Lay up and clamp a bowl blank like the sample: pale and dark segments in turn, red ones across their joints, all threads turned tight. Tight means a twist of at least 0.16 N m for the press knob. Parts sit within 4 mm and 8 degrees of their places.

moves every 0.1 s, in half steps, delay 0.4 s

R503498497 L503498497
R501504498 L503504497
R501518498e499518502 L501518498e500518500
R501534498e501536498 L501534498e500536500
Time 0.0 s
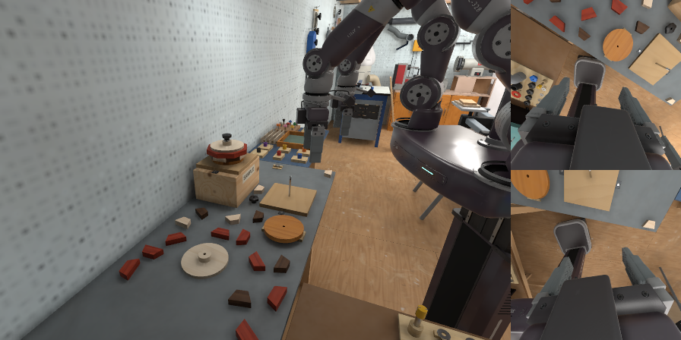C525 R581574503500600500502500600094e613459479 L539568428499600500502500600094e586470398

R503544497e500544500 L501544498e500544500
R503544497e497542503 L501546498e499544502
R501540498e499542502 L503542497e500542500
R501530498e508538494 L503530497e505536497
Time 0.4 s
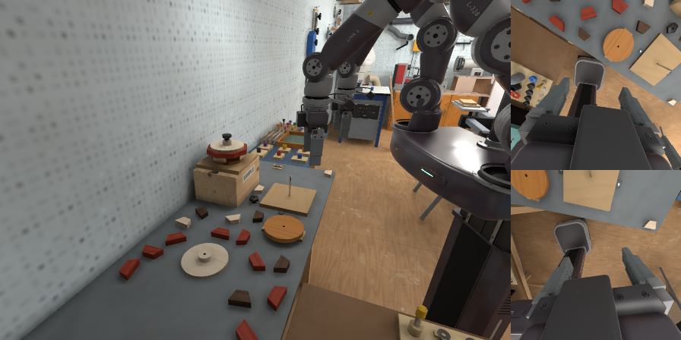C525 R581579503500600500502500600094e612463479 L539572428499600500502500600094e586474398

R503514497e508522494 L501512498e505522497
hold
hold
hold
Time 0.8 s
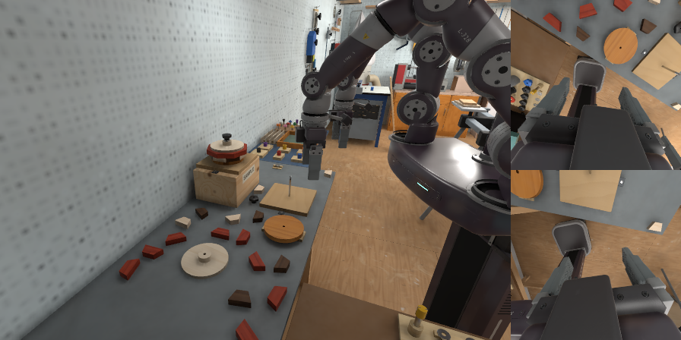C525 R581588503500600500502500600094e612473479 L539582428499600500502500600094e586483398

hold
hold
B502495492
B504484477
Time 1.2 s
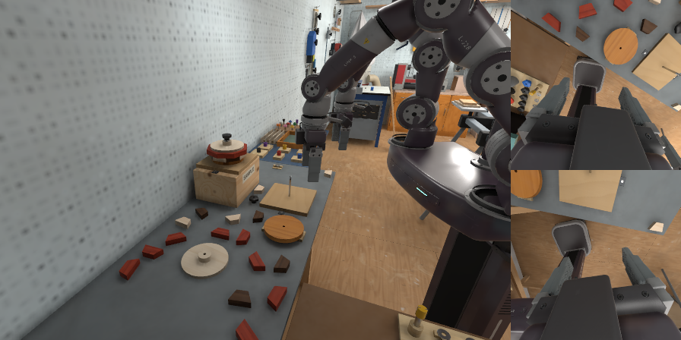C525 R581588503500600500502500600094e612473479 L539582428499600500502500600094e586484398

B506472461
B509463448
L502500513 B510457438
B510454434
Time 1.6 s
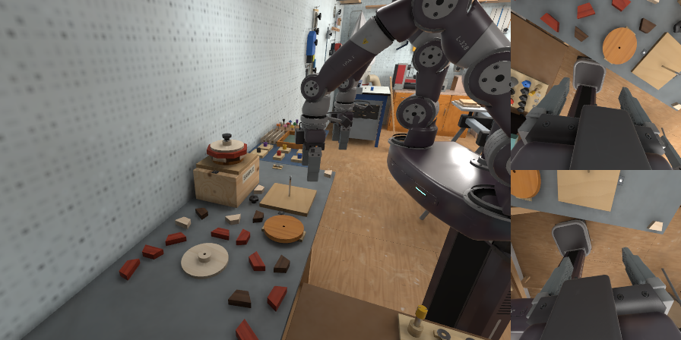C525 R582588505500600501504499600094e613473480 L539582430499600500504500600094e586484399

B510454436
B510458441
B508466451
B505476465
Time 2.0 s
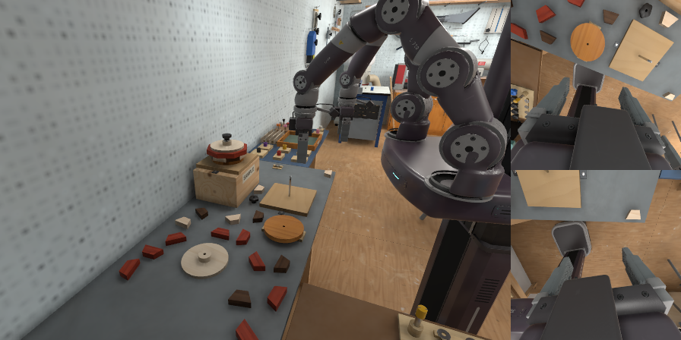C525 R596589536500600500523500597094e622473505 L540582471499600500523500597094e580484432

B503488482
hold
hold
hold
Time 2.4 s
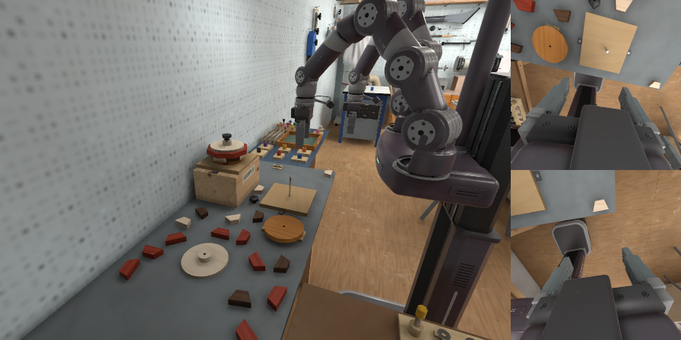C525 R611589556500600500536500593094e631473520 L546582500499600500536501593094e579484452

hold
hold
hold
hold
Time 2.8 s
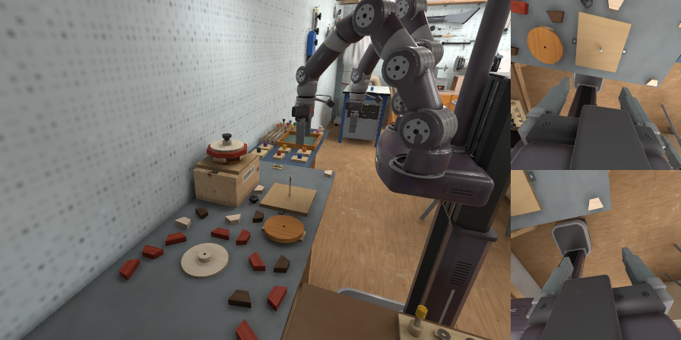C525 R612588557500600501538499593094e633473523 L546582502499600500538500593094e580483457

hold
hold
hold
hold
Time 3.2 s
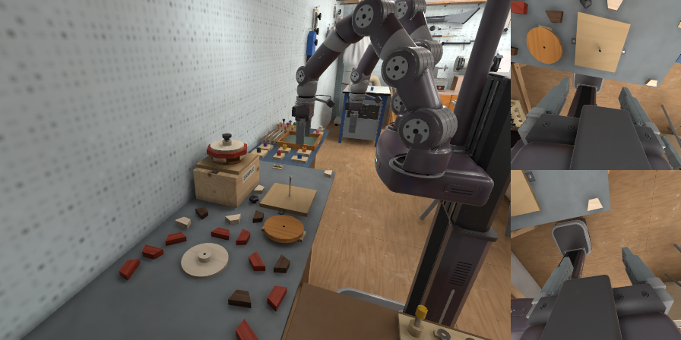C525 R613588558500600500538500593094e633473524 L547582503499600500538500593094e580484458

hold
hold
R493502489500496500466 L499504489500506500466
R482508477500490500500 L494512479500512500500
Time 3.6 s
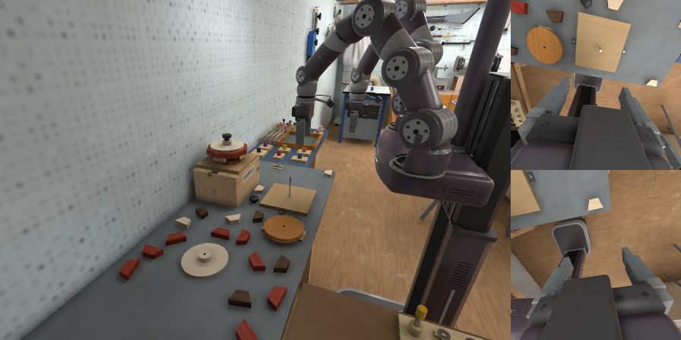C525 R613588558500600500538500593094e633473524 L546582503499600500538500593094e580484458

R468518460500480500500 L485524461500522500500
R451528443500472500500 L478538445500532500500
R437536429500464500500 L471552429501542498500
R429540419500458500500 L468560418501552498500
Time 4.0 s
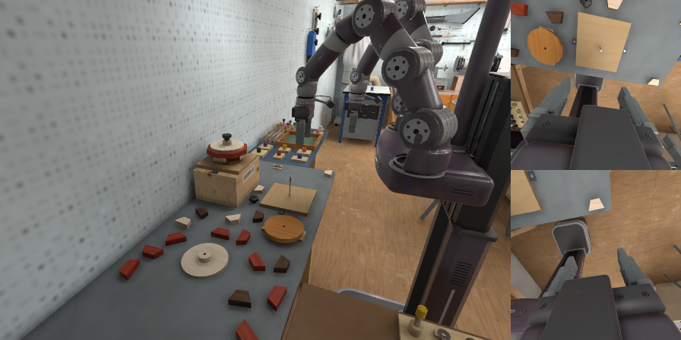C525 R611589556500600500536500593063e633473524 L546583501499600500541500591074e579484457

R426542414499456502500 L466562411500556500500
R425544413497456503500 L465564408499556502500
R425544415497456503500 L467566409500556500500
R425542415499456502500 L467566409502556501500
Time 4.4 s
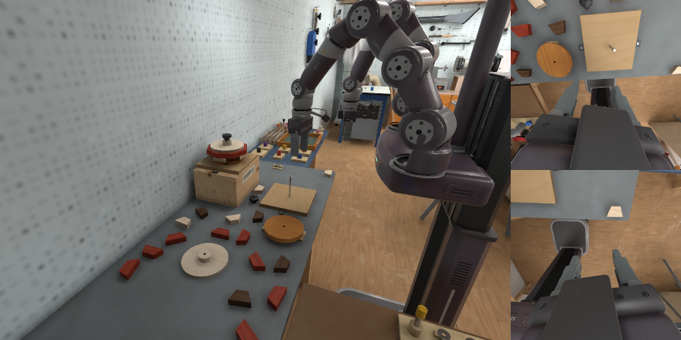C525 R600596544501600501513499599060e625476523 L541593489500600500564499577060e575485455

R425542415499458502500 L467564409500556503500
R426544414497456503500 L466564411499556502500
R426544414497456503500 L466564411499556502500
R425544415499456502500 L466566411500556503500
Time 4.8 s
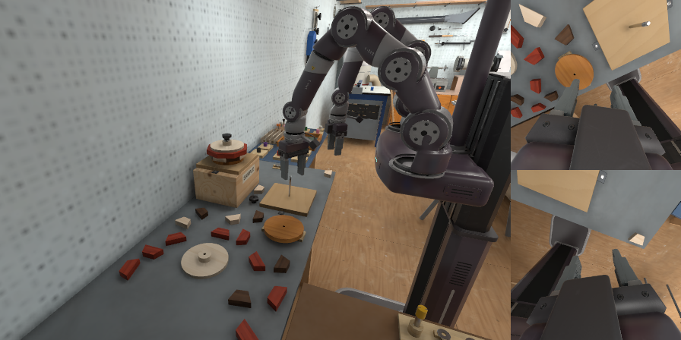C525 R583606525501600501480499598060e608482519 L533607470501600501590499543060e564490450

R423544417499456502500 L469564416500554503500
R423544417497456503500 L471560423499550502500
R425544415496456502500 L476550438499540502500
R426544417497456500500 L482540456499530502500
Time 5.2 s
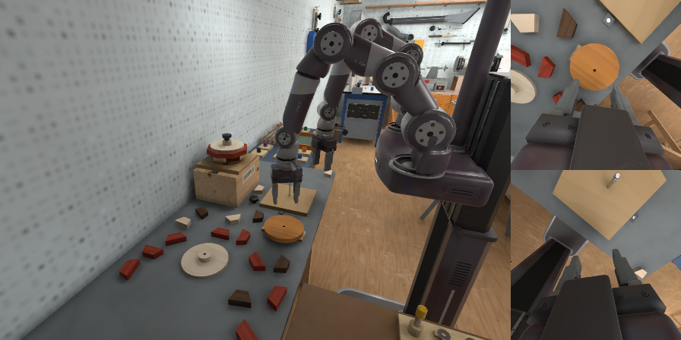C525 R564617505501600501446499584060e590495504 L524624447501600501600499496060e548502439

R427542420499458502500 L491530477499516502500
R428542424497460503500 L498520490499506502500
R442538438497466503500 L500508497
R458534454499474502500
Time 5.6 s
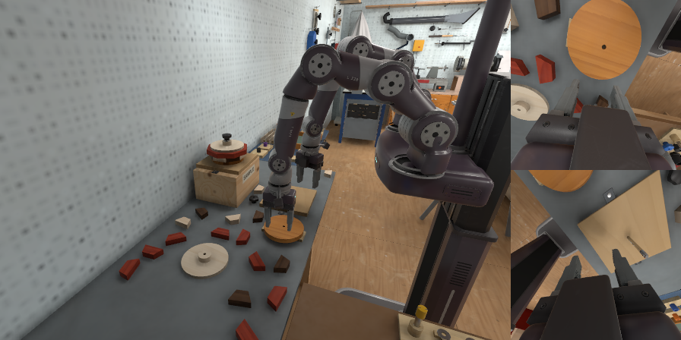C525 R549626488501600501424500565060e582505495 L519635434501600500595499468060e541511431

R476526472499484502500
R491520489
R498510499
hold
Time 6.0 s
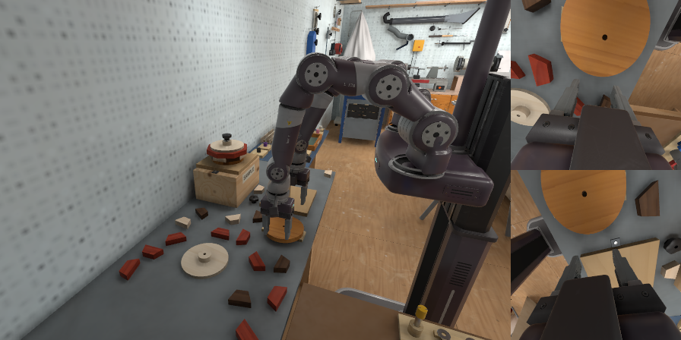C525 R536635473501600501409500542060e575519485 L517639432500600500593500463060e538515429

R502498501499500502500
hold
hold
hold
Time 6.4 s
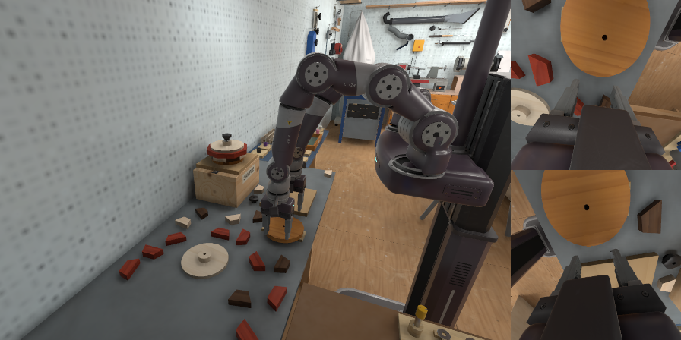C525 R533639470500600501407500538060e573526483 L517639432500600500593500463060e538515429

hold
R503496503 L506496502
hold
R504498501
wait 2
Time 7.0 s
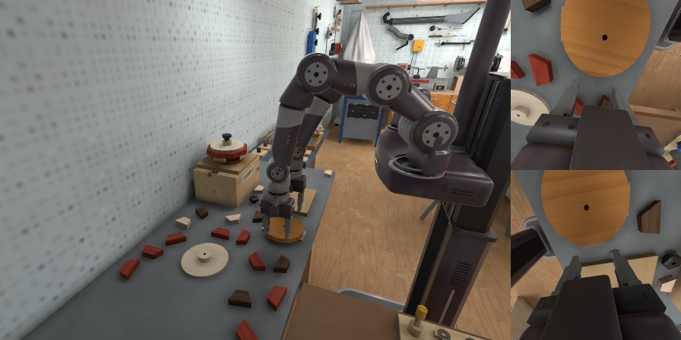C525 R533639471500600500407500538060e573525483 L517639432500600500593500463060e538515429

R501512498 L500510503
R501526498 L499524504
R500534497 L502532504
R501534496 L502532504502502501500
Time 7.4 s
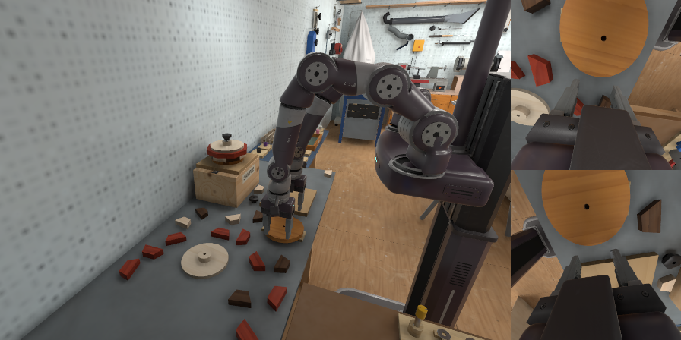C525 R533638471500600500407500538060e573525483 L518638432500600500593500463060e539515429

R501530496 L502528504
R503524497 L505520504
R501512496 L505510507
R500502494 L504502508
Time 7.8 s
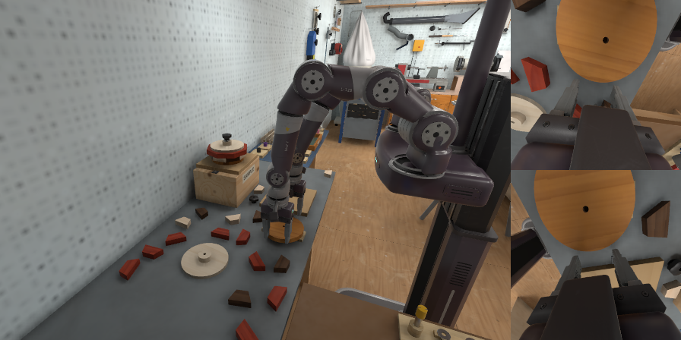C525 R533645470500600500407500538060e572530483 L518644433501600500593499463060e537519430

R496498492 L505498510
R496496489 L508496512
R495488488 L508488512
R495476490 L508476512
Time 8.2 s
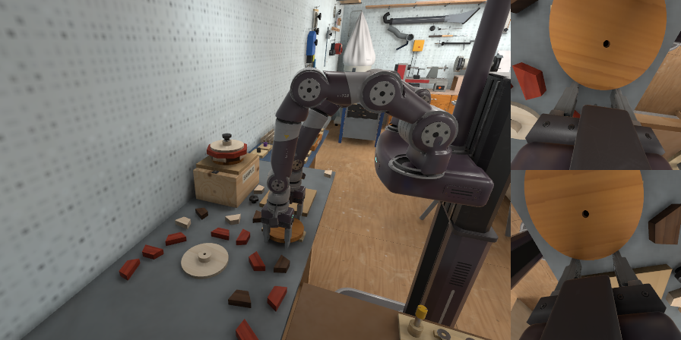C525 R533649469500600500407500538060e571535482 L518648434500600500593500462060e536524430

R497456500497498503500 L509458523
R500440516 L513444537501498498500
R504436535 L515440557
R507438553 L518442575
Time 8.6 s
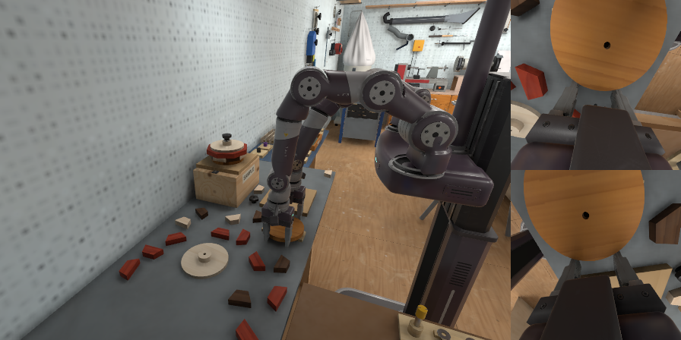C525 R533648469501600501408501538062e571535481 L518647434499600500592500462061e536523431

R508440562 L518444584
R508442565 L519446586
R510446566 L519448586
R511448567 L519450589
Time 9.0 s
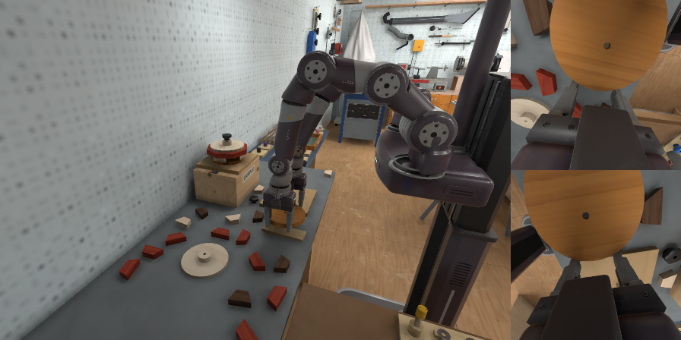C525 R535637476501600502407500538062e573524485 L520636442500600499592500462062e540514436

R513456571 L521456593
R513464574 L521466596
R512474578 L520476601
R512484578 L520486601
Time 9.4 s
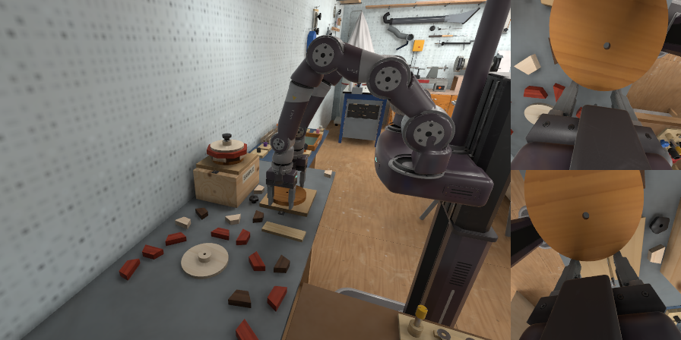C525 R538625495500600501407500538062e577510499 L523624461500600498593499462062e550504448

R512492570 L518494594
R511498559 L515498581
R507498538 L512498560
R504498519 L509498542
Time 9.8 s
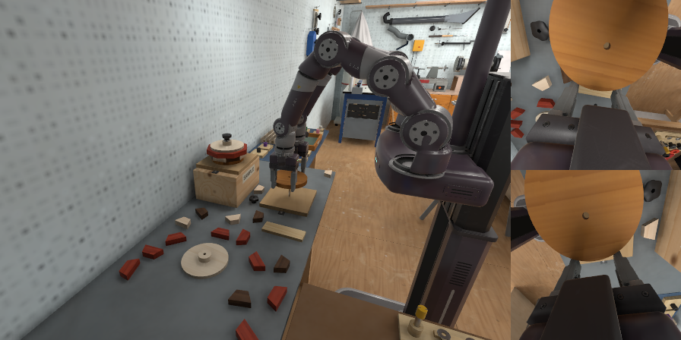C525 R542620514500600501407500538062e581505510 L527619480500600498593499462062e557503458

R500496503 L506496526
hold
hold
hold
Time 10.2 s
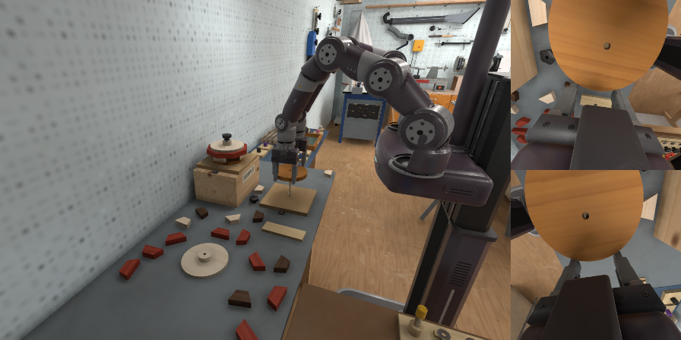C525 R544620525500600502407499537062e582505517 L529620491501600498593499462062e559506464

hold
L502496513
hold
hold
R498500487 L502498510
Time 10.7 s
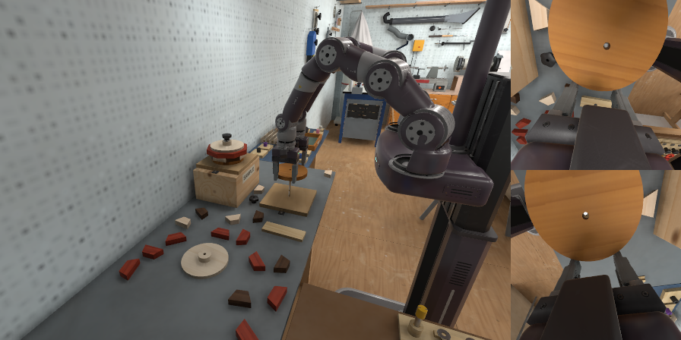C525 R544620526500600502407499537062e582505518 L529620491501600498593499462062e559506464

R497502485 L504502508
hold
R498498487
R498500487 L501498511
R496502489 L501502511
R496504489 L501504511
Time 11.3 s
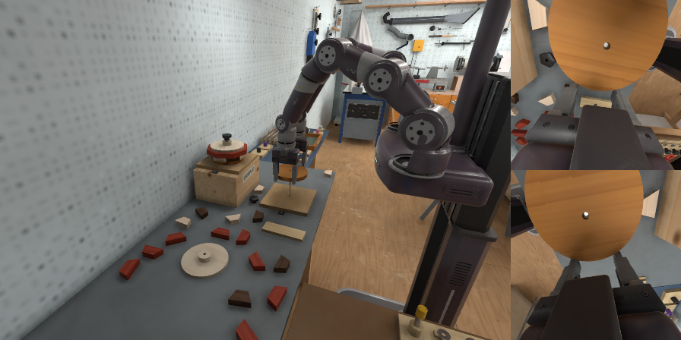C525 R544621525500600502407500537062e581505517 L530621491501600498593499462062e559507464

R496506489 L502504513
R496506489 L502504513
R496504489 L502502513
L501502511
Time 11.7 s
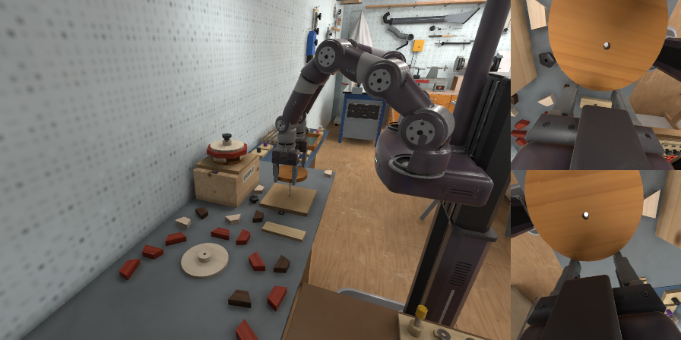C525 R544622525500600502407500537062e581506517 L529622491501600498593499462062e558507465

hold
R496496489
hold
L501496511
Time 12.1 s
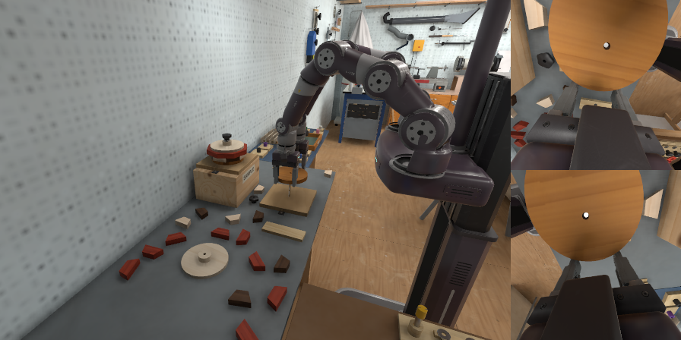C525 R544624525500600502407500537062e580507518 L530623491501600498593499462063e558509465

R496504489 L502504513
R496516489 L502514513
R496530489 L502530513
R496542489 L504542511
R496548489 L504548511
R496550489 L501550511
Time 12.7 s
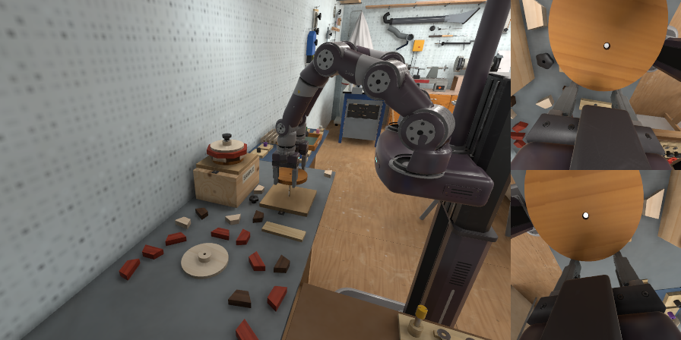C525 R544625525500600502407500538062e580508518 L530625491501600498593499462063e558509465

R496550489 L501550511
R498548490 L502546510
R498536490 L502534510
R498524490 L502522510
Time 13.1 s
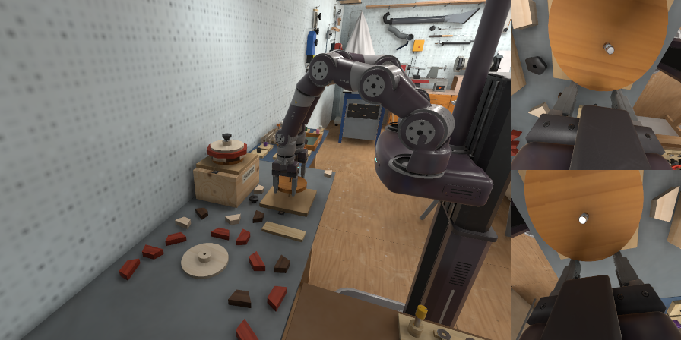C525 R544635525501600502407500537063e576515518 L530635491501600498593499462063e555516468

R496514489 L502514510
R496508492 L502508510
R498502496 L499502504
R502498501 L497498500
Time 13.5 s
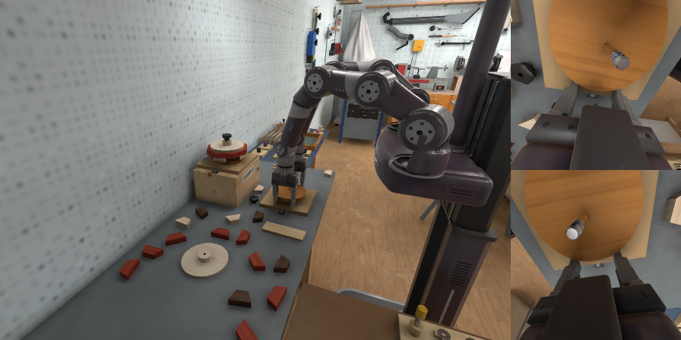C525 R544645525501600502407500537063e573524519 L530645491501600499593499462063e553525470

R503496505 L497496495
R505494507 L496494492
R503484505 L498484493
R505474504 L498474496
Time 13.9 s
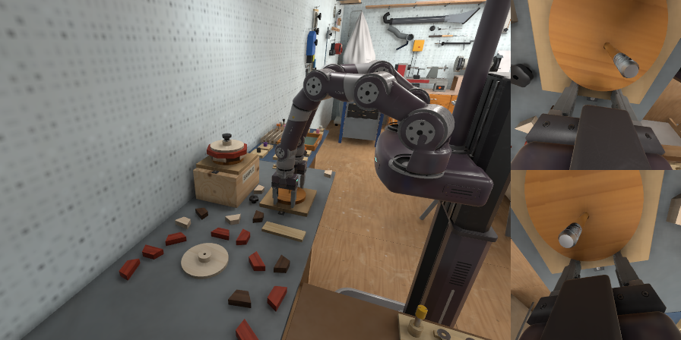C525 R544647526500600501407500537060e572526519 L529647491500600499593500462060e552528470

R515470510 L494470492
R530472520 L482472485500498500500
R552478541 L456478471500492500500
R571484562500500500494 L435484456500488500494
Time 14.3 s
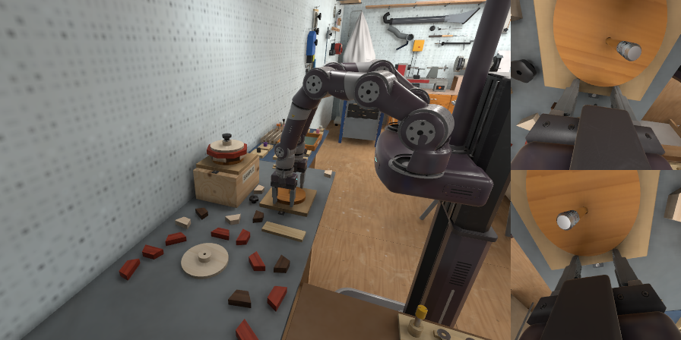C525 R544644527500600501407500537060e574523521 L528644490500600500593500463060e552525468

R584490574 L422490447500488500500
R592494577500498500500 L419494444499488502500
R594494577 L432500453499488502500
R596494578 L450504463499490502500
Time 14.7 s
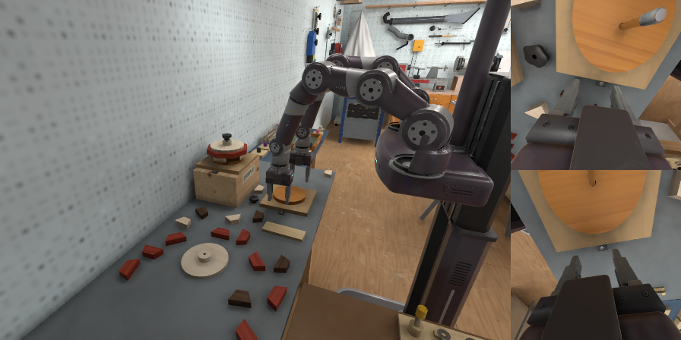C525 R553640534499600500407499537060e577518525 L521639485500600501594500466060e550522465

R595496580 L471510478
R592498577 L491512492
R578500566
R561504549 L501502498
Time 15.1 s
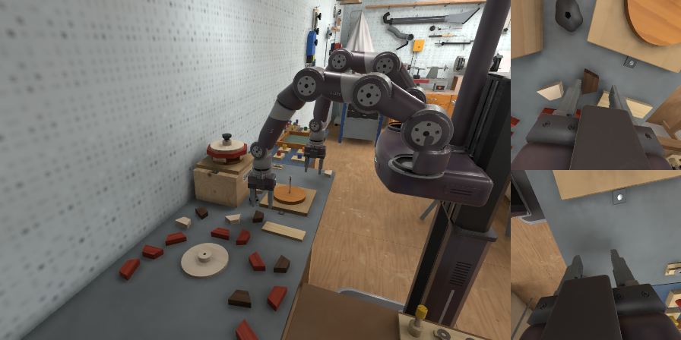C525 R575638554499600500407499536054e590513543 L504639473500600500597500475054e541526454

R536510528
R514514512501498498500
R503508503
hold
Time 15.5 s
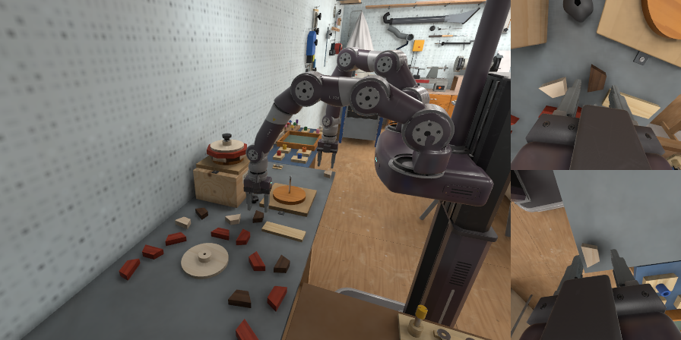C525 R592639568499600500407499536054e602513556 L503641473500600500597500476054e540528453

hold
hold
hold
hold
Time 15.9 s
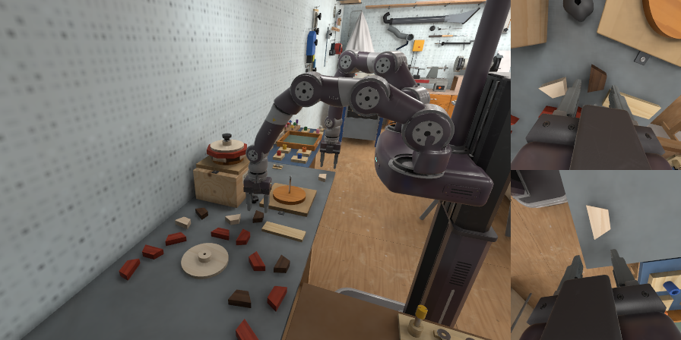C525 R593641570500600500407500536054e603515558 L502641472500600500597500476054e540528453

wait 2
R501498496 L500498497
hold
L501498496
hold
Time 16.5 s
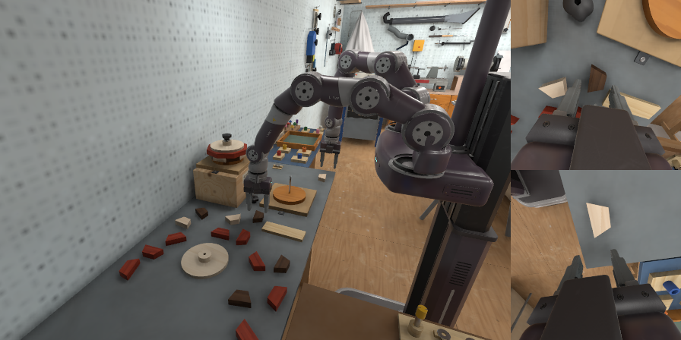C525 R593641570500600500407500536054e603515558 L503641472500600500597500476054e540528453

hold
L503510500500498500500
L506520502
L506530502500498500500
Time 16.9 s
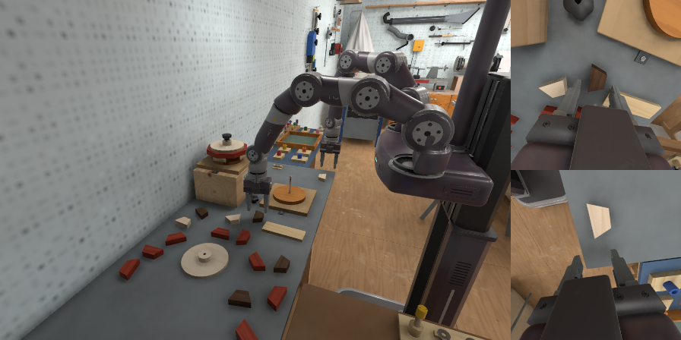C525 R593641569500600500407500536054e603515558 L502641472500600500597500476054e540528453

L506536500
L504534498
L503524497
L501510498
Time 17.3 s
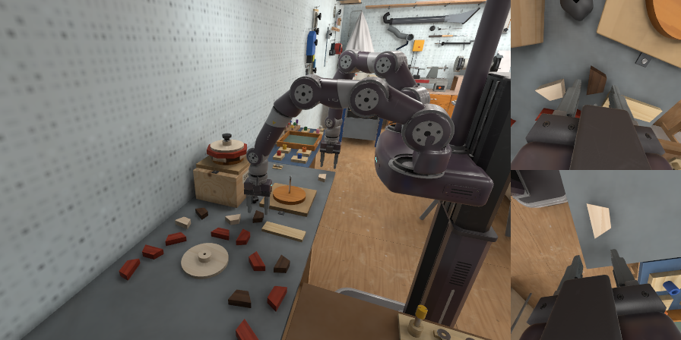C525 R593641569500600500407500536054e603515558 L503644473500600500597500477054e540530454

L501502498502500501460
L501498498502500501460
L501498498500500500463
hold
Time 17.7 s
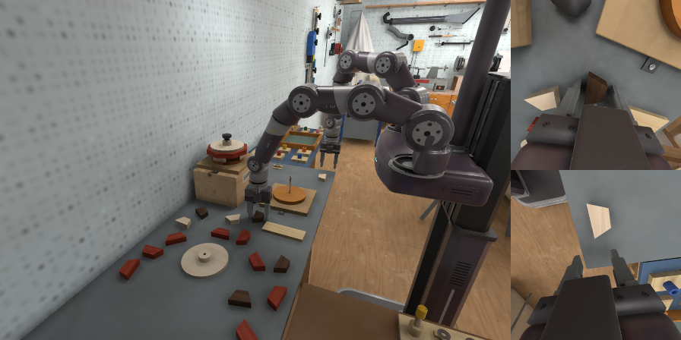C525 R593641569500600500407500536054e603515558 L503651473500600499597500477054e539537454

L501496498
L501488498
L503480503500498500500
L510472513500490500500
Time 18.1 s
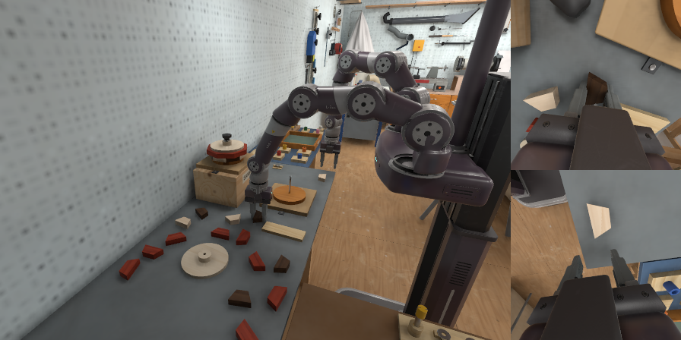C525 R593641569500600500407500536054e603515558 L503651473500600500597500477033e539537454

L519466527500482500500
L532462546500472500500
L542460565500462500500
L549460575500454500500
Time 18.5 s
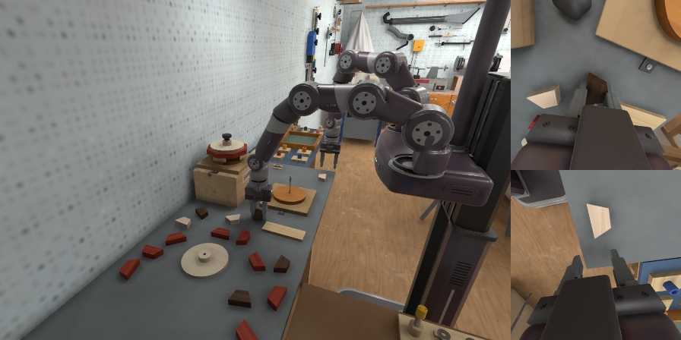C525 R593641569500600500407500536054e603515558 L504648473500600500598500479033e539535454

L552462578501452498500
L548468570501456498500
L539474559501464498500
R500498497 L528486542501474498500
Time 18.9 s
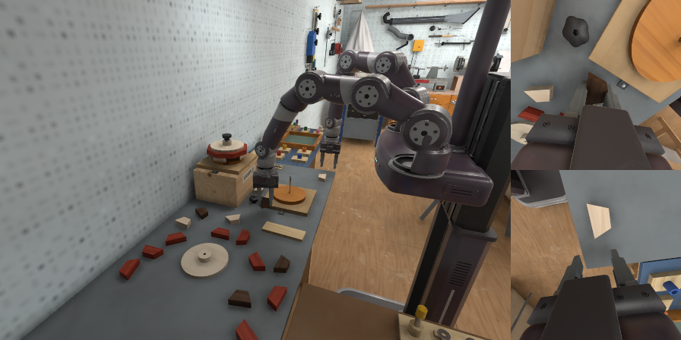C525 R593641569500600500407500536054e603515558 L511640485499600500600501504033e544528461

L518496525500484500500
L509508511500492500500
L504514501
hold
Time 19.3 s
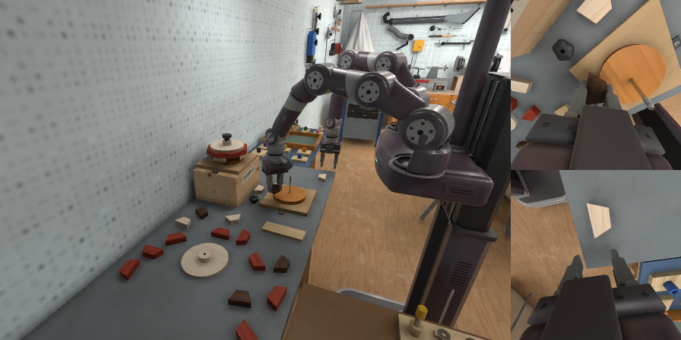C525 R593641569500600500407500536054e603515558 L521634500499600500594501534033e553523469

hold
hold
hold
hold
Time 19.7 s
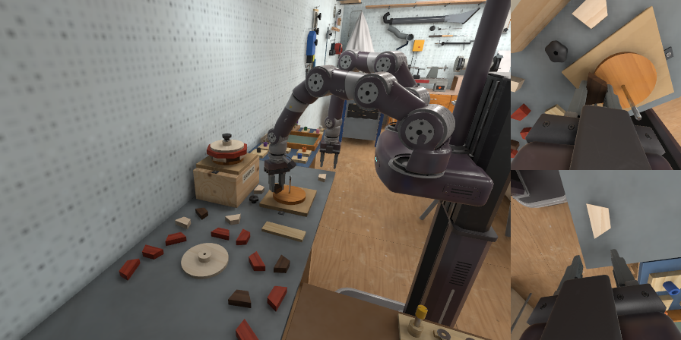C525 R593641569500600500407500536054e602515558 L522636503500600500592500539033e554525472

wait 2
R495498490 L501508496
R488500480 L501516493
R476502467500498500500 L502520494
R465504455500496500500 L507522498
R465508452e458508475 L507520501e502512501
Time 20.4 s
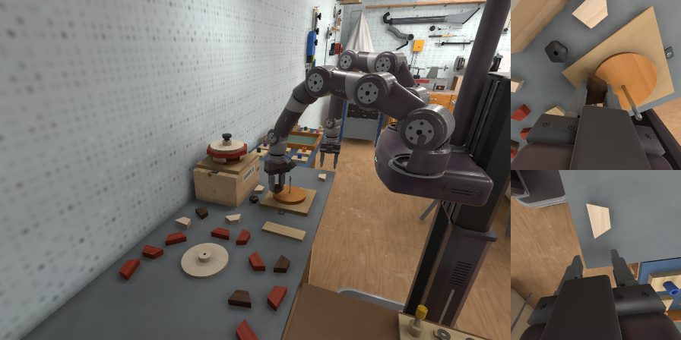C525 R593641569500600500407500536054e602515557 L522637503500600500592501539033e554526472

R472510458500498500500 L506514500
R485512474 L503508500
R493514489 L503502500501500498510
R498520496e498522496 L503500500501500498509e497504500
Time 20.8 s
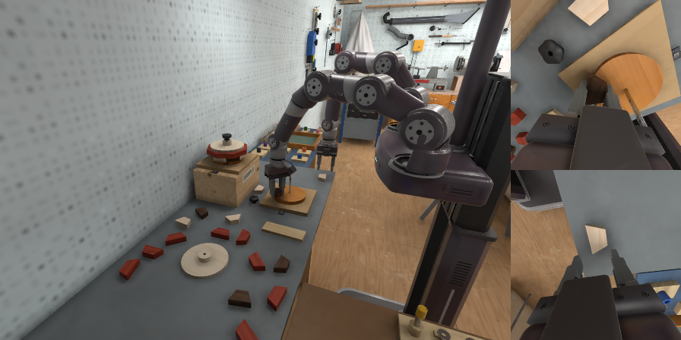C525 R587642562500600500406500534054e597516553 L523641502500600500592500539033e553529472

R501524498e503528497 L501498498e496500502
R501526498e504528498 L500484497e499486502
R501524498e500526500 L501470496
R503514497e500516500 L501466490500498500500
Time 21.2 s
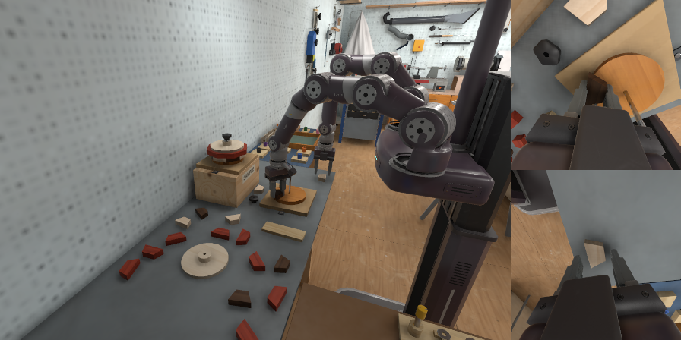C525 R584647557500600500406500534054e592520550 L524643503500600500592500539043e553531473

R503502497500498500460e500508500 L497468479500494500500
R500498497502500501460e501500498 L488476453500488500500
R500498497502500501460 L481486424500484500512
R500498497500500500490 L475496400500478500500
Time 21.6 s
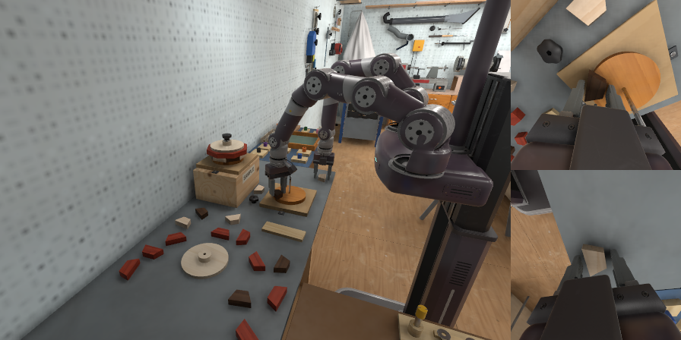C525 R584652557500600500406500534054e592525550 L524639502500600500592500539042e553528472

R501496498500500500490 L471500386500474500500
R500488497500500500490 L470500380498472499500
R498476493 L470500380497472500500
R486470473 L470502380499472502500
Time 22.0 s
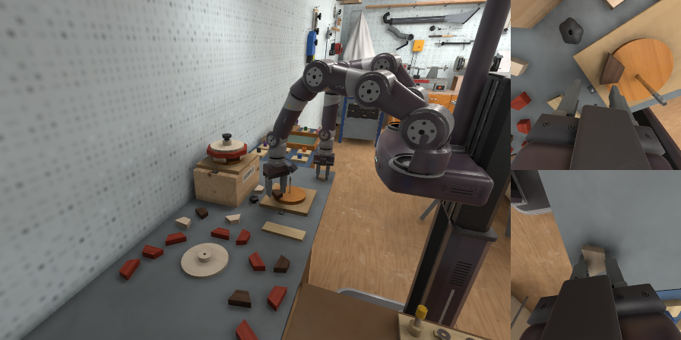C525 R584652557500600500406500533033e592525549 L519635487500600501587499550054e549520463

R473468448500502500500 L472502382499472502500
R458468423500502500500 L470502380499472502500
R448468406500502500500 L470504380498472499500
R442470398500502500500 L470504380498472499500
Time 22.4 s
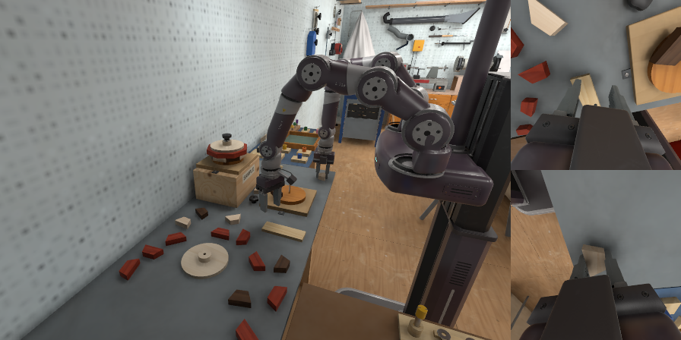C525 R582648555500600500406500533033e592521547 L512636461500600501574499567054e542517447

R440472397500502500500 L470502380499474502500
R442474396497504500500 L469502382499474502500
R442474396497504500500 L469502382497472500500
R443476400 L470502383497472500500
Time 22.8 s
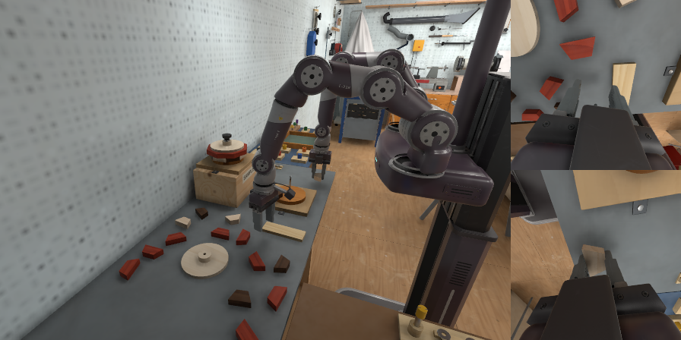C525 R573642539500600501406500535033e587517535 L506636438501600501560499580054e538517434

R447480408499502502500 L469502385499472502500
R458488425 L469504385499472502500
R472498450 L471504389497474500500
R485508474 L477506407497478500500
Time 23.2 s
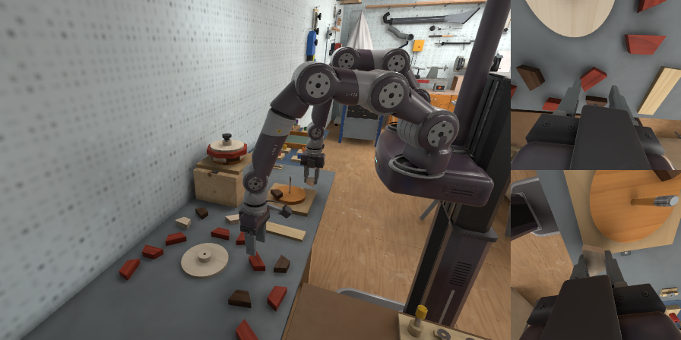C525 R558636513500600501407500537033e581512511 L499637409500600501541499591054e535521412

R496514492 L483508430499484502500
R502510501 L490512460499490502500
R503502503500502500500 L497514485
L501508496
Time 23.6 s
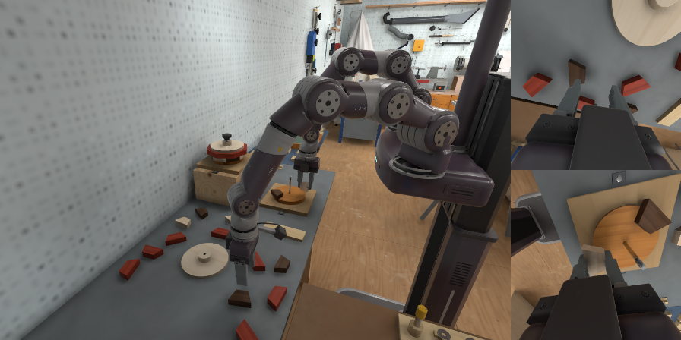C525 R551635501500600501407500538033e579514503 L493639385501600501522499598054e535528397

hold
hold
hold
hold
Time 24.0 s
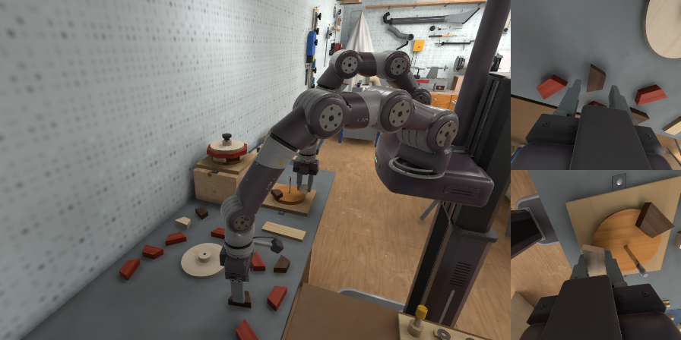C525 R551637501500600500408500539033e579515503 L491642380500600501518499598054e535532394

hold
hold
R505498504 L503496505
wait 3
R502508504500498500500 L502508501
R502516504 L500518503
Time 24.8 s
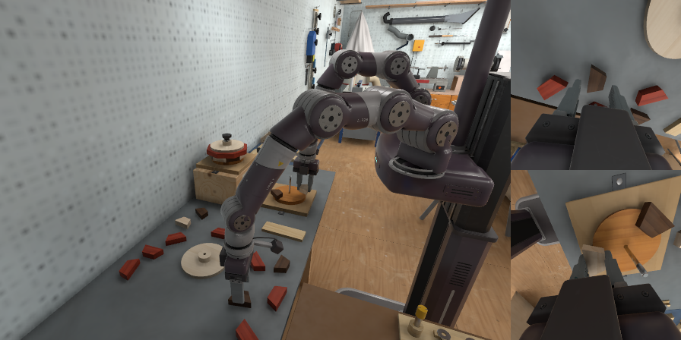C525 R551637502500600500408500539033e579515503 L491641380500600500518500598054e535532394

R500522503 L499528504
R497522503 L500534503
R497520503 L502530501
R497514503 L502520501
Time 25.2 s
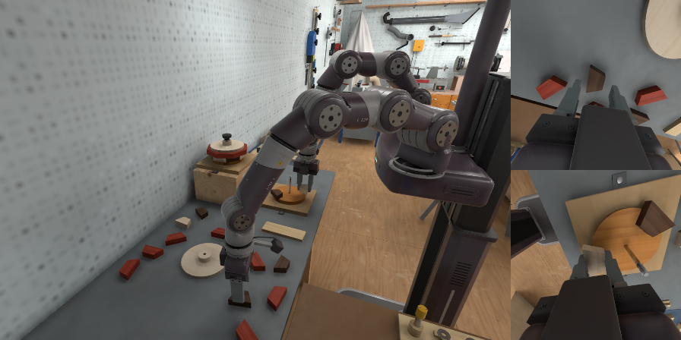C525 R551638502500600500407500538033e578517503 L491643380500600500518500598054e534534394

R500506503 L503510503
R500502503499500502510 L504502501499500502460
R502502501500500500509 L502498501500500500460
L502496501500500500463
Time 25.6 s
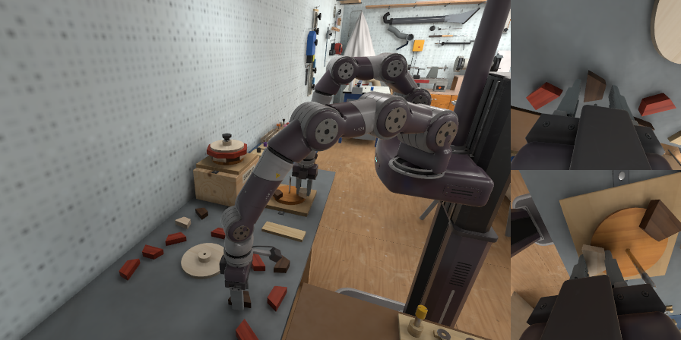C525 R551643502500600500407500538033e576521503 L490650380500600501518499598054e533540394

hold
R504496501
R504484501
R503474503 L502496501
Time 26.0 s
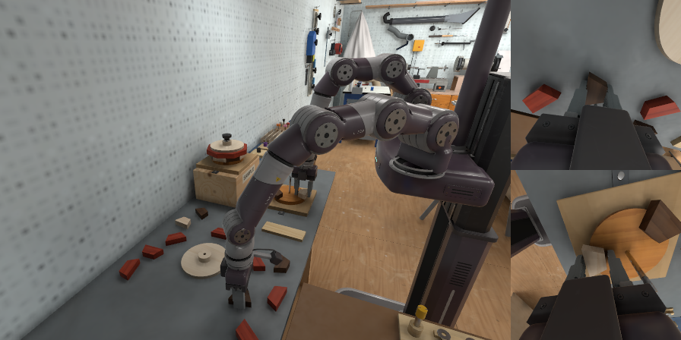C525 R550644503500600500407500538042e576521504 L490651381500600500518499598033e533541394

R503468505 L503486503
R510468513 L506476508
R524472536 L517470530500496500500
R538480561 L529470559500492500500
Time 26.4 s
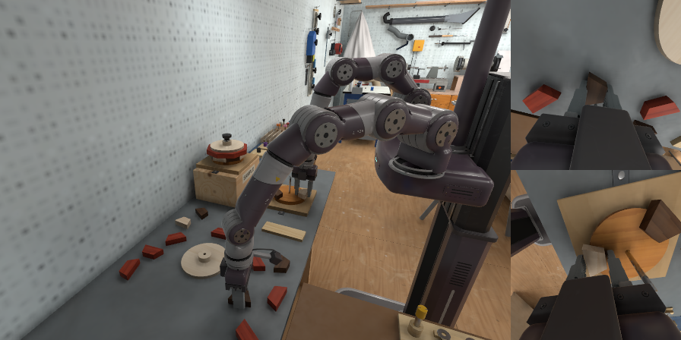C525 R550642503500600500407500538042e576520504 L490651380500600500518500598033e533540394

R549486581 L541472587500488500500
R560492593 L550474605501484498500
R564494598 L555478612500484497500
R564494598 L556480613501484498500
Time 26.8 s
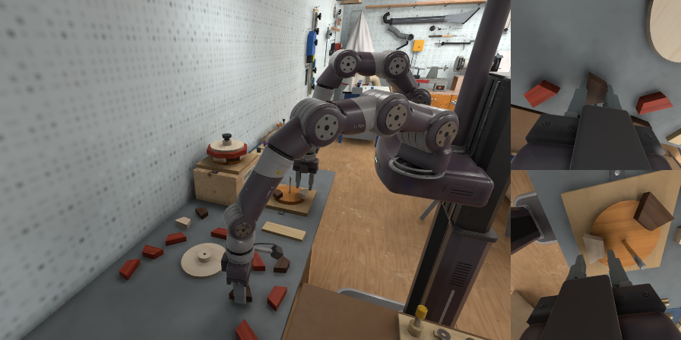C525 R553635508500600500407500538042e580513509 L492646385499600500516500599033e534532398

R562494597 L556480613501482498500
R561494596 L554480613500482500500
R556496589 L554482613500484500500
R550496577 L555482615501484498500
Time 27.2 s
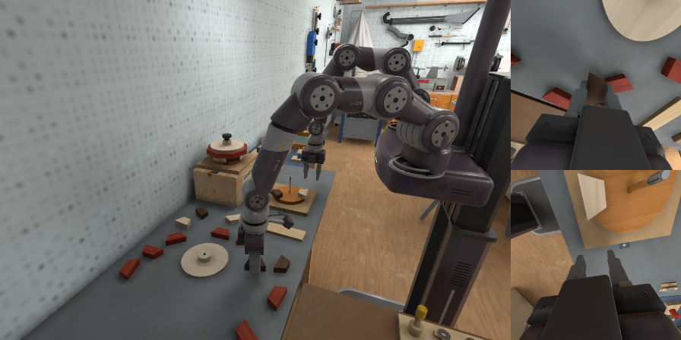C525 R566634528500600500407500538042e586509525 L503642408500600499505501600033e535522413

R537496555 L555482615501484498500
R523498535 L555482612501484498500
R510498516 L555482612503484500500
R503498503500500500500 L552482612503482500500
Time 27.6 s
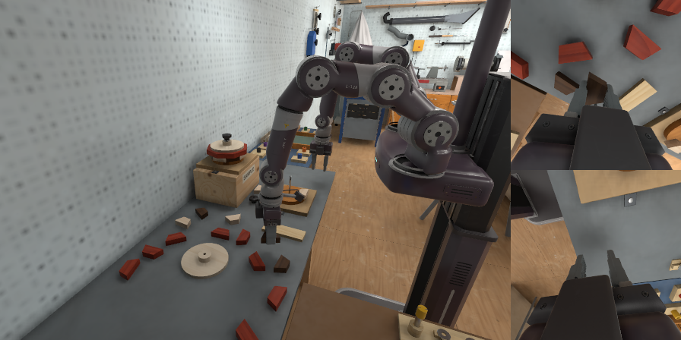C525 R577633546500600500407500538042e592508537 L513638430499600499493501600033e538516427

L554482613501482498500
L552482615501484498500
L552484615501484498500
L550490608503484500500
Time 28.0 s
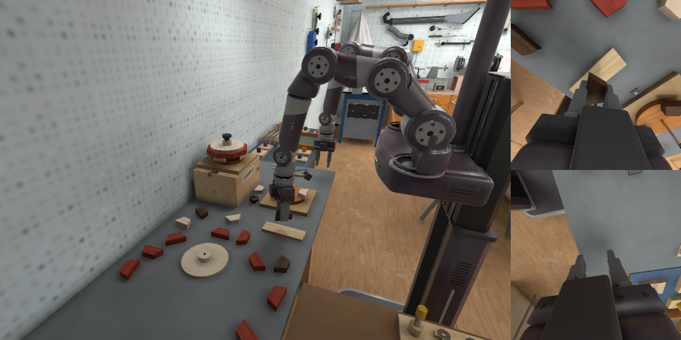C525 R582633555500600500407500538042e597508543 L526634458499600499479500598033e548511450

R501498498 L541504587503488500500
R501498498 L529518561501492498500
L515522531501494498500
L505520510
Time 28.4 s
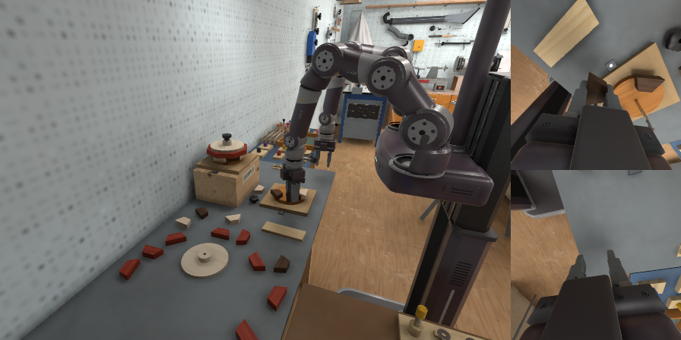C525 R582633555500600500407500538042e597508543 L536631480500600499468501595033e557510463

L501512498
hold
hold
hold
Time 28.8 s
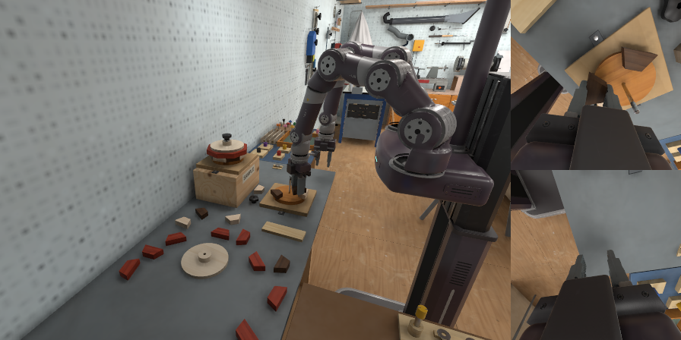C525 R582633555500600500407500538042e597508543 L543634494500600499461501592033e562514471

hold
hold
hold
hold
hold
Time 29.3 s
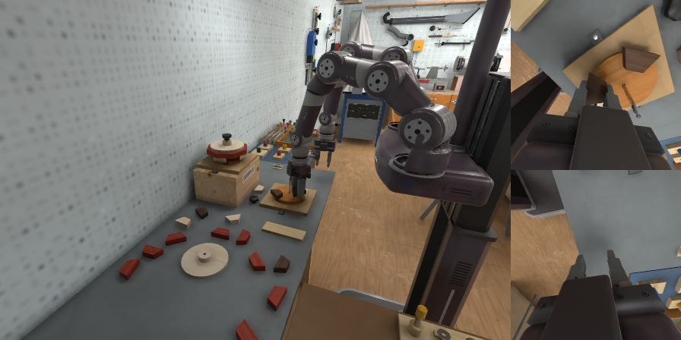C525 R582633555500600500407500538042e597508543 L543636494500600500461500592033e562515472

R500498494 L501500496
L500500494
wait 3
L501508498
L501518498
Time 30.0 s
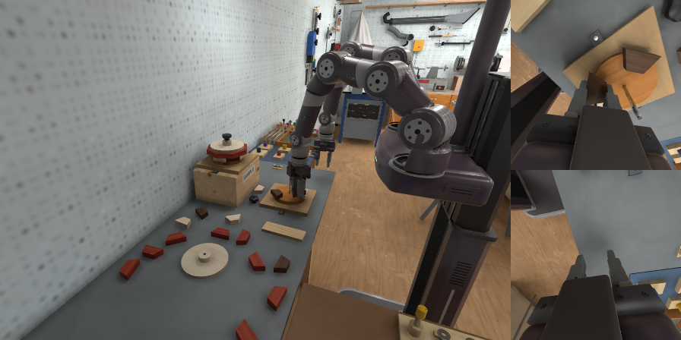C525 R582633555500600500407500538042e596508543 L543636494500600500461500592033e562516472

L501524498
L502524501
L499520504
L499514504
hold
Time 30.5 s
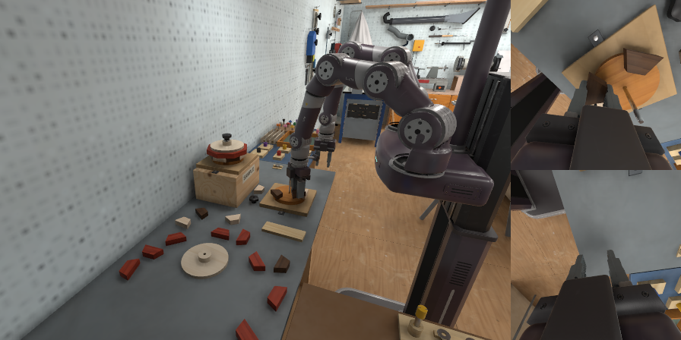C525 R582633555500600500407500538042e596508543 L543638494500600500461500592033e561517472

L500502500502500501510
L500502497500500500509
L500500497
hold
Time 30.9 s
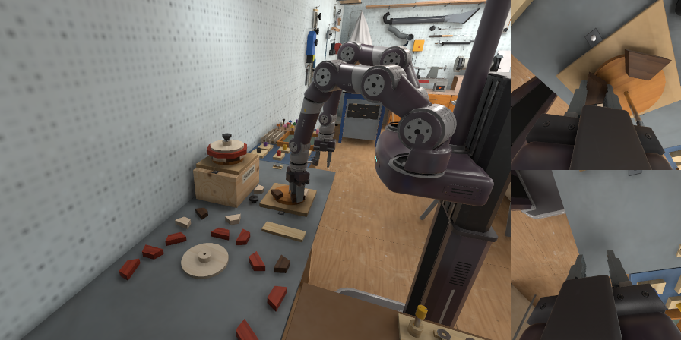C525 R582633555500600500407500538042e596508543 L543643495500600500461500592033e560522474

L501496498
L501484498
L501470496
L501466490502498501500
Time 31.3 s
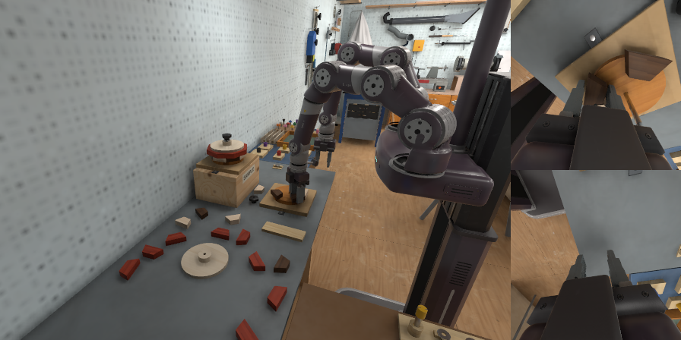C525 R582633555500600500407500538042e596508543 L542643495500600500461500592042e560522474

L497470479500496500500
L489478451500488500500
L481488421500480500512
L476496396500476500500
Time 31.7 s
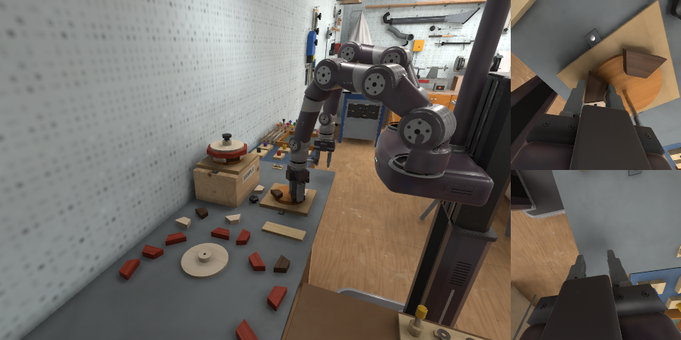C525 R582633555500600500407500538042e596508543 L542639495500600500461500592042e561518472

L473500383500474500500
L471502379497472500500
L471504379497470500500
L474504379499470502500
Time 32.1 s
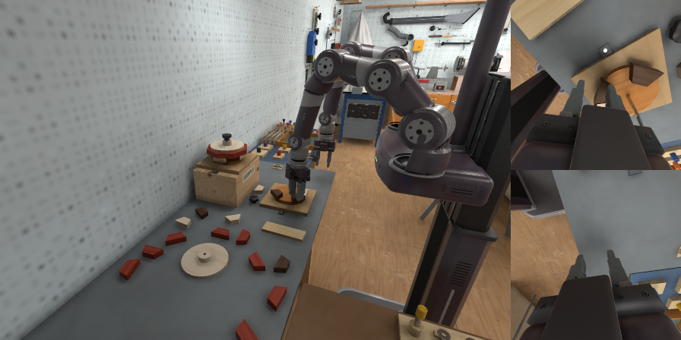C525 R582633555500600500407500538042e596508543 L540635485500600501453499588043e558514466

L471504379499470502500
L471504379498470499500
L473504380498470499500
L473504380499472502500
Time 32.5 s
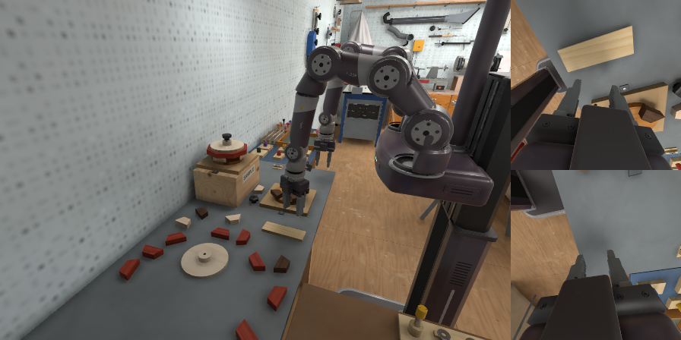C525 R582633555500600500407500538042e596508543 L533636456500600500434500575054e547512445

L472506385499472502500
L476508404499476502500
L484510426497482500500
L491514455497490500500
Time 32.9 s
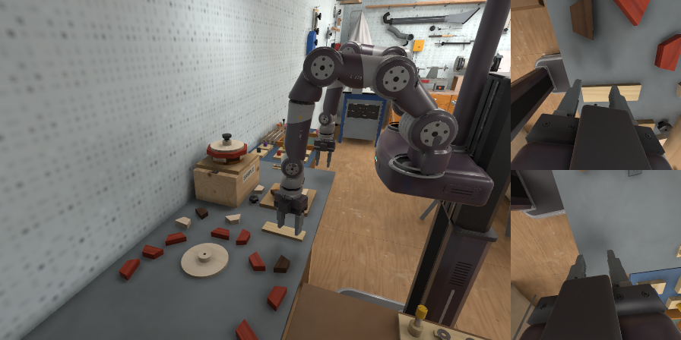C525 R582633554500600500407500538042e596508543 L526637430500600500419500558054e541513424

L497516482
L500508494
L501502498
R503498500
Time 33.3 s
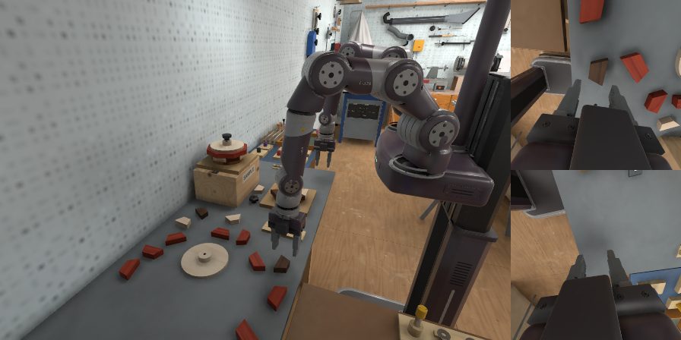C525 R582633554500600500407500538042e596508543 L522639412500600500411500545054e540515413

hold
hold
hold
hold
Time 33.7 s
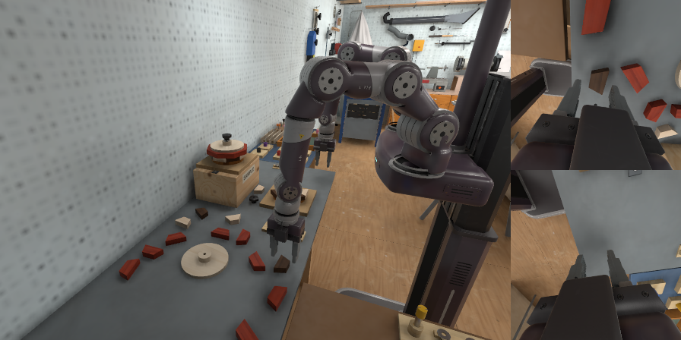C525 R582633554500600500407500538042e596508543 L521641409500600500410500544054e539517411

hold
L502498501
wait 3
L500508500
L497520500
L497530500
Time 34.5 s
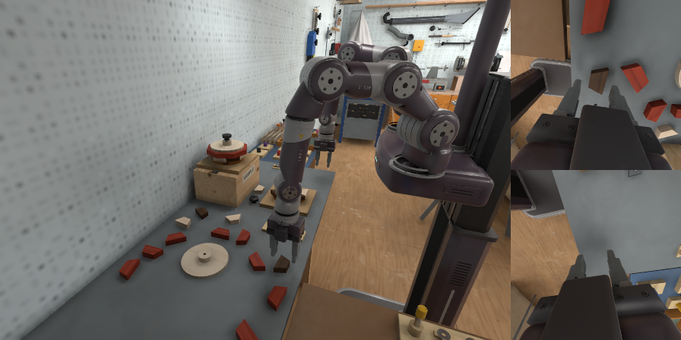C525 R582632554500600500407500538042e596508543 L521641409500600499410500544054e539517411

L500536500
L500532500502500501500
L500522500
L503510500
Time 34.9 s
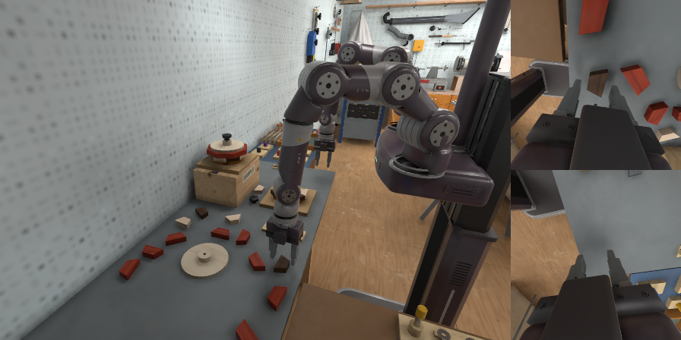C525 R582632554500600500407500538042e596508543 L520645410500600499410500544054e538519411

L503502500500500500460
L503498500500500500460
L500498500500500500460
L500498500500500500490
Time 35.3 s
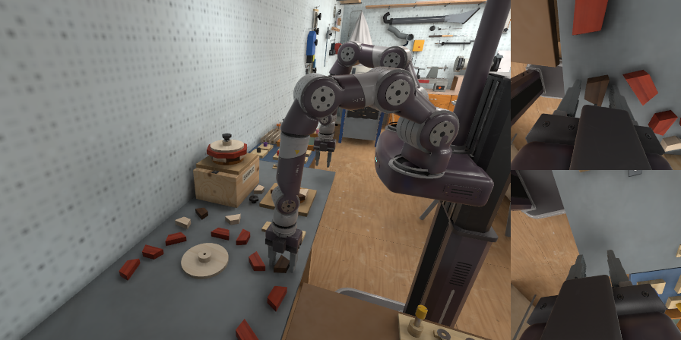C525 R582632554500600500407500538042e596508543 L520651410500600500410500544054e536526411

L503496500500500500490
L503488500500500500490
L505478504500502500500
L512474520500514500500
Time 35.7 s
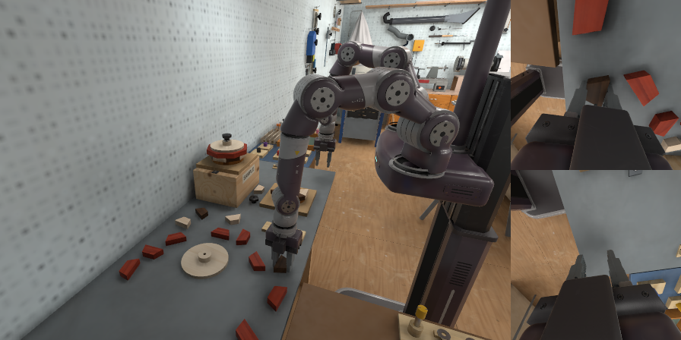C525 R582632554500600500407500538042e596508543 L520651410500600500410500544033e536526411

L522474539500526500500
L534474562500542500500
L544476581501554498500
L551480595501564498500
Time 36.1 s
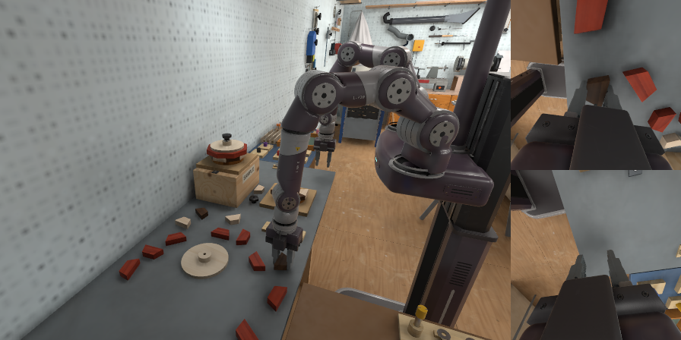C525 R582632554500600500407500538042e596508543 L521648410500600500411500546033e537524411

L553480602503570500500
L554480603501570498500
L553480605501570498500
L547480608501572498500
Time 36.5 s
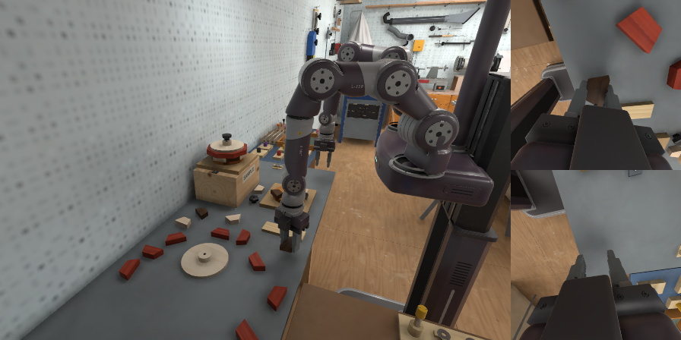C525 R582633554500600500407500538042e596508543 L528643426500600500432500573033e539518422

L542480609501572498500
L534480612503572500500
Re499500502 L525480616503572500500e562494563
L520478619501572498500
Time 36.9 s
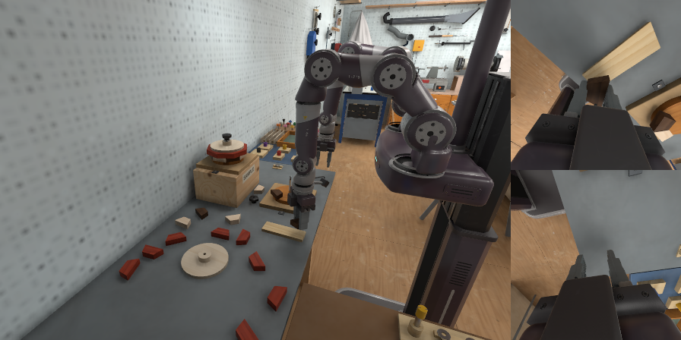C525 R582633555500600500407500538042e596508543 L540639449500600500479500598033e547514443

L517478619501572498500
L513480621501572498500
L513482618501570498500
L511486608504564498500
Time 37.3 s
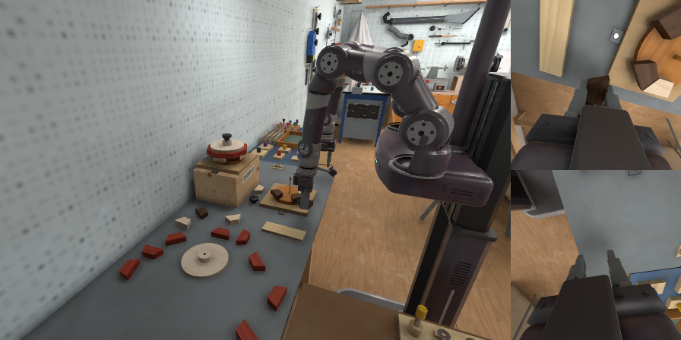C525 R582633555500600500407500538042e596508543 L547635477500600499540500592033e562511463

L511494596504558498500
L509508570503544500500
L505520546503528500500
L503522524503514500500
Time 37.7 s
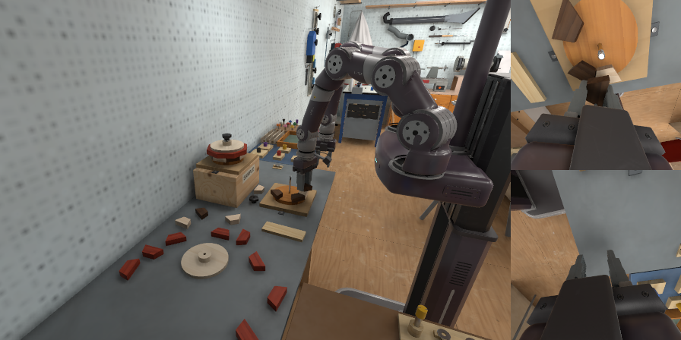C525 R582633555500600500407500538042e596508543 L550631500500600499577501564033e568513472

L500518506
L498510499500500500500
hold
hold
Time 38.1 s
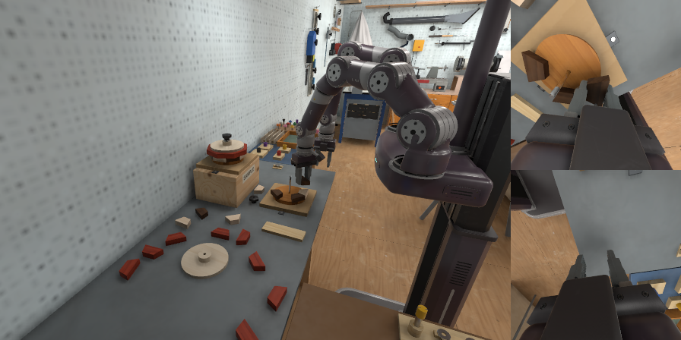C525 R582633555500600500407500538042e596508543 L551634514501600500592500539033e571520480

L501498498
hold
hold
hold
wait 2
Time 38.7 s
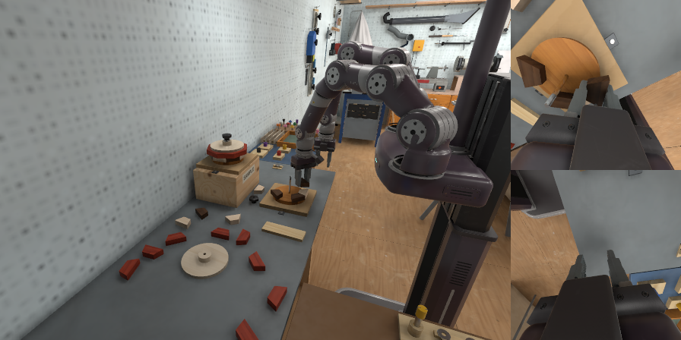C525 R582633555500600500407500538042e596508543 L551636515501600500592500539033e571522480

L501498496
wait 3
L503508497
L504516495502502501500
L501520496
L497522495
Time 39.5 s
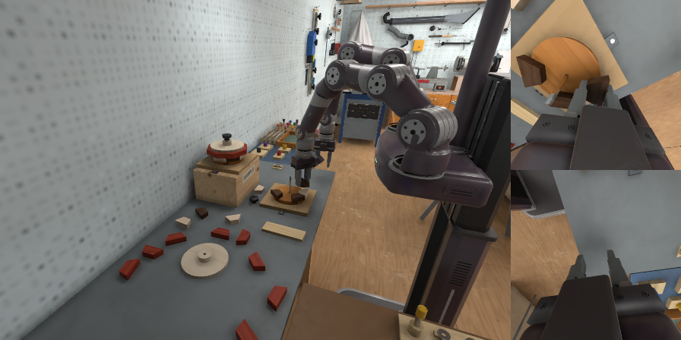C525 R582633555500600500407500538042e596508543 L551636514501600500592500539033e571522480

L495520496
L495514496
L498506496
L500500497502500501510
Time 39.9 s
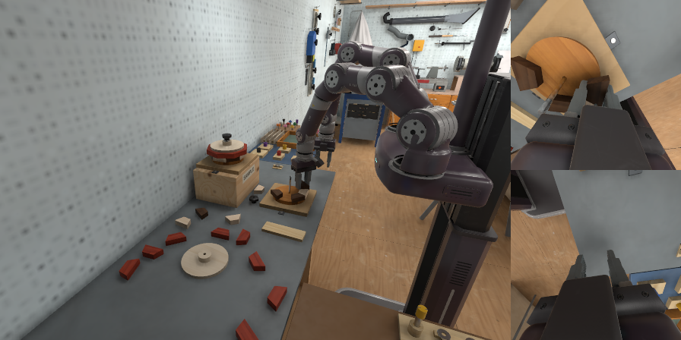C525 R582633555500600500407500538042e596508543 L551640514500600500592500538033e571524481

L501500496500500500509
hold
hold
L501496498
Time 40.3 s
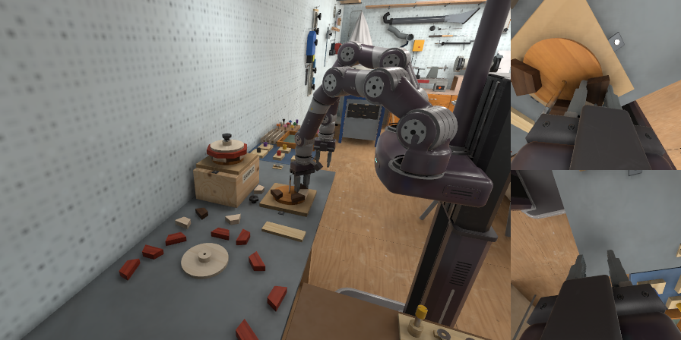C525 R582633555500600500407500538042e596508543 L550642514500600500592500538034e570527481

L501482498
L501464498
L500436497
L498410493500498500500
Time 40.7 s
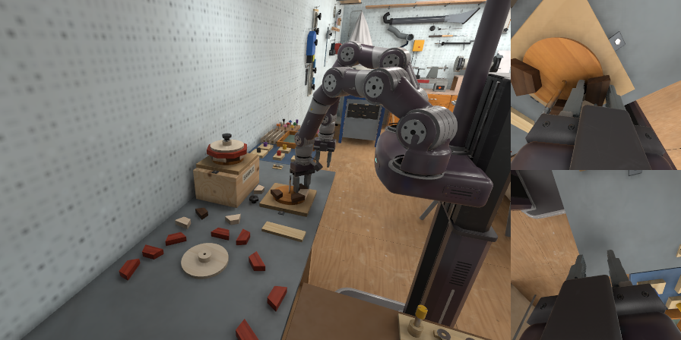C525 R582633555500600500407500538042e596508543 L550643514500600500592500538042e570527481

L496402481500496500500
L492408467500494500512
L483444449500490500500
L473484433498488499500
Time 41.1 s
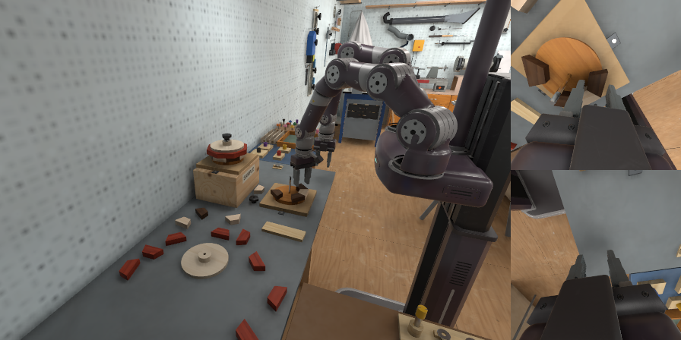C525 R582633555500600500407500538042e596508543 L550630513500600500592500539042e571516478

L455512420498482499500
L436528412499478502500
L422534413499476502500
L414534419499476502500
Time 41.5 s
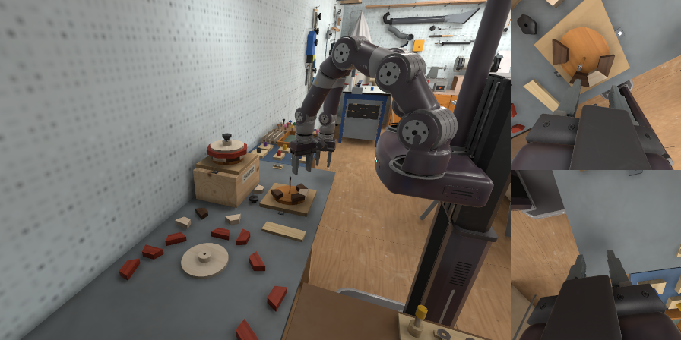C525 R582633555500600500407500538042e596508543 L547617505500600501590500544054e572505471

L409536425499476502500
L403536429499476502500
L402534430499476502500
L402536430499476502500
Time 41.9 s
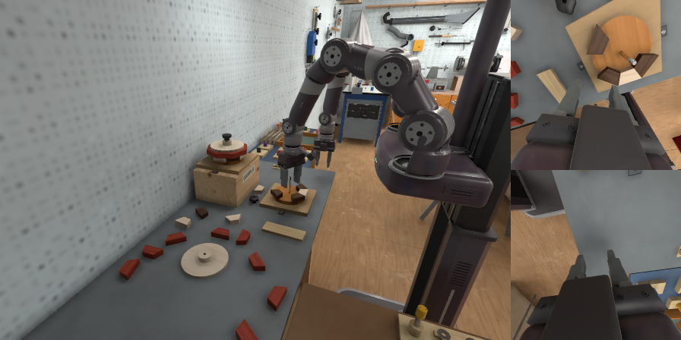C525 R582633555500600500407500538042e596508543 L532623487500600501581500558054e562507463

L402536430500476503500
L405534433500476503500
L411532438500478503500
L420528446499482502500
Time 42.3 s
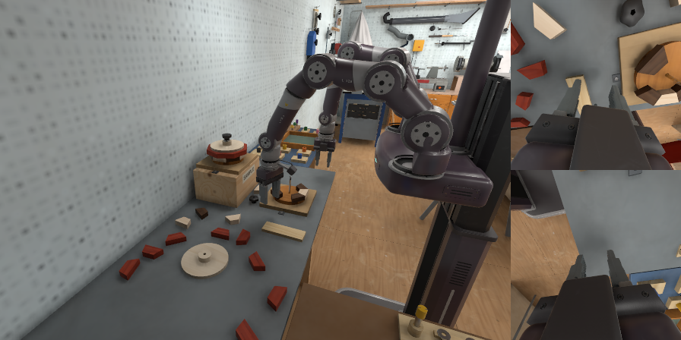C525 R582633555500600500407500538042e596508543 L508632470501600500568500573054e545520451

L443520459499486502500
L467512474500490503500
L485504490
hold
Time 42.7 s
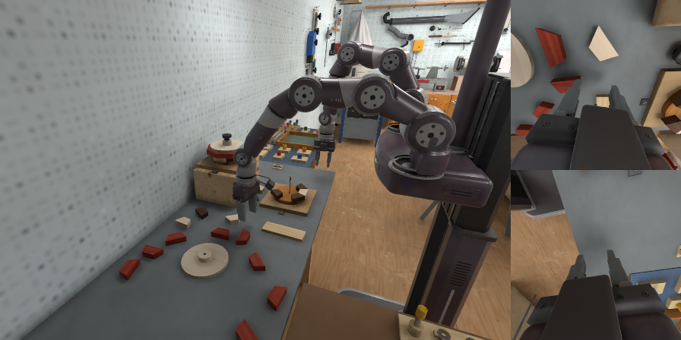C525 R582633554500600500407500538042e596508543 L491639458501600500556499583054e537530443

hold
L501498498
hold
B507501500
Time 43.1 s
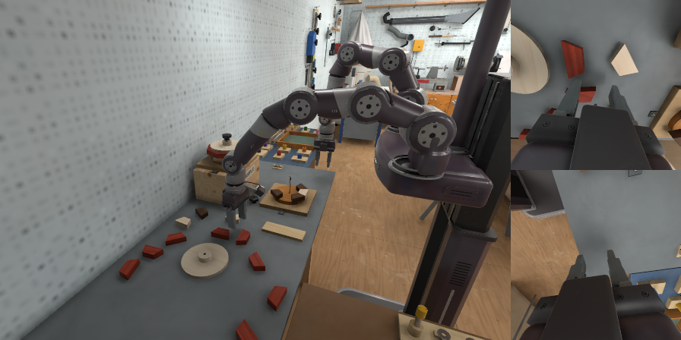C525 R582633554500600500407500538042e596508543 L484641453500600500552500586054e533537439

B518503500
B530506500
B540507500
B548509500
B553510501
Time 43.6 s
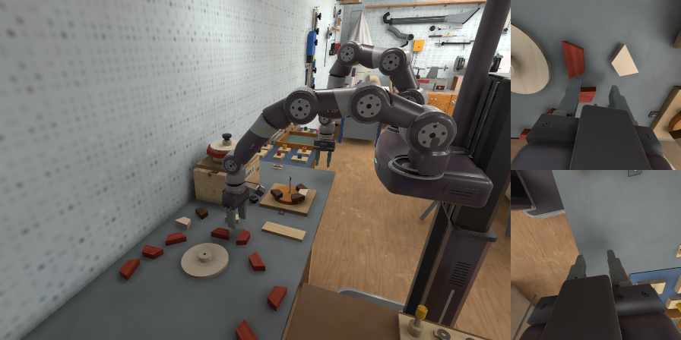C525 R581632555500600500407500538042e593508544 L483641453499600500552500586054e530537440

B555510501
B553509500
B549509500
B542508500
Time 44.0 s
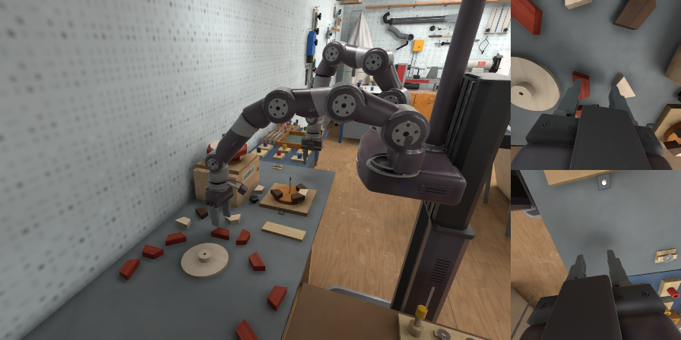C525 R564633558500600500407500538042e579508547 L467641457500600500552500586054e516537443

B532506500
B520503500
hold
hold
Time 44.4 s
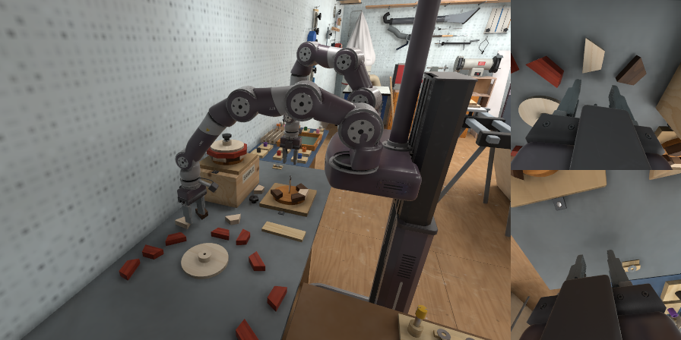C525 R538633564500600500407500537042e551508553 L441642462500600500551500586054e488537448

hold
hold
hold
hold
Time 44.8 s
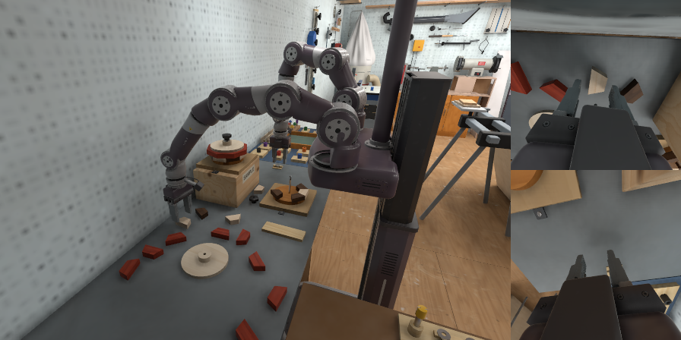C525 R531633565500600500407500537042e546507554 L433642463500600500551500586054e483536449

hold
hold
hold
hold
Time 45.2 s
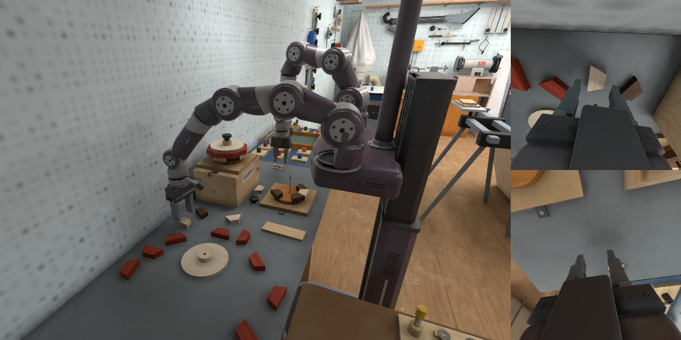C525 R532633565500600500407500537042e546508554 L434641463500600500551500586054e484537449

R499500486
R493502468502500501500
R484504442504500508500
R476504417506500518500
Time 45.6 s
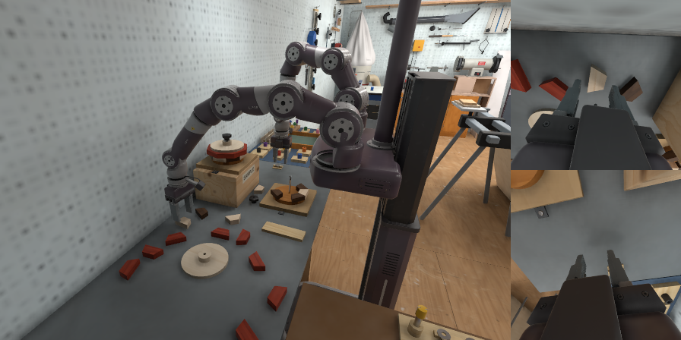C525 R532632565500600500407500537042e546508554 L434641463500600500551500586054e483537449

R465506402511500525500
R452508396509500526500
R432508404506500518500
R421512417501500508500
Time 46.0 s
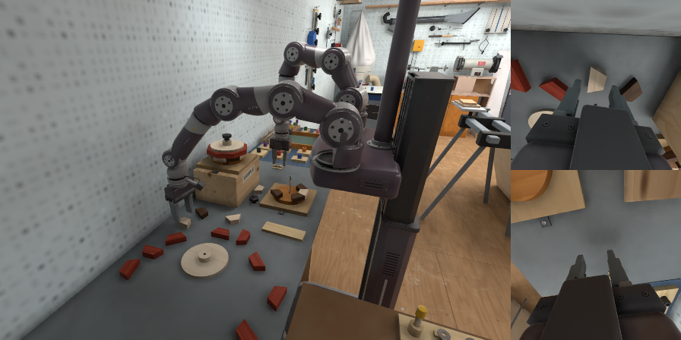C525 R530633558498600501407497538042e544508549 L434641463500600500551500586054e483537449

R422514437
R437514454
R462514473
R483514489
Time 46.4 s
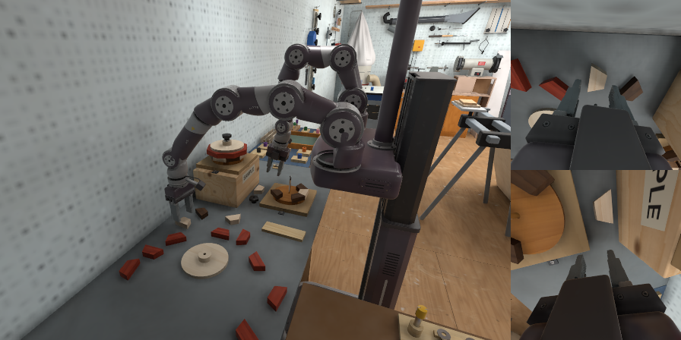C525 R519635537482598509409480537042e540510529 L434641463500600500551500586054e483537449

hold
R500500500
hold
hold
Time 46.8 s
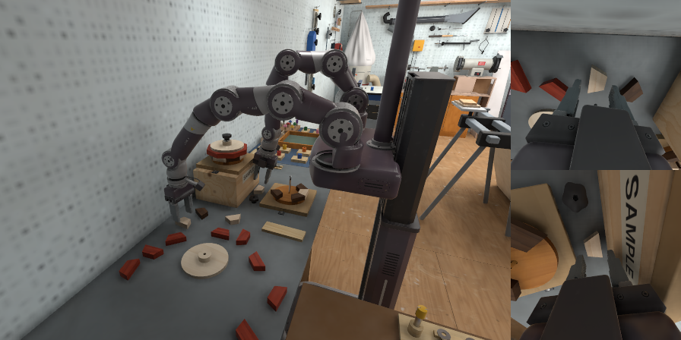C525 R506639526481598508409480537042e531514521 L434642463500600500551500586054e483537449

hold
hold
hold
hold
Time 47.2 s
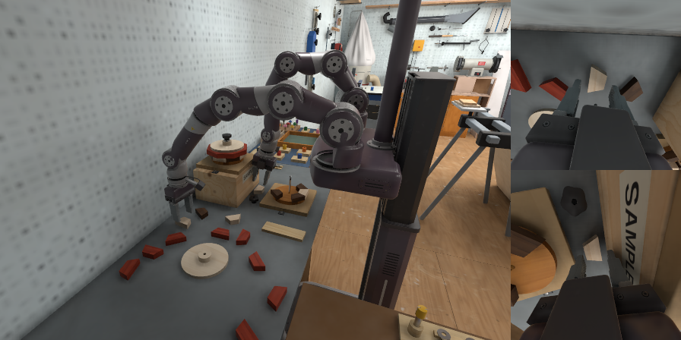C525 R505640526481598508409479537042e531516521 L434641463500600500551500586054e483537449

R503500503
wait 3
R503510500
R503522500
R500532500500502500500
R502538501
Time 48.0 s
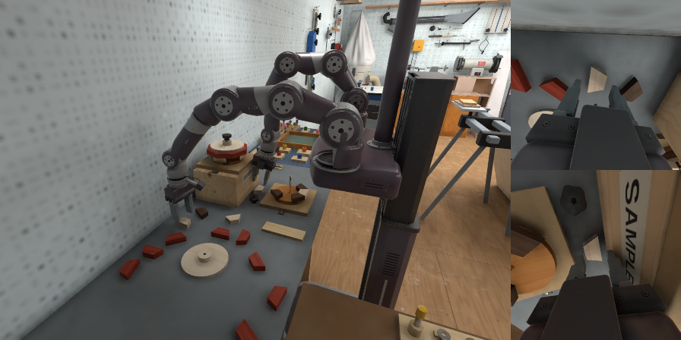C525 R505640526481598508409479537042e531516521 L434641463500600500551500586054e483537449

R502532501
R503522500
R503512500
R503502500500500500460
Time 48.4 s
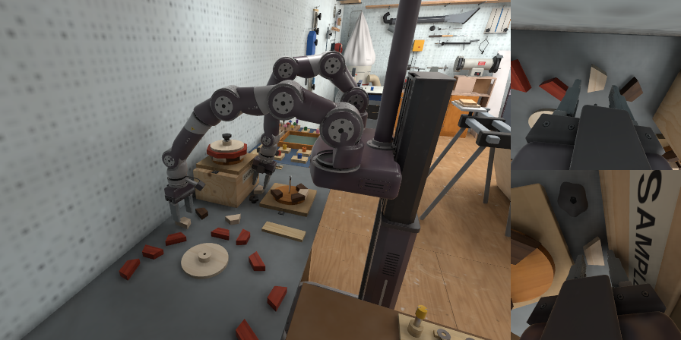C525 R505647526481598508410480538042e529523521 L434641463500600500551500586054e483537449

R503498500500500500460
R502498501500500500460
R500500500500500500490
R501498498500500500490
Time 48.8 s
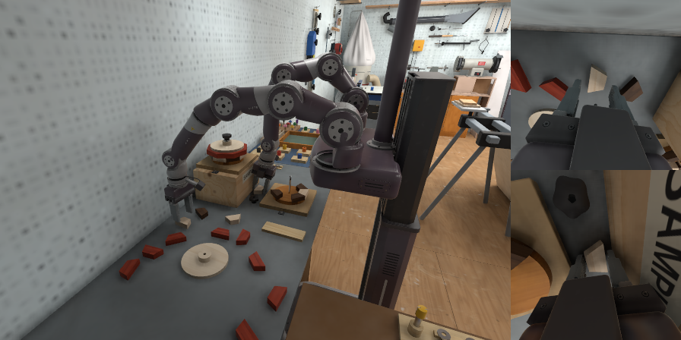C525 R505651526481598508410480538042e528526521 L434641463500600500551500586054e483537449

R503486500499500502490
R503468500499498502500
R507442495502490501500
R514422486501482498500
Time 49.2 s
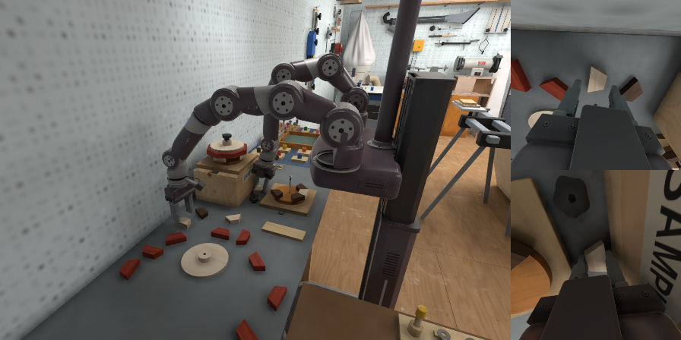C525 R505650526481598508410480538035e528525521 L434641463500600500551500586054e483537449

R525426471500462497500
R533446457498444496500
R541470448499432489500
R546488445500426482500
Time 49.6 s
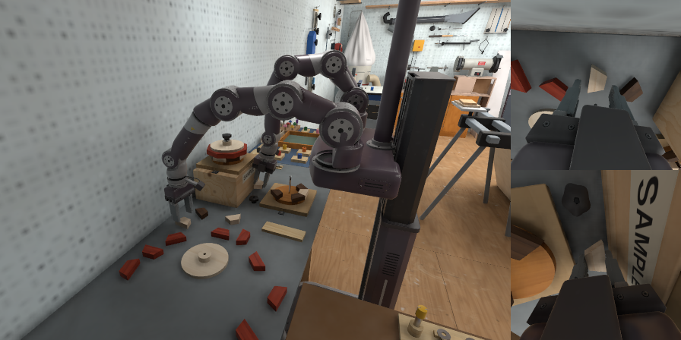C525 R506639525480598507407479531034e532514520 L434641463500600500551500586054e483537449

R546498442502424479500
R546498442504422480500
R546498445506422484500
R545498444503424490500
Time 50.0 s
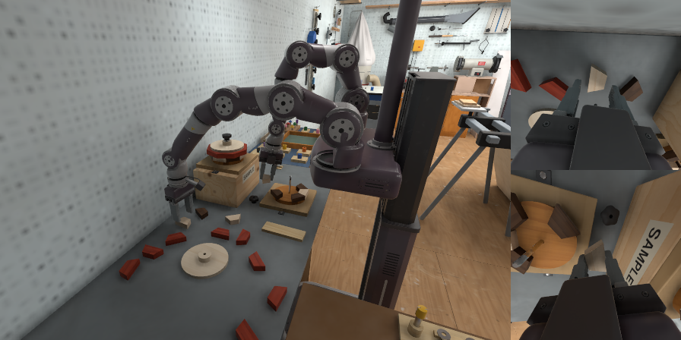C525 R515631515487599499402487484034e542508516 L434641463500600500551500586054e483537449

R546500445502428494500
R543502450501432498500
R532506462498446499500
R525512474498462499500
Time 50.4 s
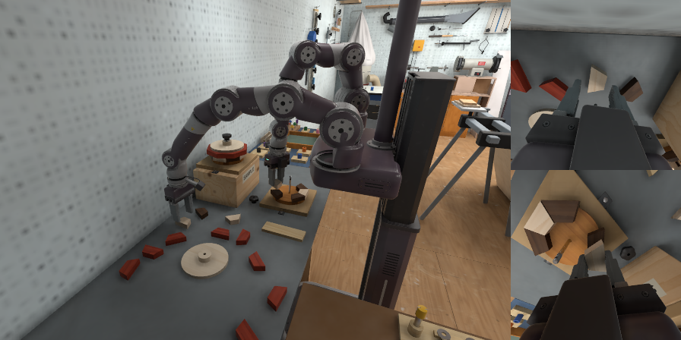C525 R524631502499600500426499433034e545507507 L434641463500600500551500586054e483537449

R514516486497480500500
R507516495
R503510500500498500500
hold
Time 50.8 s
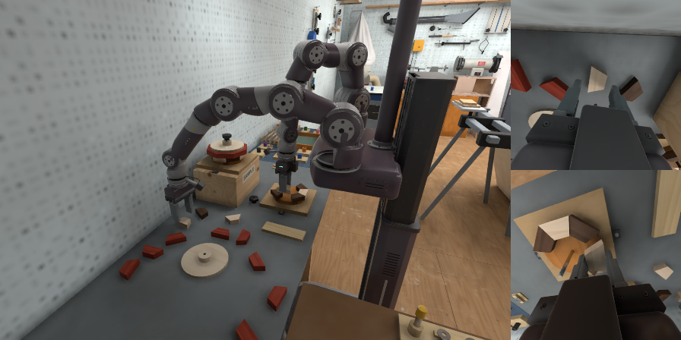C525 R531633494500600501459501409034e547508499 L434641463500600500551500586054e483537449

hold
hold
hold
hold
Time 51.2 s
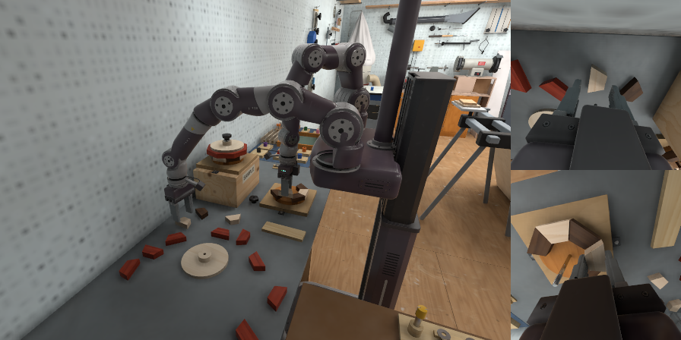C525 R532636493500600500462500407034e546510499 L434641463500600500551500586054e483537449

hold
R497500500 L500506503
R496504499 L500518506500498500500
R496510499 L500528506
R500516500 L500534506500498500500
R503520503 L500530503
R503520505 L502522501
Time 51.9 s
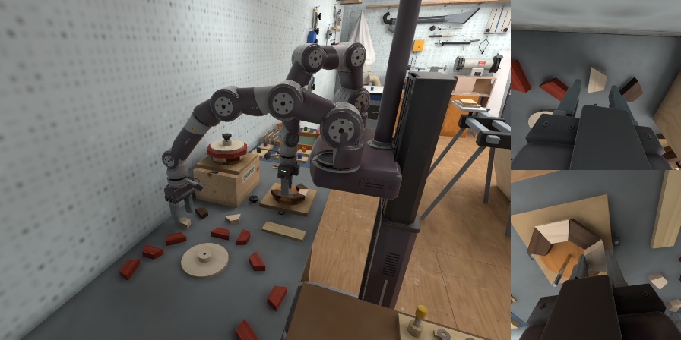C525 R531636493500600500462500407034e546510498 L434642463500600500551500586054e483538450

R505518507 L503510500
R506514505 L503502500500500503460
R505506504 L503498500499500502460
L504496501500500500460
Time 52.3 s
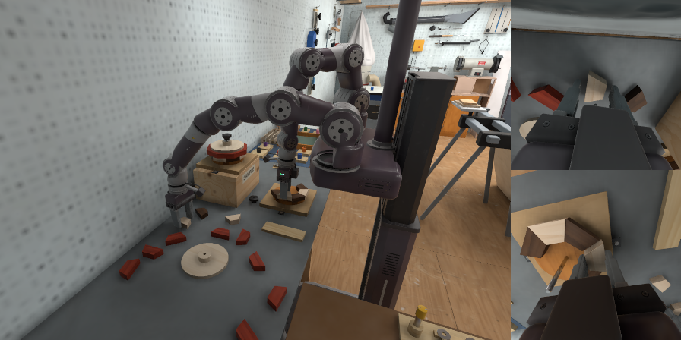C525 R530640493500600500462500407034e543515498 L433650464500600500550500587054e483546450

hold
hold
hold
L502498501500500500460
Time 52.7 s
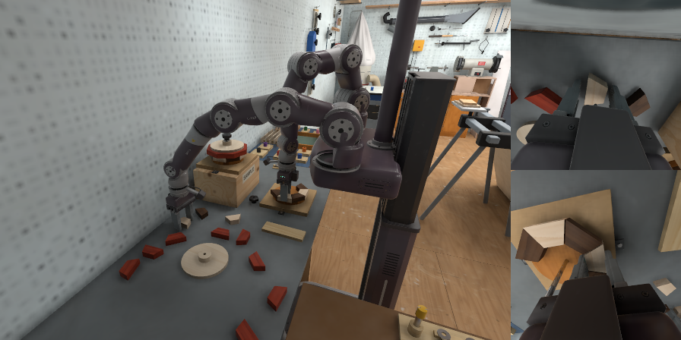C525 R531642494500600500462500407033e543516498 L433651464500600500550500587054e483546450

hold
R503502503500500500510
R503502503500500500509
R502500501
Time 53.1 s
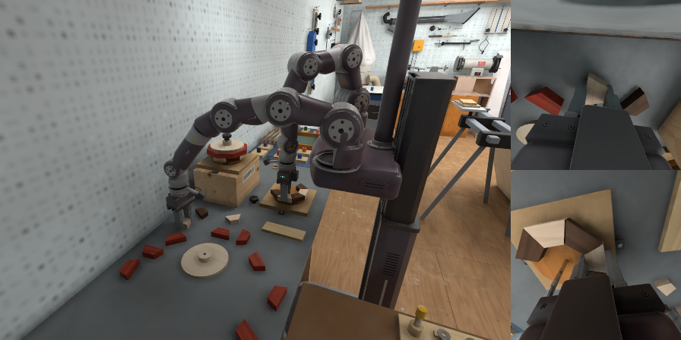C525 R531642494500600500462500407033e543516498 L434651464500600500550500587033e483546450

hold
R503496500 L503496500
R503484500 L503484500
R503466500 L503468500
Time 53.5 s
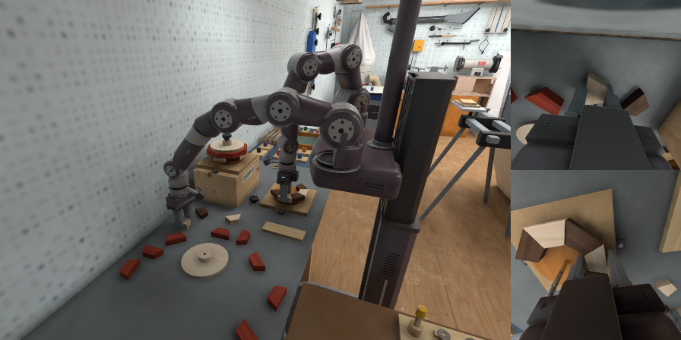C525 R531643494500600500462500407042e543516498 L433651464500600500550500587033e483546450

R503436503500502500500e550448519 L512442502500504500500
R506410508500504500500 L529422503500510500500
R513394522500508500500 L559424508498520499500
R520394538500516500500 L583440513498530499500
R532422564501526498500e543430545 L604466517500540500500e523454507
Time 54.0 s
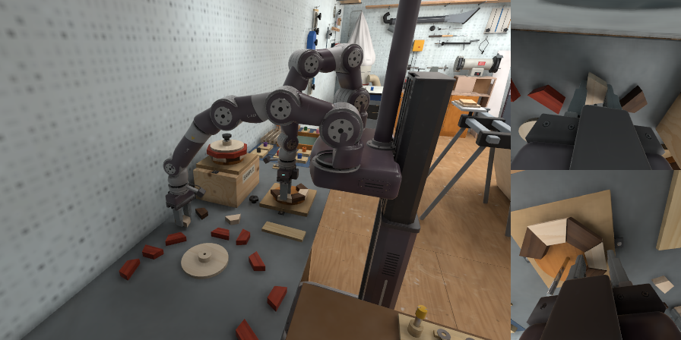C525 R531637494500600500462500407042e548510500 L434646464500600501550500586033e483539450

R540452586501536498510 L616486517498544499500
R545480601501544498500 L622494517500544500500
R553500610501548498500 L622498520501546498500
R555506612501548498500 L620498528500548497500
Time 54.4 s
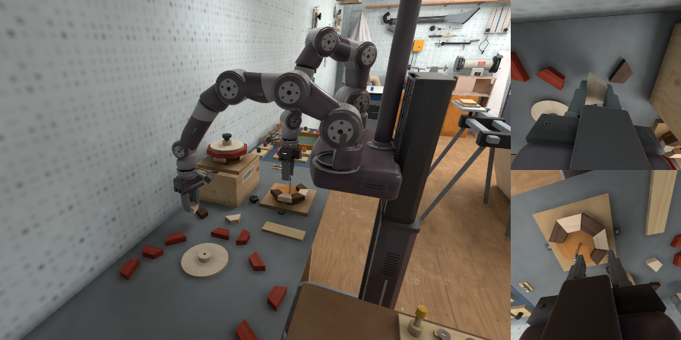C525 R533618498499600499456499410042e560496507 L445633466499600500562500578033e489524451

R555508612504548498500 L615498537498548499500
R556508613504548498500 L609498550500548500500
R556508613504548498500 L603498564501548498500
R554508613504550498500 L593500576500548497500
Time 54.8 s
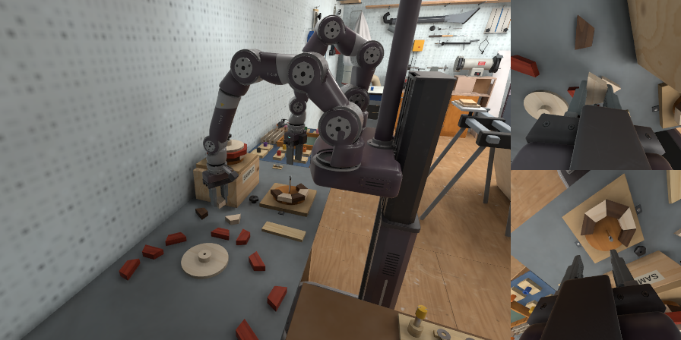C525 R544612523499600499427499431052e567489522 L473632471499600501587501549033e502511458

R554508613501550498500e516506534 L585500585500546497500e550498571
R555506615501548498500 L581498590501546498500
R555506615504548498500 L579500590501546498500
R555508612504548498500 L574502586501542498500
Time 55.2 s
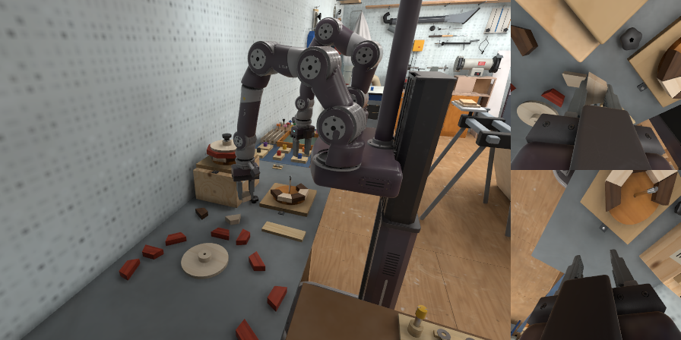C525 R554614544500600499409499458052e570489534 L494631481499600500598501520033e511508467

R555508609503548497500 L565504578501538498500
R548506598503542497500 L550506558501530498500
R540504583504536498500 L535510540501520498500
R529502559504526498500 L519514518503510500500
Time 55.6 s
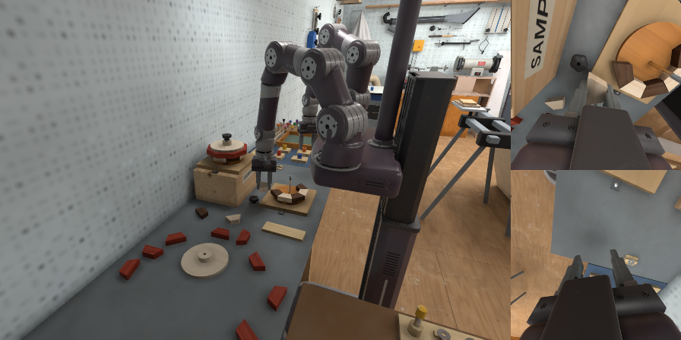C525 R565615569500600499400499493052e577493547 L511631500499600499599501485033e524509481

R518500534501516498500 L506516502503504500500
R508500515501508498500 L500510497
hold
R501498498
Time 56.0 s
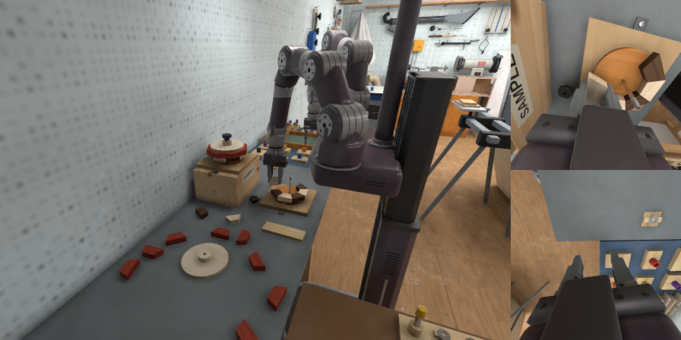C525 R576617593500600500404500527052e584499561 L523634514499600499593500463033e533513490

hold
hold
R501498498
hold
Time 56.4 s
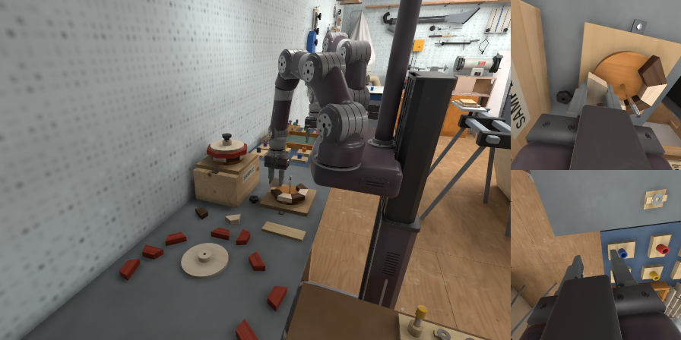C525 R577618596500600500405501532052e584499562 L523636514500600500592501462033e533514490

hold
hold
hold
R500498494
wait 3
L498508499
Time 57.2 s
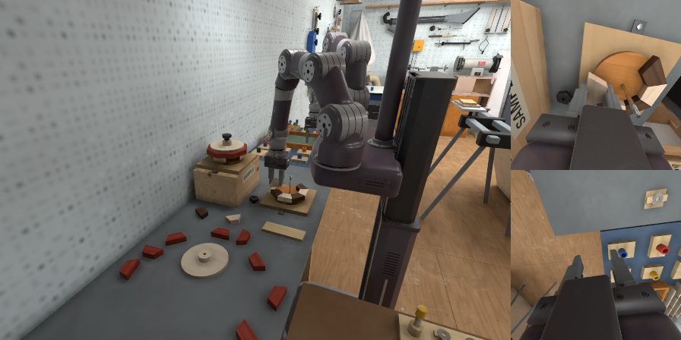C525 R577618596501600500405501532052e584499562 L523635515500600500592501462033e533514490

L498520499
L501524498
L504524495
L507520495500500500500
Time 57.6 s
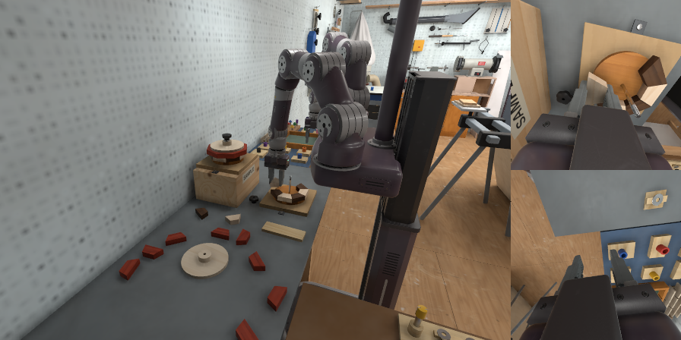C525 R577618596501600500405501532052e584499562 L523636515500600500592501462033e533515490

L507514495
L504506495
L503502497500500500510
L501502498500500500509
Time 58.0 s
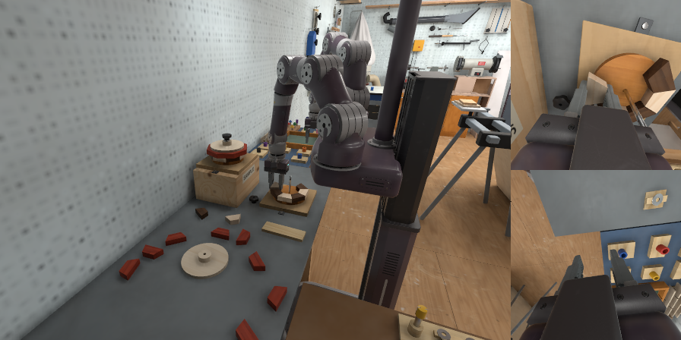C525 R577618596501600500405501532052e584499562 L523641514500600500592500462033e532518492

hold
hold
L501494496
L501482496
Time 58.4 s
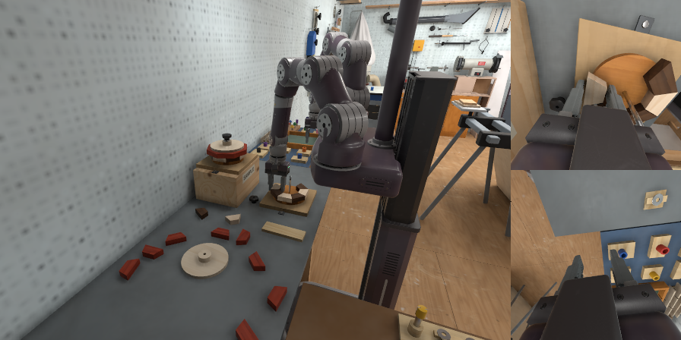C525 R577618596501600500405501532052e584499562 L524643514500600500592500462043e532520493

L500470497
L495466493500498500500
L487470481500492500500
L470478459500484500500
L451484437498474499512
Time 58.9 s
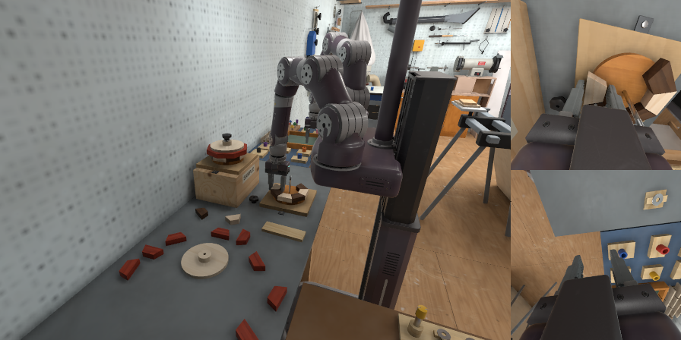C525 R577618596501600500405501532052e584499562 L524641514500600500592500462042e533517491

L435492419498466499500
L423496409500462500500
L414498409500460500500
L408500417499458502500
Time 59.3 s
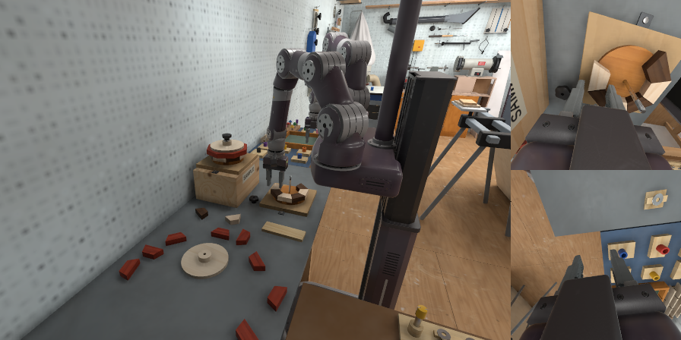C525 R577618596501600500405501532052e584499562 L520635510500600500595500468042e530513488

L398500432499456502500
L388500447499456502500
L382500466499456502500
L378500480499456502500
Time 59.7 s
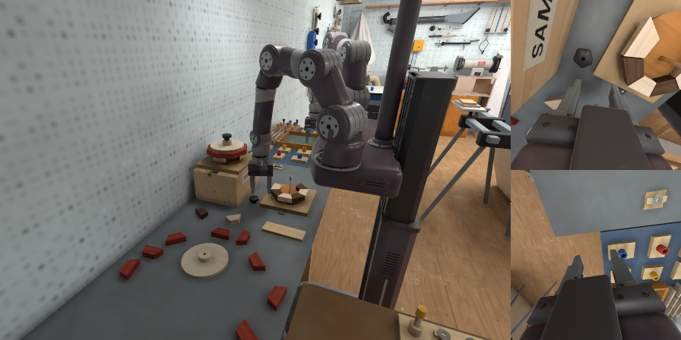C525 R577618595501600500405501532052e584499562 L504634491501600501600499495054e516511476

L376502492499460502500
L378506499499462502500
L395516500499466502500
L422526499500474503500
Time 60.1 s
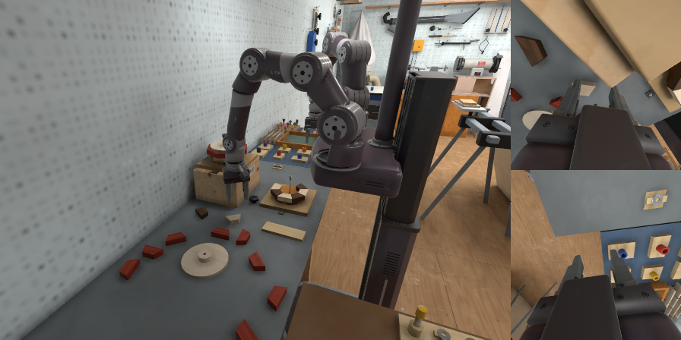C525 R577618596501600500405501532052e584499562 L476634480501600501595499532054e500516463

L456530499499486504500
L483526499
L497514500
R501498498
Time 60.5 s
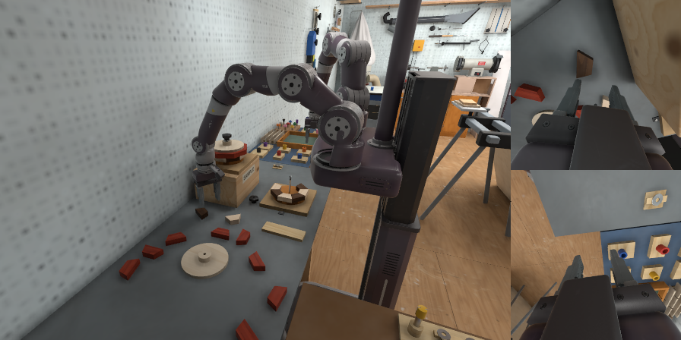C525 R577618596501600500405501532052e584499562 L454636479502600500584499554054e492525460

hold
hold
hold
L500508500500502500500
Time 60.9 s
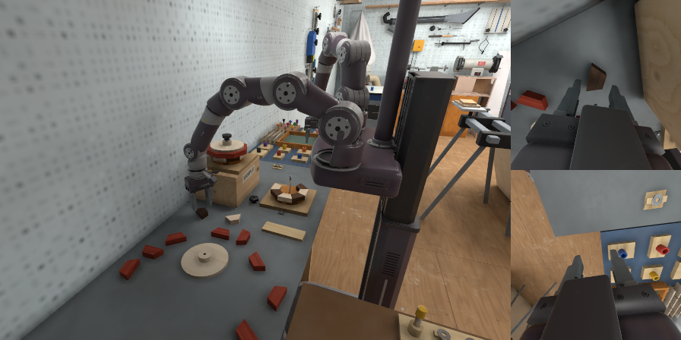C525 R577618595501600500405501532052e584499562 L448641479500600500581500559054e489532460

L499518502500504500500
L499530502500504500500
L499536502502504501500
L500532500
L501522498
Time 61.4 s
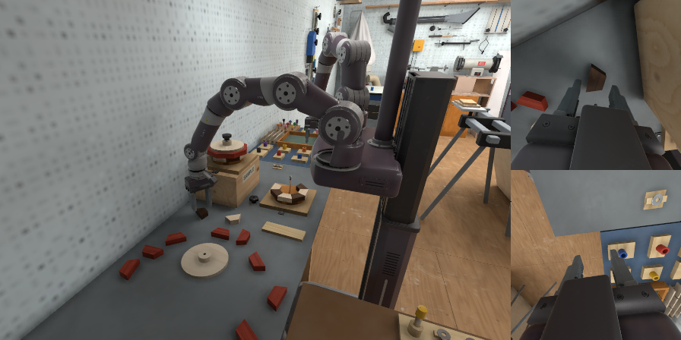C525 R577618596501600500405501532052e584499562 L448642479500600500581500559054e489533460

L501510498500500500500
L501502498500500500460
L501498498500500500460
L501498498500500500463
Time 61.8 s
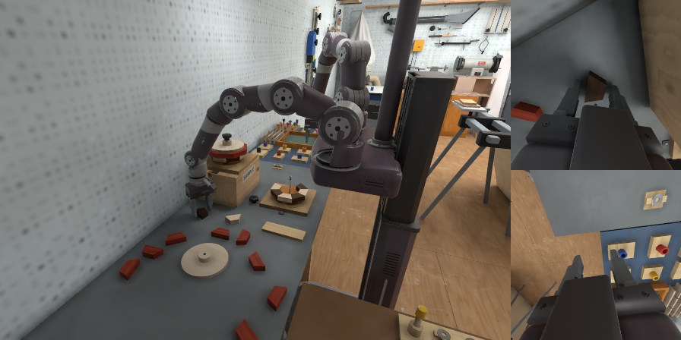C525 R577618596501600500405501532052e584499562 L448649480500600500583500556054e488539461

hold
hold
L503488497
L508476496500504500500
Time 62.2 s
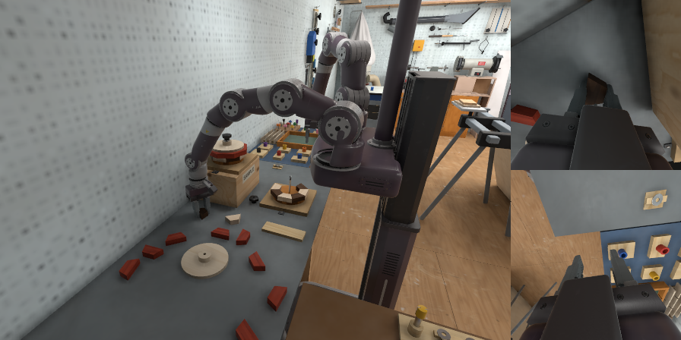C525 R577618596501600500405501532052e584499562 L448651480500600500583500556033e488541461

L528470492500512500500
L552470489501522498500
L581470485501534498500
L605470481500546500500
L617470479498552499500
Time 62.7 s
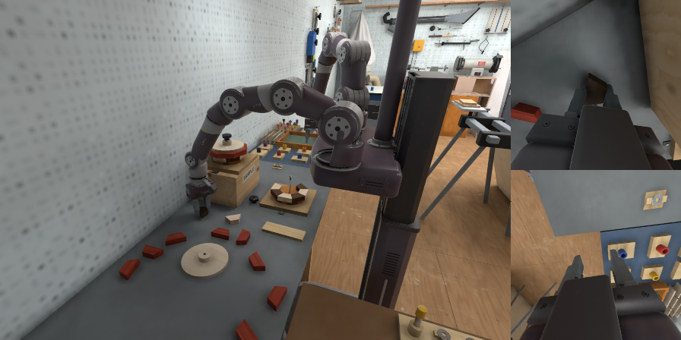C525 R577618596501600500405501532052e584499562 L448649480500600500583500555033e489538461

L620472479500552497500
L622472480500554497500
L622472485500556497500
L618470506500558497500
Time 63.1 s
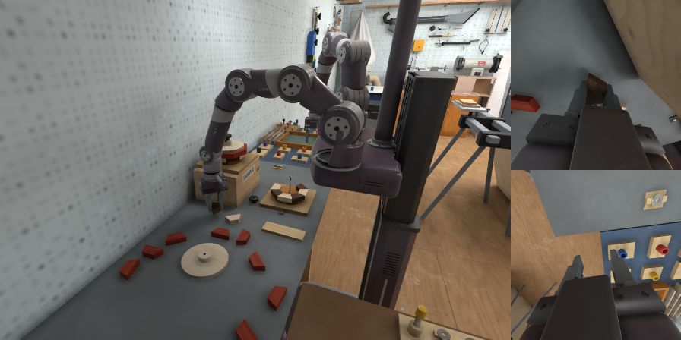C525 R577618596501600500405501532052e584499562 L468642477499600500596501528033e497521462

L613468530500562497500
L597470559500562497500
L581470581498560499500
L566472598500558497500
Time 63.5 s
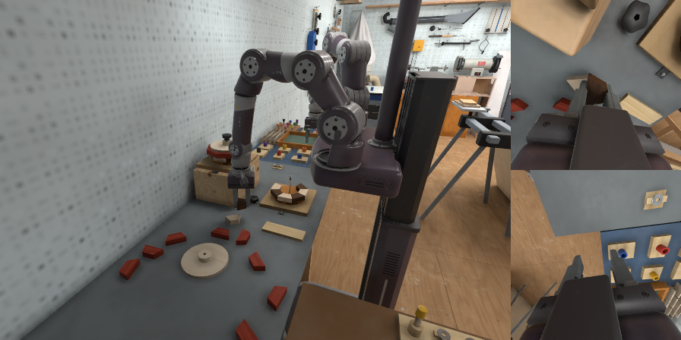C525 R577618596501600500405501532052e584499562 L491637474499600500600501493033e506512464

L559474607501556498500
L556474610503554497500
L555478609503552497500
L551496598501548498500
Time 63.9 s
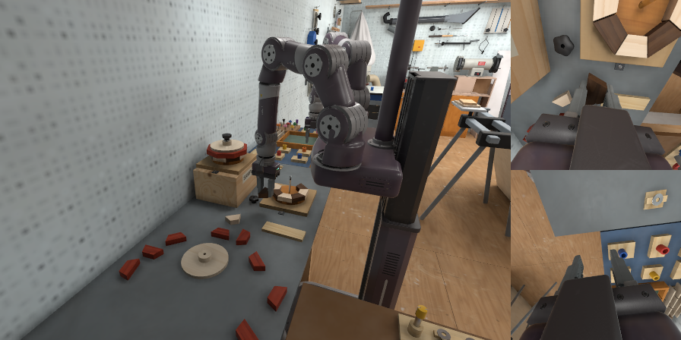C525 R577618596501600500405501532052e584499562 L512630486500600499586500449033e522505474

L542518583501542498500
L529538556501528498500
L514550530503514500500
L505544512503506500500
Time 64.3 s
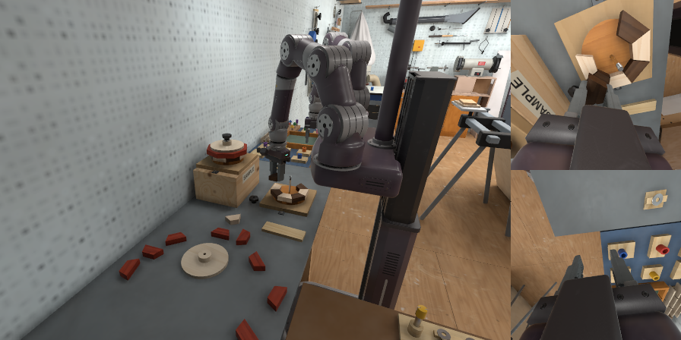C525 R577618596501600500405501532052e584499562 L525625510500600499559499419033e535504484

L502528501
hold
L501502498
hold
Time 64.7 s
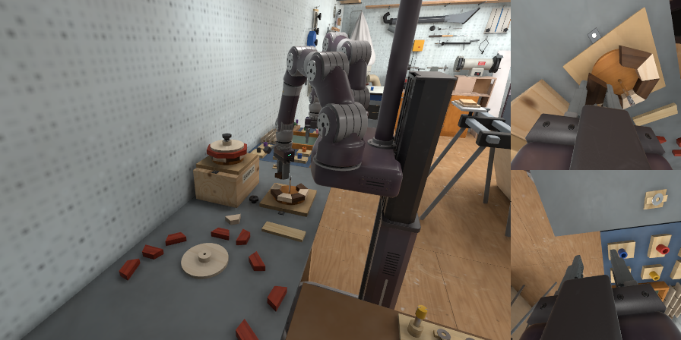C525 R577618596501600500405501532052e584499562 L531633523500600499539499408033e539515493

hold
hold
hold
hold
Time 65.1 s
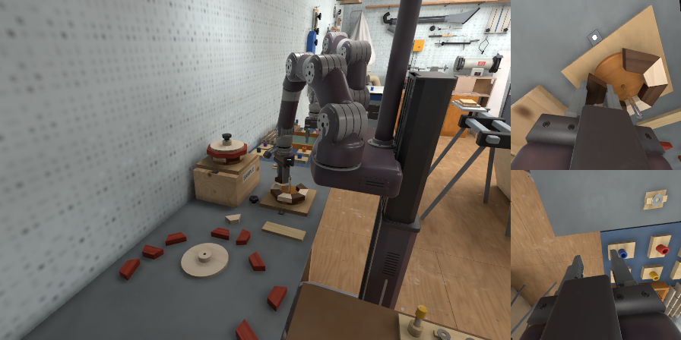C525 R577618596501600500405501532052e584499562 L531636523500600499539499408033e539516494

L501508498
L501516498
L503520497
L502520494
L502518491
L504514493503500500500
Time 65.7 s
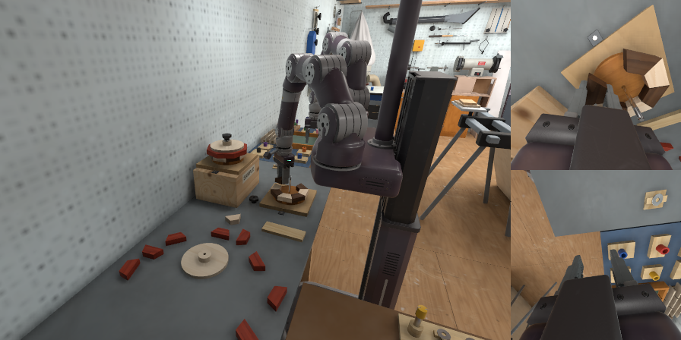C525 R577618596501600500405501532052e584499562 L531638523500600499539499408033e539517494

L502508494
L501502496500500500510
L500500497500500500509
hold
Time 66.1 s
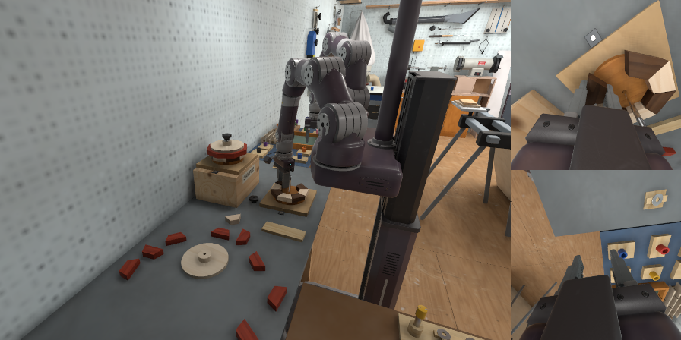C525 R577618596501600500405501532052e584499562 L532642522500600499539499408033e539521496

hold
L501496498
L501484498
L501466498
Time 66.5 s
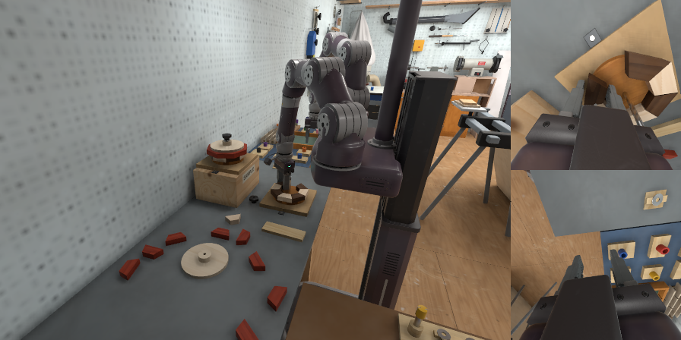C525 R577618596501600500405501532052e584499562 L532643522500600500539500408042e539522496

L500438497
L496414492
L484402481500502500500
L470406467
L452438449498504499500
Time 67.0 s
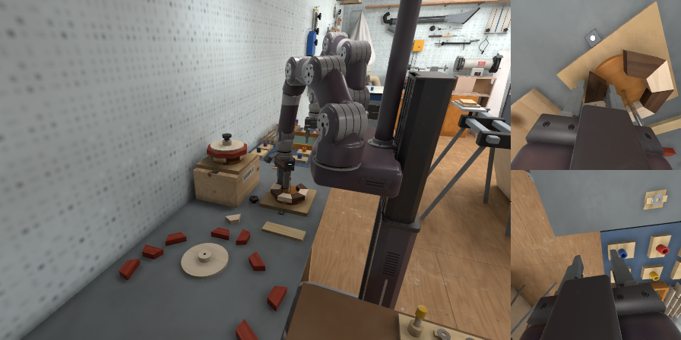C525 R577618596501600500405501532052e584499562 L532638522500600500539500408042e540515493

L437476431498506499512
L427510422499506502500
L423530417499506502500
L423540414499506502500
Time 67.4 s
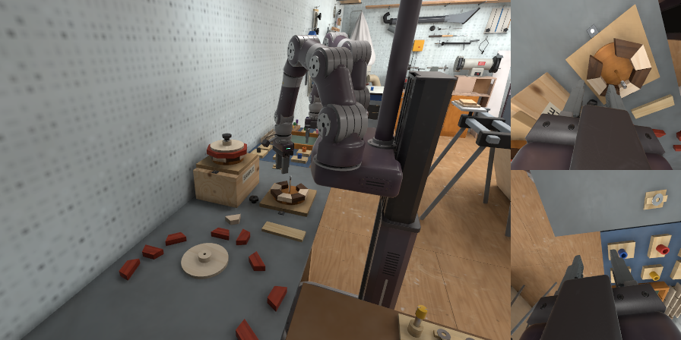C525 R577618596501600500405501532052e584499562 L528620518500600501538501408042e539502485

L422542416499506502500
L422542416500506500500
L422542413500506500500
L422544413499506502500
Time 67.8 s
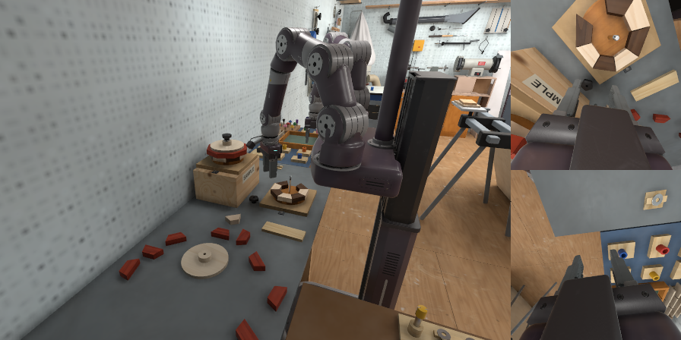C525 R577618596501600500405501532052e584499562 L511621500501600501533500406054e525502475

L423542417
L437540429500504503500
L453536444500504503500
L472528465
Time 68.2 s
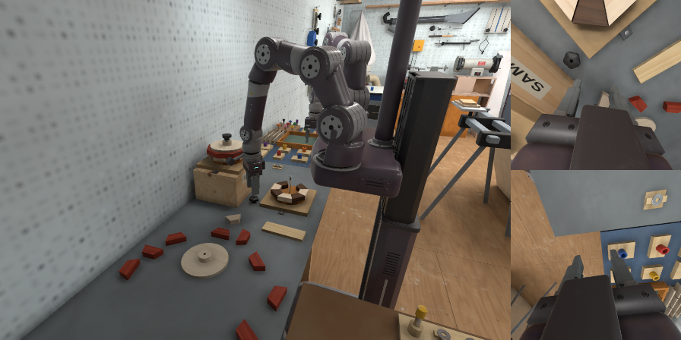C525 R577618596501600500405501532052e584499562 L496629485502600501529500404054e513507469

L487520484
L498510493499500502500
L501504496
hold
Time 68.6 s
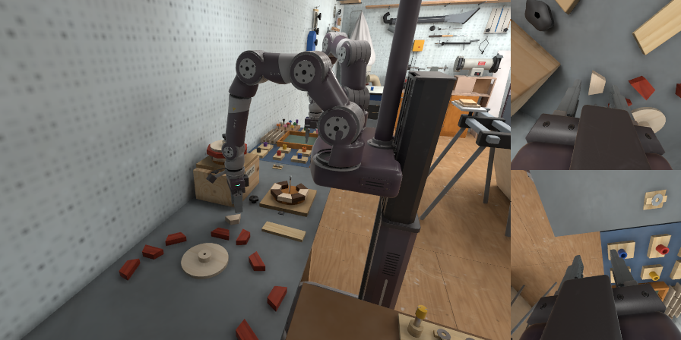C525 R577618596501600500405501532052e584499562 L482638470501600501526501403054e501515459

hold
hold
L500508500
L499520502
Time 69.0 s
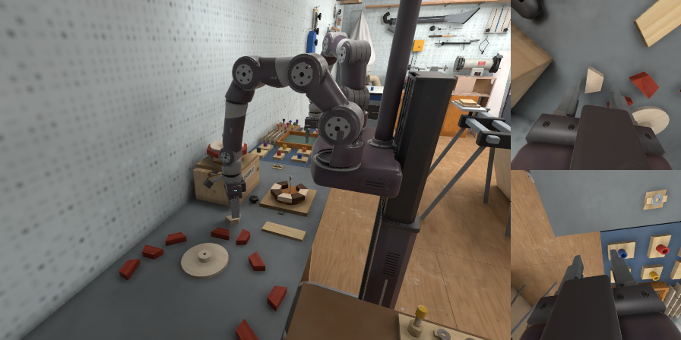C525 R577618596501600500405501532052e584499562 L480641468500600500525500403054e499518458

L499532502
L500538500
L500532497
L503524497500500503500
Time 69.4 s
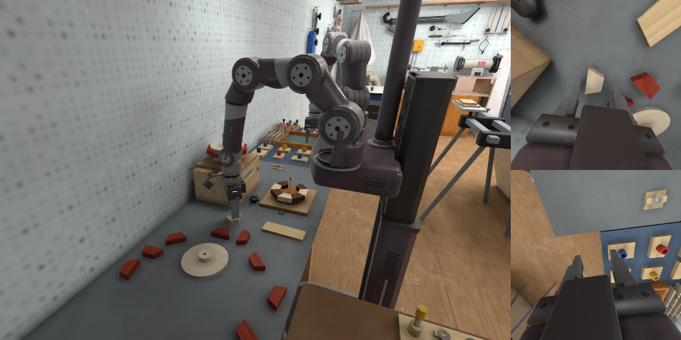C525 R577618596501600500405501532052e584499562 L480644468500600500526500403054e498520459

L501512498
L501502498500500500460
L500498497500500500460
L500498497502500501460
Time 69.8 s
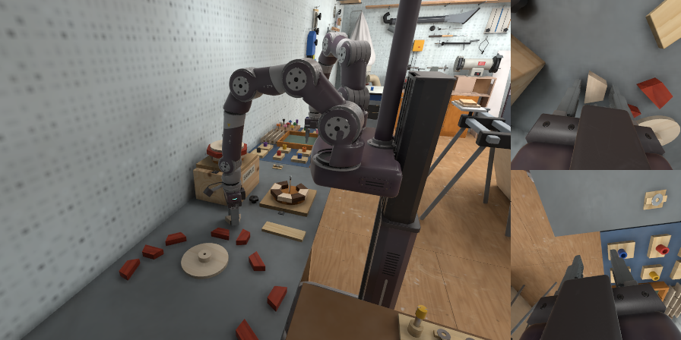C525 R577618596501600500405501532052e584499562 L479650469500600500526500403054e496526460

L501498498502500501490
L501496498500500500490
L501484498500500500490
L502466501
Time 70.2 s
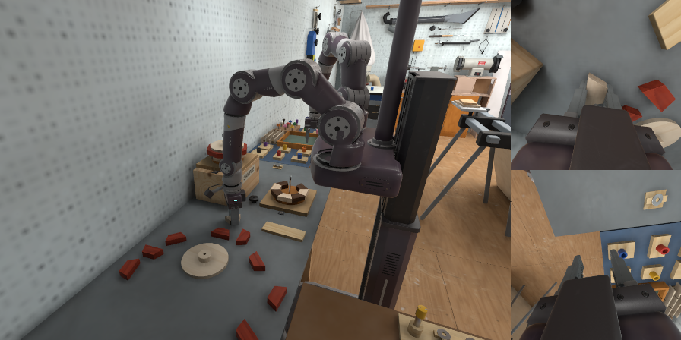C525 R577618596501600500405501532052e584499562 L480651468500600500526500403033e496527460

L508438506500502500500
L516416516500506500500
L536418538498512499500
L555434559500518497500
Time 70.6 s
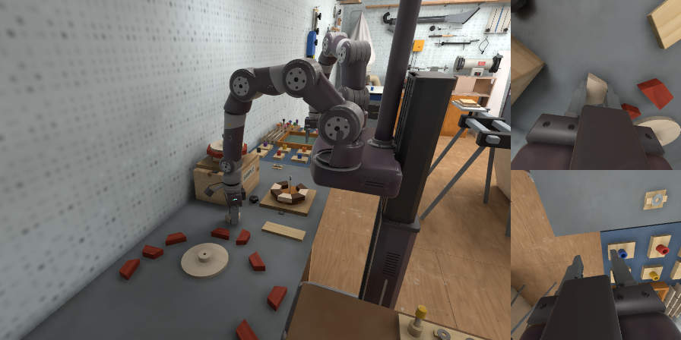C525 R577618596501600500405501532052e584499562 L480648469499600500526501403033e497524460

L569462577500524497500
L578486587501526498500
L582500592501526498500
L582504592501528498500
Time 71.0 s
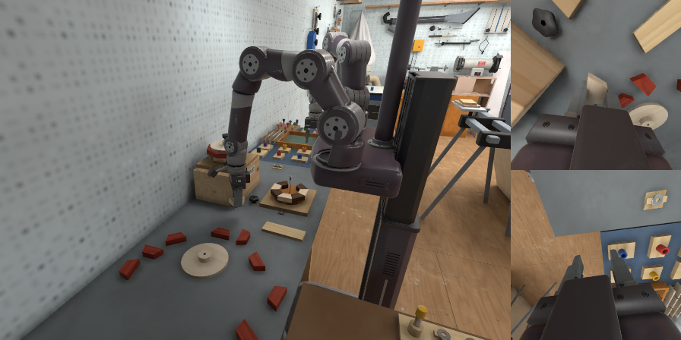C525 R577618595501600500405501532052e584499562 L485633475499600500519500402033e504512461

L583504591501528498500
L587504589501528498500
L591504585501528498500
L594504577503528497500
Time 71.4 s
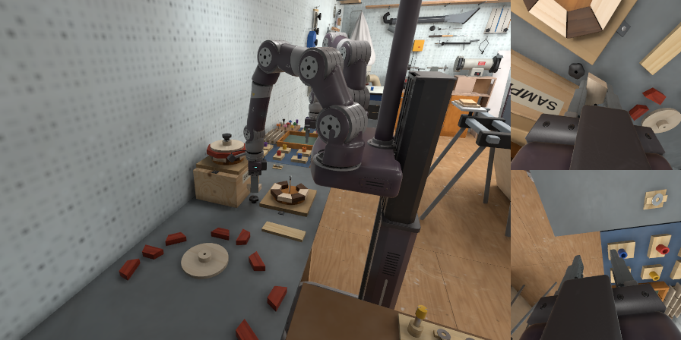C525 R577618596501600500405501532052e584499562 L502630494499600499500499400033e517508474

L602504562503528497500
L606506545501524498500
L589508528503518500500
L565514513501514498500
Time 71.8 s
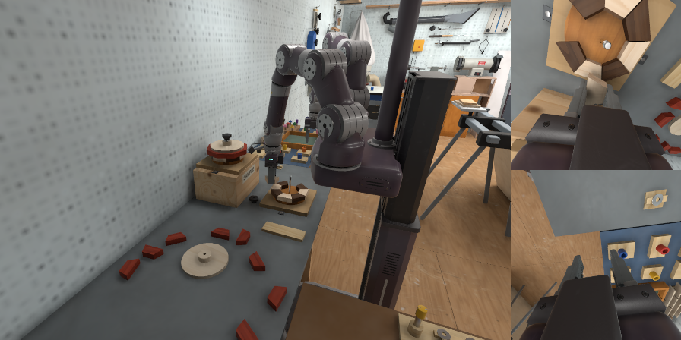C525 R577618596501600500405501532052e584499562 L521631514499600499479499402033e531510486

L534518503
L511518499
L501512498
hold
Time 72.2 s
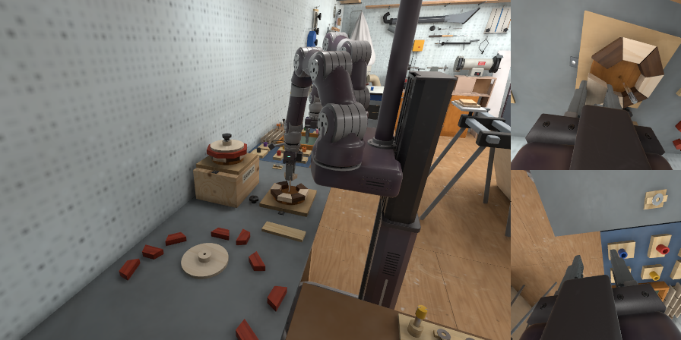C525 R578618596501600500405501532052e584499562 L542633523499600500463500407033e547513494

hold
hold
hold
hold
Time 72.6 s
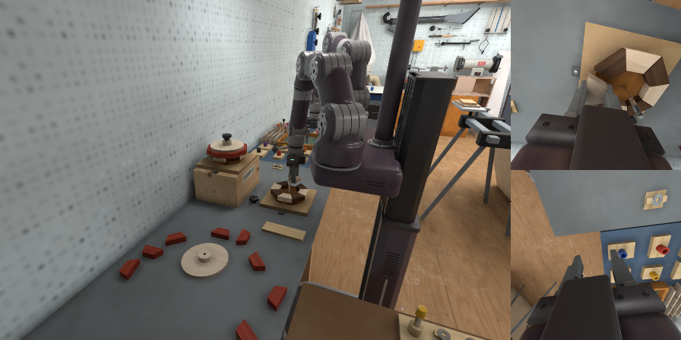C525 R577618596501600500405501532052e584499562 L543636523500600500462500408033e548516495

hold
L503508497
L501518496
L500522494
L498522493
L499518492
L499514492
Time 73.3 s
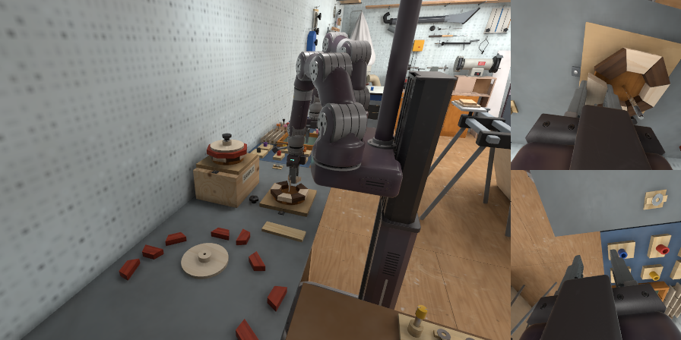C525 R577618596501600500405501532052e584499562 L544637523500600500462500408033e548517495

L500508494
L500502497500500500510
L500500497500500500509
hold
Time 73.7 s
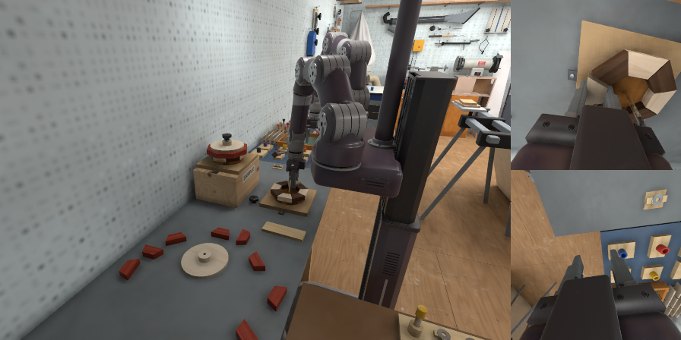C525 R577618596501600500405501532052e584499562 L543642522500600500462500408033e547520496

hold
L501496498
L501484498
L500468500
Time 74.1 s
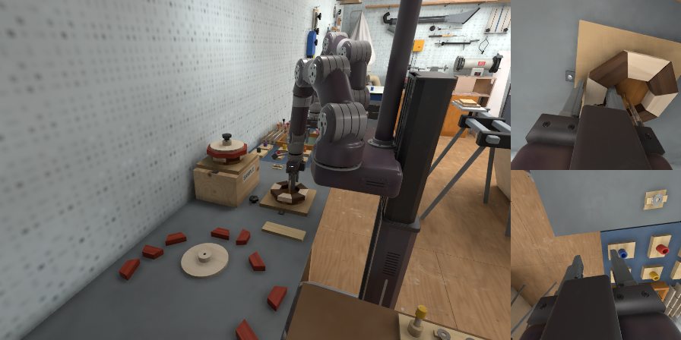C525 R577618596501600500405501532052e584499562 L543643522500600500462500408042e547521497

L500440497
L496414492
L488402480500496500500
L479406466500494500510
L466436448500490500500
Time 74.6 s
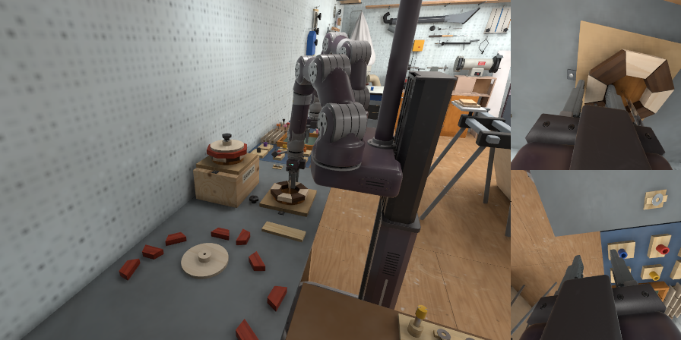C525 R577618596501600500405501532052e584499562 L543640522500600500462500408042e547518496

L454472430497488500500
L439498420497484500500
L426514414498482499500
L418520415500482500500
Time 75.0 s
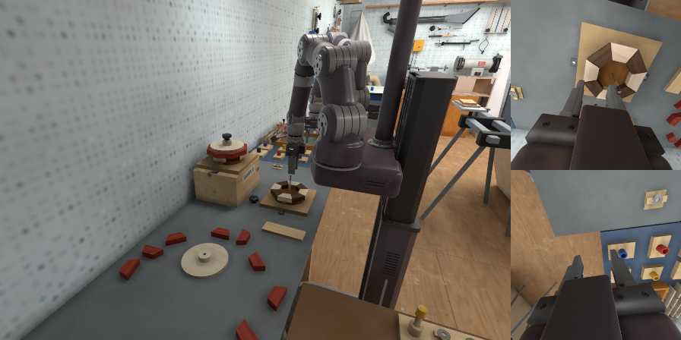C525 R577618596501600500405501532052e584499562 L540618517499600502465501406052e545499483

L411520420499480502500
L407520424499480502500
L403520431499480502500
L401520435499480502500
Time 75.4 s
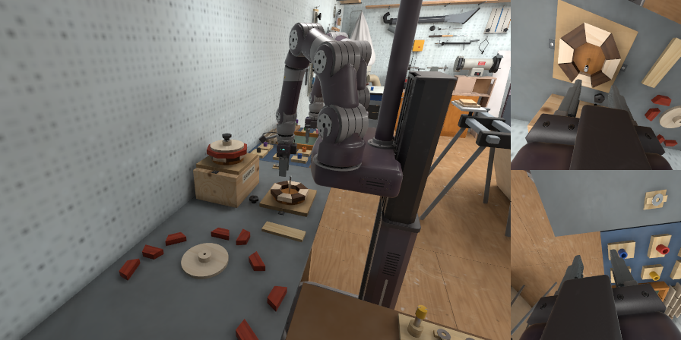C525 R577618596501600500405500532052e584499562 L525619500501600501477501403052e534497475

L400522436499482502500
L398522435499482502500
L398520435497480503500
L398520435499480504500
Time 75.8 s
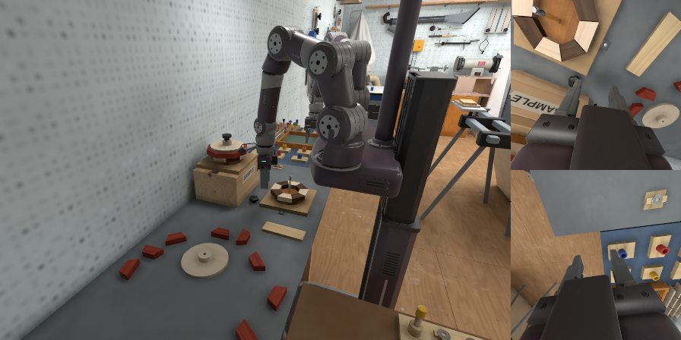C525 R577618596501600500405500532052e584499562 L505623484501600501491501400052e518501466

L400520436500480503500
L400522436499480502500
L400522436499480502500
L400520436499480502500
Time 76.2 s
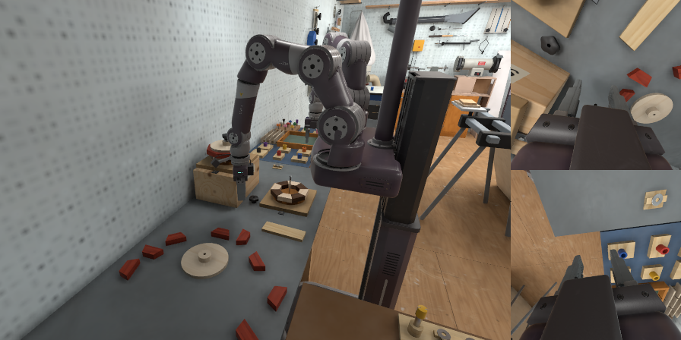C525 R577618596501600500405501532052e584499562 L482628471501600500506500400052e504507456

L400520436500480503500
L400522436500482503500
L403524439499482502500
L420522449497484503500
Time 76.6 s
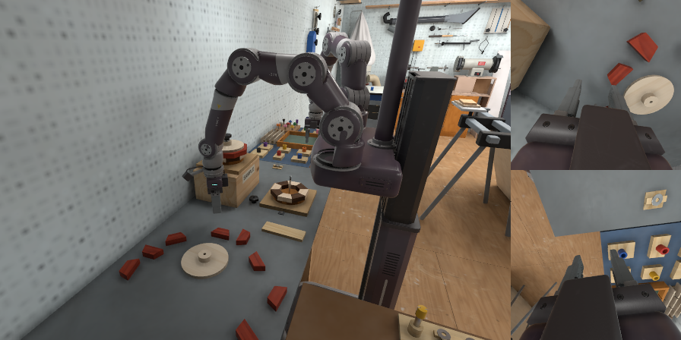C525 R577618596501600500405501532052e584499562 L460632457501600501521500402052e492517446

L440522460497488503500
L465520476
L486518491500498503500
L495510496
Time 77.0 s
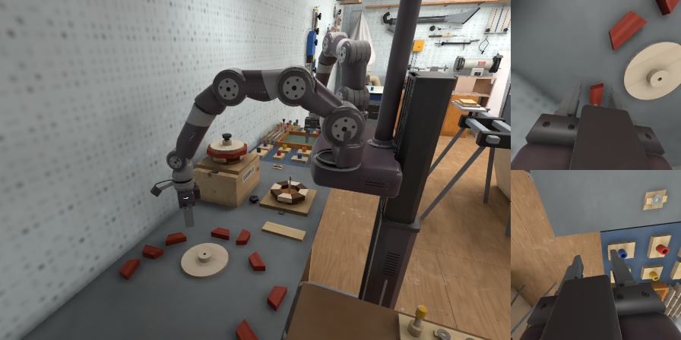C525 R577618595501600500405501532052e584499562 L439637444501600501534500406052e484530437

hold
hold
hold
hold
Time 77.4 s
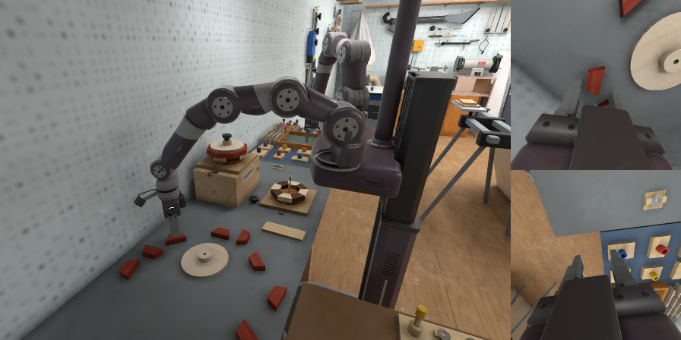C525 R577618595501600500405501532052e584499562 L432641440500600500538500407052e482536436

L502508501
L500520503
L500530503
L502534501
L500530500
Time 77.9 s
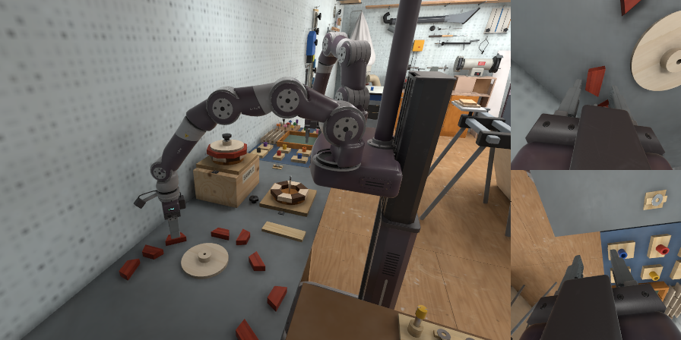C525 R577618595501600500405501532052e584499562 L432641440499600500538500407052e482536436

L501524498
L501512498
L503502500500500500460
L503498500500500500460
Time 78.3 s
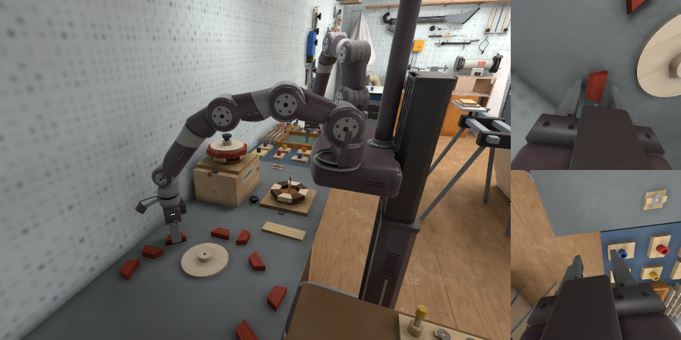C525 R577618595501600500405501532052e584499562 L432648441499600500538500407052e481542436

L501498498500500500462
L501498498
L501496498
L503486500
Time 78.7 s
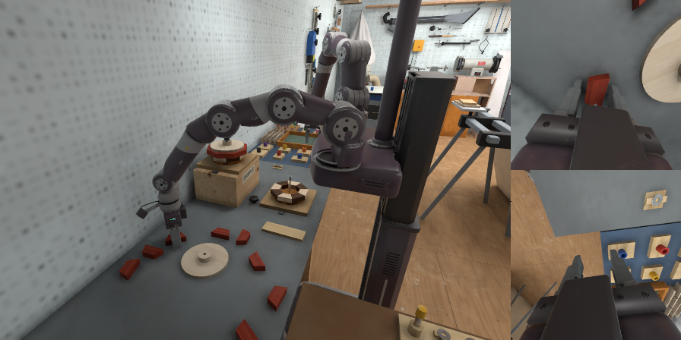C525 R577618595501600500405501532052e584499562 L432651441499600500538500407038e481545436

L506476502500496500500
L524470512500486500500
L545468525500472500500
L569468540500454500500
L589468549500442497500
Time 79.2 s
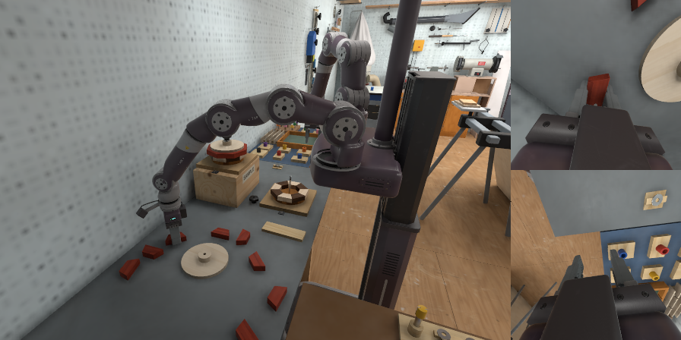C525 R577618595501600500405501532052e584499562 L432649441499600500538500408031e481542436

L603468558500434497500
L607470562500430497500
L609470560501428498500
L609470560501428498500
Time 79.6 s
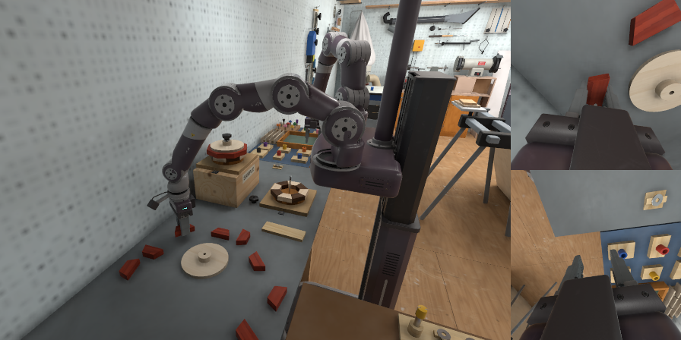C525 R577618595501600500405501532052e584499562 L443643448498600500561501421031e486528442

L609470563500428497500
L606470563500428497500
L602470568501428498500
L598470573501428498500
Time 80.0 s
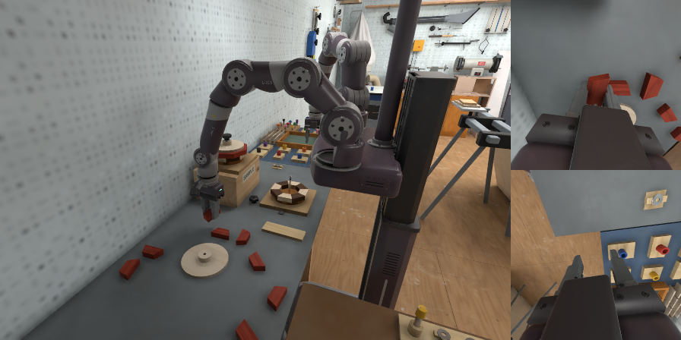C525 R577618596501600500405501532052e584499562 L466636462498600500593502463031e497515453

L596470578501428498500
L592470583501428498500
L587470586501428498500
L587470589501428498500
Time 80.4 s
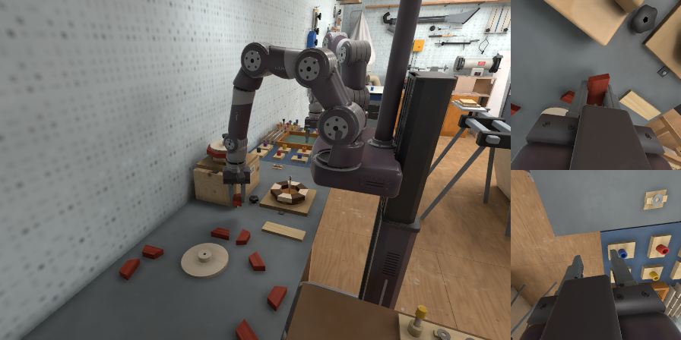C525 R577618596501600500405501532052e584499562 L486631475498600500599502510031e507509462

L586470591501428498500
L584472589501428498500
L584472589503430497500
L583478588503432497500
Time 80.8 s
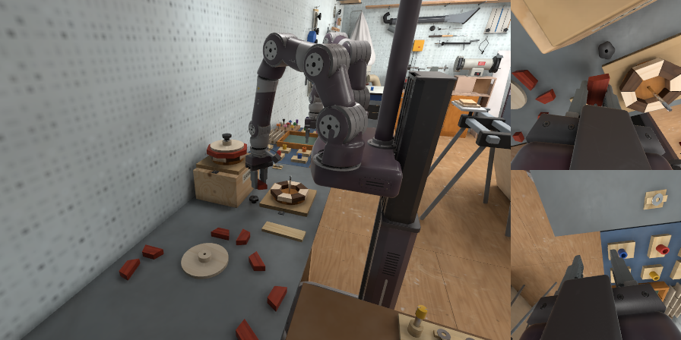C525 R577618596501600500405501532052e584499562 L508624495498600499575502566031e527502476

L572502576501440498500
L556528561503452500500
L536548538503470500500
L519558518503484500500
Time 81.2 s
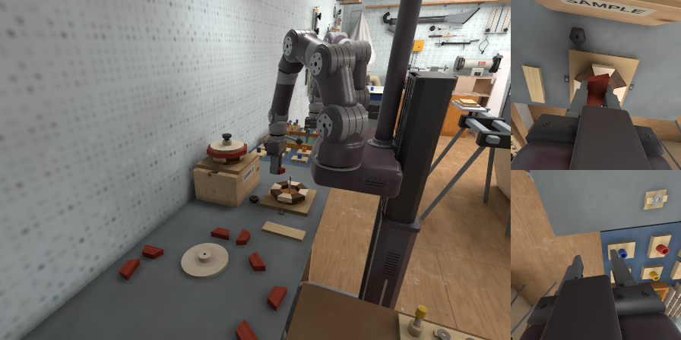C525 R577618596501600500405501532052e584499562 L524618513499600499537501593031e537501482

L508548506
L502530501
L500514497500500500500
hold
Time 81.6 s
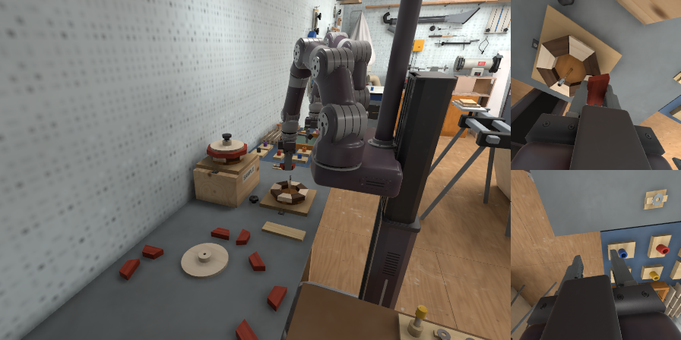C525 R577618596501600500405501532052e584499562 L537623526499600499502501600031e545507490

hold
L501498498
hold
hold
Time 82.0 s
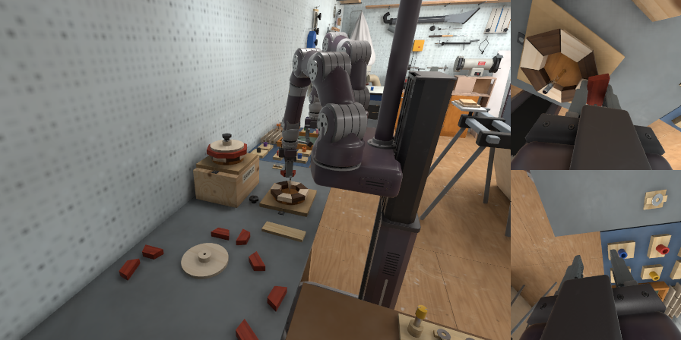C525 R577618596501600500405501532052e584499562 L538631527500600500499500600031e545513493

hold
L500508497
L498518496
L497522495
L498520493
L502518491
L501514493
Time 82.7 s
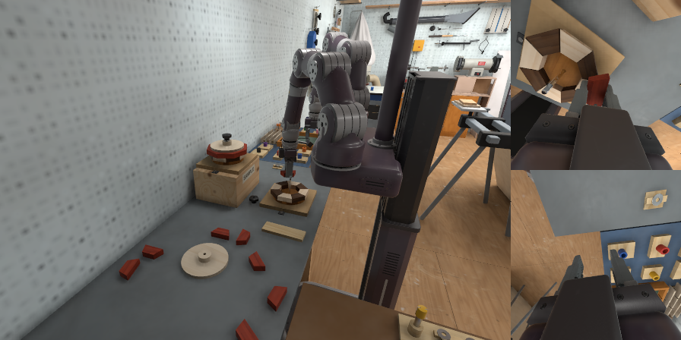C525 R577618596501600500405501532052e584499562 L538632527500600500499500600031e544515494

L501508496501500498500
R500496497 L501502496501500498510
R496490489502496501500 L501500496500500500509
R488484477502488501500 L501496498
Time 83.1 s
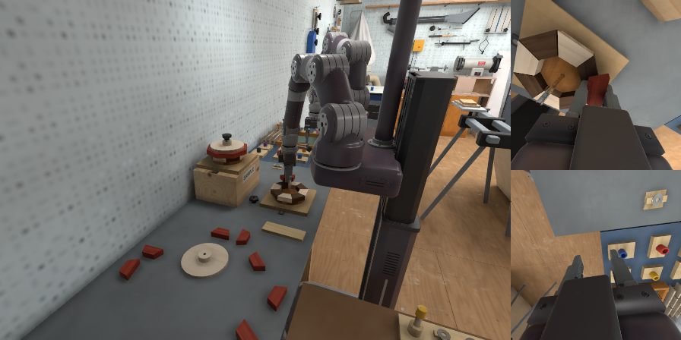C525 R577618596501600500405501532052e584499562 L537637526500600500499500600031e544518495

R475488452500476500500 L501482498
R462498431499466502500 L501466496
R450508411499454502500 L498436490
R443514397500446500500 L493414481
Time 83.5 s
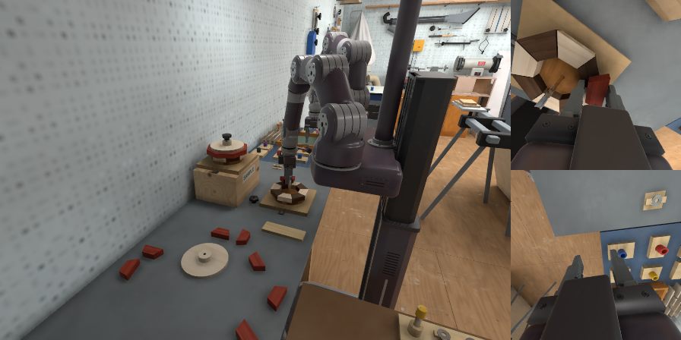C525 R577617595500600500405500531052e584498561 L537638526500600500499500600040e544519495

R438518390500444500500 L482418456
R438520387499444502500 L470436427500500500512
R438520390499444502500 L458466404
R438518390499442502500 L452494389
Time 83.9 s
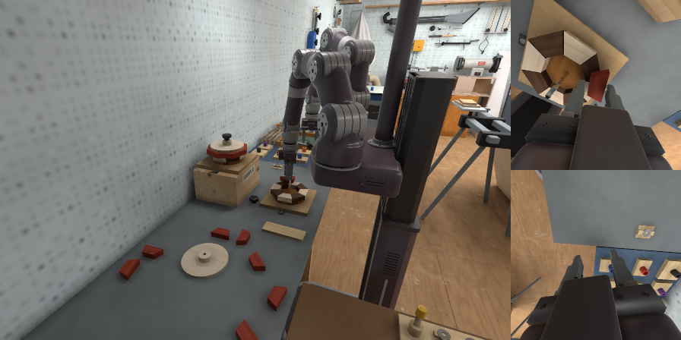C525 R567617578500600501400500501052e576495552 L537627525500600500499500600040e544508490

R438520390497442500500 L452510383
R438520390497444500500 L453516382
R437520392499444502500 L453516382
R437520389499444502500 L453516382
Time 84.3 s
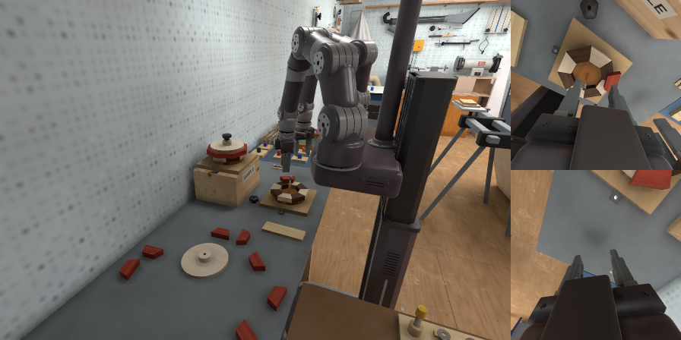C525 R555621558500600501407501464052e567496544 L531617511500600501500499600052e541498480

R438520387497450503500e461524422 L453516382e468502473
R438520387496456502500 L453516382e433508440
R437520389497466500500 L453514385500500497500
R437520392497474500500 L449512386
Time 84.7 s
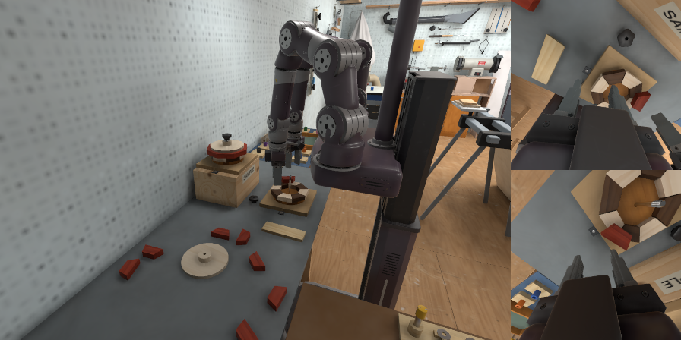C525 R541626535501600501430501428052e555500529 L520620486500600501500499600052e531496469

R437520389497482503500 L451514385
R438520390497490503500 L456514384499500502500e473516399
R440520392497494500500 L462512384e473514399
R437520392497498500500 L466512382
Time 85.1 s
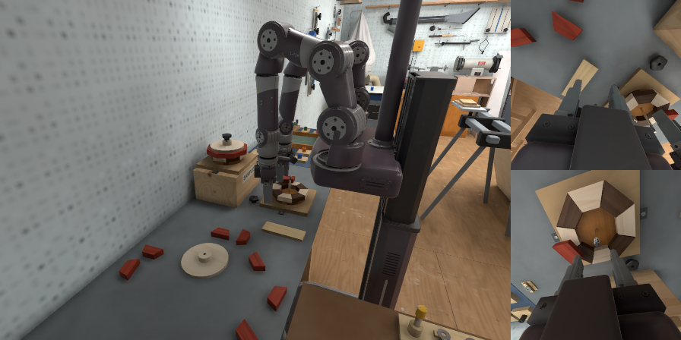C525 R527630511501600501457501410052e546506512 L510624460501600501500499600052e515498456

R437520392 L473514380e490516397
R438520393 L481512380e499516399
R443518400 L490510384e502514405
R450516411 L496510397e503514413
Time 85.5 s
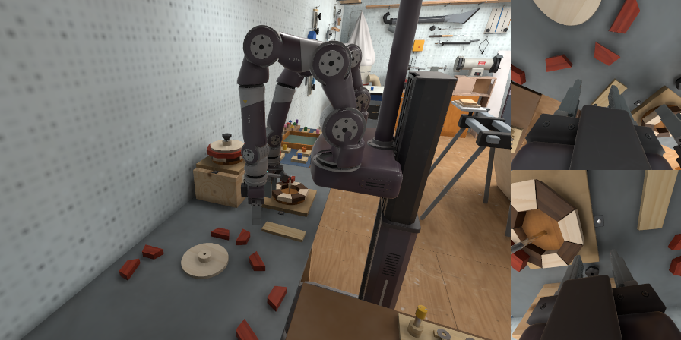C525 R514635487500600501467501406052e541514497 L500628435501600502500498600052e506501433

R462512436 L498506425
R477508462 L500502453
R490502484 L500498479499500502500
Le499502492
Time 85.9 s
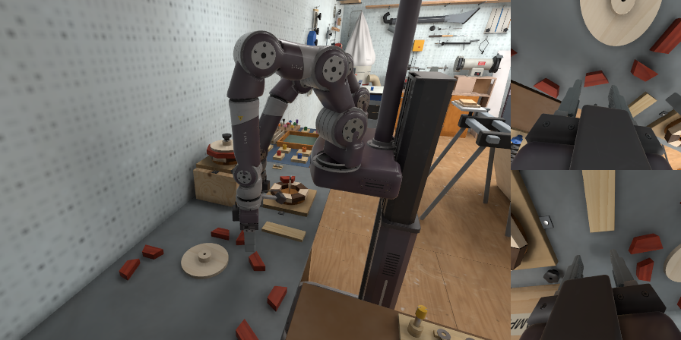C525 R500639464501600501467501406052e536526484 L496631409501600501500499600052e503505410

L503498500e501502498
Le501502498
Le498502499
Le498502499
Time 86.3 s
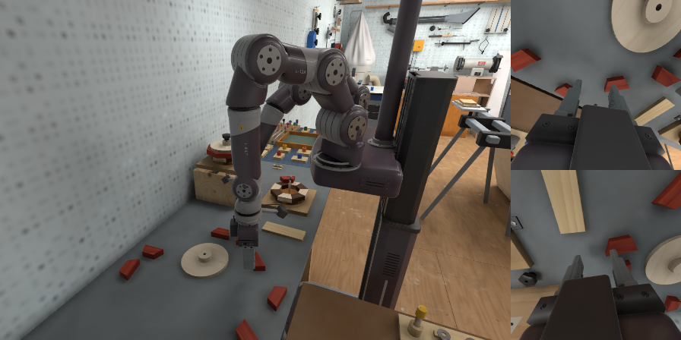C525 R494641454500600501467501406052e534532479 L496633397500600501500499600052e503506401

R503500503 Le498502499
Le498502499
R503498503 Le498502499
Le498502499
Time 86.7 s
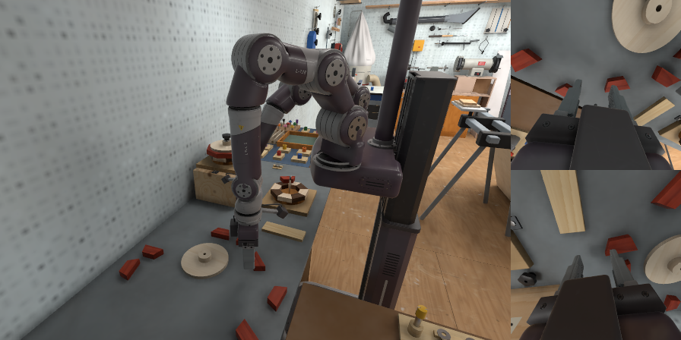C525 R494641454500600500466500406052e534532479 L496633397500600501500499600052e504506401

Le498502499
Le498502499
hold
hold
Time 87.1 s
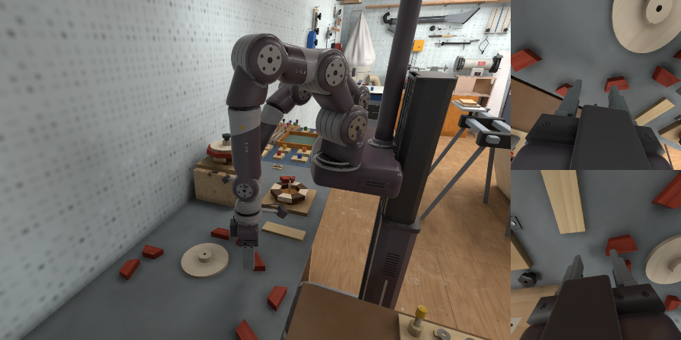C525 R494641454500600500466500406052e534532479 L496633397500600500500500600052e504506401

B503503500
B513510500
B526520501
B534527501
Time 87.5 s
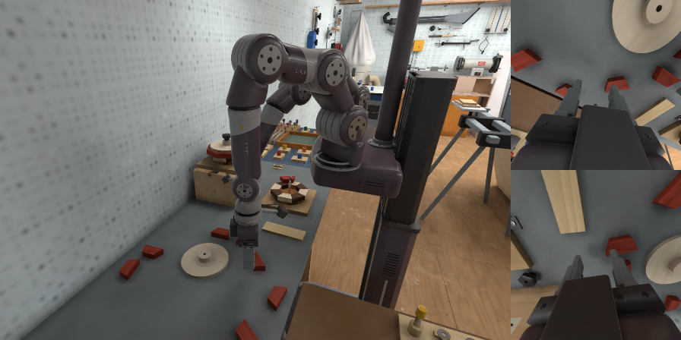C525 R494641454500600500466500406052e534532479 L496633397500600500500500600052e503506401

B536529501
B531525501
B521516501
hold
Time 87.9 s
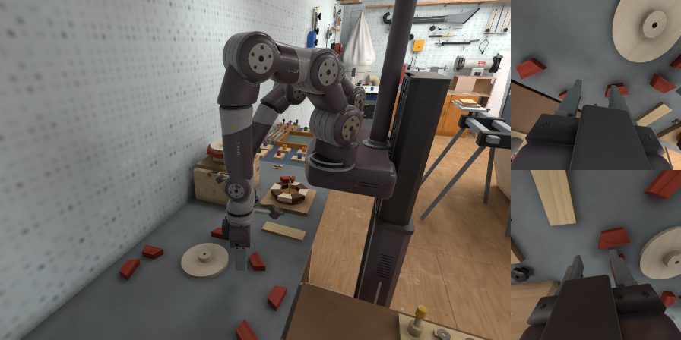C525 R486641451499600500467500406052e527532477 L488632394499600500500500600052e497507398

hold
hold
hold
hold
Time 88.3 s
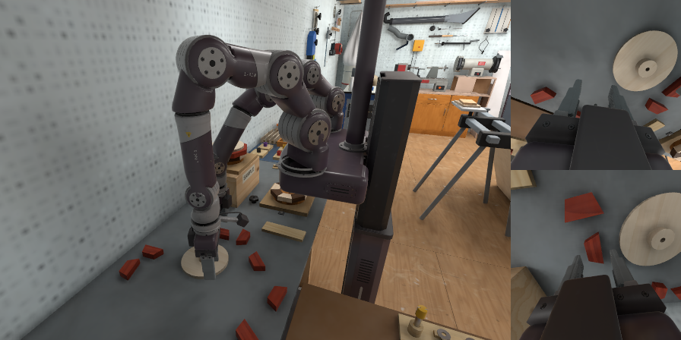C525 R470642447501600500467500406052e511532472 L471633389501600501499499600052e481506394

hold
hold
hold
hold
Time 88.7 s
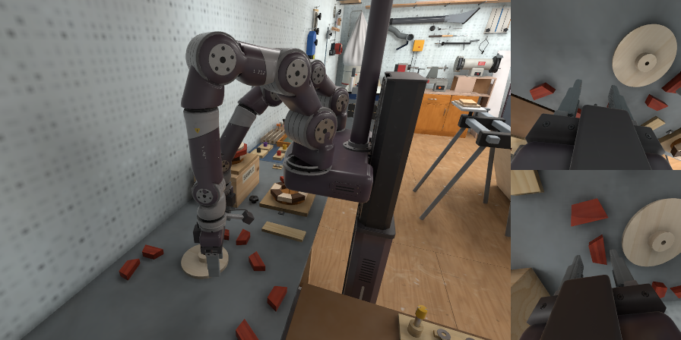C525 R472641447500600500467500406052e511533472 L473633390500600500499500600052e481507394

hold
hold
hold
hold
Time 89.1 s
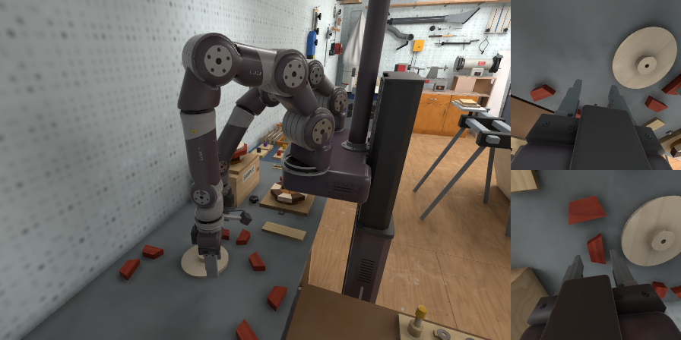C525 R471641447500600500467500406052e511532472 L473632390500600500499500600052e481506394

hold
hold
R502508501
R500522500
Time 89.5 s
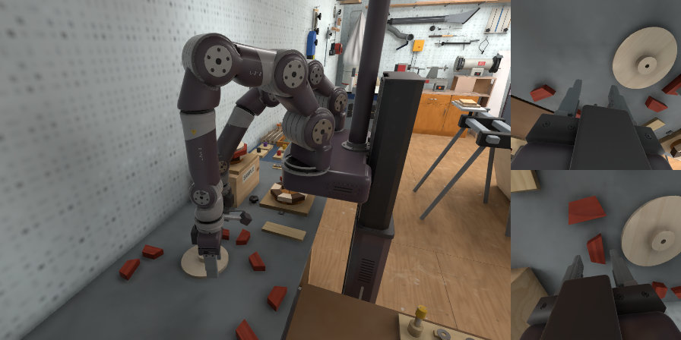C525 R471641447500600500467500406052e511532472 L473633390500600501499499600052e481506394

R500532500
R502538501
R502534501
R502524501
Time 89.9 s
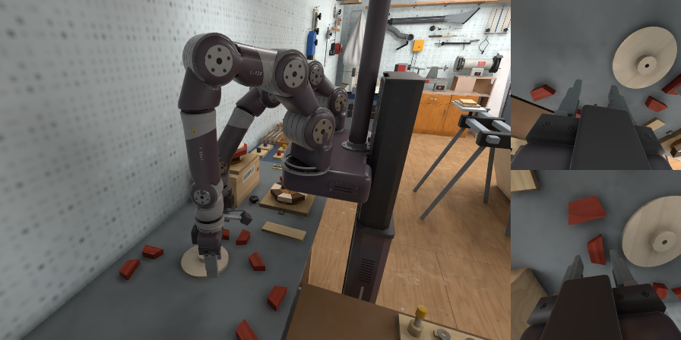C525 R471643447500600500467500406052e511533472 L473633390500600500499500600052e481506394

R504512501
R503502500499500502460
R503498500500500500460
R502498501500500500460
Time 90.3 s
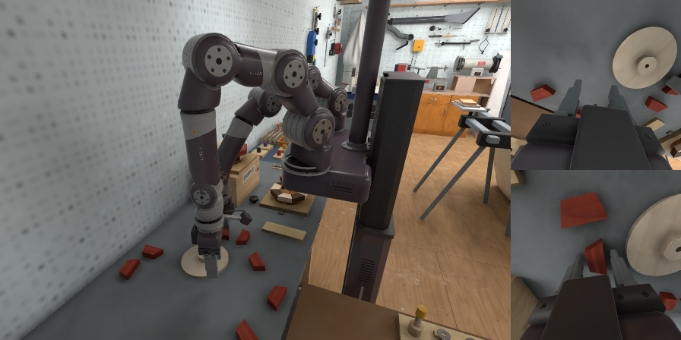C525 R471651447500600500467500406052e509540472 L473633390500600500499500600052e481506394

R502498501500500500469
R503496503
R503488503
R505478504500502500500
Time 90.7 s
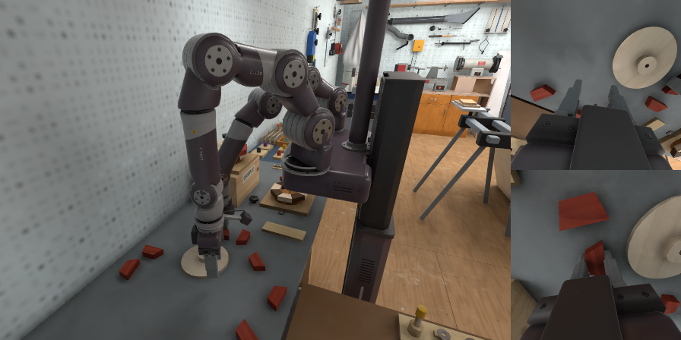C525 R471652447500600500467500406031e509541471 L473633390500600500499500600052e481506394

R514470517500514500500
R528468535500526500500
R542468556500542500500
R554468572501556498500
R562466584501566498500
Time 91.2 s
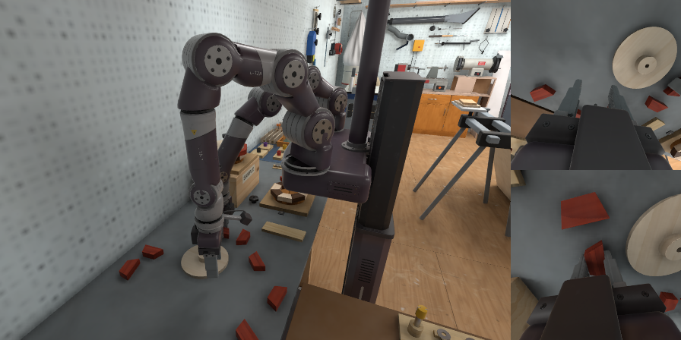C525 R472649448500600500465500406031e510537472 L473633390500600501499499600052e481506394

R567466591503570500500
R570466593501572498500
R570466593501574498500
R571468596503574497500
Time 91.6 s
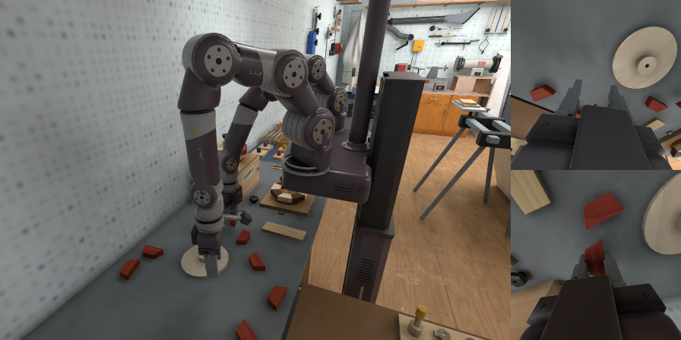C525 R481642461500600499434499424031e514523480 L473633390500600501499499600052e481506394

R570468593503574497500
R570466593501574498500
R570466593501574498500
R570468593501574498500
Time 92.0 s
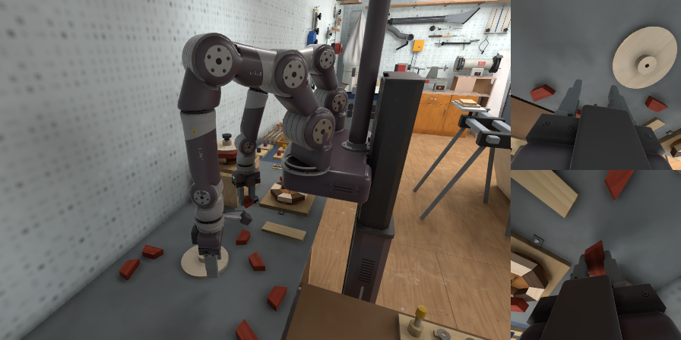C525 R494636478499600499407499464031e518514489 L473633390500600501499499600052e481507393

R569470592503572497500e544468563
R564482583503564497500
R556498571501554498500
R537516549501538498500e494512542
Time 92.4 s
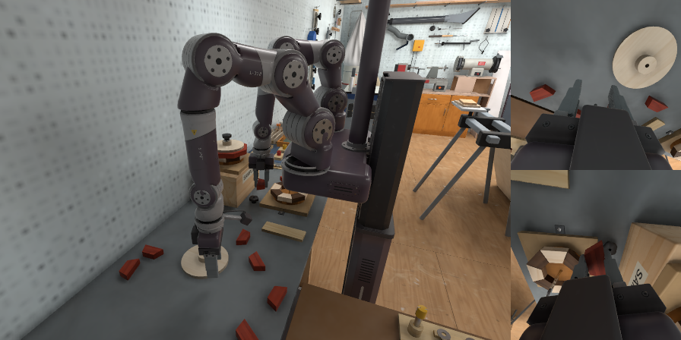C525 R510628501500600499403500526031e528501506 L473633390500600501499499600052e481507393

R522532529501524498500e469526531
R510532513e462528520
R503524505e470522511
R502512501e485512506
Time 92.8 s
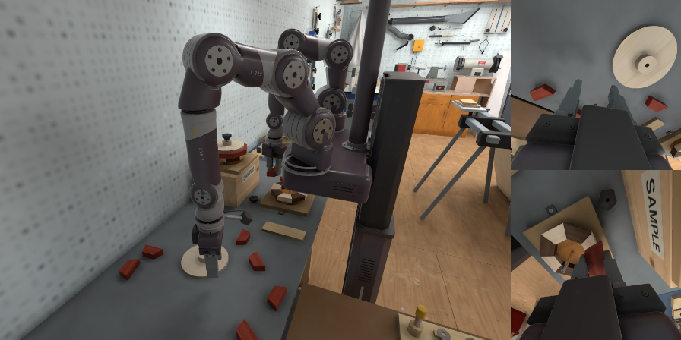C525 R521625517500600500422500562031e533499515 L473633390500600501499499600052e481507393

Re496504502
hold
hold
hold
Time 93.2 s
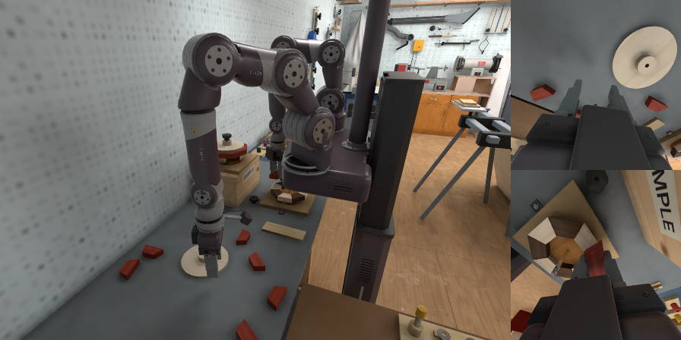C525 R524631521501600500429501570031e527505520 L473633390500600500499500600052e481507393

hold
hold
hold
hold
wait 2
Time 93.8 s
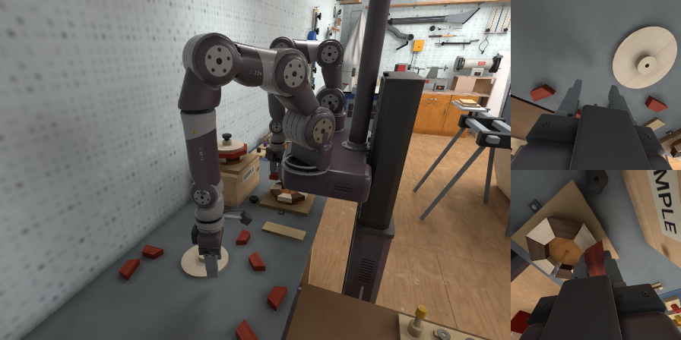C525 R524632521501600500429500570031e527505520 L473633390500600500499500600052e481507393

hold
Le500500500
Le484498491
Le476498488
Le467496483
Le497500497
Le495498496
R502500501 L500498500e494500498
R502508501 L493498502500494500500
R500518500500502503500 L479500506500486500500
R500524500 L458502512498472499500
R504524498 L440504515497462500500
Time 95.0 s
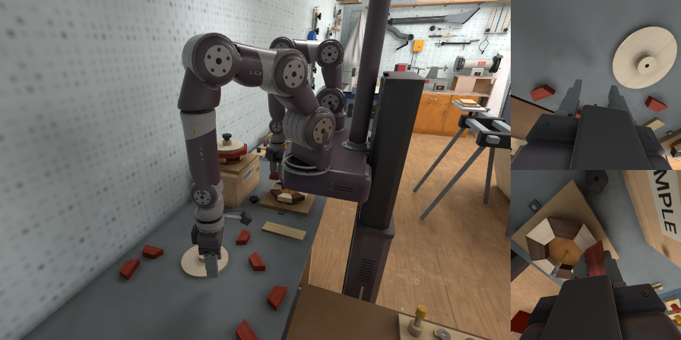C525 R524632521501600500429501570031e526505520 L473633390500600501499499600052e480507393

R504516498 L443506515499464502500
R504508498 L452504514502468501500
R506504500 L456502512502470501500
R506506500 L456500512502470501500
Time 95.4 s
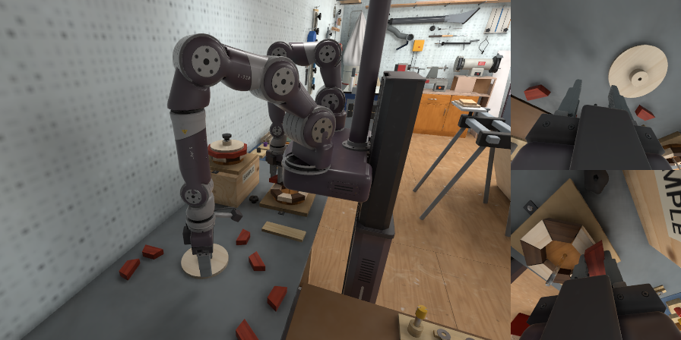C525 R524636520500600500429500571031e524508520 L466633391501600500484500599052e475507394

R506506500 L447502513502466501500
R503502500 L419506518502450501500
R503502500500500500510 L394508526500434500500
R502502501500500500509 L386508529500426500500
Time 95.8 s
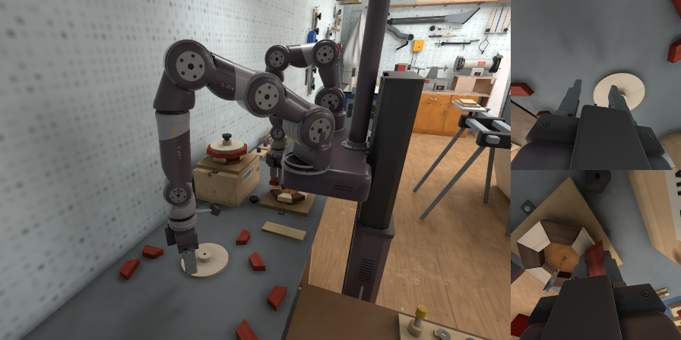C525 R524638520500600500429500571031e523511520 L454634394500600500459500591052e469509399

R502498501 L386508529499428502500
R503484500 L394508526499432502500
R504472501 L408508522499440502500
R506468505 L428510517500454503500
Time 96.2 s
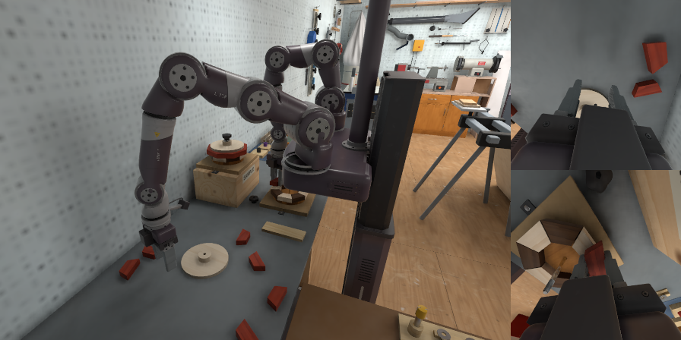C525 R525639520500600500429500571041e523512520 L435636399501600500426500567052e464515404

R510470516 L448512511500468503500
R518478541 L475514505499482502500
R528486566500500500506 L493512502
R540492586
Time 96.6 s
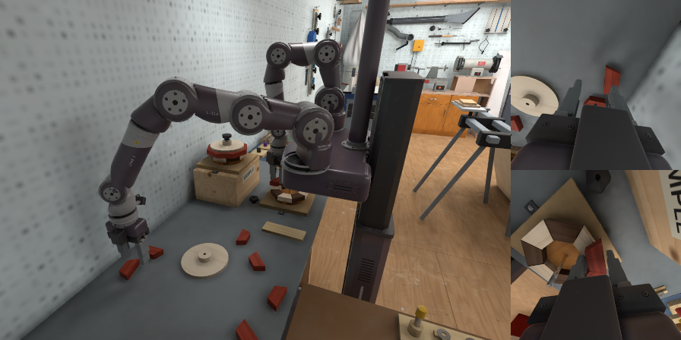C525 R525635520500600500429500571040e524509520 L413638404501600500403501524052e458527410

R544496600500500500500 L502500501500500503500
R544500603
R542502599
R539502590
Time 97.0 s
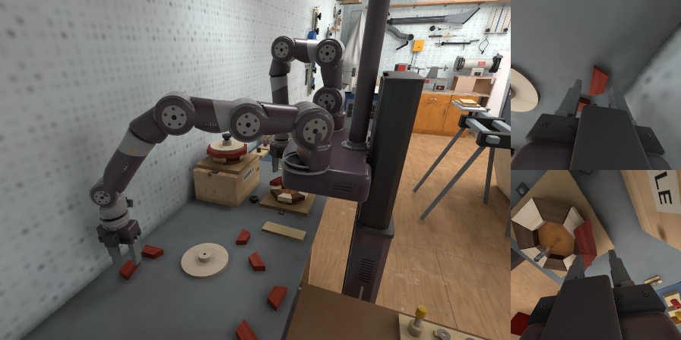C525 R530630533499600500429500571046e533503533 L408641406501600500401501513052e456536412

R532504577
R522506555
R511506533
R504502517
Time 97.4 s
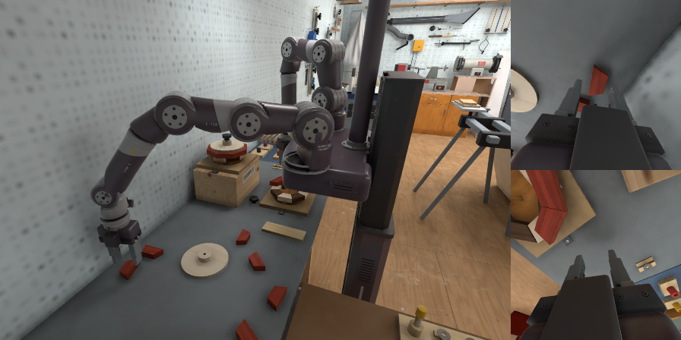C525 R540631555499600499429500571046e543504551 L407641406500600500401500513052e456536412

hold
L501498498
hold
L501500498
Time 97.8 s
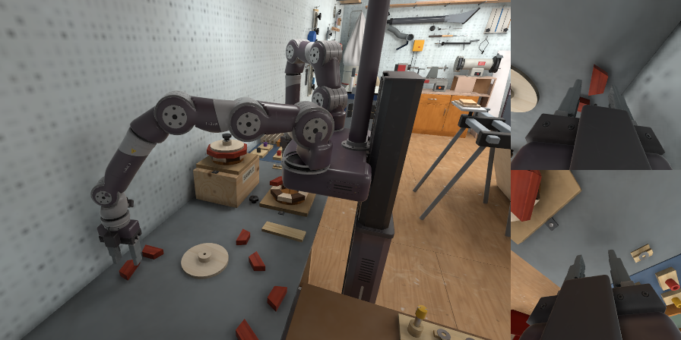C525 R543633562500600500429500571046e547506556 L407641406500600500401500513052e456535412

L499510502
L496520502
L496528502
L497534500
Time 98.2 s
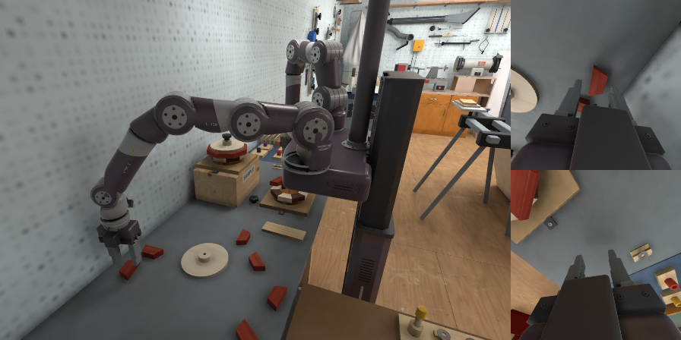C525 R543633563500600500429500571046e547506555 L407642405500600500401500513052e456536412

L500530500
L503520500
L503508500
L502500501500502500460
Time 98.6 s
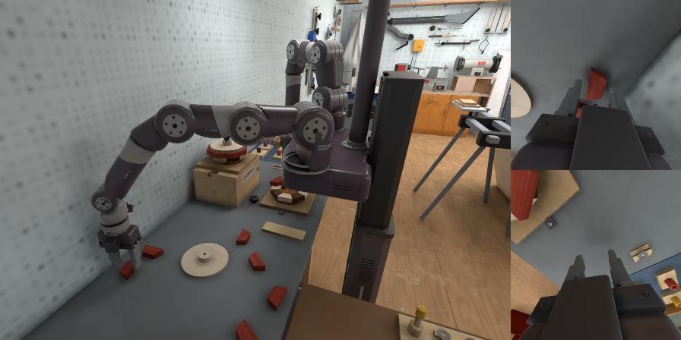C525 R543633563500600500429500571046e547506555 L406648406500600500401500513052e456543412

L502498501500502500460
L503498500500500500460
L503498500500498500490
L501494498500500500490
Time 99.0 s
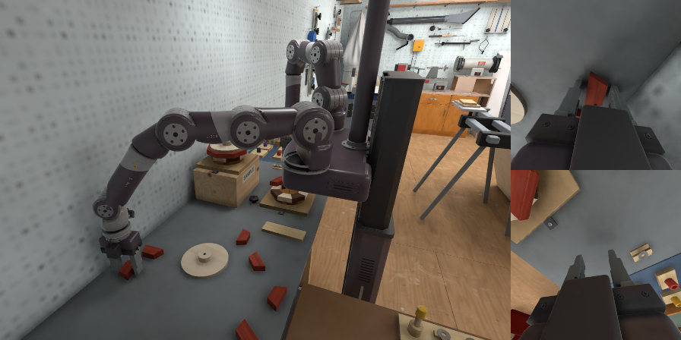C525 R543633563500600500429500571046e547506555 L406651406500600500401500513052e456545412

L500480500500500500490
L503458503500502500500
L509426508500506500500
L521406515500514500500
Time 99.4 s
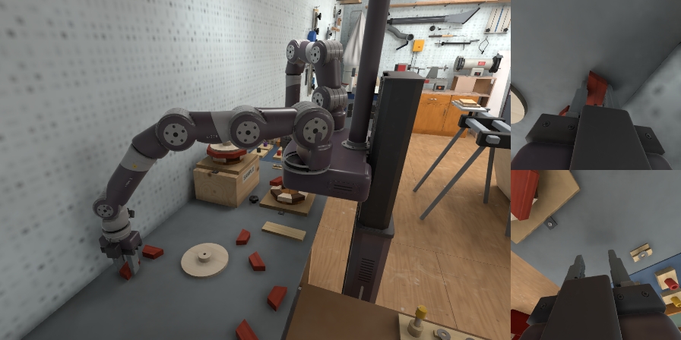C525 R543633563500600500429500571046e547506555 L406651406500600500401500513031e456545412

L538410532500526500500
L557428551501542498500
L577458567500556497500
L590482579500566497500
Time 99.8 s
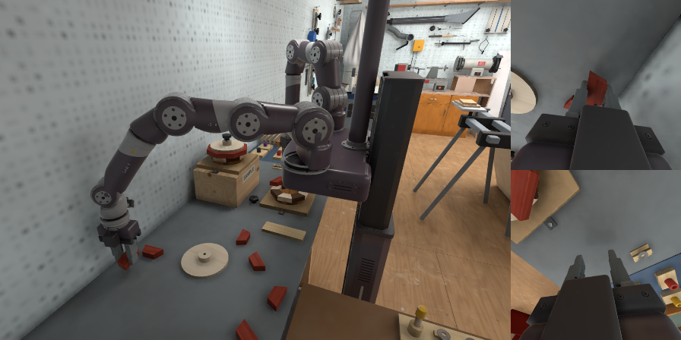C525 R543633563500600500429500571046e547506555 L407639407499600500401499517031e456536412

L596494584501572498500
L598498585501574498500
L598498585501572498500
L598498585501572498500
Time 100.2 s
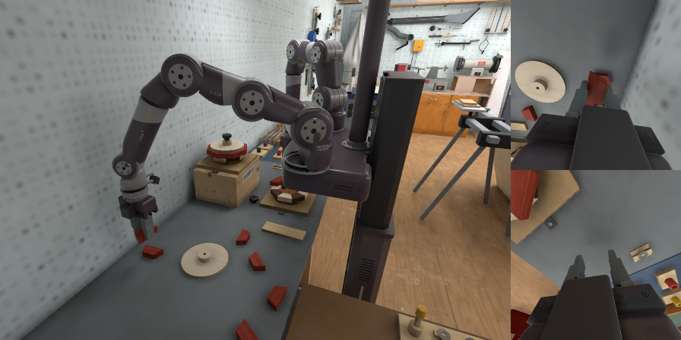C525 R543633563500600500429500571046e547506555 L423627422499600500417500555031e463512422

L596498584501572498500
L596498584501574498500
L596498584501574498500
L598500583501572498500
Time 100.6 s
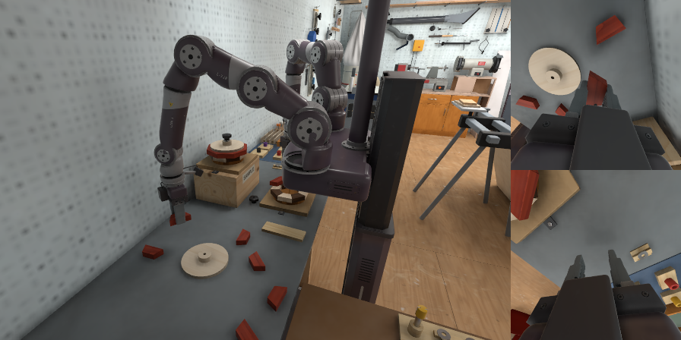C525 R543633563500600500429500571046e547506555 L444627441499600500458500591031e468505436

L598500583500572497500
L595498586501574498500
L594498584501574498500
L595498583500572500500
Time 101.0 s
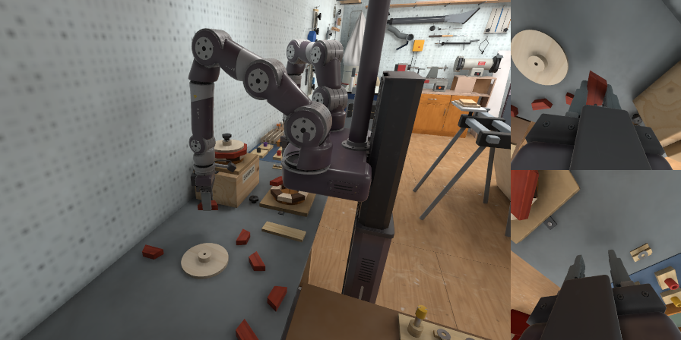C525 R543633563500600500429500571046e547506555 L462627457499600500505500600031e474502448

L594498584500572500500
L594498584500572500500
L595500583501574498500
L595502580501572498500
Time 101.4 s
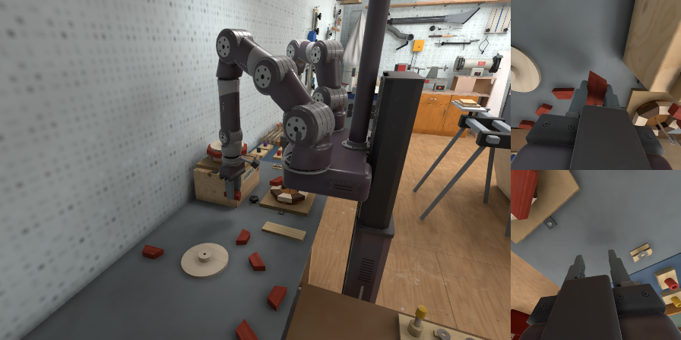C525 R543633563500600500429500571046e547506555 L483627476500600500557500582031e487501467

L587502574501566498500
L575504566501556498500
L557508551501542498500
L538510532501528498500
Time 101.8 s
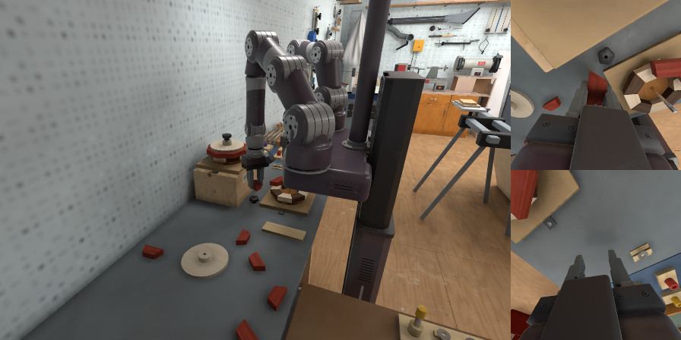C525 R543633563500600500429500571046e547506555 L506627497500600499594501535031e511502484

L520516514501514498500
L506516502
L500510497
hold
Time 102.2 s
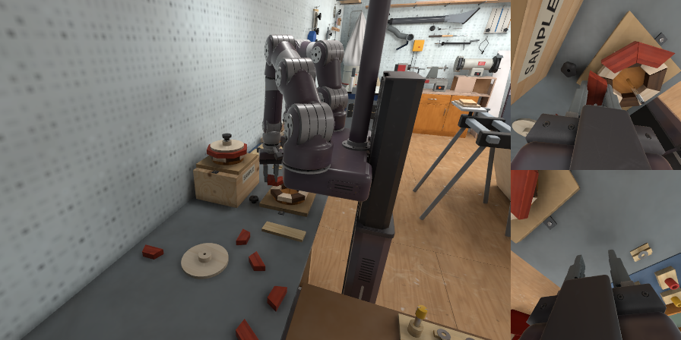C525 R543633563500600500429500571046e547506555 L519628508500600499600500503031e522505489

L501498498
hold
hold
hold
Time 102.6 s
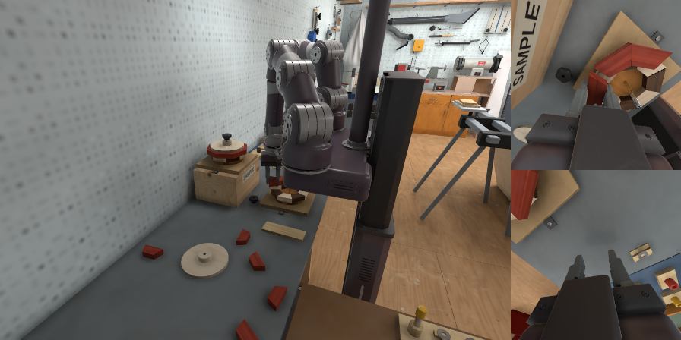C525 R543633563500600500429500571046e547506555 L519631509500600500600500501031e522507490

hold
L501508498500502500500
L501518498
L501524498
L504524498
L507520498
L505514497
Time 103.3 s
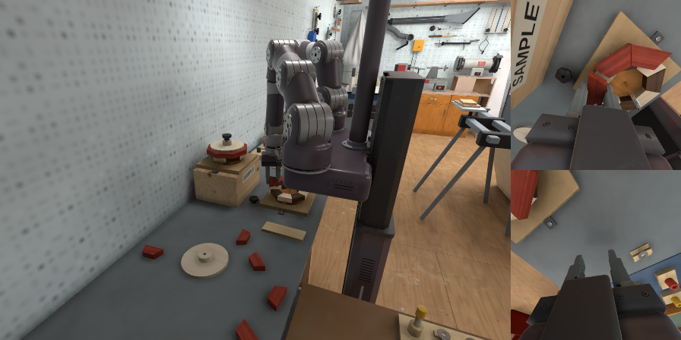C525 R543633563500600500429500571046e547506555 L519631509500600500600500500031e522508491

L504506495
L503502497500500500510
L501500498500500500509
hold
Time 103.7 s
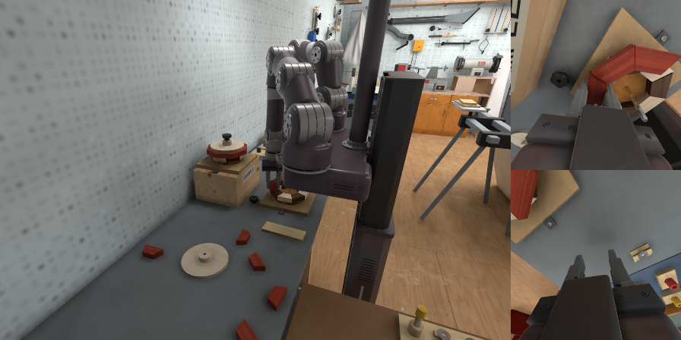C525 R543633563500600500429500571046e547506555 L520637509500600500600500500031e523513493

hold
L500496497
L500484497
L498470496
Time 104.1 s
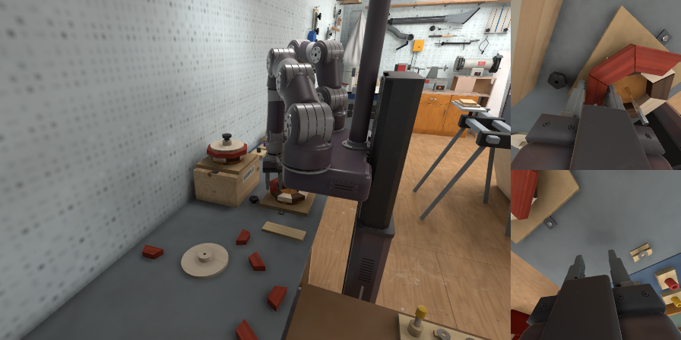C525 R543633563500600500429500571046e547506555 L520638509500600500600500500040e523513494

L491454489500496500500
L478450479500492500500
L452464457500484500500
L426482435500474500508
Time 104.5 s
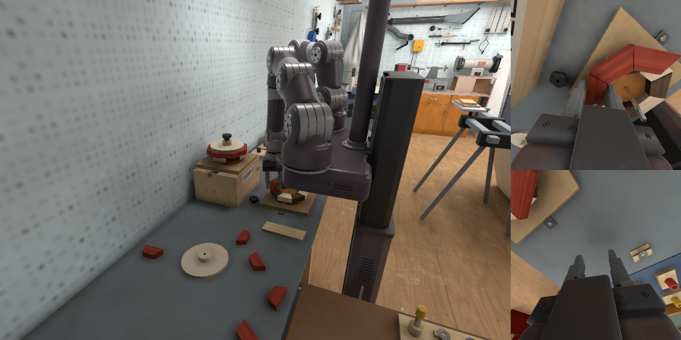C525 R543633563500600500429500571046e547506555 L520636509500600500600500500040e523512493

L413496424500470500500
L408506420500468500500
L405512417499466502500
L407512418499466502500
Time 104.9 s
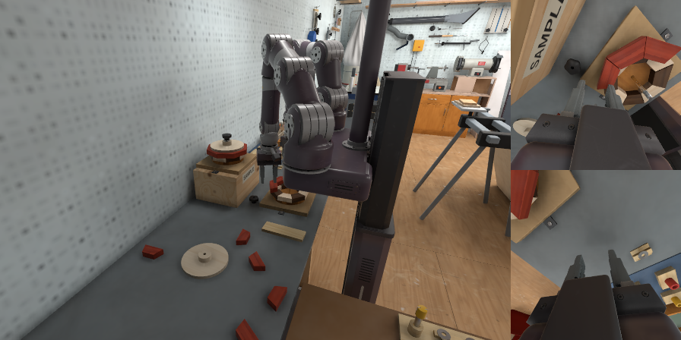C525 R543633563500600500429500571046e547506555 L512627502500600500600500509040e518503487

L409512415500468500500
L408512417500468500500
L405510420500466500500
L404510422500466500500
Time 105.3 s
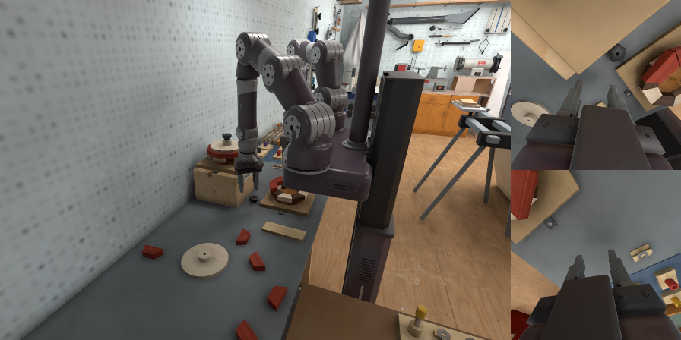C525 R543633563500600500429500571046e547506556 L489629483500600500593500536048e495503475

L401510422502466501500
L402510420500466500500
L404510419499468502500
L404512419499468502500
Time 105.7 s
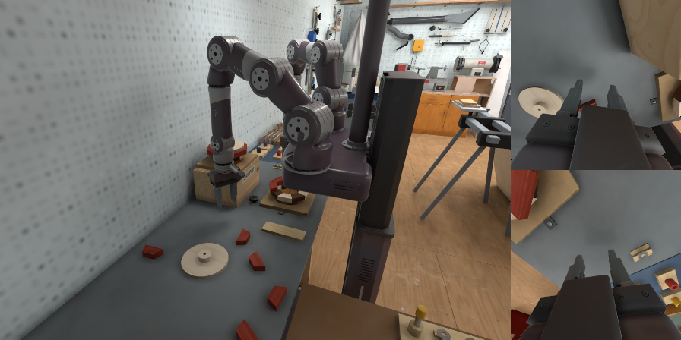C525 R543633563500600500429500571046e547506556 L471632467500600500583500556048e481505463

L404512419499466502500
L402512417499466502500
L404514419499468502500
L408514423497468503500
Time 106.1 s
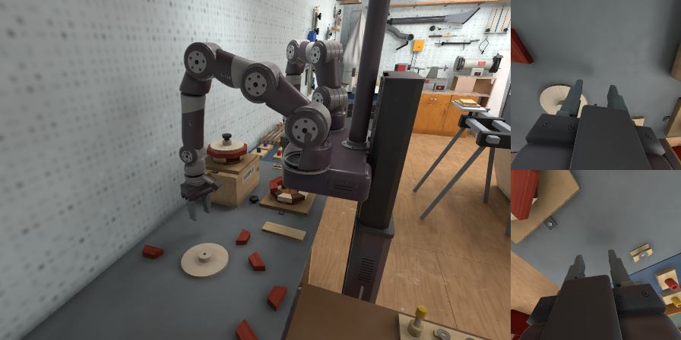C525 R543633563500600500429500571046e547506556 L450634450501600500567499574048e469509445

L422514434497472503500
L440516450499480502500
L466518472499488502500
L486516488
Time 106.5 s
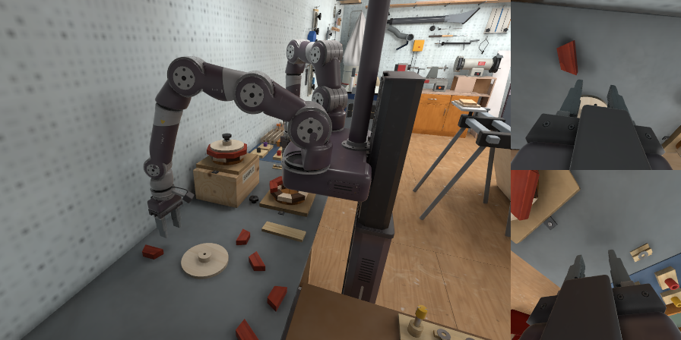C525 R543633563500600500429500571046e547506556 L426637430501600500543499590048e460520427

L497510497
hold
hold
L501498498
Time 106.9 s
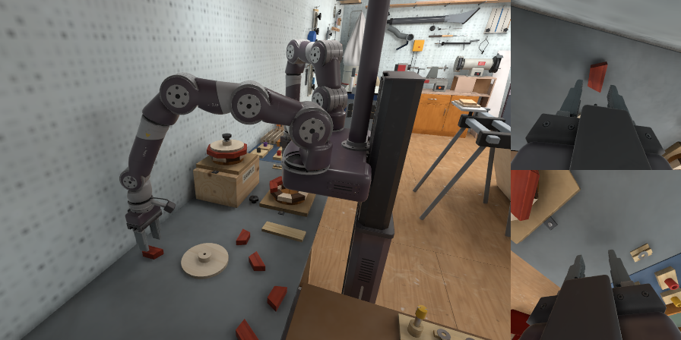C525 R543633563500600500429500571046e547506556 L418641423501600500534500594048e458526423

hold
hold
hold
hold
hold
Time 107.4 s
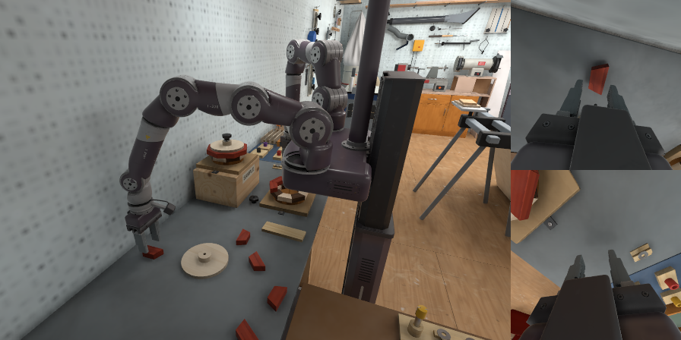C525 R543633563500600500429500571046e547506555 L418641423500600500534500594048e458528423

L502498501
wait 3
R492500504500506500500 L500508503502498501500
R479502506500514500500 L498520506
R460506513500524500500 L496530505
R445508519500534500500 L496534502
R434508523500540500500 L499528502
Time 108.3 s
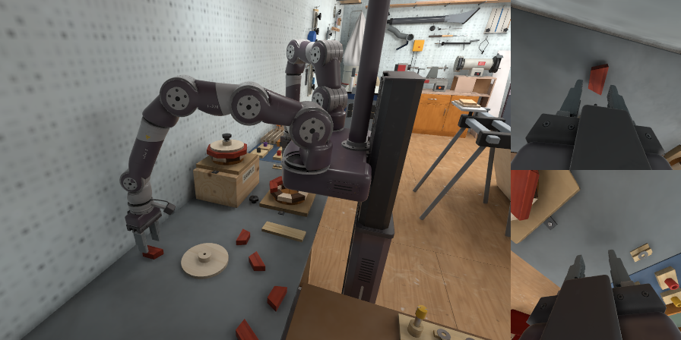C525 R543633563500600500429500571046e547506555 L418641423500600499534500594048e458528423

R430510524500544503500 L503518500
R435510521502542501500 L503512500
R450506516500532500500
R464502514500522500500
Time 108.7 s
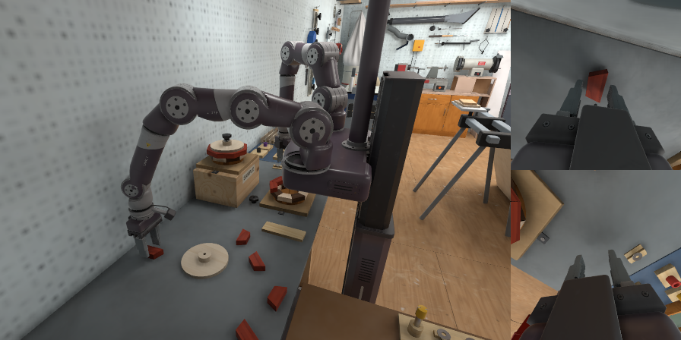C525 R534634566500600500443500582046e540508557 L417648424500600500533500594048e456534423

R473502511502518501500
R472504508502518501500 L501498498
R469504508500518503500
R471504510499518502500
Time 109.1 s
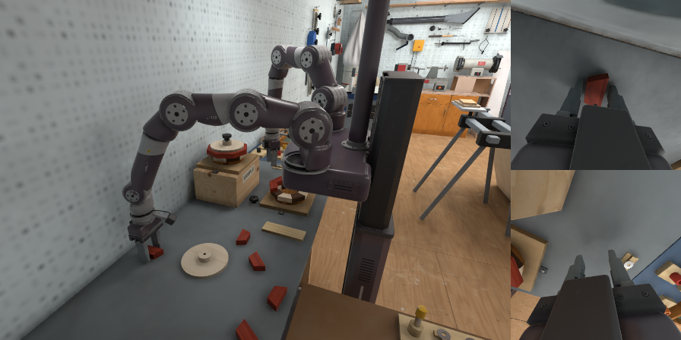C525 R520636570500600500470500595046e531511557 L417651424500600500533500594048e456537423

R466504513500524500500 L503498500500500500460
R437508522502540501500 L503498500500500500460
R415512530500552500500 L501498498500500500460
R417512527500550500500
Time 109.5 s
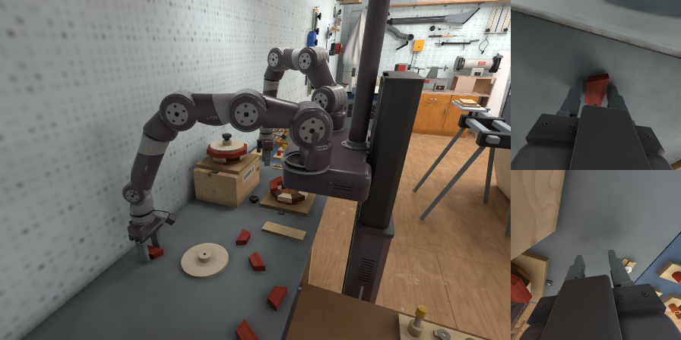C525 R512637573500600500485500599046e527514557 L417651424500600500533500594048e456537423

R432510521500542503500 L500496500
R456504515500528503500 L504486501
R477500509502516501500 L512474505
R492500504 L529468519500502500500
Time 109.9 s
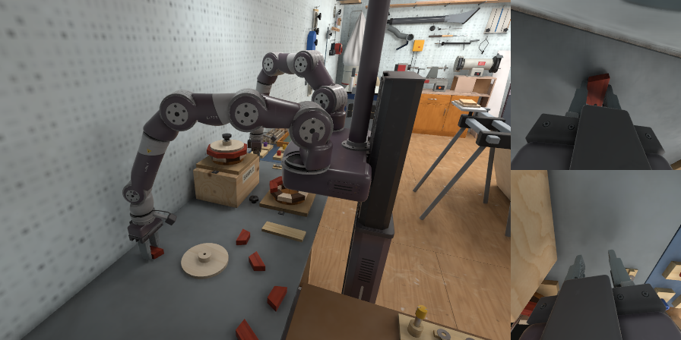C525 R497640578501600500517500599046e519521557 L417651424500600500533500594031e456536423

R500500500 L548466536500506500500
R503498500499500502500 L573466553501510498500
L589466565501510498500
L597468569500512500500
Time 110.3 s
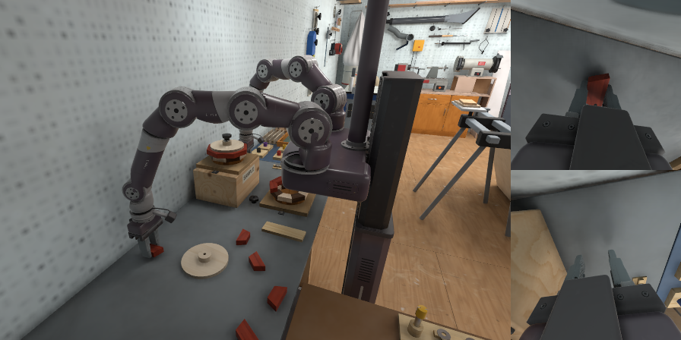C525 R489641581500600501535499594046e517524556 L418648425499600500533500594031e457531425

L597470569500512497500
L597470571500512497500
L597470571501512498500
L598470570501512498500
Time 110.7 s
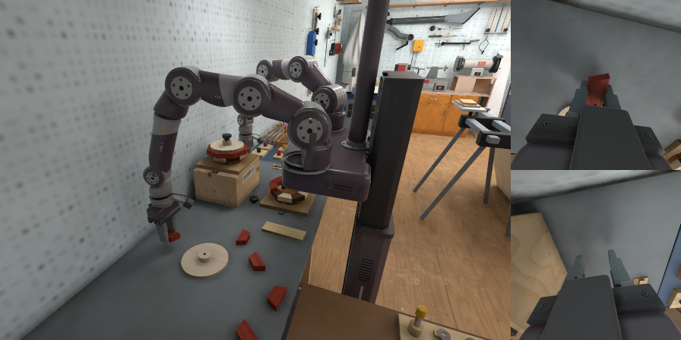C525 R489641581499600500535500593046e517524557 L432641435499600500539500592031e461521431

L597470569501512498500
L594470569501512498500
L595470570498514499500
L593468573498514499500
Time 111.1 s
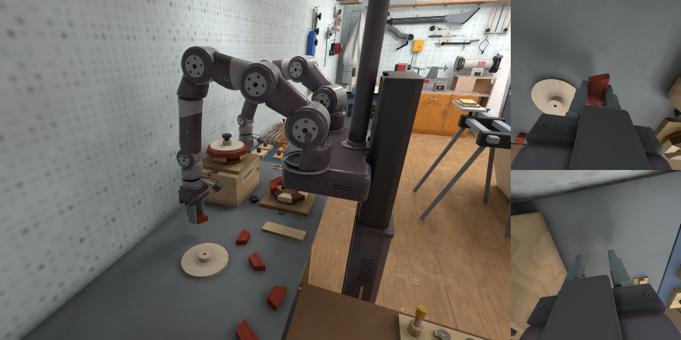C525 R489641581499600500535500594046e517524557 L455634453499600500548500588031e472508449

L589468575498512499500
L582468583500512500500
L577468589500512500500
L572466595498512499500
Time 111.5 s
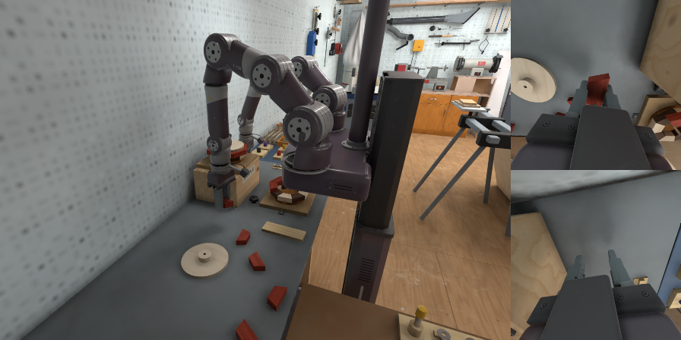C525 R489641581499600500535500594046e517524557 L474629467499600501555500583031e482503460

L566468598500512500500
L562474591501510498500
L551478579501510498500
R500498497 L533484560
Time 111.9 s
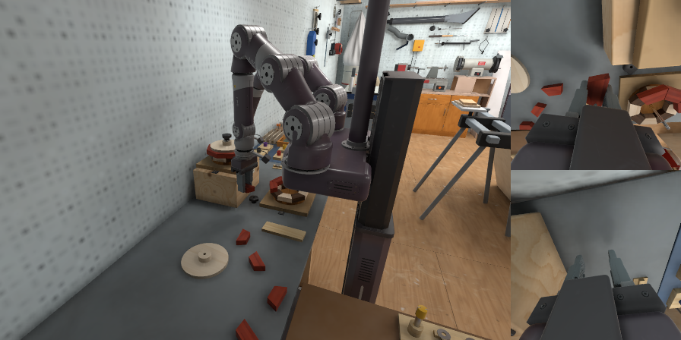C525 R489641581499600500535500594046e517524557 L493623484500600501563500578031e499497474

L519490537501504498500
L509494518
hold
hold
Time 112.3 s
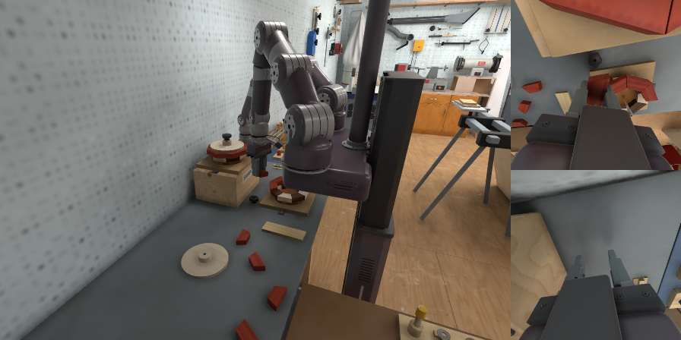C525 R489641581499600500535500594046e517524557 L507617505499600500570501572031e516495481

hold
hold
hold
R500498497 L498500496
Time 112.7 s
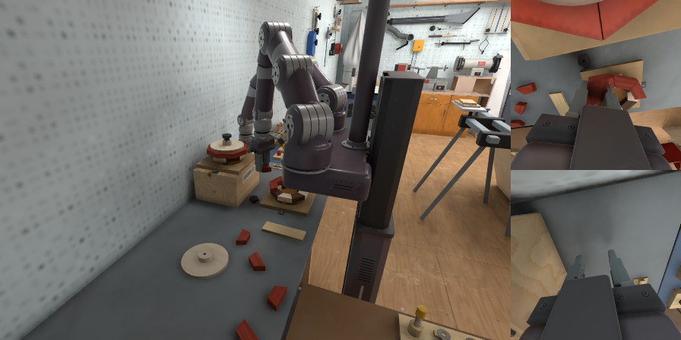C525 R489641581499600500535500594046e517524557 L508616509500600500570500571031e517495481

Re480486512
hold
L503498497
hold
B499499500
B493494500
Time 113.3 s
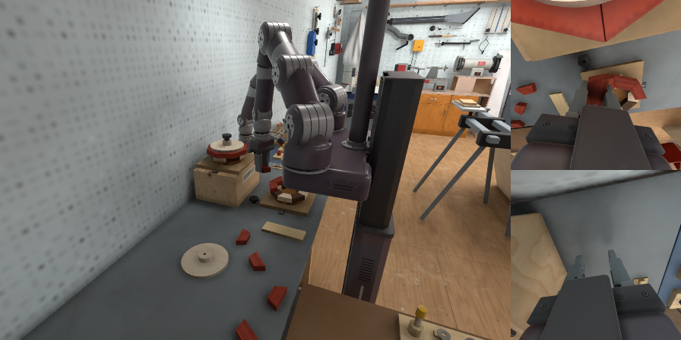C525 R488641581499600500535500594046e517524557 L508616509500600500570500571031e516496481

B483486500
R507496498 B471477500
B462469500
B457465500
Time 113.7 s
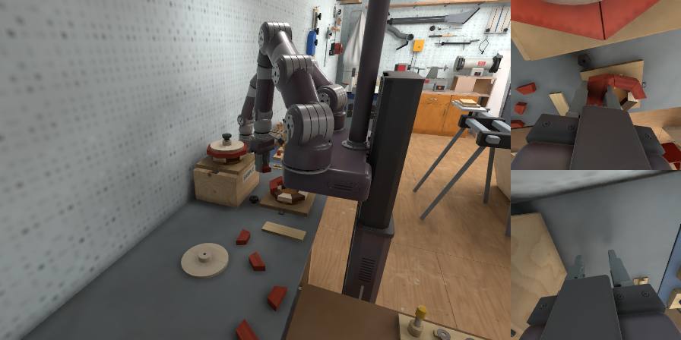C525 R489641581500600500535500594046e518524557 L509616509500600500570500571031e518495482

B456464500
B458466500
B464470500
B472477500
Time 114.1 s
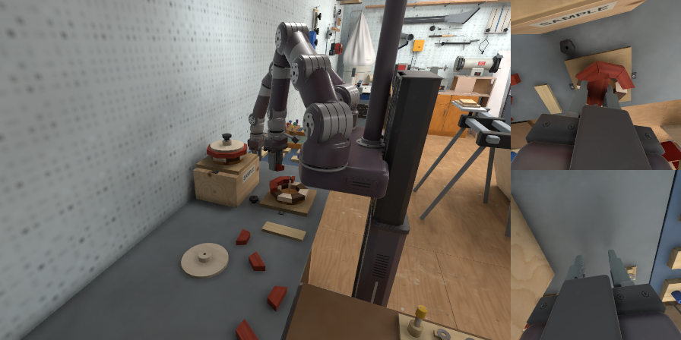C525 R509641587499600500535500594046e537524563 L529616515500600500570500571031e537495488

B482485500
hold
hold
hold
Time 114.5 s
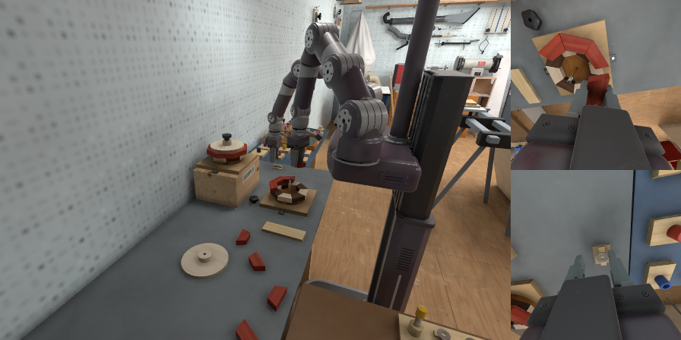C525 R528641593499600500535500594046e553524568 L547616521499600500570500571031e553496493

hold
hold
hold
hold
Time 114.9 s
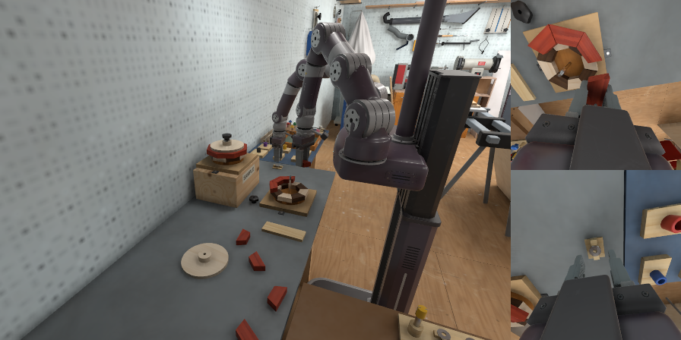C525 R530641594500600500535500594046e559524570 L550616522500600500570500571031e559495495

hold
L498500496
L500508497
L501518498
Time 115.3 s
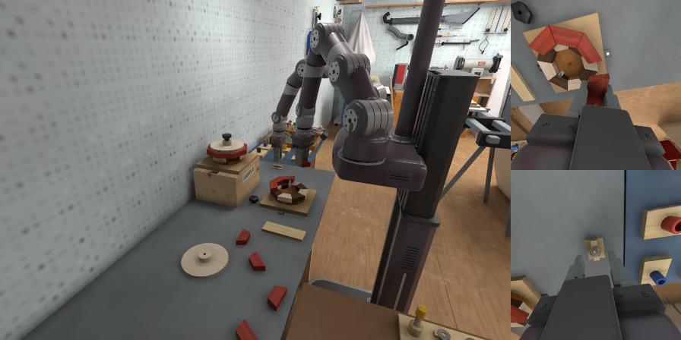C525 R531641594499600500535500594046e559524570 L551616522500600500570500571031e559495495

L500536497
L498550496
L497548495
L498538496
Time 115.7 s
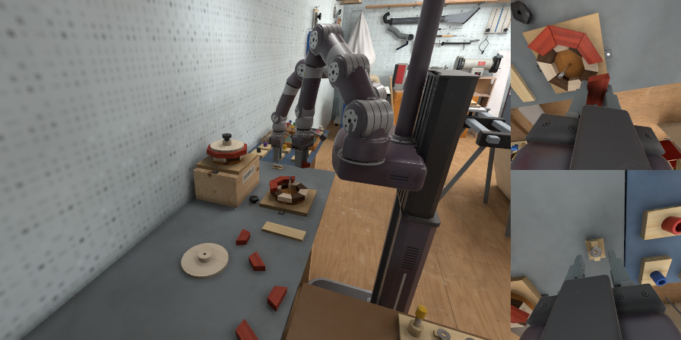C525 R531641594499600500535500594046e559524570 L550618522500600500570500571031e558497496

L501526496
L503516497
hold
hold
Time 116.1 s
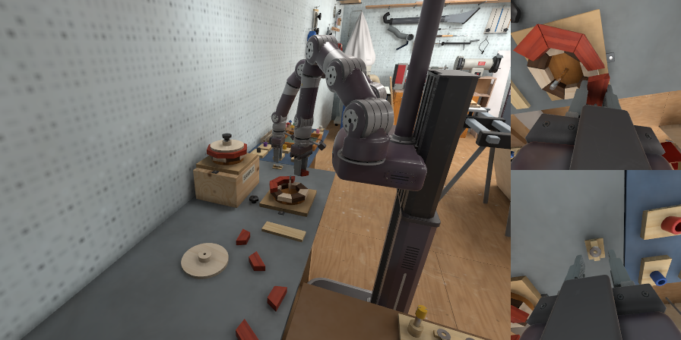C525 R531641594499600500535500594046e559524570 L549629522500600500570500571031e556505501

L500498497
hold
hold
hold
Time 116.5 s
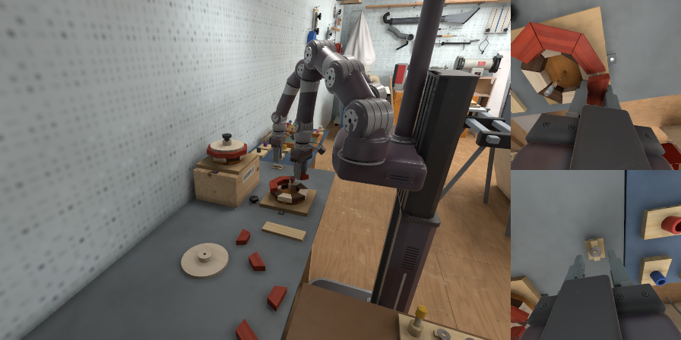C525 R531641594499600500535500594046e559524570 L550631522500600500570500571031e556507502

hold
L504500498
L507504498
L505512497500502500500
L503516497
L498520496
L497520495
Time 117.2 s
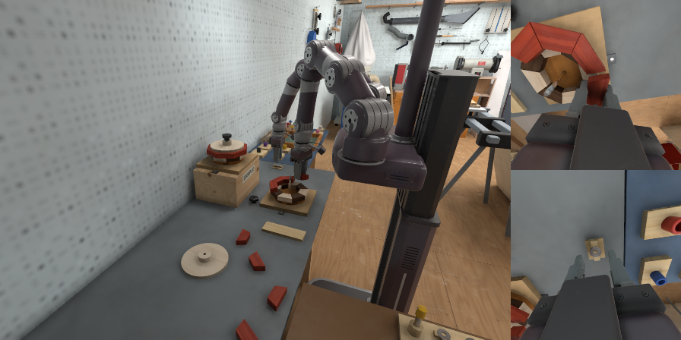C525 R531641594499600500535500594046e559524570 L550632522500600500570500571031e556508502

L497516495
L498512493
L500506494
L500502497502500501510
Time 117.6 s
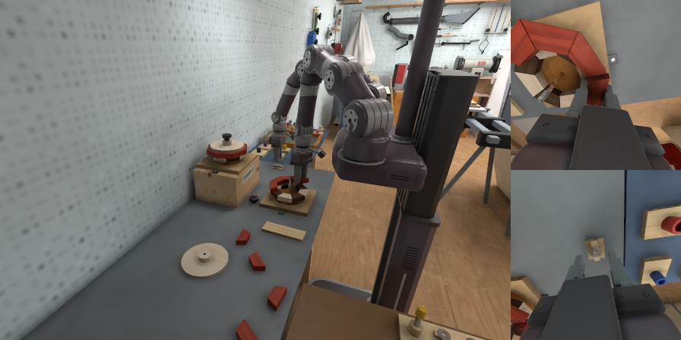C525 R531641594499600500535500594046e559524570 L550636521500600500571500570031e556511504

L500500497500500500509
hold
hold
L501496498
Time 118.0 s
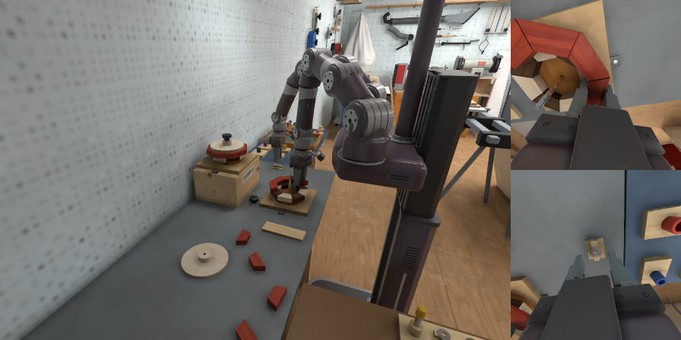C525 R531641594499600500535500594046e559524570 L549638521500600500571500571031e555513504

L501486498
L501468498
L500442494
L497420485
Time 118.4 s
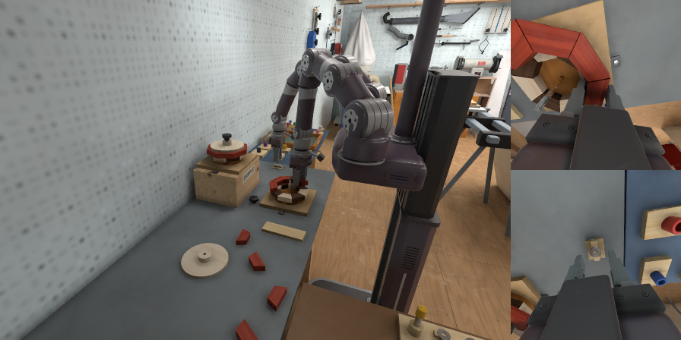C525 R531641594499600500535500594046e559524570 L549638521500600500571500571040e555513504

L487420463500504500500
L475434440500506500512
L465466418500508500500
L457494399500510500500
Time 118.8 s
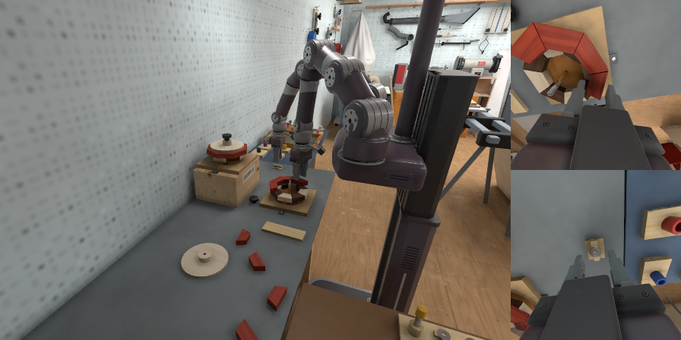C525 R531641594499600500535500594046e559524570 L549629520500600500571500570040e555507502

R501498498 L454510390497510500500
L454518390497510500500
L457522390500510500500
L455522392500510500500
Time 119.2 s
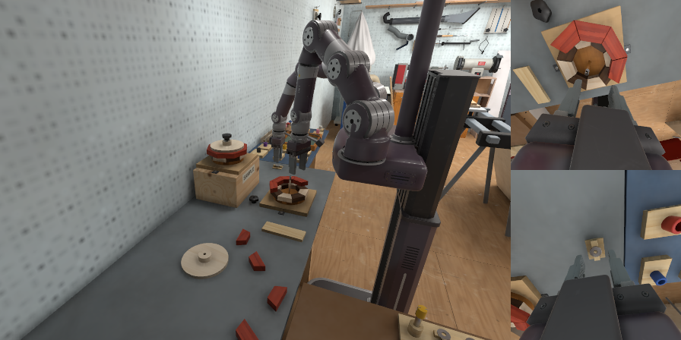C525 R531641594499600500535500594046e559524570 L543618506500600501575499567052e552494490

L453520392499510502500
L455522392499510502500
L458524391499510502500
L455524392499510502500
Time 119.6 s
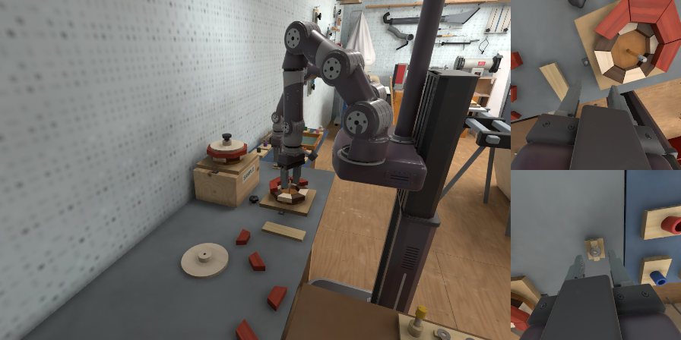C525 R531641594499600500535500594046e559524570 L533622482500600501579499561052e537495480

L455522392499510502500
L456522394499512502500
L456524394499510502500
L454524393499510502500
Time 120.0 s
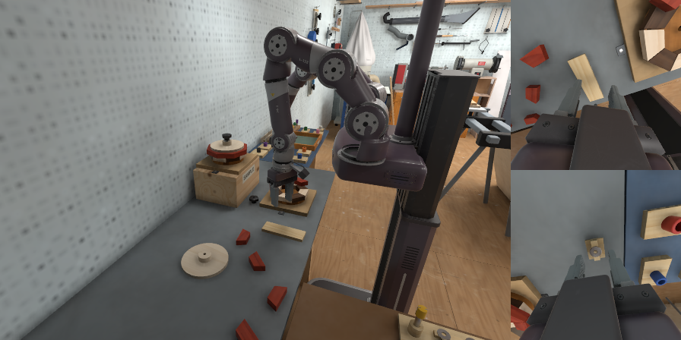C525 R531641594499600500535500594046e559524570 L522628459500600501584499554052e521500462

L453524395499510502500
L456524400499510502500
L463522414499508502500
L469520434499506502500
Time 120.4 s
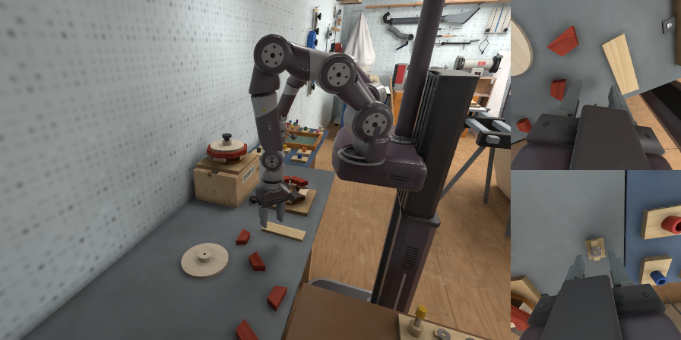C525 R531641594499600500535500594046e559524570 L511633432500600502589499546052e512507431

L478518461
L489514483
L494506495
hold
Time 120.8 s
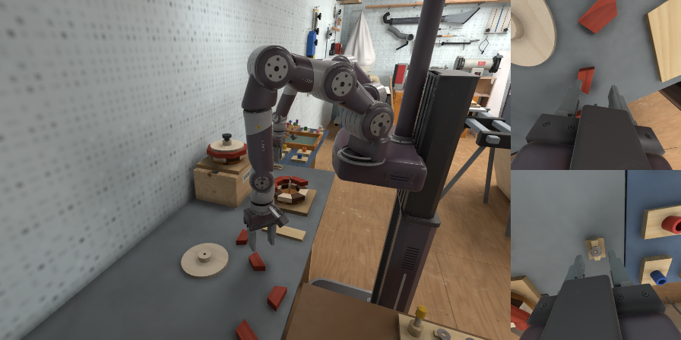C525 R531641594499600500535500594046e559524570 L503639414500600501591500541052e510513415

L498498499
hold
hold
hold
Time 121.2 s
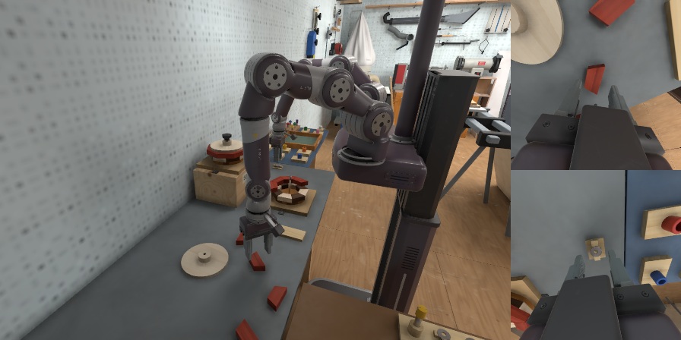C525 R531641594499600500535500594046e559524570 L502641412500600501591500540052e509515413

L503498500
L504498501
hold
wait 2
L500508503500504500500
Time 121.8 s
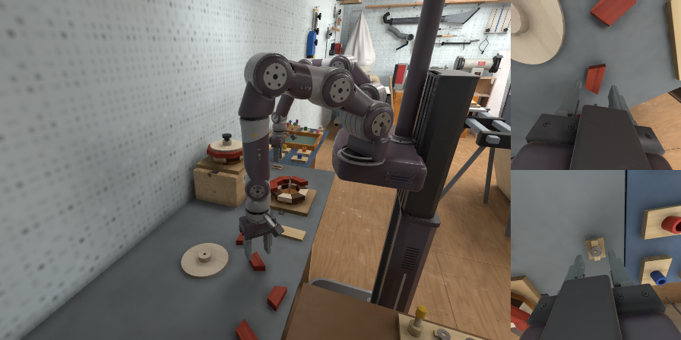C525 R531641594499600500535500594046e559524570 L502641412500600501591500540052e509515413

L497520503
L495530503498504499500
L496536502497504500500
L499532502499502502500
L500524500
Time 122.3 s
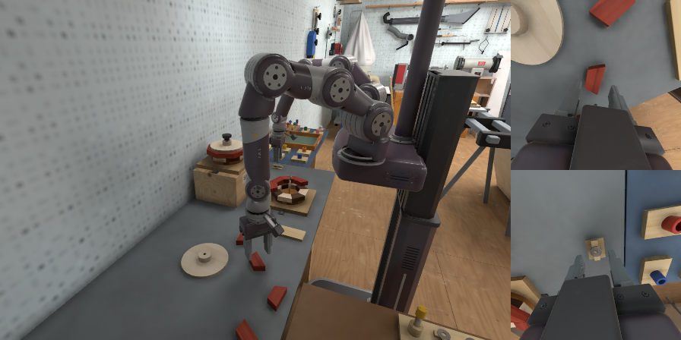C525 R531641594499600500535500594046e559524570 L502643412500600501592500539052e508517413

L503512500
L503502500500500500460e515506507
L500498500500500500460
L500498500500500500460e510502506
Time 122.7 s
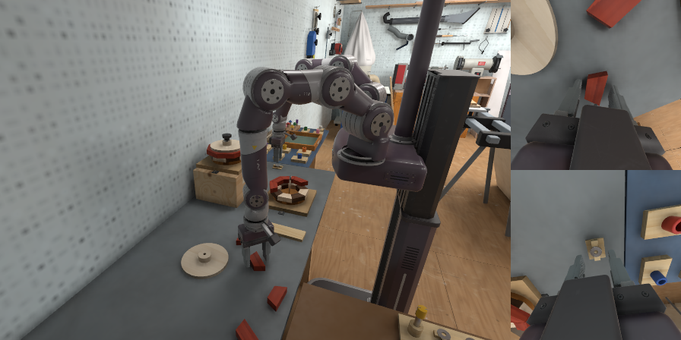C525 R531641594499600500535500594046e559524570 L500650413500600500593500537052e508523414

L503498500500500500490
L503496500500500500490
L503488500500500500490
L505478504
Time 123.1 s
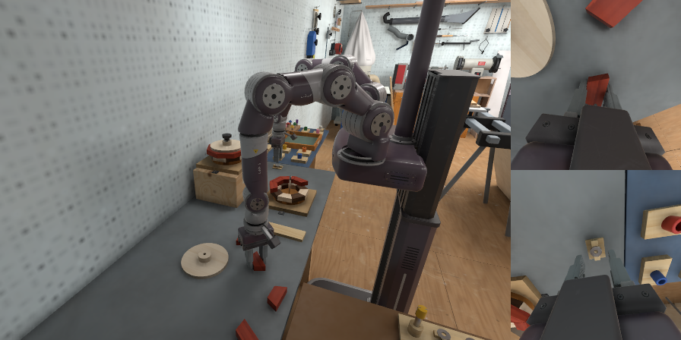C525 R531641594499600500535500594046e559524570 L500651413500600500593500537031e508525415

L515474523500504500500
L528472544500506500500
L541472569499508502500
L554474588500510500500
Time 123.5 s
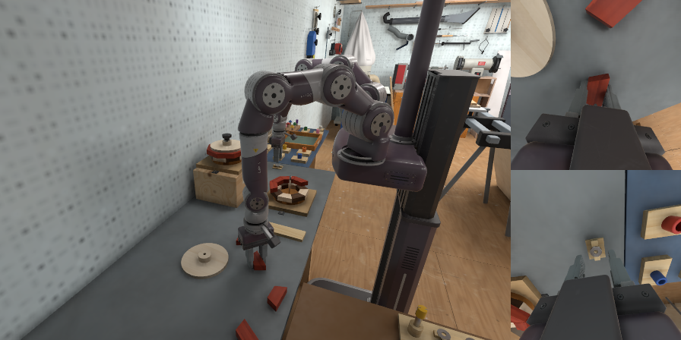C525 R531641594499600500535500594046e559524570 L501650413500600500593500537031e509524415

L561476596500510500500
L559478597501512498500
L559480597501512498500
L559480597501512498500
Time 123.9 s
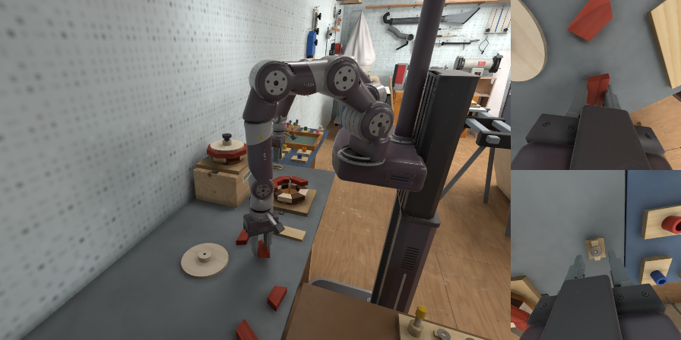C525 R531641594499600500535500594046e559524570 L507644425499600499595501532031e511517428

L559480597503512500500
L559480597503510500500
L559478597501510498500
L556478597501512498500
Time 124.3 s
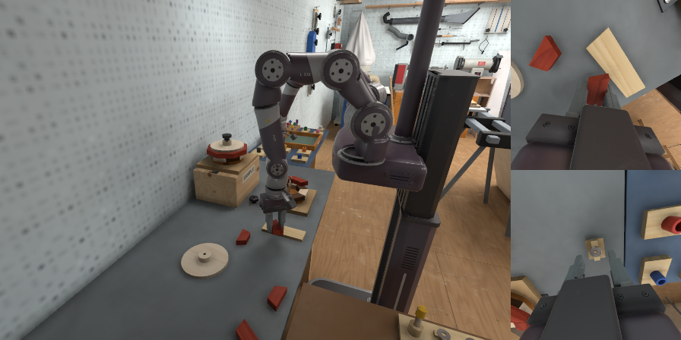C525 R531641594499600500535500594046e559524570 L518640444500600499597501525031e514514445

L559480597503512497500
L556480597504512498500
L555480599503512500500
L556480597501510498500
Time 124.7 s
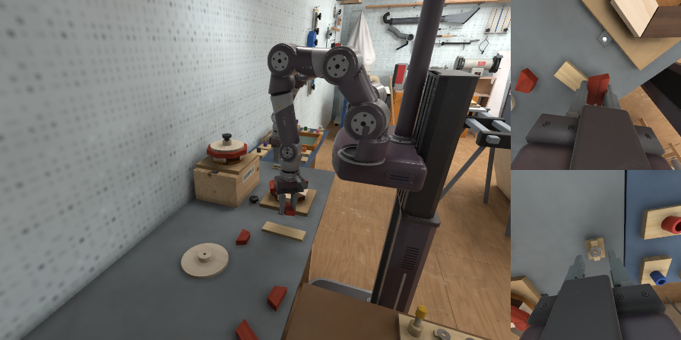C525 R531641594499600500535500594046e559524570 L532635469499600498599501516031e531508475

L553482595501510498500
L547486587501510498500
L536492569500508500500
L525500548502506501500
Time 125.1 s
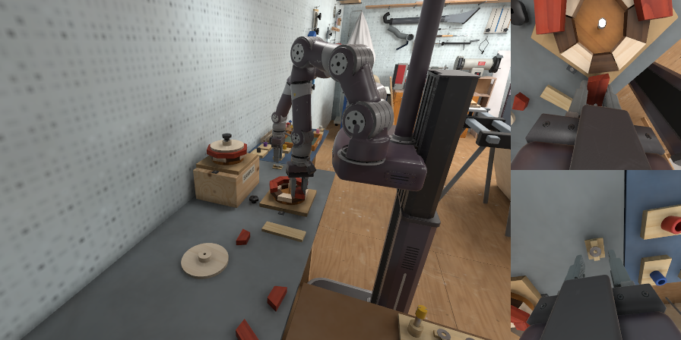C525 R531641594499600500535500594046e559524570 L544631488499600499600501508031e545505486

L513508522
L505514504
hold
L501502498
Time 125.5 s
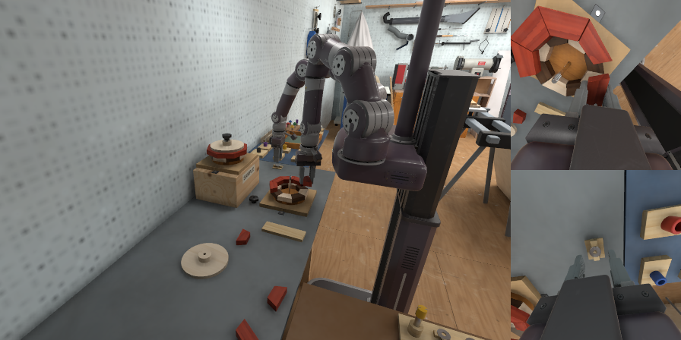C525 R531641594499600500535500594046e559524570 L554629506500600499600500501031e558503494

Le507512464
hold
hold
hold
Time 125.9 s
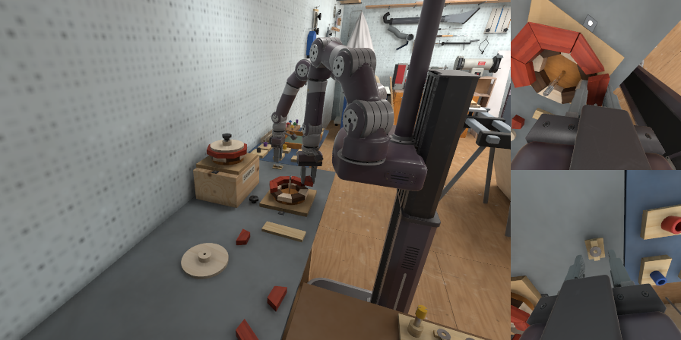C525 R531641594499600500535500594046e559524570 L556631509500600500600500500031e560506496

hold
hold
L500498497
L498498496
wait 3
L501508496
L501518493
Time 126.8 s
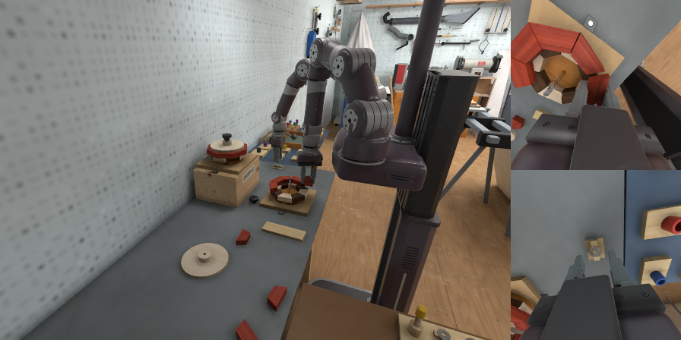C525 R531641594499600500535500594046e559524570 L556631509500600500600500500031e559506496

L500522494
L497522497
L496520499
L494514498500500500500
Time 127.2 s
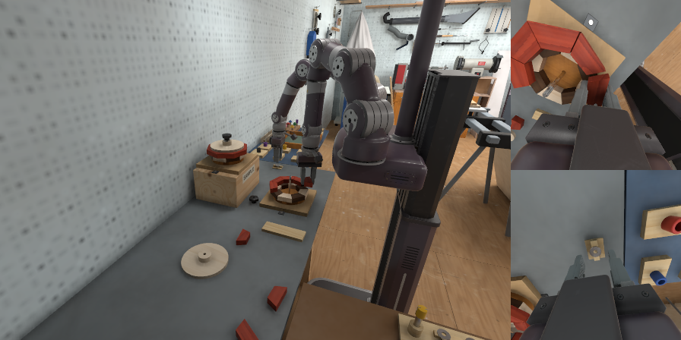C525 R531641594499600500535500594046e559524570 L556633508500600500600500500031e559508497

L497506497
L500500497500500500510
L501500498500500500509
hold
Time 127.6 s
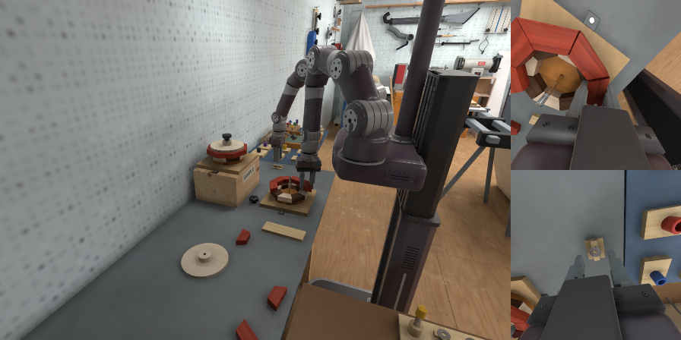C525 R531641594499600500535500594046e559524570 L555637509500600500600500500031e558511499

hold
L501496498
L501486498
L501472496
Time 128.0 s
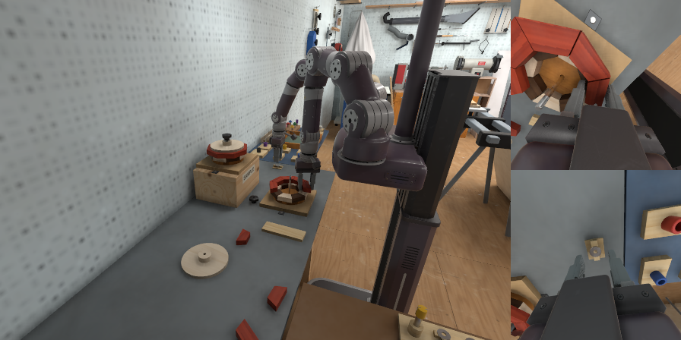C525 R531641594499600500535500594046e559524570 L554638509500600500600500500040e557512499

Re499502502 L498454490e505460470
L495444478500502500512
L490458453500504500500
L480480425500506500500
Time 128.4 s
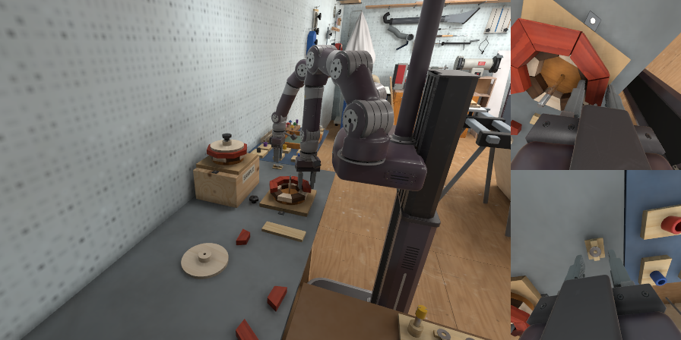C525 R531641594499600500535500594046e559524570 L554635509500600500600500500040e558509498

L461500410498508499500
L447510405498510499500
L433514409500510500500
L425514415500510500500
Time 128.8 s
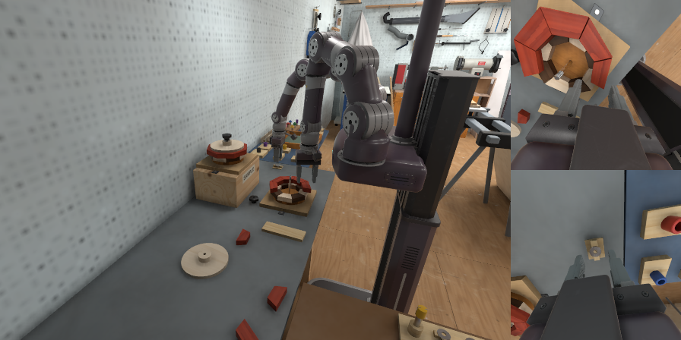C525 R531641594499600500535500594046e559524570 L552627501500600500600500498052e557502491

L420512422499512502500
L414512425499512502500
L410512427499510502500
L408512430499510502500
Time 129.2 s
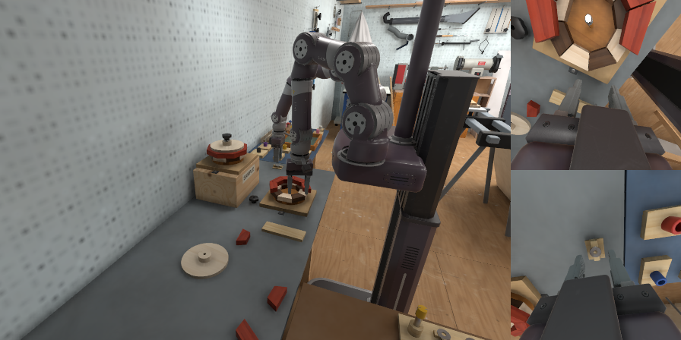C525 R531641594499600500535500594046e559524570 L539630481501600501600499491052e544503479

L406512428499510502500
L409512431499510502500
L430508449499508502500
L455504467
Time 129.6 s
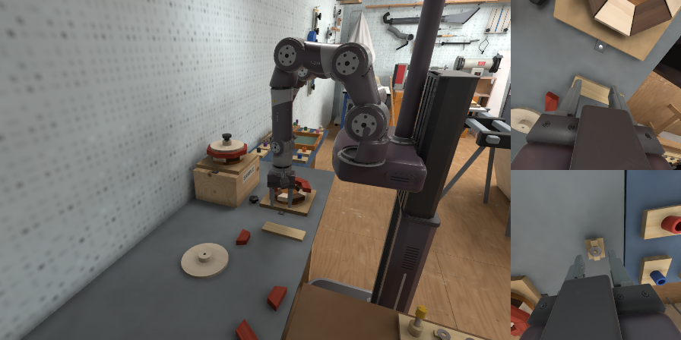C525 R531641594499600500535500594046e559524570 L518634463501600500598499481052e524507459

L467502477500502503500
L468502479500504503500
L468502479499504502500
L470504477
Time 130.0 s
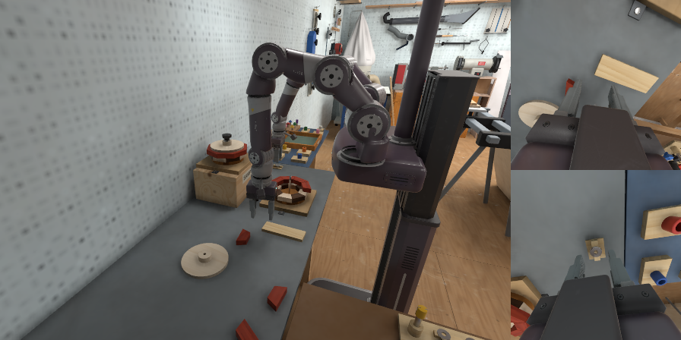C525 R531641594499600500535500594046e559524570 L504636451501600500597499476052e511510449

L473506477499502502500
L475506477500504500500
L474506478
L476508479501502498500
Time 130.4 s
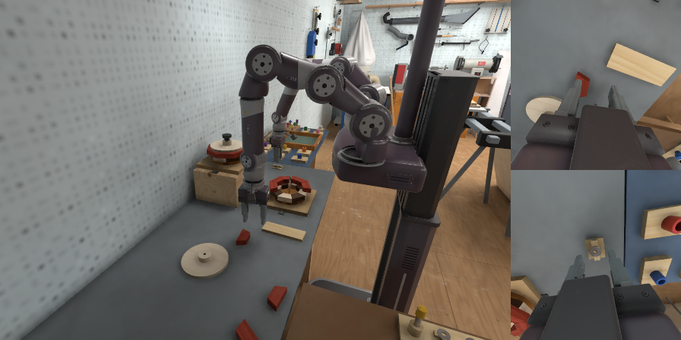C525 R531641594499600500535500594046e559524570 L498637447500600500596500474052e508511446

L483510486
L491512495503502500500
L497508497
L501502498
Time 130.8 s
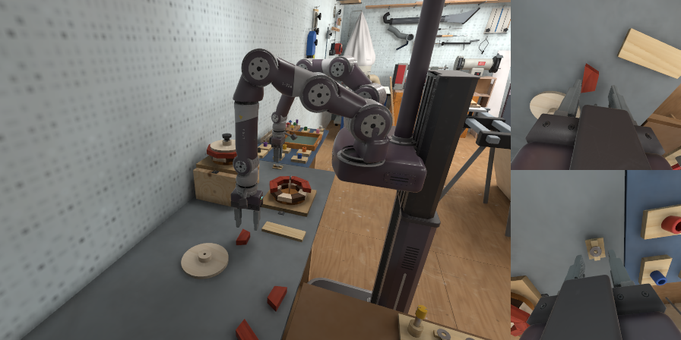C525 R531641594499600500535500594046e559524570 L493639442500600499596500472052e505513442

hold
hold
hold
hold
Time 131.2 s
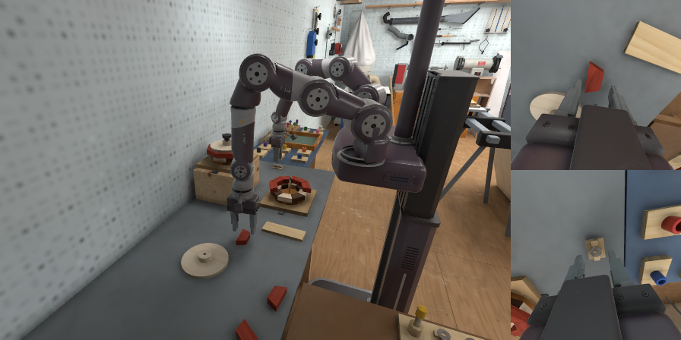C525 R531641594499600500535500594046e559524570 L491641441500600500596500471052e504516440

hold
L503498500
hold
L503500500
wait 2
L500508503
L499520504500502500500
L496530505
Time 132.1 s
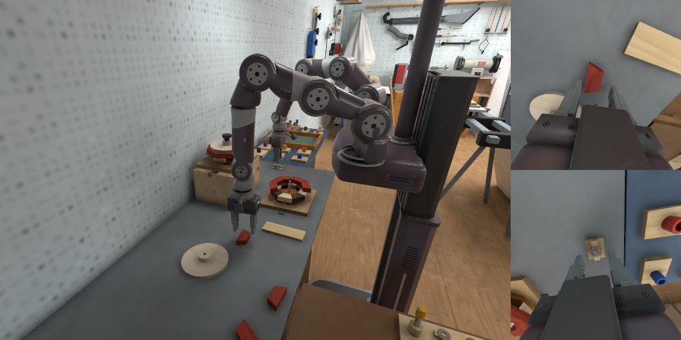C525 R531641594499600500535500594046e559524570 L491642441500600500596500471052e504516440

L497536503500502500500
L500532503
L503522500
L503512500
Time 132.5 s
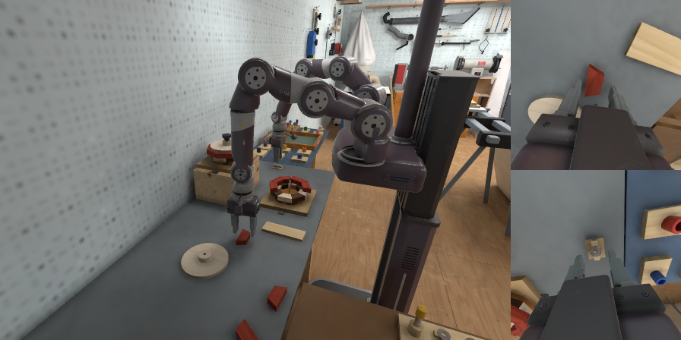C525 R531641594499600500535500594046e559524570 L490645442500600500595500470052e503518440

L501502498500500503460
L501498498500500503460
L501498498500500500462
hold
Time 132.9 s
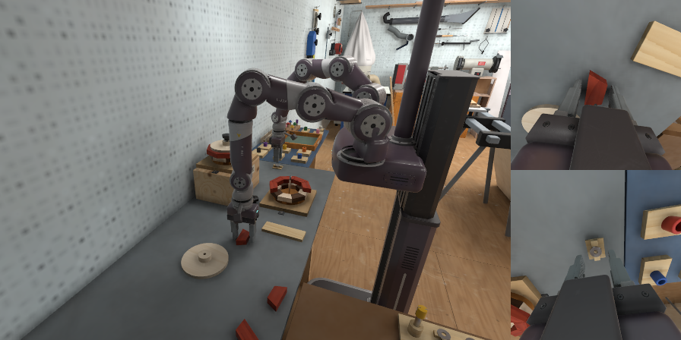C525 R531641594499600500535500594046e559524570 L490651442501600500595499470052e500525441

L500496500
L502488501
L505478504500498500500
L513472516500490500500
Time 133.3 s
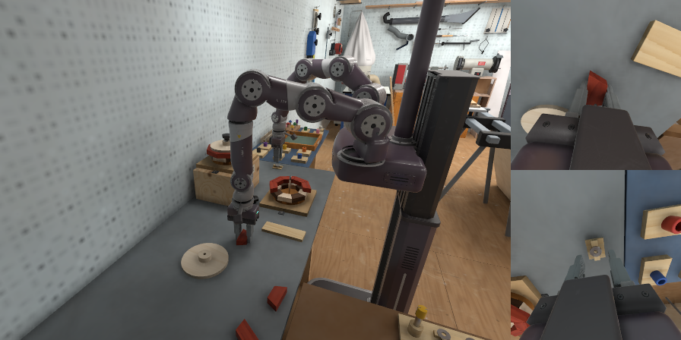C525 R531641594499600500535500594046e559524570 L490651442500600500595500470031e500526441

L521470528500482500500
L528470542500474500500
L533472551500470500500
L537472555498468499500
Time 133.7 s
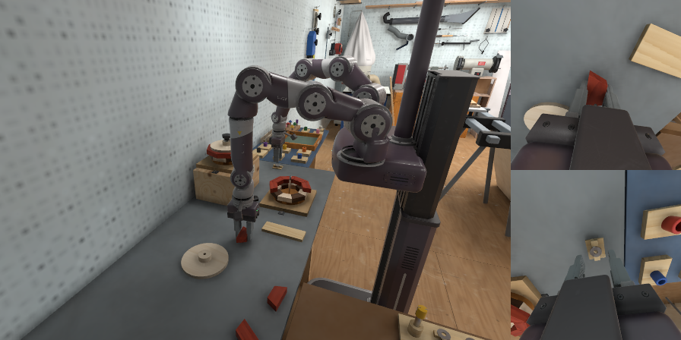C525 R531641594499600500535500594046e559524570 L491648443500600500596500471031e501523441

L544468569498458499500
L552464584500450500500
L556460589500448500500
L556460592501446498500
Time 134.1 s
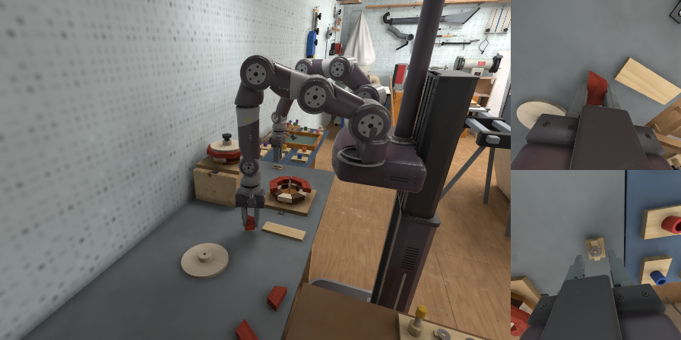C525 R531641594499600500535500594046e559524570 L498642455500600500600500494031e506515453

L556462592501446498500
L554464588501448498500e562468560
L548468580501452498500
L542474575500456500500
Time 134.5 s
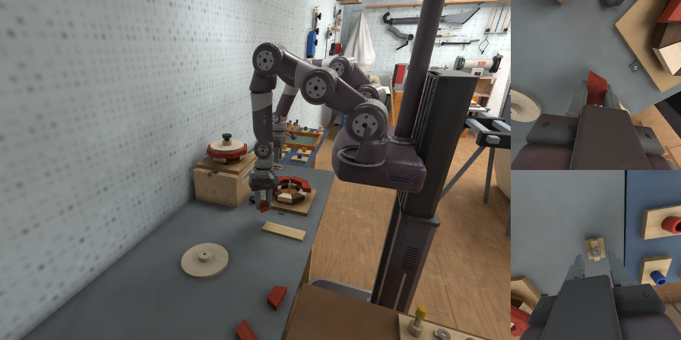C525 R531641594499600500535500594046e559524570 L509635471499600499596501528031e513510466

L529490556499468502500
L518506534498480499500
L508516515
L502516501500498500500
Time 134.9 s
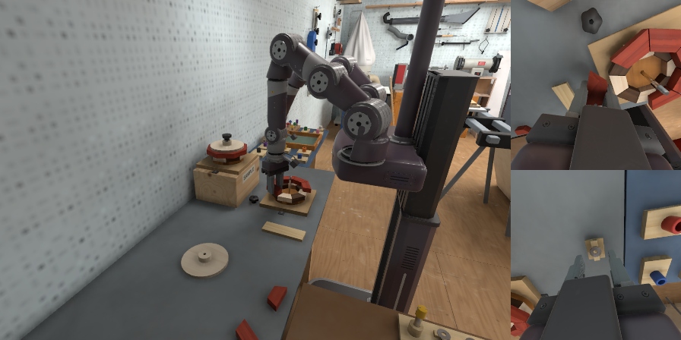C525 R531641594499600500535500594046e559524570 L521628489500600500579500562031e527503480

L500508497
L503500497502500501500
hold
hold
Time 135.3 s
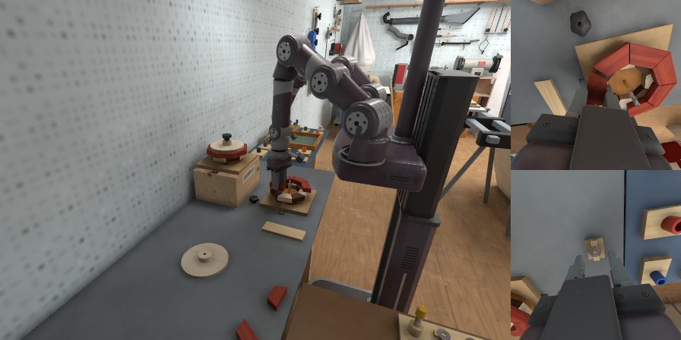C525 R531641594499600500535500594046e559524570 L524630496501600499570500571031e532504487

hold
hold
hold
hold
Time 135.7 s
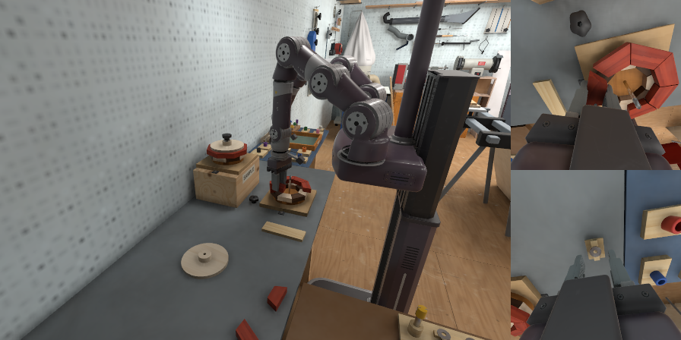C525 R531641594499600500535500594046e559524570 L524631496500600500570500571031e532505487

hold
hold
L500498497
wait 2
L500500497
L500510497
L500518494
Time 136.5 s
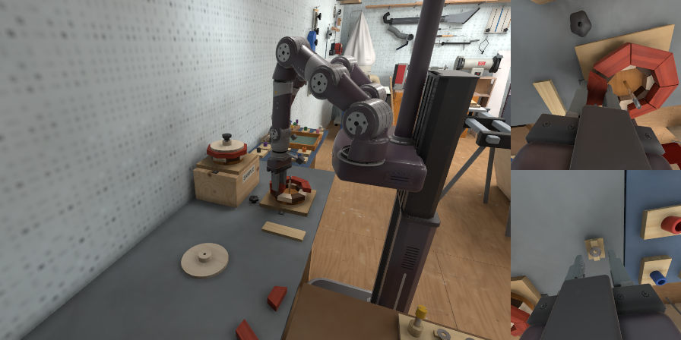C525 R531641594499600500535500594046e559524570 L524631496500600500570500571031e532505487

L501522496
L504524501
L505520504
L506516502
hold
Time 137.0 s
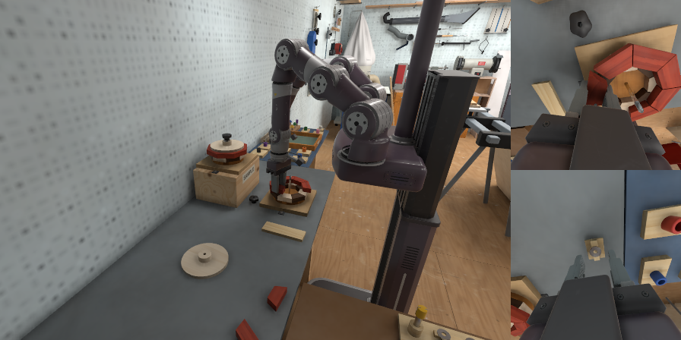C525 R531641594499600500535500594046e559524570 L524633496500600500570500571031e530507488

L503502497502500501510
L503500497500500500509
L501496498
L498484499
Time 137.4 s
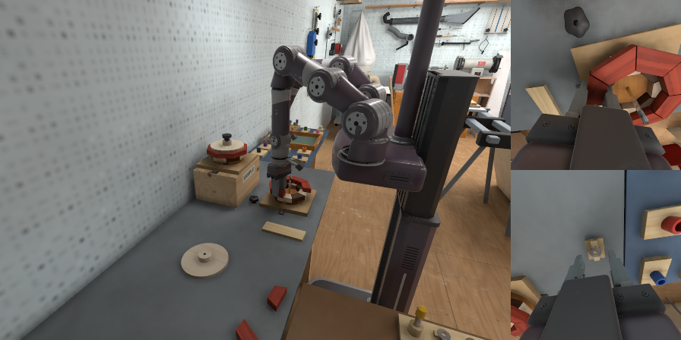C525 R531641594499600500535500594046e559524570 L525638496500600500570500571031e530512490

L500470494
L499454486502502501500
L496448471
L491462445500502500500
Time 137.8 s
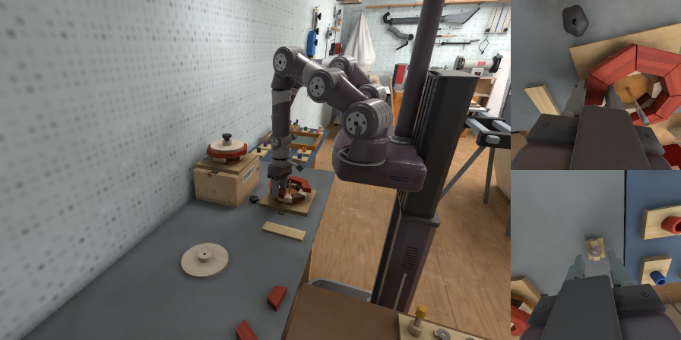C525 R531641594499600500535500594046e559524570 L525638496500600500570500571040e530512490

L488480424
L483492412498502499512
L480500402500504500500
L483506394500504500500
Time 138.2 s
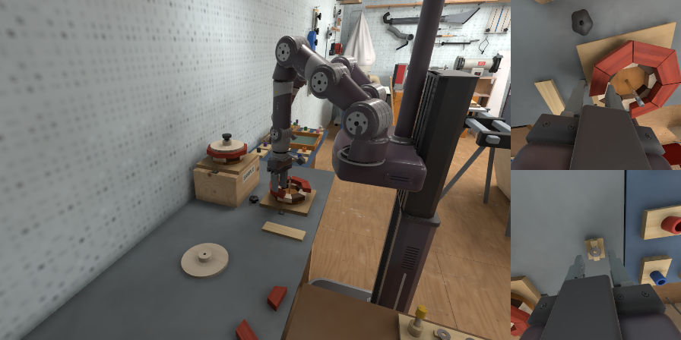C525 R531641594499600500535500594046e559524570 L524629493500600500571500570040e531503485

L482510388500504500500
L479510383499504502500
L479510380499504502500
L479510380497504500500
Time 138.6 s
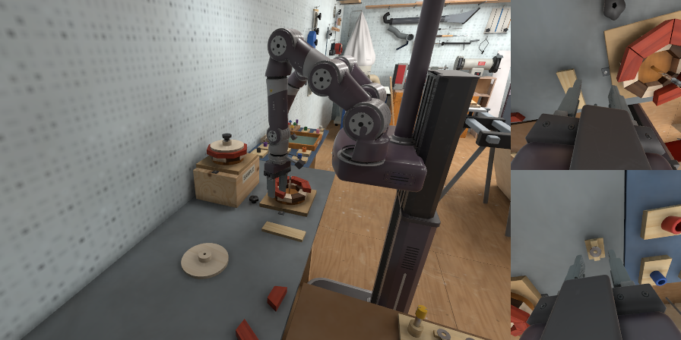C525 R531641594499600500535500594046e559524570 L520627475500600501572500569052e523501472

L479512380497504500500
L479512380499504502500
L479510380499504502500
L476510380497504500500
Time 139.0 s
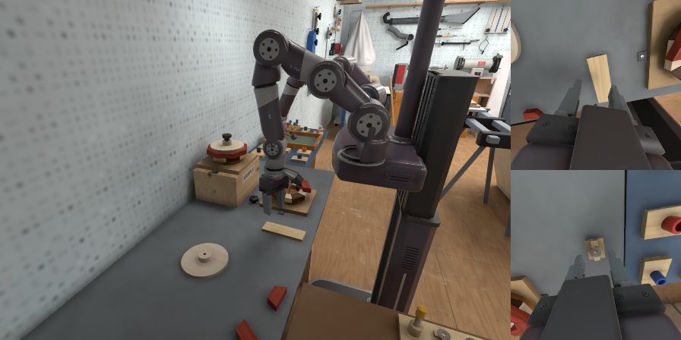C525 R531641594499600500535500594046e559524570 L515629450500600501575499567052e512503449

L474510382497504500500
L476512383499504502500
L476512383499504502500
L477512381502504501500
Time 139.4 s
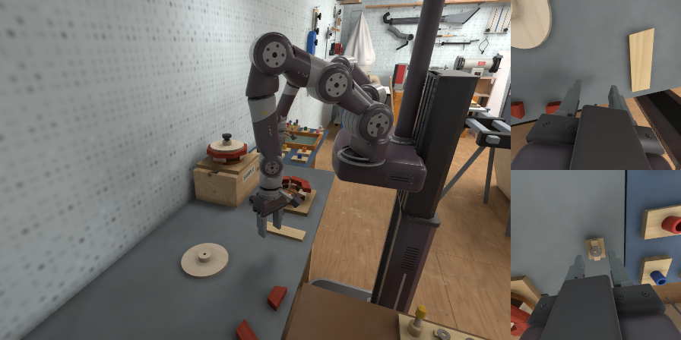C525 R531641594499600500535500594046e559524570 L510632420500600501577499564052e512506416

L475510377499504502500
L477510378499504502500
L479512380499504502500
L479514385497504500500
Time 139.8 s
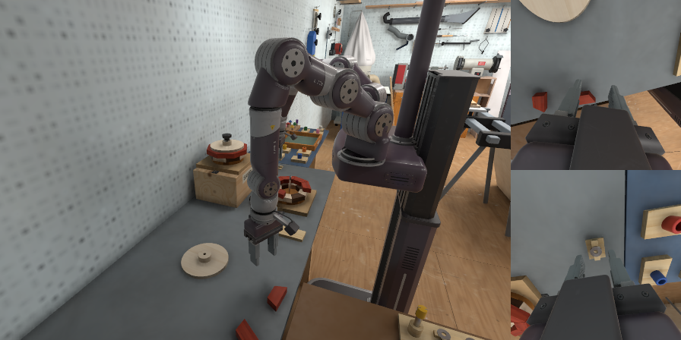C525 R531641594499600500535500594046e559524570 L504635394500600501579499561052e518510398

L482514401
L487514426499502502500
L494516458499502502500
L499516483
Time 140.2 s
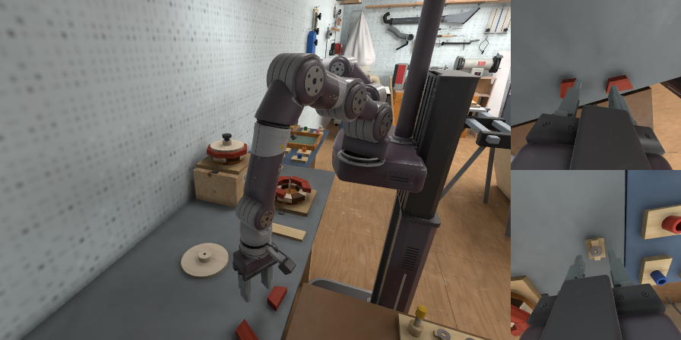C525 R531641594499600500535500594046e559524570 L499637367500600501581499559052e522519385

hold
L500500500
hold
hold
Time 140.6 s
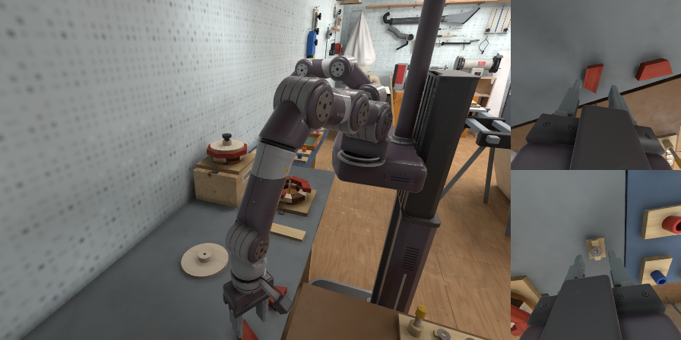C525 R531641593499600500535500594046e559524570 L497641354500600501582499558052e524526380

hold
hold
hold
L503498503
hold
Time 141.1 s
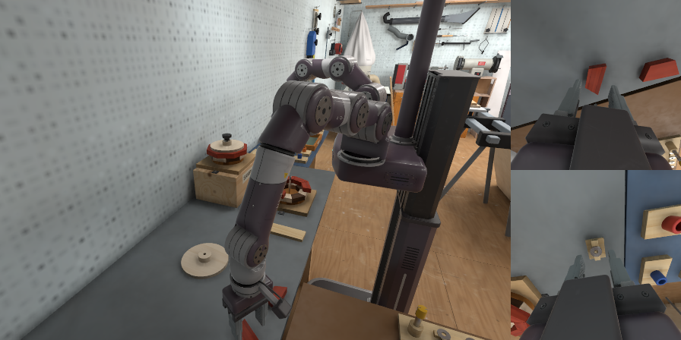C525 R531641594499600500535500594046e559524570 L496642354500600500582500558052e524526380

hold
L502498501
L497506503500502500500
L496516505500504500500
L496528505500506500500
L495534503
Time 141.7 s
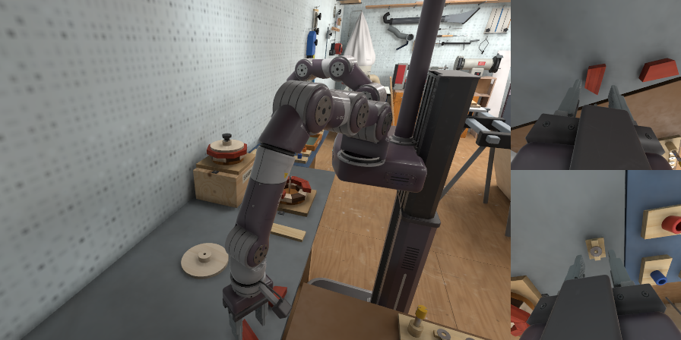C525 R531641594499600500535500594046e559524570 L497642354500600500582500558052e524526380

L497530503
L502522501499502502500
L503510500
L503502503500500500460
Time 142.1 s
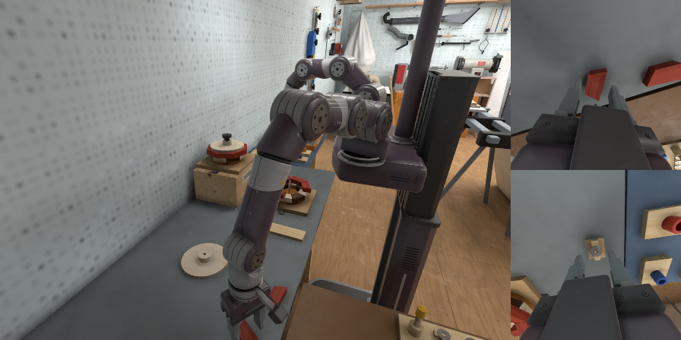C525 R531641594499600500535500594046e559524570 L495648354500600500584500555052e522532380

L503498503500500500460
L502498501500500500460
L503498500500500500490
L502496501500500500490
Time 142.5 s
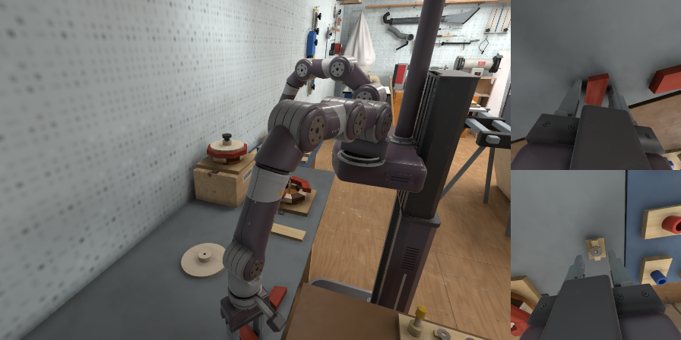C525 R531641594499600500535500594046e559524570 L495651355500600500584500554048e521535380

L503486503500500500490
L506476508
L514470530500508500500
L523470556500516500500
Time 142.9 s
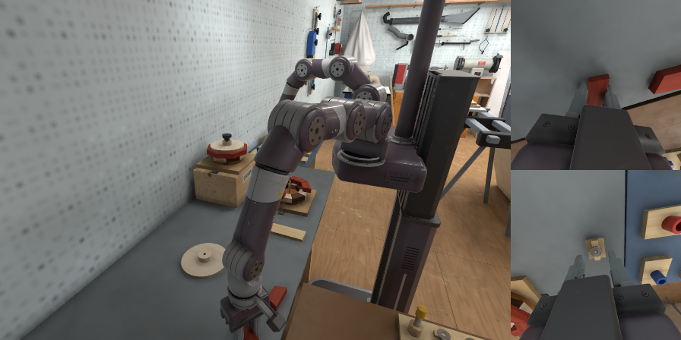C525 R531641594499600500535500594046e559524570 L495651354500600500584500554031e521535380

L534472584500524500500
L544476606500528500500
L548478614501530498500
L548480617503532500500
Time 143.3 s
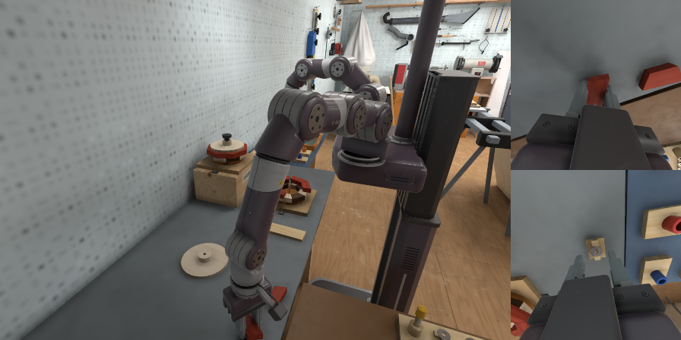C525 R531641593499600500535500594046e559524570 L497646359500600500586500551031e521530381

L548480617503534500500
L549480615501534498500
L549480615501532498500
L548480617500532500500
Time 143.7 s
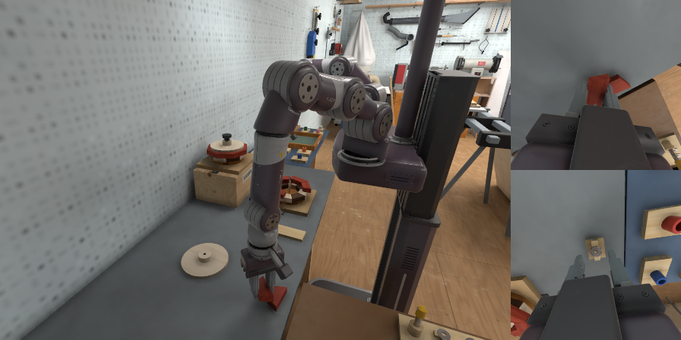C525 R531641594499600500535500594046e559524570 L505642382500600499595500531031e519518390

L548480617502532501500
L548480617503532500500
L547482615503532500500
L547482615503532500500
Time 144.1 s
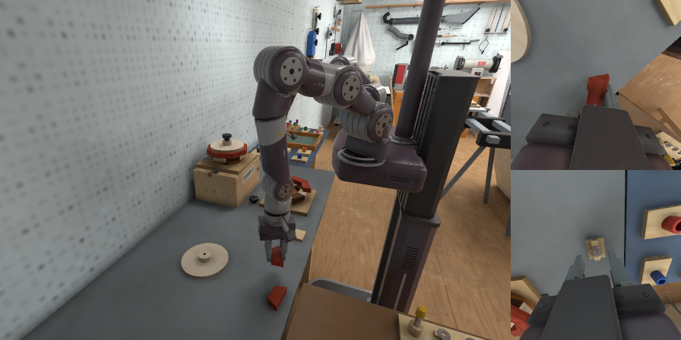C525 R531641594499600500535500594046e559524570 L517637411500600499600500503031e513511410

L547482615503532500500
L547482615503534500500
L547484615501534498500
L547484615501532498500
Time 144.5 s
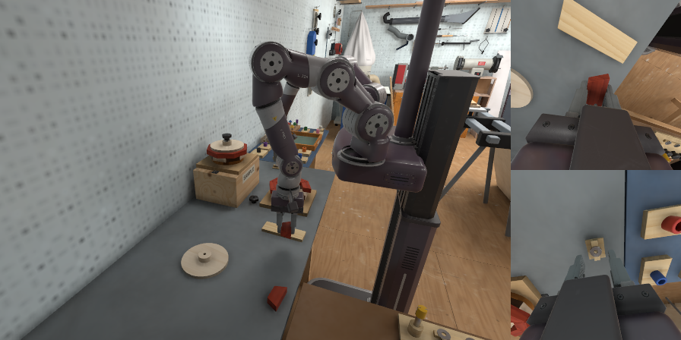C525 R531641594499600500535500594046e559524570 L527633437500600499598500479031e510509437

L547482615503532500500
L544482616504532498500
L544486613503532497500
L539490609501530498500
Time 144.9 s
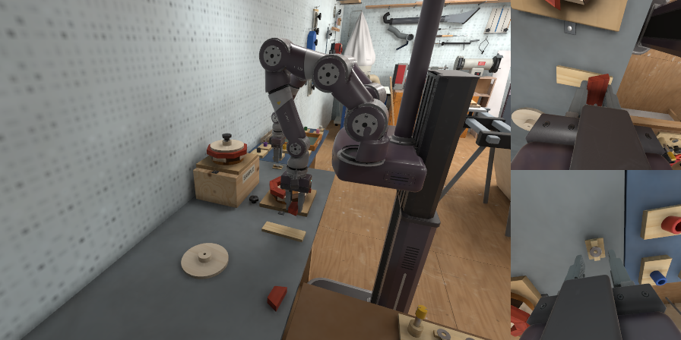C525 R531641594499600500535500594046e559524570 L537630462499600498590500456031e523505472

L533502588503524500500
L524512562504518498500
L511518533
L504520511
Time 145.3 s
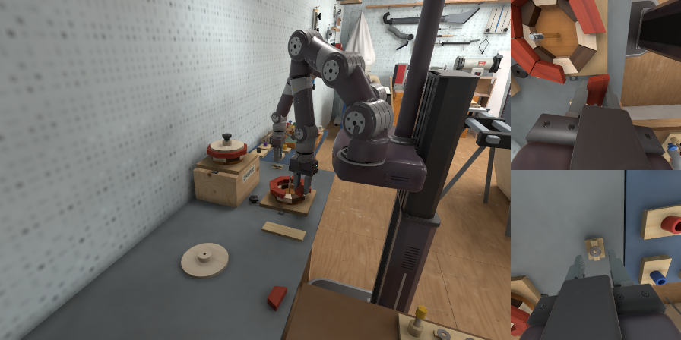C525 R531641594499600500535500594046e559524570 L546627484499600499578500438031e541501487

L499512502
L500504500500500500500
L501498498
hold
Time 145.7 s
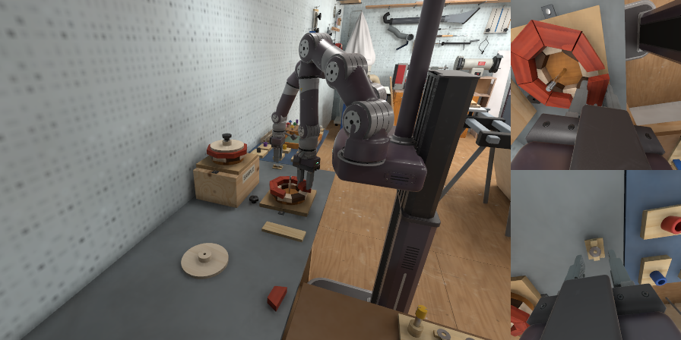C525 R531641594499600500535500594046e559524570 L550630496500600500571500430031e550504495

hold
hold
hold
hold
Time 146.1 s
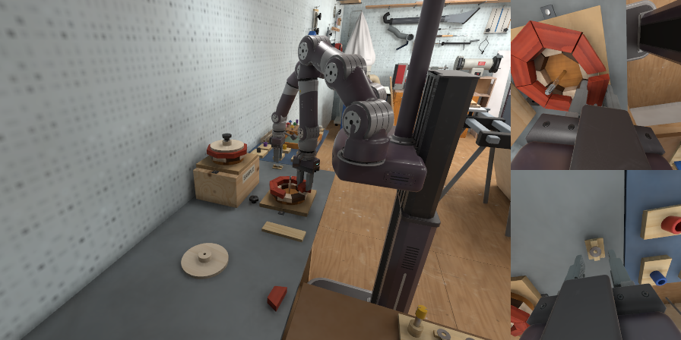C525 R531641594499600500535500594046e559524570 L550631496500600500571500430031e550504495

hold
L501500496
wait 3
L503504497500502500500
L505508497
L504514498
L501518498
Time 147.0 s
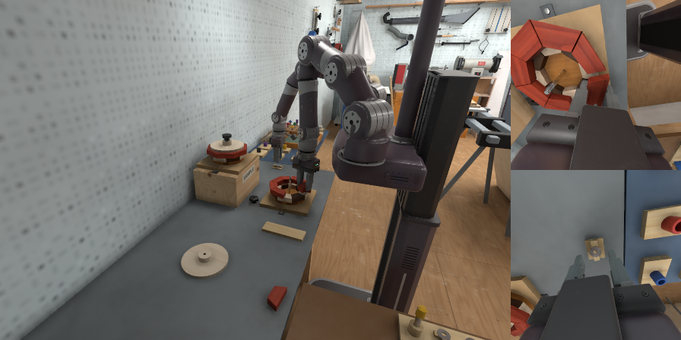C525 R531641594499600500535500594046e559524570 L550631496500600500571500430031e550504495

L498520499
L497520500
L497516500
L497512500
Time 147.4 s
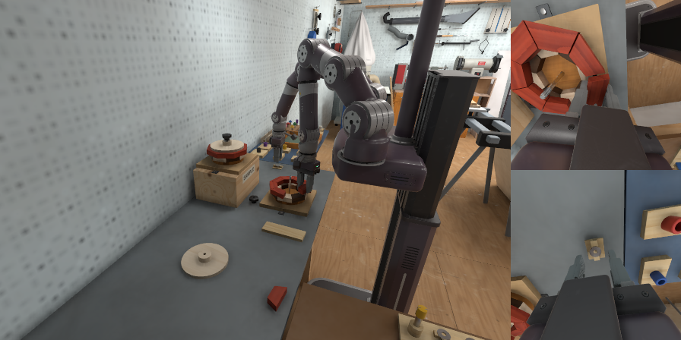C525 R531641594499600500535500594046e559524570 L550634496500600500571500429031e549508497

L500506500
L500502500502500501510
L500502500500500500509
Le506502492
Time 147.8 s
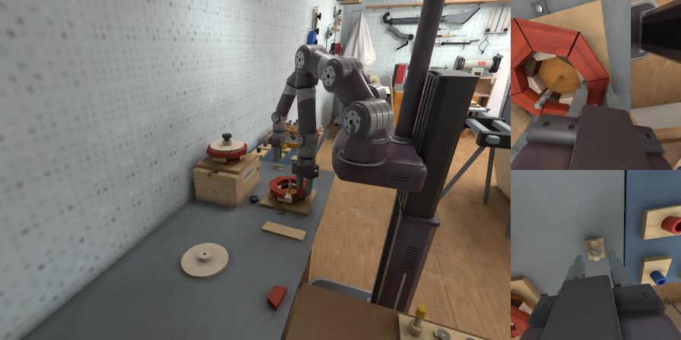C525 R531641594499600500535500594046e559524570 L550638496500600500571500429031e548511499

hold
L503496497
L503484497
L500468497
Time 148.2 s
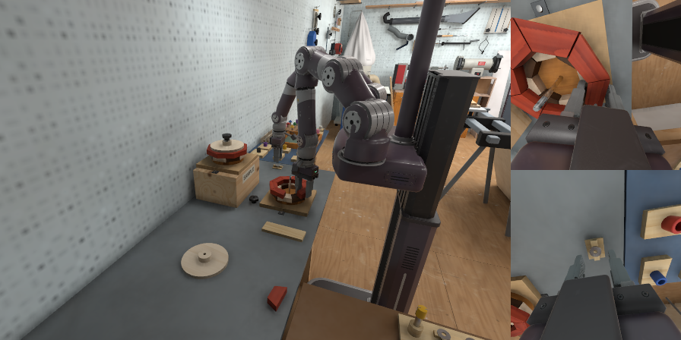C525 R531641594499600500535500594046e559524570 L549639497500600500571500429040e548512499

L497454485
L492448467500498500500
L482462435500496500500
L472482403500494500512
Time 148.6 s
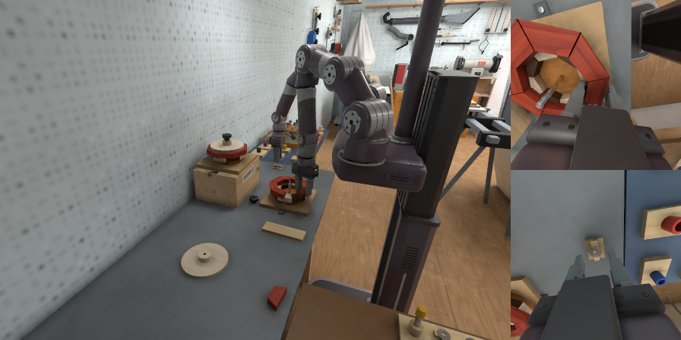C525 R531641594499600500535500594046e559524570 L550636497500600500571500429040e549511498

L468498386500492500500
L469508379499490502500
L467512378499490502500
L469512379499492502500
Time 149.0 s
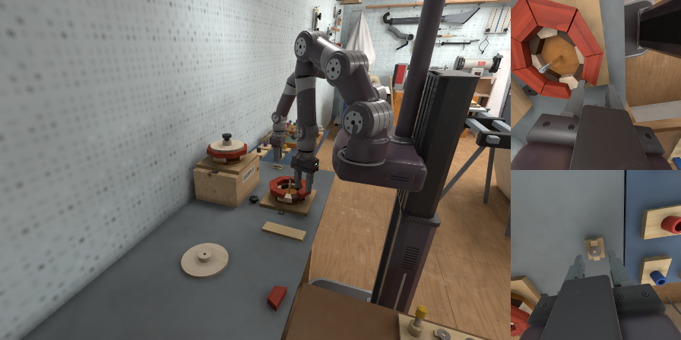C525 R531641594499600500535500594046e559524570 L545627483500600501573500431052e542501487

L469512379499492502500
L469512379497490500500
L466514379497490500500
L467514381499490502500
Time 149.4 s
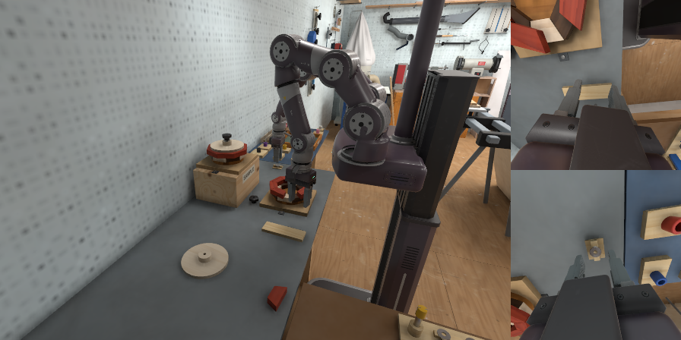C525 R531641594499600500535500594046e559524570 L537629458500600501577501436052e521505464

L467514381499490502500
L464514381496492502500
L464514381497492500500
L464512381497490500500
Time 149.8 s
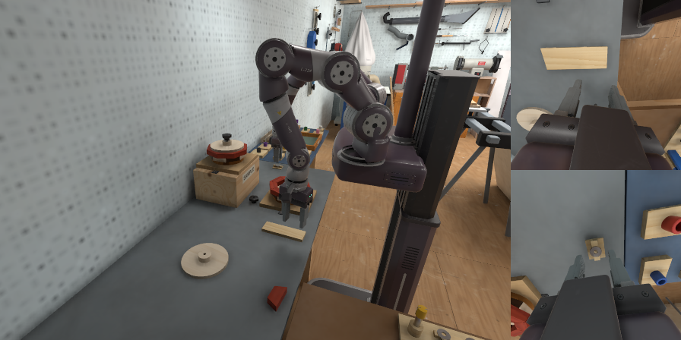C525 R531641594499600500535500594046e559524570 L530632431500600502581501442052e514508428

L464514381497490500500
L463516385499492502500
L470516402499492502500
L478516424499494502500
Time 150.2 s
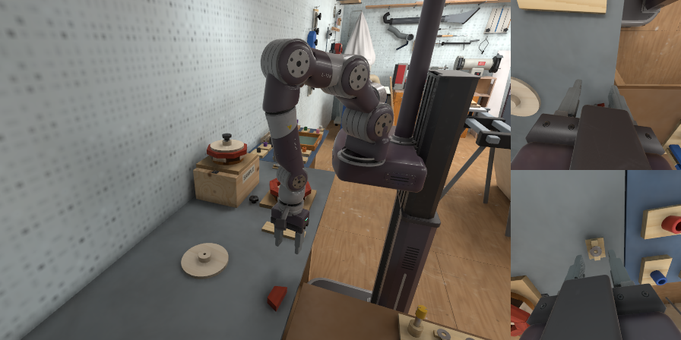C525 R531641594499600500535500594046e559524570 L522635405500600501585500447052e520509402

L485516453
L492514478
L500508494
hold
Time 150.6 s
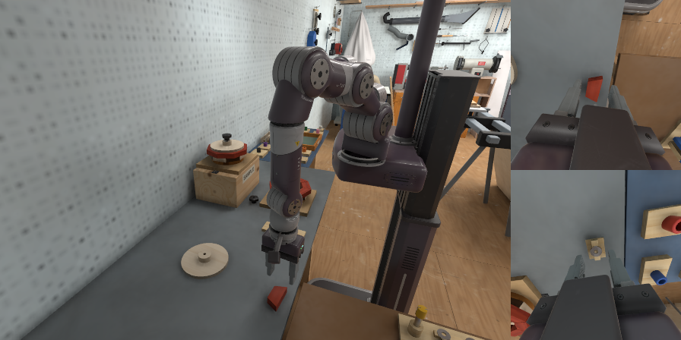C525 R531641594499600500535500594046e559524570 L516639383500600500588500452052e524513390

hold
hold
hold
L502500501500498500500
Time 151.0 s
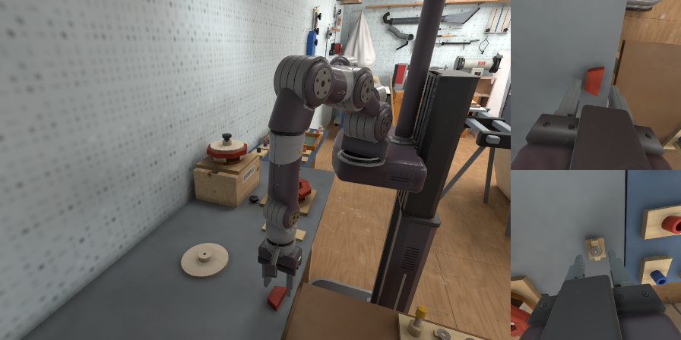C525 R531641594499600500535500594046e559524570 L515641381500600500588500452052e524516388

hold
L499508502500502500500
L496520502
L494530500500502500500
L497536500500502500500
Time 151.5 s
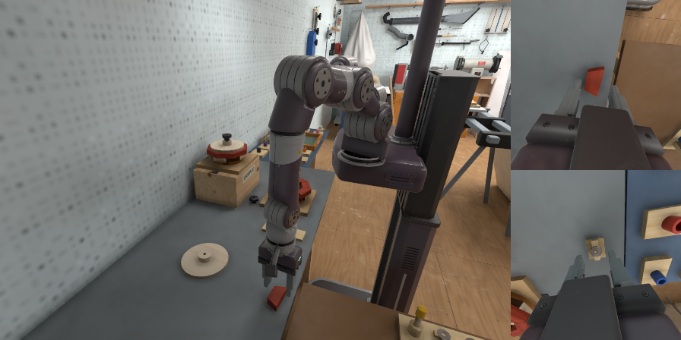C525 R531641594499600500535500594046e559524570 L515642381500600500588500453052e524516388

L500532500
L502524501
L503512503
L502502501499500502460
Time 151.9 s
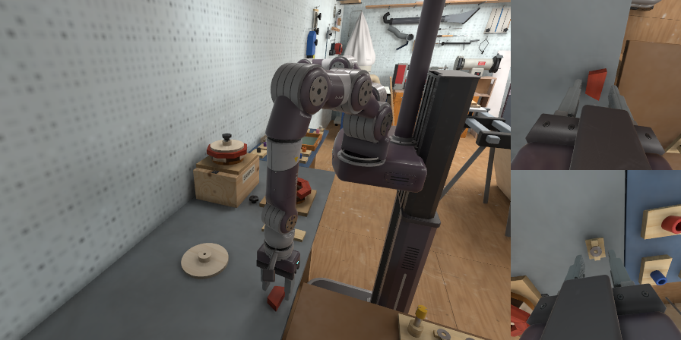C525 R531641594499600500535500594046e559524570 L514646381500600500588500452052e522520388

L502498501499500502460
L503496500500500500460
L503496500500500500490
L501496498500500500490
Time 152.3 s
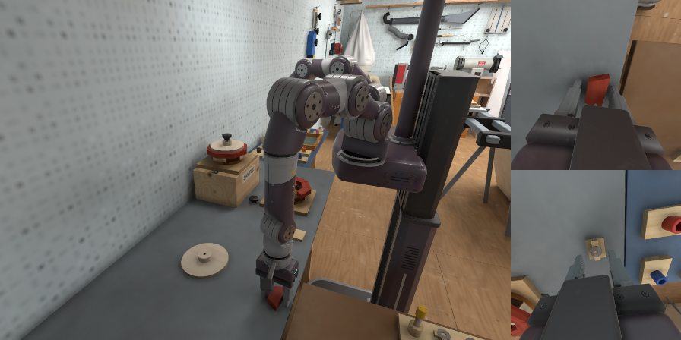C525 R531641594499600500535500594046e559524570 L513652381500600500587500451052e521526387

L502488501500502500490
L502478507
L506474526500506500500
L514472548500514500500
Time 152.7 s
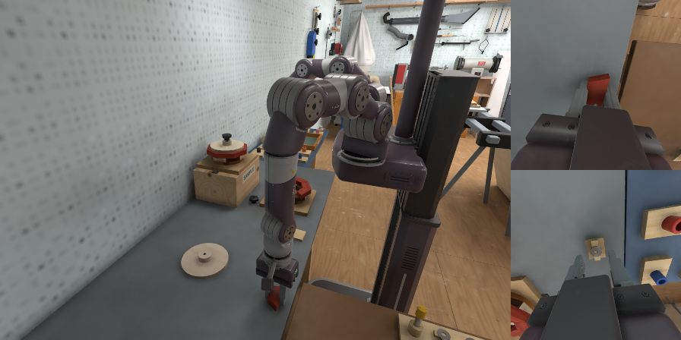C525 R531641594499600500535500594046e559524570 L514651381500600500587500451031e521526387

L521472578500522500500
L524474599500526500500
L526476608500530500500
L528478613503532500500
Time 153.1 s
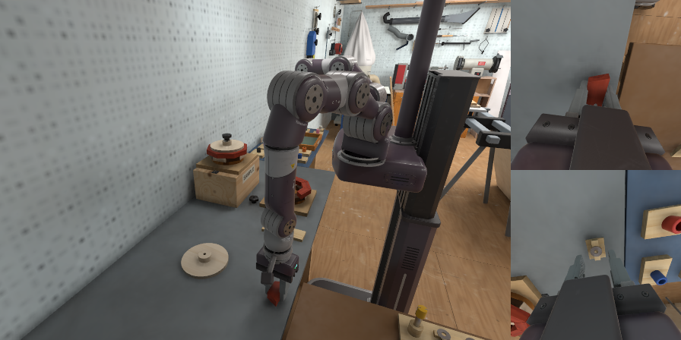C525 R531641594499600500535500594046e559524570 L514647385500600500585500448031e521520391

L528478613503532500500
L528478613503532500500
L528480613503532500500
L528480613503530500500
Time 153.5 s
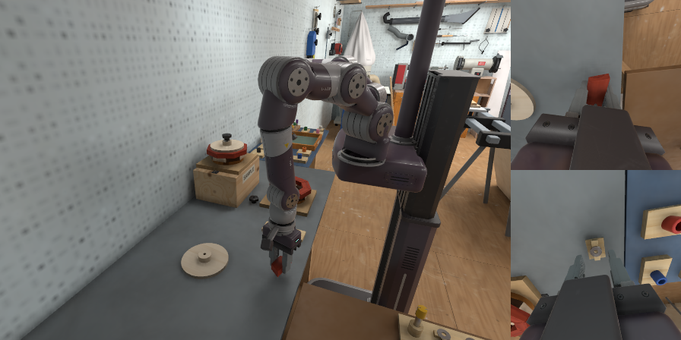C525 R531641594499600500535500594046e559524570 L519642407500600499573499431031e514515407

L528478613503530500500
L528478613503532500500
L528480613503532500500
L525480613503532500500
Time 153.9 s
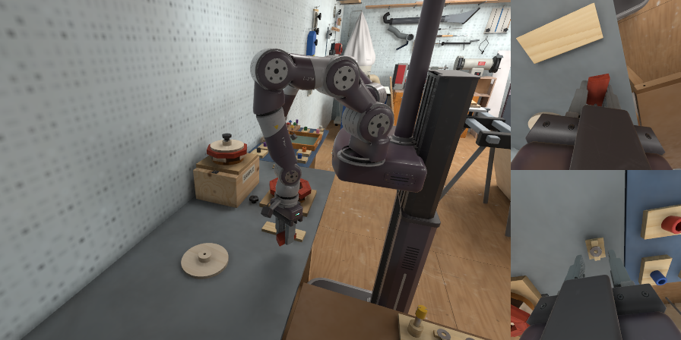C525 R531641594499600500535500594046e559524570 L524638429500600499556499417031e511513427

L525480613501532498500
L524480612501532498500
L523484606503530500500
L521486596504526498500
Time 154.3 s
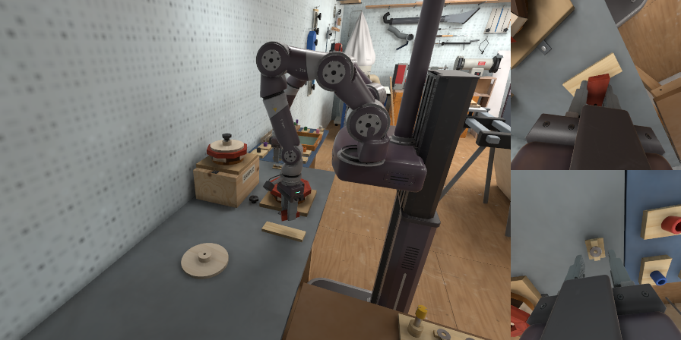C525 R531641594499600500535500594046e559524570 L530633457499600499533499405031e521507465

L515494575503520497500
L508502549501514498500
L503510524
L500514506
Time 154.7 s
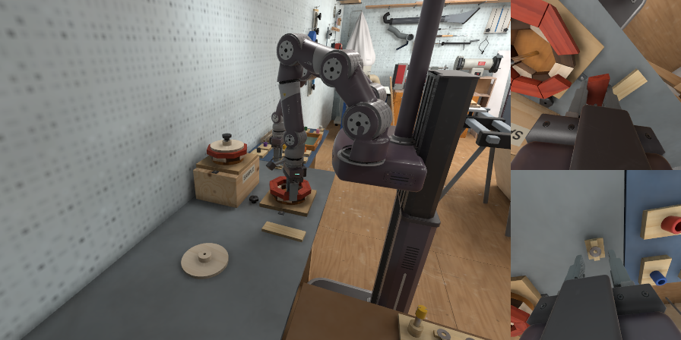C525 R531641594499600500535500594046e559524570 L536629481499600499510499400031e537502483

L501510498
hold
hold
hold
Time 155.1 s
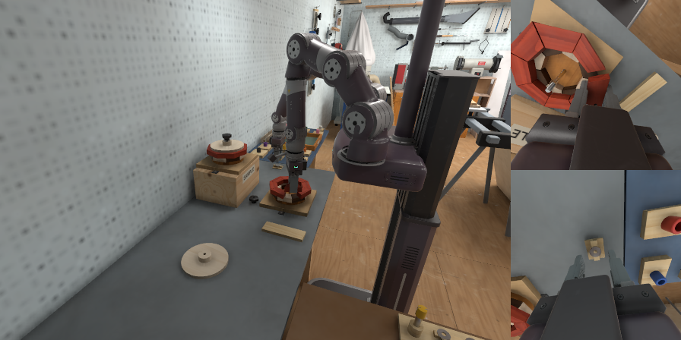C525 R531641594499600500535500594046e559524570 L537630490500600500501500400031e539504487

hold
hold
hold
L497502497500502500500
L497504497500504500500
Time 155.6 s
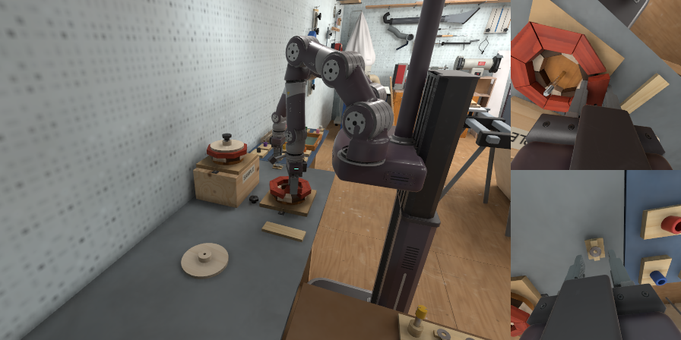C525 R531641594499600500535500594046e559524570 L537631490500600500501500400031e539505487

L498510496
L501516496
L502520501
L502520504
L500518503
L502514501
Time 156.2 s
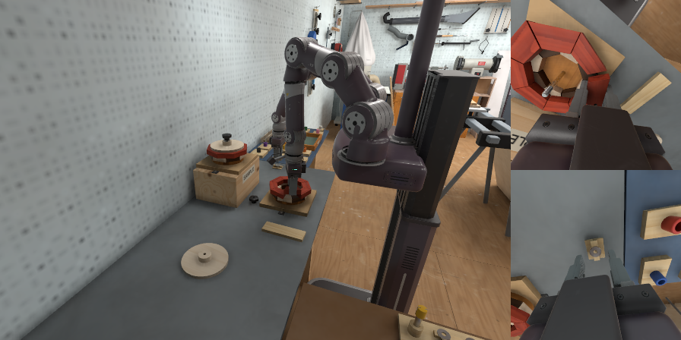C525 R531641594499600500535500594046e559524570 L537633490500600500500500400031e538507488

hold
L501500498502500501510
L501500498500500500509
L501496498500500500500
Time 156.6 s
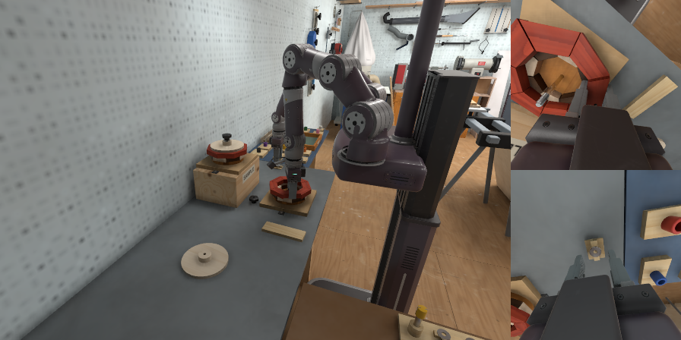C525 R531641594499600500535500594046e559524570 L537637491500600500500500400031e537511490

L501484498
L498468496
L492454488500498500500
L479450475500496500500
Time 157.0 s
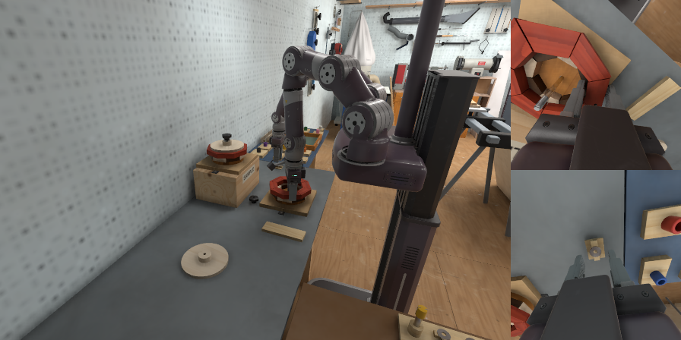C525 R531641594499600500535500594046e559524570 L537638492500600500500500400040e537512491

L453462453500492500500
L432482429500486500520
Re501502498 L419500416500484500500e426500427
L416508413500484500500
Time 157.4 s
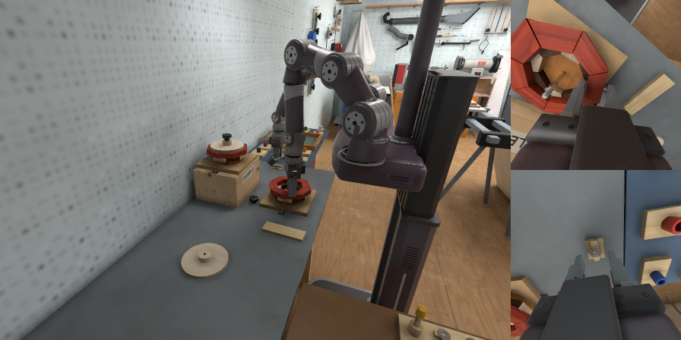C525 R531641594499600500535500594046e559524570 L536632491500600500500500400040e538506487

L413512414500482500500
L413512414500482500500
L412510412500482500500
L408510414500482500500
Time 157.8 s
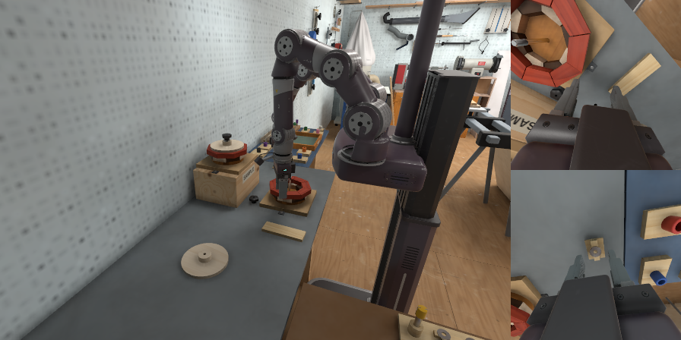C525 R531641594499600500535500594046e559524570 L520628474500600500511500401060e523502468

L408510414502482501500
L413512411500484503500
L413514411499484502500
L413514411499482502500
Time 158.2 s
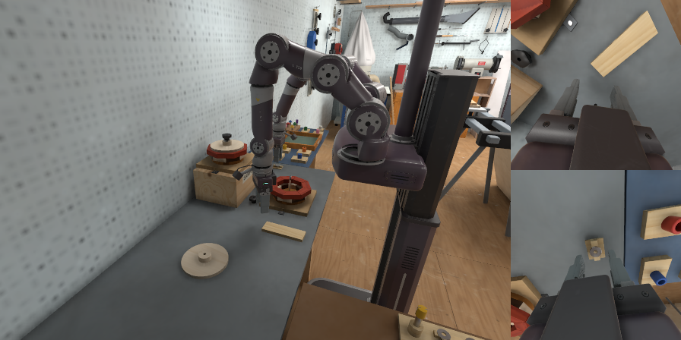C525 R531641594499600500535500594046e559524570 L501631455501600500524500403060e512506450

L411514410499482502500
L415514415499484502500
L427516428499486502500
L446518444499488502500
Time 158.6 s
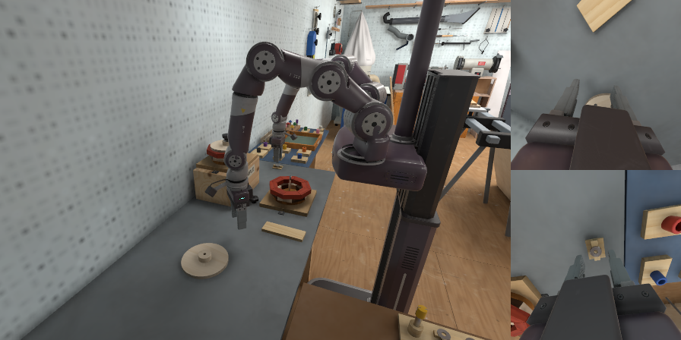C525 R531641594499600500535500594046e559524570 L482633436501600501536501407060e506513433

L469518466
L488516487497498503500
L497510497
hold
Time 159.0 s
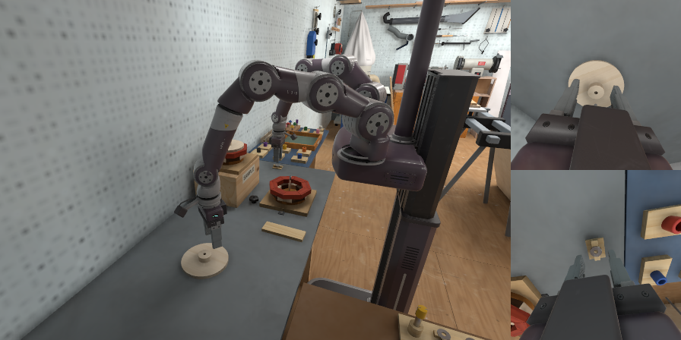C525 R531641594499600500535500594046e559524570 L464637419501600501547500412060e502523423

hold
hold
hold
hold
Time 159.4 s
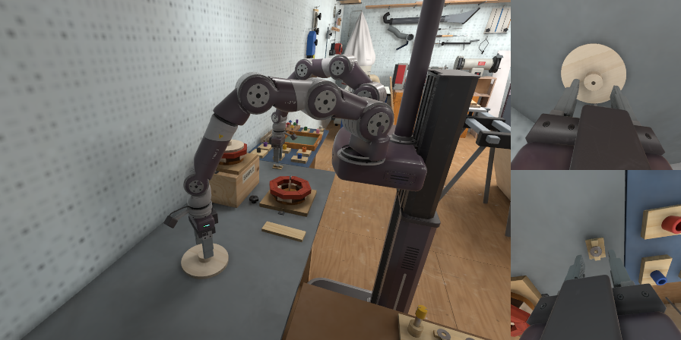C525 R531641594499600500535500594046e559524570 L461640416500600500549500413060e502526422

hold
L502498501
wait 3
L500506503
L499516504
L499526504
L500532503500498500500
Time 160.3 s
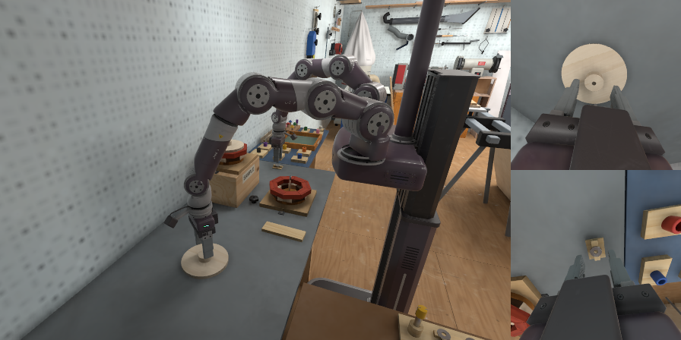C525 R531641594499600500535500594046e559524570 L461640416500600500549500413060e502526423

L502528501
L503520500
L502508501
L503502500500500500460
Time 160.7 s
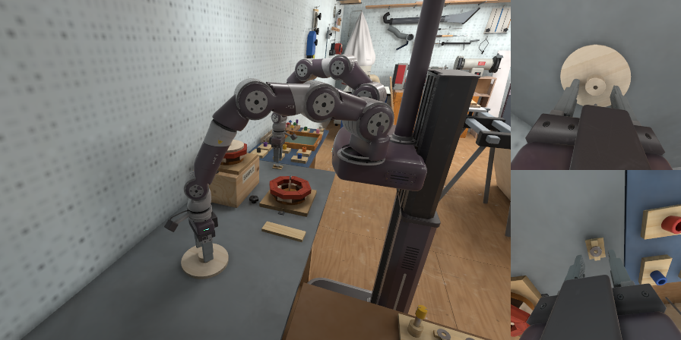C525 R531641594499600500535500594046e559524570 L461645417500600500549500413060e500532423

L503498500500500500460
L503498500500500500460
L502498501500500500490
L502496501500500500490
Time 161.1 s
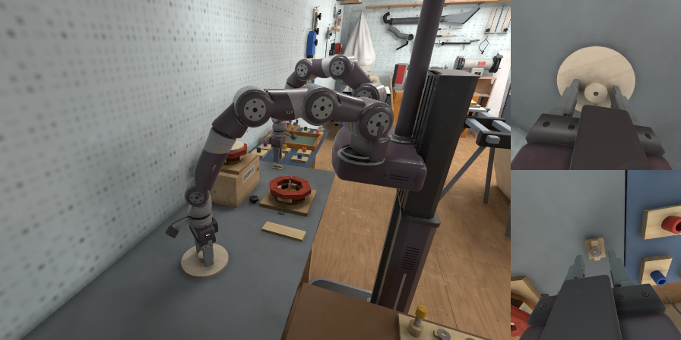C525 R531641594499600500535500594046e559524570 L461649417500600500549500413050e500534423

L502486501500500500490
L505476504
L520466520500502500500
L536458541500504500500
L556456563500506500500
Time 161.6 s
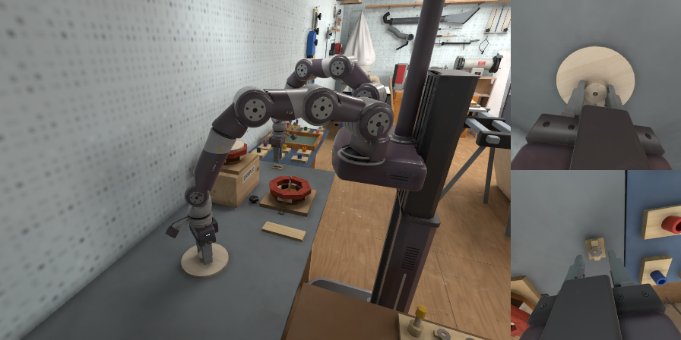C525 R531641594499600500535500594046e559524570 L461648417500600500549500413039e500534423

L568456578500506500500
L574456586501506498500
L575458587501508498500
L577458586501508498500
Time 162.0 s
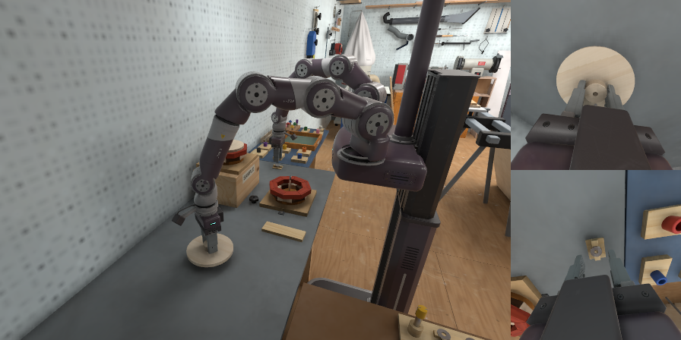C525 R531641594499600500535500594046e559524570 L466641423500600500548500412039e501526426

L577458586500508497500
L574460586500506497500
L574460586501506498500
L575460587501508498500
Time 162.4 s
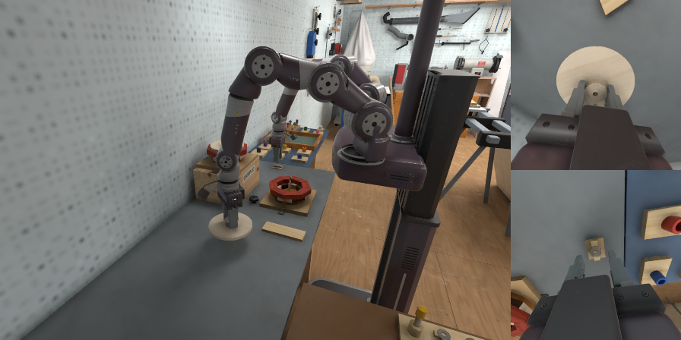C525 R531641594499600500535500594046e559524570 L482632442499600500543500410039e507512439

L574460586501508498500
L575460585501506498500
L575458585501506498500
L574460586501508498500
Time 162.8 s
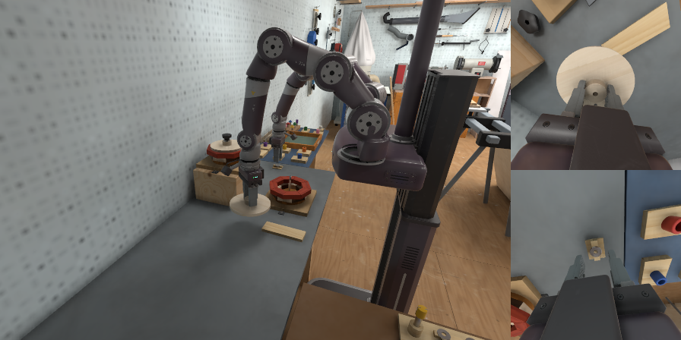C525 R531641594499600500535500594046e559524570 L498623461499600499538500408039e516501453

L573460588501508498500
L574460586501508498500
L575466585500508497500
L569484579500506497500
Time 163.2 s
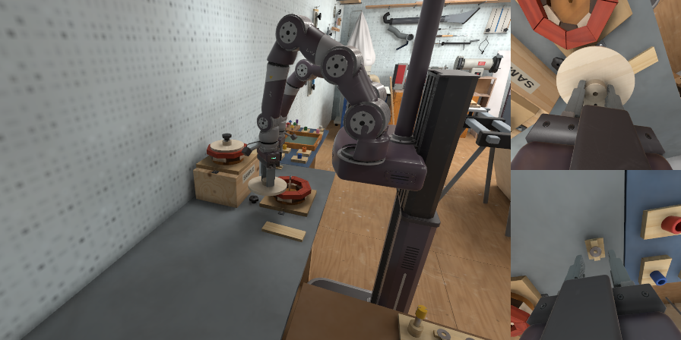C525 R531641594499600500535500594046e559524570 L516614483499600500533500405039e534491470

L560504572501504498500
L541528548501504498500
L522542524
L509538508
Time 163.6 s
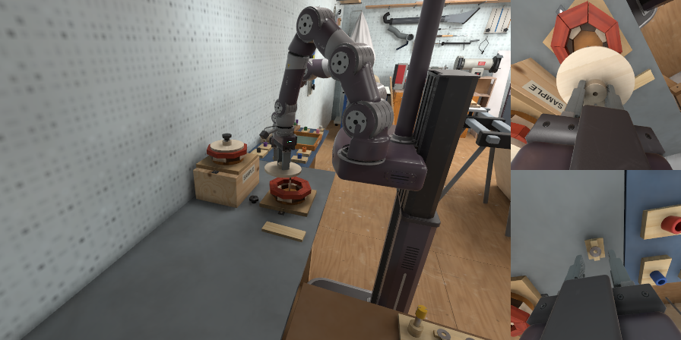C525 R531641594499600500535500594046e559524570 L531608502499600499528499404039e548487479

L503524500503500500500
L503512497
hold
L501498498
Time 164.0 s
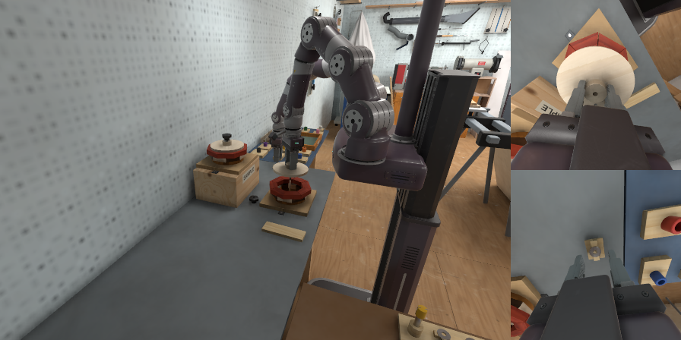C525 R531641594499600500535500594046e559524570 L537615509500600499526499403039e550493487

hold
hold
hold
hold
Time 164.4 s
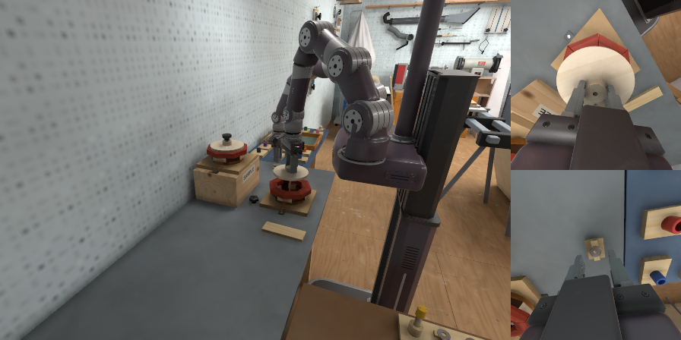C525 R531641594499600500535500594046e559524570 L537617509500600500526500403039e549495487

hold
hold
L501498496
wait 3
L500500497
L501504496
L502508494
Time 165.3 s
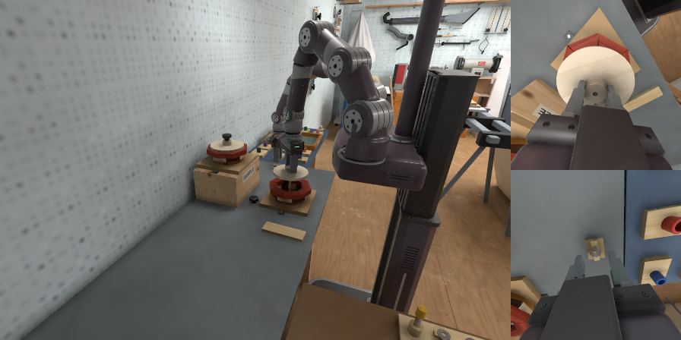C525 R531641594499600500535500594046e559524570 L537617509500600500526500403039e549495487

L501508496
L500508497
L501510496
L503510497
L503508497
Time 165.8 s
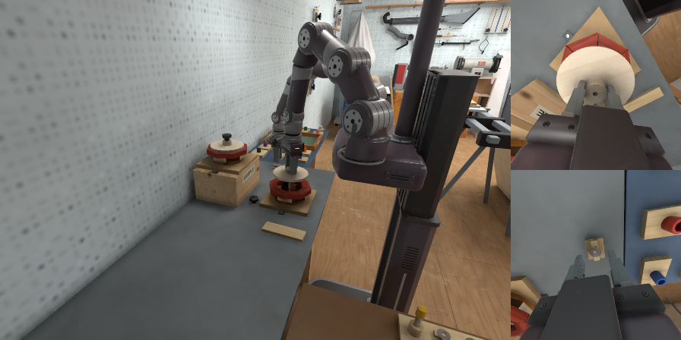C525 R531641594499600500535500594046e559524570 L537619508500600500526500403039e548496488

L500506497
hold
L503500497
hold
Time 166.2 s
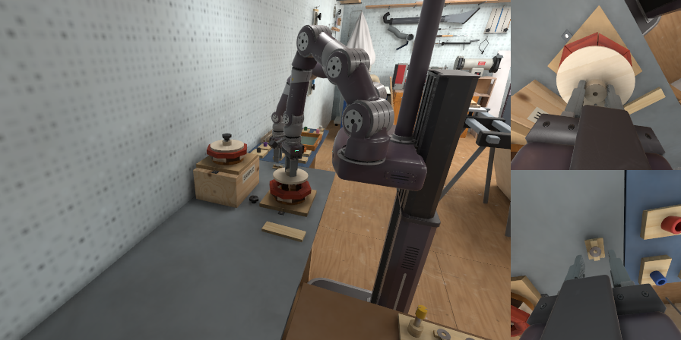C525 R531641594499600500535500594046e559524570 L537621508500600500526500403038e548498489

hold
R501506496500502500500 L500506497
R501516496500504500500 L500516497
R501526496 L501524498
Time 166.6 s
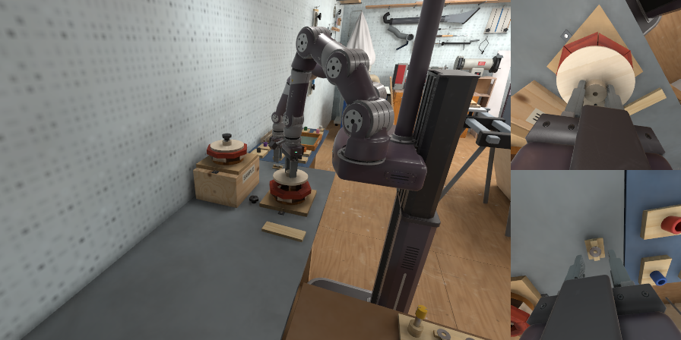C525 R531641594499600500535500594046e559524570 L537622508500600500526500403038e548498490

R500532497500502500500 L503526497
R501528498 L501522496
R501520498 L500518497
R503510497 L501512496
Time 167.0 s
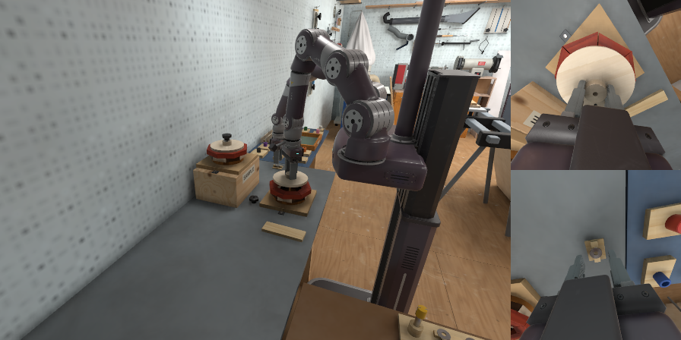C525 R531644594500600500537500593046e559526570 L537624508500600500526500403038e547500491

R503500497503500500460 L503506497
R500496497503500500460 L503502497
R500496497500500500461 L500500497
hold
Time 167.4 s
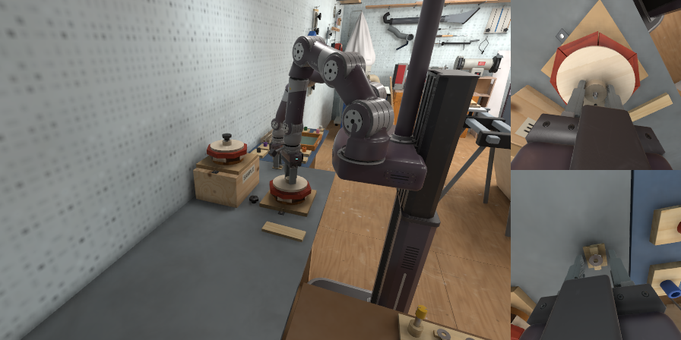C525 R531650594500600499538501593046e558532571 L537630508500600500526500403038e545505493

L501500496500500500512
hold
hold
L501498498
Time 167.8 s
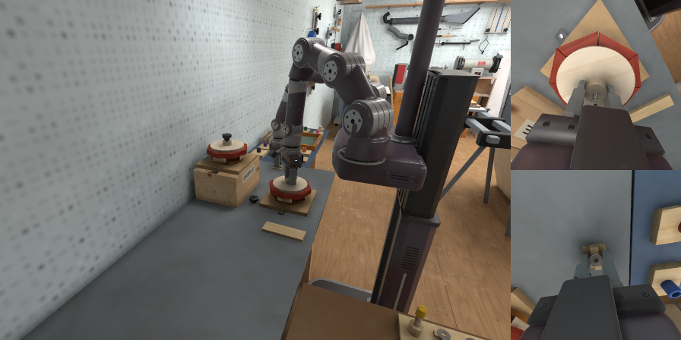C525 R531650594500600500537500593025e557532571 L537630508500600500526500403038e545506494

L501496498
R501488496 L501484498
R502476491 L501468498
R503464469 L498450496
R504458443 L495440488
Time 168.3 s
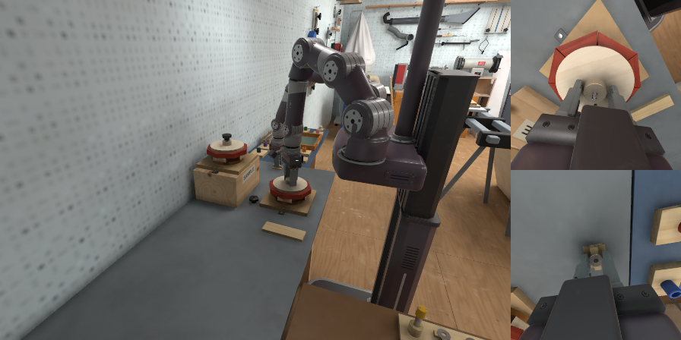C525 R531650594500600500538500593025e557532571 L537630508500600500526500403050e545506494

R507456414 L483452465500498500500
R508456394 L466472438500494500503
R507456386 L452496415498492499500
R506458385 L444514403498492499500
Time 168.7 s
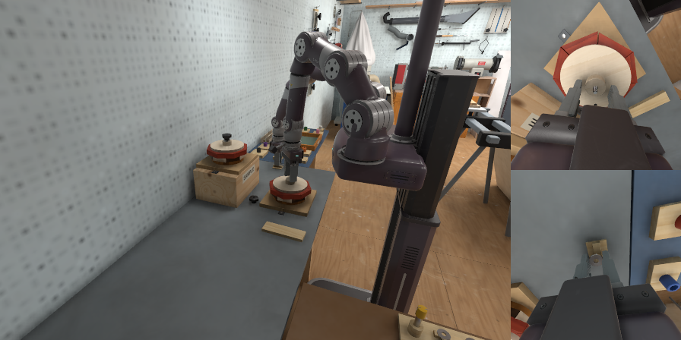C525 R531644589500600500538500593025e557524566 L537622508500600500526500403050e547497488

R507458386 L443524397499492502500
R509458384 L444528395499494502500
R509458384 L443530397500492500500
R509458384 L442528398500492500500
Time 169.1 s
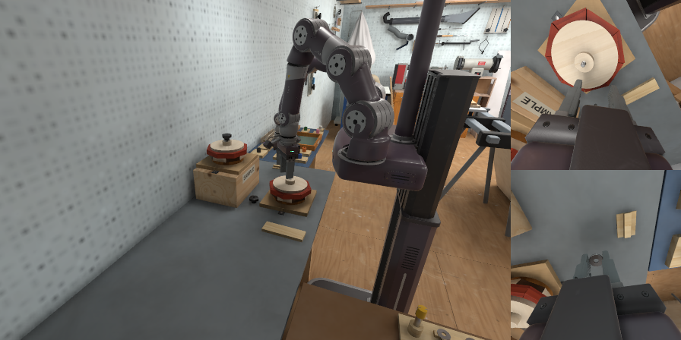C525 R532636570499600501538499593025e556514555 L530618496500600500529500404050e542494480

R509458384 L442526398500492500500
R509460384 L439526402502492501500
R509466387 L443524410502494501500
R508474394 L449518421500494500500
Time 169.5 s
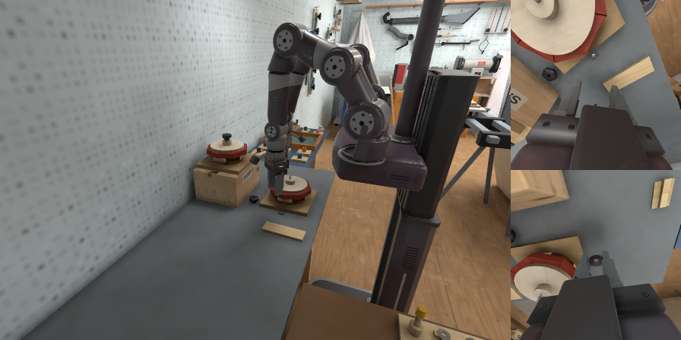C525 R534627545499600501538499593025e557504538 L517624474500600500535500406053e526498468

R507494420498500499500 L460512442
R504514449 L473506467499496502500
R502522476 L485500487
R502520494 Le490498497
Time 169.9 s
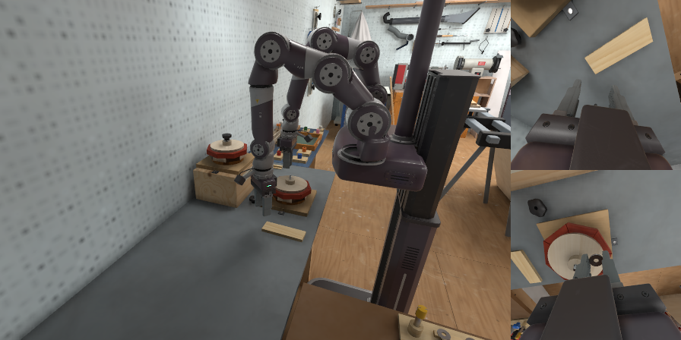C525 R535619520499600501538499593025e562497521 L505630452500600500540500408053e513504450

R503512500 Le490498499
Le490498499
Le490500499
Le490500499
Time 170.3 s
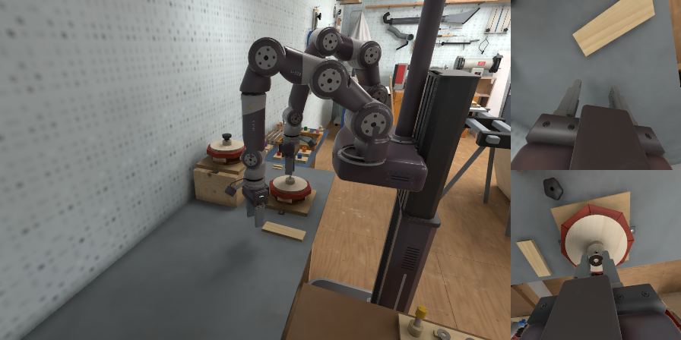C525 R536620507500600501538499593025e561498512 L500633443500600500542500409053e509507442

Le490500499
Le490500499
Le490500499
Le490500499
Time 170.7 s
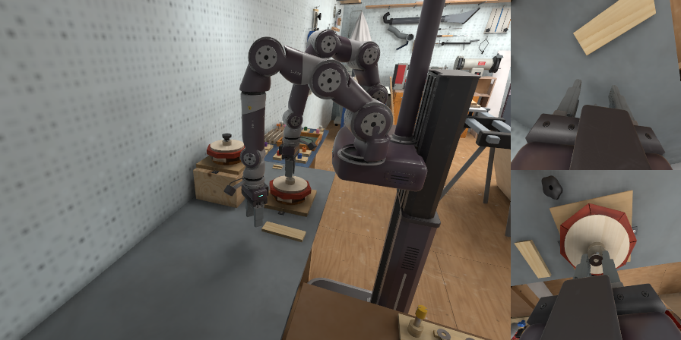C525 R536622507500600500538500593025e560499512 L499633443500600500542500409053e509507442

Le490500499
Le490500499
Le490500499
Le490500499
R503498503 L503498503
Le490498502
R503498503 Le489498501
L503498503
Le492500501
Le490500499
hold
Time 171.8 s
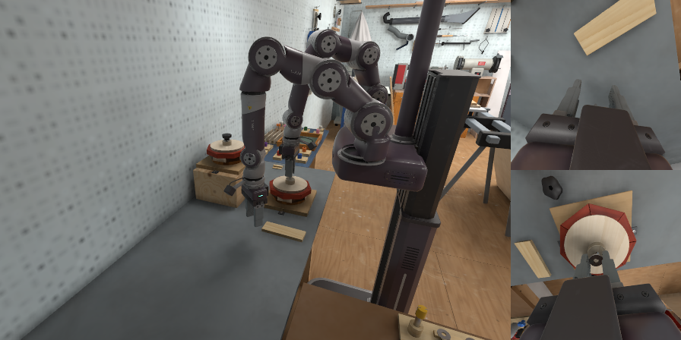C525 R536622507500600500538500593025e560499512 L499632443500600500542500409053e509507442

hold
R504500501
R506504502
R506506502
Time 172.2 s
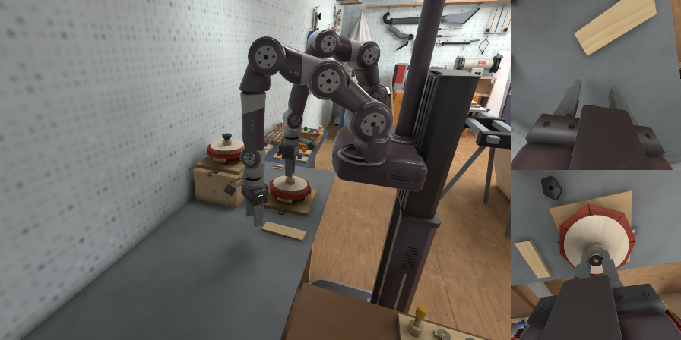C525 R536622507500600500538500593025e560499512 L499632443500600500542500409053e509507442

R504508501
R504506501
R504504501
R502504501
R502504501
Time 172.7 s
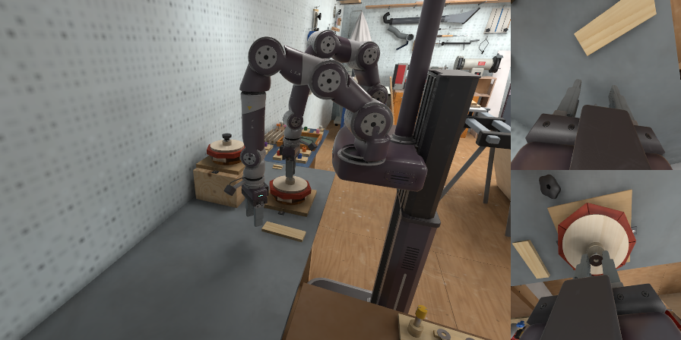C525 R537623508500600500538500593025e560500512 L499632443500600499542500409053e509507442

R502504501
R503506500
R503508500
R502506501
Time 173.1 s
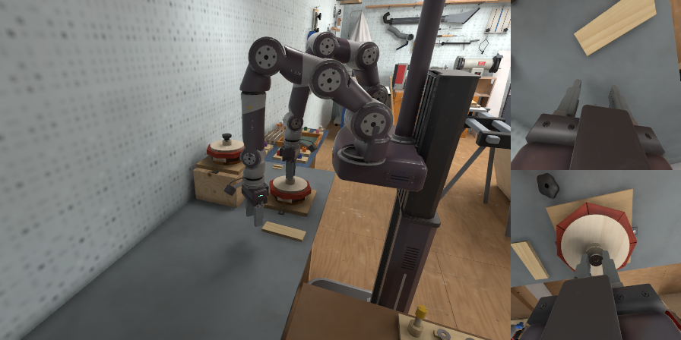C525 R537625508500600500537500593025e559501512 L499632443500600499542500409053e510507442

R502504501
hold
hold
hold
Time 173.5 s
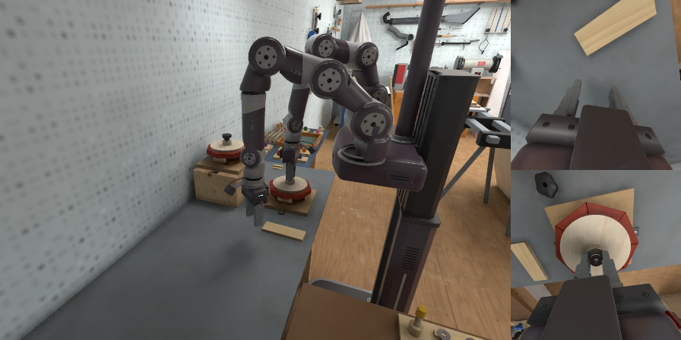C525 R537626508500600500538500593025e558502512 L499632443500600499542500409053e510507442

R503498500500500500512
hold
hold
hold
R503492503
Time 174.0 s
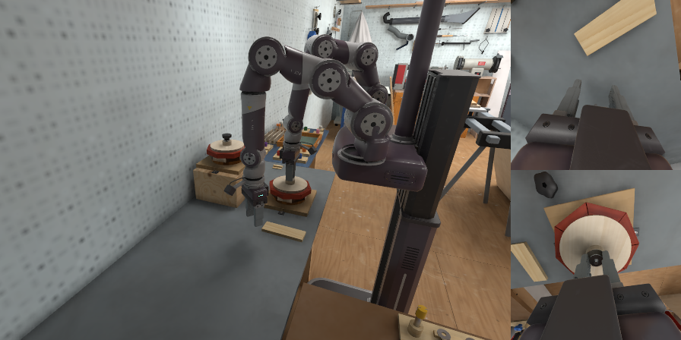C525 R537627508500600500538500593025e558503512 L499632443500600499542500409053e510507442

R503478503
R494468500500498503500
R481462497500496506500
R455466494504490508500
R421478491507486514500
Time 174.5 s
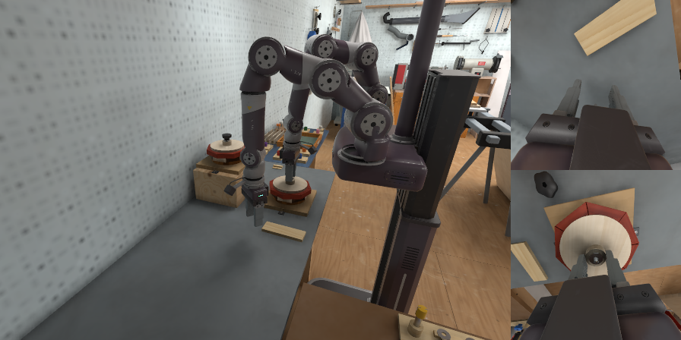C525 R537626508500600500538500593037e558503512 L499632443500600499542500409053e510507442

R397492489506482518514
R387504485504480519500
R394528486503480515500
R411556490501484508500
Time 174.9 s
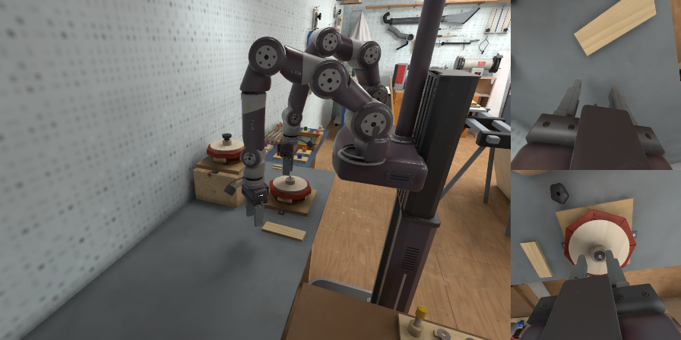C525 R529618507495600502532500595037e560498512 L499632443500600499542500409053e510507442

R437574494500488503500
R466580497
R487568500
R500544500500498503500
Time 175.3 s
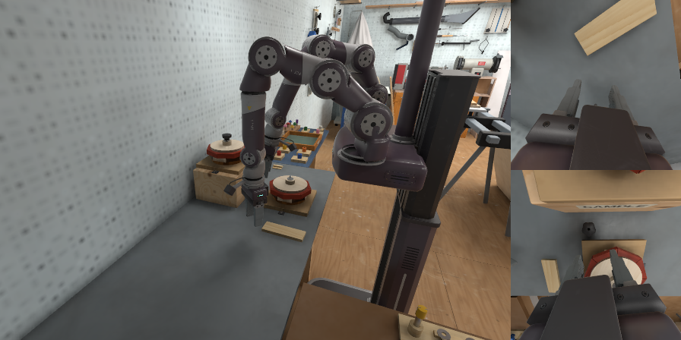C525 R506622503484599503518500598051e551509510 L499632443500600499542500409053e510507442

R504524501
R504508501499500502500
hold
hold
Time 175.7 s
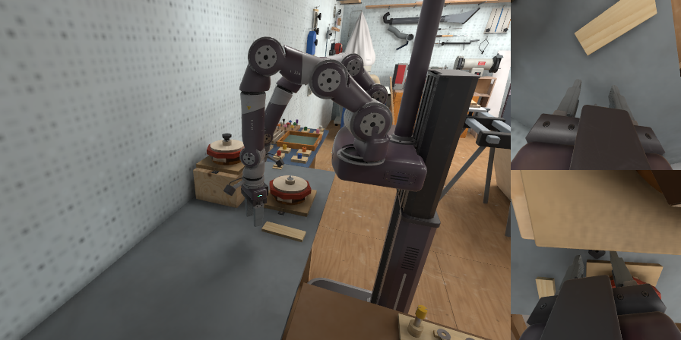C525 R498637503484599503515500599051e545521509 L499632443500600499542500409053e510507442

hold
hold
R502508501500496500500
R500520503500490500500
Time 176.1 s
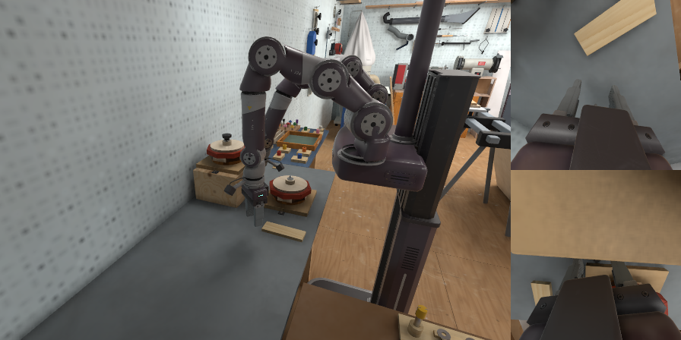C525 R498640503483598502514500599051e544524509 L499632443500600499542500409053e510507442

R500532503500488500500
R502538504499490502500
R503534503
R502524501
R503512500
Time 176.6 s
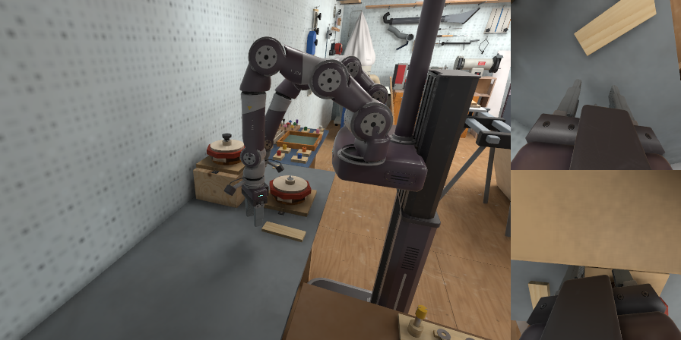C525 R498643503483599502509500600051e543527509 L499632443500600499542500409053e510507442

R504502501500500500460
R502498501500500500460
R502498501500500500463
hold
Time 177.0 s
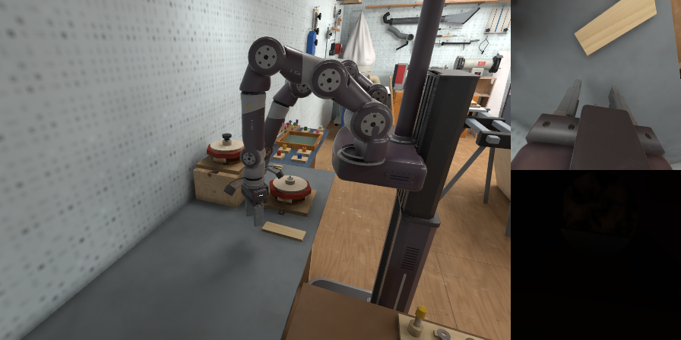C525 R498650503483598501506500600051e542532509 L499632443500600499542500409053e510507442

R503494500
R502482501
R502464501
R504434501500498500500
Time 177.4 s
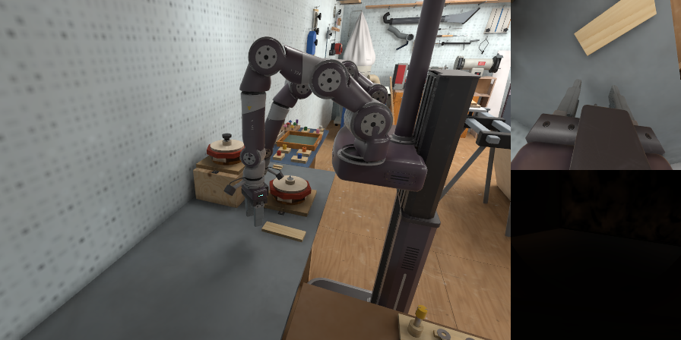C525 R498650503483599501506500600036e542533509 L499632443500600499542500409053e510507442

R506406500500492500500
R512388502500482500500
R516384503501472498500
R523404504501454498500
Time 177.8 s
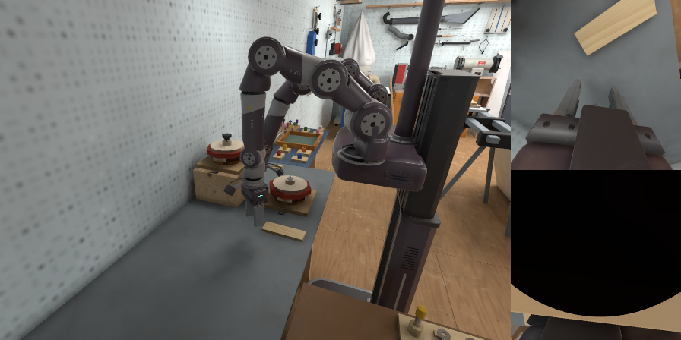C525 R498645503483598501506500600036e542529509 L499633443500600499542499409053e510507442

R531434503498438499500
R536466504498428499500
R536488504498424499500
R536498504500424500500
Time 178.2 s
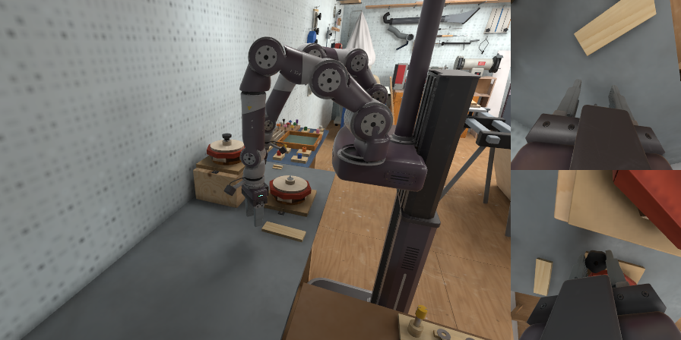C525 R500621503482598498488500599036e549510511 L499632443500600499542499409053e510507442

R539498504500424500500
R539498504500422500500
R539498504498422499500
R539500504498424499500
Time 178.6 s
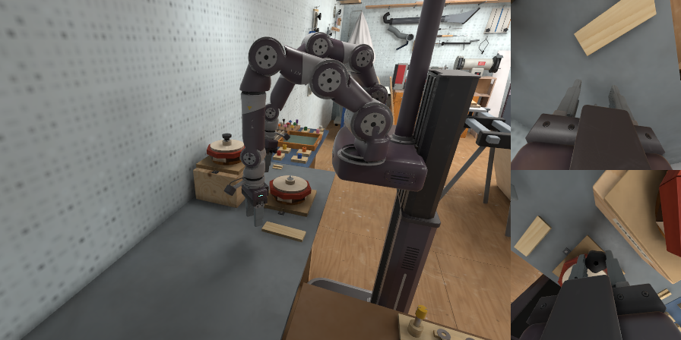C525 R508615504486598489439500579036e555501515 L499633443500600499542499409053e510507442

R537498505500424500500
R537498505500422500500
R539498504500422500500
R540500505500424500500
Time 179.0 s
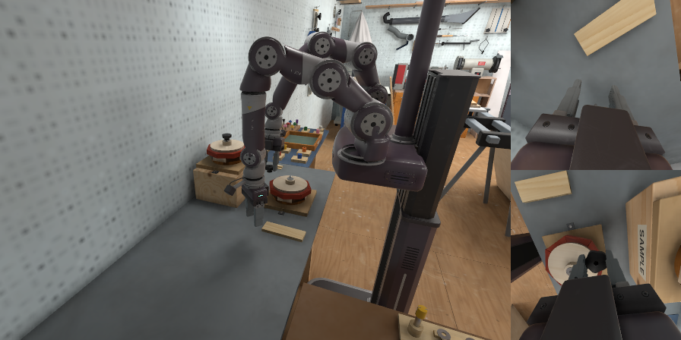C525 R517615505496598483403501525036e558501519 L499632443500600499542500409053e510507442

R539498507500424500500
R537498505500424500500
R539500504498424499500
R537500505498426499500
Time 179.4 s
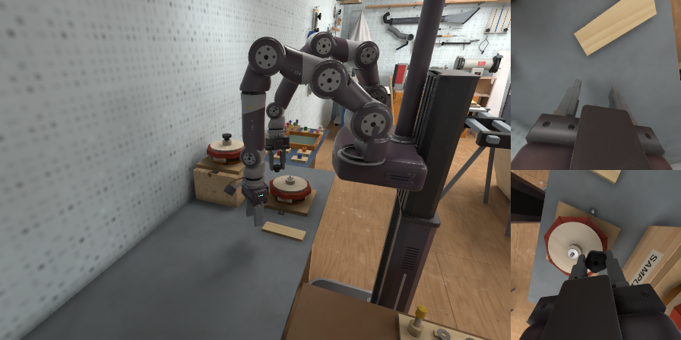C525 R524615506505598483404500474036e559501519 L499632443500600499542499409053e510507442

R535500506500428500500
R529506503500442500500
R521510502500460500500
R513514503500480500500
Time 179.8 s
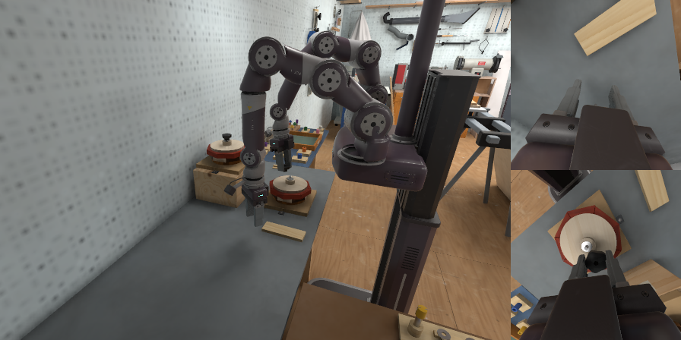C525 R532615507515598489439500420036e561500518 L499632443500600499542499409053e510507442

R506516502499494502500
R502510501
R502502501500500500500
hold
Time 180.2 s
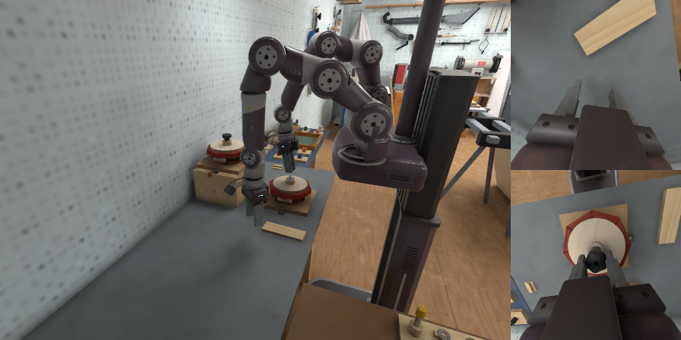C525 R537617507517598495468501405036e562500516 L499632443500600499542500409053e510507442

R503498500
hold
hold
hold
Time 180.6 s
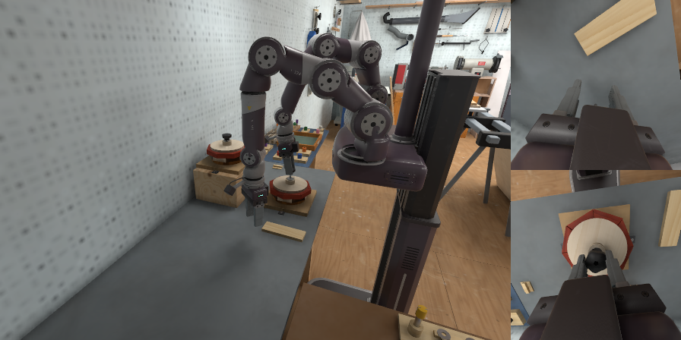C525 R537619508517598495469500405036e561502516 L499632443500600499542499409053e510507442

R503500500
R503504500
R504508501
R504510501
R503508500499500502500
R503508500
R503508500
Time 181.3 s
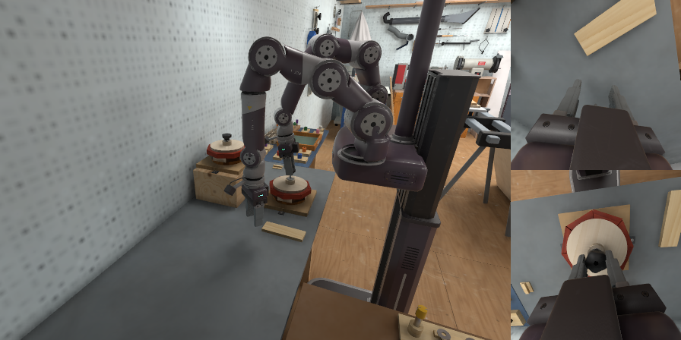C525 R537620507517598495469500405036e561502516 L499632443500600499542500409053e510507442

R503508500
R503506500
R501508498500500503500
hold
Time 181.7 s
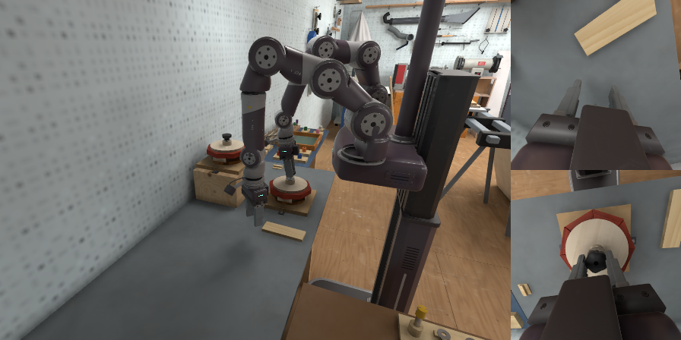C525 R537622507517598494469500405037e560504515 L499632443500600499542499409053e510507442

R503498500500500500500
hold
hold
hold
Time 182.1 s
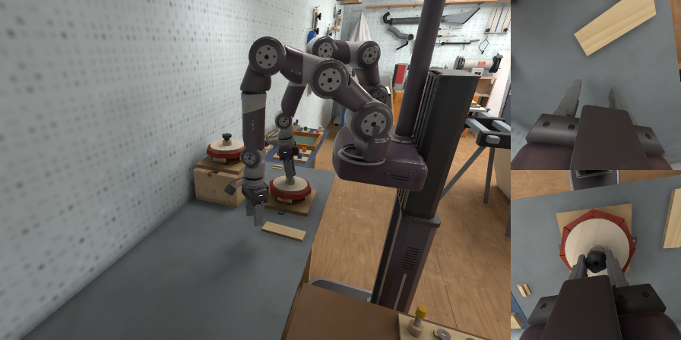C525 R537623507516598495469500405036e559505515 L499632443500600499542500409053e510507442

hold
hold
R501498498500500500512
hold
hold
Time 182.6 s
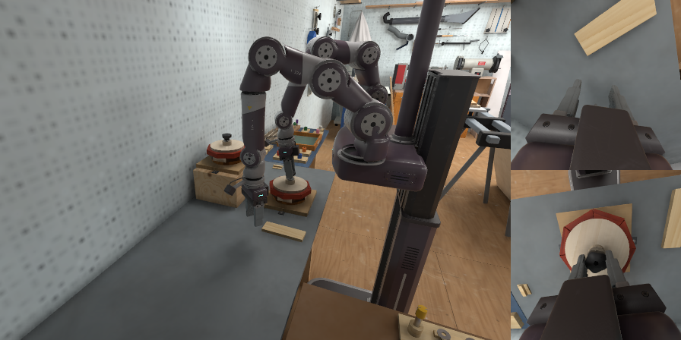C525 R537623507517598495469500405036e560504515 L499632443500600499542499409053e510507442

hold
R502500501502500504500
R502500501504500514500
R503502503506500521500
R503502503508500522500
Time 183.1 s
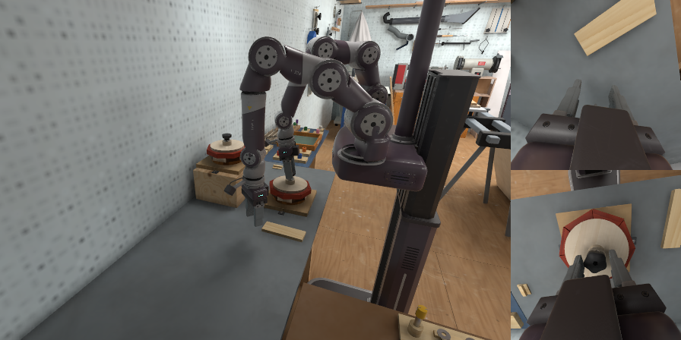C525 R537623507517598495469500405048e560504515 L499632443500600499542500409053e510507442

R502500501506500518500
hold
R502500501500500503460
R503500500500500500460
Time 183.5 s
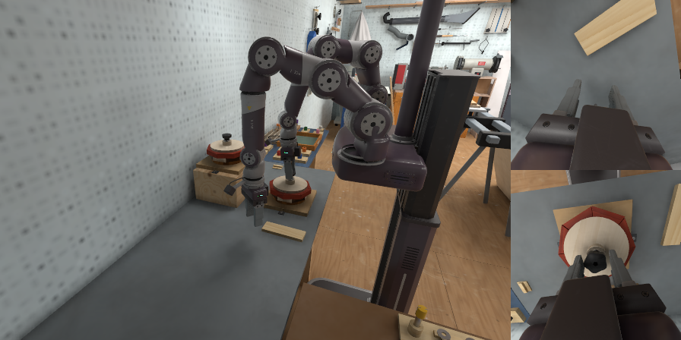C525 R537623507508600497469500405048e562503514 L499633443500600499542499409053e510507442

R503498500500500500460
R503498500
R503498500500518500500
R503498500500562500500
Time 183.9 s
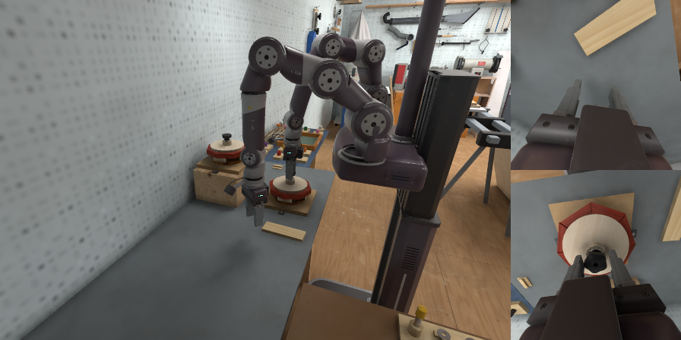C525 R537623507500600500469500405037e564502513 L499632443500600499542499409053e510507442

R503498500500596500500
R503498500501610498500
R503498500501610498500
R503498500501610498500
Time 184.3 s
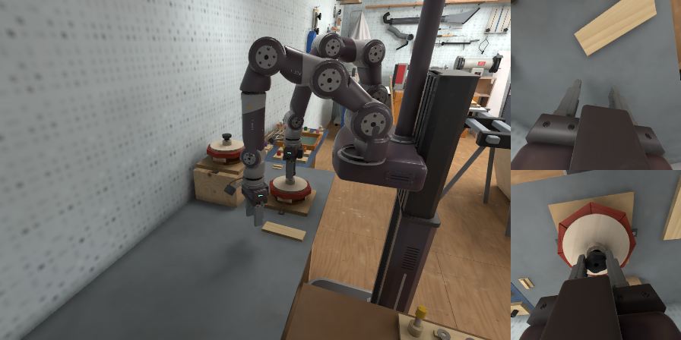C525 R537623507500600500464500407036e564502513 L499632443500600499542499409053e510507442

R503498500501612498500
R503498500501612498500
R503498500501612498500
R503498500501612498500
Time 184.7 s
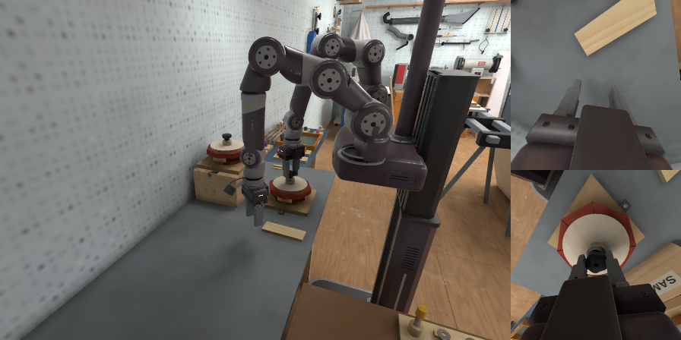C525 R537623507499600500405499469036e564502513 L499632443500600499542499409053e510507442

R503498500501612498500e501504498
R503498500501610498500
R504498498500610497500
R504498498500612497500
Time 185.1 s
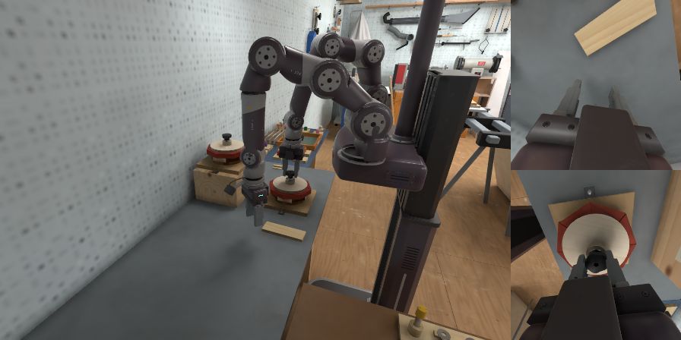C525 R537623507499600500409499542036e564502513 L499632443500600499542499409053e510507442

R504498498501612498500
R504498498501610498500
R504498498501612498500
R504498498501612498500
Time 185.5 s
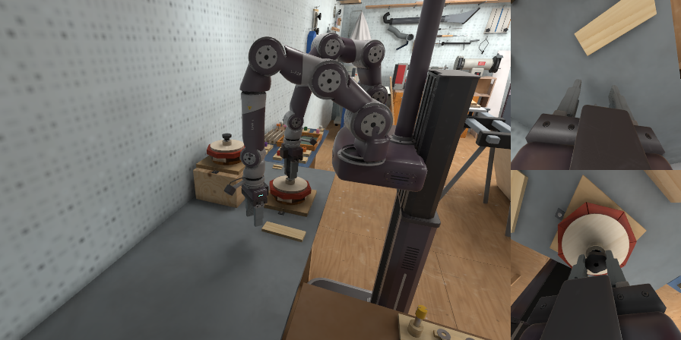C525 R537624508500600500482500598036e564502513 L499632443500600499542499409053e510507442

R504498498501612498500
R504498498501612498500e502504501
R504498498501612498500
R504498498501610498500
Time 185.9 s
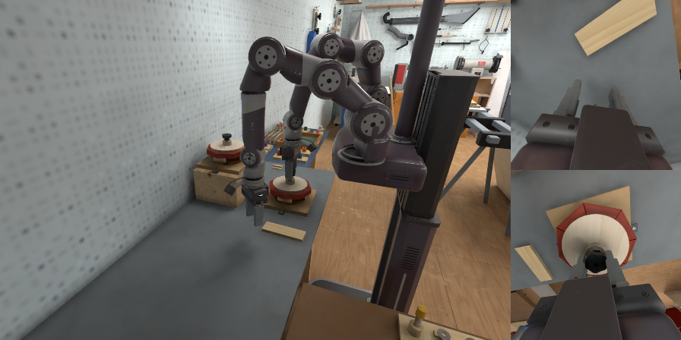C525 R537624507500600500553500585036e563502513 L499632443500600499542499409053e510507442

R503498500501610498500
R503498500501612498500
R503498500501612498500
R503498500501612498500
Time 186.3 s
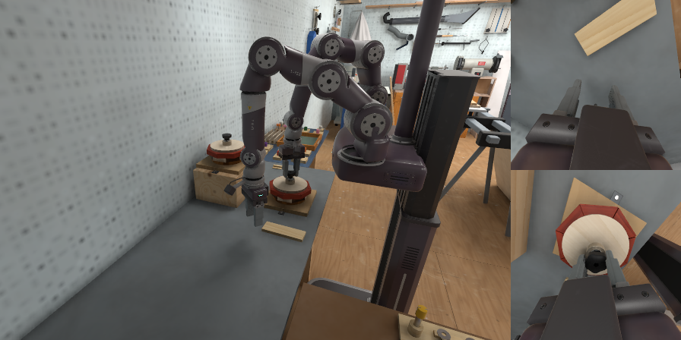C525 R537624507500600499600500505036e564502513 L499632443500600499542499409053e510507442

R503498500501594498500
R503498500500550500500
hold
hold
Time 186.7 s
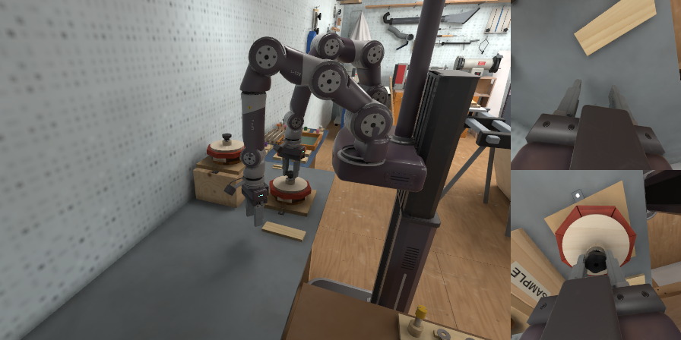C525 R537624508499600500570500428036e563502513 L499632443500600499542499409053e510507442

R503498500498500499512
hold
hold
R503500500
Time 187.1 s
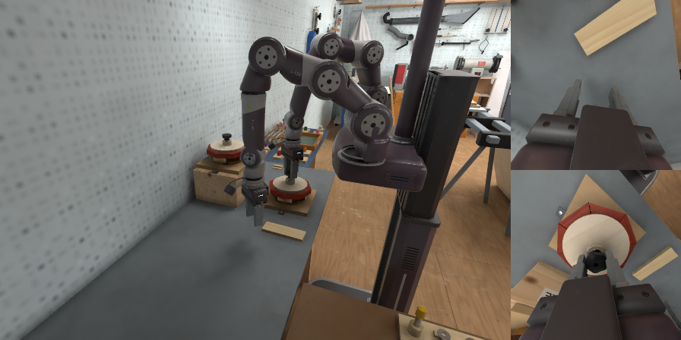C525 R537624508499600500543500410036e563502513 L499632443500600499542499409053e510507442

R503500500500496500500
R502498501502462501500
R502498501502420501500
R503498500500398500500
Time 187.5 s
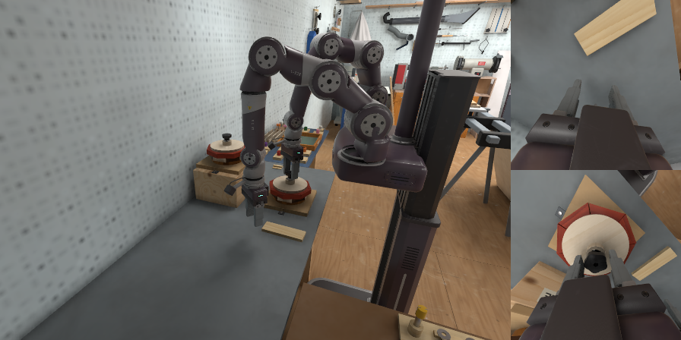C525 R537624507500600499543499410048e563502513 L499632443500600499542500409053e510507442

R503498500500392500500
R502498501500392500500
R502500501498392499500e503504500
R502500501498392499500
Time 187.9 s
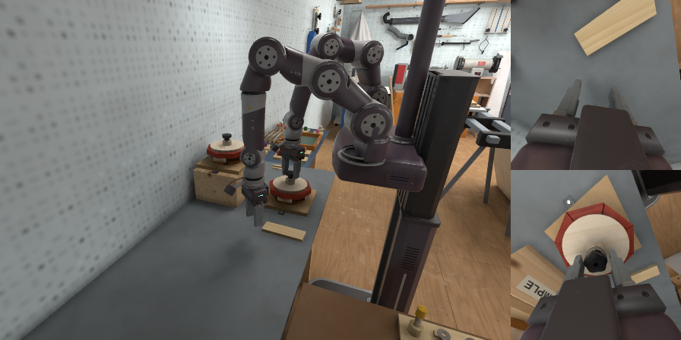C525 R537624507500600500581500442048e563502513 L499632443500600499542500409053e510507442

R504498501500392500500
R504498501500392500500
R502498501500392500500
R502498501500394500500
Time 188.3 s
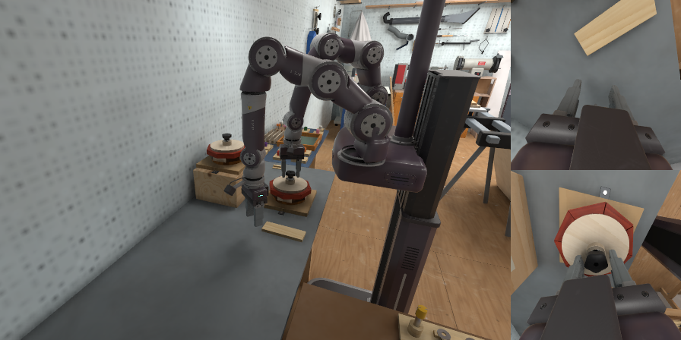C525 R537624507500600500598500520048e563502513 L499633443500600499542499409053e510507442

R503500500498392499500
R503500500498392499500
R502498501499392502500
R502498501499392502500
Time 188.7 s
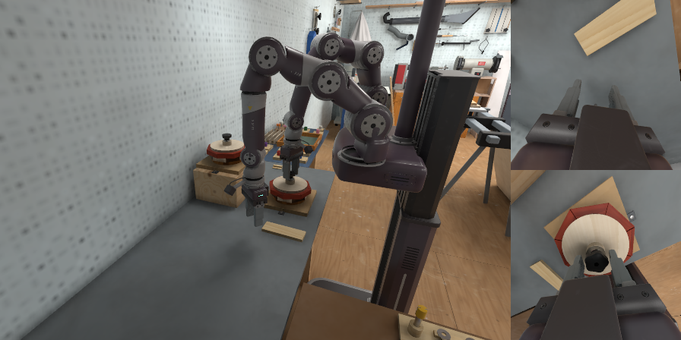C525 R537624507500600501552500586048e563502513 L499632443500600499542500409053e510507442

R502498501500392500500
R503498500500392500500
R503498500500392500500
R502498501500394500500
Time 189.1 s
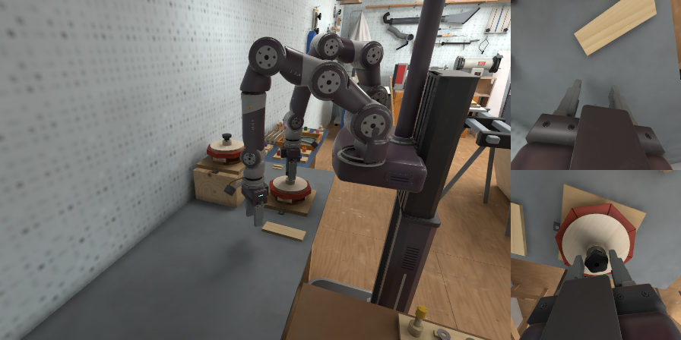C525 R537624507500600500472500596048e563502513 L499632443500600499542500409053e510507442

R503500503500394500500e506504502 Le499500502
R504500501500392500500
R503498500497392500500
R502498501498392499500
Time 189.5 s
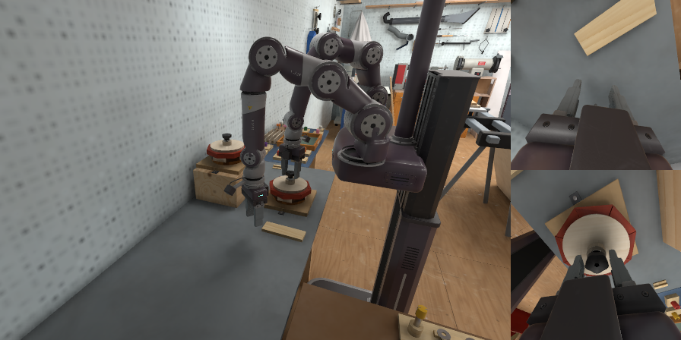C525 R537624507500600500415500553048e563502513 L499632443500600499542500409053e510507442

R502498501500392500500
R503498500499392502500
R503498500499392502500
R502500501500392500500
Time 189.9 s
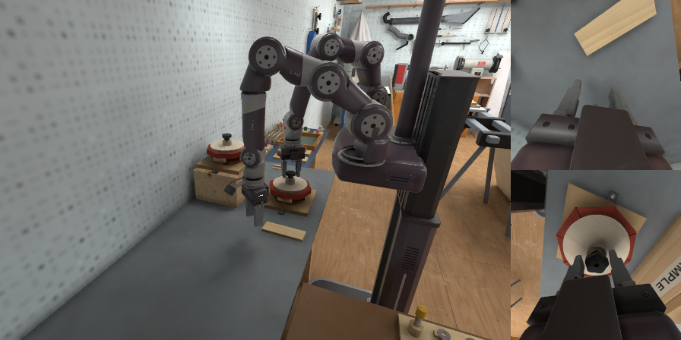C525 R537624507500600499403500475048e563502513 L499632443500600499542500409053e510507442

R502500501500396500460
R502498501500430500460
R503498500499472502460
R503498500499496502490
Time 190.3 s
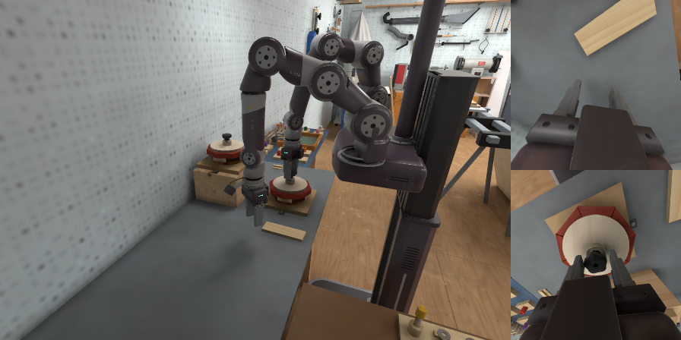C525 R537624507500600500463500407048e563502513 L499632443500600499542500409053e510507442

R503498500500504500490
R503498500500540500490
R501498498500586500500
R501498498500610500500
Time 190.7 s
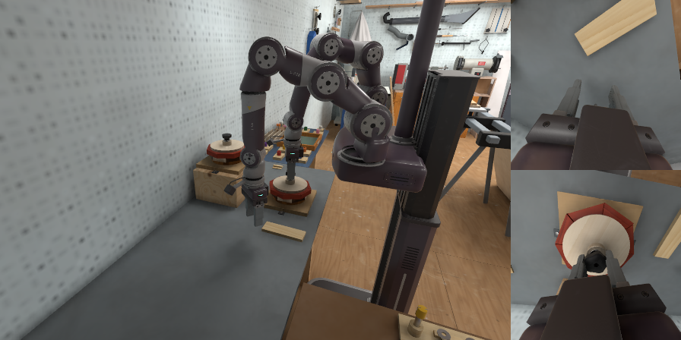C525 R537624508500600500494500400037e563502513 L499632443500600499542499409053e510507442

R503498500500616500500
R503498500500616500500
R503498500502616501500e504502501 Le499500502
R503498500502616501500
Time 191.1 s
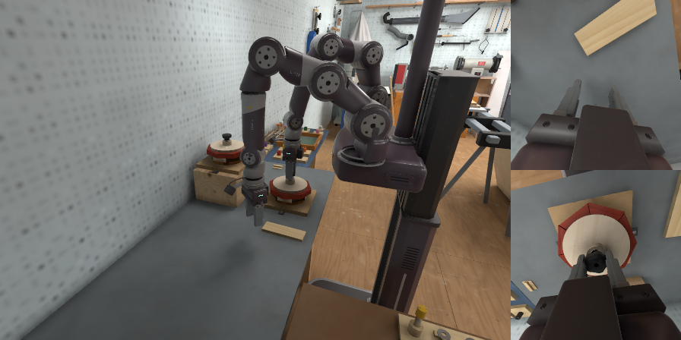C525 R537624507500600500444500417037e563502513 L499632443500600499542499409053e510507442

R503498500500616500500
R503498500500616500500
R503498500500616500500
R503498500500614500500
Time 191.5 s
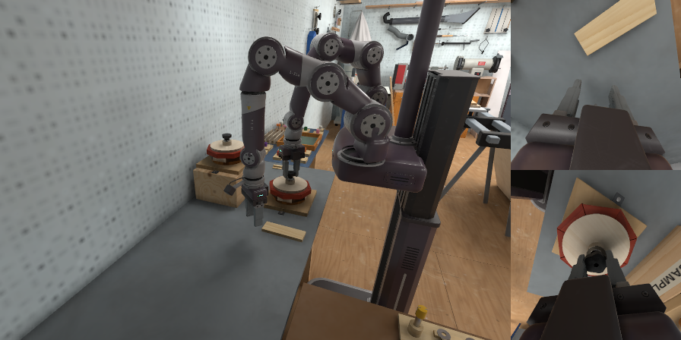C525 R537624507499600500400499491037e563502513 L499632443500600499542499409053e509507442

R503498500500614500500
R503498500500616500500
R503498500500616500500
R503498500500616500500
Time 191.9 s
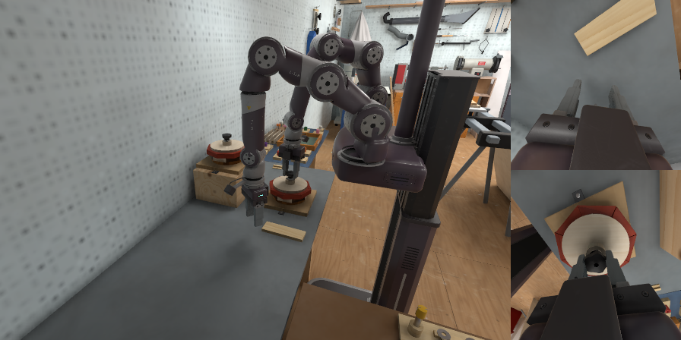C525 R537624507499600500430500571037e563502513 L499632443500600499542499409053e509507442

R503498500500616500500
R503498500500616500500e506504500 Le498500499
R504498498501616498500
R504498498503614500500
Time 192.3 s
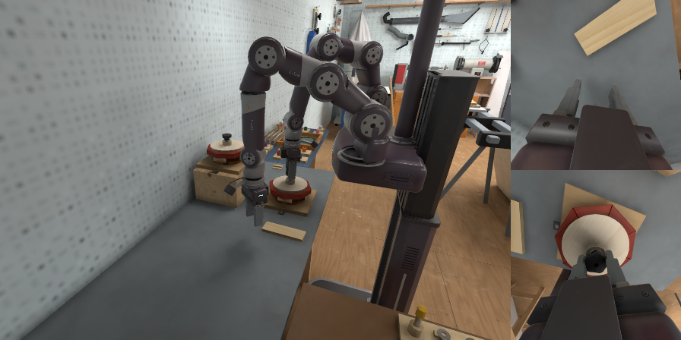C525 R537624508500600500511500599037e563502513 L499632443500600499542499409053e509507442

R504498498503614500500
R504498498501616498500
R504498498501616498500
R504498498501616498500
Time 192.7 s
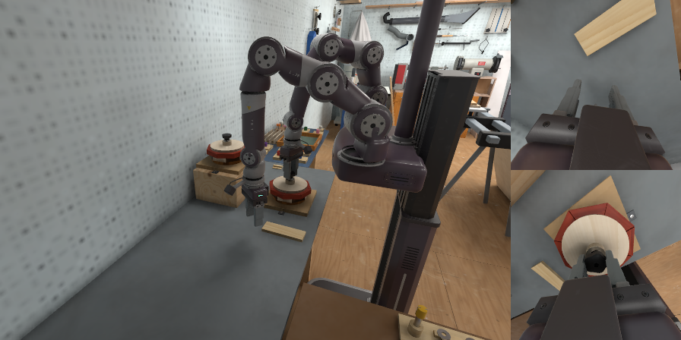C525 R537624508500600500583500555037e563502513 L499632443500600499542499409053e509507442

R504498498501616498500
R503498500501614498500
R503498500501612498500
R503498500500576500500
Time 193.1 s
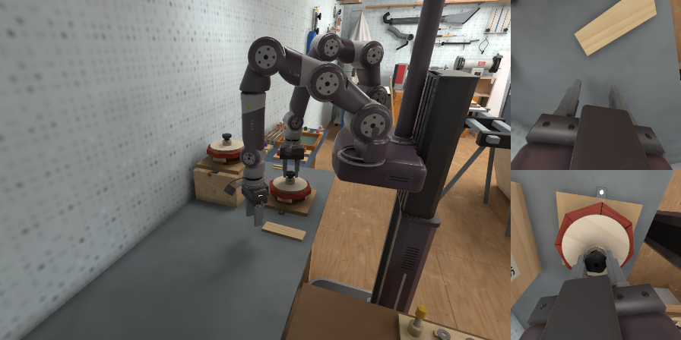C525 R537624508500600500598500481037e563502513 L499632443500600499542499409053e509507442

R503498500500530500500
hold
hold
R503498500500500500512
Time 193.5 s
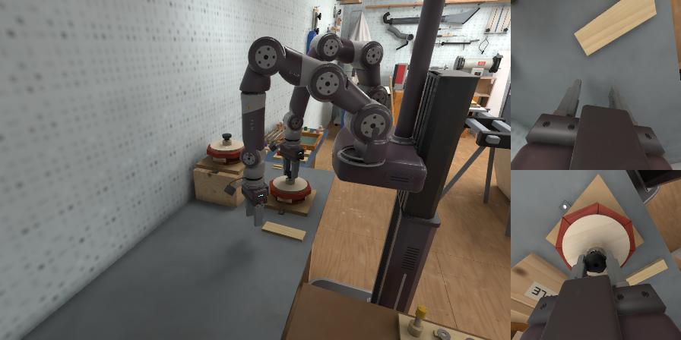C525 R537624508500600500552500415037e563502513 L499632443500600499542500409053e509507442

hold
R501498498500496500500
R501498498500460500500
R502498501498414499500
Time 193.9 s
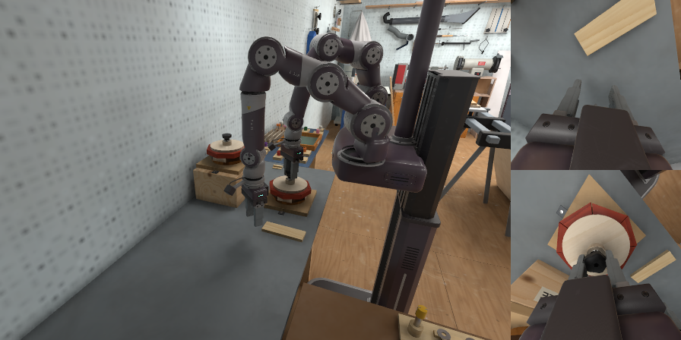C525 R537624508500600500547500412038e563502513 L499632443500600499542499409053e509507442

R503498503498390499500
R504500501499386502500e506504502 Le498500499
R503500500499384502500
R502498501498384499500
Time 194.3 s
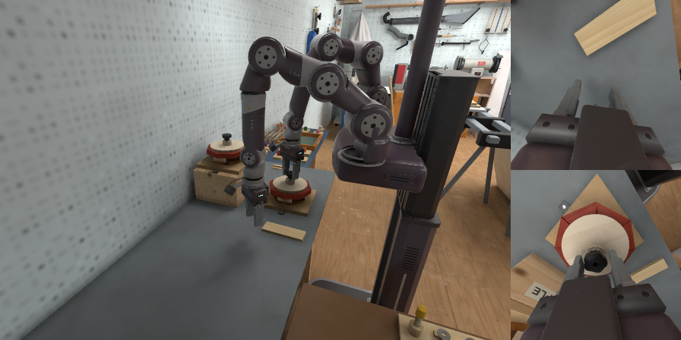C525 R537624507500600500565500424049e563502513 L499632443500600499542500409053e509507442

R502498501498384499500
R502498501497384500500
R504498501499386502500
R504498501500386500500
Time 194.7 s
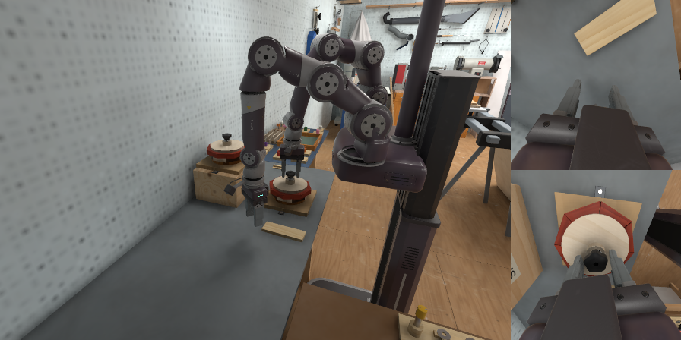C525 R537624507500600500599500512049e563502513 L499632443500600499542500409053e509507442

R503500500500384500500
R500500500498384499500
R502498501498384499500
R502498501499384502500
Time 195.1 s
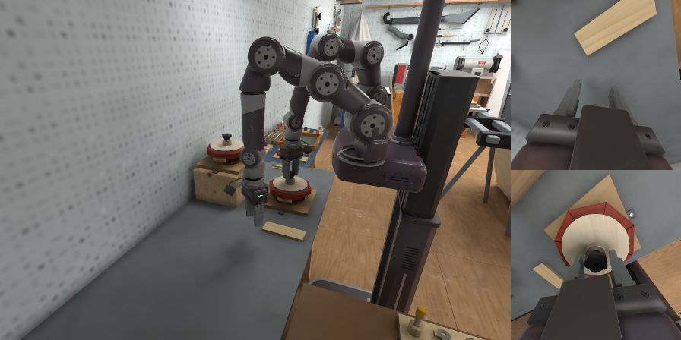C525 R537624507500600500563500578049e563502513 L499633443500600499542499409053e509507442

R503498500499386502500
R504498501500386500500e506504502 Le498500499
R502498501500384500500
R502500501498384499500
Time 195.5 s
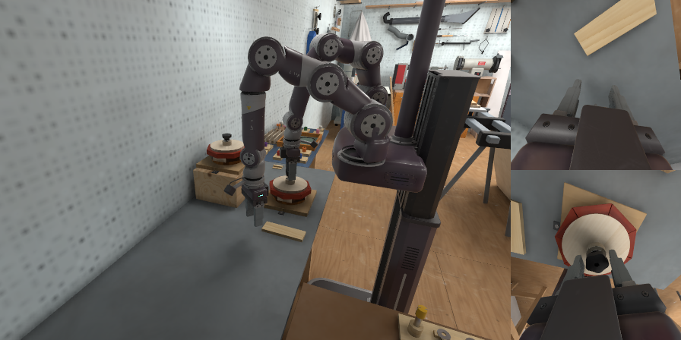C525 R537624507500600500469500595049e563502513 L499633443500600499542499409053e509507442

R503500500498384499500
R503498500499386502500
R502498501499386502500
R503498503499386502500
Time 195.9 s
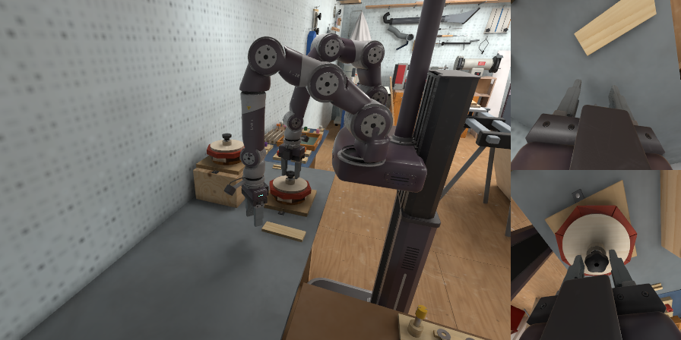C525 R537624507501600500411500546049e564502513 L499632443500600499542500409053e509507442

R504498501498384499500
R503498500498384499500
R502500501499384502500
R502500501499388502460
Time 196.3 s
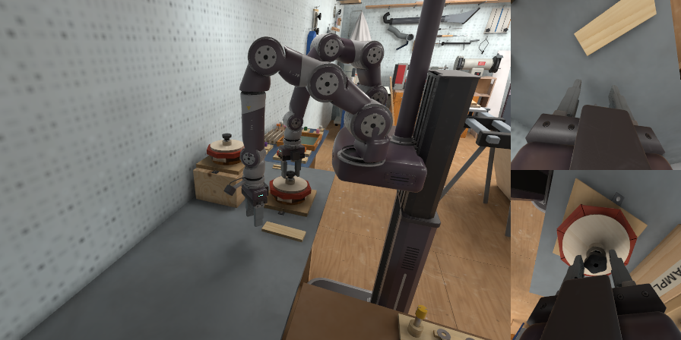C525 R537624507500600500408500462049e563502513 L499632443500600499542500409053e509507442

R503498500500424500460
R503498500500472500462
hold
R501498498500504500500
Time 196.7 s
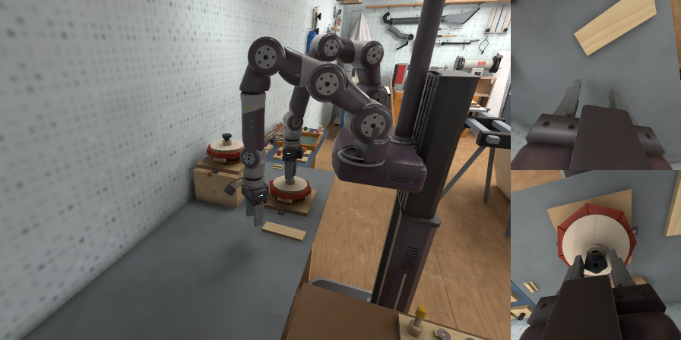C525 R537624507500600500471500404049e563502513 L499633443500600499542499409053e509507442

R501498498500540500500
R501498498500586500500e506504502 Le498500499
R501498498500612500500
R503498500502618501500
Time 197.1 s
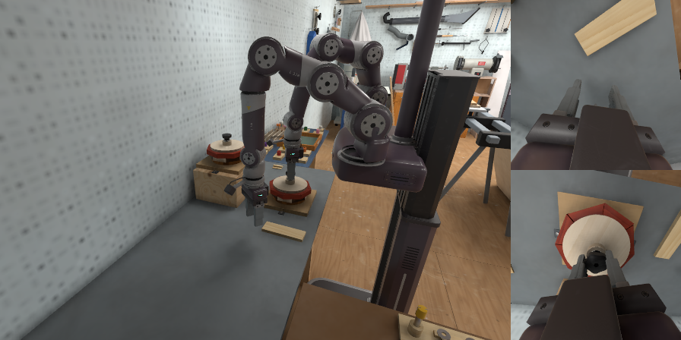C525 R537624508501600500493500400036e563502513 L499632443500600499542499409053e509507442

R503498500502618501500
R503498500503618500500
R503498500503616500500
R503498500503616500500
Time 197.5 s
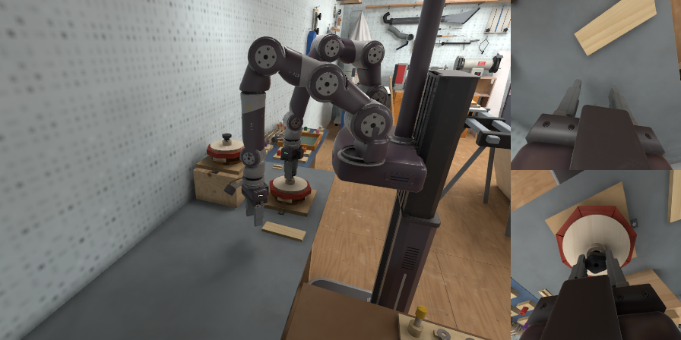C525 R537624507500600500427500431036e564502513 L499632443500600499542499409053e509507442

R503498500501616498500
R503498500501616498500
R503498500501616498500
R503498500501614498500
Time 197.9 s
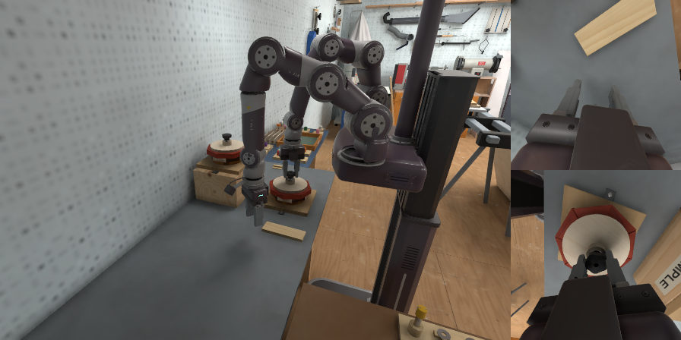C525 R537624507500600500400500502036e563502513 L499632443500600499542499409053e509507442

R503498500501614498500
R504498498501616498500
R504498498501616498500
R504498498501616498500e504504501 Le498500499
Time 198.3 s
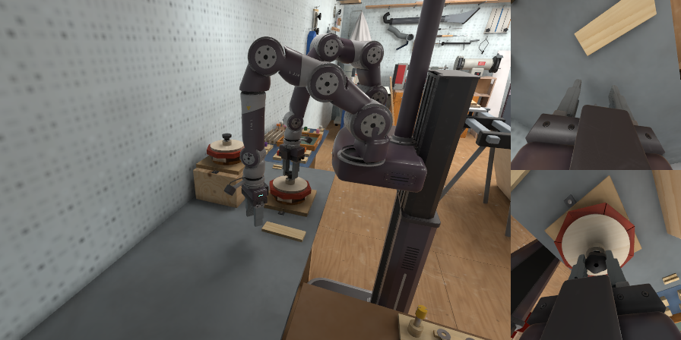C525 R537624507500600500447500585036e563502513 L499632443500600499542499409053e509507442

R504498498501616498500
R504498498501616498500
R504498498501616498500
R504498498501616498500
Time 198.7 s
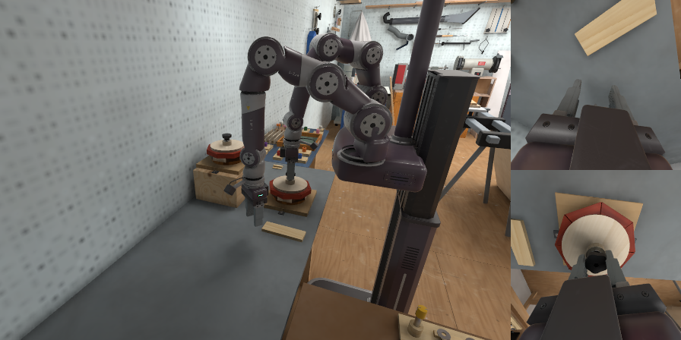C525 R537624508500600500521500598036e563502513 L499632443500600499542499409053e509507442

R504498498501616498500
R504498498501614498500
R504498498501614498500
R503498497501616498500
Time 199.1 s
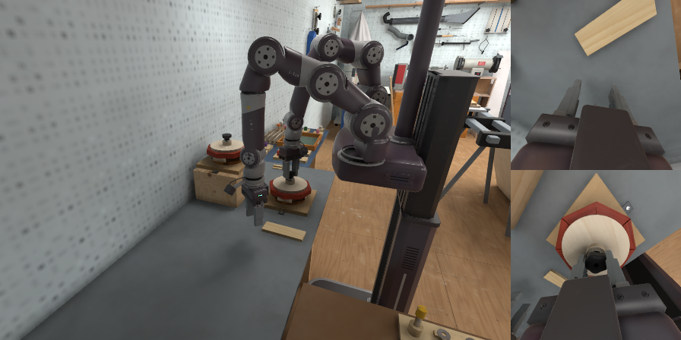C525 R537624508499600499593501536036e563502513 L499632443500600499542499409053e509507442

R503498497500616497500
R503498497500612497500e503504500 Le498500499
R503498497501576498500
hold
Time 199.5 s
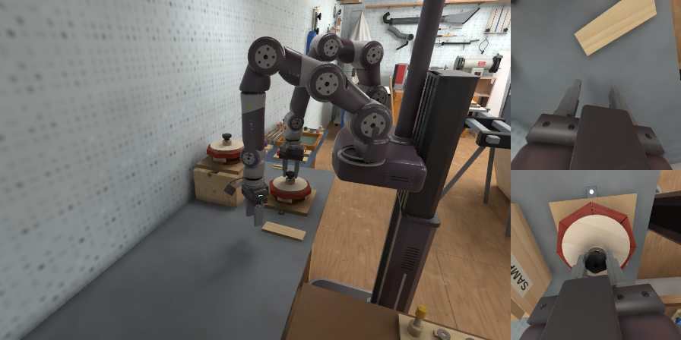C525 R537624508499600500592501461036e563502513 L499632443500600499542499409053e509507442

R501498498498506499500
hold
hold
R503498500500500500500
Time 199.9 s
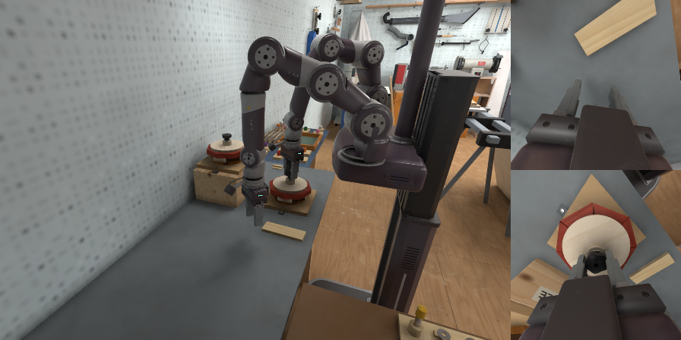C525 R537624508500600500548500412036e563502513 L499632443500600499542499409053e509507442

hold
hold
hold
hold
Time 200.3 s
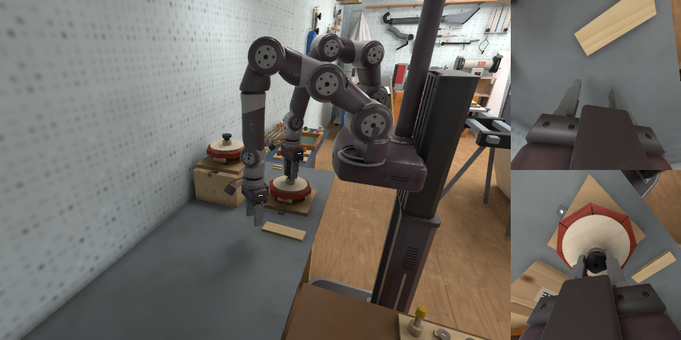C525 R537624508500600500547500412036e563502513 L499632443500600499542499409053e509507442

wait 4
R503498500500500500512
hold
hold
hold
R502500501500478500500
R502498501498430499500
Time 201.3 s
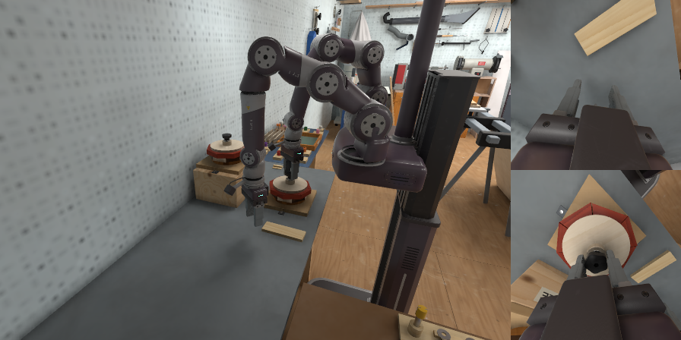C525 R537624507500600500547500412048e563502513 L499632443500600499542500409053e509507442

R503498500498396499500
R503498500500386500500
R502498501500384500500
R502498501498384499500
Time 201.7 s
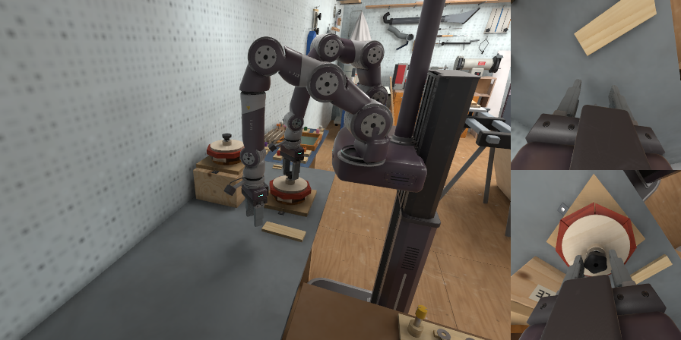C525 R537624507500600500567500426048e563502513 L499632443500600499542499409053e509507442

R502500501498384499500
R503500503497386500500
R504498501499386502500
R503498500499384502500
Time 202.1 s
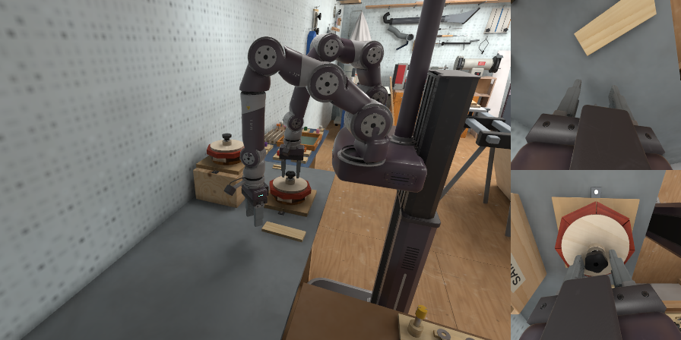C525 R537624507500600501600500493048e563502513 L499632443500600499542500409053e509507442

R501498498500384500500
R502498501500384500500
R502498501498384499500
R502498501498386499500e503504503
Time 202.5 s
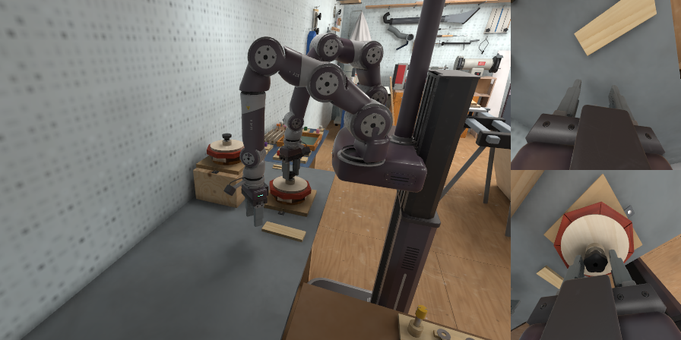C525 R537624507500600500561500579048e563502513 L499632443500600499542499409053e509507442

R502500501500386500500
R502498501499384502500
R504498501500384500500
R503498500500386500500
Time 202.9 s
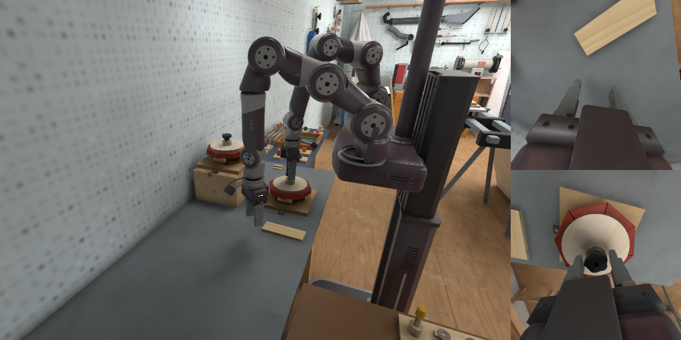C525 R537624507500600500488500599048e562502513 L499632443500600499542500409053e509507442

R503500500500386500500
R502500501497384500500
R502498501497384500500
R502498501500384500500
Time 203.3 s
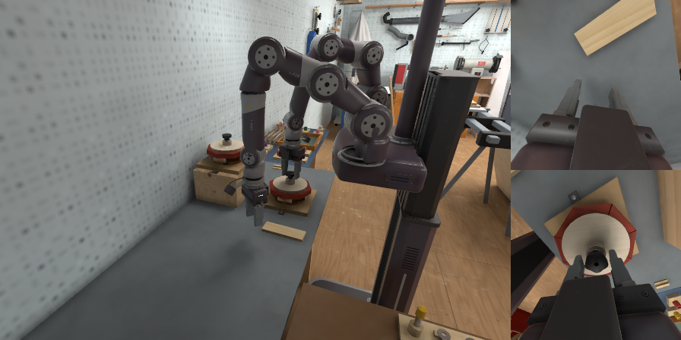C525 R537624508500600500416500554048e563502513 L499632443500600499542500409053e509507442

R503498500500386500500
R503498500499386502500
R503498500499384502500
R503500503500384500500e506504502
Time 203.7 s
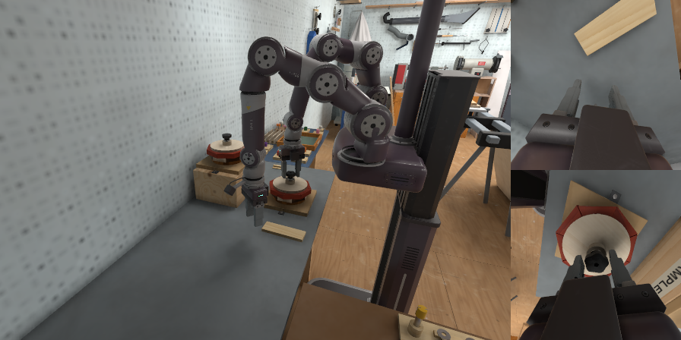C525 R537624508500600500409500459048e562502513 L499632443500600499542499409053e509507442

R503500503500408500460
R502498501499454502460
R503498500500488500460
R503498500500498500490
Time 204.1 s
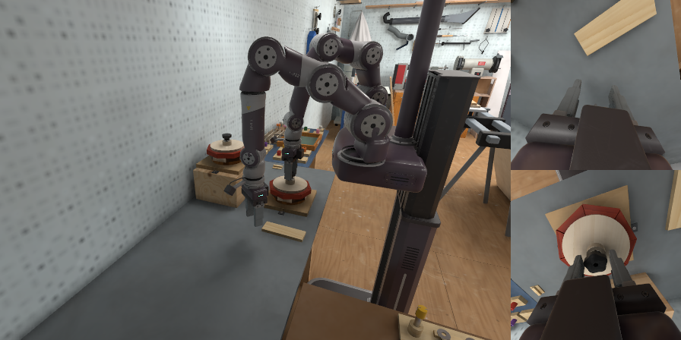C525 R537624507500600500463500407048e562502513 L499632443500600499542500409053e509507442

R503498500500522500490
R503498500500570500490
R503498500500604500500
R503498500500614500500
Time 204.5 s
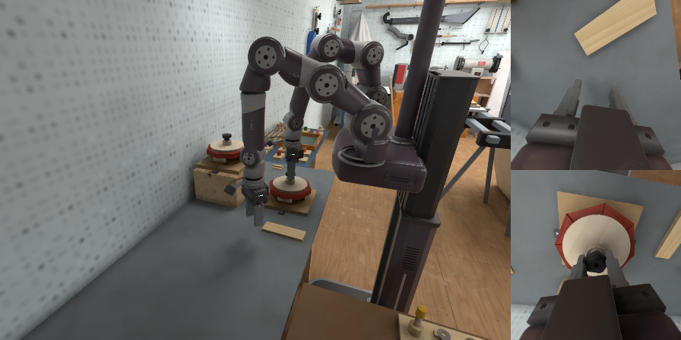C525 R537624508500600500494500400037e563502513 L499632443500600499542499409053e509507442

R502498501500614500500
R502498501500614500500
R502498501502616501500
R502498501503616500500
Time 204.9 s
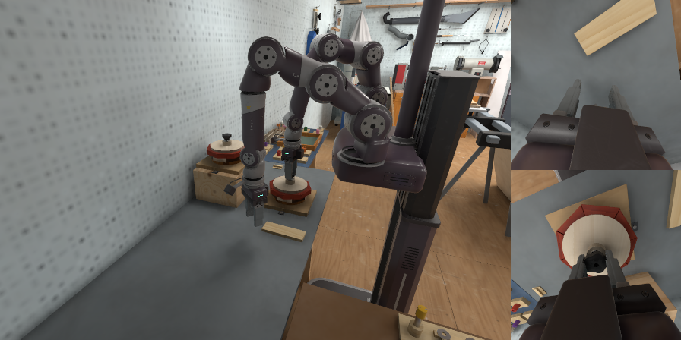C525 R537624507500600500433500426037e563502513 L499632443500600499542499409053e509507442

R504498501501614498500
R504498501500616500500
R504498501500616500500
R504498501500616500500
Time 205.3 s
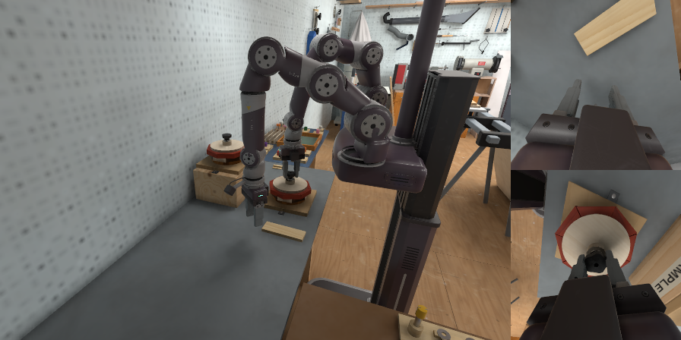C525 R537624507500600500400500504037e563502513 L499632443500600499542500409053e509507442

R504498501500616500500
R504498501501616498500e504504501
R504498501501614498500
R504498501500614500500
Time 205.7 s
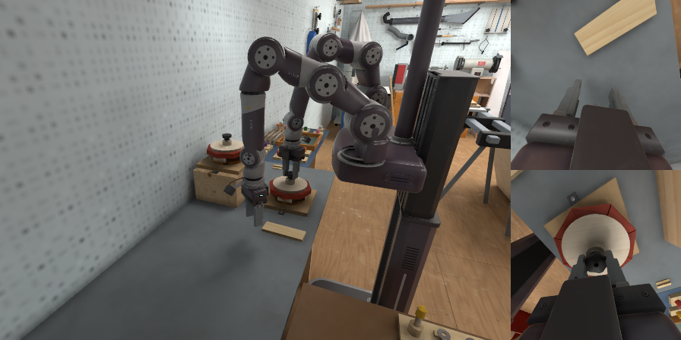C525 R537624507500600500440500580037e562502513 L499633443500600499542499409053e509507442

R504498501502616501500
R504498501502616501500
R504498501503616500500
R503498500501616498500
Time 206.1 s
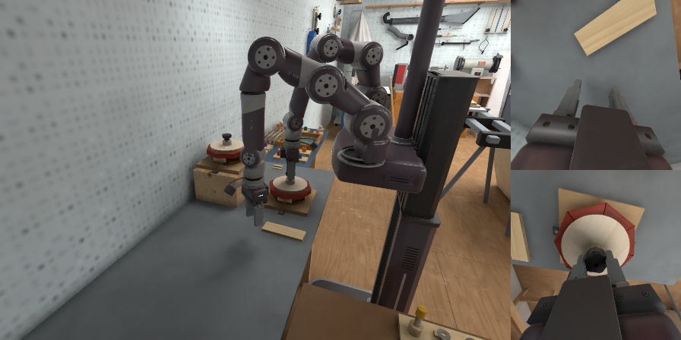C525 R537624508500600500512500599037e563503513 L499632443500600499542499409053e509507442

R503498500501616498500
R503498500501616498500
R503498500501614498500
R503498500501614498500
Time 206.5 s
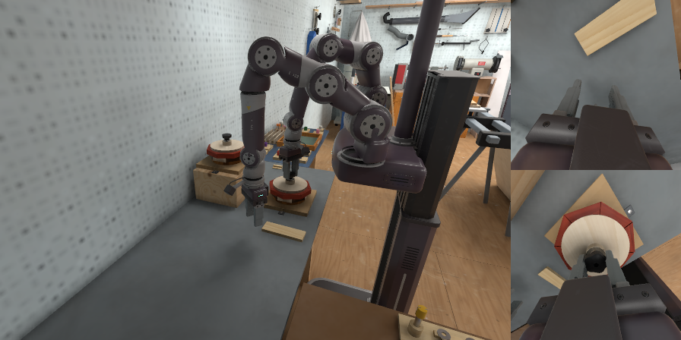C525 R537624508500600500584500554037e563502513 L499632443500600499542499409053e509507442

R503498500501616498500e503504500
R503498500501616498500
R503498500501594498500
R503498500501548498500
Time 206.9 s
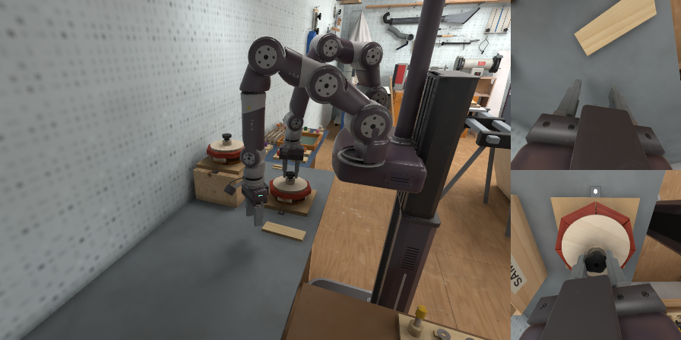C525 R537625508500600500595500469037e562502513 L499632443500600499542499409053e509507442

hold
hold
R503498500500500500512
hold
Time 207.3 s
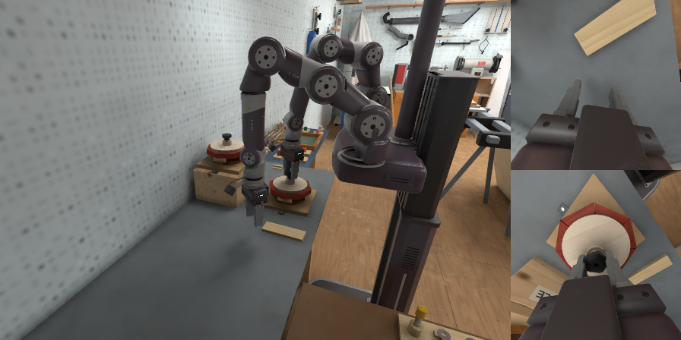C525 R537625508500600500549500413037e563503513 L499632443500600499542499409053e509507442

hold
hold
R502498501500496500500
R502498501500462500500
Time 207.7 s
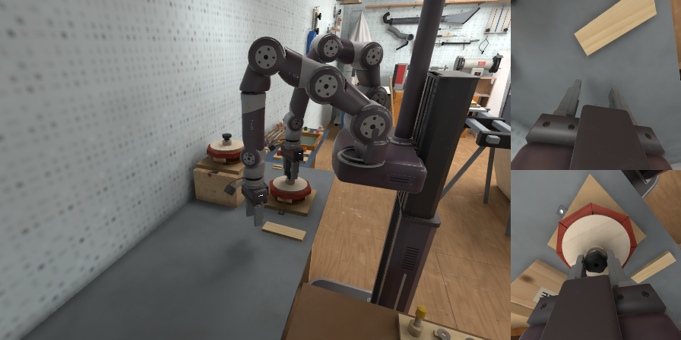C525 R537625508500600500548500412049e563503513 L499632443500600499542499409053e509507442

R502500501498422499500
R503500500498402499500
R503498500499398502500
R504498501499398502500
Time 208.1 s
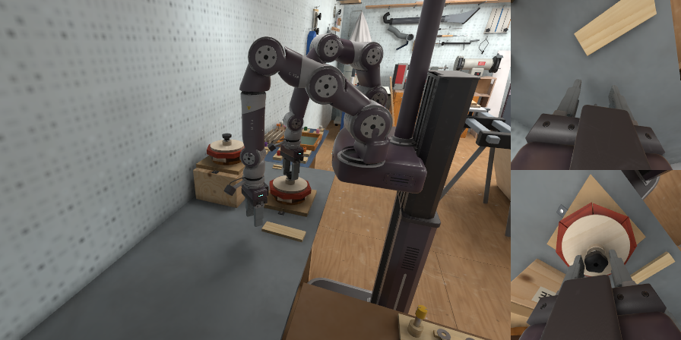C525 R537624507500600500552500415049e563503513 L499632443500600499542499409053e509507442

R503498503498398499500
R502498501498398499500
R503500500498398499500
R503500500500398500500
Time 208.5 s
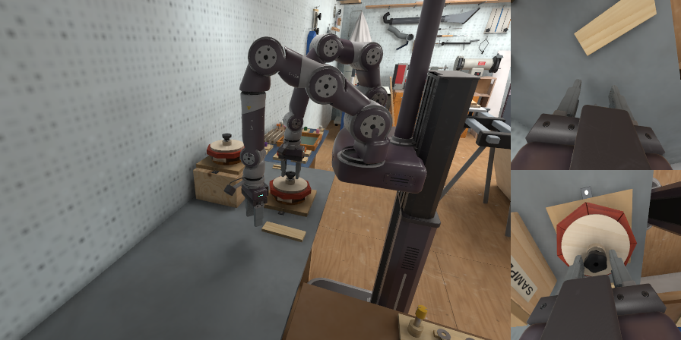C525 R537624507500600500596500472049e563502513 L499633443500600499542499409053e509507442

R502498501499398502500
R503498503497400500500
R504498501498400499500
R503500500500398500500e506504500 Le498500499
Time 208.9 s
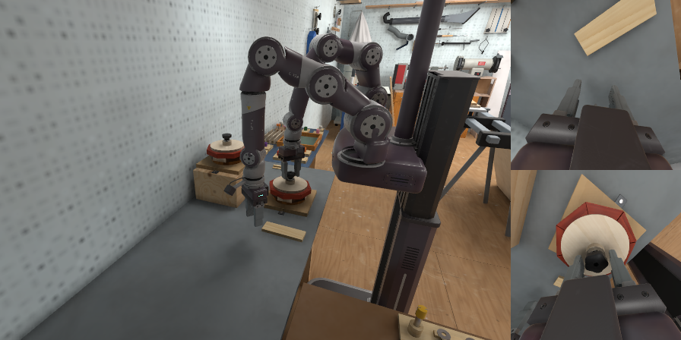C525 R537625507501600500588499547049e562502513 L499632443500600499542499409053e509507442

R502500501500398500500
R502498501500398500500
R503498500498402499500
R503498500498438499500
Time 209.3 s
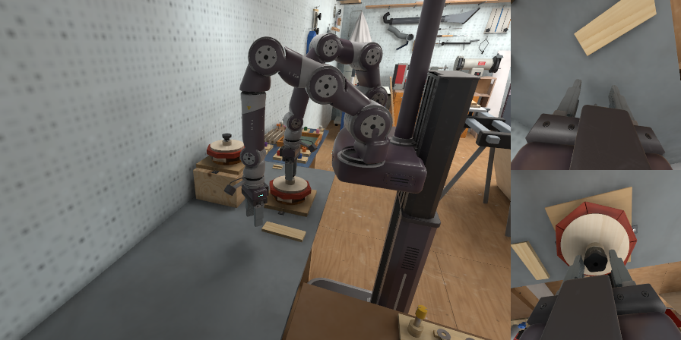C525 R537624507501600500530500595049e562502513 L499632443500600499542499409053e509507442

R502498501499478502460
R502498501499496502460
R502498501500500500460
R503498500500502500490
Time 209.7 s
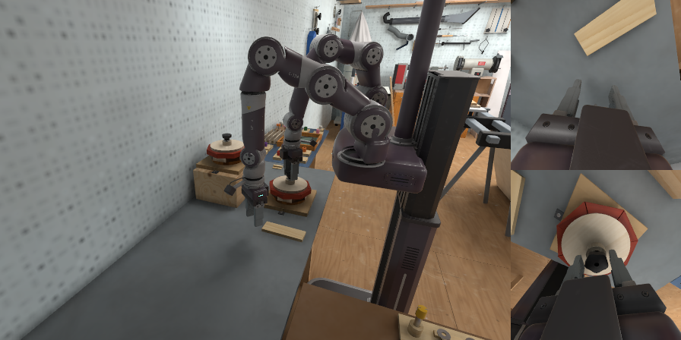C525 R537625507501600500459500591049e563503513 L499632443500600499542500409053e509507442

R503498500500506500490
R503498500500542500490
R503498500502586501500
R503498500503606500500
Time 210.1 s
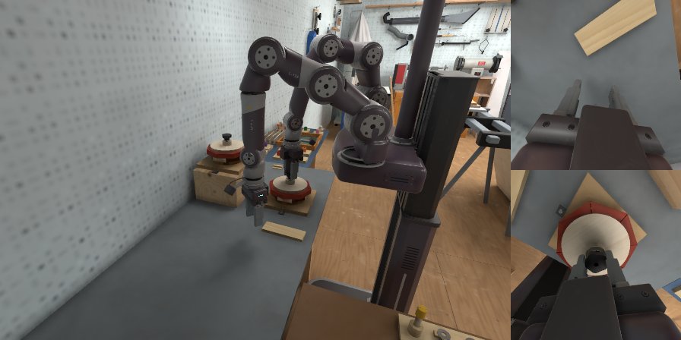C525 R537624508501600500455500589036e563503513 L499632443500600499542499409053e509507442

R503498500503608500500
R503498500503608500500
R503498500503610500500
R503498500503610500500
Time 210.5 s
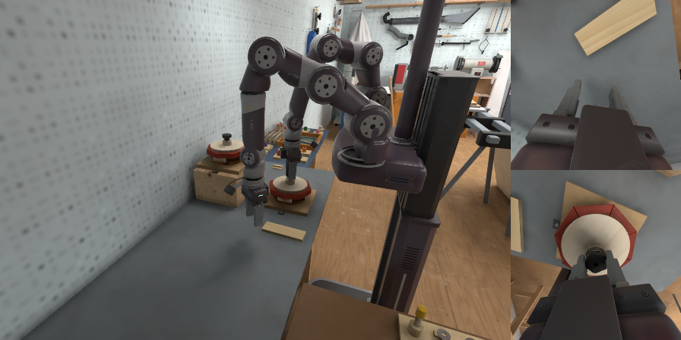C525 R537625507500600500507500600036e563502513 L499632443500600499542499409053e509507442

R503498500503610500500
R503498500501610498500
R504498501501610498500e504504501
R504498501501610498500
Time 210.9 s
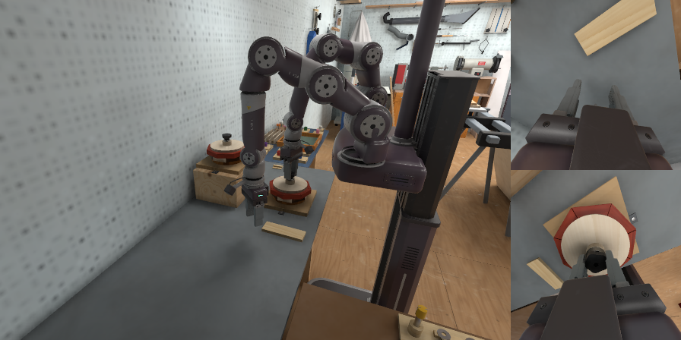C525 R537625507500600499579500562036e562502513 L499632443500600499542499409053e509507442

R504498501501604498500
R504498501501578498500
R504498501501546498500
R504498501501530498500
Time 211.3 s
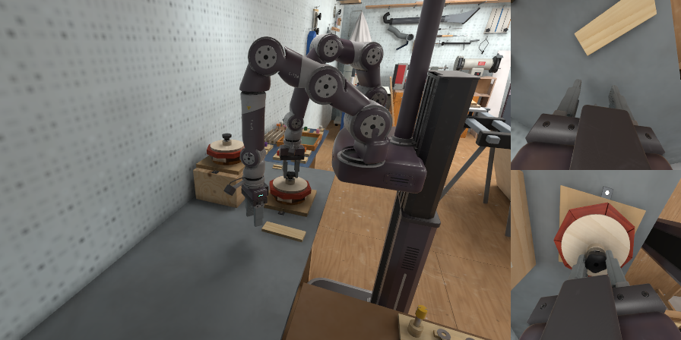C525 R537625507500600499600500493036e563503513 L499632443500600499542500409053e509507442

R504498501501528498500
R504498501501518498500
hold
hold
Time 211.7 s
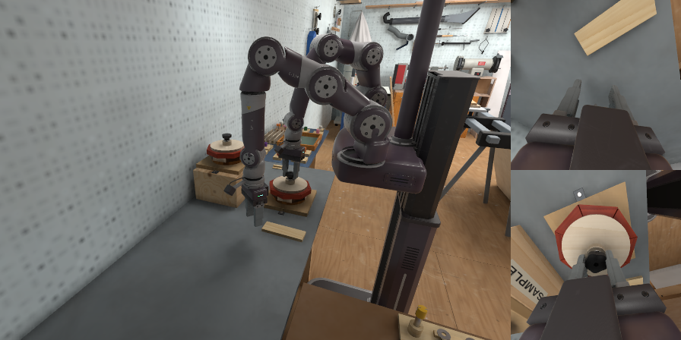C525 R537625507499600500584500446036e563503513 L499632443500600499542500409053e509507442

R503498500498504499512
hold
R503498500500504500500
hold
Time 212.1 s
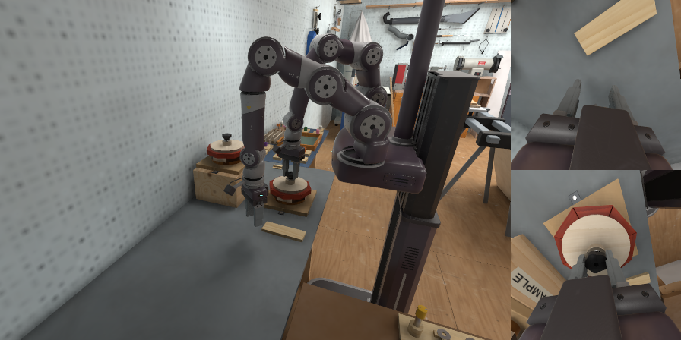C525 R537625507500600500579500439036e563503513 L499633443500600499542499409053e509507442

R502498501
R502488501
R502476501
R505468504
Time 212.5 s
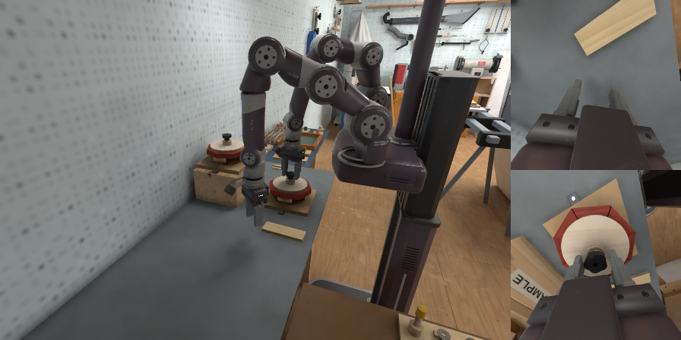C525 R537625507500600500578500437049e563503513 L499632443500600499542500409053e509507442

R508462506
R520456522
R533452541500500500505
R545448559
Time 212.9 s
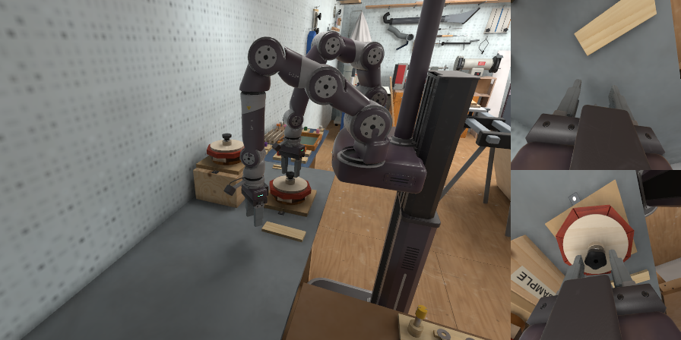C525 R537620508500600500578500437049e565499514 L499633443500600499542499409053e509507442

R554446569
R555450568
R551456561e541456529
R536468544
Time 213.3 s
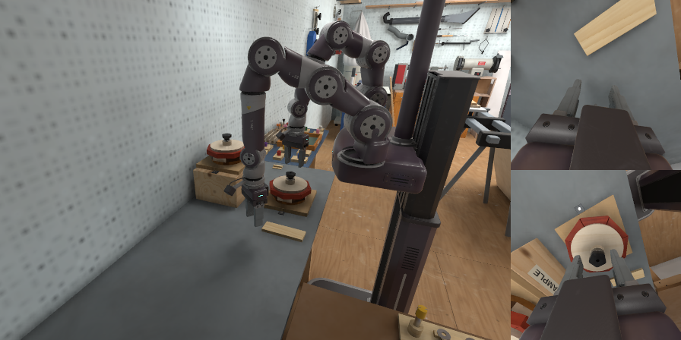C525 R542611514500600500578500437054e571493517 L499633443500600499542499409053e509507442

R522482527
R511492515
hold
hold
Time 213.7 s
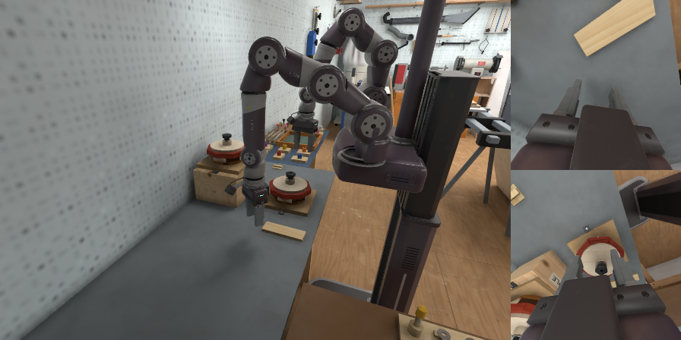C525 R553600528500600499578500437054e585481526 L499632443500600499542499409053e509507442

hold
hold
hold
hold
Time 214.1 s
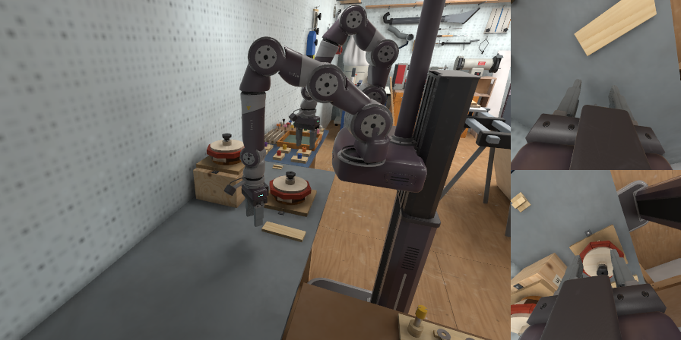C525 R554600530500600500578500437054e587481527 L499632443500600499542499409053e509507442

hold
hold
hold
hold
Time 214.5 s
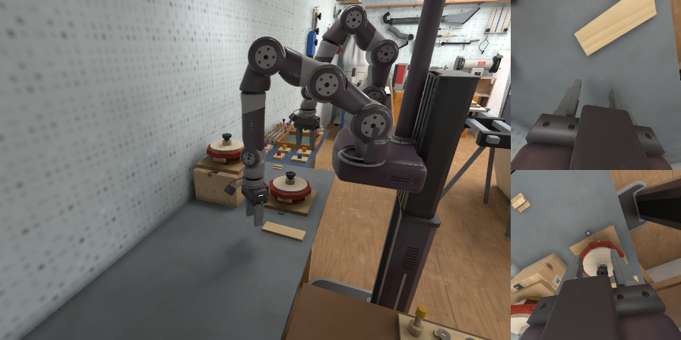C525 R554600530500600500578500437054e586481527 L499632443500600499542499409053e509507442

hold
hold
hold
hold
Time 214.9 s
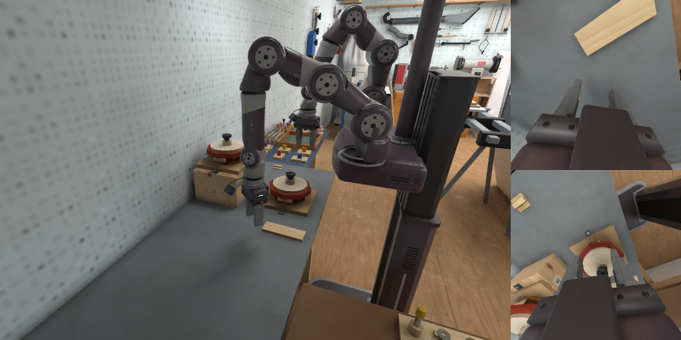C525 R554600530500600500578500437054e586481527 L499632443500600499542499409053e509507442

done
